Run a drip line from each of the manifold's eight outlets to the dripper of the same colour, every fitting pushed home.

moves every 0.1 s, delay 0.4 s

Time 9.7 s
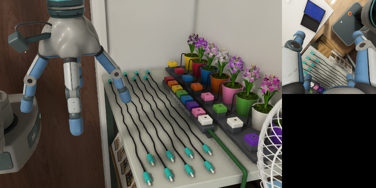C527 R468563366500600500481500598161t500407658i593500658m500593658r407500658e396494361

hold
R500497500
R500490500e500491500
R500482500e500482500
R500476500e500477500
R500474500e500478500
R500476500e500479500
R500479500e500479500
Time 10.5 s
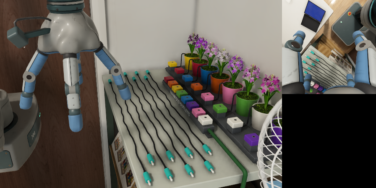C527 R468560366500600500481500598161t500407658i593500658m500593658r407500658e396493361

R500485500e500479500
Re500486500
hold
hold
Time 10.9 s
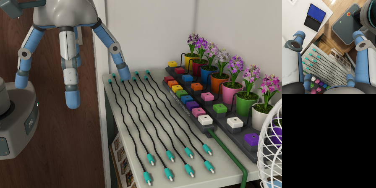C527 R468549366500600500481500598161t500407658i593500658m500593658r407500658e396483361

hold
hold
Rt500501500i499500500m500499500r501500500
Rt500514501i496500500m500496500r504500500
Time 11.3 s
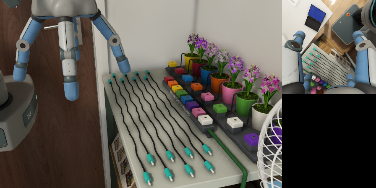C527 R468547366500600500481500598161t500407658i593500658m500593658r407500658e396478361

Rt500533506i474500507m500490503r526500507
Rt500534504i473500507m500489503r527500507
Rt500531499i473500505m500489502r527500505
Rt500521495i472500502m500492501r528500502
Ri472500500m500492500r528500500
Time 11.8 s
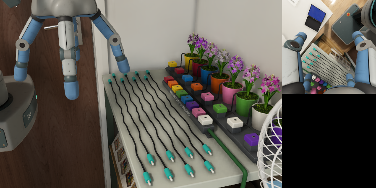C527 R468547366500600500481500598156t500416659i590500658m500590658r410500658e396478361

Ri473500498m500492500r527500498
Ri473500495m500492499r527500495
Ri477500494m500492499r523500494
Ri483500495m500492499r517500495
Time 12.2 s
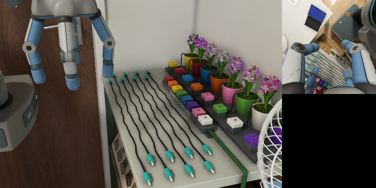C527 R468547366500600500481500598105t500454659i555500665m500578661r445500665e396478361

Rm500492498
Ri496500498m500492498r504500498
Rm500493498
Rm500496499 B496500505
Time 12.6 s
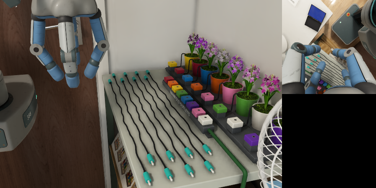C527 R468547366500600500481500598093t500457658i524500660m500568660r476500660e396478361

B486500519
B472499538
R498499500 B462498553
B459498556
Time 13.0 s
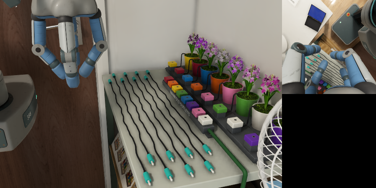C527 R468547366500600500481500598083t500457658i518500658m500559658r482500658e396478361

R500500501 B463498548
B474499534
R501500500 B488500516
B502500510
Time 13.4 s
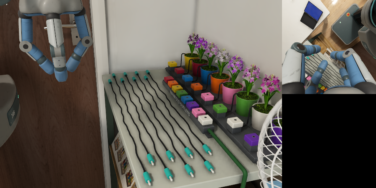C527 R458547374500600500469500595083t500457658i518500657m500558658r482500657e389478361

B511500523
B518500543
B524501557
B527501564
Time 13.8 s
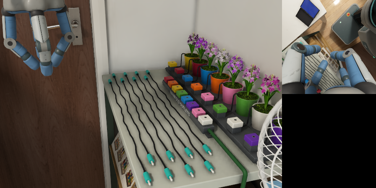C527 R451547379500600500461500592083t500457658i518500657m500558658r482500657e382478359

B526501563
B523501555
B517501542
B510500524
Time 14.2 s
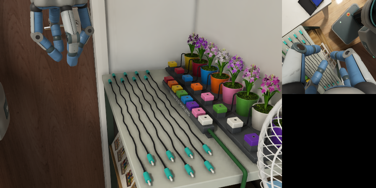C527 R460547394500600500449500586083t500457658i518500657m500558658r482500657e392478364

B504500503
B505500483
R500500499 B510500465
B516499450
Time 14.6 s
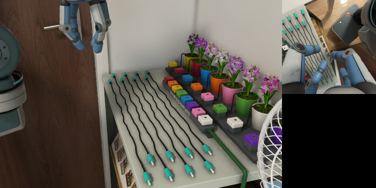C527 R467547414500600500437500577083t500457658i518500657m500558658r482500657e405478374

B519499440
R500500499 B520499436
R500500499 B520499438
B518499445
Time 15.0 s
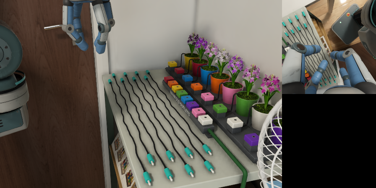C527 R470547410500600500442500581083t500457658i518500657m500558658r482500657e406478375

B514499457
B509500473
hold
R500500501
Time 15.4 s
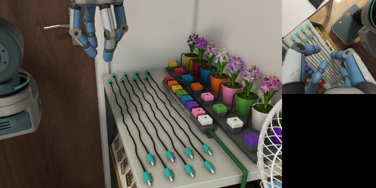C527 R477547396500600500458500591083t500457658i518500657m500558658r482500657e408478375

hold
hold
hold
hold
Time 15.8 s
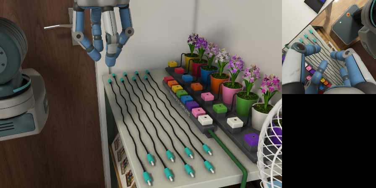C527 R479547391500600500465500594083t500457658i518500657m500558658r482500657e409478375

hold
R502500501500501500500
R507500503500502500500
R514499506500504500500
R521499509500506500500e520498511
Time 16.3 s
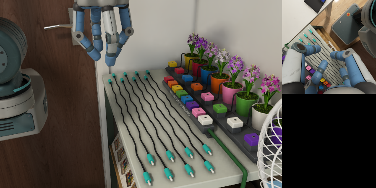C527 R479547392500600500464500593083t500457658i518500657m500558658r482500657e409478375

R527500512500508500500e525498516
R532501516500510500500e531497520
R537501519500511500500e535496522
R540501522500513500500e539497526
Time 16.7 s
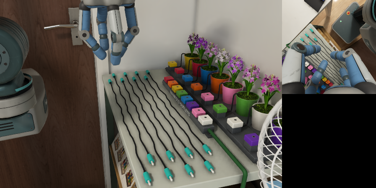C527 R483547393500600500468500595083t500457658i518500657m500558658r482500657e412477376

R542502525499514499500e540498529
R543504528499515499500e541498532
R543505530500516499500e541499535
R542507531500517499500e540501537
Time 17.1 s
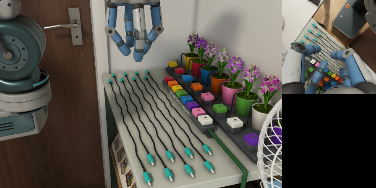C527 R497547400499600501483499598083t500457658i518500657m500558658r482500657e425476384

R539508532500517499500e537502538
R535509532500516499500e533503538
R531510531500515499500e529504537
R527510530499515499500e526505535
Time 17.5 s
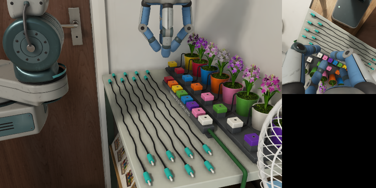C527 R515549412499600500505500600083t500457658i518500657m500558658r482500657e443475397

R523510527499514499500e521506532
R519510524500513499500e517506528
R514510520500511499500e513506525
R511509517500509499500e510505521
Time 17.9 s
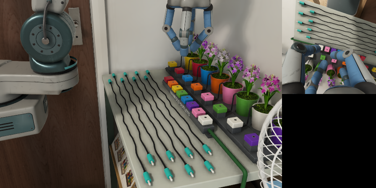C527 R530553425499600500528500596083t500457658i518500657m500558658r482500657e458476412

R508508514500508500500e508504517
R506505510500506500500e505503512
R503503506500504499500e502502507
hold
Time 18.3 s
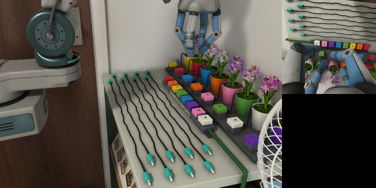C527 R537557434500600500545500589083t500457658i518500657m500558658r482500657e466479424

hold
R500501498500499500500
R500503491500496500500
R500506482501492500500
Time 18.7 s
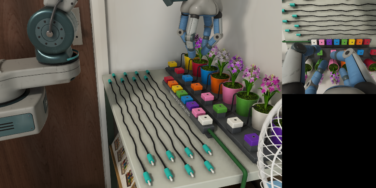C527 R539559438500600500552500585083t500457658i518500657m500558658r482500657e469481430

R500508471502488499500
R499511463502484499500
R499512459502483499500
R499512458503482499500
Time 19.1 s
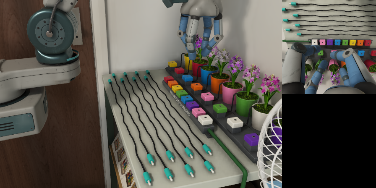C527 R539560436500600500549500587083t500457658i518500657m500558658r482500657e469481429

R499513457503482499500
R499515458503482500500
R500520461503482500500
R500526465502482500500
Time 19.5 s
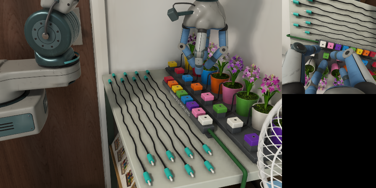C527 R539564421501600504528496596083t500457658i518500657m500558658r482500657e469480421

R500532472502482500500
R500537480502482500500
R500540488502485500500
R500538494502489500500
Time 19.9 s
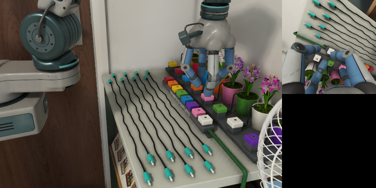C527 R539572404500600508502492600083t500457658i518500657m500558658r482500657e472481410

R500531498501494500500
R500523499
R499513500
hold
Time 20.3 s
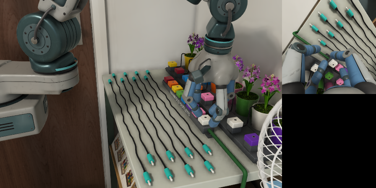C527 R538588396497599511478488597083t500457658i518500657m500558658r482500657e479485402

R500500500
hold
hold
R501507500500501499500
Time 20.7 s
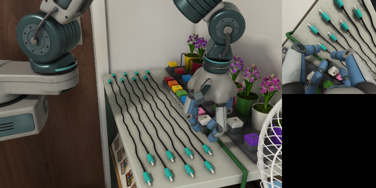C527 R538596396496599512475487596083t500457658i518500657m500558658r482500657e484489400

R502514501500502499500
R503519501500503500500
R502519501
R501516500
R501513500
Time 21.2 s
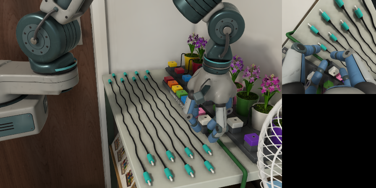C527 R538597396497599512475488596083t500457658i518500657m500558658r482500657e484489400

R500509500
R500507500
hold
hold
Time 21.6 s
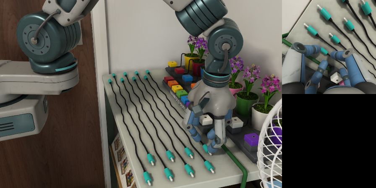C527 R539605396497599512478488597083t500457658i518500657m500558658r482500657e488492399

R500502501500501500500
Rt500499501
Rt500498501
Ri497500500r503500500
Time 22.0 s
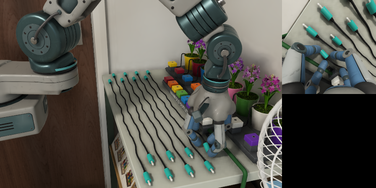C527 R540607396498599512478488597082t500457657i518500657m500558658r482500657e489494399

hold
Ri497500500r503500500
Rt500497501i497500500r503500500
Ri496500500r504500500
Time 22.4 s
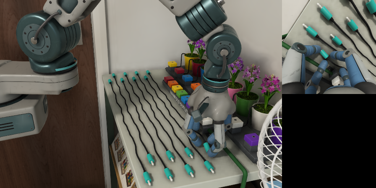C527 R540607396498599511479489597082t500457657i518500657m500558658r482500657e489494399

Rt500496501i496500499r504500499
Rt500497500i495500498r505500498
Rt500497500i494500498r506500498
hold
Rt500499500i494500498r506500498
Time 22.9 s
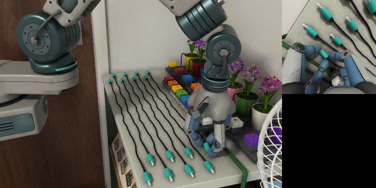C527 R540607396498599511479489597082t500457658i514500658m500558658r486500658e489493400

Ri493500496r507500496
Rt500501501
Rt500502501i493500496r507500496
Ri488500494r512500494
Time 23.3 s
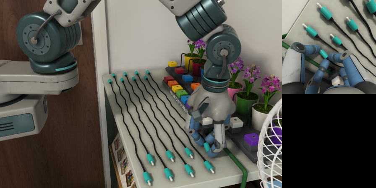C527 R540607396498599511479489597083t500456657i511500657m500558658r489500657e489494400

R499498501t500502501i484500491r516500492
R499495501i483500490r517500490
R499492501501505500500t500502500r518500489
R500490500501512500500t500501498i482500489
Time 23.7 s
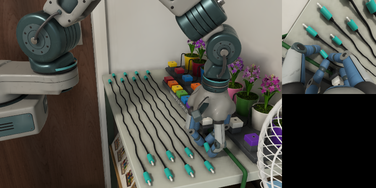C527 R540607396498599511479489597082t500457658i510500657m500558658r490500657e489494399

R500489500500516500500t500500497
R500490500500516500500
R499490500500516500500
R500490499500517500500t500499502i494500497r505500497
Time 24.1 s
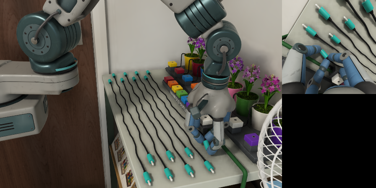C527 R539605396499599512484488598081t500458659i510500657m500558658r491500657e488492400

R500490500500517500500t500499503i490500495r508500495
R500490500500516500500i485500492r511500493
R500493500500511500500i483500490r515500490
R500497500t500500499i482500489r518500489
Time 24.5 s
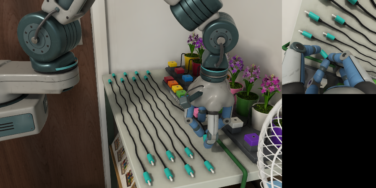C527 R539600396502599512507488599082t500457656i510500657m500558658r491500657e485490401

hold
hold
hold
Rt500519500i493500496r508500497
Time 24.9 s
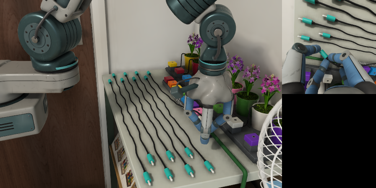C527 R539597396504599511526488596083t500456659i510500657m500558658r490500656e482488402

Rt500517501i489500494r511500495
Rt500516502i486500492r515500493
Rt500515500i483500490r516500491
Rt500517499i482500489r518500489
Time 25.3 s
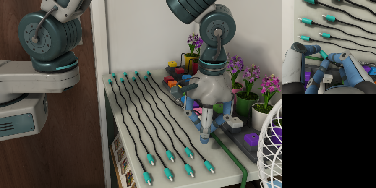C527 R539597396504599511526488596082t500457658i510500657m500558658r490500656e482488402

Rt500522494r518500489
Rt500519491
hold
Rt500488498i492500496r507500496
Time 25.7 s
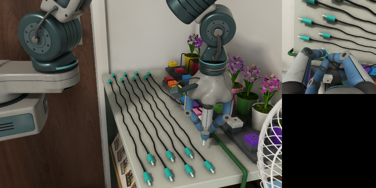C527 R539597396504599511526488596062t500478660i510500657m500558658r491500657e482488402

Rt500488497i488500493r510500493
Rt500488497i484500491r511500493
Rt500494500i482500489r514500491
Rt500501503i482500489r518500489
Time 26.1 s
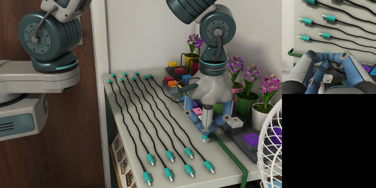C527 R539597396504599511526488596052t500488657i510500657m500558658r491500657e482488402

R499495499501501500500t500504503
R497485496501502500500
R495472493502504500500
R494461491503505499500
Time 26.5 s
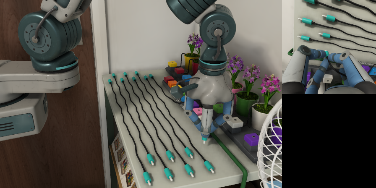C527 R539597396504599511526488596064t500475655i509500656m500558658r490500657e482488402

R494454494504506499500
R494451501504506499500
R497456514504506499500
R502470531504506499500
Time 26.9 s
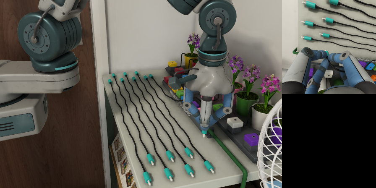C527 R538589394505599513530486594060t500479657i509500656m500558658r490500657e478485402

R507485545504507499500
R510498552504507499500
R510508551504506499500
R509518548504506499500
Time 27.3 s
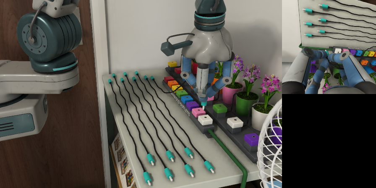C527 R536570397509598518538481591060t500479657i509500656m500558658r490500657e468480403

R507527540503506498500
R505535528
R502536515501502499500
R501530505
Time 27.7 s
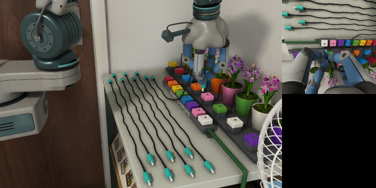C527 R541570418512597522546475585060t500479657i509500656m500558658r490500657e467479411

R500519501
R500509500
R500502500
hold
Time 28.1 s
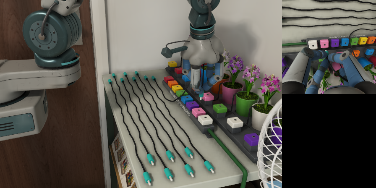C527 R543584428514596523550473582060t500479657i509500656m500558658r490500657e473482416

hold
R498502500
R497504499
R496504498
R496504498499500499500e499500504
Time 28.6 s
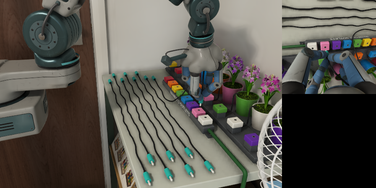C527 R543588428514596523550473582060t500479657i509500656m500558658r490500657e475483416

R499505499
R502506502
R503507501
R502506500
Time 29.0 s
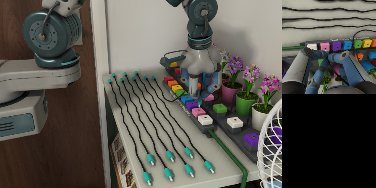C527 R542589428515596523550472582060t500479657i509500656m500558658r490500657e475483415

R500506500
R499508500
hold
R500505500
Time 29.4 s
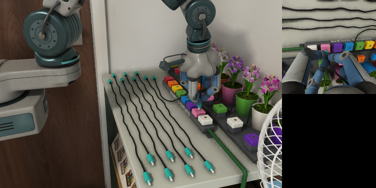C527 R542591428515596523550473582060t500479657i509500656m500558658r490500657e476484417

Rt500501500i494500497r507500497
R499504500500500501500i491500495r511500495
Ri487500494r515500493
Ri485500492
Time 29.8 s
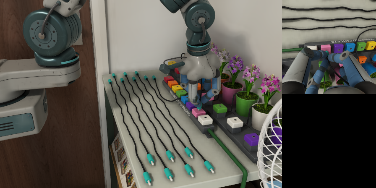C527 R542593428516596523549473583060t500479657i509500656m500558658r490500656e477484417

R500506500i481500490r520500489
R500509500i480500488r521500486
R499512500i479500487r522500485
R499515500i479500486
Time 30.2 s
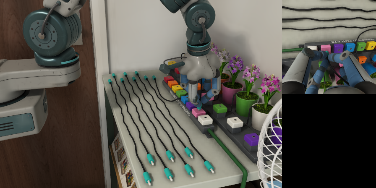C527 R542593428515596523549473583059t500480657i509500656m500558658r490500657e477484417

R499517500i479500486
R499516500
R499517500
hold
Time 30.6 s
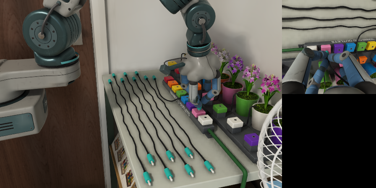C527 R542594428516596523549472583059t500480657i508500656m500558658r490500657e478485416

hold
R499511499
R499505499
R499500500
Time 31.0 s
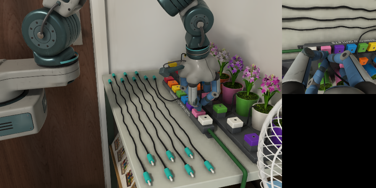C527 R542595428517596523549472583059t500480657i508500655m500558658r491500656e479485416

R499497500
R500497500i494500499r508500497
Ri492500498r512500495
R500498500i489500496r516500492
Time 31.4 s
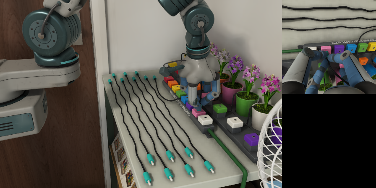C527 R542595428516596523549473583060t500480657i508500655m500558658r491500656e478485416

Ri485500493r519500490
Ri483500490r522500487
Ri481500488r523500485
Rt500490500i509500500r492500500
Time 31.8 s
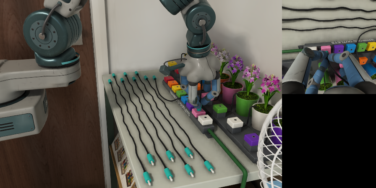C527 R542594428515596523550473582059t500480657i509500657m500558658r490500657e478485416

Rt500477500i511500500r489500500
Ri511500500
Ri509500500r492500500
Ri502500500r499500500
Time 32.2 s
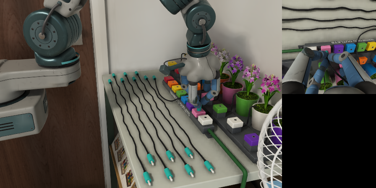C527 R542594428515596523550473582059t500480657i509500658m500558658r490500658e478485416

Ri499500500r502500500
Ri497500500
hold
hold
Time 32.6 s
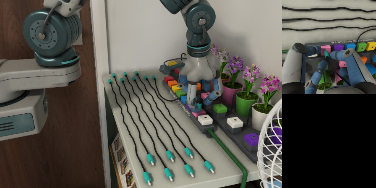C527 R542594428515596523550473583081t500458657i520500657m500558658r480500658e478485416

hold
R500488500
R500475500
R499464502500502500500
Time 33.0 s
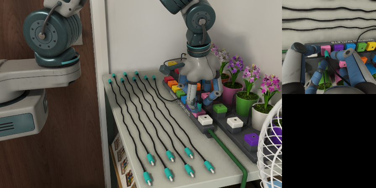C527 R542594428515596523550473583082t500457657i518500657m500558658r482500658e478485416

R498461506500505500500
R496467510500511501500
R495476513499516501500
R494483516499519501500
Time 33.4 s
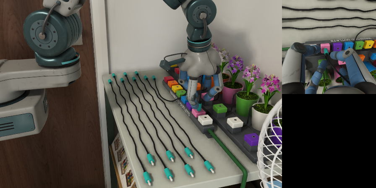C527 R542589428515596523550473583082t500457657i518500657m500558658r482500658e475483417

R493486518499519501500
R492490520499519501500
R492493522499519501500
R492497524500519501500
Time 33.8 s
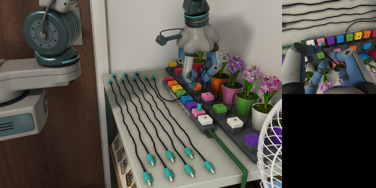C527 R541575432518596520561474574082t500457657i518500657m500558658r482500658e466479421

R491499523500519501500
R491500523500519502500
R491500523499519502500
R492501523499519501500
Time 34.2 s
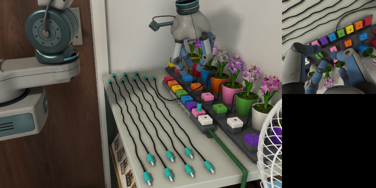C527 R538571440521597513580475555082t500457657i518500657m500558658r482500658e459477428

R492501523500519501500
R492501524500519501500
R492501524500519501500
R491500524500519501500
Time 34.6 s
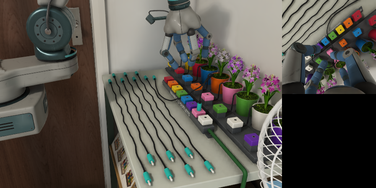C527 R534570450522597507593478530082t500457657i518500657m500558658r482500658e455477436

R491500523500519501500
R491501523500519501500
R492501523500519501500
R492501523500519501500
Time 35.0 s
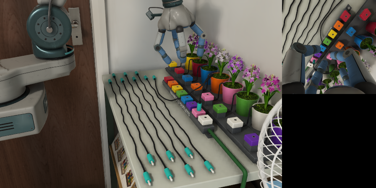C527 R531571459521598500598479503082t500457657i518500657m500558658r482500658e453477443

R492500523501519501500
R492501523501519501500
R492501523501519501500
R492501523501519501500
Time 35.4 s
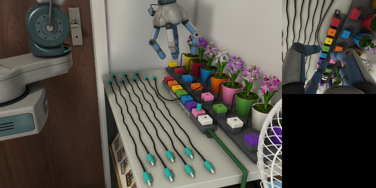C527 R527571469519598495595480476082t500457657i518500657m500558658r482500658e452478450

R492500523501519501500
R491500523501519501500
R491501523501519501500
R492502523501519501500
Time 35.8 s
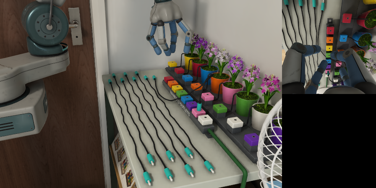C527 R523571479515598491585482450082t500457657i518500657m500558658r482500658e453480457

R492503522501519501500
R492505522501519501500
R492507521501519500500
R493511520501519500500
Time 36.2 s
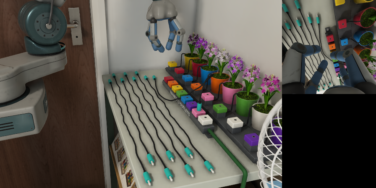C527 R520572488511599489568484428082t500457657i518500657m500558658r482500658e454483463

R494514518502519500500
R495518514502519501500
R496521511501518500500
R497531508501512500500
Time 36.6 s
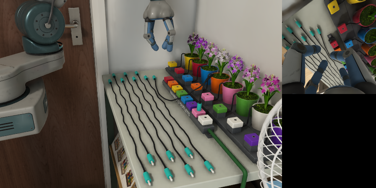C527 R516574497506599487545486412082t500457657i518500657m500558658r482500658e455486470

R498539507501505500500
R499536503
R500526501
R500513500
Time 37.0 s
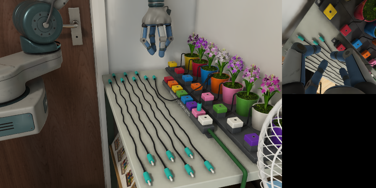C527 R514581504502599487520487403082t500457657i518500657m500558658r482500658e457490475

hold
hold
hold
R500507500500501500500
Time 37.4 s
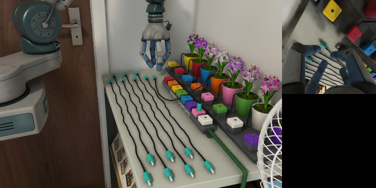C527 R513595506501599488515488402082t500457657i518500657m500558658r482500658e461495478

R500514501
R500518501
R500518501
R500516500
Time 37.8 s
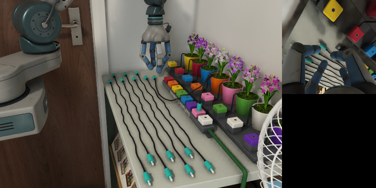C527 R513596506502599488515488402082t500457657i518500657m500558658r482500658e461495478

R500513500
R500509500
R500506500
hold
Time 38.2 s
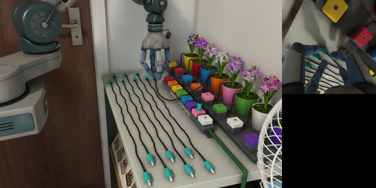C527 R513604506501599488514488402082t500457657i518500657m500558658r482500658e463498480

hold
Rt500500501
R500501499t500499501
hold
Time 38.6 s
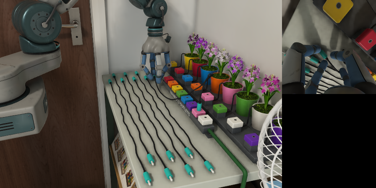C527 R513607506502599488514488402082t500457657i518500657m500558658r482500658e464500481

Ri497500500r503500500
hold
Rt500499500i497500500r503500500
Ri497500500r504500500
Rt500499499i497500500r504500499
Rt500500499i496500499r505500498
Ri495500499r506500498
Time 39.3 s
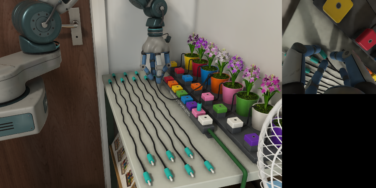C527 R513607506502599489514489402082t500457658i516500657m500558658r484500658e464500481

Ri495500498
Rt500500501i495500498r505500498
Rt500501502i494500497r506500497
Rt500502502r507500497
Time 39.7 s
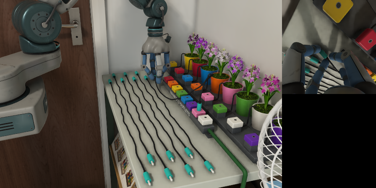C527 R513607506502599489514488402083t500457657i513500657m500558658r488500657e464500481

Rt500502502i494500497r507500496
Rt500501501i493500497r507500496
Ri487500494r512500494
R500498499499501500500t500500498i484500492r516500491
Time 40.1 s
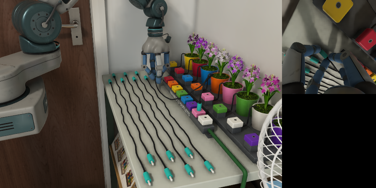C527 R513607506502599488514488402082t500457657i511500657m500558658r490500657e464500481

R500494499499500500500t500499497i483500491
R500491499499493500500t500499496i482500489r518500489
R500490500500487500500t500499497
R500490500500484500500t500500499i482500489
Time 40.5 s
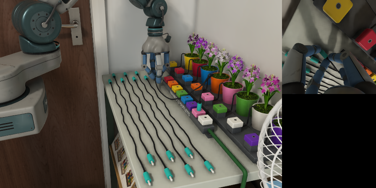C527 R513607506502599489514489402082t500458659i510500657m500558658r490500657e464500481

R500489500500483500500
R499490500499483500500
R499490500500483500500
R500490500500483500500
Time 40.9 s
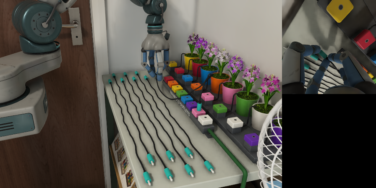C527 R513604506503599488523488403083t500456655i509500657m500558658r490500657e463498480

R501490499500485500500
R500494500500491500500
hold
hold
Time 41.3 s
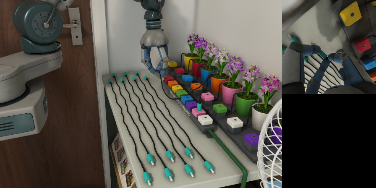C527 R513599506506599489546488412083t500457655i509500657m500558658r490500657e461495478

hold
Rt500513504i493500496r509500496
Rt500512504i490500493r512500493
Rt500511505i487500492r516500491
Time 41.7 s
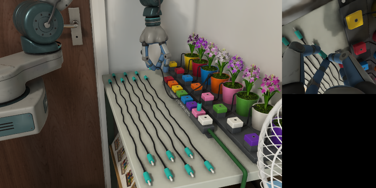C527 R513597506507599490558488420083t500457655i509500657m500558658r490500657e460493477

Rt500512503i484500490r518500489
Rt500513502i482500489r518500489
Rt500520497
Rt500526490
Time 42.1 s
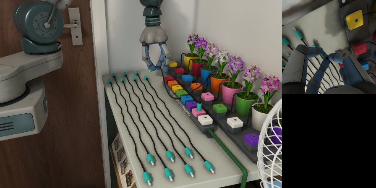C527 R513597506507599490558488419073t500466659i510500657m500558658r490500657e460493477

hold
Rt500488498i492500496r507500497
Rt500488498i488500494r510500495
Rt500488497i484500491r513500492
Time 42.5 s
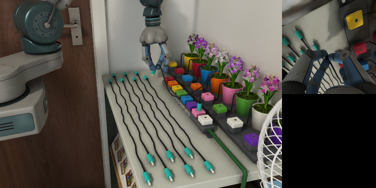C527 R513597506507599490558488419058t500481661i510500657m500558658r491500656e460493477

Rt500495499i483500490r517500490
Rt500501501i482500489r518500489
R501493498499498500500t500504502
R503482495499497499500
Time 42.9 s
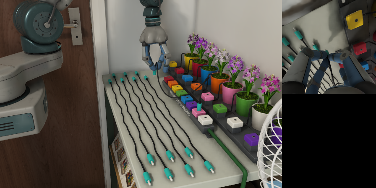C527 R513597506507599490558488419061t500478657i510500657m500558658r490500657e460493477

R506468491498495498500
R509457486497494498500e487487490
R513454480497493498500
R518457473497492497500
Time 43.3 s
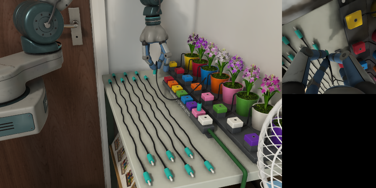C527 R514595506508599490559487421061t500478657i510500657m500558658r491500657e460492477

R524466463496492497500
R529479457496492497500
R531490454496492497500
R532496452496492497500
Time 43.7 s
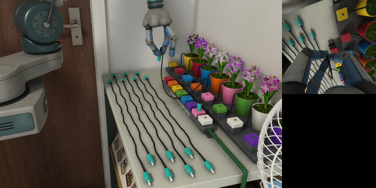C527 R518578499512598487566483427060t500479657i510500657m500558658r491500657e455487472

R532499452497492496500
R532500452497492496500
R532502452497492496500
R532506452497492496500
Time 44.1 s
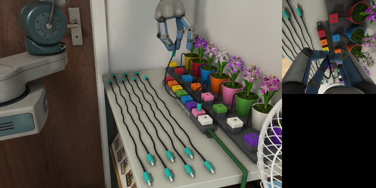C527 R530570481518597484573476436060t500479657i510500657m500558658r491500657e457484464

R528514458498493497500
R522525466499496498500
R515531478
R507529490
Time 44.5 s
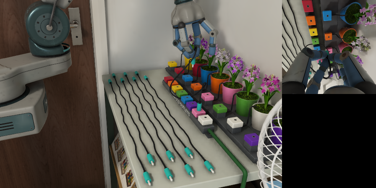C527 R544570460525595483579470446060t500479657i510500657m500558658r491500657e462483455

R502520498
R499509500
hold
hold
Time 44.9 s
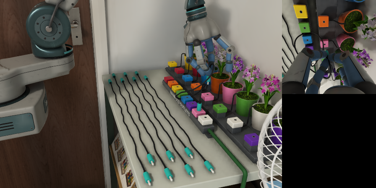C527 R552580448528594483581467451060t500479657i510500657m500558658r491500657e471486449

hold
R501503502
R501507503
R501508503
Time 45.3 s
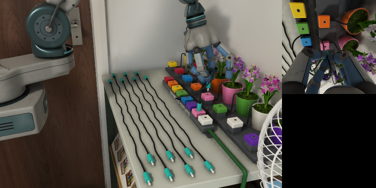C527 R552584448528594483581467451060t500479657i510500657m500558658r491500657e473487449

R500507501
R497504499
R493501498
R491499498
R492499498
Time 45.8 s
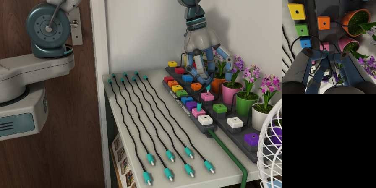C527 R553586448528594483581467451060t500479657i510500657m500558658r491500657e474488449

R497496498
R504492499
R508492500
R508495500
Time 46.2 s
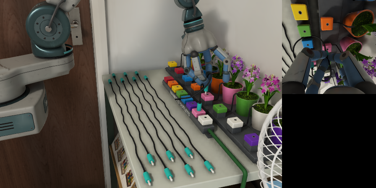C527 R550587448528594483581467451060t500479657i510500657m500558658r491500657e472487449

R506497500
hold
hold
hold
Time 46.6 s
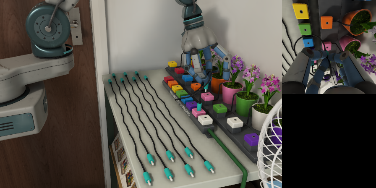C527 R551585448528594483581467451060t500479657i510500657m500558658r491500657e472487449

R499502502
R499504503499499499500
R500505504
R500505504499500499500
R501505501
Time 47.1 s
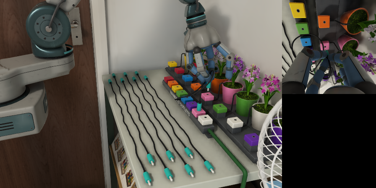C527 R552584448528594483581467451060t500479657i510500657m500558658r491500657e473487449

R501506498
R501506497
R501506497
R500506499
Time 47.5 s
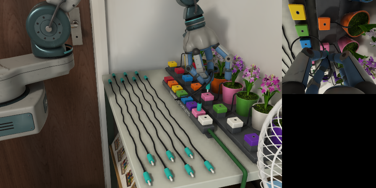C527 R552586449529594482580466452060t500479657i510500657m500558658r491500657e473488450

R499508500
hold
hold
Rt500501500i494500497r505500497
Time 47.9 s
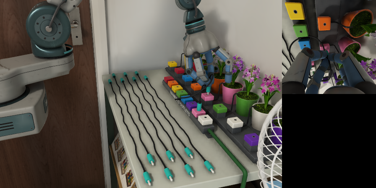C527 R553588448530594482580465452060t500479657i510500657m500558658r491500657e474488450

R500504500i491500495r508500496
Ri487500493r511500494
R500505500i483500491r515500492
R499509500i480500488r518500489
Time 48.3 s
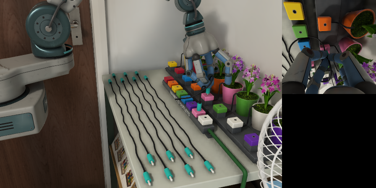C527 R553590448530594482580465451060t500479657i510500657m500558658r491500657e475489450

R499512500i479500487r521500487
R499514500i478500486
R499517500i478500486r521500487
R500516500i478500485r521500486
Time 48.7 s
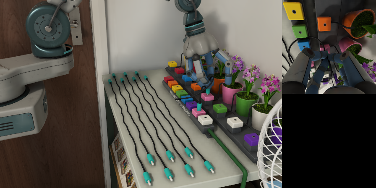C527 R553590448530594482580465451059t500480657i509500657m500558658r491500657e475489450

R499517500
hold
Ri497500500r506500499
Rt500502500i495500500r509500498
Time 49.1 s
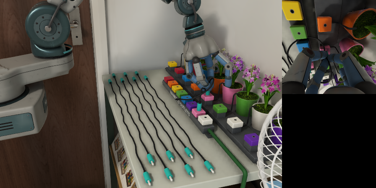C527 R553592448531593482580464451059t500480658i508500656m500558658r491500656e476490450

Rt500502499i492500499r513500497
Rt500503499i489500497
R499512501t500504498i486500494r515500494
R499507501t500505498i483500491r518500491
R499503501
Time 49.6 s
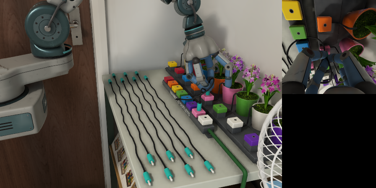C527 R553592448531593482580464451060t500479658i509500656m500558658r491500656e476490450

R499499501
R499498501
Rt500499500i495500495r503500496
Rr501500497
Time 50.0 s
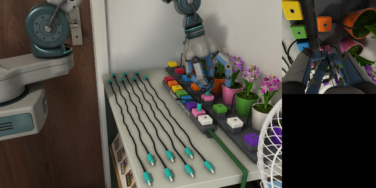C527 R553592448530593482580464451059t500480657i509500658m500558658r491500658e476490450

Rt500498500i495500495r499500497
Rt500499501i491500493r503500496
Rt500477500i511500500r489500500
Ri511500500r489500500
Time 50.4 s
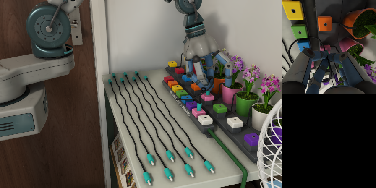C527 R553591448529594482580465451059t500480657i510500658m500558658r491500658e476489450

Ri511500500r488500501
Ri506500501r498500501
Rt500499500i501500502r502500501
Ri498500502r504500500
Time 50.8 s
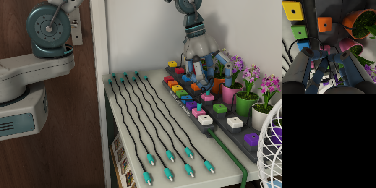C527 R553591448529594482580465452066t500474658i510500655m500558658r487500656e476489450

Rr503500500
hold
hold
hold
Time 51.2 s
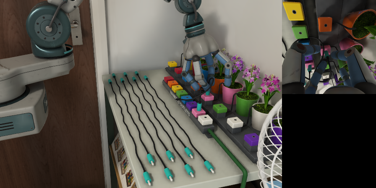C527 R553591448529594482580465452083t500457657i521500656m500558658r479500657e475489450

R500487500
R499474501
R494461507501503500500
R488457514501506501500
R479463526502511503500
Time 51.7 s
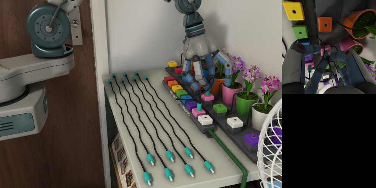C527 R553591448529594482580465452082t500457657i518500657m500558658r482500657e475489450

R471476536502515504500
R466489543503516504500
R463498545503516504500
R463502544503517504500
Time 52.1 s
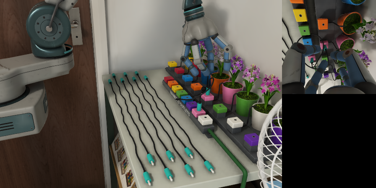C527 R550577451529594482578466448082t500457657i518500657m500558658r482500657e468485450

R463503545504517504500
R463502545504516503500
R463502544504516503500
R464504544504516503500
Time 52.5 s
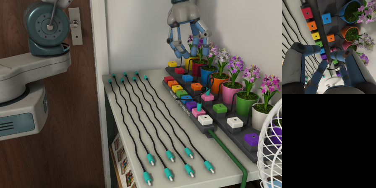C527 R537570467520596480567472431082t500457657i518500657m500558658r482500657e461484458

R465508543505516502500
R468519538505516502500e487506517
R473531531505515502500
R483542521504511501500
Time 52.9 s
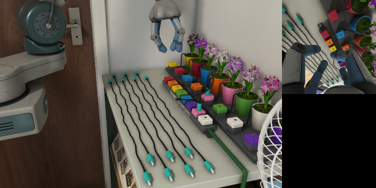C527 R521571486511598482549479415082t500457657i518500657m500558658r482500657e455484467

R491545511502507501500
R497539503
R500528500501501500500
R500514499
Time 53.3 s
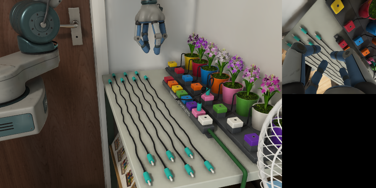C527 R507579503504599486529486405082t500457657i518500657m500558658r482500657e450487474

R500504499
hold
hold
R501507501500498500500
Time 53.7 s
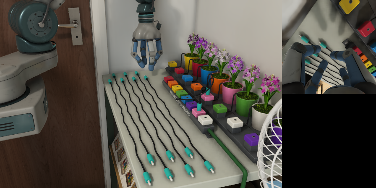C527 R505595506503599488523487403082t500457657i518500657m500558658r482500657e454491478

R501514502500496500500
R501518502500495500500
R501518502
R501516501500498500500
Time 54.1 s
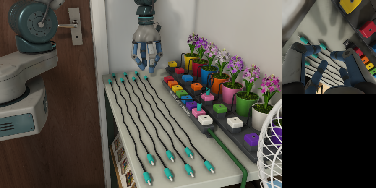C527 R505596506503599488523488403082t500457657i518500657m500558658r482500657e454492478

R500513501
R500509500
R499506500
R500503500
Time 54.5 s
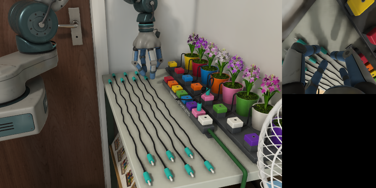C527 R505603507503599488528488405082t500457657i518500657m500558658r482500657e457494480

hold
hold
Ri497500500r503500500
hold
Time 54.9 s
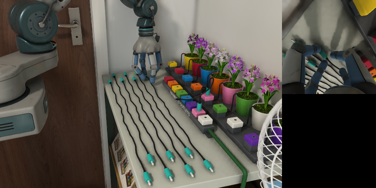C527 R505607507503599488529488405082t500457657i518500657m500558658r482500657e458496482

Rt500499501i497500500r503500500
Ri497500500r503500500
Ri496500500r504500500
Rt500498500i496500499r504500499
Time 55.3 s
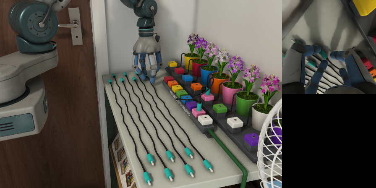C527 R505607507503599488529488405082t500457657i517500658m500558658r483500658e458496482

Ri495500498r505500498
Ri494500498r506500498
Rr506500498
Ri494500498
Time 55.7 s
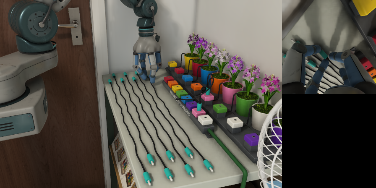C527 R505607507503599489529488405082t500457658i513500658m500558658r487500658e458496482

Rt500500499i493500496r507500496
Rt500501499
Rt500502499i493500496
R500499500t500502501i486500492r515500492
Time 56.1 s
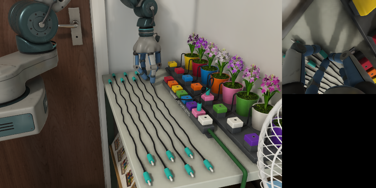C527 R505607507503599488528488405083t500456658i511500657m500558658r489500657e458496482

R500495500i483500490r517500490
R500491500500497500500t500501502r517500490
R500490500500490500500i482500489r518500489
R500490499500485500500t500500501
R500490499500483500500t500499499
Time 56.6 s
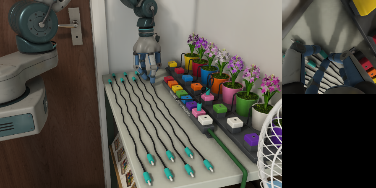C527 R505607507503599488528488405082t500457657i510500657m500558658r490500657e458496482

R500489500500483500500
R500490500500483500500
R500490500500484500500
R500490499500484500500
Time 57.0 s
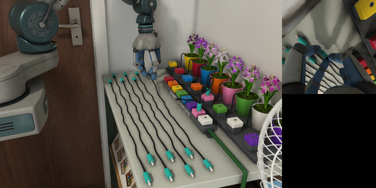C527 R505603507505599489540488409081t500458659i510500657m500558658r490500657e457494480

R499492500500487500500
hold
R500499500
hold
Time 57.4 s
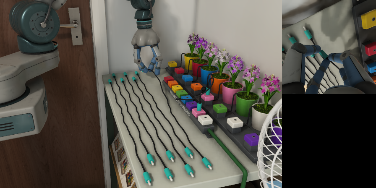C527 R505599507508599491561488422082t500457658i510500657m500558658r490500657e454491478

hold
hold
Rt500518500i492500496r508500496
Rt500517501i488500494r512500494
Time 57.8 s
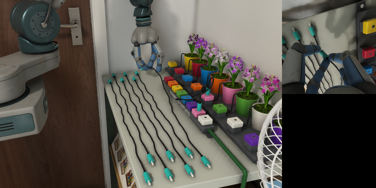C527 R505597507509599492570488429082t500457658i510500657m500558658r490500657e453490477

Rt500516502i485500492r516500492
Rt500515501i484500491r517500491
Rt500517499i482500490r518500489
Rt500522493i482500489r518500489
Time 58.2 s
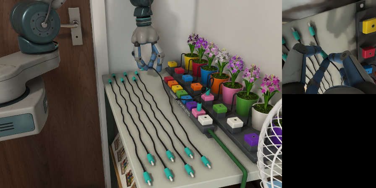C527 R505597507509599492569488429074t500465658i510500657m500558658r490500657e453490477

Rt500517491
hold
hold
hold
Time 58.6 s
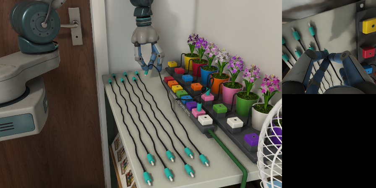C527 R505597507509599492569488429055t500484660i510500657m500558658r490500657e453490477

R499489502500498500500
R499476504499497500500
R498463506499496499500
R499456506499495499500
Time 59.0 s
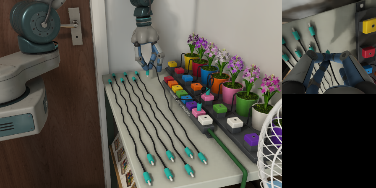C527 R505597507509599492569488429050t500489657i510500657m500558658r491500657e453490477

R503452501498494499500
R510453493498494498500
R520465480498494498500
R528480468498494499500
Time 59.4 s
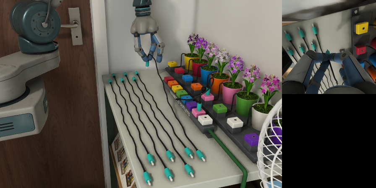C527 R505586509510599491573487432050t500489656i510500657m500558658r491500657e450487475

R533494460498494499500
R534504459499494498500
R531514460499494498500
R528523464499494498500
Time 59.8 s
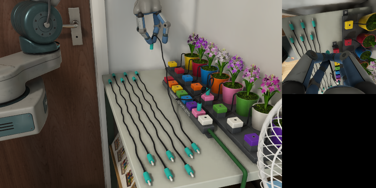C527 R510569504514599490578483440050t500489656i510500657m500558658r490500657e447483470

R521532474499496499500
R513536484499498499500
R506532493
R502524497
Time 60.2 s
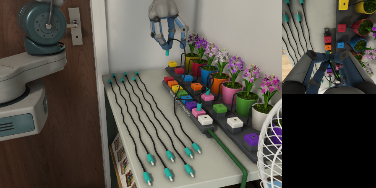C527 R524572487516598490583481447050t500489656i510500657m500558658r490500657e453482463

R500513499
R499504500
hold
hold
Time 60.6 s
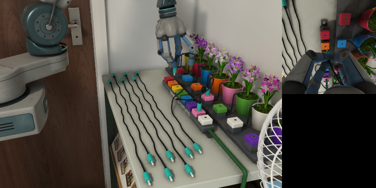C527 R529585481518598489584479450050t500489656i510500657m500558658r490500657e461485462

hold
R500502502499500501500
R498504503499500502500
R498505504498499502500
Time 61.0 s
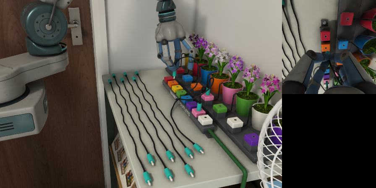C527 R529587481518598489584479450050t500489656i510500657m500558658r490500657e462486462

R498504504498500502500
R499504502
R500506498
R501506496
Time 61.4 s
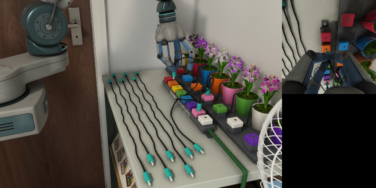C527 R528588481516598488584480450050t500489656i510500657m500558658r490500657e462487463

R501506497
R500507500
R500508501
Rt500483501i491500495r508500495
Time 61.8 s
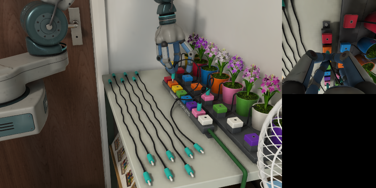C527 R528591482515598487585481450050t500489656i510500657m500558658r490500657e464488465

R500505500t500486500i487500493r511500493
Rt500484500i483500491r513500492
Rt500497501i483500490r517500490
Rt500503501i482500489r518500489
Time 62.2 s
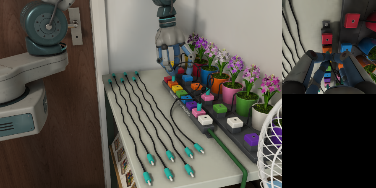C527 R528593482515598487584480450050t500489656i510500657m500558658r490500657e465489465

R500505500t500506501i478500486r522500486
R499509500i478500485
R499512500r522500485
R499514500
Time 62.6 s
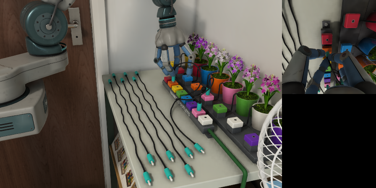C527 R528593481515598487584480450065t500474657i509500657m500558658r490500657e465489465

R499517500r521500486
R499518500i479500487r520500488
R499517500i495500499r508500498
Ri493500499r512500498
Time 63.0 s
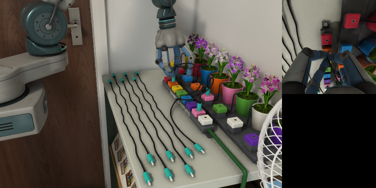C527 R529594482516598487584480450060t500479657i509500656m500558658r490500656e465489465

R499516500499499502500i490500498r511500499
Ri488500497
Ri486500495r513500496
Ri483500492r517500493
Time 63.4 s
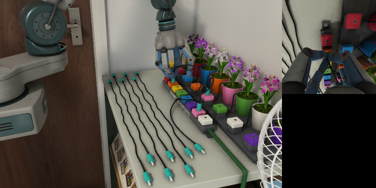C527 R528595482516598487584479450060t500480657i508500655m500558658r489500656e466490466

R499513499
R499507499
R500502499
R500498500
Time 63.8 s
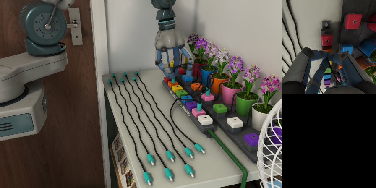C527 R528595482516598486584479451060t500480657i508500658m500558658r489500659e466490466

R500498500i498500497r506500495
Ri502500498
Ri504500498
R500499500i500500497
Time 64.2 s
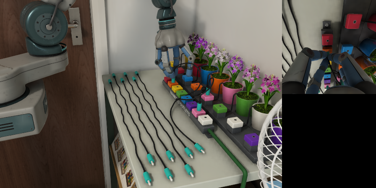C527 R528594482515598486585480451060t500480657i509500659m500558658r489500660e465489466

Ri493500494r506500496
Rt500478500i505500499r491500499
Rt500477500i511500502r489500500
Ri515500504r489500500
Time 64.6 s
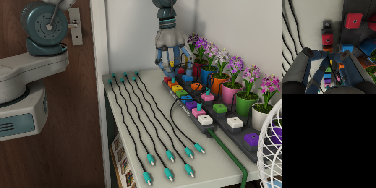C527 R528594481514598486585480451060t500480657i512500657m500558658r489500658e465489465

Rt500494500i506500502r495500501
Ri499500500r501500500
Ri496500500
Rr503500500
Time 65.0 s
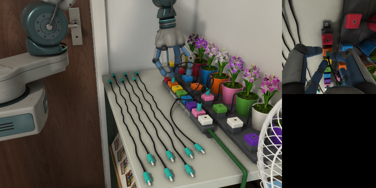C527 R528593482515598486585480451079t500460657i517500656m500558658r482500657e465489465

Ri498500500
hold
hold
R500488500
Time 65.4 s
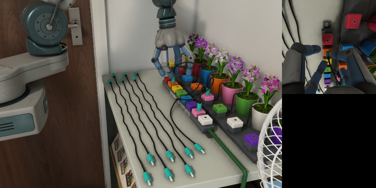C527 R528593482515598486585480451082t500457658i519500658m500558658r481500657e465489465

R500474499
R500463496500498500500
R500461493500495500500
R501467489500488501500e485489488
R501476486500483501500
R501483483500481501500
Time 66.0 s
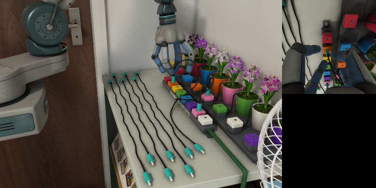C527 R528588482515598486585480451082t500457658i518500658m500558658r482500657e463487464

R502487478501481501500
R502491476501481501500
R501494475500480500500
R501498476500480500500
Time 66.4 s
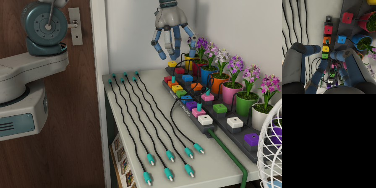C527 R528575478516598489592481465082t500457658i518500658m500558658r482500657e457482459

R502499475500481501500
R502500474500481501500
R502501474500481501500
R502501475500481501500
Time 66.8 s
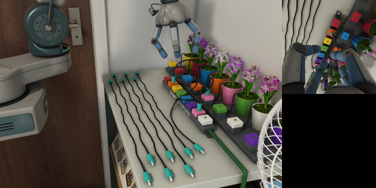C527 R529570468518598495598481492082t500457658i518500658m500558658r482500657e454479451

R502501475500480501500
R502501475501480501500
R502500475501481501500
R502501475500481501500
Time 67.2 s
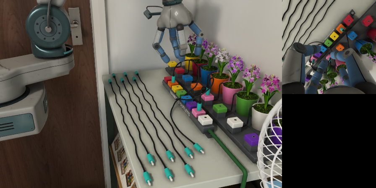C527 R530570458518598500596482520082t500457658i518500658m500558658r482500657e453478443

R502501475500480501500
R502501475500480501500
R502501475500481501500
R502501475499481501500
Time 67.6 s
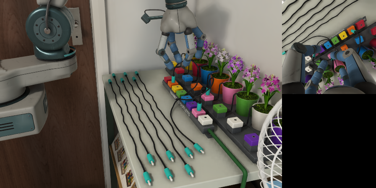C527 R530571447516599506587483546082t500457658i518500658m500558658r482500657e454477436

R502501475499480500500
R501501475500480500500
R501501475500481501500
R502500476500481501500
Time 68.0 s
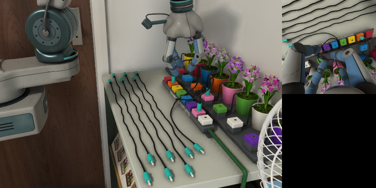C527 R531571437513599510570484569082t500457658i518500658m500558658r482500657e457477429

R503500476499481501500
R502501475499480500500
R502501475500480500500
R502501475500481501500
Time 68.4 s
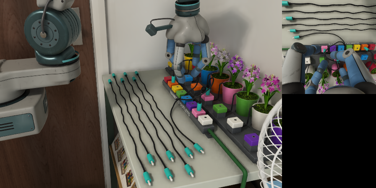C527 R531571426509599512548485586082t500457658i518500658m500558658r482500657e460477422

R502503475499481501500
R502505477499480500500
R502507477499480500500
R502510478499481500500
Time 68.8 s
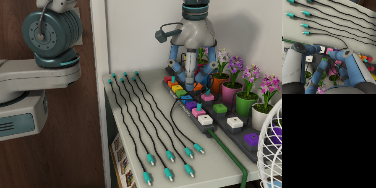C527 R532572416504599514521486597082t500457658i518500658m500558658r482500657e464478416

R502514480499481500500
R501517484499481500500
R501521487499481500500
R501531490500487500500
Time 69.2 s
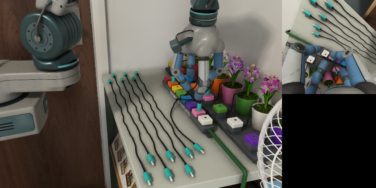C527 R533573406500599513493487599082t500457658i518500658m500558658r482500657e469480409

R501539493500494500500
R500537496
R499527499
R499514500
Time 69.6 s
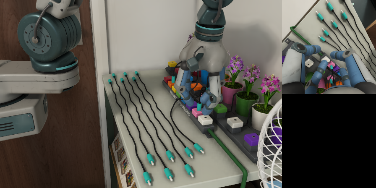C527 R533581399496599512466488593082t500457658i518500658m500558658r482500657e474482404

hold
hold
hold
hold
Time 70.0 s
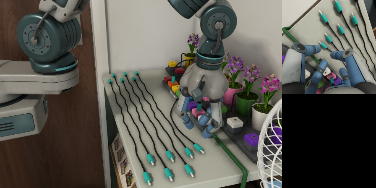C527 R533595397495599512461487591082t500457658i518500658m500558658r482500657e481487401

R500507501
R500514501500501500500
R501518501
R501517500
R500515500
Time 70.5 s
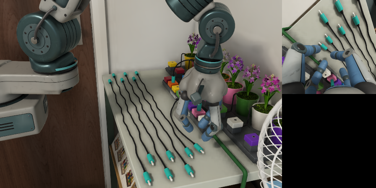C527 R533596397495599511461488591082t500457658i518500658m500558658r482500657e481487401

R499512500
R500509500
R500506500
hold
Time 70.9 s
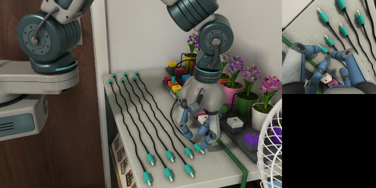C527 R534603397495599512462487592082t500457658i518500658m500558658r482500657e485490401

hold
Rt500499500
hold
R500501500
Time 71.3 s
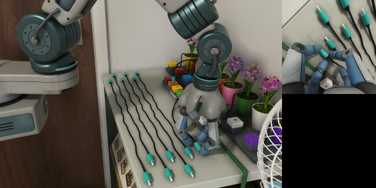C527 R534607397495599511462488592082t500457657i518500658m500558658r482500657e487491400

Ri497500500r503500500
hold
Rt500500501i497500500r503500500
Ri496500500r503500500
Ri496500499r504500500
Ri495500499r504500499
Ri495500498r505500498
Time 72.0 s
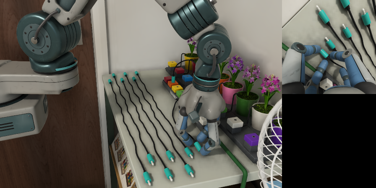C527 R534607397495599511462488592082t500457657i516500658m500558658r484500657e487491400

Rt500499500i495500498r505500498
Ri494500498r505500498
Rt500498499i494500497
Ri493500497r505500498
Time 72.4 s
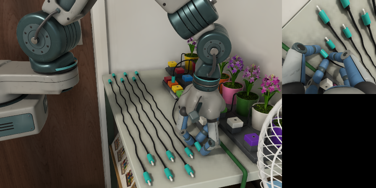C527 R534607397496599511462488592082t500457658i512500657m500558658r488500657e487491400

Ri493500496r506500498
Rr506500497
R500500500t500500501i487500493r512500494
R500497500t500501502i483500491r516500492
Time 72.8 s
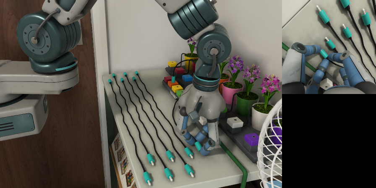C527 R534607397496599511462488592082t500457657i511500657m500558658r489500657e487491400

R500493500500501500500t500502502i483500490r517500491
R500490500500507500500i482500489r518500489
R500489500500513500500t500501500r518500489
R500490500500516500500t500500498
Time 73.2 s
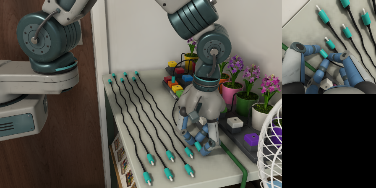C527 R533607397495599511462488592083t500456657i510500657m500558658r490500657e487491400

R500490500500517500500
R499490500500517500500
R499490500500517500500
R500490500500517500500i493500496r506500496
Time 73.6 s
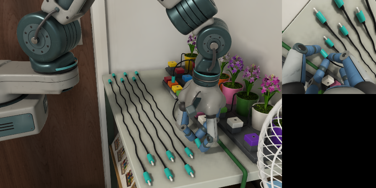C527 R534603397497599512471488595082t500457659i510500657m500558658r491500657e484489401

R500491500500515500500t500500501i489500494r509500494
R500494500500509500500i484500491r511500493
Ri482500489r515500491
Ri482500489r518500489
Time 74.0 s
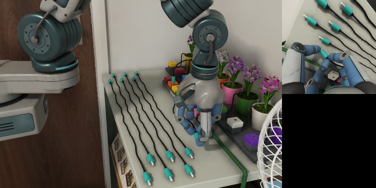C527 R533599397500599512495488599082t500457657i510500657m500558658r491500657e481487402

hold
hold
Rt500518501i492500496r508500496
Ri488500493r512500494
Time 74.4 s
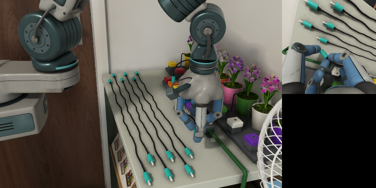C527 R533597397501599512509488599082t500457658i510500657m500558658r490500657e479486403

Rt500517501i484500491r516500492
Rt500518498i482500489r516500491
R500500500500501500500t500520496r518500489
Rt500523492
Rt500515492
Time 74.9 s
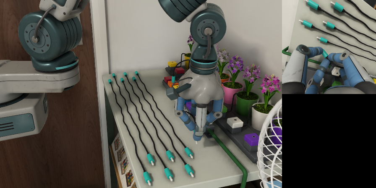C527 R534597397501599512509488599070t500469659i510500657m500558658r490500657e479486403

hold
Rt500487500i493500496r506500497
Rt500486499i488500493r509500494
Rt500485499i484500490r512500492
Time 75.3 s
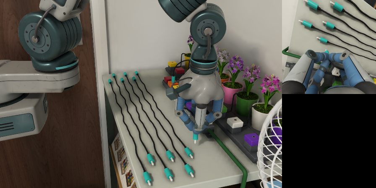C527 R534597397502599512510488599050t500489657i510500657m500558658r491500657e479486403

Rt500492501i482500489r515500490
Rt500501502i482500489r518500489
R500494502501501500500t500505502
R501484505502502500500
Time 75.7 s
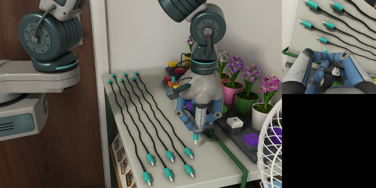C527 R534597397502599512510488599059t500480656i511500657m500558658r490500657e479486403

R502472509504504500500
R502462513506506500500
R503457519506507499500
R505457526507508499500
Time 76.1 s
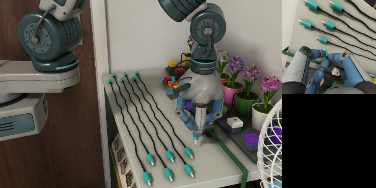C527 R534596397502599512510488599063t500476657i510500657m500558658r490500656e479485403

R507465536507508499500
R509475542507508499500e494497517
R509486548507508498500
R510494552507508498500
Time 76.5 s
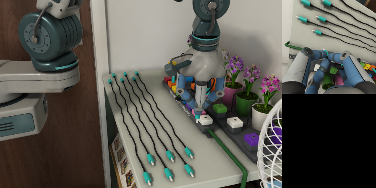C527 R535581403504598519518481597060t500479657i510500657m500558658r490500656e472482405

R510499552508508498500
R510500551507508497500
R510500552507508497500
R510500553507508497500
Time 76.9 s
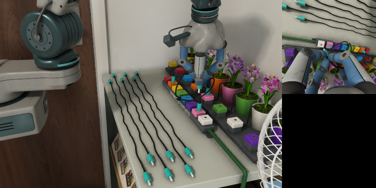C527 R538570420509596527529472592060t500479657i510500657m500558658r490500656e468480412

R510503551507508497500
R509508550506508497500
R508517544504506497500
R506527533502503498500
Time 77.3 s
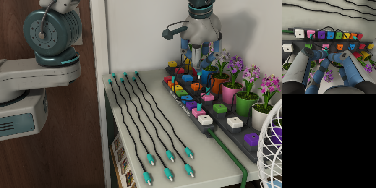C527 R543570442516593534538462584060t500479657i510500657m500558658r490500656e469480419

R504531520
R502527508
R501518501
R500508499
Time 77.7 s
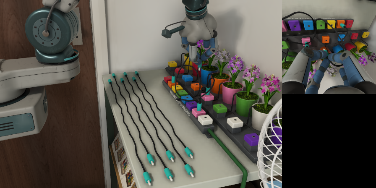C527 R547573463523589540545454577060t500479657i510500657m500558658r490500656e471482428

hold
hold
R498502498501500499500
R495504497503500498500
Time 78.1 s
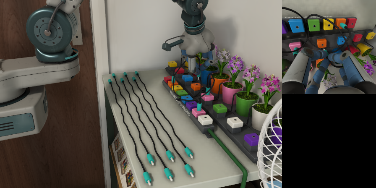C527 R548584468524588540545453576060t500479657i510500657m500558658r490500656e476485431

R494505496504500497500
R495505496504500497500
R499506499
R502506501
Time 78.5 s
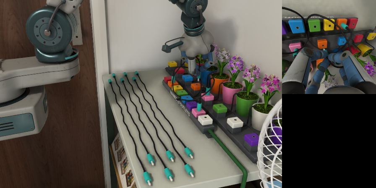C527 R548585468525588541545453576060t500479657i510500657m500558658r490500656e476485431

R503506502
R502506502
R501507501
R499509499
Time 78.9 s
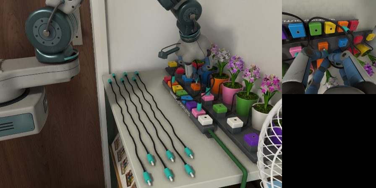C527 R546587467528585545543447573060t500479657i510500657m500558658r490500656e476485429

R499508499
hold
R499505500t500501500i493500497r507500497
Ri489500495r510500496
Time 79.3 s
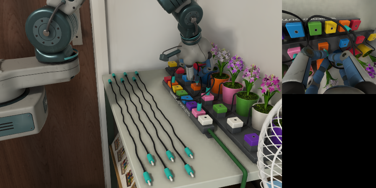C527 R547589468528585545543447573060t500479657i510500657m500558658r490500656e478486429

Ri485500492r513500494
R499507500i481500490r517500492
R499510500i479500487r519500490
R499513500i478500486r520500489
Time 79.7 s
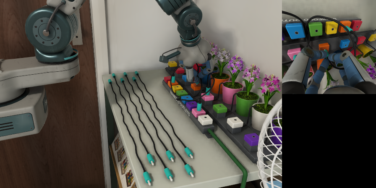C527 R547590468528585545543447573060t500479657i510500657m500558658r490500657e479486429

R499516500i478500485r522500487
R499517500i478500485
R498519501i480500487r523500486
R498520501
R498520500
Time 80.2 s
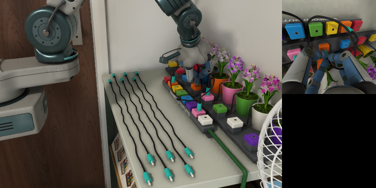C527 R547590468529584545542446573059t500480657i508500656m500558658r489500658e479486429

hold
hold
R499519501
R500518503
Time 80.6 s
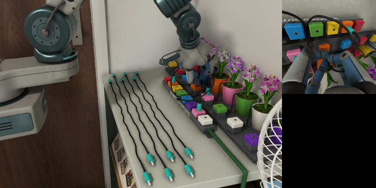C527 R548591468530584546541445573060t500479657i506500654m500558658r488500658e480487429

hold
Rt500501500i499500501r509500495
Rt500502500i498500502r515500491
Ri496500501r520500487
Rt500503500i493500500r522500486
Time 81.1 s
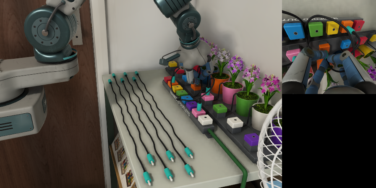C527 R548591468530584546542446573060t500479657i506500654m500558658r488500658e480487429

R498518500i492500499
R496518500i491500499
R496518499
Rt500500499i497500497r509500497
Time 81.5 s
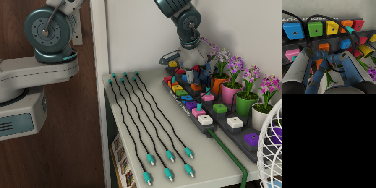C527 R548591468530584545542446573060t500480658i506500655m500558658r488500657e480487429

Rt500501498i499500497r515500494
Ri502500498r517500493
Rt500502498i497500496r518500492
R496513500i492500494r519500490
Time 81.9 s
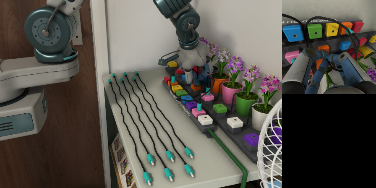C527 R547592468529584546542446573059t500480658i507500657m500558658r488500657e480487429

R496509500t500503500i487500493r520500488
R495504500
R495500500
R496496500
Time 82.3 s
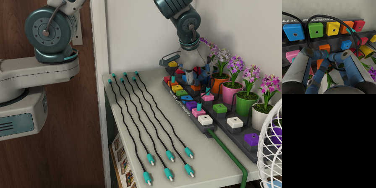C527 R548592468530584546542446573059t500480656i511500655m500558658r492500657e480487429

R496496501
R497497501500500500500t500499500i489500497r506500495
Ri487500497r508500493
Rr509500493
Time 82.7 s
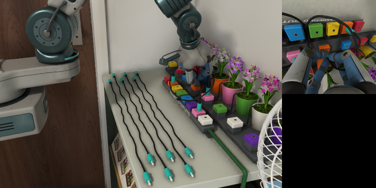C527 R547592468528585545543447573059t500480658i511500656m500558658r492500657e479487429

Rt500501499i484500493r515500490
Rt500477500i508500500r495500498
Ri511500501r489500500
Ri511500500r489500499
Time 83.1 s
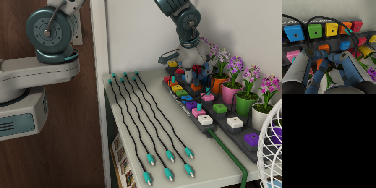C527 R547591468528585545543447573060t500479658i509500658m500558658r488500657e479486429

Ri510500500r493500501
Rt500499500i503500499r501500501
Ri500500499r504500501
Ri498500500
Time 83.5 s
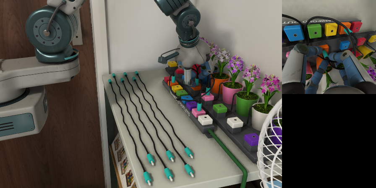C527 R546591468528585545543447573080t500459658i514500658m500558658r482500656e478486429

hold
hold
Rr501500500
hold
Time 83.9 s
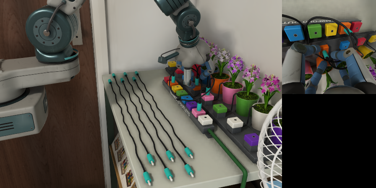C527 R546591468528585545543447573082t500457658i519500657m500558658r480500657e478486429

hold
R500489500
R500476498
R498464493499498501500
R497459486498496501500
R494463473496491502500
R491473460494487503500
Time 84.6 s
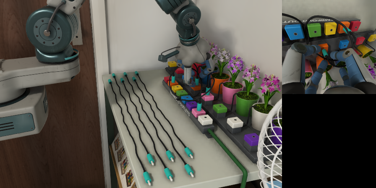C527 R547588468528585545543447573082t500457658i518500658m500558658r482500657e478485429

R489486451493485504500
R488496448493485504500
R488500448492485504500
R488502447492485503500
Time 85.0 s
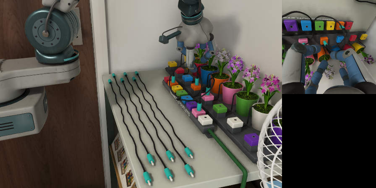C527 R544573460523587543537451579082t500457658i518500658m500558658r482500657e470481426

R487502447492484502500
R487503448492484502500
R487502448492485501500
R487503448491485501500
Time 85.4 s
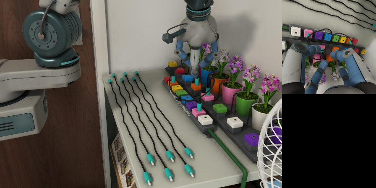C527 R539570439510592537521462590082t500457658i518500658m500558658r482500657e469480416

R487505449491485501500
R488510451491485500500
R490522457491485499500
R491534466492486499500e508504496
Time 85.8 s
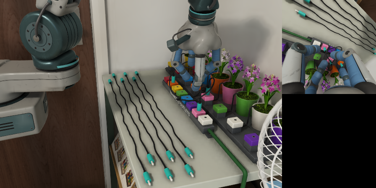C527 R533571416501596528501472596082t500457658i518500658m500558658r482500657e469480408

R495542479494491499500
R497543490
R499536496498499500500
R499526499
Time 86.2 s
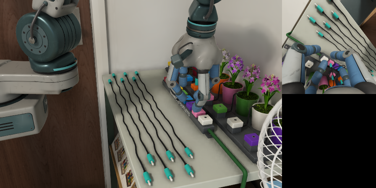C527 R528578397497599516480484597082t500457658i518500658m500558658r482500657e468480403

R500513501
R500504501
hold
hold
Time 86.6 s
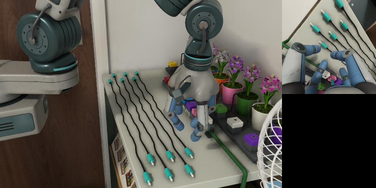C527 R527594392496599513474487596082t500457658i518500658m500558658r482500657e475483400

R500507500500502499500
R501514500500503499500
R501518501500503500500
R500518501
R500516501
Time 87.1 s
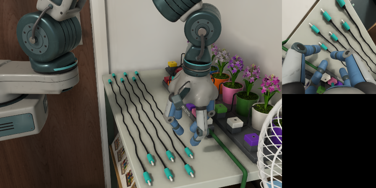C527 R527596393496599512474488596082t500457658i518500658m500558658r482500657e477484400

R500513500
R500509500
R500506500
hold
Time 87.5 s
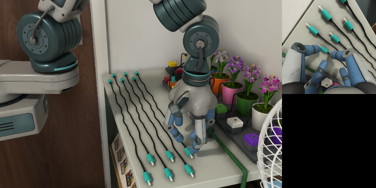C527 R527603393497599512477488597082t500457658i518500658m500558658r482500657e480487399

hold
R500501500500501500500
hold
hold
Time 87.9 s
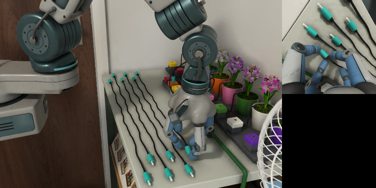C527 R527607393497599512477488597082t500457658i518500658m500558658r482500657e483489399

Ri497500500r503500500
hold
Rt500499500i497500500r503500500
Ri496500500r503500500
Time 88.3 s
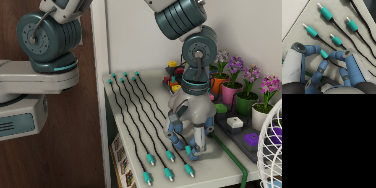C527 R527607393498599512478488597082t500457657i518500658m500558658r482500657e483489399

Rr504500500
Rt500498500i495500499r504500499
Ri494500498r505500498
Rt500498501i494500498r506500498
Rt500499501i494500497
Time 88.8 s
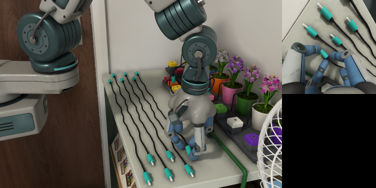C527 R527607393498599512478488597082t500457657i515500658m500558658r485500657e483489399

Rt500500501i493500496r506500498
Rr507500496
Rt500501501r507500496
Rt500501500r507500496
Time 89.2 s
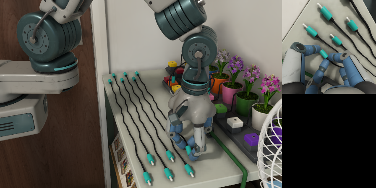C527 R527607393498599512478488597083t500456657i511500657m500558658r489500657e483489399

R499499500i485500492r514500492
R499495500t500501499i483500491r517500490
R500492500500503500500i483500490
R500490500500510500500t500500498i482500489r518500489
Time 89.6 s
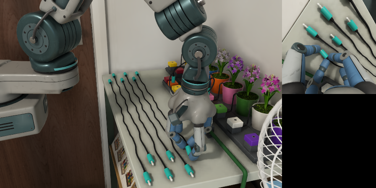C527 R527607393498599512478488597082t500457658i511500657m500558658r490500657e483489399

R500490500500515500500
R500489500500517500500t500499499
R500489500500516500500
R499490501501516500500
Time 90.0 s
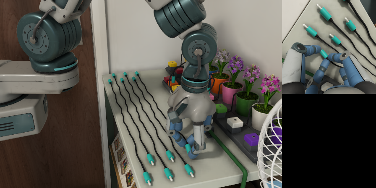C527 R527605393498599512480488597082t500458657i510500657m500558658r490500657e482488399

R500490500501517500500
R500490500500517500500
R500492500500513500500
hold
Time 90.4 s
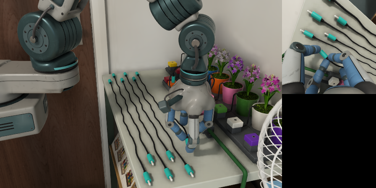C527 R527601393501599512502488599082t500457656i510500657m500558658r490500657e478485401

hold
hold
hold
Rt500508502i494500497r506500497
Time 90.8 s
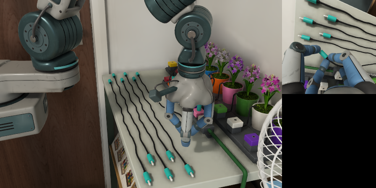C527 R527597393504599512525488596082t500457656i510500657m500558658r490500657e475483402

Rt500514503i490500495r510500495
Rt500513504i486500492r514500493
Rt500512503i482500489r516500491
Rt500514502r517500490
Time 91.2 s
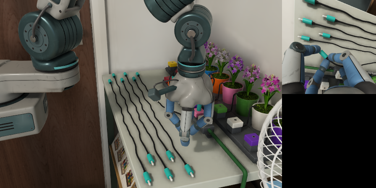C527 R527597393504599512526488596082t500457656i510500657m500558658r490500657e475483402

Rt500519498r518500489
Rt500525491
hold
Rt500488498i492500496r507500496
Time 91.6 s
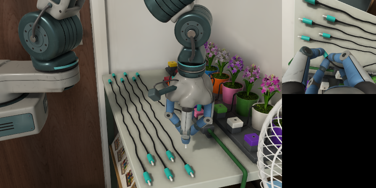C527 R527597393504599512526488596068t500471661i510500657m500558658r490500657e475483402

Rt500488498i488500494r511500494
Rt500488497i485500491r514500491
Rt500495499i482500489r518500489
Rt500501501i482500489
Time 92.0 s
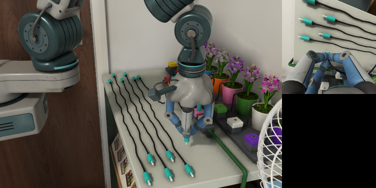C527 R527597393504599512526488596051t500488658i510500657m500558658r491500657e475483402

R500495499500501500500t500504502r518500489
R500484497501502500500
R501472495501503500500
R502461493502504499500
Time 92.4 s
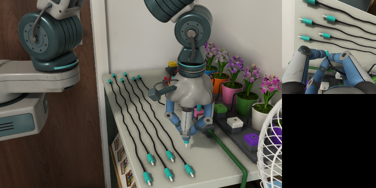C527 R527597393504599512526488596064t500475655i510500657m500558658r490500657e475483402

R503454497503504499500
R503450503503505499500
R505456516503505499500
R506469533504505499500
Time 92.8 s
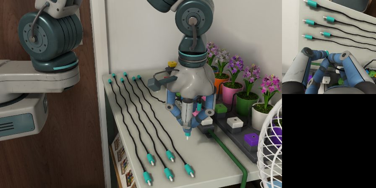C527 R528588391504599513529487595060t500479657i510500657m500558658r490500657e471482402

R507484546504505500500
R508495552504505499500
R508502553503505499500
R507504553503505499500
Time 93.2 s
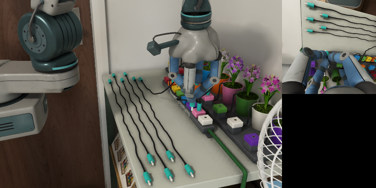C527 R529569395508598516535482592060t500479657i510500657m500558658r490500657e463478405

R507504553503505499500
R507504553503505498500
R506508551503505498500
R506516549503504498500
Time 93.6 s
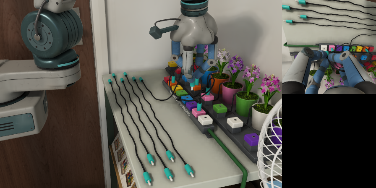C527 R533568417510598520542478588060t500479657i510500657m500558658r490500657e461477413

R506525541503503499500
R504534528502502499500
R502535515
R501529506
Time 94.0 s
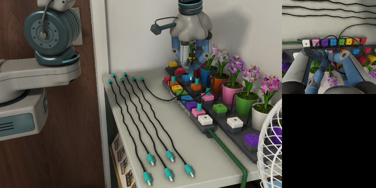C527 R536571439513596523548474584060t500479657i510500657m500558658r490500657e462478422

R500519501
R500509499
hold
hold
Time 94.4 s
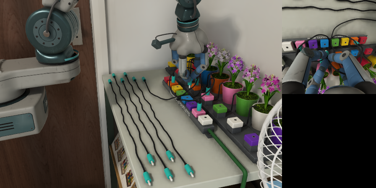C527 R537584450515596525549471582060t500479657i510500657m500558658r490500657e468480427

R498501498501500500500
R496503497502500501500
R496504496502500501500
R497505497502500501500
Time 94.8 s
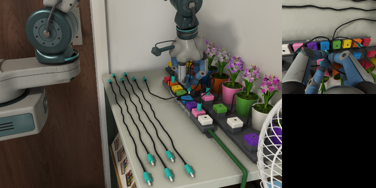C527 R537587450515596525549471582060t500479657i510500657m500558658r491500657e471482428

R499505499
R501506501
R502506502
R502506502
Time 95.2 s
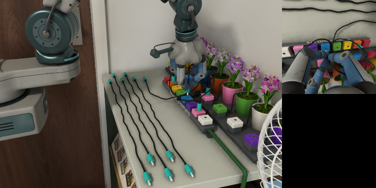C527 R536589448514595527550470581060t500479657i510500657m500558658r491500657e471482426

R501506500
R499508499
hold
R499506500
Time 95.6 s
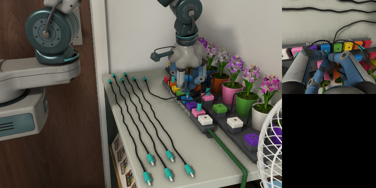C527 R536591449514595528550469581060t500479657i510500657m500558658r491500657e473483426

hold
Rt500501500i495500497r505500497
Ri491500495r509500495
R499506500i487500493r513500493
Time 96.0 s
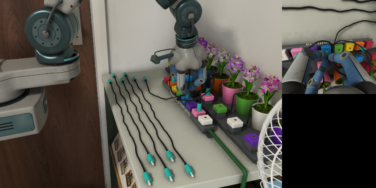C527 R536593449514595528549469581060t500479657i509500657m500558658r491500657e474483426

R499509500i483500491r516500491
R499512501i481500489r519500490
R499514501i480500489
R499516501i481500489
R498518501r521500488
R498520500
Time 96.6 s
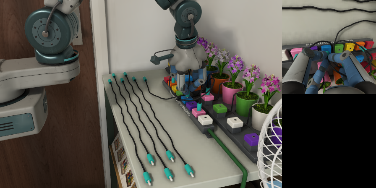C527 R536593448515595528549469581059t500480657i509500656m500558658r490500656e475483426

hold
Ri498500500r508500496
Ri496500500r512500494
Ri494500500r517500491
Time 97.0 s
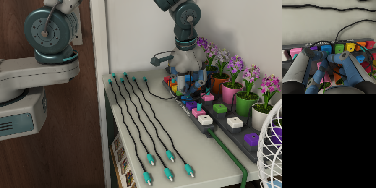C527 R537594449516595528549468581059t500480657i507500655m500558658r489500657e476484426

R498519500i491500499r519500491
R499518501i489500498
R500518502i489500498
R500518502
hold
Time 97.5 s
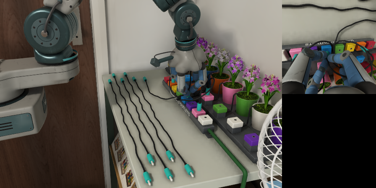C527 R537594449516595528548468581059t500480657i508500655m500558658r489500657e476484426

hold
R497519499
R496519499
R496519499
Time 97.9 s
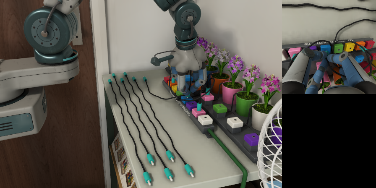C527 R537594450516595528549468581059t500480657i506500656m500558658r488500658e476484426

R496519499
hold
hold
R497519497
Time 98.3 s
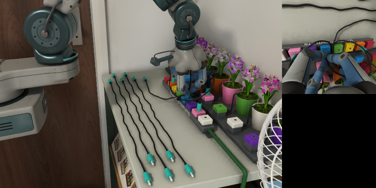C527 R537594449516595528548467581059t500480657i506500656m500558658r488500658e475484426

R498519495
hold
hold
R500519497
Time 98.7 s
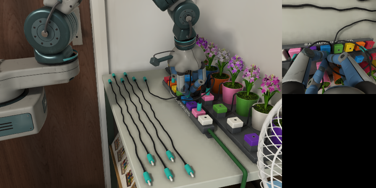C527 R537594449516595528548467581059t500480657i506500657m500558658r487500658e475483426

R502519498
hold
hold
hold
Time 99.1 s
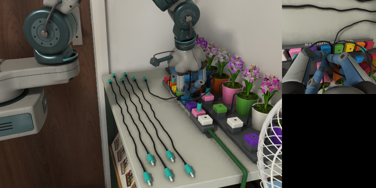C527 R536594449516595529548467581059t500480657i506500657m500558658r488500658e475484426

R502510497
R502505497
R502500497i497500496r517500491
R501496497i500500497r514500492
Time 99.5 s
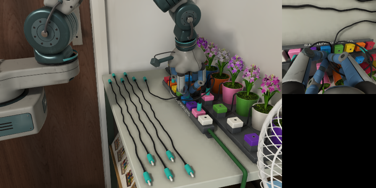C527 R537595449515595529548468581059t500480657i508500658m500558658r490500658e476484426

R501496498i500500497r512500493
Ri493500494r509500495
Ri490500493r506500496
R499499500i491500494
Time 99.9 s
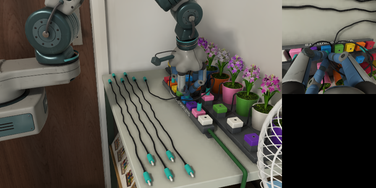C527 R537594449514595528549469581059t500480657i512500659m500558658r492500657e476484426

hold
Rt500477500i504500500r489500501
Ri507500501
Ri509500502r489500500
Ri503500501r493500501
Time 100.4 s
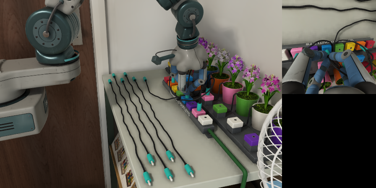C527 R537593448514595528550469581059t500480657i514500657m500558658r494500656e475483426

Ri499500500r497500501
hold
hold
hold
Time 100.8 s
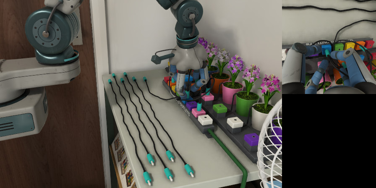C527 R537593448514595528550469581081t500458657i520500658m500558658r484500656e475483426

Ri499500500
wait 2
R500488499
R500475500500501500500
R499467502500504500500
R497468504499508500500
R496473507499514501500e476492513
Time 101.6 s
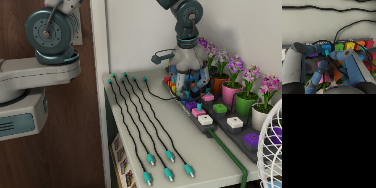C527 R537593449514595528550469581082t500457657i518500658m500558658r482500657e475483426

R494479509499518501500
R493483511499519501500
R492486512498519501500
R491489514499520502500
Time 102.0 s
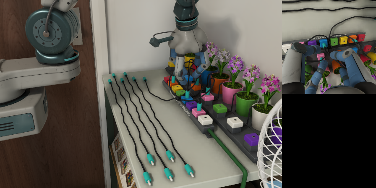C527 R536579449516595526556470577082t500457657i518500658m500558658r482500657e467480427

R490492517499520501500
R490495518499519501500
R489496518499519501500
R489499518499519502500
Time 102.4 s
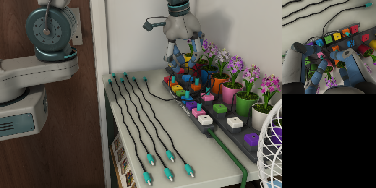C527 R533573454521596519576472559082t500457657i518500658m500558658r482500657e457477433

R489500518499519502500
R489501519499519501500
R489501519499520501500
R489501518499520502500
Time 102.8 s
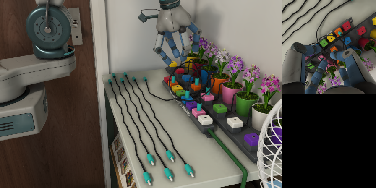C527 R529570461524596511590474535082t500457657i518500658m500558658r482500657e451476439

R489501518500519502500
R489501518500519501500
R489500518500519501500
R489500518500519501500
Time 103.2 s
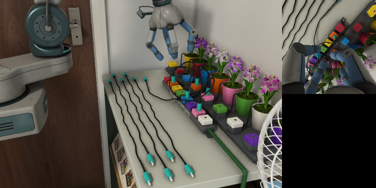C527 R524571469524597503597476508082t500457657i518500658m500558658r482500657e447477446

R489501518500520502500
R490501518500520502500
R490501518500519502500
R489501518501519501500
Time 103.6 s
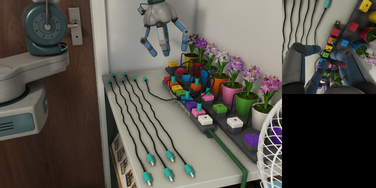C527 R520571476521598497596478481082t500457657i518500658m500558658r482500657e446477452

R489501518501519501500
R489502518501519501500
R490503517501519501500
R490504517501520501500
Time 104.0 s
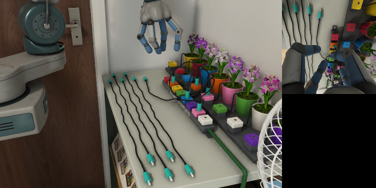C527 R515571484517598492587481454082t500457657i518500658m500558658r482500657e446479458

R490505517501520502500
R490508516501519502500
R491511515501519501500
R492513513501519501500
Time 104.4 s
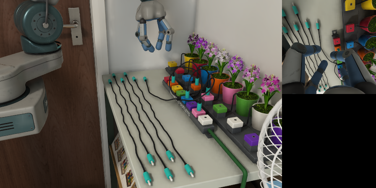C527 R511572491513598489571483431082t500457657i518500658m500558658r482500657e446480464

R493515511502519501500
R495517508502520500500
R496520507502519500500
R497527506501514500500
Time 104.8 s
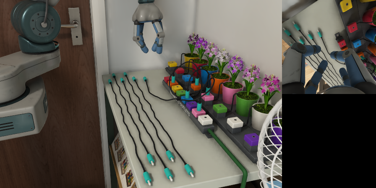C527 R507576498508599487549485414082t500457657i518500658m500558658r482500657e447483469

R498533503501508500500
R499531501501504500500
R499524500
R500514500500500500500
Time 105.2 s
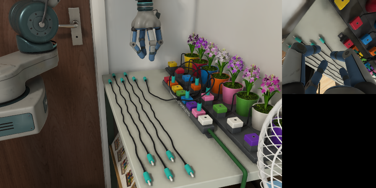C527 R504584501503599487523487404082t500457657i518500658m500558658r482500657e449486473

hold
hold
hold
hold
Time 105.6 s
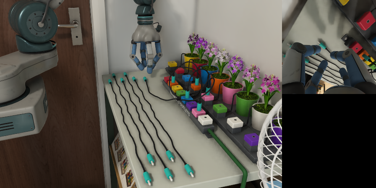C527 R504596502502599488518488402082t500457657i518500658m500558658r482500657e453490476

R500507501
R500514502
R500518502501500500500
R500517502
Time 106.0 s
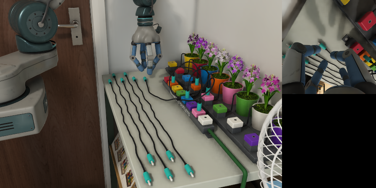C527 R504596502502599488518487402082t500457657i518500658m500558658r482500657e454490477

R500515500
R500513500
R500509500
R499506500
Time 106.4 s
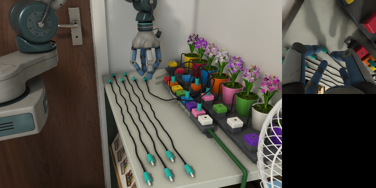C527 R504602503502599488518488402082t500457657i518500658m500558658r482500657e456492478

hold
Rt500499501
hold
hold
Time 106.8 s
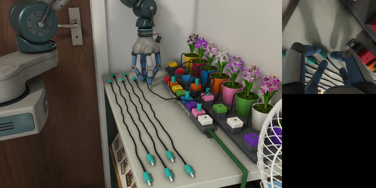C527 R504607503502599489518488402082t500457657i518500658m500558658r482500657e458494480

Ri497500500r503500500
hold
Rt500500499i497500500r503500500
Ri496500499r503500500
Ri495500499r503500500
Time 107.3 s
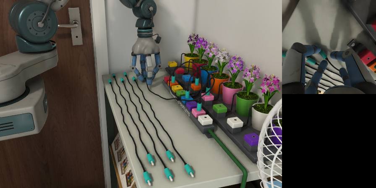C527 R504607503502599489518489402082t500457658i518500658m500558658r482500657e458495480

Rt500501500i495500499r504500500
Rt500501501i495500498r504500499
Ri494500498r505500498
Rt500500502i494500498r506500498
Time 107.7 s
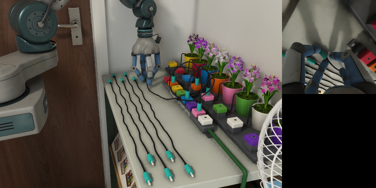C527 R504607503502599489518489402082t500457657i514500657m500558658r485500657e458495480

Ri494500497r506500497
Rt500499501i493500496r507500497
Rt500499499r507500496
Rt500498498
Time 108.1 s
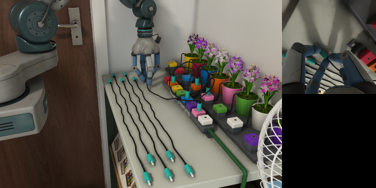C527 R504607503502599489518489402082t500457658i510500657m500558658r488500657e458495480

R501499499t500498498i488500493r516500492
R501495500i485500490r517500491
R500491500500497500500i482500489
R499490500500490500500t500501501r518500489
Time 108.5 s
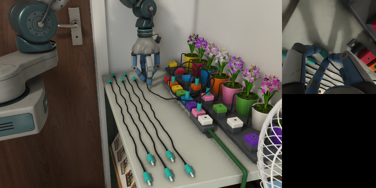C527 R504607503502599489518489402082t500457658i509500657m500558658r488500657e458494480

R500490499499485500500
R500490500499483500500
R500490500500483500500
R500490500500483500500
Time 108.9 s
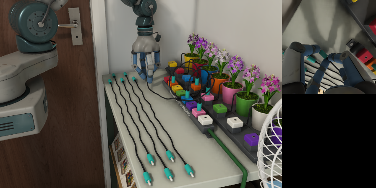C527 R504605503503599489522489403084t500455656i509500656m500558658r489500657e457494479

R500490499500484500500
R500490500500484500500
R499492500500487500500
hold
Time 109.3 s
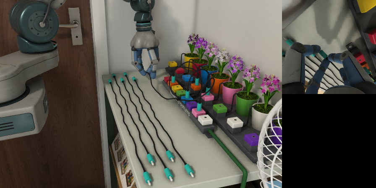C527 R504600503506599489544488411083t500456657i509500656m500558658r490500657e455491477

R500499500
hold
hold
R500501500500503501500
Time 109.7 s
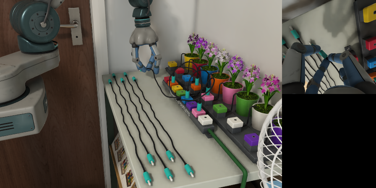C527 R504597503508599491561488422083t500456657i509500656m500558658r490500657e453488475

R500503500500507500500
R501506500500511500500
R500507500500513500500
R500508500500515500500
R500508500500516500500
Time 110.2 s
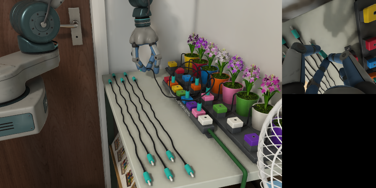C527 R504597503507599491560488421083t500456657i509500656m500558658r490500657e453488475

R500508500500516500500
R501508500500516500500
R500508500500514500500
R500507500500511500500
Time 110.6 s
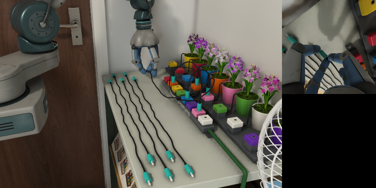C527 R504600503505599489545488412083t500456657i509500656m500558658r490500657e454490477

R500509500500507500500
R500510500
R500507500
R500503499
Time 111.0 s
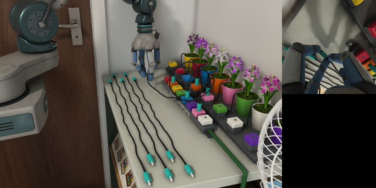C527 R504603503503599488524488404083t500456657i509500656m500558658r490500657e456493479

hold
hold
R500500500
Rt500501500i508500500r492500500
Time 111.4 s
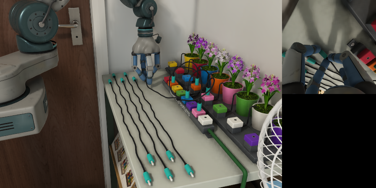C527 R504607503502599488518488402083t500456657i509500656m500558658r490500657e458495480

hold
Rt500502500i508500500r492500500
Ri508500500r494500500
Ri503500500r499500500
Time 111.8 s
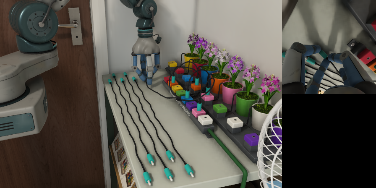C527 R504607503502599488518488402083t500456657i509500656m500558658r489500657e458495480

Rt500500501i501500500r501500500
Rt500498501i499500500r502500500
Rt500497500
Rt500497500
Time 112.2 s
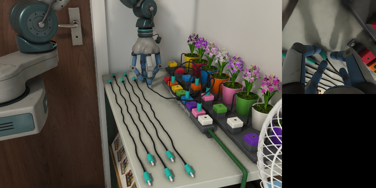C527 R504607503502599488518488402081t500458657i518500656m500558658r481500657e458495480

Rt500497499
Rt500499499
Rt500501499
Rt500502500
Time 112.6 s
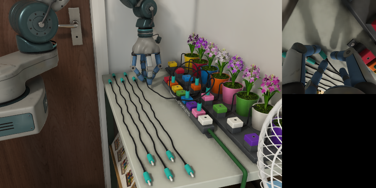C527 R504607503502599488518488402083t500456658i518500656m500558658r482500657e458495480

Rt500503501
R499495499500502500500t500504501
R498488499500505500500t500504501
R497482498500507500500
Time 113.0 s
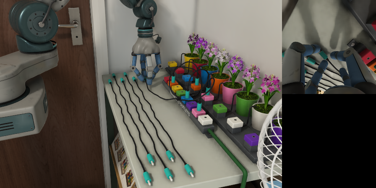C527 R504607503502599488518488402084t500455657i518500656m500558658r483500657e458495480

R497479498500509500500t500499500i500500501r500500501
R497481498500509500500t500497500
R498485499500507500500t500497499
R499491499
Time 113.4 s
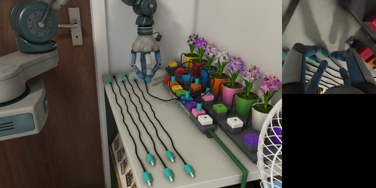C527 R503604503502599488513488402079t500460658i518500656m500558658r483500657e457493479

hold
hold
hold
R501504499500498500500
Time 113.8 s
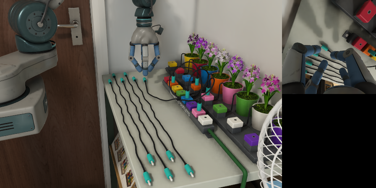C527 R502596502500599488503488401082t500457658i518500657m500558658r482500658e454490477

R501507499500495500500
R502510499500493500500
R502511499500493500500
R502513499500494500500
R501514499500495500500
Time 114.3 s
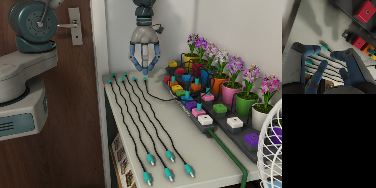C527 R502596502500599488503488401082t500457657i518500657m500558658r483500658e454490476

R501514499
R500512499
R500510500
R500507500
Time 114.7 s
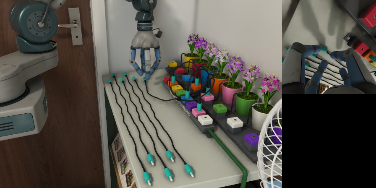C527 R503601501501599488513488402082t500457657i518500657m500558658r483500658e456492477

Rt500500501
hold
hold
Rt500500501
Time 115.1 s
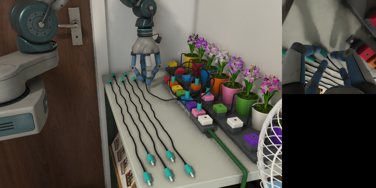C527 R503606501502599488515488402082t500457657i518500657m500558658r483500658e458494479

R500502499499500500500
hold
Rt500499500
Rt500499499i497500500r503500500
Rt500499498
Ri497500500r503500500
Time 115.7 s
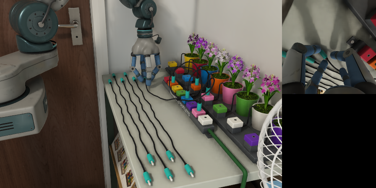C527 R503607501502599489515488402082t500457658i518500657m500558658r483500658e458494479

Ri497500500r504500499
Rt500499501i497500500r505500499
Rt500500502i497500500r505500499
Rt500503502i496500499r505500498
Rt500504502i495500499r506500498
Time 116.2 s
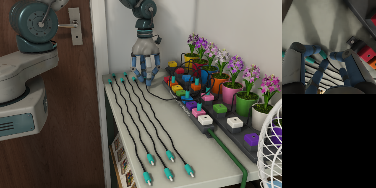C527 R503607501502599488515488402082t500457656i516500657m500558658r485500658e458494479

Ri495500499r507500497
Rt500502501i495500498r507500496
Rt500501500i494500497r507500496
Rt500500498i493500496
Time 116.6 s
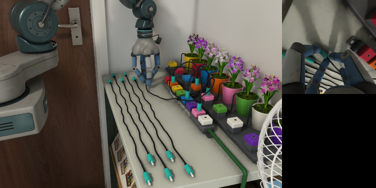C527 R503607501502599488515488402082t500457658i512500657m500558657r489500657e458494479

Rt500497498i493500496
R499501499t500498497i487500493r512500493
R499497499i484500491r516500491
R500493500499499500500i483500491r517500490
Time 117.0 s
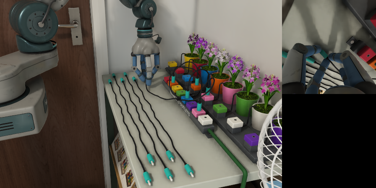C527 R503607501502599489515489402081t500458659i511500657m500558657r490500657e458494479

R500490500500493500500t500501501i483500490r518500489
R500490500500487500500t500501502i482500489
R500490499500484500500
R500490500500483500500
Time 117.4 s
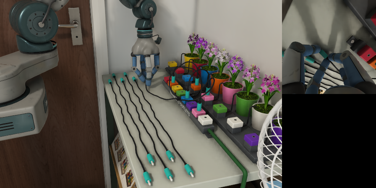C527 R503607501502599488515488402083t500456656i510500657m500558657r490500657e458494479

R500489500500483500500
R500490500499484500500e491495498
R500490500499484500500
R499491500500485500500
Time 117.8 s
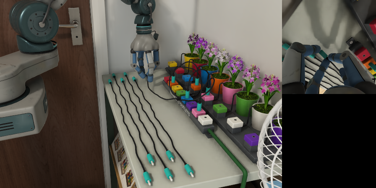C527 R503603501504599488530488405083t500456657i510500657m500558657r490500657e456491477

R500494500500490500500
hold
hold
hold
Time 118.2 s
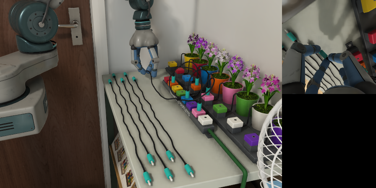C527 R503598501507599489552487416082t500457657i510500657m500558657r490500657e453489476

hold
Rt500517502i492500496r508500496
Ri489500494r512500494
Rt500515502i485500492r515500492
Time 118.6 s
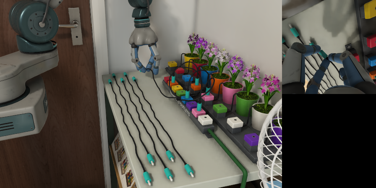C527 R503597501508599490560487421082t500457657i510500657m500558657r490500657e452488475

Rt500518499i482500489r517500490
Rt500520496r518500489
Rt500525491
Rt500519490
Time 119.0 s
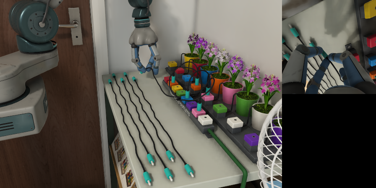C527 R503597501508599490559487420071t500468660i510500657m500558657r490500657e452488475

Rt500489499i493500496r506500497
Rt500488498i490500494r509500495
Rt500488497i486500491r513500492
Rt500491500i482500489r516500490
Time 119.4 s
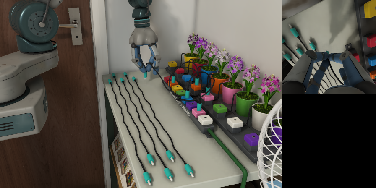C527 R503597501508599490559487420052t500487658i510500657m500558657r491500657e452488475

Rt500500502i482500489r518500489
Rt500504503r518500489
R502493499500499499500
R505483498498496498500
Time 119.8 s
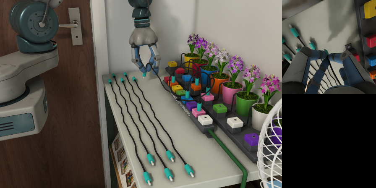C527 R503597501508599490559487420062t500477655i510500657m500558657r491500657e452488475

R508470497496494497500
R513460496494492496500
R520456494493490494500
R527457490493489493500
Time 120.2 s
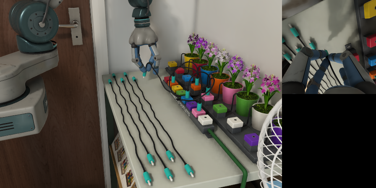C527 R504596501508599490560487421061t500478657i510500657m500558657r491500656e451488475

R536465488493489493500
R544476485493490493500
R549490484493490493500
R550502483494489492500
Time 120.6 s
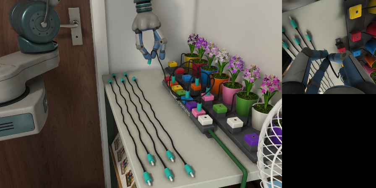C527 R509581499516597484567478429060t500479657i510500657m500558657r491500656e448485473

R544515484495490492500
R534527487496493494500
R521532493498496496500
R510529497
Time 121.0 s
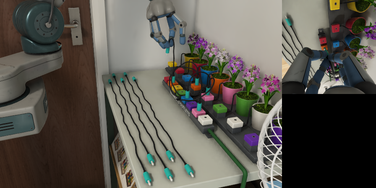C527 R527570493528594478574465443060t500479657i510500657m500558657r491500656e453486472

R502520499
R500510500
hold
hold
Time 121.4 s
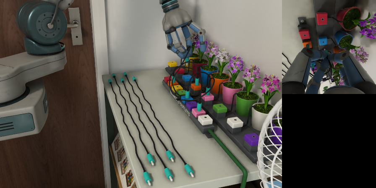C527 R542579488537590476577456454060t500479657i510500657m500558657r491500656e462491473

hold
R499501502500500501500
R498503503501500501500
R498504504501500501500
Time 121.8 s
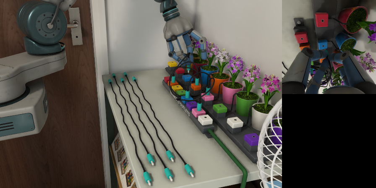C527 R542584488538589477576455454060t500479657i510500657m500558657r491500656e463492474

R499505503501500501500
R500505501
R502506497
R502506496
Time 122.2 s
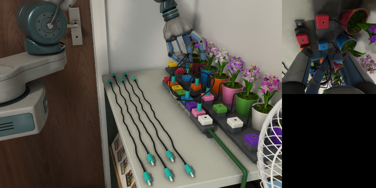C527 R542585488538590477577456453060t500479657i510500657m500558657r491500656e464492474

R501506497
R500506500
R499507501
R499507501
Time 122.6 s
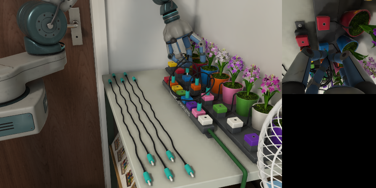C527 R542587488537590478577457453060t500479657i510500657m500558657r491500656e464493474

hold
R500504500t500501500i494500497r505500497
Ri490500495r508500496
Ri486500493r512500494
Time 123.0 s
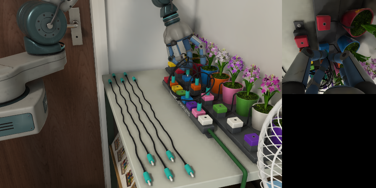C527 R542589488537590478577457453060t500479657i510500656m500558657r491500656e465494474

R500505500i482500491r516500492
R500509500i481500490r519500490
R500512500i480500488r520500488
R500515500i478500486r521500487
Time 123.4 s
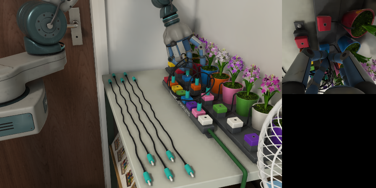C527 R542590488537590478577457453059t500480657i510500657m500558657r490500656e465494474

R500518499i478500485r522500485
R500520499t500501500i478500485
R499517500
R498517500500499502500i496500499r506500498
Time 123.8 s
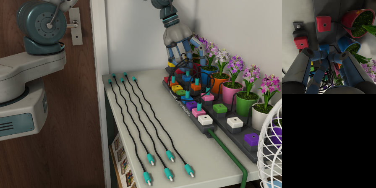C527 R542591488538590478577456453059t500480657i509500657m500558657r491500657e466494475

Ri494500498r509500497
Rt500502499i491500497r513500495
Rt500503499i488500495r515500494
R498516501t500504499i484500493r515500494
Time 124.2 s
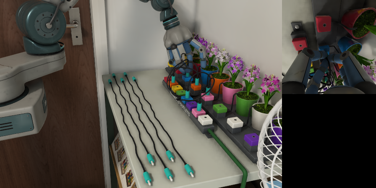C527 R543592488538590478576456452060t500479658i508500655m500558658r490500656e467495475

R498511501i483500492r516500493
R498506501
R499501501
R499498501
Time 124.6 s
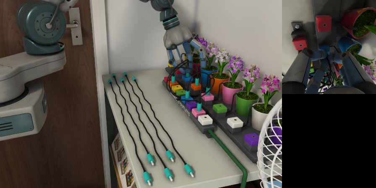C527 R543592488538590479576456452060t500479658i509500657m500558658r491500657e466495474

R499498501t500500499i495500495r505500495
R499498501r504500495
hold
Rt500502499i490500493r509500493
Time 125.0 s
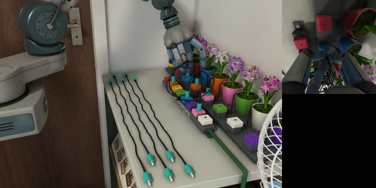C527 R543591488537590479577457453059t500480658i509500658m500558657r491500658e466494474

Ri486500490r513500491
Rt500478499i511500500r489500500
Rt500483497i511500500r489500500
Rt500479498i511500500r489500500
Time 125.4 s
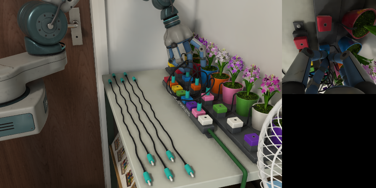C527 R543591488537591479577458453060t500479657i510500656m500558657r490500656e466494474

Rt500489500i507500501r494500501
Rt500495502i501500502r500500502
Rt500500502i498500502r502500502
Rr503500501
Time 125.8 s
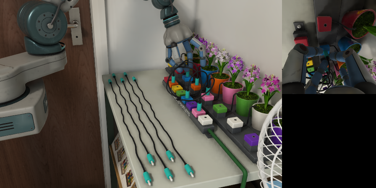C527 R542591488537590479577457453076t500463655i517500655m500558657r482500655e466494474

Rt500501501
hold
Ri499500500
hold
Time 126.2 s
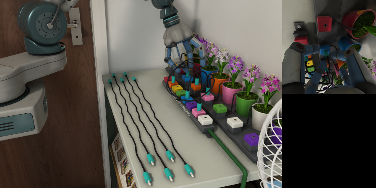C527 R542591488537591479577457453083t500456657i520500657m500558658r480500657e466494474

hold
R500489500
R499476500500501500500
R494464502501504501500
R487460504502508503500
R475464508503512505500
R464474511503515506500
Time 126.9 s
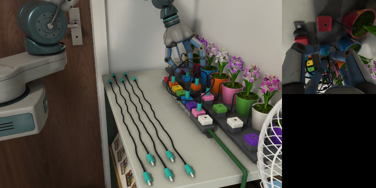C527 R542589488537591479577458453083t500456658i518500657m500558657r482500657e465494474

R457486513504517506500
R453496514505517506500
R452501513505517506500
R452503513505517505500
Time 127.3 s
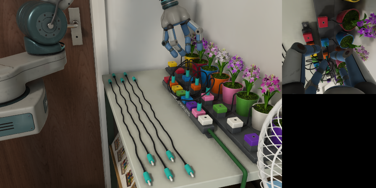C527 R537574490531592478573462444083t500456658i518500657m500558657r482500657e460489472

R452507514505517505500
R454512513506517505500
R461523510507517505500
R470534508507517504500e491502503
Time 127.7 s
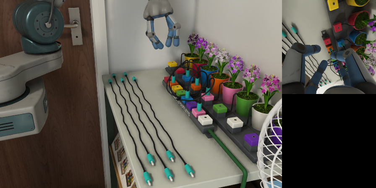C527 R518571496519596479560472426083t500456658i518500657m500558657r482500657e451485473

R482541505505513503500
R491541503504508501500
R497534500
R500524499501501500500
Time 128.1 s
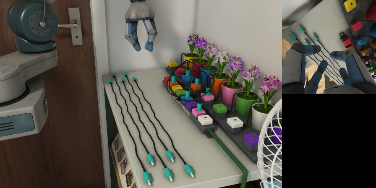C527 R498576501508598483542482411083t500456658i518500657m500558658r482500657e442483473

R500513500
hold
hold
hold
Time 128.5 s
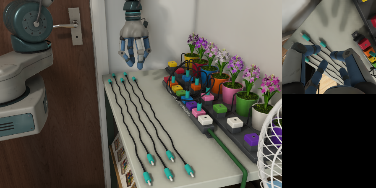C527 R493593503504599488529487405083t500456658i518500657m500558657r482500657e444486476

hold
R500507501
R500514501500501500500
R500518501
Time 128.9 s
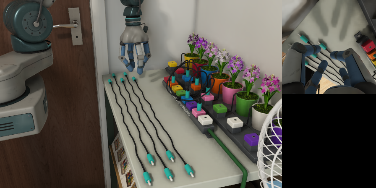C527 R493596503504599488529487405083t500456658i518500657m500558657r482500657e445487477

R500517501501501500500
R499515501
R500513500
R500510500
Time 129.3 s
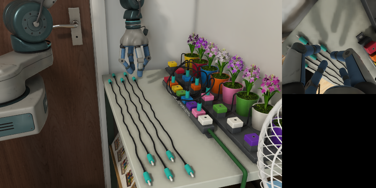C527 R493600503504599488529487405083t500456658i518500657m500558657r482500657e446488478

R500506500
Rt500501499
hold
hold
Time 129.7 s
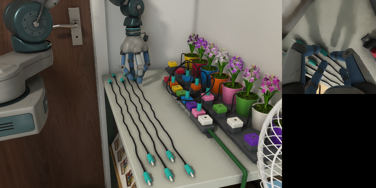C527 R493606504503599489528488405083t500456658i518500657m500558657r482500657e449491480

Ri497500500r503500500
Rt500499501
Ri497500500r503500500
Rt500498502i497500500r503500500
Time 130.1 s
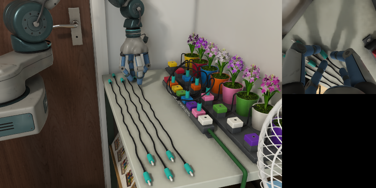C527 R493607504503599489528488405082t500457657i518500657m500558658r482500657e450491480

Ri496500500r503500500
R500501500i496500499r504500499
Rt500499500i495500498r505500499
Rt500500499i494500498r505500499
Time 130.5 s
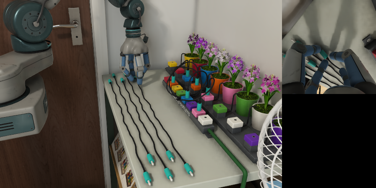C527 R493607504503599489528488405082t500457658i515500657m500558657r485500657e450491480

Rt500500498r505500498
Rt500500498i495500498r506500498
Ri493500497r507500497
Ri493500496r507500496
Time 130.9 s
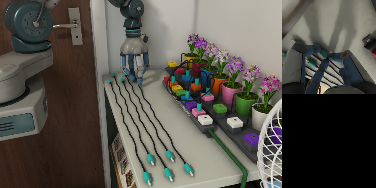C527 R493607504503599489528489405082t500457658i511500657m500558657r488500657e450491480

Rt500501501r507500496
R500498500t500501502i485500492r515500491
R500495500t500502503i483500489r518500489
R500492499500496500500t500501502i482500489
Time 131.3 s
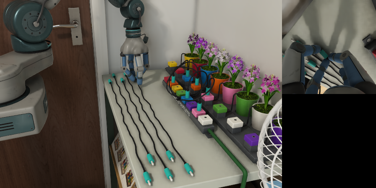C527 R493607503503599489528488405082t500457656i510500657m500558658r489500657e450491480

R500490499500490500500t500499500r518500489
R500489500499485500500t500499498
R500489500499483500500
R500490500500483500500
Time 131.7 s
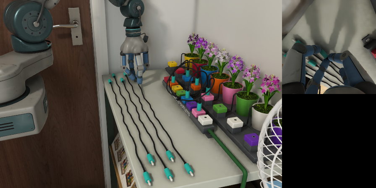C527 R493606504504599489529488405081t500458659i510500657m500558657r490500657e449491480

R500490499500484501500
R500490500500484501500
R500490500500484500500
R500492500500487500500
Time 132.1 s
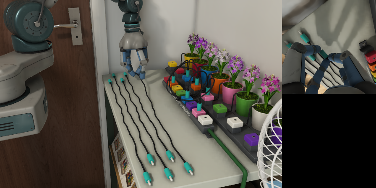C527 R493601503506599489548488413082t500457657i510500657m500558657r490500657e447488478

hold
hold
R500500500500500500500
hold
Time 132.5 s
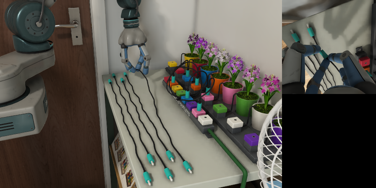C527 R493597503508599491567488427082t500457657i510500657m500558657r490500657e445486476

Rt500509501i494500497r507500497
Rt500516502i490500495r511500494
Rt500515502i486500493r516500492
Rt500514502i483500490r517500491
Rt500515500i482500489r517500490
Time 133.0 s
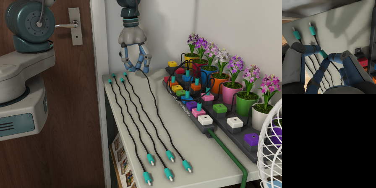C527 R493597503508599491570488429082t500457657i510500657m500558657r490500657e445485475

Rt500519497r518500489
Rt500522492
hold
Rt500488499i493500496r506500496
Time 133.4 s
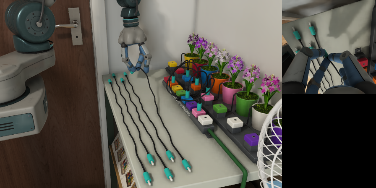C527 R493597503508599491570488429065t500474660i510500657m500558657r490500657e445485475

Rt500488498i489500494r510500494
Rt500488497i485500491r514500491
Rt500493500i483500489r517500489
Rt500500502i482500489r518500489
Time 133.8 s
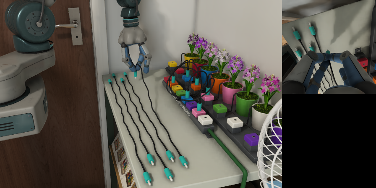C527 R493597503508599491569488429050t500489657i510500657m500558657r490500657e445485475

Rt500503503
R500495501500499499500
R500484503499498499500
R498471505498498498500
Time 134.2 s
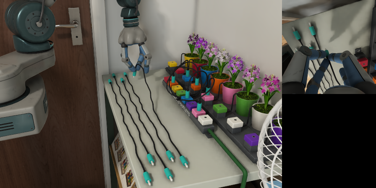C527 R493597503508599491569488429063t500476655i510500657m500558657r490500657e445485475

R498459507497497497500
R500453504496496496500
R506450499496495496500
R515456488496495496500
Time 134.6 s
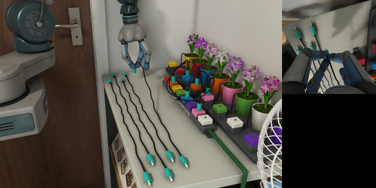C527 R493592504509599491571487430060t500479658i510500657m500558657r490500657e443485475

R526470474496495496500
R533485464496496496500
R536496459496496496500
R535502458496495496500
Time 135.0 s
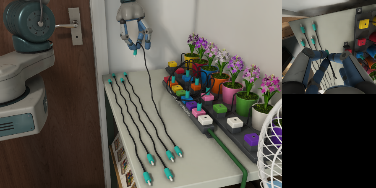C527 R494573505516598487574480436060t500479658i510500657m500558657r490500657e435481471

R535504458496495496500
R535504459497495495500
R535504459497495495500
R534507460497496495500
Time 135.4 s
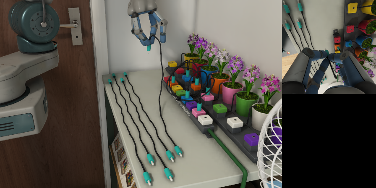C527 R508567490522596483576472442060t500479658i510500657m500558657r490500657e438479465

R533515461497496496500
R528525468498496496500
R519534477
R510536487
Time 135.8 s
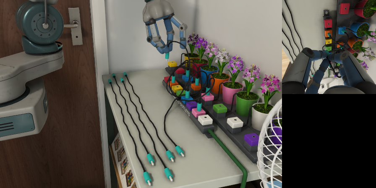C527 R523569472530594481578465449060t500479658i510500657m500558657r490500657e444479460

R504530495
R501520500
R499509500
hold
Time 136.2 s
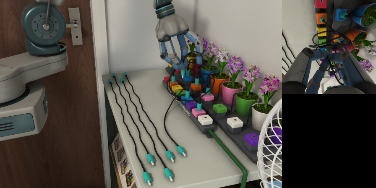C527 R533580460534592480579460453060t500479658i510500657m500558658r490500657e453480456

R500500500500500500500
hold
Rt500491500i494500497r506500497
Rt500484500i490500495r511500495
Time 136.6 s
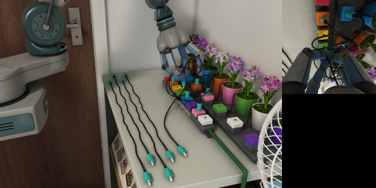C527 R534588459534592480579460453060t500479658i510500657m500558657r490500657e458483457

Ri487500493r515500493
Ri483500490r516500492
Ri482500489r518500489
Rr518500489
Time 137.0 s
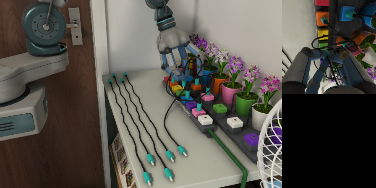C527 R534588460534592480579460453065t500474658i510500657m500558657r490500657e458483457

hold
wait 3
Rt500517500i491500495r507500495
Ri487500492r510500493
Rt500515499i483500490r512500492
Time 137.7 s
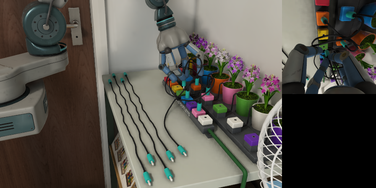C527 R534588460534592480579460453076t500463658i510500657m500558657r491500657e458483457

Ri482500489r516500490
Ri482500489r518500489
hold
hold
hold
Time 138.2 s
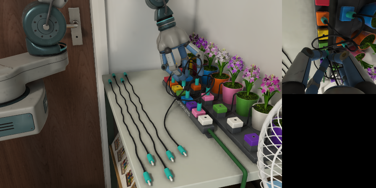C527 R534588460534592480579460453059t500480658i510500657m500558657r490500657e458483457

hold
R499501502498500500500
R498503504496500501500
R497505506496500501500
R498505505496500501500
R499506500
R501506497
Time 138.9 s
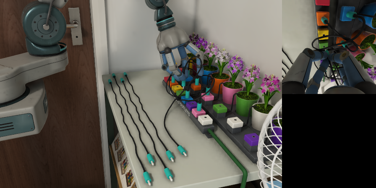C527 R534588460534591478579460454057t500482657i510500657m500558657r490500657e458483458

R502506496
R501506497
R500507499
R499508500
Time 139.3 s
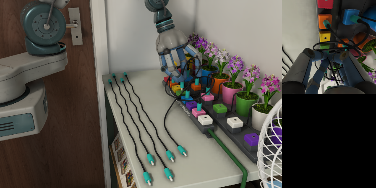C527 R533590461533591474579459456057t500482657i510500657m500558657r490500657e460485461

R499508501500500501500
Ri495500497r506500497
Ri491500496r510500496
Ri487500493r513500494
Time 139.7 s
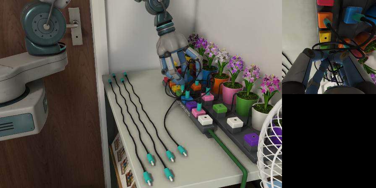C527 R533592460533591474579458456058t500482657i510500657m500558658r490500657e461486461

Ri484500492
R499506499i480500489r518500491
R500510499i480500488
R500513499i478500486r519500489
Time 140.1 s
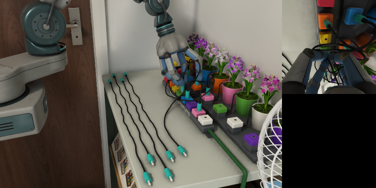C527 R533593460533591474579458456058t500482657i510500657m500558658r490500657e462486462

R499515500r521500487
R498517500i478500485r522500486
R498520500r522500485
R500518499
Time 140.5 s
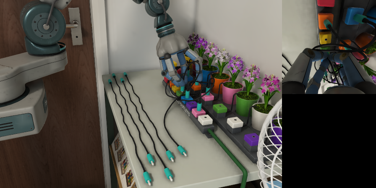C527 R534593460533591474579458456058t500482657i510500657m500558658r490500657e462486462

hold
hold
Ri494500499r510500498
Rt500501501i491500499r511500499
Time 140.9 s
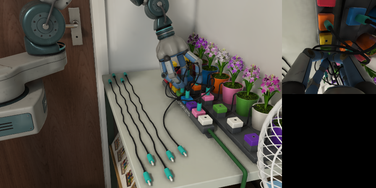C527 R534595460534590474579457455058t500482657i509500655m500558658r490500656e463487462

Ri489500499r511500499
R500511500r512500498
R500507499i486500495r516500494
R500503499i484500491r522500488
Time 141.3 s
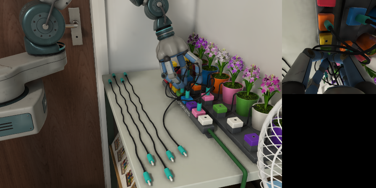C527 R534595460534590474579457455058t500482657i509500655m500558658r489500656e464487462

R500500499
R501499499
Rt500499499i500500497r518500489
Ri503500498r515500491
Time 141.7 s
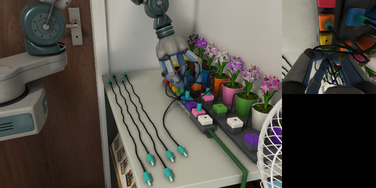C527 R533594461533591474579458456057t500483658i508500659m500558658r489500660e463487462

Ri504500498r512500492
Ri497500496r510500494
Rt500477500i508500499r489500500
Ri509500500
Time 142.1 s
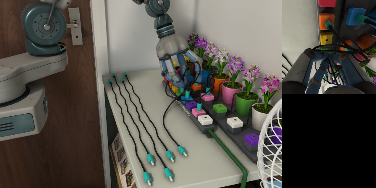C527 R533594460532591474580459456057t500482658i511500659m500558658r490500659e463486462

Rt500480500i509500502r489500500
Ri501500501r493500501
Ri497500500r498500500
Ri496500500r501500500
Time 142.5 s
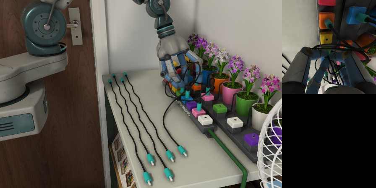C527 R534594460532591474580459455070t500470658i516500657m500558658r488500657e463486462

hold
hold
Rr501500500
hold
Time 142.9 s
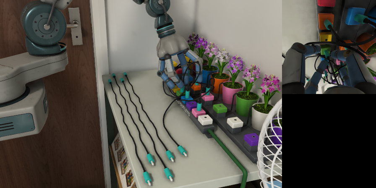C527 R534594460533591474580459456082t500457658i520500658m500558658r480500658e463486462

hold
R500488500
R500476499
R499467497500497500500
R499466495500493501500
R499471493501487502500
R499478491501483502500e481489482
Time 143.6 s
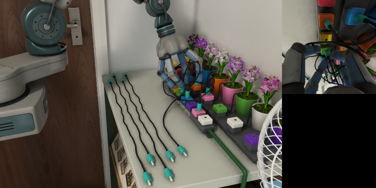C527 R534592460532591474580459456083t500457658i518500658m500558658r482500658e462486461

R498483487501482502500
R497485486501481502500
R497488482501481503500
R498490480501481503500
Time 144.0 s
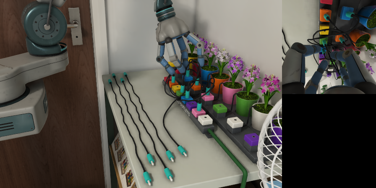C527 R533579459534591478584460464082t500457658i518500658m500558658r482500657e454480456

R498493480501482503500
R497496480501482502500
R497498479500481502500
R497499479500481503500
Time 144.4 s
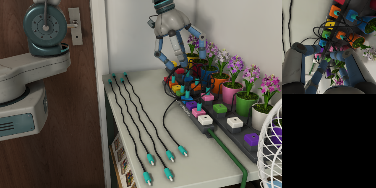C527 R532572453536593489592463488082t500457658i518500658m500558658r482500657e447477447

R497500479500481503500
R497501478500481503500
R497501478500481503500
R497501479500481503500
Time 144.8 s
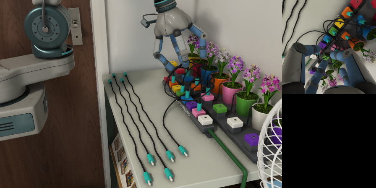C527 R531570445535594499593466513082t500457658i518500658m500558658r482500657e445476439

R498501479500481502500
R498501479499481502500
R497501479499482502500
R497501479499482503500
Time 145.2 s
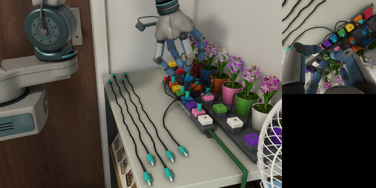C527 R529570436530595508587470539082t500457658i518500658m500558658r482500657e446475432

R497500479499481502500
R498501479499481502500
R497501479498481502500
R497501479498481502500
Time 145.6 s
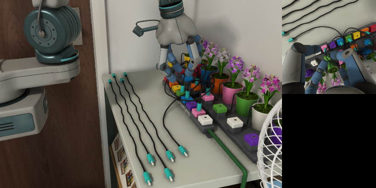C527 R528571428524596515574473561082t500457658i518500658m500558658r482500657e449476426

R497501480498481502500
R497501479498482502500
R498501480498482501500
R497502480498481501500
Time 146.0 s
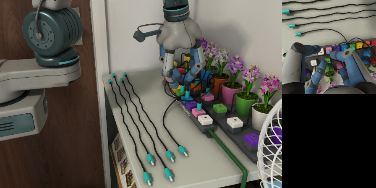C527 R526571419516597518555476580082t500457658i518500658m500558658r482500657e453476419

R497504480498481501500
R497506480498481501500
R498508481497481501500
R498510483497481501500
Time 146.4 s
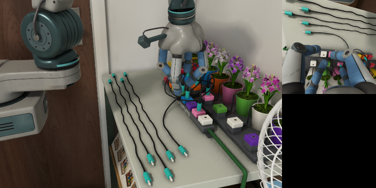C527 R525572410509598519532479593082t500457658i518500658m500558658r482500657e457476413

R498512485497482501500
R498514487498482500500
R499517489498481500500
R499520491497482500500
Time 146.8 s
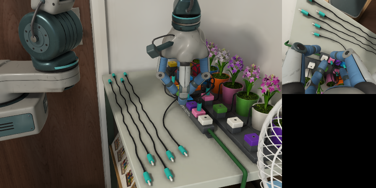C527 R524574402502598517505483598082t500457658i518500658m500558658r482500657e461477408

R499527494498487499500
R499534496499493499500
R499532498499497500500
R500525499
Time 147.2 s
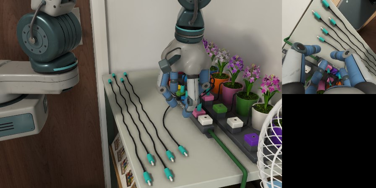C527 R523580396497599514478486596082t500457658i518500658m500558658r482500657e465479404

R500513501
hold
hold
hold
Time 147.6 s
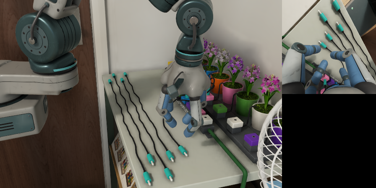C527 R522593394495599512465487593082t500457658i518500658m500558658r482500657e472482401

R500500500
R500504500500501500500
R501511501500503500500
R502516501500504500500
R502518501500503500500
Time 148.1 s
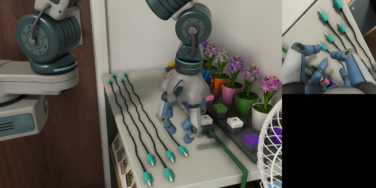C527 R522596394496599511465488593082t500457658i518500658m500558658r482500657e474483401

R501517501500502499500
R501514500
R500511500
R500507500
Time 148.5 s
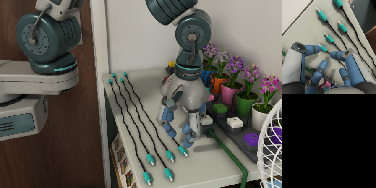C527 R523600395496599512468488594082t500457658i518500658m500558658r482500657e476484400

R500505500
hold
hold
hold
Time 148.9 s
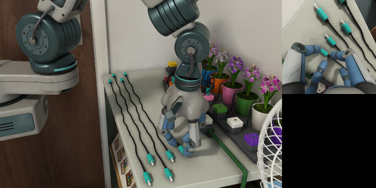C527 R523606395497599512470488595083t500457658i518500658m500558658r482500657e480486399

Ri497500500r503500500
hold
Rt500499500i497500500r503500500
Ri496500499r503500500
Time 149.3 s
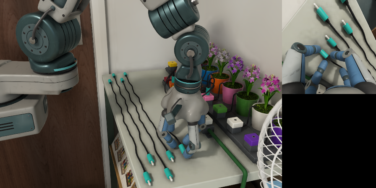C527 R523607395497599511470488595082t500457657i518500658m500558657r482500657e481487399

Rt500498501i495500499r504500500
Ri495500499r504500499
Rt500498501i495500498r505500498
Ri494500498r506500498
Ri494500497
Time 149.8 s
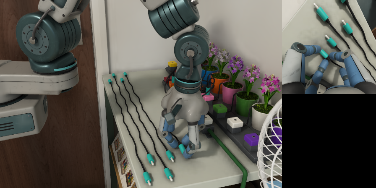C527 R523607395497599511470489595082t500457657i514500658m500558657r485500658e481487399

Ri493500496r506500497
Rr507500496
Ri493500496
Rt500499500r507500496
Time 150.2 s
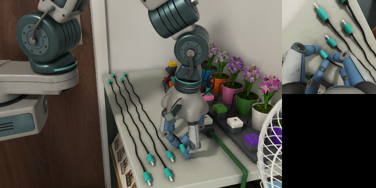C527 R523607395497599511470489595082t500457658i511500657m500558657r489500657e481487399

R499499501i485500492r515500492
R499495501i484500492r516500491
R500492500501503501500i484500491r517500490
R500490500501510500500i483500490
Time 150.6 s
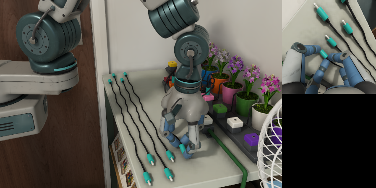C527 R523607395497599511470489595082t500457658i510500657m500558657r490500657e481487399

R500490500500515500500t500501500i482500489r518500489
R499489500500517500500e492495508
R500490500500517500500e492496507
R500490500500517500500
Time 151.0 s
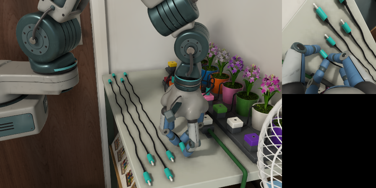C527 R523605395497599512471488595083t500456658i510500657m500558657r490500657e480486400

R500490500500516501500
R500489500500516500500
R500492500500513500500
hold
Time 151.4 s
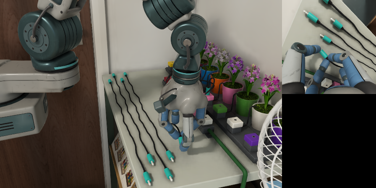C527 R523601395500599512494488599082t500457658i509500657m500558657r490500657e476484402

hold
hold
hold
Rt500511500i494500497r507500497
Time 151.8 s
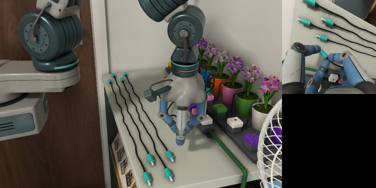C527 R523597395502599512516488598082t500457658i509500657m500558657r490500657e472482403

Rt500514503i491500495r510500495
Rt500511504i487500492r515500492
Rt500512503i483500490r517500490
Rt500515500i482500489r518500489
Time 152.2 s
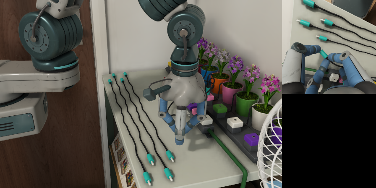C527 R523597395502599512518488598082t500457658i509500657m500558657r490500657e472482403

Rt500523495
Rt500527488
hold
Rt500489498i494500497r507500497
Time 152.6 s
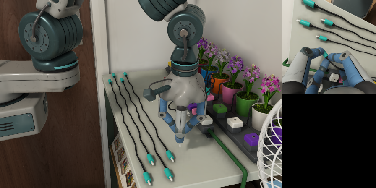C527 R523597395502599512517488598068t500471662i510500657m500558657r490500657e472482403

Rt500488498i491500495r510500494
Rt500488497i487500493r514500492
Rt500493500i483500490r518500489
Rt500501502i482500489
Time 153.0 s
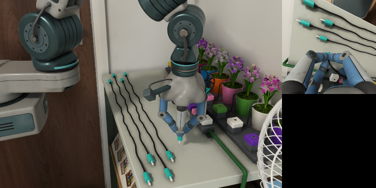C527 R523597395502599512517488598051t500488658i509500657m500558657r490500657e472482403

R501494502501501500500t500504503r518500489
R503484504501503500500
R506473506502505499500
R510463509503507499500
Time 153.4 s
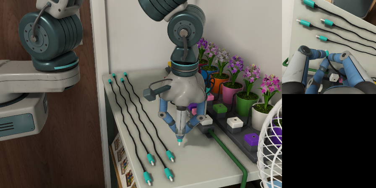C527 R523597395502599512517488598064t500475655i509500657m500558657r490500657e472482403

R514458513504508499500
R519458518505508499500
R525464524505508499500
R530474530505509499500
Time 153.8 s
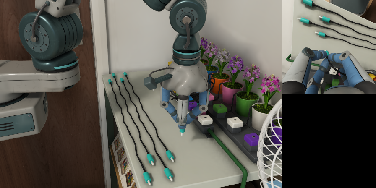C527 R525589397504599514523486596059t500479658i509500657m500558657r490500657e469481405

R535485534505509499500
R537493536505508498500
R537501536504508498500
R536508536504509497500
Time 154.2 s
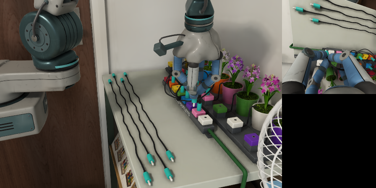C527 R534572405508598519534480592059t500480658i509500657m500558657r490500657e466479408

R532518531504508497500
R524528523
R514531513501502499500
R506526506
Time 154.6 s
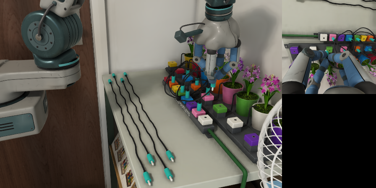C527 R549570420512597523545474586059t500480658i509500657m500558657r490500657e474483411

R501517501
hold
R500502500
hold
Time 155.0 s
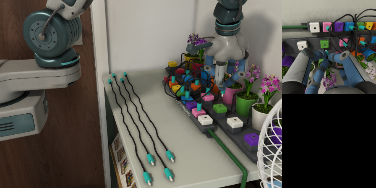C527 R558581429515596525549471582059t500480658i509500657m500558657r490500657e484488414

hold
R498502499
R496504498
R496505498499500499500
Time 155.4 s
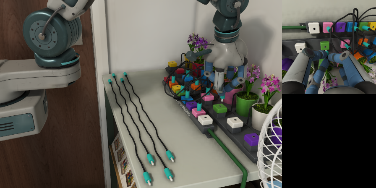C527 R558584429515595525549470582059t500480658i509500657m500558657r490500657e485490414

R497505499
R498505501
R502506501
R503506501
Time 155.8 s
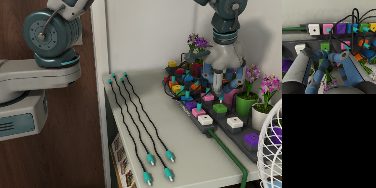C527 R557585428515596525549470582059t500480658i509500657m500558657r490500657e485489414

R502506501
R500506501
R499508500
R499508500
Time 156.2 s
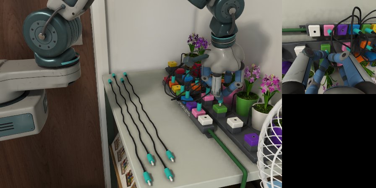C527 R557588428516596525549471582059t500480658i509500657m500558657r490500657e485489415

Ri494500497r506500497
Ri491500496r510500495
Ri488500494r514500492
Ri484500491r517500490
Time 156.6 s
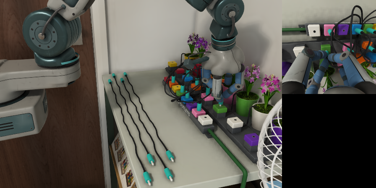C527 R557589428517596525548470582059t500480658i509500656m500558657r490500657e486490415

R500506501i481500489r521500487
R500510501i479500487r522500486
R499513501
R499515500i478500486r522500485
R498517500i479500486
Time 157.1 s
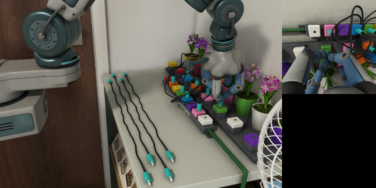C527 R557590428517596525549470582059t500480658i509500656m500558657r490500657e486490415

R498519501r522500486
R498520501
hold
Ri500500503r512500496
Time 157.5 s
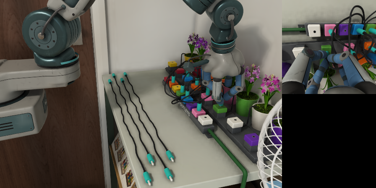C527 R558591428518595525548470582059t500480658i507500654m500558657r489500657e487491415

Rt500501499i498500502r514500495
Ri495500501r514500496
Rt500502499i494500500r515500495
R499519501i493500500r517500493
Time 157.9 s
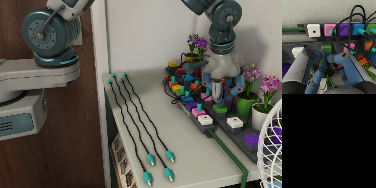C527 R558591429518595525548469582059t500480658i506500653m500558657r488500657e487491415

R499519502r520500490
hold
R499519501
hold
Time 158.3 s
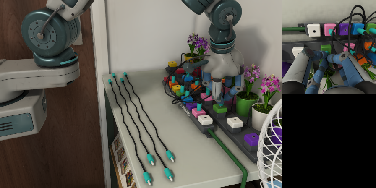C527 R558591429519595525548469582059t500480657i506500655m500558657r488500659e487491415

hold
R497519500
R495520500
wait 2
R496520500
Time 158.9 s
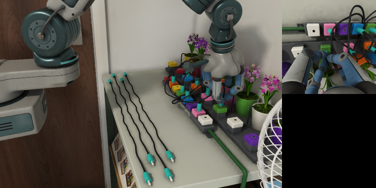C527 R558591429518595525548470582058t500480657i505500656m500558657r488500659e487491415

hold
hold
R496520498
R497520496
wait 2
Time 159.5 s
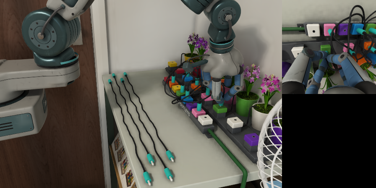C527 R558591429519595525548469582058t500481657i505500656m500558657r487500659e486491415

hold
R500520498
R501520499
R501520499
R501520498
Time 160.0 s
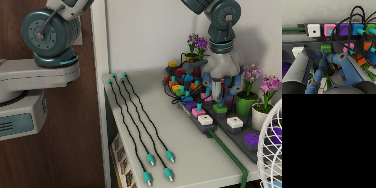C527 R558591429519595525547469583058t500481657i505500656m500558657r487500659e486491415

hold
hold
R500512498
R500504498
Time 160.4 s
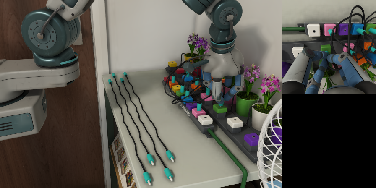C527 R558591429518595525547469583058t500481657i505500656m500558657r488500659e487491415

R501497498
R500490499t500499501i499500497r518500490
R501484500t500498501i503500498r514500492
R500483501t500498501i506500499r507500495
R500490501t500499500i496500496
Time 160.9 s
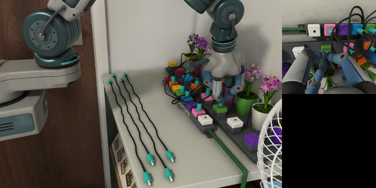C527 R558590428517596525548470582058t500481657i507500658m500558657r489500659e486491415

Rt500501500i493500497
Ri492500497
hold
Rr504500498
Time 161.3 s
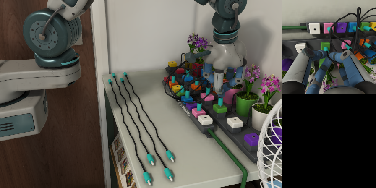C527 R558584428516596524549471582060t500479658i514500658m500558657r499500653e485489415

R500500500t500478500i505500500r487500503
R500500499
Rt500482499r486500503
hold
hold
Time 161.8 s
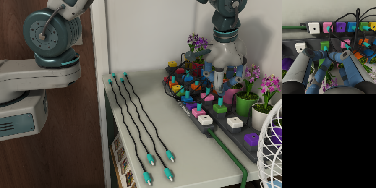C527 R558584429516596524549471582060t500479658i513500658m500558657r498500654e484489415

hold
hold
hold
hold
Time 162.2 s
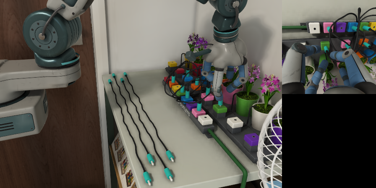C527 R558584429516596525549471582082t500457657i517500658m500558657r483500657e484489415

hold
R499507500
R498514500499500501500
R497516500499500502500
R497514500
R498508499
hold
R500500500
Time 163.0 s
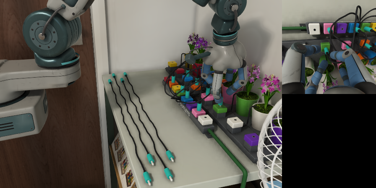C527 R558587428516596524549471582082t500457657i518500658m500558657r482500657e485490415

hold
hold
Ri494500499r505500500
hold
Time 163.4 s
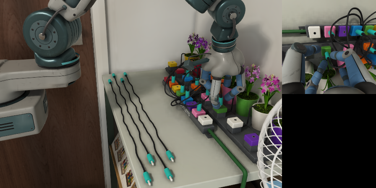C527 R557590428515596524549472582082t500457657i518500658m500558657r482500657e487491415

Ri493500499r505500500
Ri493500498r507500498
Ri492500497r508500498
Ri491500496r508500497
hold
R500501500i493500497
hold
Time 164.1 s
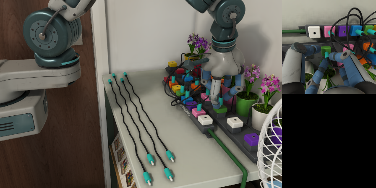C527 R557590428515596524549472583082t500457657i512500658m500558657r487500658e487491415

hold
R500504500
R500508500
R500511500
R500513500
R500515500i493500497
R501512500
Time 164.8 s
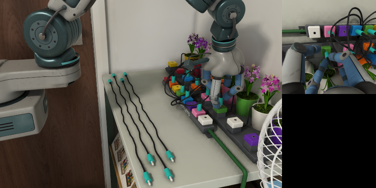C527 R557590428515596524549472583082t500457657i511500658m500558657r487500658e487491415

R499507498
R499504498499501501500
hold
hold
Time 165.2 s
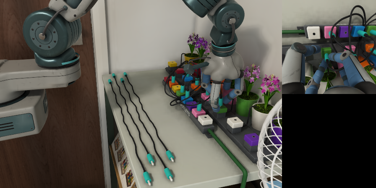C527 R557594429515596524549472583082t500457657i511500657m500558657r488500658e488492415

Rt500511500i510500500m500487500r492500500
Rt500512500i511500500m500483501r489500500
Rt500510500i511500500m500483501
Ri508500500m500483500r493500500
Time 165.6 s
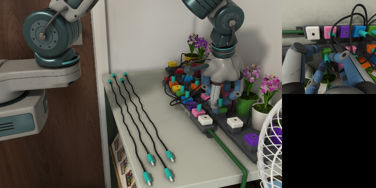C527 R558595429514596523549473583082t500457657i510500657m500558657r488500658e489493415

Rt500503500i502500500m500487499r501500500
Rt500504499i499500500r503500500
Ri497500500r504500500
Rt500504499
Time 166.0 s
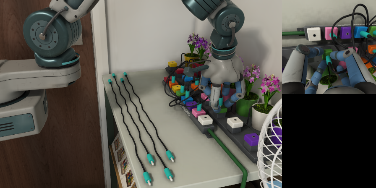C527 R557596428514596523550473582057t500468658i519500657m500543658r479500658e489493415

hold
R500501501t500501500i500500501
Rt500499500
Rt500497500
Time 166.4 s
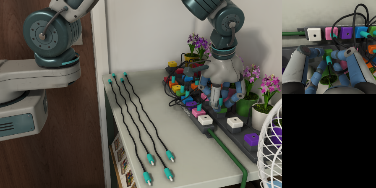C527 R557595428514596523550473582042t500471657i520500657m500531658r480500658e489493415

Rt500496501
R500499500499500500500t500495501
R501496500497500502500
R501494501496500503500t500499501
R501493501495500503500t500502500
R501492501494500503500t500503500i501500500r499500500
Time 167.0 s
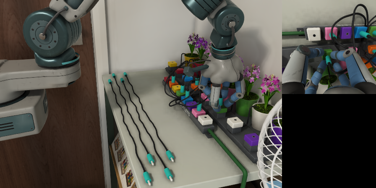C527 R557595428514596523550473583043t500469657i519500657m500531657r481500658e489493415

R500492501494500503500t500503499
R500493501495500503500
R501493501495500503500
R500495501496500502500
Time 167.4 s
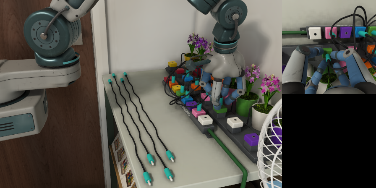C527 R557593428510598517550480584045t500467658i519500657m500531657r481500658e489493417

R500498501498500501500
hold
hold
Rt500511500i488500499m500489500r510500500
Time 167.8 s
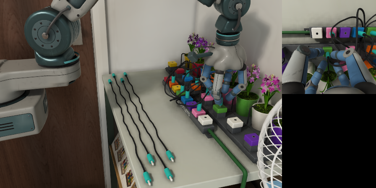C527 R558590429506599510551489585042t500470657i519500657m500531657r480500658e489493421

Rt500521499i484500495m500488500r517500494
Rt500522498i484500495m500487500r517500494
Rt500517496i490500495m500485497r511500494
Rt500520492i484500491m500484495r517500490
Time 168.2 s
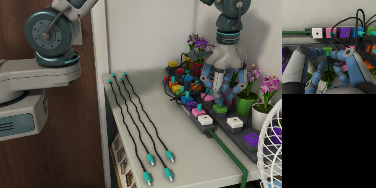C527 R557590429505599509551490585041t500470657i519500657m500530657r480500658e489493422

Rt500527487i478500485m500485494r522500485
hold
Rr522500485
Rm500489494
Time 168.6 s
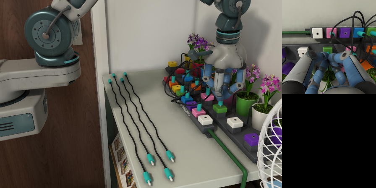C527 R557590428505599508551490585009t500487658i509500656m500514657r490500656e489493422

Rm500482489
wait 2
R501505502i486500491m500486492r514500491
R501508503i480500486m500480488r521500486
R501512503i478500485m500479486r522500485
R501515503m500478485
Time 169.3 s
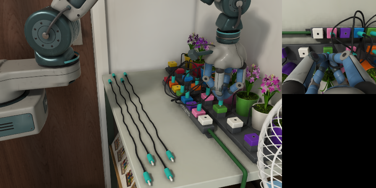C527 R557589428505600508551490585000t500490659i509500656m500509656r490500656e489493422

R501518503
R501521504
hold
hold
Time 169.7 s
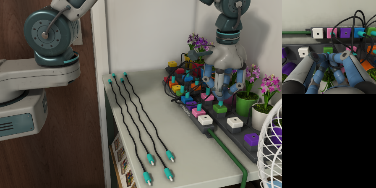C527 R557590428506600508551490585000t500490659i509500656m500509656r490500656e490493422

R501512503
R501507502
R500502501
R500498501
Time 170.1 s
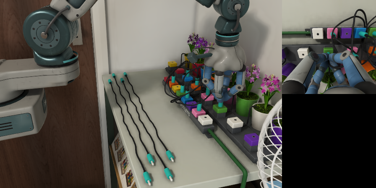C527 R557591428506599508551490585000t500490659i509500656m500509656r490500656e490494422

R500498501
hold
Ri486500492m500487493r514500492
Ri480500487m500481489r521500487
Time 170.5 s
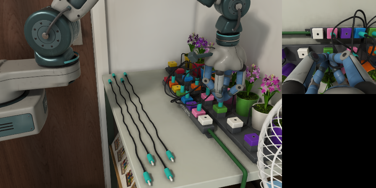C527 R557591428505600508551491585000t500490659i509500656m500509655r490500656e490494422

Ri478500485m500479487r522500485
Rt500493498i505500498m500511500r496500498
Rt500485498i511500500m500511500r489500500
Rt500485498i511500500m500511500r489500500
Rt500484496i510500501m500510499r489500501
R500500499t500476499i503500501m500513500r497500501
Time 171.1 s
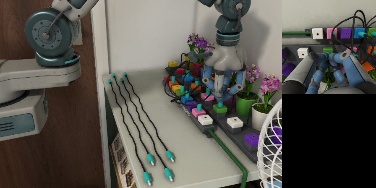C527 R557591428505600508551490585000t500490659i510500656m500509656r490500656e490493422

Rt500482501i499500501m500516502r502500501
Ri497500501m500519503r504500501
Rt500498501i498500501m500520502r503500501
Rm500519501
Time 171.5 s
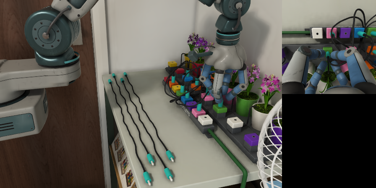C527 R557590429505599509551490585031t500471655i521500656m500522655r479500656e489493422

Rm500517500
hold
hold
Rm500503500
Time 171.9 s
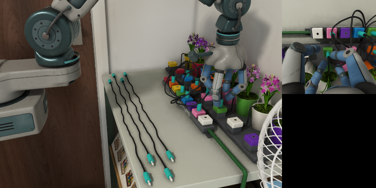C527 R557590428505599509551490585068t500456657i518500657m500543658r482500657e489493421

R500498500
R500488500
R499476499
R494465495500496500500
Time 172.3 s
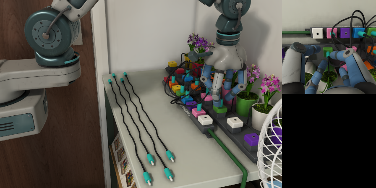C527 R557590428505599509551490585081t500456657i518500657m500557658r482500657e489493421

R487459488500492500500
R477465478501487500500
R468476470501483501500
R462489465500481501500e471484487
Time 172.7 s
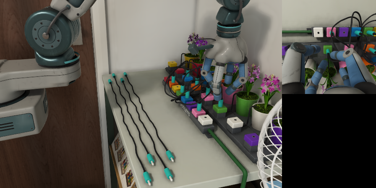C527 R557584428506599509551490586082t500457657i518500657m500557658r482500657e488492421

R460497463500481500500
R459502463501481501500
R459503462501481501500
R460506463500481501500
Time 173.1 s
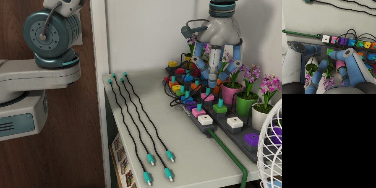C527 R546571418504599510532489594082t500457657i518500657m500557658r482500657e477484416

R461510465500482501500
R466522469500482501500
R473534474500482501500
R483542484500486501500
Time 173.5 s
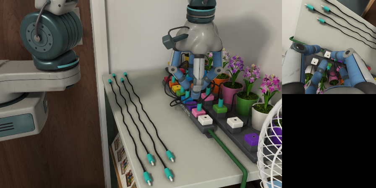C527 R529571403501599512505488599082t500457657i518500657m500557658r482500657e465479411

R491543492500491500500
R497536498
R499525500499499500500
R500513500
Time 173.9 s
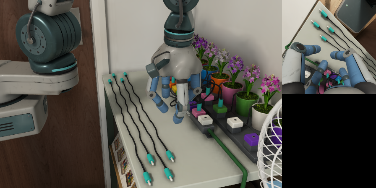C527 R516582391498599512480487597082t500457657i518500657m500557658r482500657e461477404

hold
R500500500
hold
hold
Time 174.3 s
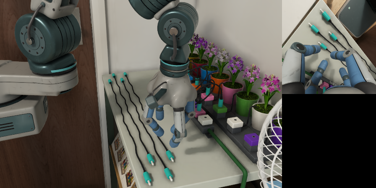C527 R514596390496599512474487596082t500457657i518500657m500557658r482500657e468480399

R501507500500501500500
R501514500500502500500
R501517500500502500500
R501517500500502499500
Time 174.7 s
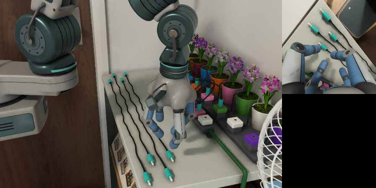C527 R515596390497599512474488596082t500457657i518500657m500557658r482500657e469480399

R501515501
R500513500
R500509500
R500506500
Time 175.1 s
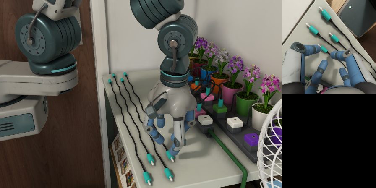C527 R515602390497599512477488596082t500457657i518500657m500557658r482500657e472482398

Rt500501501
hold
Rt500501501
hold
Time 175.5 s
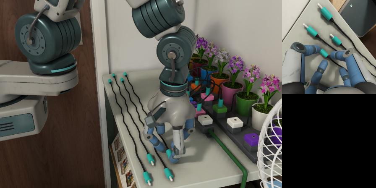C527 R515606390498599512477488597082t500457657i518500657m500557658r482500657e475484397

hold
Rt500501500i497500500r503500500
Rt500500499
Ri497500500r503500500
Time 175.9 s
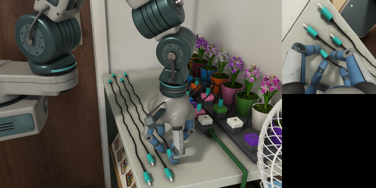C527 R515607390498599512477488597082t500457658i518500657m500558658r482500657e476484397

Rt500500498i497500500r503500500
Ri497500500r504500500
Ri497500500r504500499
Rt500500501i496500499r505500498
Rt500501502i495500499r505500498
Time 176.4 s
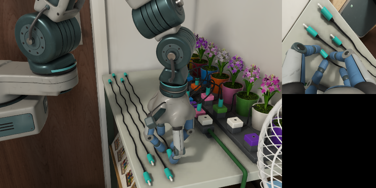C527 R515607390498599512477488597082t500457657i516500657m500558658r485500657e476484397

Rt500503502i495500498r505500498
Rt500503502i495500498
Rt500502501i494500497r505500498
Rt500500501
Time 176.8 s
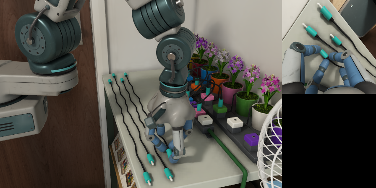C527 R515607390498599512477488597082t500457656i512500657m500558658r489500657e476484397

Rt500499499i493500497r506500498
R500500500t500498498i484500492r513500494
R500496500t500498497r516500492
R500492500500504501500t500498497i482500490r517500490
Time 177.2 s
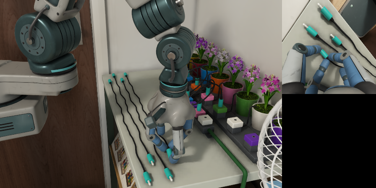C527 R515607390498599512477488597081t500458659i511500657m500558658r490500657e476484397

R499490500500510500500t500500499i482500489r518500489
R500490500500515500500t500501501
R500490500500516500500t500501502
R500490500500517500500
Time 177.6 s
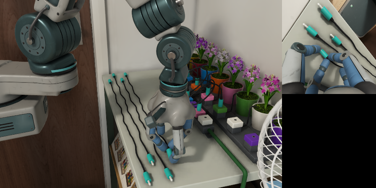C527 R515606390498599512477488597082t500456657i511500658m500558658r491500657e475484397

R499490500501517500500
R500489500501517500500
R500490500500516500500
R500492501500512500500
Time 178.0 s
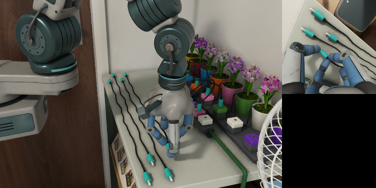C527 R515602390500599512495488599082t500456657i511500657m500558658r491500657e472482399

R499496500500506501500
hold
hold
hold
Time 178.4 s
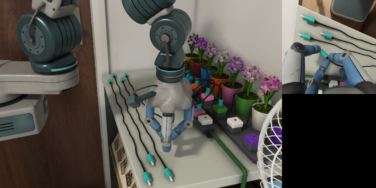C527 R515598390503599512520488597082t500457657i511500657m500558658r491500657e468480401

Rt500512500i493500496r506500496
Rt500517502i488500493r509500494
Rt500515503i485500491r511500493
Rt500513503i482500489r514500491
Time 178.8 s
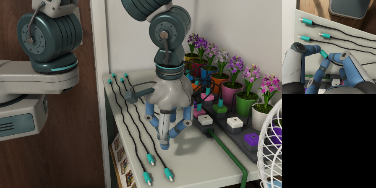C527 R515597390503599512525488596082t500457657i511500657m500558658r491500657e467480401

Rt500516499i482500489r517500489
Rt500522494r518500489
Rt500522489i482500489
hold
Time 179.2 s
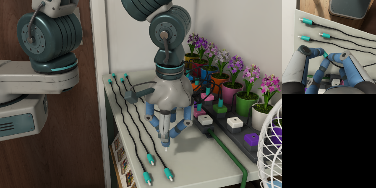C527 R515597390503599512525488596068t500470660i510500657m500558658r490500657e467480401

hold
hold
R501488498500501499500
R502474496501502499500
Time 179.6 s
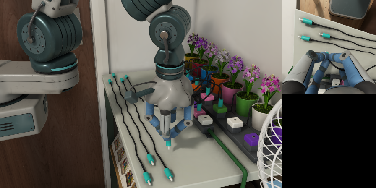C527 R515597390503599512525488596050t500489657i510500657m500558658r490500656e467480401

R502459494501503500500
R502451494501504500500
R503449504501504500500e477494516
R504452518502504500500
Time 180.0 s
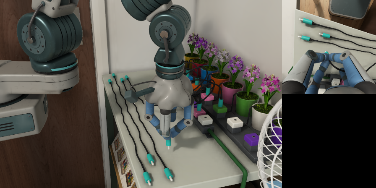C527 R515595390503599512525488596050t500489656i510500657m500558658r490500656e466479402

R506466537502503500500
R506482549502503500500
R505494557502504500500
R505500559502504500500
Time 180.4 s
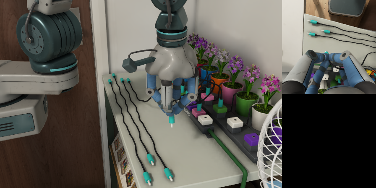C527 R516576388505599513530486594050t500489656i510500657m500558658r490500656e456476406

R505502558502504500500
R505502558502504499500
R505502558501503499500
R505502558501503499500
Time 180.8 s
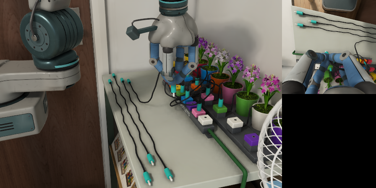C527 R519566407506599515535484592050t500489656i510500657m500558658r490500656e451476415

R506502557502504499500
R505502557502504499500
R505502557502504499500
R505502558502503499500
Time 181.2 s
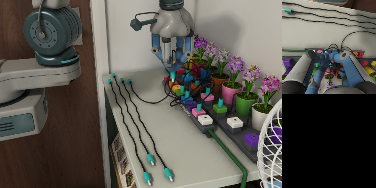C527 R521567431507598516540482590050t500489656i510500657m500558658r490500656e450476424

R505502557502503499500
R505503557502504499500
R505508556
R504516552501502499500
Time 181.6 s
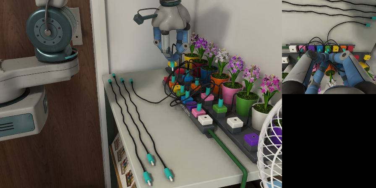C527 R523568455509598517545480587050t500489656i510500657m500558658r490500656e452476433

R504528540
R503537527
R502535513
R500527503
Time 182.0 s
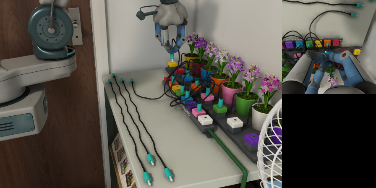C527 R525570480511598519549478584050t500489656i510500657m500558658r490500656e457478443

R500514499
hold
hold
hold
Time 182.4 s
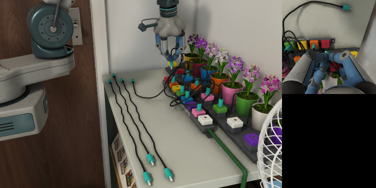C527 R527583492511598519550478584050t500489656i510500657m500558658r490500656e464483452

hold
R498503498503500501500
R496505496505500503500
R496505495506500504500
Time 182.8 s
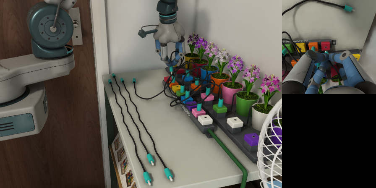C527 R527587492512597519550478584050t500489656i510500657m500558658r490500656e466484452

R496505496506500503500
R498506499505500502500
R501506500502500501500
R503506501
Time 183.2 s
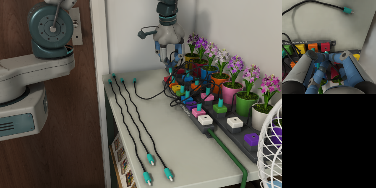C527 R526588492510597522551476583050t500489656i510500657m500558658r490500656e467484451

R502506502
R500507500
R499509499t500490502i495500498r505500498
Rt500482502i491500495r508500496
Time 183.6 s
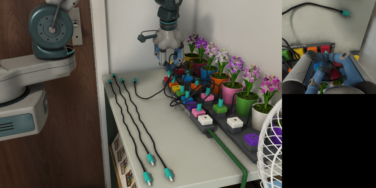C527 R525590491507596528552472581050t500489656i510500657m500558658r490500656e469484448

Rt500483501i487500493r512500494
R499504500t500488501i483500491r515500493
Rt500502500i482500489r516500492
Rt500507500r516500491
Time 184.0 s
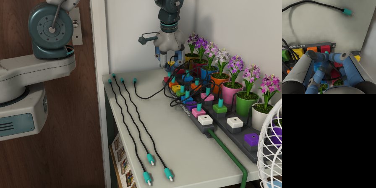C527 R526592491507596528551472581050t500488656i510500657m500558658r490500657e470485449

R499506500t500508500i478500485r521500487
R499509500r522500486
R499513500r522500485
R499516499r522500485
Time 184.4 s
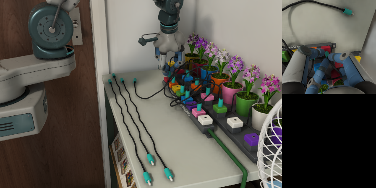C527 R526593491508596528551472581067t500472658i510500657m500558658r491500657e471485449

R498517499i479500487
R498518500i480500488
R498517499
Ri492500498r504500499
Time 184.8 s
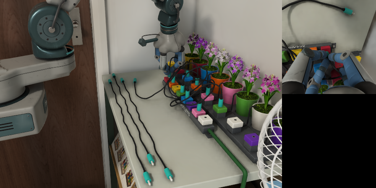C527 R526593491508595529551471581059t500479658i511500656m500558658r491500656e471486449

Ri488500498r506500499
Ri489500499r508500499
Rr510500498
Ri486500496r513500497
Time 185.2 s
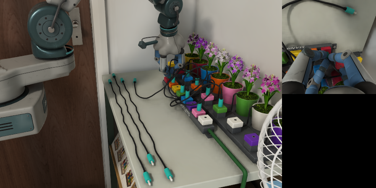C527 R526595491509595529551470581059t500479658i511500656m500558658r492500655e472486449

R498512500i481500491r515500494
R498507500
R498503500
R498499500
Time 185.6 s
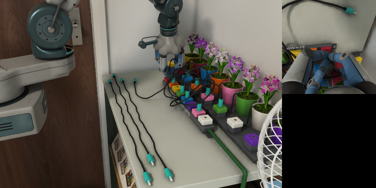C527 R526595491509595529551470581059t500479658i512500659m500558658r492500657e472486449

R498499500i484500492r500500498
Ri486500493r496500499
Ri488500494r493500500
R500500499i491500495r499500498
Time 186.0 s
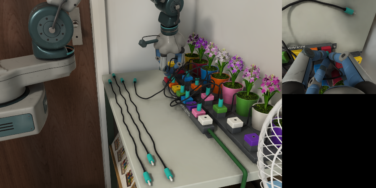C527 R526594491508595529551471581059t500479658i512500660m500558658r492500658e471486449

Rr505500495
Rt500477500i511500501r497500498
Rr495500500
Ri511500500r493500502
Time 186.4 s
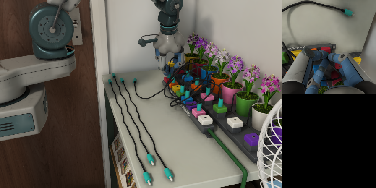C527 R525594492507596528551472581059t500479658i509500659m500558658r487500658e471486449

Rr497500502
Ri501500499r500500501
Ri499500499
hold
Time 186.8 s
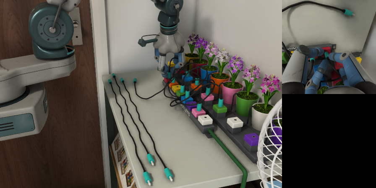C527 R525594491507596528551472581076t500462658i514500659m500558658r484500656e471486449

hold
hold
hold
R500488500
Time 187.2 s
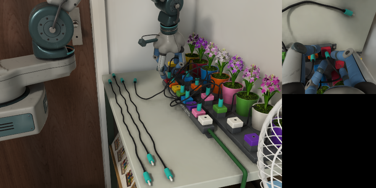C527 R525594491507596528551472581082t500457658i519500658m500558658r482500658e471486449

R500477500500501500500
R499474500500506500500
R498478501499512500500
R498483501499516500500
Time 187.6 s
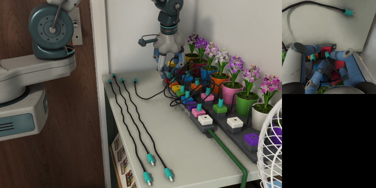C527 R525594491507596528551472581082t500457658i519500658m500558658r482500658e471486449

R498486501499518501500
R497487501499519501500
R496487501498519500500e481496509
R494488502498519500500
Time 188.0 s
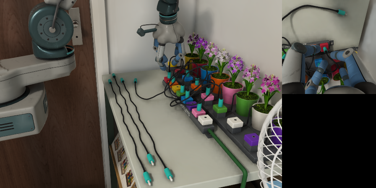C527 R525584491510596527558473577082t500457658i519500658m500558658r482500658e465482448

R493488503499519501500
R492490502499519501500
R491490502499519501500
R489492503499519501500
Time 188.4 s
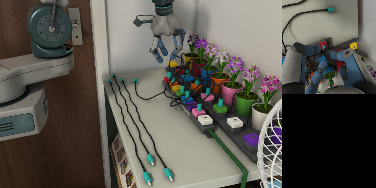C527 R524578491516596522577474559082t500457658i519500658m500558658r482500658e457480450

R489493503499519501500
R488495503498519501500
R488496503498519501500
R488497504499519501500
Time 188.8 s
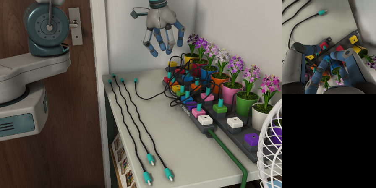C527 R521574492520597516590476535082t500457658i519500658m500558658r482500658e450479453

R487497503499519501500
R487498503499519501500
R487500504500518501500
R488501503500518501500
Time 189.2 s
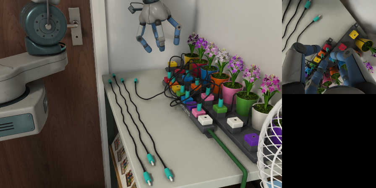C527 R516571493521597508597478509082t500457658i519500658m500558658r482500658e445478456

R487501503499519502500
R487502503499519502500
R487503504500519501500
R487504503500519501500
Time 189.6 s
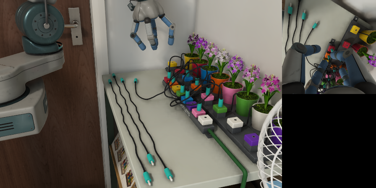C527 R511571495521598501596479482082t500457658i519500658m500558658r482500658e441478459

R488504503500519502500
R489505503500519502500
R489506503500519501500
R489507503500519501500
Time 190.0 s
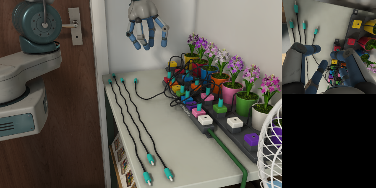C527 R505572496519598495588481456082t500457658i519500658m500558658r482500658e439478462

R490509502501519502500
R492510502501519502500
R493510501500519501500
R493511502500518501500
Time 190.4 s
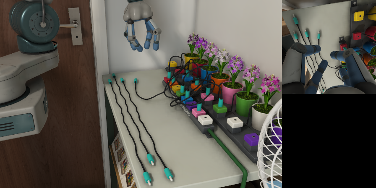C527 R500574497515598491573483434082t500457658i519500658m500558658r482500658e438479465

R494512502501518501500
R496512501501519501500
R497512500501519501500
R497513501501519501500
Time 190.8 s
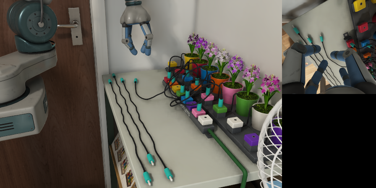C527 R496578498510599488552485416082t500457658i519500658m500558658r482500658e439480468

R498514501502518501500
R499517500502516501500
R499521499501512500500
R499523500500506500500
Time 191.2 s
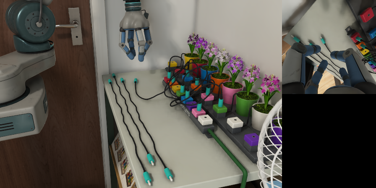C527 R494583498505599487527486405082t500457658i519500658m500558658r482500658e441482471

R499521500500502500500
R500513500
hold
hold
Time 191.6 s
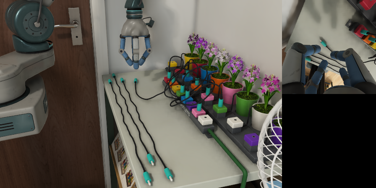C527 R493590498501599488504488401082t500457658i519500658m500558658r482500658e444484473

hold
hold
R500507499500501500500
R500514499500503500500
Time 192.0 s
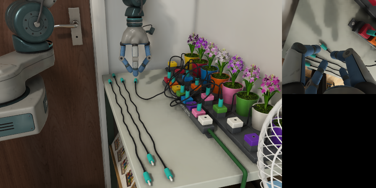C527 R493596499500599488503488401082t500457658i519500658m500558658r482500658e447486475

R501518500500503500500
R500518500500502500500
R500516500
R500513500
R500509500
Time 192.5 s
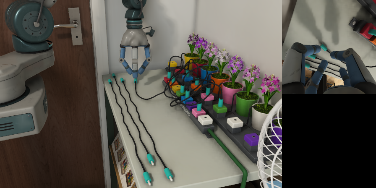C527 R493599498500599488501488401082t500457658i519500658m500558658r482500658e448487475

R500506500
Rt500501500
R500502499t500501499
hold
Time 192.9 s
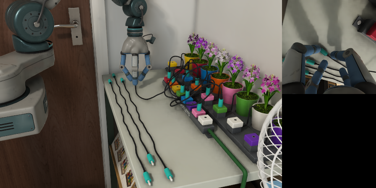C527 R493606499500599488499488401082t500456658i519500658m500558658r482500658e451490478

hold
hold
Rt500500501i497500500r503500500
Rt500500502
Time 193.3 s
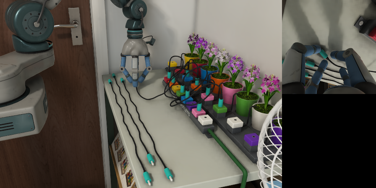C527 R493607499500599488499488401082t500457657i519500658m500558658r482500658e452491478

Ri497500500r504500500
Ri497500500r505500499
Rt500499501i496500499r505500498
Rt500499500i496500499r506500498
Rt500499499i495500499r506500498
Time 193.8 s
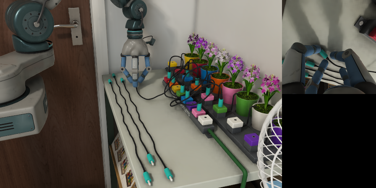C527 R493607499500599489499489401082t500457658i516500658m500558658r485500658e452491478

Ri495500499
Rt500499498i495500498r506500497
Ri494500497r507500496
Ri493500496
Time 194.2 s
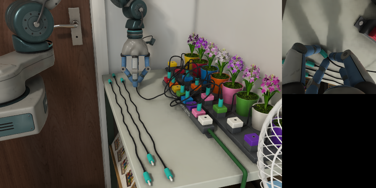C527 R493607499500599489499489401082t500457658i512500657m500558658r490500657e451491478

Rt500500501i493500496r507500496
Rt500503502
R500498500t500502504i484500492r513500493
R500495500t500502504r517500491
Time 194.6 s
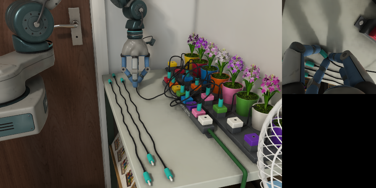C527 R493607499500599488499488401083t500456656i511500657m500558658r490500657e452491478

R500492499499497500500i484500491r517500490
R500490499500490500500t500501500i482500490r518500489
R500490500500485500500t500500497i482500489
R500490500500483500500t500499494
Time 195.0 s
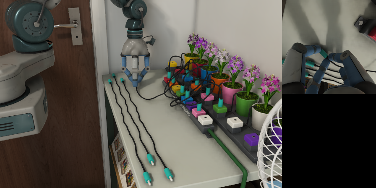C527 R493606499500599488499488401082t500457659i510500657m500558658r490500657e451491478

R500490500499483500500
R500489500500484500500
R500490500500484500500t500500502i491500495r507500496
R500490500500483500500i487500493r511500494
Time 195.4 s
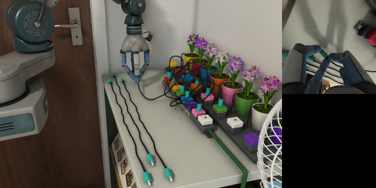C527 R493603498502599488514488402082t500457659i510500657m500558658r491500657e449489476

R499492500499487500500i483500490r514500491
R500496500500494500500i482500489r516500490
R500499500r518500489
Ri482500489
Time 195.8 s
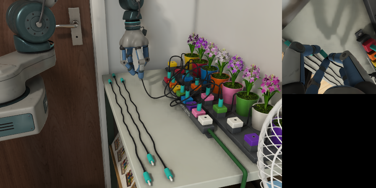C527 R493598499505599489537488408082t500456656i510500657m500558658r490500657e447486475

hold
hold
R500502500500503500500
R500504500500507500500
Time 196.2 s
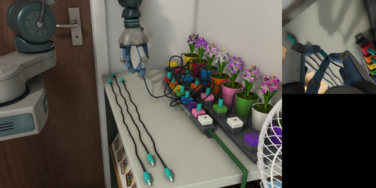C527 R493597499506599489545488412082t500456657i510500657m500558658r490500657e445485473

R500505500500511500500
R500506500500513500500
R500508500500515500500
R500509500500516500500
R500508500500517500500
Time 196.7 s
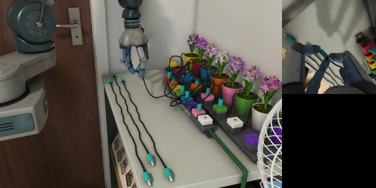C527 R493597499505599489541488410082t500456657i510500657m500558658r490500657e446485474

R501507500500516500500
R500508499500514500500
R500508500500511500500
R500509500501506500500
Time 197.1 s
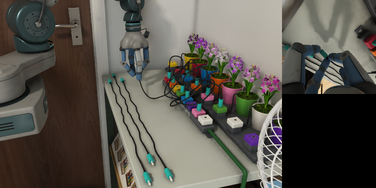C527 R493601499503599488521488403082t500456657i510500657m500558658r490500657e448487476

R500510500
R500507499
hold
hold
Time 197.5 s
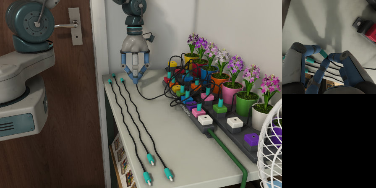C527 R493604498500599487501487401082t500456657i510500657m500558658r490500657e450489477

Rt500501500i507500500r492500500
Ri508500500
Ri508500500r492500500
R500501500499501500500t500501500i507500500r492500500
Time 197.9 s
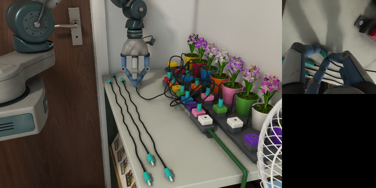C527 R493607499500599488499488401082t500456657i510500657m500558658r490500657e452490478

Ri501500500r497500500
R500500500500500500500r499500500
Ri498500500r501500500
Rt500499500
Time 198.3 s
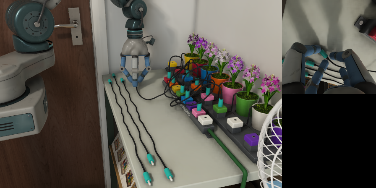C527 R493607499500599488499488401082t500457657i516500657m500558658r484500656e451490478

Rr501500500
Rt500498500
hold
hold
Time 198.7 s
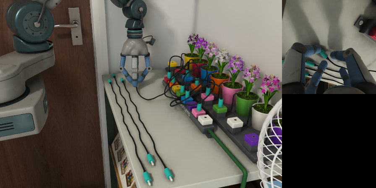C527 R493607499500599488499488401081t500458657i518500657m500558658r481500656e451491478

R500494500500503500500
R499487500500505500500t500501501
R498481500500507500500
R498479499499508500500t500501500i500500501r500500501
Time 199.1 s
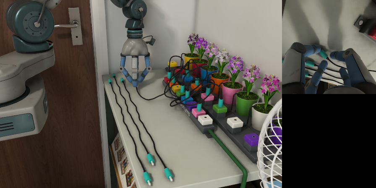C527 R493607499500599488499488401083t500456657i517500657m500558658r482500656e451491478

R499482499499507500500
R499487500500505500500i501500501
R499493500
hold
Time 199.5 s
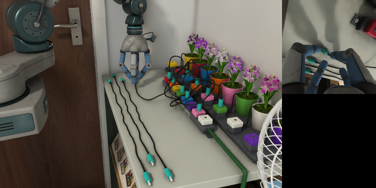C527 R493602499499599488492488401082t500456658i517500657m500558658r482500656e449489476

hold
hold
R500503500500498500500
R501507500500495500500
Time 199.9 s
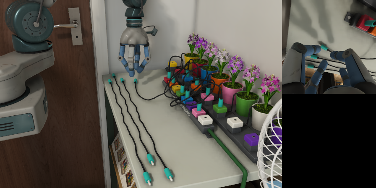C527 R492596498499599488485488402082t500457658i518500658m500558658r482500657e447486474

R501510499500492501500
R501510499500491501500
R501511499500492500500
R501512499500494500500
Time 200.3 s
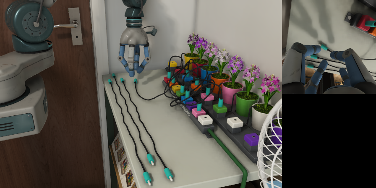C527 R492597498499599488487488402082t500457658i518500658m500558658r482500657e447487475

R501513499500496500500
R501514499
R500512500
R500508500
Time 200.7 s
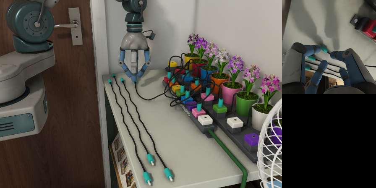C527 R493602498499599488499488401082t500457658i518500658m500558658r482500657e449488476

hold
hold
hold
Ri497500500r503500500
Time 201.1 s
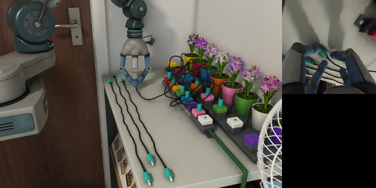C527 R493607498499599488501488401082t500457658i518500658m500558658r482500657e452490477

hold
Ri497500500r503500500
Ri496500499r503500500
Ri495500499r503500500
Ri495500499r504500500
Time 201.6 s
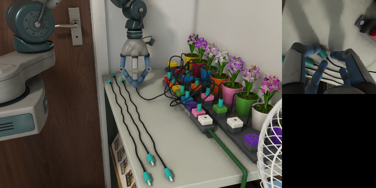C527 R493607498500599488501488401082t500457657i517500658m500558658r483500657e452490477

Ri495500499r505500499
Rt500499500i494500498r505500498
Ri493500497r507500497
Rt500499501i493500496r507500496
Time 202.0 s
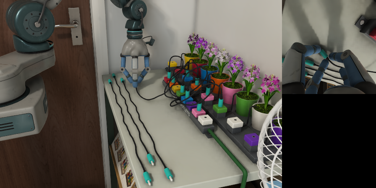C527 R493607498500599488501488401082t500457657i512500657m500558658r486500657e452490477

Ri493500496
Rr507500496
Ri493500496
R500499500i488500493r516500492
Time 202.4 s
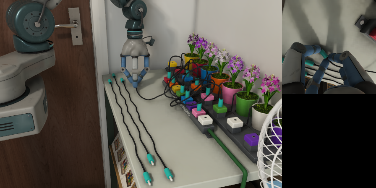C527 R493607498500599488501488401082t500457657i509500657m500558658r488500657e452490477

R500496499i485500491
R500492499499497500500t500500499i482500489
R500490500499490500500r517500490
R500490500500485500500r518500489
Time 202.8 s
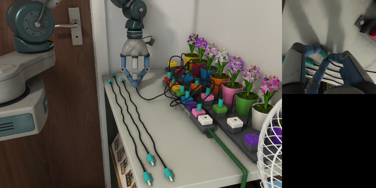C527 R493607498500599488501488401082t500457658i509500656m500558658r489500657e452490477

R500490500500484500500t500501500
R500490500500483500500
R500489501500483500500
R500490500500484500500
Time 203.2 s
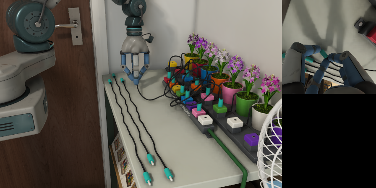C527 R493604498501599487510487401082t500456657i509500657m500558658r490500657e450489477

R500490499500484500500e491495497
R500492499500487500500
hold
hold
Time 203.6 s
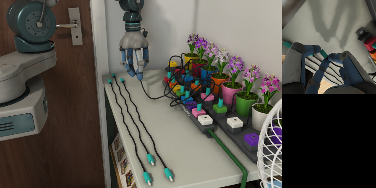C527 R493599498504599488534488407082t500457657i509500657m500558658r490500657e448486475

hold
hold
Rt500511500i495500497r507500496
Rt500516502i492500495r511500494
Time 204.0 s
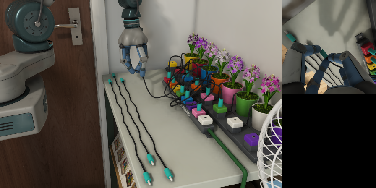C527 R493597498506599489547488413082t500457657i509500657m500558658r490500657e445485474

Ri488500493r516500491
Ri484500491r517500490
R500500500500499500500i482500490r518500489
Ri482500489
hold
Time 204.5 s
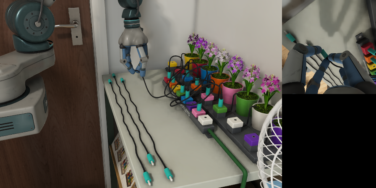C527 R493597498506599489547488412075t500464659i510500657m500558658r490500657e445485474

hold
hold
Rt500515496i492500496r508500496
Rt500523492i489500494r512500494
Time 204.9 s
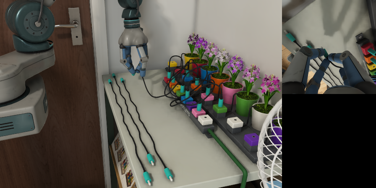C527 R493597498506599489547488413068t500471660i510500657m500558658r490500657e445485474

Rt500526489i485500491r516500491
Rt500518491i482500489r518500489
Rt500506497r518500489
Rt500498500
hold
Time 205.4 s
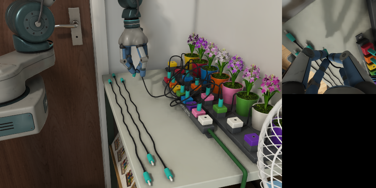C527 R493597498506599489547488413056t500483657i510500657m500558658r490500657e445485474

hold
Rt500486505i492500496r507500496
Rt500479507i489500494r511500494
Rt500475507i485500491r514500491
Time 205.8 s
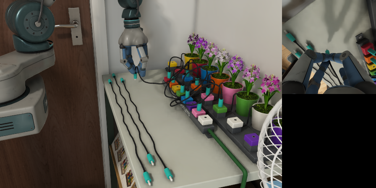C527 R493597498506599489547488413050t500489654i510500657m500558658r490500657e445485474

Rt500495502i482500489r518500489
Rt500509498
R502493501499499500500t500514496i482500489r518500489
R505482502497496499500
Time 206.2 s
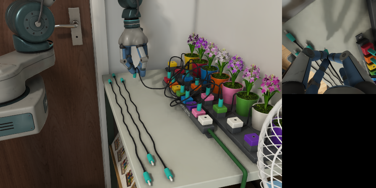C527 R493597498506599489547488413063t500476659i510500657m500558658r490500657e445485474

R510469503495492497500
R515458504493488495500
R523454506492486494500
R532457508492485494500
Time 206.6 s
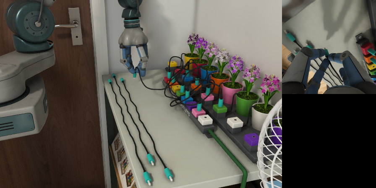C527 R493596498506599488548487413064t500475659i510500657m500558658r490500657e445485474

R541467510492485494500
R549479512492485493500
R553492513492485492500
R555503512493485491500
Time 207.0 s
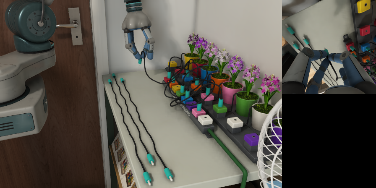C527 R500580499514597482560477423060t500479658i510500657m500558658r490500657e441483473

R550515510494487492500
R541528508496490494500
R527533506498493495500
R513530503
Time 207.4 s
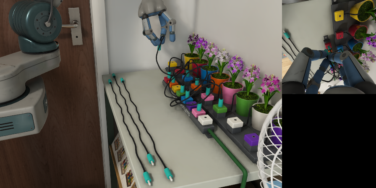C527 R519570504528593476572463441060t500479658i510500657m500558658r490500657e450488480

R504520501
R501510500
R500503500500500500500
hold
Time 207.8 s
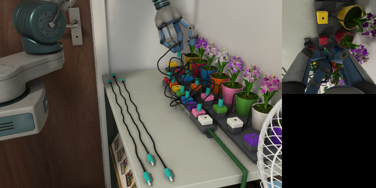C527 R537579507539589475576454454060t500479658i510500657m500558658r490500657e460498485

hold
Rt500489500i494500497r506500497
Rt500485500i490500495r510500495
Ri487500492r514500492
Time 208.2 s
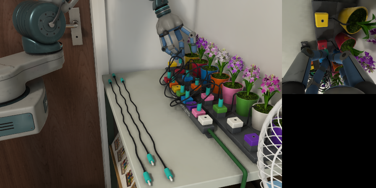C527 R537585508540588475576453455060t500479658i510500657m500558658r490500657e461500486

Ri483500490r518500490
Ri482500489r518500489
hold
Rr518500489
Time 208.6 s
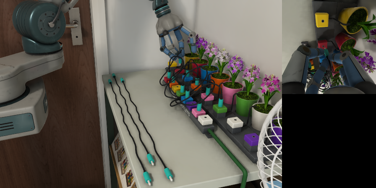C527 R537585508540588475576453455072t500467658i510500657m500558658r490500657e461500486

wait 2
Rt500516500i492500496r508500496
Ri488500493r511500493
Ri484500491r515500491
Ri482500489r517500489
Rr518500489
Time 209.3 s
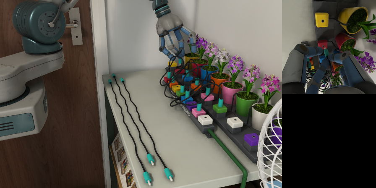C527 R537585508540588475576453455075t500464658i510500657m500558658r490500657e461500486

Ri482500489
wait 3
R500501502497500500500
R499503504495500500500
R498504506493500500500
R498504504493500500500
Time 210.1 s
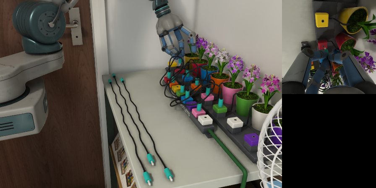C527 R537585508540588475576453455059t500480658i510500657m500558658r490500657e461500486

R499505501
R500501502500500500500
hold
hold
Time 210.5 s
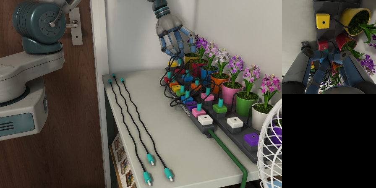C527 R537585509540587470576451457059t500480658i510500657m500558658r490500657e461504490

hold
hold
R500500500500496500500
R500499500500492500500
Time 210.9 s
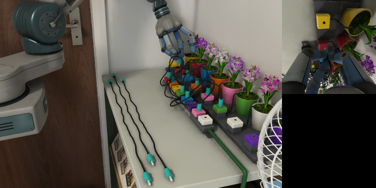C527 R537586509540586469576450458059t500480658i510500657m500558658r490500657e462505491

R500498497501489500500
R501498497501487500500
R501499498501485500500
R500499498501485500500
R500498497502485500500
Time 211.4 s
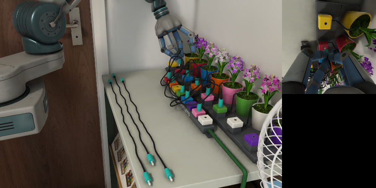C527 R537585509542586472579450464059t500480658i510500657m500558658r490500657e461503490

R500498498502486500500
R501499498501486500500
R501499498501485500500
R501499497501485500500
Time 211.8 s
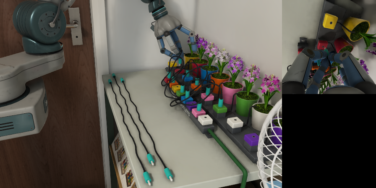C527 R537585509547587483585450480059t500480658i510500657m500558658r490500657e459496484

R501498497501485500500
R502499498501486500500
R502499498502486500500
R502500497502485501500
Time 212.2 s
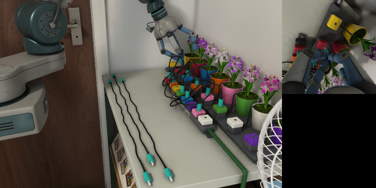C527 R538585508550587494587450498059t500480658i510500657m500558658r490500657e458490477

R502500497501485501500
R502500497501486501500
R501500498501487500500
R501500498501489500500
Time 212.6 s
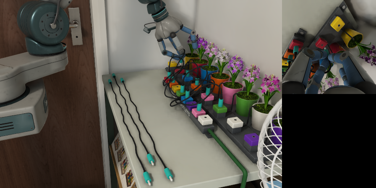C527 R538584508550586507585450515059t500480658i510500657m500558658r490500657e458487470

R501500499501492501500
R501500500501495501500
hold
R500500500500500500500
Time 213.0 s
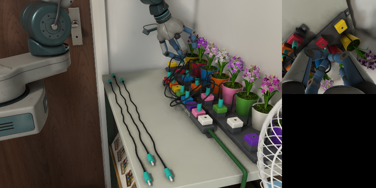C527 R539584507547587517581450531059t500480658i510500657m500558658r490500657e460485464

hold
hold
R497502502496500497500
R494505504492500494500
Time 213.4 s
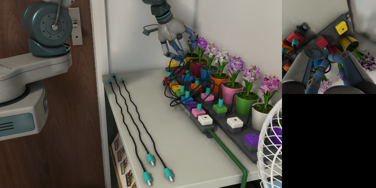C527 R539584507545587521579450536059t500480658i510500657m500558658r490500657e461485462

R492506506490500493500
R493506505490500494500
R498506502
R502507500
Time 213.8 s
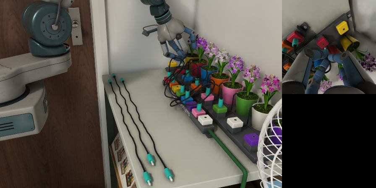C527 R539585507548586518578449537059t500480658i510500657m500558658r490500657e461485463

R504507499499500499500
R503506499
R500508500500500500500
R499510500
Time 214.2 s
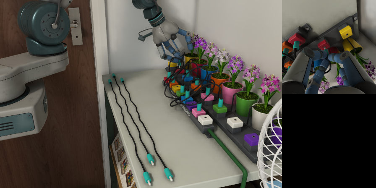C527 R537588509553584509574449543059t500480658i510500657m500558658r490500657e458487470

R499509499i493500496r508500496
Rt500501499i489500494r511500494
Ri486500492r515500492
Ri483500490r517500490
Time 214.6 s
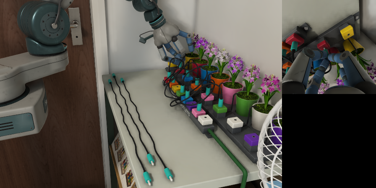C527 R538589509554584509574448543059t500480658i510500657m500558658r490500657e459488471

Rt500502499i482500489r518500489
R499506498500500503500t500502500
R499506498502500506500
R500506497504500507500
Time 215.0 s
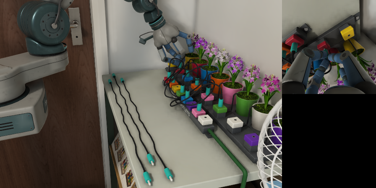C527 R538590509554583509574448543059t500480657i510500657m500558658r490500657e459488471

R500506497505500508500
R499507497505500509500
R499507497505500509500
R500507497504500507500
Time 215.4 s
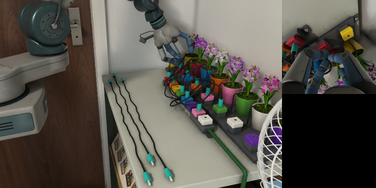C527 R537590509551585511576450542058t500480658i509500656m500558658r490500657e460488470

hold
Rt500499500i493500497r508500497
Rt500498500i489500495r511500495
Rt500497500i486500493r515500492
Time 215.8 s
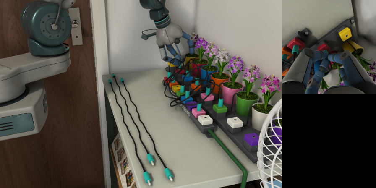C527 R537590508542589517580454538058t500481657i509500656m500558658r490500657e463487466

Rt500499500i482500490r519500489
R498510498t500501500i480500489m500501499r521500487
R499513498i480500488r522500486
R499515499i479500487r522500485
R499517499i478500486
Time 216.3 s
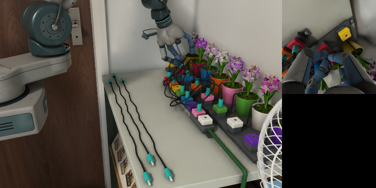C527 R537590508541589518581455538060t500479657i509500657m500558658r490500657e464487465

R498519499i478500485m500500501
R499517499
R498517499
Ri496500499r507500498
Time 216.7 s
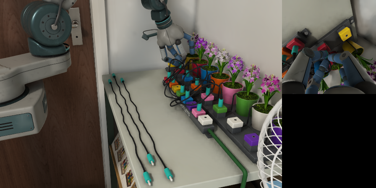C527 R538591508542589519581454537060t500480657i509500656m500558657r490500657e465487465

Rt500501500i494500499r512500497
Ri491500498r513500496
R499516499499500503500t500502500i488500497r514500496
Rt500502499i485500495r516500493
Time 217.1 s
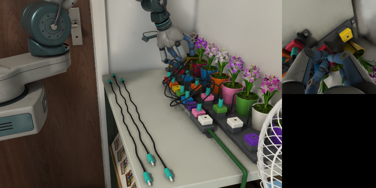C527 R538592508542589519580454537060t500480658i508500655m500558658r490500656e465488466

Ri483500492r519500490
R499515499
R499509499
R499504499
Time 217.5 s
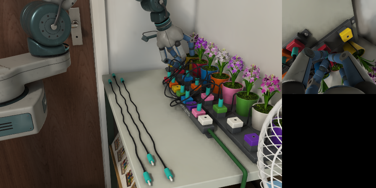C527 R537592508542589519581454537060t500480658i509500657m500558658r490500658e465488465

R499499499
R499497499t500499501i496500496r508500494
Rt500498501i498500496
R500498500i499500497
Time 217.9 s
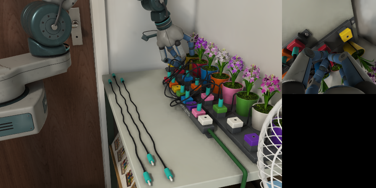C527 R537591508541589518581455537059t500481657i509500658m500558658r490500658e465488465

Rt500500499i494500495r511500492
Ri489500492r514500491
Rt500491500i501500497r500500497
Rt500477501i511500500r489500500
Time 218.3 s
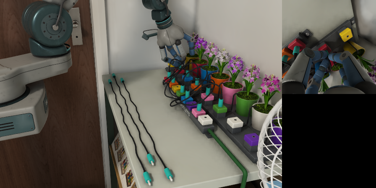C527 R537591508540590518582456538060t500480658i511500658m500558658r490500657e464487465

Ri511500500
Rt500487500i509500502r488500501
Ri501500502r495500502
Ri498500502r500500502
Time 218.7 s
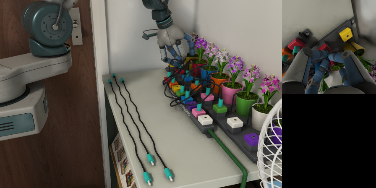C527 R537591508540590518582456538065t500474658i512500655m500558658r490500655e464487465

Ri497500501
Rr502500501
hold
Ri499500500
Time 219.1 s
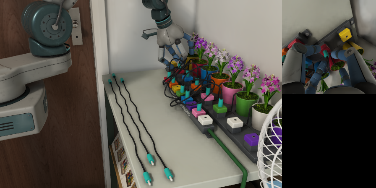C527 R537590508540590518582456538082t500457658i521500657m500558658r480500656e464487465

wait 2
R500488500
R499475499500501500500
R496466498500505501500
R493465498499509502500
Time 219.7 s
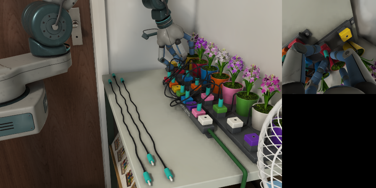C527 R537591508540590518582456538082t500457658i518500658m500558658r483500657e464487465

R489469497499514503500
R485476495499517503500
R481483493499519503500
R478488492499520504500
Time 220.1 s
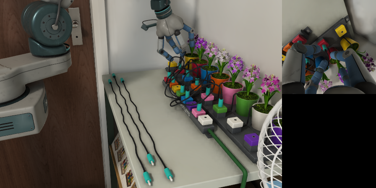C527 R536580507540590516584457534082t500457658i518500658m500558658r482500658e460484462

R476493491499520504500
R475497491499519504500
R475500492500519504500
R475501492500519504500
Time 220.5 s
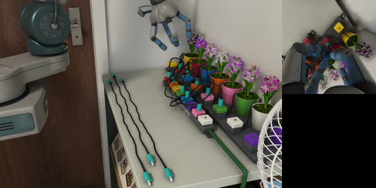C527 R529571505539592505591461512082t500457658i518500658m500558658r482500658e452481462

R474501494500519504500
R473501495501519504500
R473501496501520504500
R473501497501519504500
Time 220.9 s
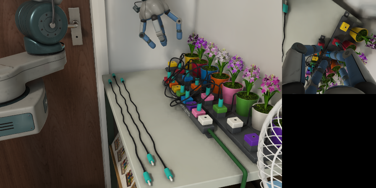C527 R519570501533594495593466486082t500457658i518500658m500558658r482500658e446480464

R474501499501519504500
R474502500502519504500
R473503501502519503500
R473504502502519503500
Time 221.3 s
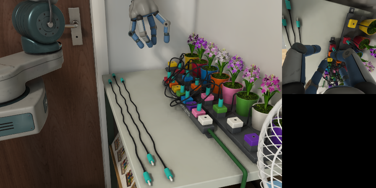C527 R507570499526596488587472460082t500457658i518500658m500558658r482500658e441479465

R474506503503519503500
R476509502503519503500
R479514502503519503500
R481518502503519503500
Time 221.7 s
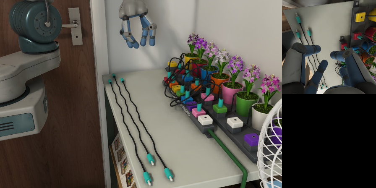C527 R496571499518597485574477437082t500457658i518500658m500558658r482500658e437478465

R485522501503519502500
R489525501503519502500
R493530501503515501500
R496535500502509501500
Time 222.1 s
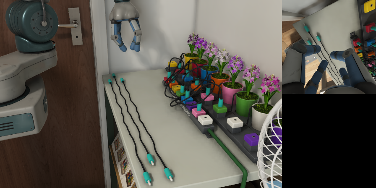C527 R486576500509598485554483418082t500457658i518500658m500558658r482500658e433478466

R498532500502504500500
R500525499
R500513499
R500504500500500500500
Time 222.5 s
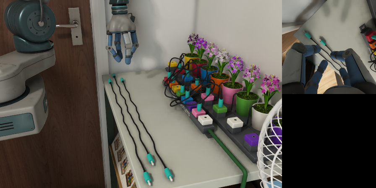C527 R481587501504599487533487407082t500457658i518500658m500558658r482500658e435480469

R500500500
hold
hold
R500507500500501500500
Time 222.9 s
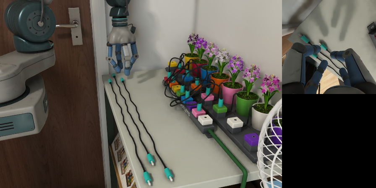C527 R481596500504599488531488406082t500457658i518500658m500558658r482500658e439482473

R500514501500502500500
R500518501
R500517501501501500500
R500515500
R500513500
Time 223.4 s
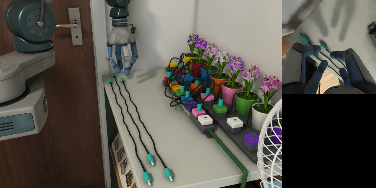C527 R481597500504599488530488405082t500457658i518500658m500558658r482500658e440482474

R500509500
R500506500
Rt500500499
hold
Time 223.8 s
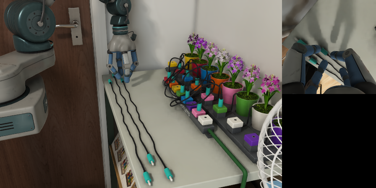C527 R481604501503599489528488405082t500457658i518500658m500558658r482500658e443485477

hold
Rt500499500
hold
Ri497500500r503500500
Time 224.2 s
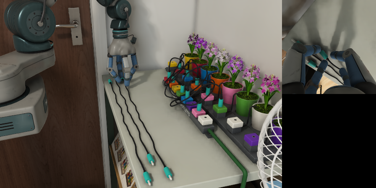C527 R481607501503599489528489405082t500457657i518500658m500558658r482500658e445486478

Rt500500501
Rt500500502i497500500r503500500
Rt500500502i496500499r504500499
Ri495500499r504500499
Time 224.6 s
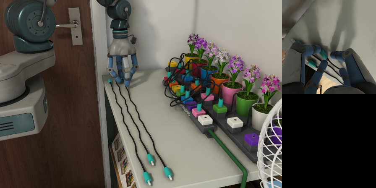C527 R481607501503599489528489405082t500457657i518500658m500558658r482500658e445486478

Ri495500499r505500499
Rt500499500i495500499r505500499
Rt500499498i494500498r505500498
Rt500497498i493500497r506500498
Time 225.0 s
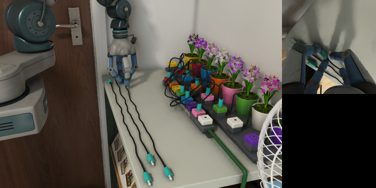C527 R481607501503599489528489405082t500457658i515500658m500558658r486500657e445486478

Rt500496498i493500496r507500496
Rt500498499i493500496
Rr507500496
Rt500502501
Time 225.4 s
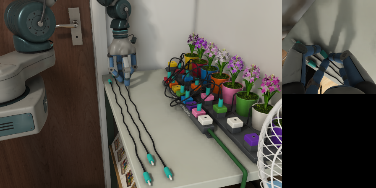C527 R481607501503599489528489405082t500457658i511500657m500558658r489500657e445486478

Ri488500494r512500494
R500497500t500503501i484500491r516500492
R500493500t500504501i482500489r516500491
R500491499499495500500t500503501r517500490
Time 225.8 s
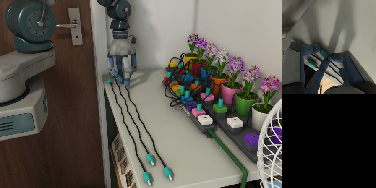C527 R481607501503599489528488405085t500454656i510500657m500558658r489500657e445486478

R500490499499488500500t500500501r518500489
R500490500500484500500t500499500
R500490500500483500500
R500490500500483500500
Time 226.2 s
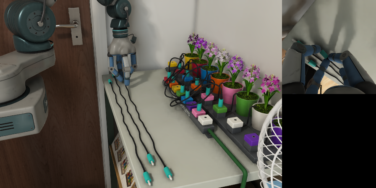C527 R481606501503599489528488405082t500457657i510500657m500558658r490500657e444486477

R500490500500484500500
R500490500500484500500
R500490500500484500500
R500493500500489500500
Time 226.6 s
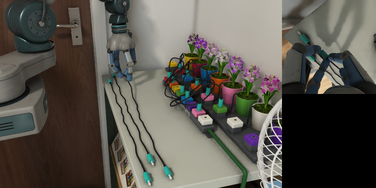C527 R481602501506599489547488413082t500458658i510500657m500558658r490500657e442484475

R500497499
hold
hold
R500500500t500508500i494500497r506500497
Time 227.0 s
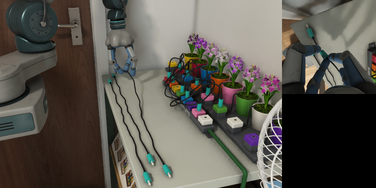C527 R481597501508599491567488426082t500457658i510500657m500558658r490500657e439481472

Rt500518501i490500495r510500495
Rt500517501i486500492r514500492
Rt500516501i482500489r518500489
Rt500518498r518500489
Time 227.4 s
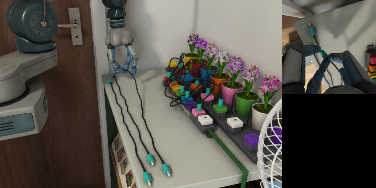C527 R481597501509599492569488429082t500458658i510500657m500558658r490500657e439481471

Rt500521495
Rt500519492
hold
hold
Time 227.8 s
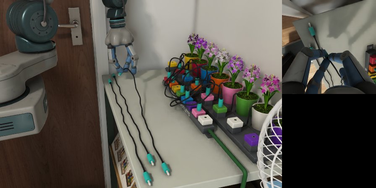C527 R481597501509599492569488429063t500476660i510500657m500558658r490500657e439481471

R499488502500499500500
R499476504499498500500
R498462506499497499500
R499455507499497499500e478493488
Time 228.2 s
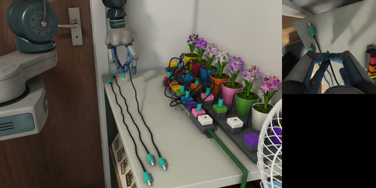C527 R481597501509599492569488429050t500489657i510500657m500558658r490500657e439481471

R504450501499497499500
R510452492498497499500
R520464478498497499500
R527478466498497499500
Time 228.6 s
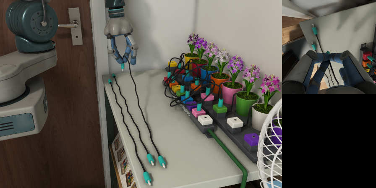C527 R481585503510599491571487431050t500489657i510500657m500558658r490500657e434479468

R532491458498497499500
R533498455498497498500
R533501455499497498500
R532502456499497499500
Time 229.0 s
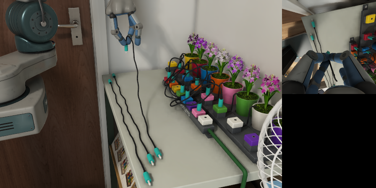C527 R486568497512599490574484435050t500489657i510500657m500558658r490500657e428476461

R533502456499497499500
R532502456498497498500
R532502456498497498500
R532502456499497498500
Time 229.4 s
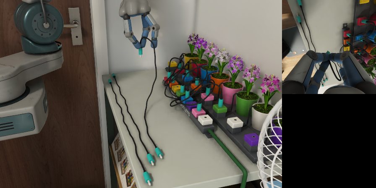C527 R500567479515598489577482439050t500489657i510500657m500558658r490500657e432476454

R533502456499497498500
R532501456499497498500
R532501456499497498500
R532502456499497498500
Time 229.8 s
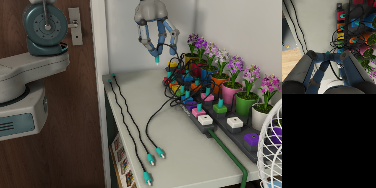C527 R513568460517598488579479443050t500489657i510500657m500558658r490500657e439476448

R532503456499497498500
R532504457499497498500
R531510458499497498500
R528519461
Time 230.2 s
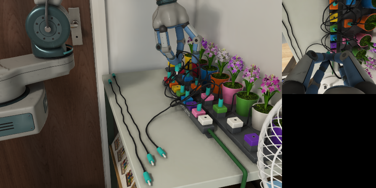C527 R527569441520597488581477447050t500489657i510500657m500558658r490500657e448476442

R521529471
R513536482
R506533493
R501525498
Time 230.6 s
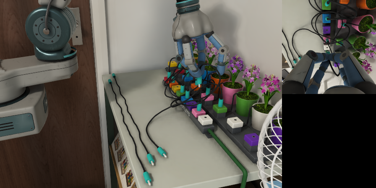C527 R540572423522597487583475450050t500489657i510500657m500558658r490500657e459478434

R499513500
hold
R500500501
hold
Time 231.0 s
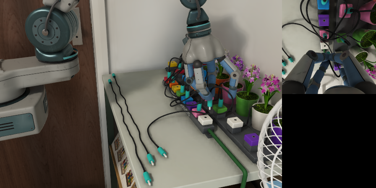C527 R545585417522597487583474450050t500489657i510500657m500558658r490500657e470482430

hold
R499501502500500503500
R499503503501500507500
R500505504501500508500
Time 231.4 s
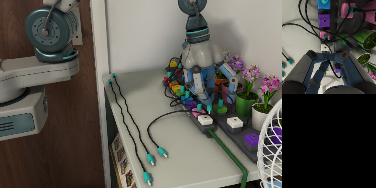C527 R545587417523597487583474450050t500489657i510500657m500558658r490500657e472483430

R500505503501500507500
R499505501501500505500
R500506498500500502500
R501507497
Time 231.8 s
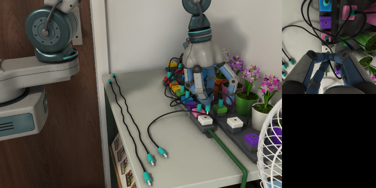C527 R544588417517598488584480450050t500489657i510500657m500558658r490500657e474483430

R501506498
R500506499
R499508500t500485500i491500495r508500496
Rt500488498i487500493r512500494
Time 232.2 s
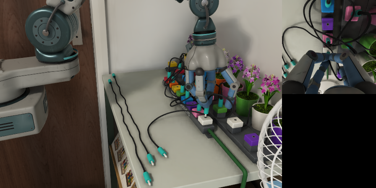C527 R544591418511599488585485450050t500489657i510500657m500558658r490500657e478486429

R499506501t500488497i483500490r515500491
Rt500496501i482500489r518500490
Rt500501503r518500489
Rt500503503
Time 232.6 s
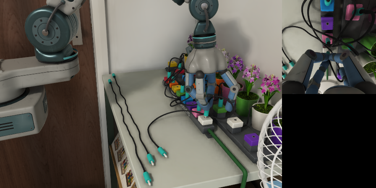C527 R544593417511599488585484450055t500484656i511500657m500558658r490500657e479486429

R499506500i478500485r522500485
R499509500
R499512500
R499515500i479500486
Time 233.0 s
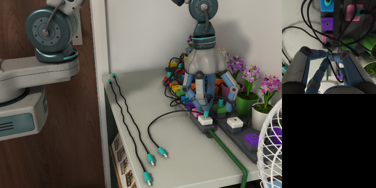C527 R545593418512599488585484450062t500478657i510500657m500558658r490500657e479486429

R498517500i480500488r521500487
R498519500i481500490r519500489
R499518500
hold
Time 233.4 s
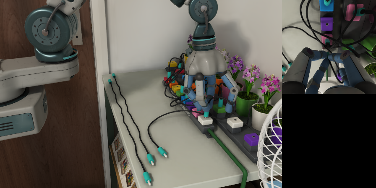C527 R545594418512599488585483450059t500480657i510500656m500558658r491500656e479487429

hold
R500511501
R499506501
R500501500
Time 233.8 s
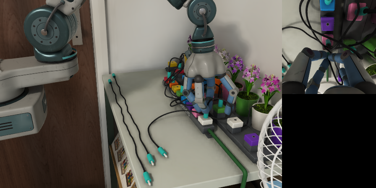C527 R544595417513598488585483450059t500480657i510500656m500558658r490500655e480487429

R499497500
R500497500i491500497r509500497
Ri487500494r513500495
R500499500i483500492r516500493
Ri479500488r519500490
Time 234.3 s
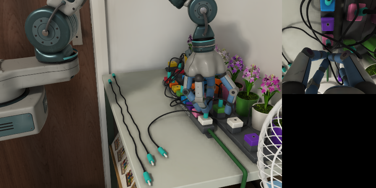C527 R544595418512599488585484450059t500480657i510500656m500558658r490500656e479487429

Ri477500486r522500487
Rt500477500i499500496r501500496
Ri509500500r491500500
Ri511500500r489500500
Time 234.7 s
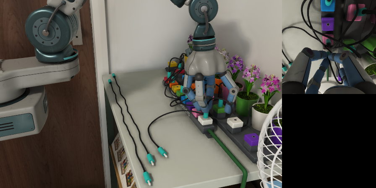C527 R544594417511599488585485450059t500480657i511500658m500558658r490500658e479487429

Ri512500500r488500500
Ri504500500r496500500
Ri499500500r501500500
Ri496500500
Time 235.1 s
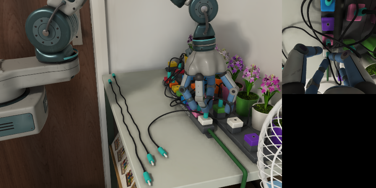C527 R544594418511599488585485450079t500460658i514500657m500558658r486500657e479487429

hold
hold
Rr501500500
hold
hold
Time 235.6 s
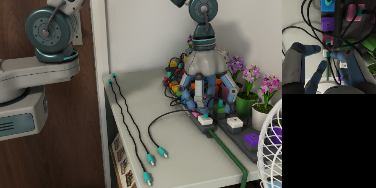C527 R544594418511599488585485450082t500457657i520500657m500558658r481500657e479487429

R500488500
R500476500500499500500
R499472500500495500500
R498475499500490500500
R498479498501485500500
R497483497501482501500
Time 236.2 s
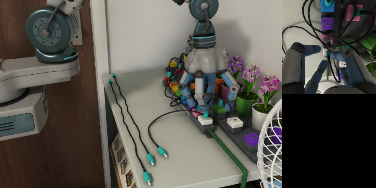C527 R544591418511599488585484450082t500457657i518500657m500558658r482500657e478486429

R496486497500481501500
R495487496500481500500
R493487496501480500500
R492488493501481501500
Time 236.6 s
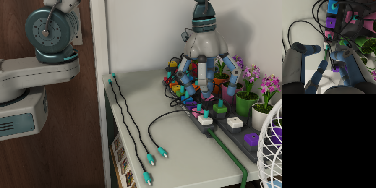C527 R544581417513599491592485465082t500457657i518500657m500558658r482500657e472482428

R491490493500481501500
R490492493500481500500
R489493492500481500500
R489494491501481501500
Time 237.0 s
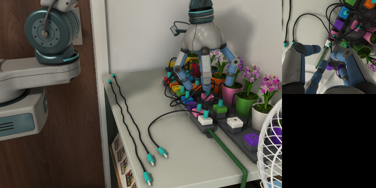C527 R541575415515599495599485493082t500457657i518500657m500558658r482500657e467480425

R488496491501481501500
R487498491500481501500
R488499491500481500500
R488500491500481501500
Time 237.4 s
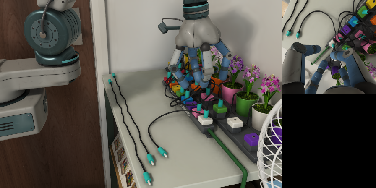C527 R537571412515599500597485520082t500457657i518500657m500558658r482500657e462478421

R488500490500482501500
R487500491501481501500
R488501491501481500500
R488501490500481501500
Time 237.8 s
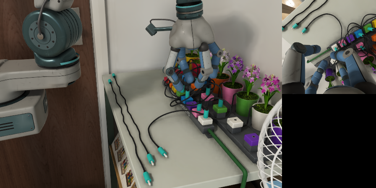C527 R532571409514599504588486546082t500457657i518500657m500558658r482500657e458477418

R488501491500481501500
R487501491500481501500
R487502490500481500500
R488503491500481500500e497499496
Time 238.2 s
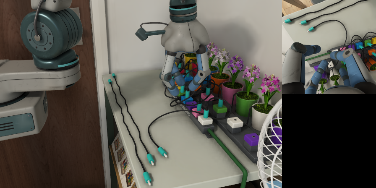C527 R526571405512599508572486568082t500457657i518500657m500558658r482500657e455476414

R488503492500481501500
R488504492500481501500
R489506491500481501500
R489507491500481500500
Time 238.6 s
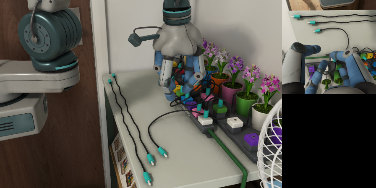C527 R521572401508599511550486586082t500457657i518500657m500558658r482500657e453476411

R490508493499481500500
R491509494499481500500
R492511494500481501500
R493512494500481501500
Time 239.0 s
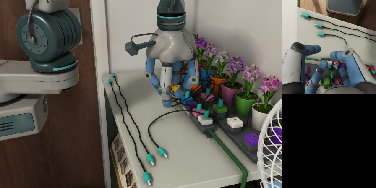C527 R516574398504599513524487596082t500457657i518500657m500558658r482500657e453475409

R494513495500481500500
R494514497499482500500
R496514497499482500500
R497515498499482500500
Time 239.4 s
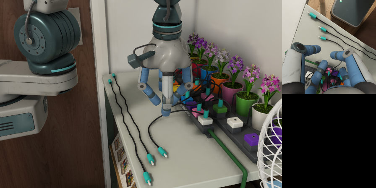C527 R512578395500599513496487599082t500457657i518500657m500558658r482500657e453476405

R498520498500485500500
R498525499500489500500
R499526500500494500500
R500522500
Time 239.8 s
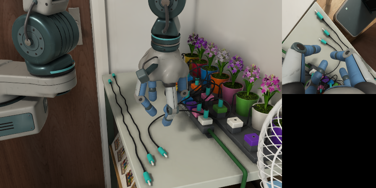C527 R510584394497599512470488595082t500457657i518500657m500558658r482500657e456476402

R500513500
hold
hold
R500500500
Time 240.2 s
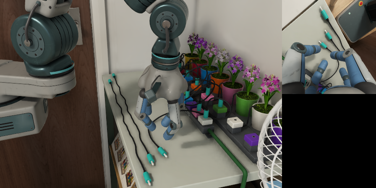C527 R509594393495599512457487589082t500457657i518500657m500558658r482500657e463478399

hold
R500504500
R501510500499502500500
R501516500499503500500
R501518501
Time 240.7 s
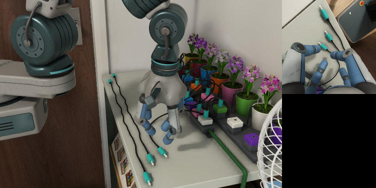C527 R509596393495599511457488590082t500457657i518500657m500558658r482500657e465479399

R500517501500501500500
R500514501
R500511500
R500507500
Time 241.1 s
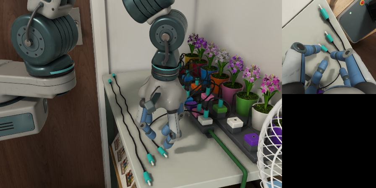C527 R510600393495599511459488591082t500457657i518500657m500558658r482500657e468480398

R500504500
R500502500
Rt500500501
Rt500501501
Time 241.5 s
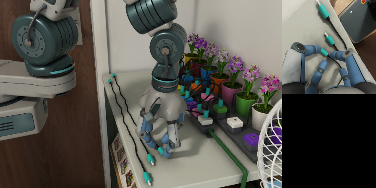C527 R510606393495599511460488591082t500457657i518500657m500558658r482500657e473482397

hold
Ri497500500r503500500
hold
Rt500499500i497500500r503500500
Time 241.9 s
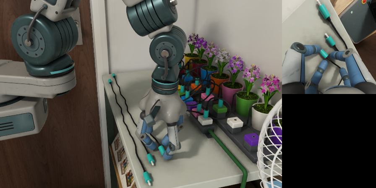C527 R510607393495599510460489591082t500457657i518500657m500558658r482500657e474483396

Rt500499499i497500500r503500500
Ri497500500r504500500
Rt500499499i496500500
Ri495500499r505500499
Ri495500498r506500498
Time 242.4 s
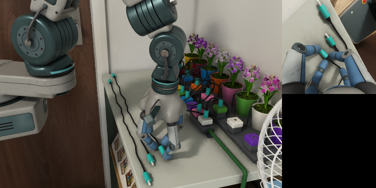C527 R510607393495599510460489591082t500457658i515500657m500558658r485500657e474482397

R500501500t500500501i494500497r506500497
Rt500501502i493500496r507500496
Rt500503502i493500496r507500496
Rt500503502i493500496r507500496
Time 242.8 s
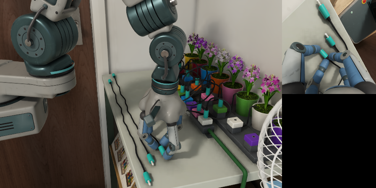C527 R510607393495599510460489591083t500456657i511500657m500558658r489500657e474483397

hold
Rt500502500
R499500501t500501498i485500492r514500492
R499496501t500500496r516500491
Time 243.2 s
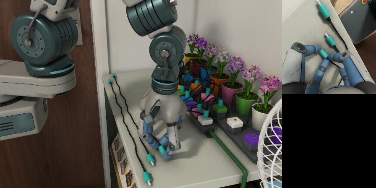C527 R510607393495599510460489591082t500457658i510500657m500558658r490500657e474482397

R500493501501504501500t500500496i485500492
R500490500501511500500i484500492r517500491
R500490500500515500500t500500499i484500491r517500489
R500489500500516500500t500500502i483500490r518500489
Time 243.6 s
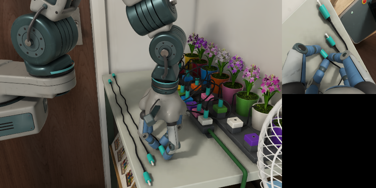C527 R510607393495599510460489591082t500457659i510500657m500558658r490500657e473482397

R500490500500517500500
R500490500500517500500
R500490500500516500500i492500496r508500496
R500490500500516500500t500501501i488500493r511500493
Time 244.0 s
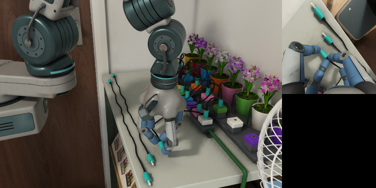C527 R510603393497599511472488595082t500457655i510500657m500558658r490500657e470481398

R500492500500513500500t500501502i485500491r515500491
Ri482500489r518500489
hold
Rt500501500r518500489
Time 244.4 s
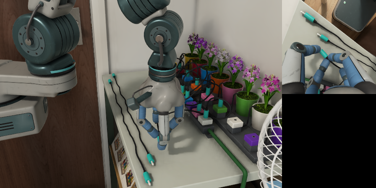C527 R510599393499599512496488599083t500457657i510500657m500558658r490500657e466479399

hold
Rt500514499i494500497r506500497
Rt500519500i490500495r510500495
R500500500500501500500t500517500i487500492r514500492
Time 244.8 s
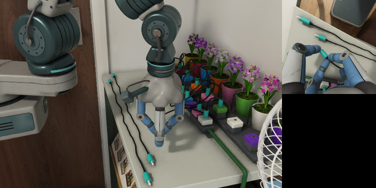C527 R510597393501599512507488599082t500457659i510500657m500558658r490500657e464478401

Ri483500490r517500490
Ri482500489r518500489
hold
hold
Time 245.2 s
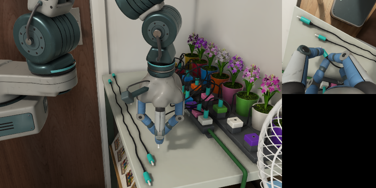C527 R510597393501599512507488599068t500471659i510500657m500558658r490500657e464478401

hold
hold
hold
Rt500511496i492500495r507500496
Rt500516493i488500493r511500494
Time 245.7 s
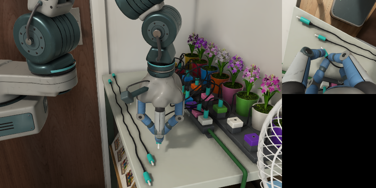C527 R510597393501599512508488599065t500474660i510500657m500558658r491500657e464478401

Rt500519491i484500490r514500492
Ri482500489r518500490
Rt500505498r518500489
Rt500496503
hold
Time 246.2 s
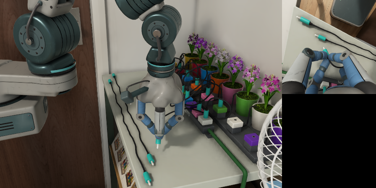C527 R510597393501599512508488599055t500484656i510500657m500558658r491500657e464478401

hold
Rt500487504i491500495r506500496
Rt500482505i487500493r509500494
Rt500480505i483500490r513500492
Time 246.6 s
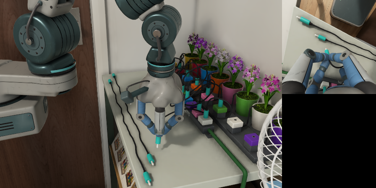C527 R510597393501599512508488599052t500487655i510500657m500558658r491500657e464478401

Rt500495501i482500489r517500490
Rt500507498i482500489
Rt500512497
Rt500509498r518500489
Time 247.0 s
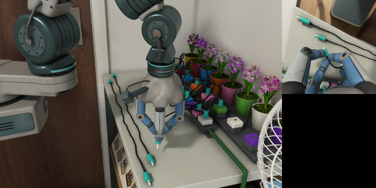C527 R510597393501599512508488599067t500472660i510500657m500558658r490500656e464478401

hold
hold
Rt500502499
Rt500503499
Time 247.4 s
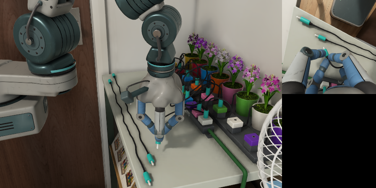C527 R510597393501599512508488599063t500477658i510500657m500558658r490500656e464478401

hold
hold
hold
hold
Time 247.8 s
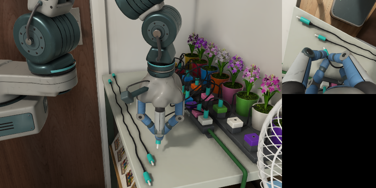C527 R510597393501599512508488599060t500479658i510500657m500558658r490500656e464478401

R503488500502502500500
R507475502504505500500
R512463503506508499500
R518457505508509499500
R527456507509510499500
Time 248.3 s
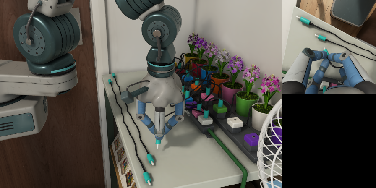C527 R510597393501599512508488599059t500480657i510500657m500558658r490500656e464478401

R535461509509511498500
R544472512509511498500
R550483514509511497500
R554493515509511497500
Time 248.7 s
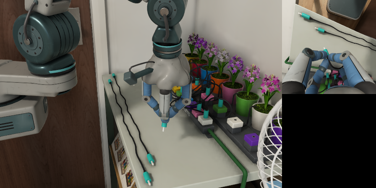C527 R515583395504598519518481597059t500480657i510500657m500558658r490500656e458477401

R554499515509511496500
R554505516509511495500
R552511516509511495500
R543523513506509496500
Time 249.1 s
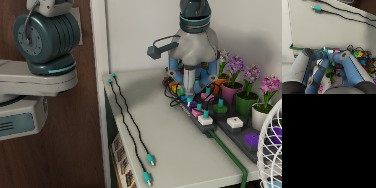C527 R532570400510595529532469590059t500481657i510500657m500558658r490500656e465479399

R532532509504505497500
R518532506
R508526503
R502515501500501499500
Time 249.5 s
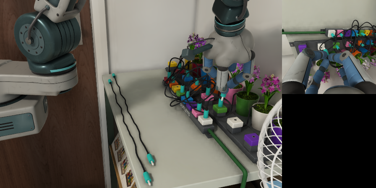C527 R554571406520590538543457580059t500481657i510500657m500558658r490500656e479486394

hold
hold
hold
R499501501500500499500
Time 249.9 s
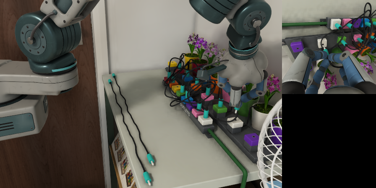C527 R563583408523589540545454576059t500481657i510500657m500558658r490500656e488493393

R498501501500500497500
R498501501500500496500
R498501502500500496500
R498501502500500496500
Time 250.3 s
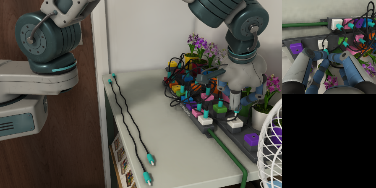C527 R563585408524588540546453576059t500481657i510500657m500558658r490500656e488494393

R498501501500500495500
R498502500500500496500
R498503501500500496500
R499504501
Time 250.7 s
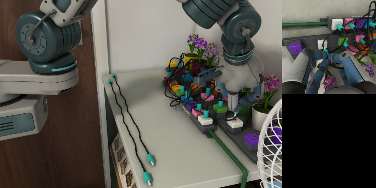C527 R563585409528587540543451576059t500481657i510500657m500558658r490500656e486492394

R500505500500500498500
R501504497
R502502494
R502500492
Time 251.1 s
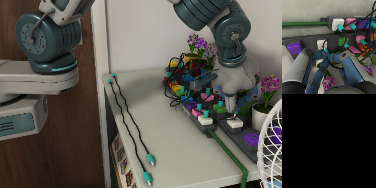C527 R562586409534585540540448576059t500481657i510500657m500558658r490500656e484490394

R503500492
R503500493
R503500494
R502497497500500503500
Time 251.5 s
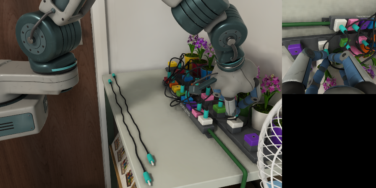C527 R562587408535585540539448576059t500481657i510500657m500558658r490500656e485491393

R500494501500500505500
R500494504500500506500
R500495506499500506500
R500497507499500506500
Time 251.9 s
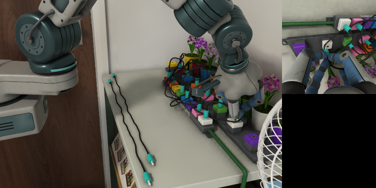C527 R563587405535585540539448576059t500481657i510500657m500558658r490500656e485492391

R500498507500500505500
R500498505
hold
hold
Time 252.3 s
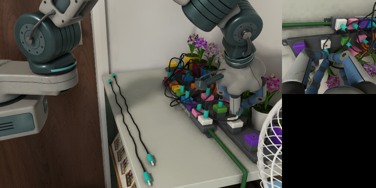C527 R563585406528587540543451576059t500481657i510500657m500558658r490500656e487493392

hold
hold
Rt500484499i492500496r508500497
Rt500488496i488500494r511500495
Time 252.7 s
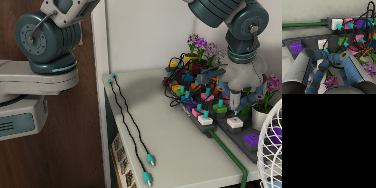C527 R563585408524588540546453576059t500481657i510500657m500558658r490500656e488493393

Rt500487497i485500491r515500493
Rt500491501i482500489r516500491
Rt500495503r518500489
hold
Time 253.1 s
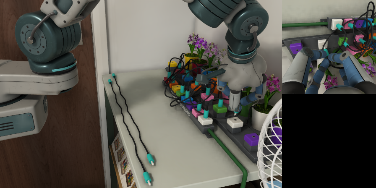C527 R563585408524588540545453576066t500473657i510500657m500558658r490500657e488493393

hold
hold
hold
R499501499500500498500
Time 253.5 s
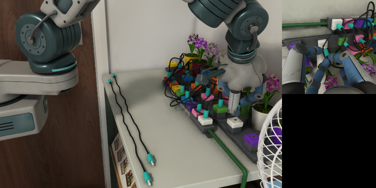C527 R563585408524588540545453576077t500463657i510500657m500558658r491500657e488493393

R499502499500500496500
R499501499500500495500
R499501499499500496500
R499502499499500496500
R499502499500500495500
R499502499500500495500
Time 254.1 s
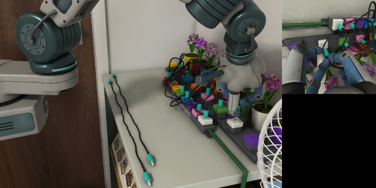C527 R563585408527588540544452576076t500463657i510500657m500558658r491500657e487493393

R499502499500500495500
R499504500500500496500
R499505500
R500504503500500499500
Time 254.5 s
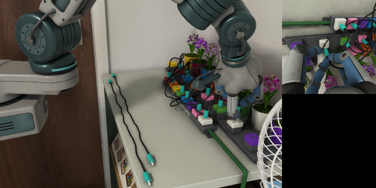C527 R563586408532586539541450576076t500463657i510500657m500558658r491500657e485491394

R501502507
R501500509
R502500509
R502500509
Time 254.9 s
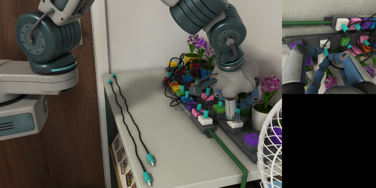C527 R563587408537584539538448576076t500463657i510500657m500558658r491500657e484490393

R502500509
R501500509
R501499508
R501496504500500502500
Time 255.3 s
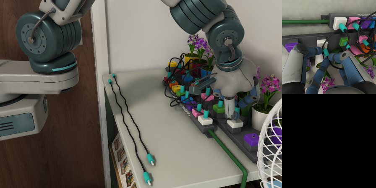C527 R563588411537584539538447576076t500463657i510500657m500558658r491500657e484490395

R501494499500500504500
R500494494500500506500
R500496491500500506500
R500497490501500506500
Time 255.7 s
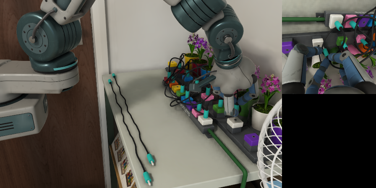C527 R564588414537584539538448576076t500463657i510500657m500558658r491500657e485490397

R500498491501500505500
R499498491500500505500
R499499492500500504500
R500499495500500503500
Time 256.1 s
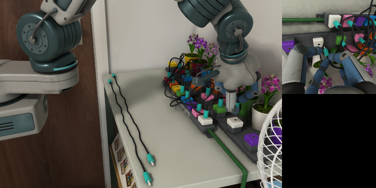C527 R564585413531587539541451576076t500463657i510500657m500558658r491500657e486491396

hold
hold
hold
hold
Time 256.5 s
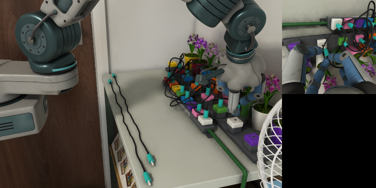C527 R563585409525588540545453576076t500463657i510500657m500558658r491500657e488493393

Rt500515500i491500495r506500496
Ri487500492r509500494
Ri484500490r510500493
Ri482500489r513500492
Ri482500489r517500489
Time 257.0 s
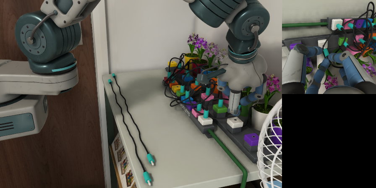C527 R563585408524589540546454576076t500463657i510500657m500558658r491500657e488494393

Rr518500489
hold
hold
hold
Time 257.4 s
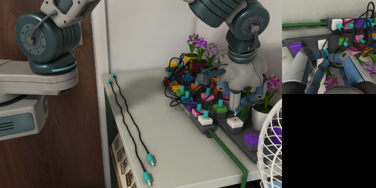C527 R563585408524589540546454576062t500478657i510500657m500558658r490500656e488494393

R500500501500500498500
R500500502500500496500
R500500502501500495500
R500500502501500496500
R500501501500500496500
R499501502500500495500
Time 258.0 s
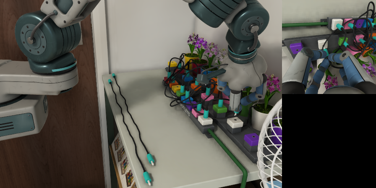C527 R563585408525588540545453576061t500478657i510500657m500558658r490500656e488493393

R498502501500500495500
R499503500501500496500
R499505499501500497500
R498506499
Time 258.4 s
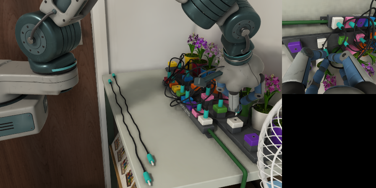C527 R564585409530586540542450576061t500478657i510500657m500558658r490500656e486492394

R499504499500500499500
hold
hold
hold
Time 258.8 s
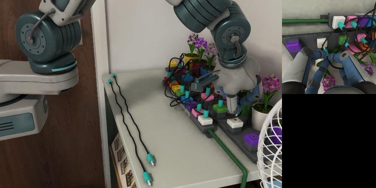C527 R563586410535584541539447575061t500478657i510500657m500558658r490500656e485491394

R500502500
R500504501
R500505501
R500504500
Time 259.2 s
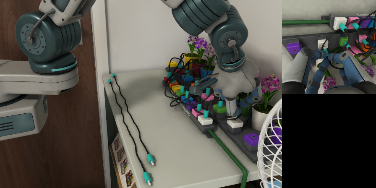C527 R563587409536584541538446575061t500478657i510500657m500558658r490500656e485491393

R500506499
R499508498
R499507499
R499506499i492500496r508500497
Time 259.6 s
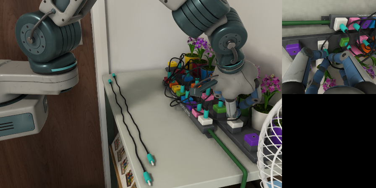C527 R563588410536584541538446575061t500478657i510500657m500558658r490500656e485491393

Ri489500494r511500496
Ri485500492r513500495
Ri483500490r515500493
R500504500498501503500i482500489r518500490
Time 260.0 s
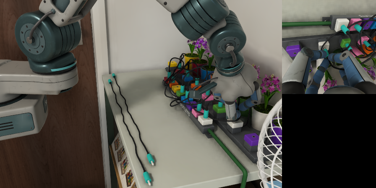C527 R563589409537583541538446575061t500478657i510500657m500558658r490500656e486492393

R500504500496501506500r518500489
R500504500495500509500
R499504500494500511500
R499504499494501511500
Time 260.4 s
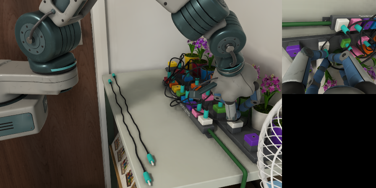C527 R563590409536584541538446575061t500478657i509500656m500558658r490500658e486492393

R499504500494501511500
R499504500495501508500
R500504500497500505500
hold
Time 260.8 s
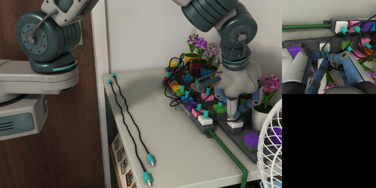C527 R563590409526590535544457579061t500478657i508500656m500558658r489500658e487493396

hold
hold
R498507501i496500498r507500495
R497511502i494500497r512500492
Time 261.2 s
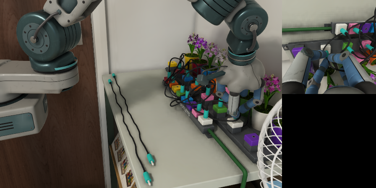C527 R563590408518594529548465581061t500478657i508500656m500558658r489500658e490494398

R498514502i492500496r516500490
R499516501i489500495r521500486
R499518501i486500494r521500487
R499518501i484500493r520500488
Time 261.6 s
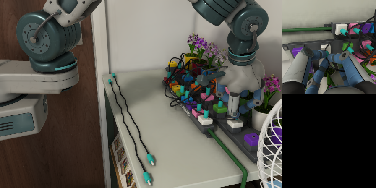C527 R562590408518594529548465581061t500478657i508500656m500558658r489500657e490494398

R498517499
hold
hold
R499511499
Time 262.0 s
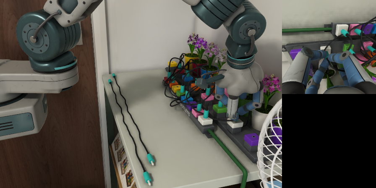C527 R562592409519594529547465581061t500478657i509500656m500558658r490500656e491495398

R499506499
R499501500
R499497499
R499496499i497500497r508500497
Ri495500495r513500495
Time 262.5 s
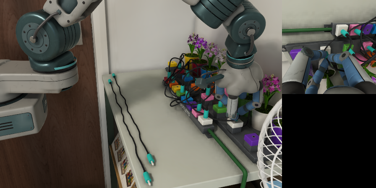C527 R562592409519594529548465581061t500478657i508500656m500558658r489500656e491495398

Ri495500495r517500492
Ri491500493r519500490
Ri486500491r522500487
Rt500479501i507500499r501500497
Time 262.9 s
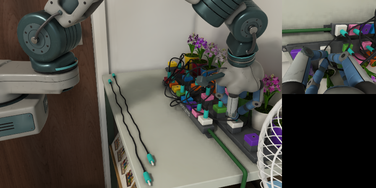C527 R562591409517594529548466581061t500478657i509500657m500558658r489500657e490495398

Rt500479500i511500500r490500500
Ri511500499r489500500
Ri506500501r489500500
Ri500500501r495500501
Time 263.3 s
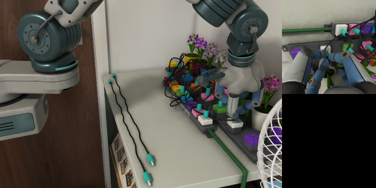C527 R562591409518594529549466581062t500477657i511500656m500558658r492500657e490495398

Ri497500502r500500501
Ri497500501
Rr502500500
hold
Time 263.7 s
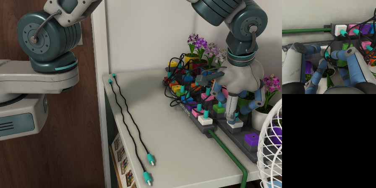C527 R562591409517594529548466581082t500457657i521500656m500558658r480500657e490494398

hold
R500489500
R499477500
R494465500499498500500
R487459499498494501500
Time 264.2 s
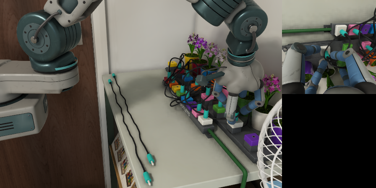C527 R562591409517594529548466581082t500457657i518500657m500558658r481500658e490494398

R474462497497489501500
R462472494497485502500
R453484493496484502500
R449495491496483502500e468483508
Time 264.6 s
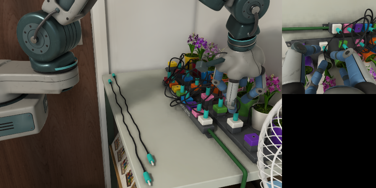C527 R560580409517594529547467582082t500457657i518500657m500558658r481500658e487491399

R448500488495483502500
R448502484495483502500
R450503479495483502500
R452505476495483502500
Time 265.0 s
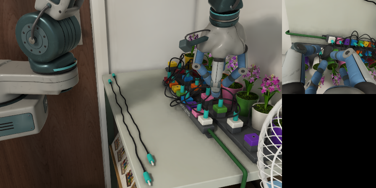C527 R544570406510596526530472591082t500457657i518500657m500558658r482500658e475483400

R454508475495483502500
R456514474495483501500
R463525476495483500500
R472536481495484500500
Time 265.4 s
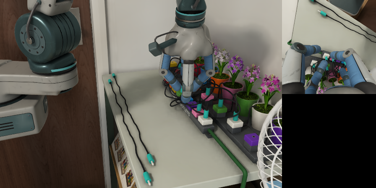C527 R523570399503598521507479597082t500457657i518500657m500558658r482500658e461477403

R483543489496488501500
R491543495497494501500
R497534498498498500500
R499524500
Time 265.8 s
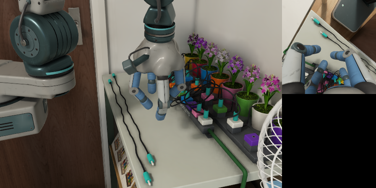C527 R506578389499599515483485597082t500457657i518500657m500558658r482500658e451475402

R500512500
hold
hold
hold
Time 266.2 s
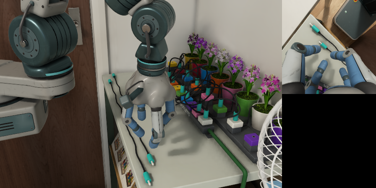C527 R503594387497599512475488596082t500457657i518500657m500558658r482500658e458477397

hold
R501507500500501500500
R501514500501502500500
R501518501
R501518500500501500500
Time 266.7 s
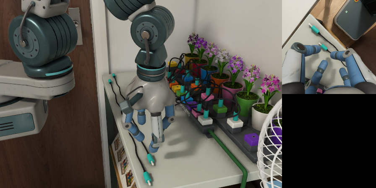C527 R503596387497599511475488596082t500457657i518500657m500558658r482500658e460477396

R500515500
R500512500
R500509500
R500506500
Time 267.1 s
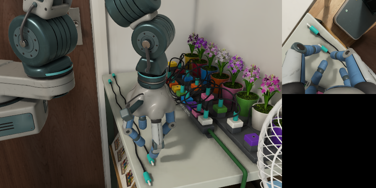C527 R503601387497599512477487596082t500457657i518500657m500558658r482500658e464479394

R500503500
Rt500499501
hold
R500501501
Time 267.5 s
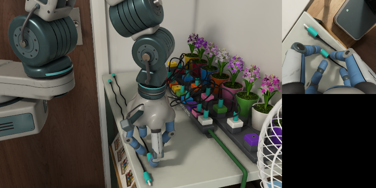C527 R503606387497599512477488597082t500457657i518500657m500558658r482500658e469481393

Rt500498501
Rt500499500i497500500r503500500
hold
Rt500499499i497500500r503500500
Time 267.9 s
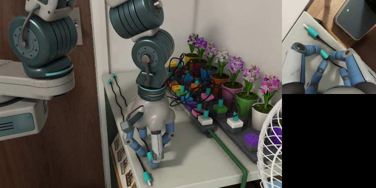C527 R503607387497599512477488597082t500457658i518500657m500558658r482500658e469481392

Ri497500500r503500500
Ri496500500r504500500
Ri496500499r504500499
Rt500500501i495500499r505500499
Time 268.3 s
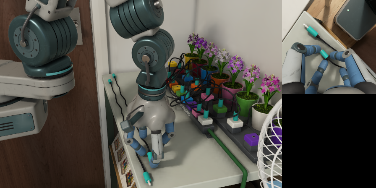C527 R503607387497599511477488597082t500457658i516500657m500558658r483500658e469481393

Ri495500498r506500498
Rt500501502i495500498r506500498
Ri494500497r507500496
Rt500501501i493500496r507500496
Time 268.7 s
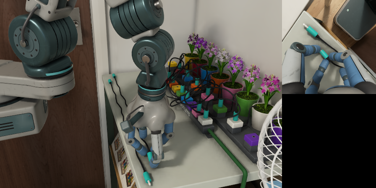C527 R503607387497599512477488597083t500456657i512500657m500558658r487500658e469481393

Rr507500496
Rt500500499i493500496
Rt500500498i488500494r511500494
R500499500t500499497i485500492r515500491
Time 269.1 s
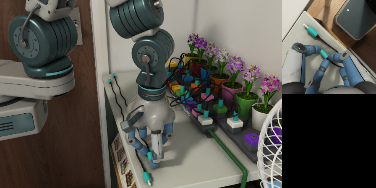C527 R503607387497599511477488597082t500457658i511500657m500558658r490500657e469481393

R500494500r517500490
R500491500501505500500i484500492
R500490500500512500500t500500501i484500491r518500489
R500490500500516500500t500500502i483500491
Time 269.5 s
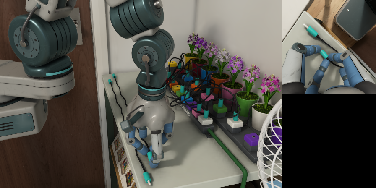C527 R503607387497599511477488597082t500457658i510500657m500558658r490500657e469481393

R500490500500517500500
R499490500500517500500
R499490500500516500500
R500490500500516500500
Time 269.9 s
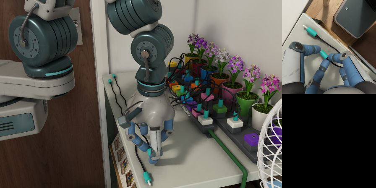C527 R503604387498599512485488598083t500456656i509500657m500558658r490500657e466480394

R500490500500516500500
R500493500501512500500
hold
R500499500
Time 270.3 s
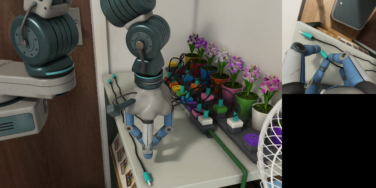C527 R503600387501599512509488599083t500456657i509500657m500558658r490500657e462478396

hold
hold
Rt500507500i495500497r506500497
Rt500517502i492500495r510500495
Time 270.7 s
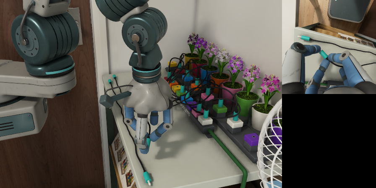C527 R503597387504599512525487596083t500456657i509500657m500558658r490500657e459477398

Rt500516502i489500493r515500492
Rt500515502i486500491r517500490
Rt500517499i483500489r518500489
Rt500520496i482500489r518500489
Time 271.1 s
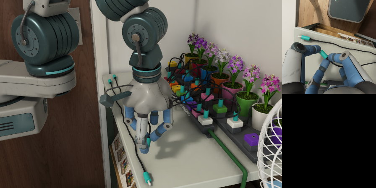C527 R503597387503599513525487596081t500458657i509500657m500558658r489500657e459477398

Rt500524491i482500489
hold
Rt500487498i492500497r508500496
Rt500488498i489500495r511500494
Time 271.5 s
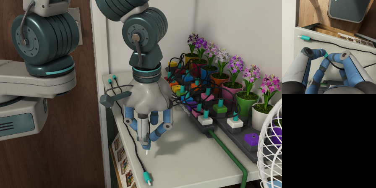C527 R503597387503599513525487596063t500476661i510500657m500558658r490500657e459477398

Rt500488497i485500492r515500491
Rt500495501i483500490r518500489
Rt500501502i482500489
R500495499500501500500t500504503
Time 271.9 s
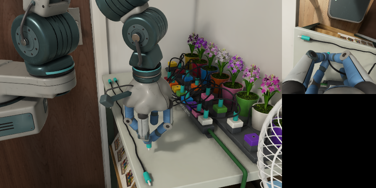C527 R503597387503599513525487596052t500487657i510500657m500558658r490500657e459477398

R501483497500502500500
R501469494501502500500
R502457493502503500500
R504451497502504499500
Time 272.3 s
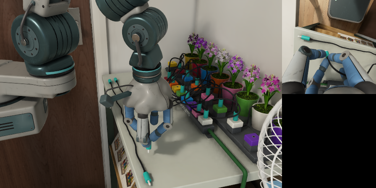C527 R503597387503599513525487596063t500476656i509500657m500558658r490500657e459477398

R507449506502505499500
R511457521503504500500
R515472538503504500500
R517487549503504500500
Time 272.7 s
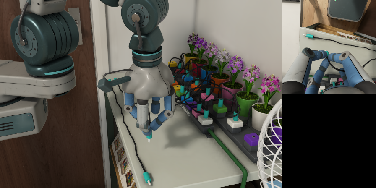C527 R504585385504599514528486595060t500480658i509500657m500558658r490500657e451475401

R516496555503504499500
R516501555503504499500
R516502555503504499500
R517502555502504499500
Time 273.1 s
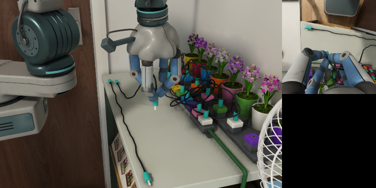C527 R508568393506599516534483593060t500480658i509500657m500558658r490500657e444475408

R517502554502504499500
R516503554503504498500
R516502554503504498500
R516502554503504498500
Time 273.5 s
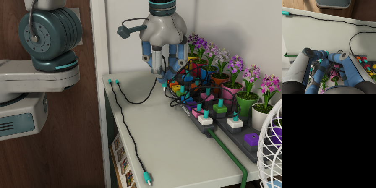C527 R515567416508598519539479590060t500480658i509500657m500558658r490500657e445475415

R516502554502504499500
R516506553502504499500
R515512552502504498500
R513522545
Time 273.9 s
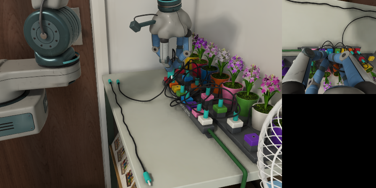C527 R522568438511597521544476587060t500480658i509500657m500558658r490500657e450475422

R510533532501501499500
R507537518
R502532507
R500521501
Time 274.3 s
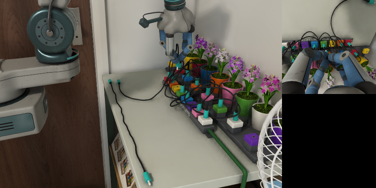C527 R529571461513596523549474583060t500480658i509500657m500558658r490500657e458477431

R500510499
hold
hold
hold
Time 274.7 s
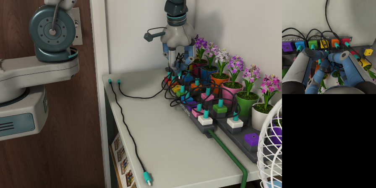C527 R532585471514596523550473582060t500480658i509500657m500558658r490500657e467481437

R501502495501500501500
R503504492502500501500
R503507492502500501500
R501508496502500500500
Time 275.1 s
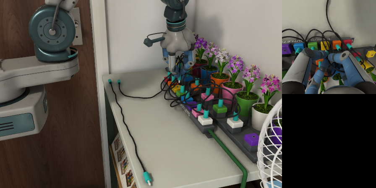C527 R532587471514596524549472582059t500480658i509500657m500558658r490500657e468481437

R499506499501500500500
hold
hold
hold
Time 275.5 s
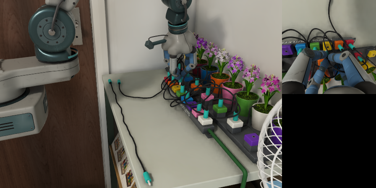C527 R533589468513596526550471582060t500480658i509500657m500559658r490500657e470482436

R499500501
R498500502
R496501504
R496501504
R496500504
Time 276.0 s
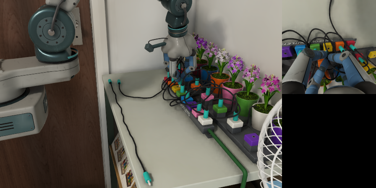C527 R532590468514595527550470582060t500480658i509500657m500559658r490500657e471482435

R496500503
R498501502
R500502501
R502504501
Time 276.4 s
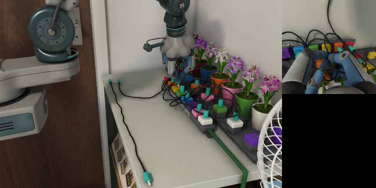C527 R531590469514595527550470581060t500480658i509500657m500558658r490500657e470482436

R501505501
R500507501
R499508500
R499507500
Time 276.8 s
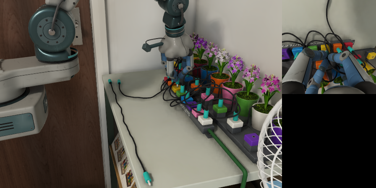C527 R531591470514595527550470581060t500480658i509500657m500558658r490500657e470482436

Ri495500497r506500497
Ri492500495r510500495
Ri488500493r513500493
Ri484500491r517500490
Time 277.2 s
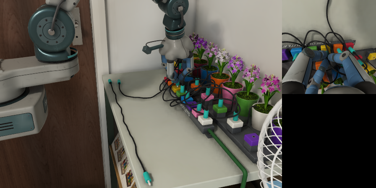C527 R531593470514595527550470581059t500480658i509500657m500558658r490500657e471482437

R500505500i480500488r520500488
R500509500i479500487r522500486
R499512500i479500486r522500485
R499515500i478500486
R499517500
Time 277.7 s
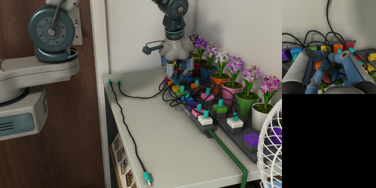C527 R531593470514595527550470581059t500480658i510500657m500558658r490500657e471482437

R499518500i480500488
R499517499
R499517499
Rt500500499i495500499r504500499
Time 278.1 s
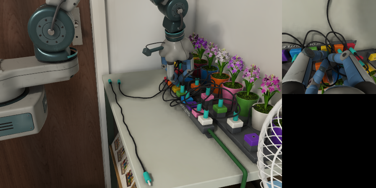C527 R531594470515595527549469581060t500480658i509500656m500558658r491500656e472483437

Rt500501499i492500498r507500499
Ri488500497r511500498
Ri488500498r511500499
R498513499r512500497
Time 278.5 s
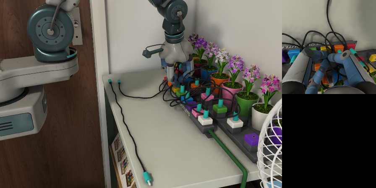C527 R531595471515595528549468581060t500480658i509500655m500558658r491500655e473483437

R498509499i485500494r515500494
R499505499
R499501499
R499500499
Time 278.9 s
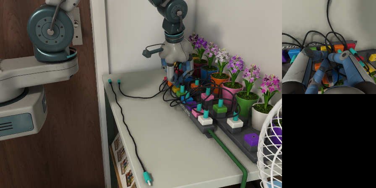C527 R531595471515595528549468581059t500480657i510500657m500558658r491500657e473483437

Ri496500496r500500497
Ri498500497r496500499
Ri499500497r494500499
Ri497500496r500500497
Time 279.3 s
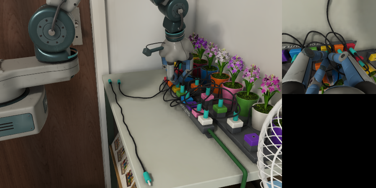C527 R531594470514595527550470581059t500480657i510500659m500558658r491500659e472483437

Rt500479500i511500500r492500499
Rt500476501i511500500r496500501
Rt500481500i513500501r497500502
Ri503500501r500500501
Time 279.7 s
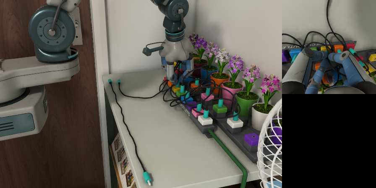C527 R531594470514595527550470581059t500480657i511500658m500559658r487500658e472483437

Ri498500501
Rr500500499
Ri497500500
hold
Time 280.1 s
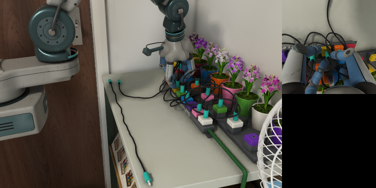C527 R531594470513595527550470581081t500459658i520500657m500559658r482500658e472483437

Rr499500500
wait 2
R500488500
R500476501
R498468501500504500500e479491501
R497468502499508501500
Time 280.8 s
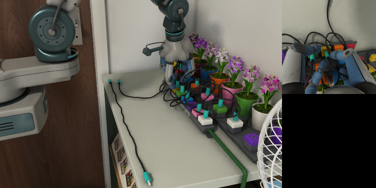C527 R531594470513595527550470581083t500457657i518500658m500559658r482500658e472483437

R495473503499513501500
R494479503499517501500
R492483504499519501500
R489485506499519501500
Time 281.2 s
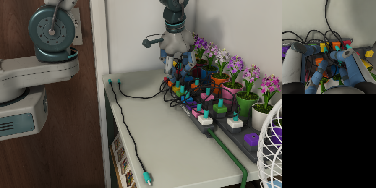C527 R531586470514595526552470580083t500457657i518500658m500558658r482500658e467480436

R487488506499519501500
R486490506499519501500
R485492508498519501500
R484494508498519501500
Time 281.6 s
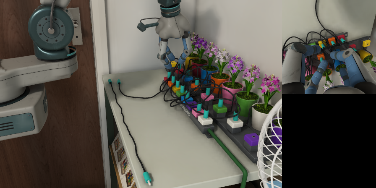C527 R528576472518596521569472567083t500457657i518500658m500558658r482500658e457477439

R483496509499519501500
R483498509499519501500
R482500509499519502500
R482501509499519502500
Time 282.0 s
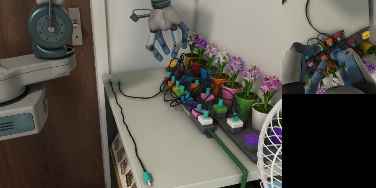C527 R523571474522597514585474546083t500457657i518500658m500558658r482500658e448476442

R483500508500519501500
R483500508500518501500
R483501509500518502500
R483501509500519502500
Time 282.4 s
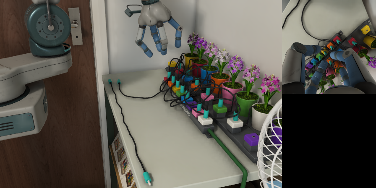C527 R515570478523597507595476521083t500457657i518500658m500558658r482500658e441476446

R483501508500519501500
R483500508500519501500
R483501508500519502500
R483501509500519502500
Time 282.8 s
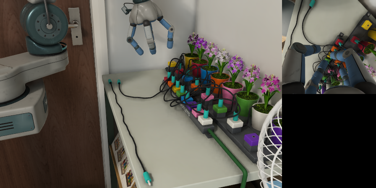C527 R508571481522598500597478494083t500457657i518500658m500558658r482500658e437475450

R483501509500519502500
R483501508500519501500
R483501508500518501500
R483501508500518501500
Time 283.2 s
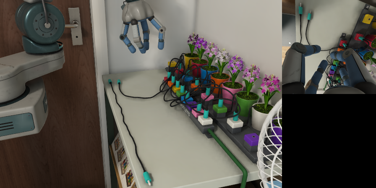C527 R501571484519598495592480467083t500457657i518500658m500558658r482500658e434476453

R483502508501519501500
R484504508501519501500
R484505508501519502500
R484507508501519502500
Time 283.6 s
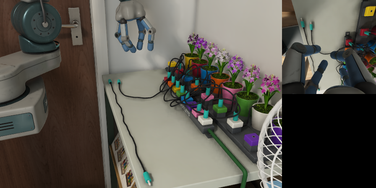C527 R493571488515598490580482443083t500457657i518500658m500558658r482500658e431476457

R485509507501519501500
R486511506501519501500
R488513505501519501500
R491515504501519501500
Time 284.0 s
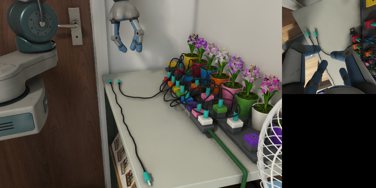C527 R486573491510599488562484423083t500457657i518500658m500558658r482500658e429476460

R492517504502518500500
R494519503502518500500
R495525502501514500500
R498531501501508500500
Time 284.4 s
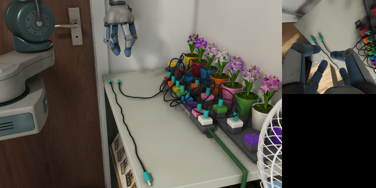C527 R480577494505599487538486409083t500457657i518500658m500558658r482500658e429477463

R499530501501503500500
R500524500
R500513500500500500500
hold
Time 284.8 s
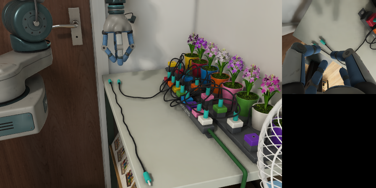C527 R478586495502599487514487402083t500457657i518500658m500558658r482500658e432478467

hold
R500500499
hold
R500504500
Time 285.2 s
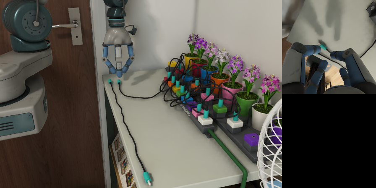C527 R477596496501599488511488401083t500457657i518500658m500558658r482500658e436481471

R500510501501499500500
R500516501
R500518500500499500500
R500517500
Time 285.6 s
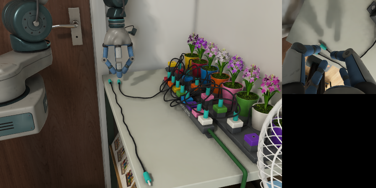C527 R477596496501599488511488401083t500457657i518500658m500558658r482500658e436481471

R500514501
R500511500
R500508500
R500505500
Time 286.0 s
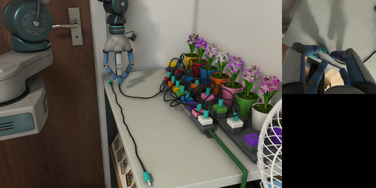C527 R477603496501599488513488402083t500457657i518500658m500558658r482500658e439483474

hold
Rt500499501
hold
Rt500498502
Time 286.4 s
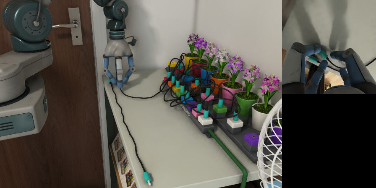C527 R477607496501599488513488402082t500457657i518500658m500558658r482500658e442485476

Rt500498501i497500500r503500500
hold
Rt500498500i497500500r503500500
Rt500498499i496500499r504500499
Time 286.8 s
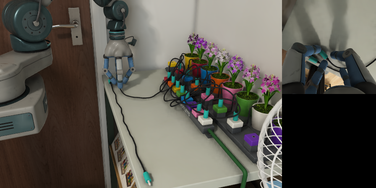C527 R477607496501599489513488401082t500458658i518500658m500558658r482500658e442485476

Rt500497499i496500499r504500499
Ri495500499r505500499
Ri495500499r505500499
Rt500499501i495500499r505500499
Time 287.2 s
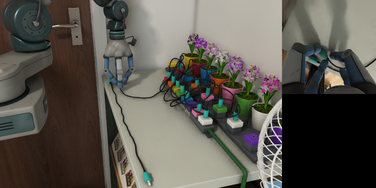C527 R477607496501599489513489401082t500457658i515500658m500558658r485500658e442485476

Rt500501502i494500498r506500498
Rt500503502i493500496r507500496
Rt500505501i493500496r507500496
Rt500505500
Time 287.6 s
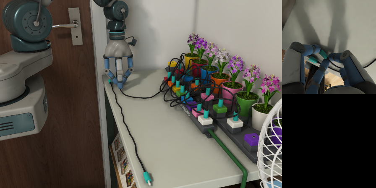C527 R477607496501599488513488402084t500455657i511500657m500558658r489500657e442485476

Rt500505499i493500496r507500496
Rt500504498
R500500499t500503497i485500492r515500492
R500496499t500502496i483500490r517500490
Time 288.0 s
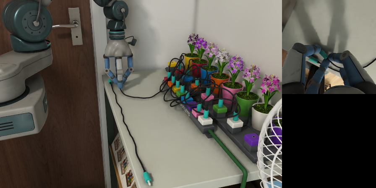C527 R477607496501599489513489401082t500457659i510500657m500558658r490500657e442485476

R500492499500496500500t500500498i482500490r517500490
R500490500500489499500t500498500i482500489r518500489
R500489500500485499500t500496503
R499490500499484500500t500495504
R500490500499483500500
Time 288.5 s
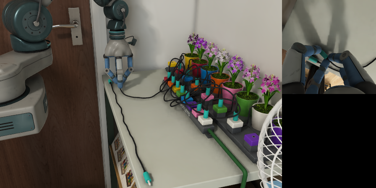C527 R477606496501599488513488402080t500459656i510500657m500558658r490500657e442485476

R500490500500483500500
R500489500500483500500
R500490499500484501500
R500493499500488501500
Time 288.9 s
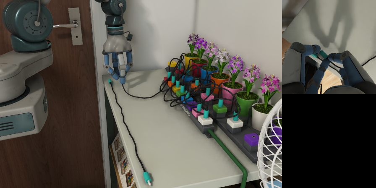C527 R477602496504599489531488406084t500455658i509500657m500558658r490500657e439482474

R500496500500494500500
hold
hold
R500500500500500500500
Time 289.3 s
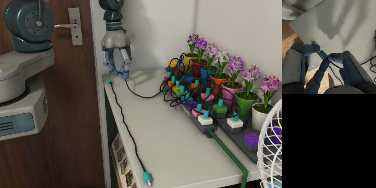C527 R477598496507599490553488416086t500453659i509500657m500558658r490500657e436480471

Rt500515498i494500497r506500497
R500500500t500521500i491500495r510500495
Ri487500493r514500493
Rt500516501i483500490r516500491
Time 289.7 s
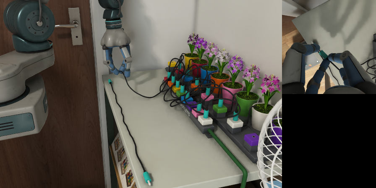C527 R477597496507599490558488419086t500453659i509500657m500558658r490500657e435480470

Rt500518498i482500489r517500490
Rt500521495r518500489
Rt500522491
hold
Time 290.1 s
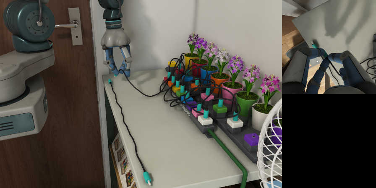C527 R477597496507599490558488419068t500472660i510500657m500558658r490500657e435480470

Rt500492500i495500498r505500498
Rt500488498i492500496r508500495
Rt500488497i488500493r512500493
Rt500491498i484500490r516500490
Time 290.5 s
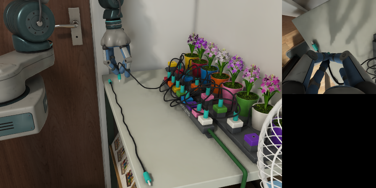C527 R477597496507599490558488419052t500488658i510500657m500558658r490500657e435480470

Rt500500501i482500489r518500489
Rt500504503i482500489
R501496500500498500500t500505502r518500489
R503490501500494500500
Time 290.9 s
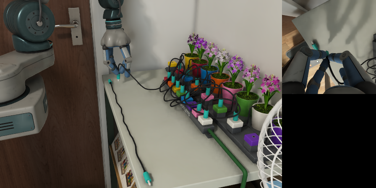C527 R477597496507599490558488419063t500476655i510500657m500558658r490500657e435480470

R505483503499489499500
R506477504498485499500
R507473504498482499500
R509472504499481499500
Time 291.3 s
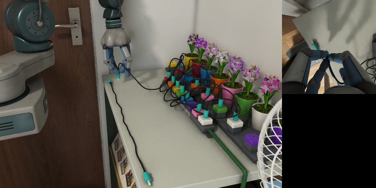C527 R477596496507599491559488420060t500479657i509500657m500558658r491500657e435480470

R511472506499481498500
R512474507499481498500
R515476509499481498500
R519479511499481498500
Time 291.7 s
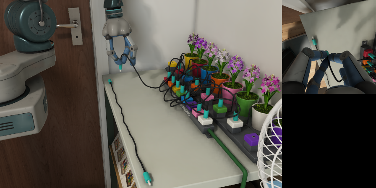C527 R480586498511599491576486436060t500480657i509500657m500558658r491500657e432478466

R522483512499482498500
R524487513499481498500
R525491514499481498500
R526494514500481498500
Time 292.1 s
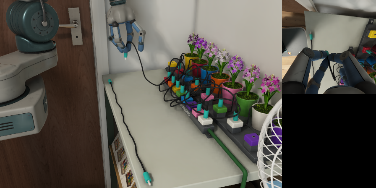C527 R486575501516598494590483460060t500480657i509500657m500558658r491500657e430476462

R526497515500481498500
R527499514500481498500
R527500515500481498500
R527500515501481498500
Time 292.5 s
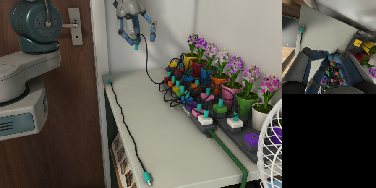C527 R496570507520598497597480486060t500480657i509500657m500558658r491500657e435477463

R527500515501481498500
R527500514501481498500
R527501514501481498500
R527501514502481498500
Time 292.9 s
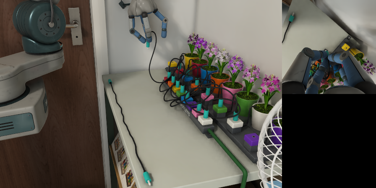C527 R508570513522597503597478513060t500480657i509500657m500558658r491500657e443480466

R527503514502481498500
R526506514502481498500
R525514514501484498500
R523525513501491499500
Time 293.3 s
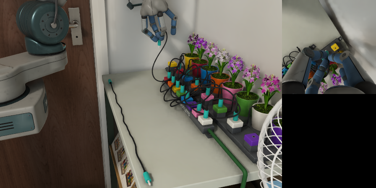C527 R519570520523597510588475539060t500480657i509500657m500558658r491500657e452483468

R517531510501496499500
R509528505
R503518501
R500508500
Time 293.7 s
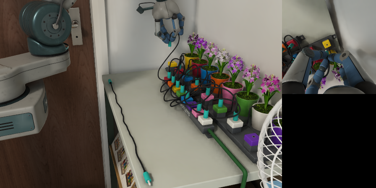C527 R530574526522596517576473559060t500480657i509500657m500558658r491500657e462488470

hold
hold
hold
R498502500
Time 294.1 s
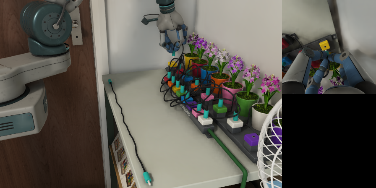C527 R533584528522596518574472561060t500480657i509500657m500558658r491500657e468494473

R496504499501500500500
R495505499
R496504499
R499505500
R502506501
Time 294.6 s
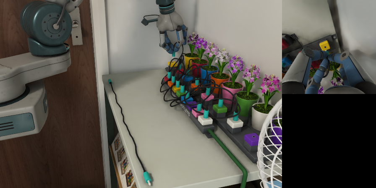C527 R533585528522596518574471560060t500480657i509500657m500558658r491500657e468494473

R504506500
R503506500
R501506500
R499507500
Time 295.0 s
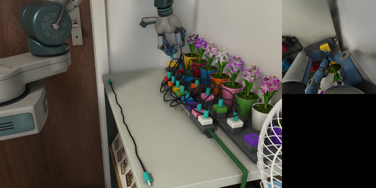C527 R532587528522596519574471560060t500480657i509500657m500558658r491500657e467494473

R498507499
R499505499500500501500
R499503500
hold
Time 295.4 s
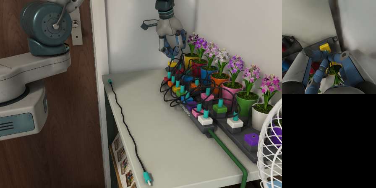C527 R533589528522596519574471560060t500480657i509500657m500558658r491500657e469495474

hold
R499507500i493500496r507500496
R500511500i490500495r511500495
R500513500i487500492r514500492
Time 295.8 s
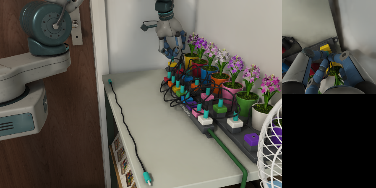C527 R533590528522596520574471560060t500480657i509500656m500558658r491500656e469495474

R499516500i483500490r518500490
R499518499i481500489r519500489
R499516499r519500489
R499517499
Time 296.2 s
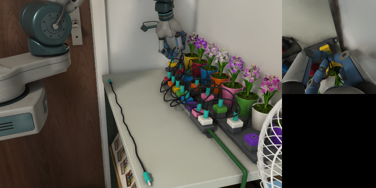C527 R533590528522595520574470560060t500480657i509500656m500558658r490500656e469495474

hold
hold
R498511499
R498505499
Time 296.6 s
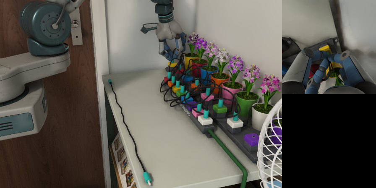C527 R533592528523595520574469560060t500480657i509500656m500558658r491500656e470496474

R498501499
R499497499
R499497499
R499497499i495500497r506500497
Ri491500495r509500495
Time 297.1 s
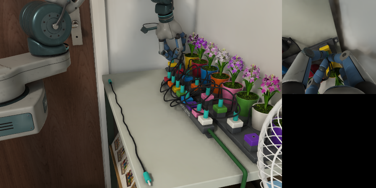C527 R533592528522595520574470560060t500479657i509500656m500558658r491500656e470496474

Ri488500493r513500492
Ri484500490r516500489
Rt500477500i504500498r496500498
Ri511500500r489500500
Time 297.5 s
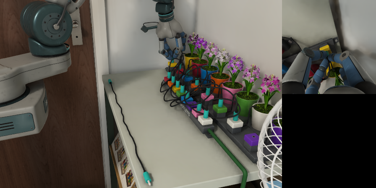C527 R533591528522596519575471560060t500479657i509500657m500558658r490500657e470496474

Ri511500500r489500500
Ri510500502r491500502
Rt500499500i502500501r498500501
Ri498500501r502500501
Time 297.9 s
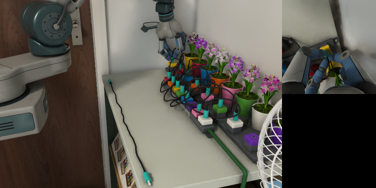C527 R533591528522596519575471560072t500468658i511500656m500558658r489500656e470496474

hold
hold
hold
hold
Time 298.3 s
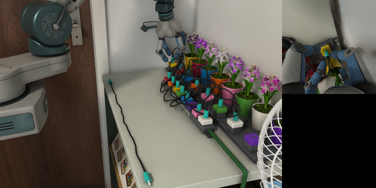C527 R533591528522596519574471560083t500457657i521500657m500558658r480500657e469495474

R500489500
R499476499500501500500
R496466496500503500500
R493464493500506500500e483486494
R491469490499511501500
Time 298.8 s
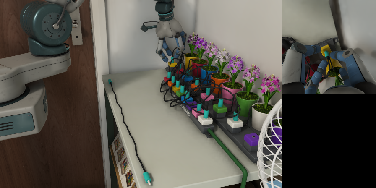C527 R532590528521596519575471560082t500457658i518500658m500558658r482500657e469495474

R488477487499516501500
R486484484499518502500
R484489482499518502500
R484493481499519502500
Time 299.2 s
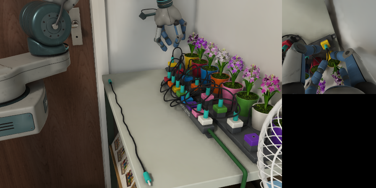C527 R531577526523596518578471555082t500457658i518500658m500558658r482500657e465491471

R483496480499519501500
R483498480498519502500
R482499480499519502500
R482501480499518502500
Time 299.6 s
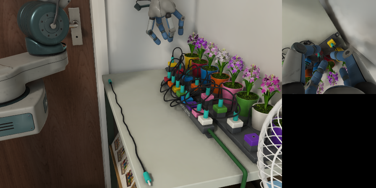C527 R525570519524596511590473534082t500457658i518500658m500558658r482500657e457485469

R482500480499518502500
R481500482499519502500
R480500484500519502500
R478501485500518502500
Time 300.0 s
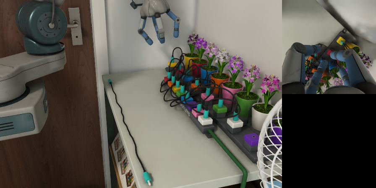C527 R517570510524597504597476508082t500457658i518500658m500558658r482500657e450482466

R477501487500518502500
R476501489500519502500
R475501491500519502500
R475501493500518502500
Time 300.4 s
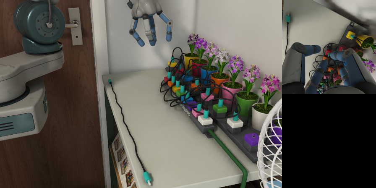C527 R509570503522598497596478481082t500457658i518500658m500558658r482500657e443479464

R474501496500518502500
R473502498500519502500
R474502500501519501500
R474503500501518501500
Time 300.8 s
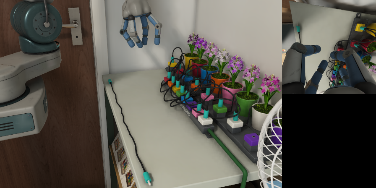C527 R498570498518598492588481456082t500457658i518500658m500558658r482500657e437478462

R474503501501518502500
R474506502501518502500
R476509502501519501500
R478513502501519501500
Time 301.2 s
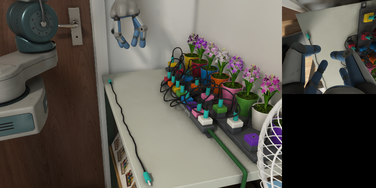C527 R487571498513599489573483434082t500457658i518500658m500558658r482500657e430477462

R480516502501518501500
R484520501502518501500
R487524500502518501500
R492531500501512501500
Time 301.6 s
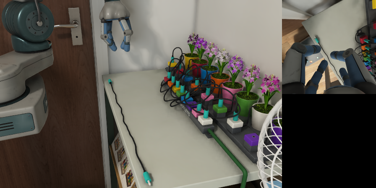C527 R477574498509599488552485416082t500457658i518500658m500558658r482500657e425476462

R495537500500506501500
R497534501
R499525500
R500513500
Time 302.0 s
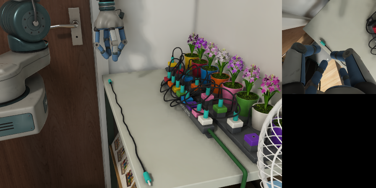C527 R470583499504599488530487405082t500457658i518500658m500558658r482500657e424477465

hold
hold
hold
R500506498501499500500
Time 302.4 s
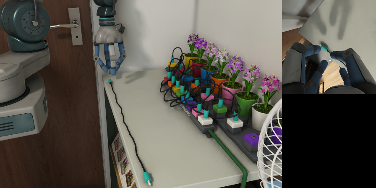C527 R469596499503599488527487405082t500457658i518500658m500558658r482500657e430480472

R500513497
R500517497500499499500
R500517498500499499500
R499516499
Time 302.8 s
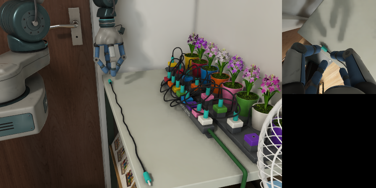C527 R469596499503599488527488405082t500457658i518500658m500558658r482500657e431480472

R500513499
R500509499
R500506500
hold
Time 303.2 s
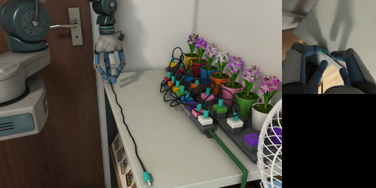C527 R469604498504599488528488405082t500457658i518500658m500558658r482500657e434482475

hold
Rt500499500
Rt500498500
hold
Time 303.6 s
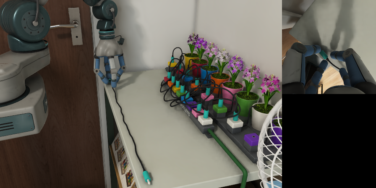C527 R469607498504599489528488405082t500457657i518500658m500558658r482500657e436483477

Rt500499501i497500500r503500500
hold
Rt500501501i497500500r503500500
Ri496500500r504500500
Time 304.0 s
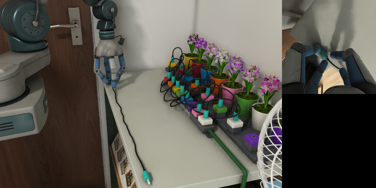C527 R469607498504599489528488405083t500457657i518500658m500558658r482500657e436483477

Rt500501500
Rt500501499i495500499r505500499
Rt500501498i494500498r506500498
Ri494500498r506500498
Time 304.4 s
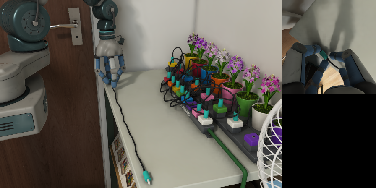C527 R469607498504599489528488405083t500457658i515500658m500558658r485500658e436483477

Rt500500499i494500497r507500497
Ri493500496r507500496
Rt500499501r507500496
Rt500499502i493500496
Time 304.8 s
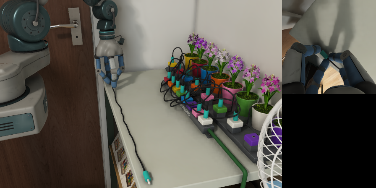C527 R469607498504599489528488405082t500457657i511500657m500558658r489500657e436483477

Rt500501502r507500496
Rt500501502i487500493r513500493
R500497499i484500492r517500491
R500493499500499500500i484500491r517500490
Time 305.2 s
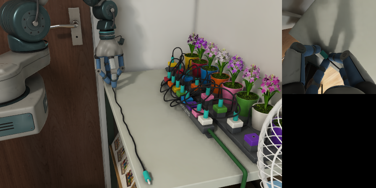C527 R469607498504599489528488405083t500457657i511500657m500558658r490500657e436484477

R500490499500493500500t500499499i483500490r518500489
R500490500500487500500i482500489
R500490500500484500500
R500490500499483500500
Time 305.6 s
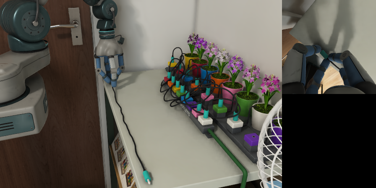C527 R469606498504599489529488405082t500458659i510500657m500558658r490500657e436483476

R500490500499483500500
R500490500500483500500
R499490500500484500500
R499490499500485500500
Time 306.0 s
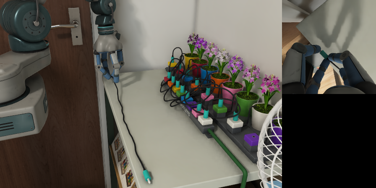C527 R469602498506599490546488412083t500457658i510500657m500558658r490500657e433481473

R500494500500490500500
hold
hold
hold
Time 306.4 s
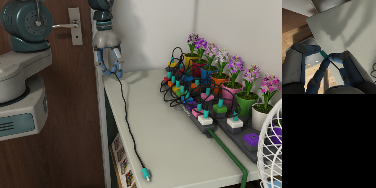C527 R469598498509599491565488425083t500457658i510500657m500558658r490500657e430479470

hold
Rt500514500i493500497r507500497
Rt500518501i489500494r511500494
Rt500518500i485500491r515500491
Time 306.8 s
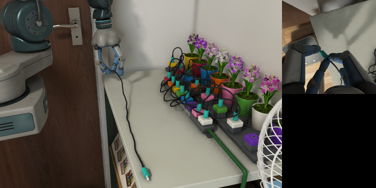C527 R469597498509599492570488430083t500457658i510500657m500558658r490500657e429478469

Rt500518499i482500489r518500489
Rt500519497r518500489
Rt500520495i482500489
Rt500515494r518500489
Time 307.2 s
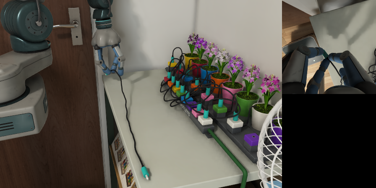C527 R469597498509599492570488429070t500470659i510500657m500558658r490500657e429478469

hold
hold
R499489501500499500500
R499476503
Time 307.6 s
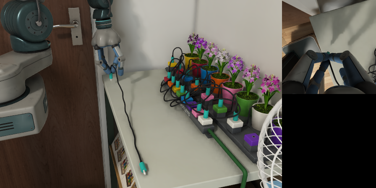C527 R469597498509599492570488429050t500489657i510500657m500558658r490500657e429478469

R498463506499498500500
R499455506499497500500
R504451503499496500500e481495483
R512452496499496500500
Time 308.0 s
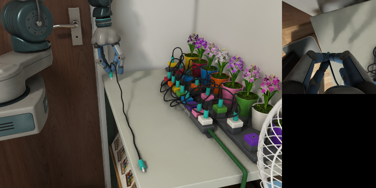C527 R469594498509599492570488430050t500489657i510500657m500558658r490500657e428478468

R523463484499497500500
R534477473499497500500
R540490466499497499500
R540498465499496499500
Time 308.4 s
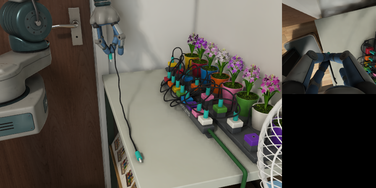C527 R470575500510599492573487433050t500489657i510500657m500558658r490500657e420476460

R540502464499496499500
R541502463499497499500
R541502463499497499500
R540502464500497499500t500484501i493500496r507500496
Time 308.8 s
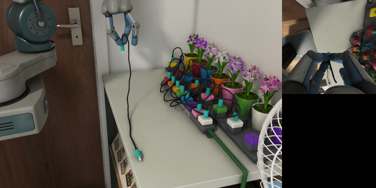C527 R484566489511599492576486437050t500489657i510500657m500558658r490500657e422475454

R539502464500496499500t500488498i489500494r511500494
R540502464499496499500t500488498i485500491r515500492
R540502464499497499500t500496501i482500489r517500490
R540502464499497499500t500501502r518500489
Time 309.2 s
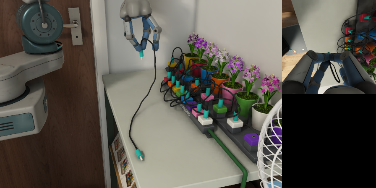C527 R500567473513599491579485441050t500490657i510500657m500558658r490500657e431475451

R540502464500497499500t500503502
R540504465500497499500
R538512466500497499500
R535520469
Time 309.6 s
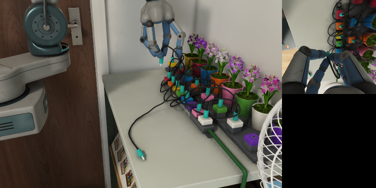C527 R517568458514599491582484445063t500476656i510500657m500558658r490500657e443476447

R526530477500499499500
R516536486
R506533494
R501524499
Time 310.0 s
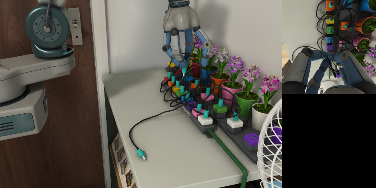C527 R533572443514599492584483449060t500479657i510500657m500558658r490500657e457478442

R500513500
hold
hold
hold
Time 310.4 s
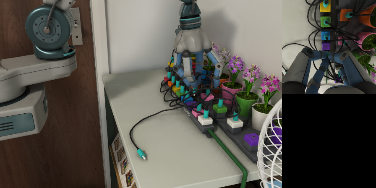C527 R540585438515599492585483449060t500480657i510500657m500558658r490500657e468482439

R499502502500500501500
R498504504500500502500
R498504505500500502500
R499504504500500502500
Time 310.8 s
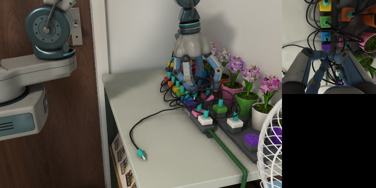C527 R540587438515598492585483449060t500480657i510500657m500558658r490500657e470483439

R500505501
R501507498
R500506497
R500506498
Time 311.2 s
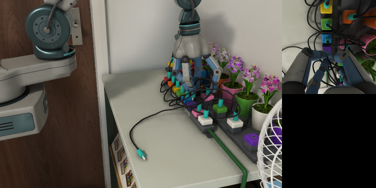C527 R539589439513599492585485449060t500480657i510500657m500558658r490500657e471484440

R500507499
R500508500
hold
R499505501
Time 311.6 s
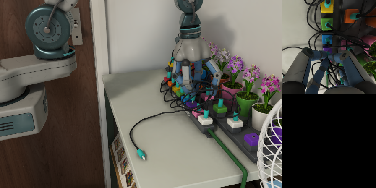C527 R539591439512599492585485449060t500480657i510500657m500558658r490500657e473485440

hold
hold
R500507500i493500497r506500497
R500510500i489500494r510500495
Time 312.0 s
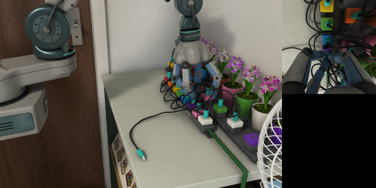C527 R539593439513599492585485449060t500480657i510500657m500558658r490500657e474485440

R499513500i485500492r513500493
R499515500i480500489r517500491
R499517501i480500488r519500489
R500517501i479500488
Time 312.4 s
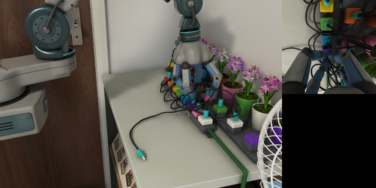C527 R539593439513599492585485449060t500480657i510500657m500558658r490500657e474485440

R500517501
hold
hold
R500511500
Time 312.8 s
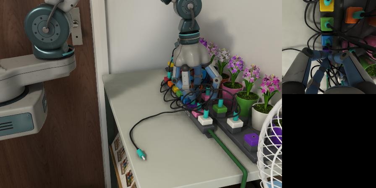C527 R539595439513599492585484449060t500480657i510500657m500558658r490500656e475486440

R500505500
R500500500
R500497500
R500496500i494500497r507500497
Ri490500494r511500495
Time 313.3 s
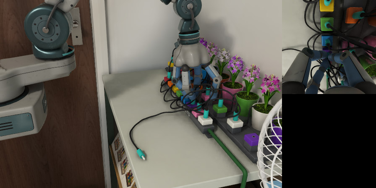C527 R539595439513599492585484449060t500480657i510500656m500558658r490500656e475486440

Ri486500491r515500492
Ri483500489r519500489
Ri480500487r522500486
Rt500477500i501500497r501500496
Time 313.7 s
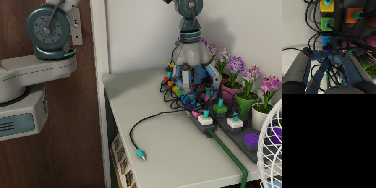C527 R539594439512599492585486449060t500480657i510500658m500558658r489500657e474486440

Ri511500500r491500500
Ri511500500r489500500
Ri511500501r487500501
Ri502500501r496500501
Ri498500501r501500501
hold
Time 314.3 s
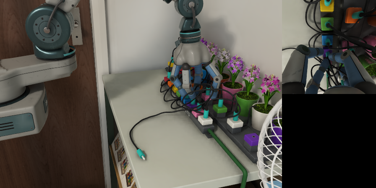C527 R539594439512599492585485449077t500463658i513500656m500558658r488500656e474485440

Ri497500500
Rr501500500
hold
hold
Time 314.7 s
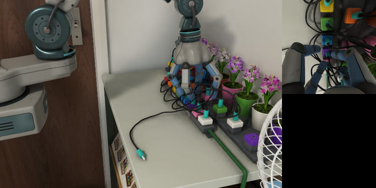C527 R539593439512599492585485449083t500457657i521500658m500558658r480500657e474485440

R500488500
R500476500500499500500
R499467499500496500500
R497467497500492500500
R496472495500487501500
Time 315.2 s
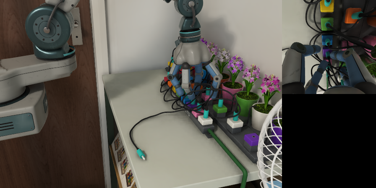C527 R539593439512599492585486449083t500457657i518500658m500558658r482500658e474485440

R494479493500483501500
R493484491500481501500
R491486490500481500500
R490488488500481500500
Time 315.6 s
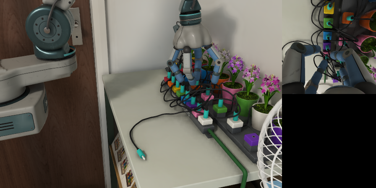C527 R538580438513599493589485457083t500457657i518500657m500558658r482500658e467482438

R489490487500481501500
R488494485500481501500
R487496485500481501500
R487497485500481500500
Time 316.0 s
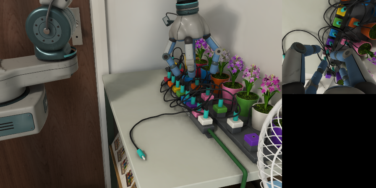C527 R535573434514599497597485482083t500457657i518500657m500558658r482500658e461479435

R487499485500481500500
R487500485500481501500
R487501485500481501500
R487501484500481501500
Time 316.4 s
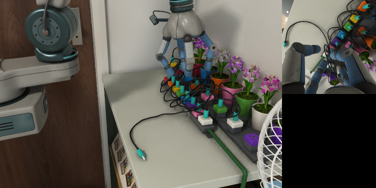C527 R530570428514599501599486510083t500457657i518500657m500558658r482500658e456477430

R487501484500481501500e493499494
R487501485500481501500
R487500486500481500500
R486500485500481500500
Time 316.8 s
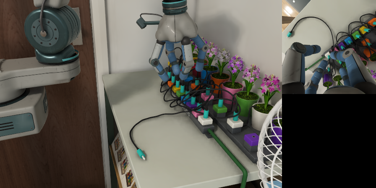C527 R524570422513599505592486537083t500457657i518500657m500558658r482500658e451475426

R486501484500481501500
R487501485500481501500
R488501485500481501500
R487500484500481500500
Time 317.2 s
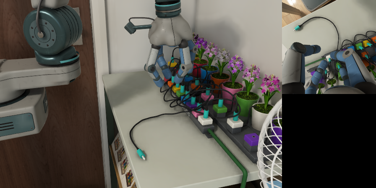C527 R519571416511599508578486561083t500457657i518500657m500558658r482500658e448475423

R486501485500481500500
R487501485499481500500
R487501485499480501500
R487501485500481501500
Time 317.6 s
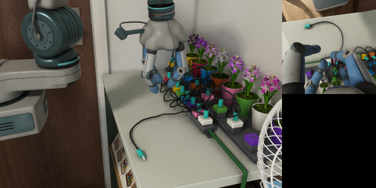C527 R513571410508599511558487580083t500457657i518500657m500558658r482500658e446475419

R487502485500481501500
R487504485500481500500
R488506486500481500500
R489508487500481500500
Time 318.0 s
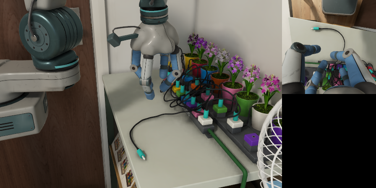C527 R507571403504599512533488594083t500457657i518500657m500558658r482500658e443475416

R489511488499481500500
R490513489499481500500
R491515490500481501500
R494516492500481501500
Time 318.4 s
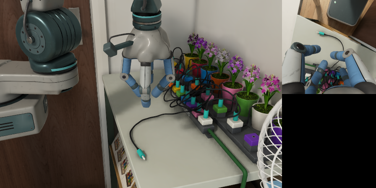C527 R502573397501599513506487599083t500457657i518500657m500558658r482500658e442475412

R495519494500481500500
R496527496499486500500
R497533497499492500500
R498531498
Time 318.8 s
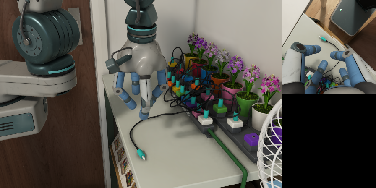C527 R498579393497599512478487597083t500457657i518500657m500558658r482500658e443475407

R499524499500499499500
R500513500
hold
R500500500
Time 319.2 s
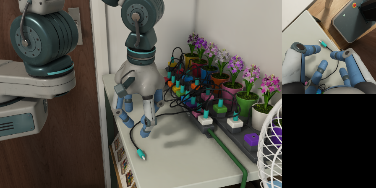C527 R496591391494599511462488591083t500457657i518500657m500558658r482500658e450475402

hold
R500500500
R500504500500501500500
R501511501500502500500
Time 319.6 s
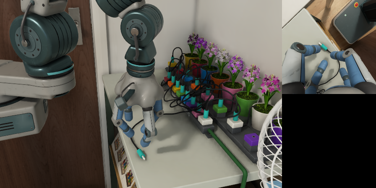C527 R496596391495599511461488591083t500457657i518500657m500558658r482500658e456476400

R501516501500502500500
R501518501
R500517500500501500500
R500515500
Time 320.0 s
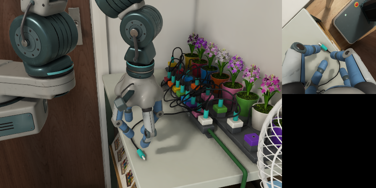C527 R496597391495599511462488592083t500457657i518500657m500558658r482500658e456476400

R500511500
R500508500
R500505500
Rt500501501
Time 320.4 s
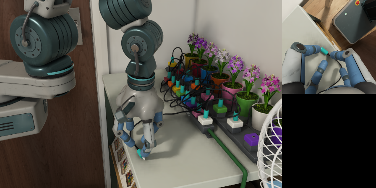C527 R496604391495599511464488592083t500457657i518500657m500558658r482500658e463478397

hold
Rt500501502
hold
Rt500500501i497500500r503500500
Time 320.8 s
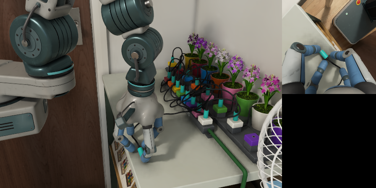C527 R497607391495599511464488592083t500457657i518500657m500558658r482500658e466479396

Rt500499499
Rt500498498i497500500r503500500
Rt500497498i496500500r503500500
Rt500497498i496500499r504500499
Rt500498499i495500499r504500499
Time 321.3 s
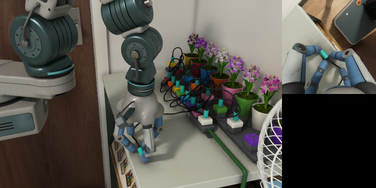C527 R497607391496599510464489593082t500458659i517500658m500558658r483500658e466479396

Rt500500501i495500498r505500499
Rt500503502i495500498r505500499
Rt500504502i494500498r505500498
Rt500504502r506500497
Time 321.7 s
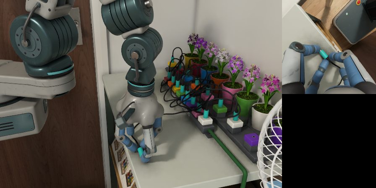C527 R497607391495599511464488592084t500455656i512500657m500558658r487500657e466479396

Rt500504502i493500497r507500496
Rt500504501i493500496
Rt500503499
Rt500501498i493500496
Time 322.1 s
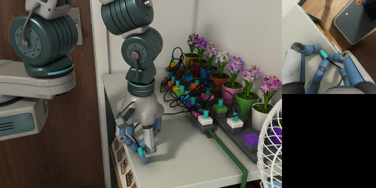C527 R497607391496599511464488592083t500457658i510500657m500558658r489500657e466479396

R499500501t500502496i487500493r516500492
R499495501t500501495i483500490r517500491
R500492500501504500500i482500489r517500490
R500490500501510500500t500499499r518500489
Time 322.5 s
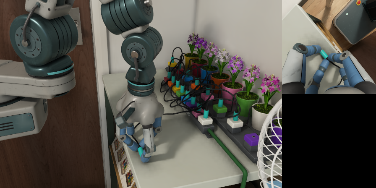C527 R497607391496599510464489593082t500458659i510500657m500558658r489500657e466479396

R500490500500515500500t500498503
R500490500500517500500t500498505
R500490500500517500500
R500490500500516500500
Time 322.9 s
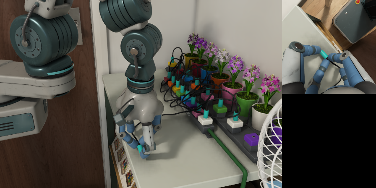C527 R497605391496599511467488594081t500458654i509500657m500558658r490500657e464479396

R500490500500516500500
R500490500500517500500
R500492500500513500500
R500496500500506500500
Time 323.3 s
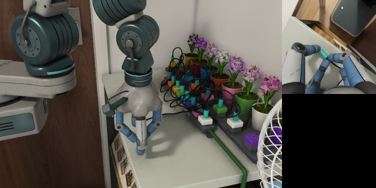C527 R497600391499599512491488599084t500456659i509500657m500558658r490500657e459477399

hold
hold
Rt500519500i492500496r509500496
Rt500515502i489500494r512500493
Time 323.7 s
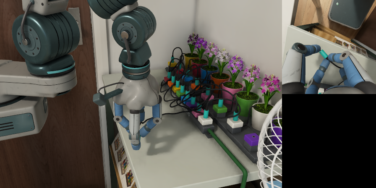C527 R497597391502599512511488599083t500456659i509500657m500558658r490500657e454476402

Rt500514503i485500492r516500491
Rt500517500i482500489r518500489
Rt500522495r518500489
Rt500528488
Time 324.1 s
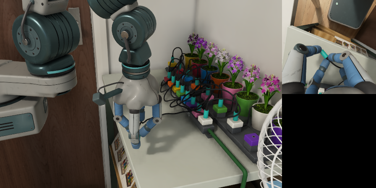C527 R497597391501599512511488599076t500463660i510500657m500558658r490500657e454476402

hold
Rt500489498i493500496r507500496
Rt500488498i490500495r511500494
Rt500488497i486500492r515500491
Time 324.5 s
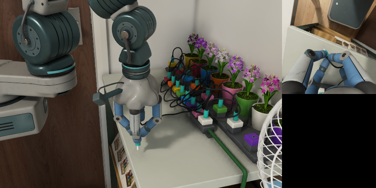C527 R497597391501599512511488599056t500484660i510500657m500558658r490500657e454476402

Rt500493500i483500489r518500489
Rt500500502i482500489
Rt500504503r518500489
R502494500501502500500
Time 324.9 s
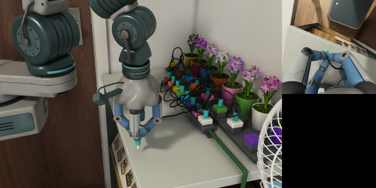C527 R497597391501599512511488599060t500479655i510500657m500558658r490500657e454476402

R505484500501503500500e491499508
R509472499502505500500e486498512
R513462500503507500500
R519458499503509499500
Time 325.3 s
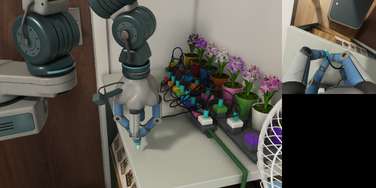C527 R497597391501599512511488599061t500478657i509500657m500558658r490500657e454476402

R527459498504510499500
R536465499504509499500
R544474498504509499500
R550485498504510499500
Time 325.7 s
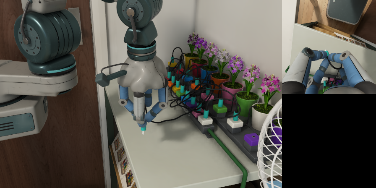C527 R501584391503599515520485597060t500480657i509500657m500558658r490500657e449475406

R553494498504510499500
R554499499504510498500
R554500499504510497500
R553501499504510497500
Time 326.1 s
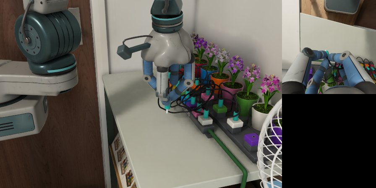C527 R517570390507598519532480592060t500480657i509500657m500558658r490500657e452476405

R553501498504510497500
R553504498503509497500
R553509499503509497500
R546518499503507498500
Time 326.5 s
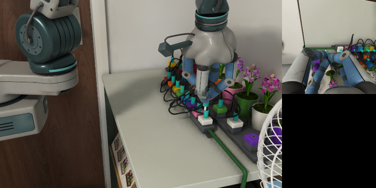C527 R539569390511597523545475586060t500480657i509500657m500558658r490500657e468480398

R535528499502504498500
R522531499
R510527500
R503518500
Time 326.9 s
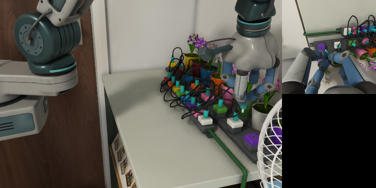C527 R561572389517595525555470578060t500480657i509500657m500558658r490500657e483490391

R500508500
hold
hold
hold
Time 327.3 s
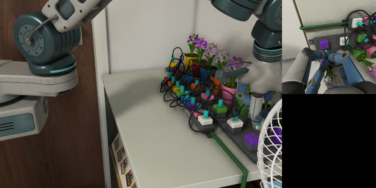C527 R568583389518595526556469577060t500480657i509500657m500558658r490500657e492500388

R498502500
R496504500499500499500
R495505500
R496505500499500499500
R499506499
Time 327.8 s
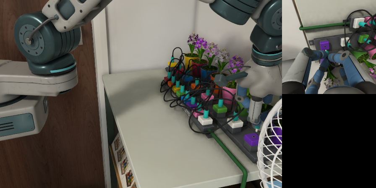C527 R568584389519595526556468577060t500480657i509500657m500558658r490500657e492500388

R502506500
R503506501
R502506501
R500507501
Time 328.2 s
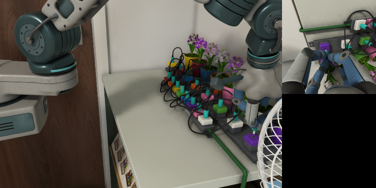C527 R567586389520595525555468577060t500480657i509500657m500558658r490500657e491498390

R499508500
R499508500
Ri495500498r505500498
Ri492500496r509500496
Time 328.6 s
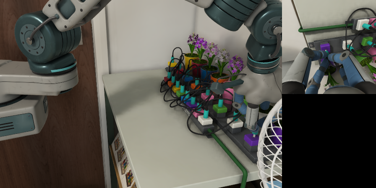C527 R568589389520595524555469577060t500480657i509500657m500558658r490500657e492499390

Ri489500494r513500493
Ri485500492r517500491
R500506500i482500490r521500488
R500510500i479500488r521500487
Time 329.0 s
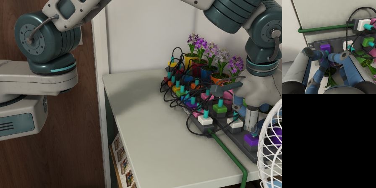C527 R568590389520595524555468577060t500480657i509500657m500558658r490500657e492499390

R499513500i479500487r522500485
R499515500i478500486
R499518500i478500485
R499520501r522500486
R498520501
R499520500
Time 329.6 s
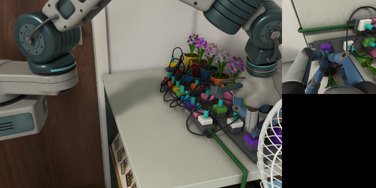C527 R568590389521595524555468577060t500480657i509500656m500558658r490500657e492500389

hold
hold
R498519501
R497518502
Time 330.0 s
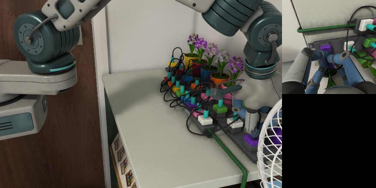C527 R568591389522595524554468577060t500480657i506500653m500558658r488500657e493500390

hold
R497518502
hold
R497518502
hold
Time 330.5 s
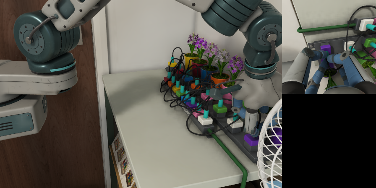C527 R568591389522595524554468577060t500480657i506500653m500558658r488500657e492500390

R498518501
R501518499
R502518499
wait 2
R501512499
R501506499
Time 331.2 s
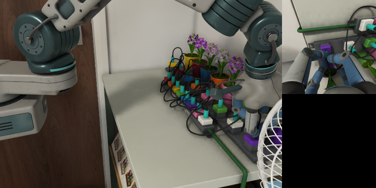C527 R568591389522595524554468578060t500480657i506500653m500558658r488500656e493500390

R501501499
R500497499
R500497499
Rt500501500i498500501r509500497
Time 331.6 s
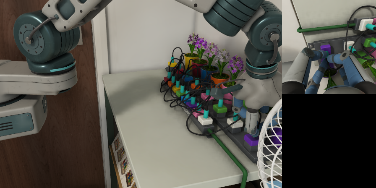C527 R568591389521595524555468577060t500480657i506500653m500558658r488500657e493500390

Rr514500494
Ri496500501r518500492
Ri493500498r521500488
Rt500478499i511500500r506500494
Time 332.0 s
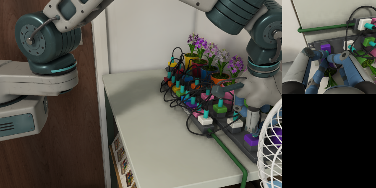C527 R568590389520595524556469577060t500479658i506500654m500558658r488500657e493500389

Rt500484496i511500500r496500498
Rt500479498i511500500r489500500
Rt500488500i510500499r485500503
R500500500t500494502i501500499r493500502
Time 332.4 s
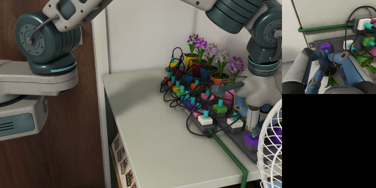C527 R568590389520595524555469577060t500479658i510500658m500558658r491500658e493500389

Rt500500502i497500500
Ri495500500r501500501
hold
Rt500501500i498500500r501500500
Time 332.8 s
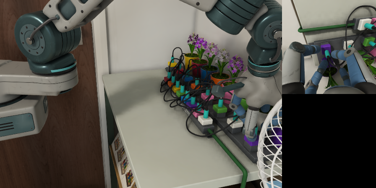C527 R568590389520595524556469577084t500455656i523500657m500558658r482500657e493500389

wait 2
R500499501497500503500
R500499501494500505500
R500499502492500506500
R499499502492500506500
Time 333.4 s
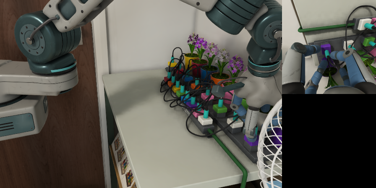C527 R568590389520595524555469577083t500457658i518500657m500558658r482500658e493500389

R499498501492500506500
R500499501493500506500
R500500501495500504500
hold
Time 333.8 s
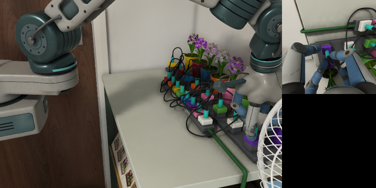C527 R568590389514597518557477579083t500457658i518500657m500558658r482500657e494501392

hold
hold
hold
Rt500522500i484500494m500481500r516500494
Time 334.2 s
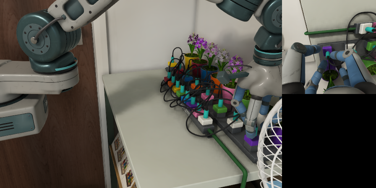C527 R567590389506599509558489581083t500457658i518500657m500558658r482500657e496502397

Rt500519503m500490504
Rt500520501m500488503
Rt500525495i486500494m500487502r514500494
Ri483500492m500483500r518500491
Rt500516494i482500490m500482498r519500489
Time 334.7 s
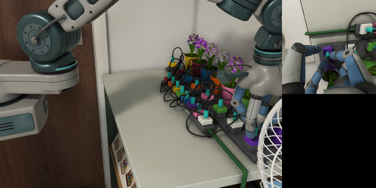C527 R567590389506599508558490581074t500462658i515500656m500555658r485500657e497502397

Rt500522489i479500487m500482497r522500486
Rt500522488i478500485m500482496r522500485
Rt500522488m500482495
hold
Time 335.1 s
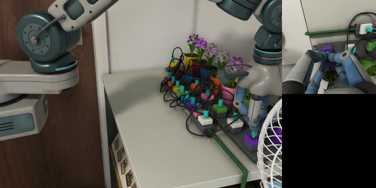C527 R567589389506599508558490581032t500487659i509500656m500537661r491500656e496502397

hold
R501504501
R501507501
R501509502
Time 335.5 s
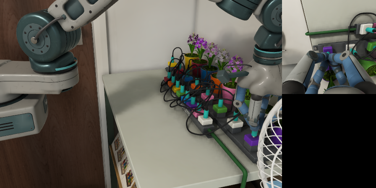C527 R567589389506599508558490581009t500488659i509500656m500516657r491500656e496502397

R500512502
R500514502i490500494m500488495r510500494
R500516503i484500489r516500489
R501518503i479500486r521500486
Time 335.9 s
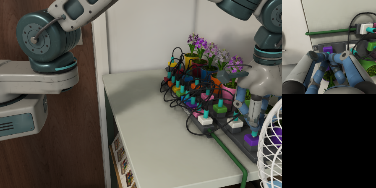C527 R567589388507599508558490581007t500488659i509500656m500514657r491500656e497502397

R501519504i478500485m500486492
R501516503m500480488
Rm500478486
hold
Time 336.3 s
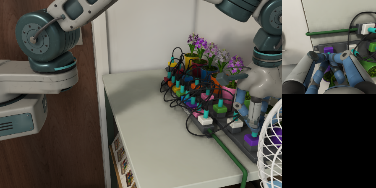C527 R567590388507599508559490580001t500490658i509500656m500510656r489500656e497502397

hold
R501511502
R501506502
R501502501
R500498501
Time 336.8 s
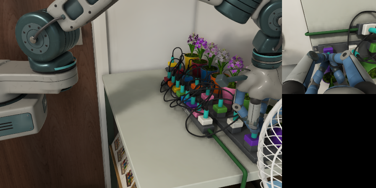C527 R567591388507599507558490581001t500490657i509500655m500510656r490500656e497503398

R500498501
R500498501i486500492m500486491
Ri480500488m500479487
Ri479500486m500478485
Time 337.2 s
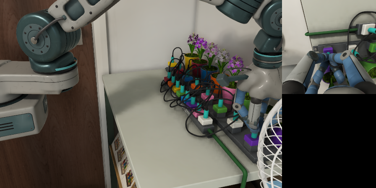C527 R567591388506600508558490581001t500490658i509500656m500510656r490500656e497503397

Ri478500485
Rt500490499i504500498m500511500r489500500
Rt500485497i511500500
Rt500485497i511500500m500511500r489500500
Rt500482497i511500501m500510499
Rt500477501i503500501m500513500r500500501
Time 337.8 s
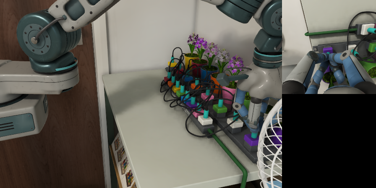C527 R567591388506599508558490581001t500490658i510500656m500510656r489500656e497502397

Rt500483503i499500502m500516502r503500501
Rt500491503i497500502m500519503
Ri497500501m500520502
Rt500501501m500519501
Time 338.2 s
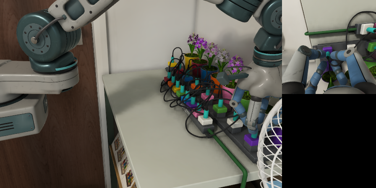C527 R567590389507599508558490581029t500473654i520500655m500521655r479500656e497502397

Rt500501500m500517500
hold
hold
hold
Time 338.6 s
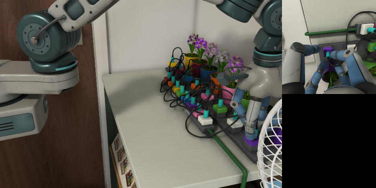C527 R567591389506599508558490581066t500456657i519500657m500541658r481500657e497502397

R500487500
R500473500
R498459502
R493453506
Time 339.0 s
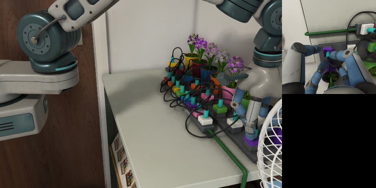C527 R567591389506599508558490581081t500457657i518500657m500557658r482500657e497502397

R483452514499499501500
R473457521498498502500
R465467529498497503500
R460477532497497503500
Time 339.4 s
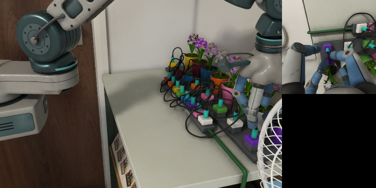C527 R567581389507599508558490581082t500457657i518500657m500558658r482500657e494499398

R457483534497496503500
R456485535497496503500
R458486533497497503500
R463488529497498503500
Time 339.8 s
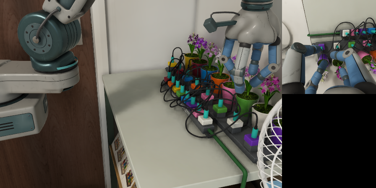C527 R557563397505600506557492582082t500457657i518500657m500558658r482500657e484488404

R477494518498498503500
R491499507499499502500
R499501500
hold
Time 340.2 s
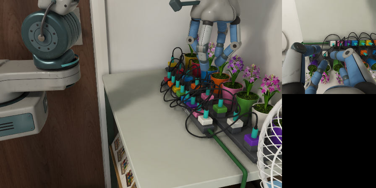C527 R540556411502600502553497585082t500457657i518500657m500558658r482500657e467479415

hold
R489499508t500493500i532500500m500492500r469500501
R476497517t500482500i543500500m500504500r457500501
R465495525t500471500i550500499m500517499r451500499
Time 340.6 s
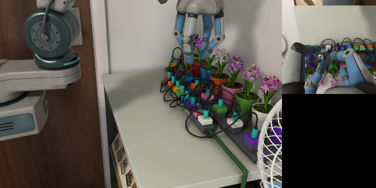C527 R534554415500600500551500586082t500457657i518500657m500558658r482500657e462477418

R461495527t500465500i544500499m500530500r456500499e462495514
R460496528t500470501i538500499m500533500r462500499
R460496530t500480500
R462496527t500490499
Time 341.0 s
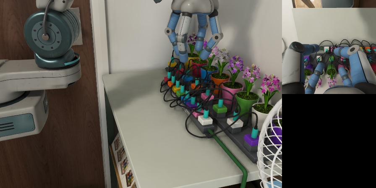C527 R529554419500600500551500586087t500450657i541500659m500555658r459500659e458476420

R466496523
R474497518
R482498513
R491499507
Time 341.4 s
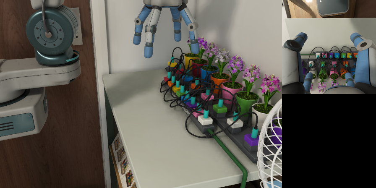C527 R512552431500600500551500586161t500410658i590500658m500590658r410500658e441475425

hold
hold
hold
hold
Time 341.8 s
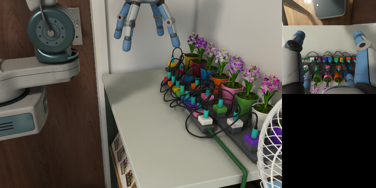C527 R501551439500600500551500586161t500407657i594500657m500594658r406500658e430476426

hold
hold
hold
hold
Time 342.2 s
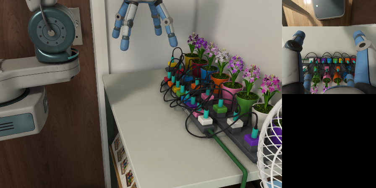C527 R500551439500600500551500586161t500406657i594500657m500594658r406500658e430476427

hold
hold
hold
hold
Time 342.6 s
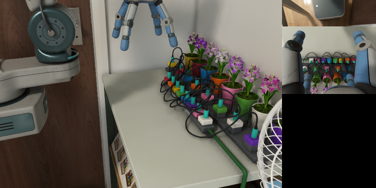C527 R500551439500600500551500586161t500406657i594500657m500594658r406500658e430476427

hold
hold
hold
hold
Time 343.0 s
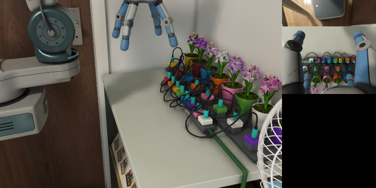C527 R500551439500600500551500586161t500406657i594500657m500594658r406500658e430476427

done
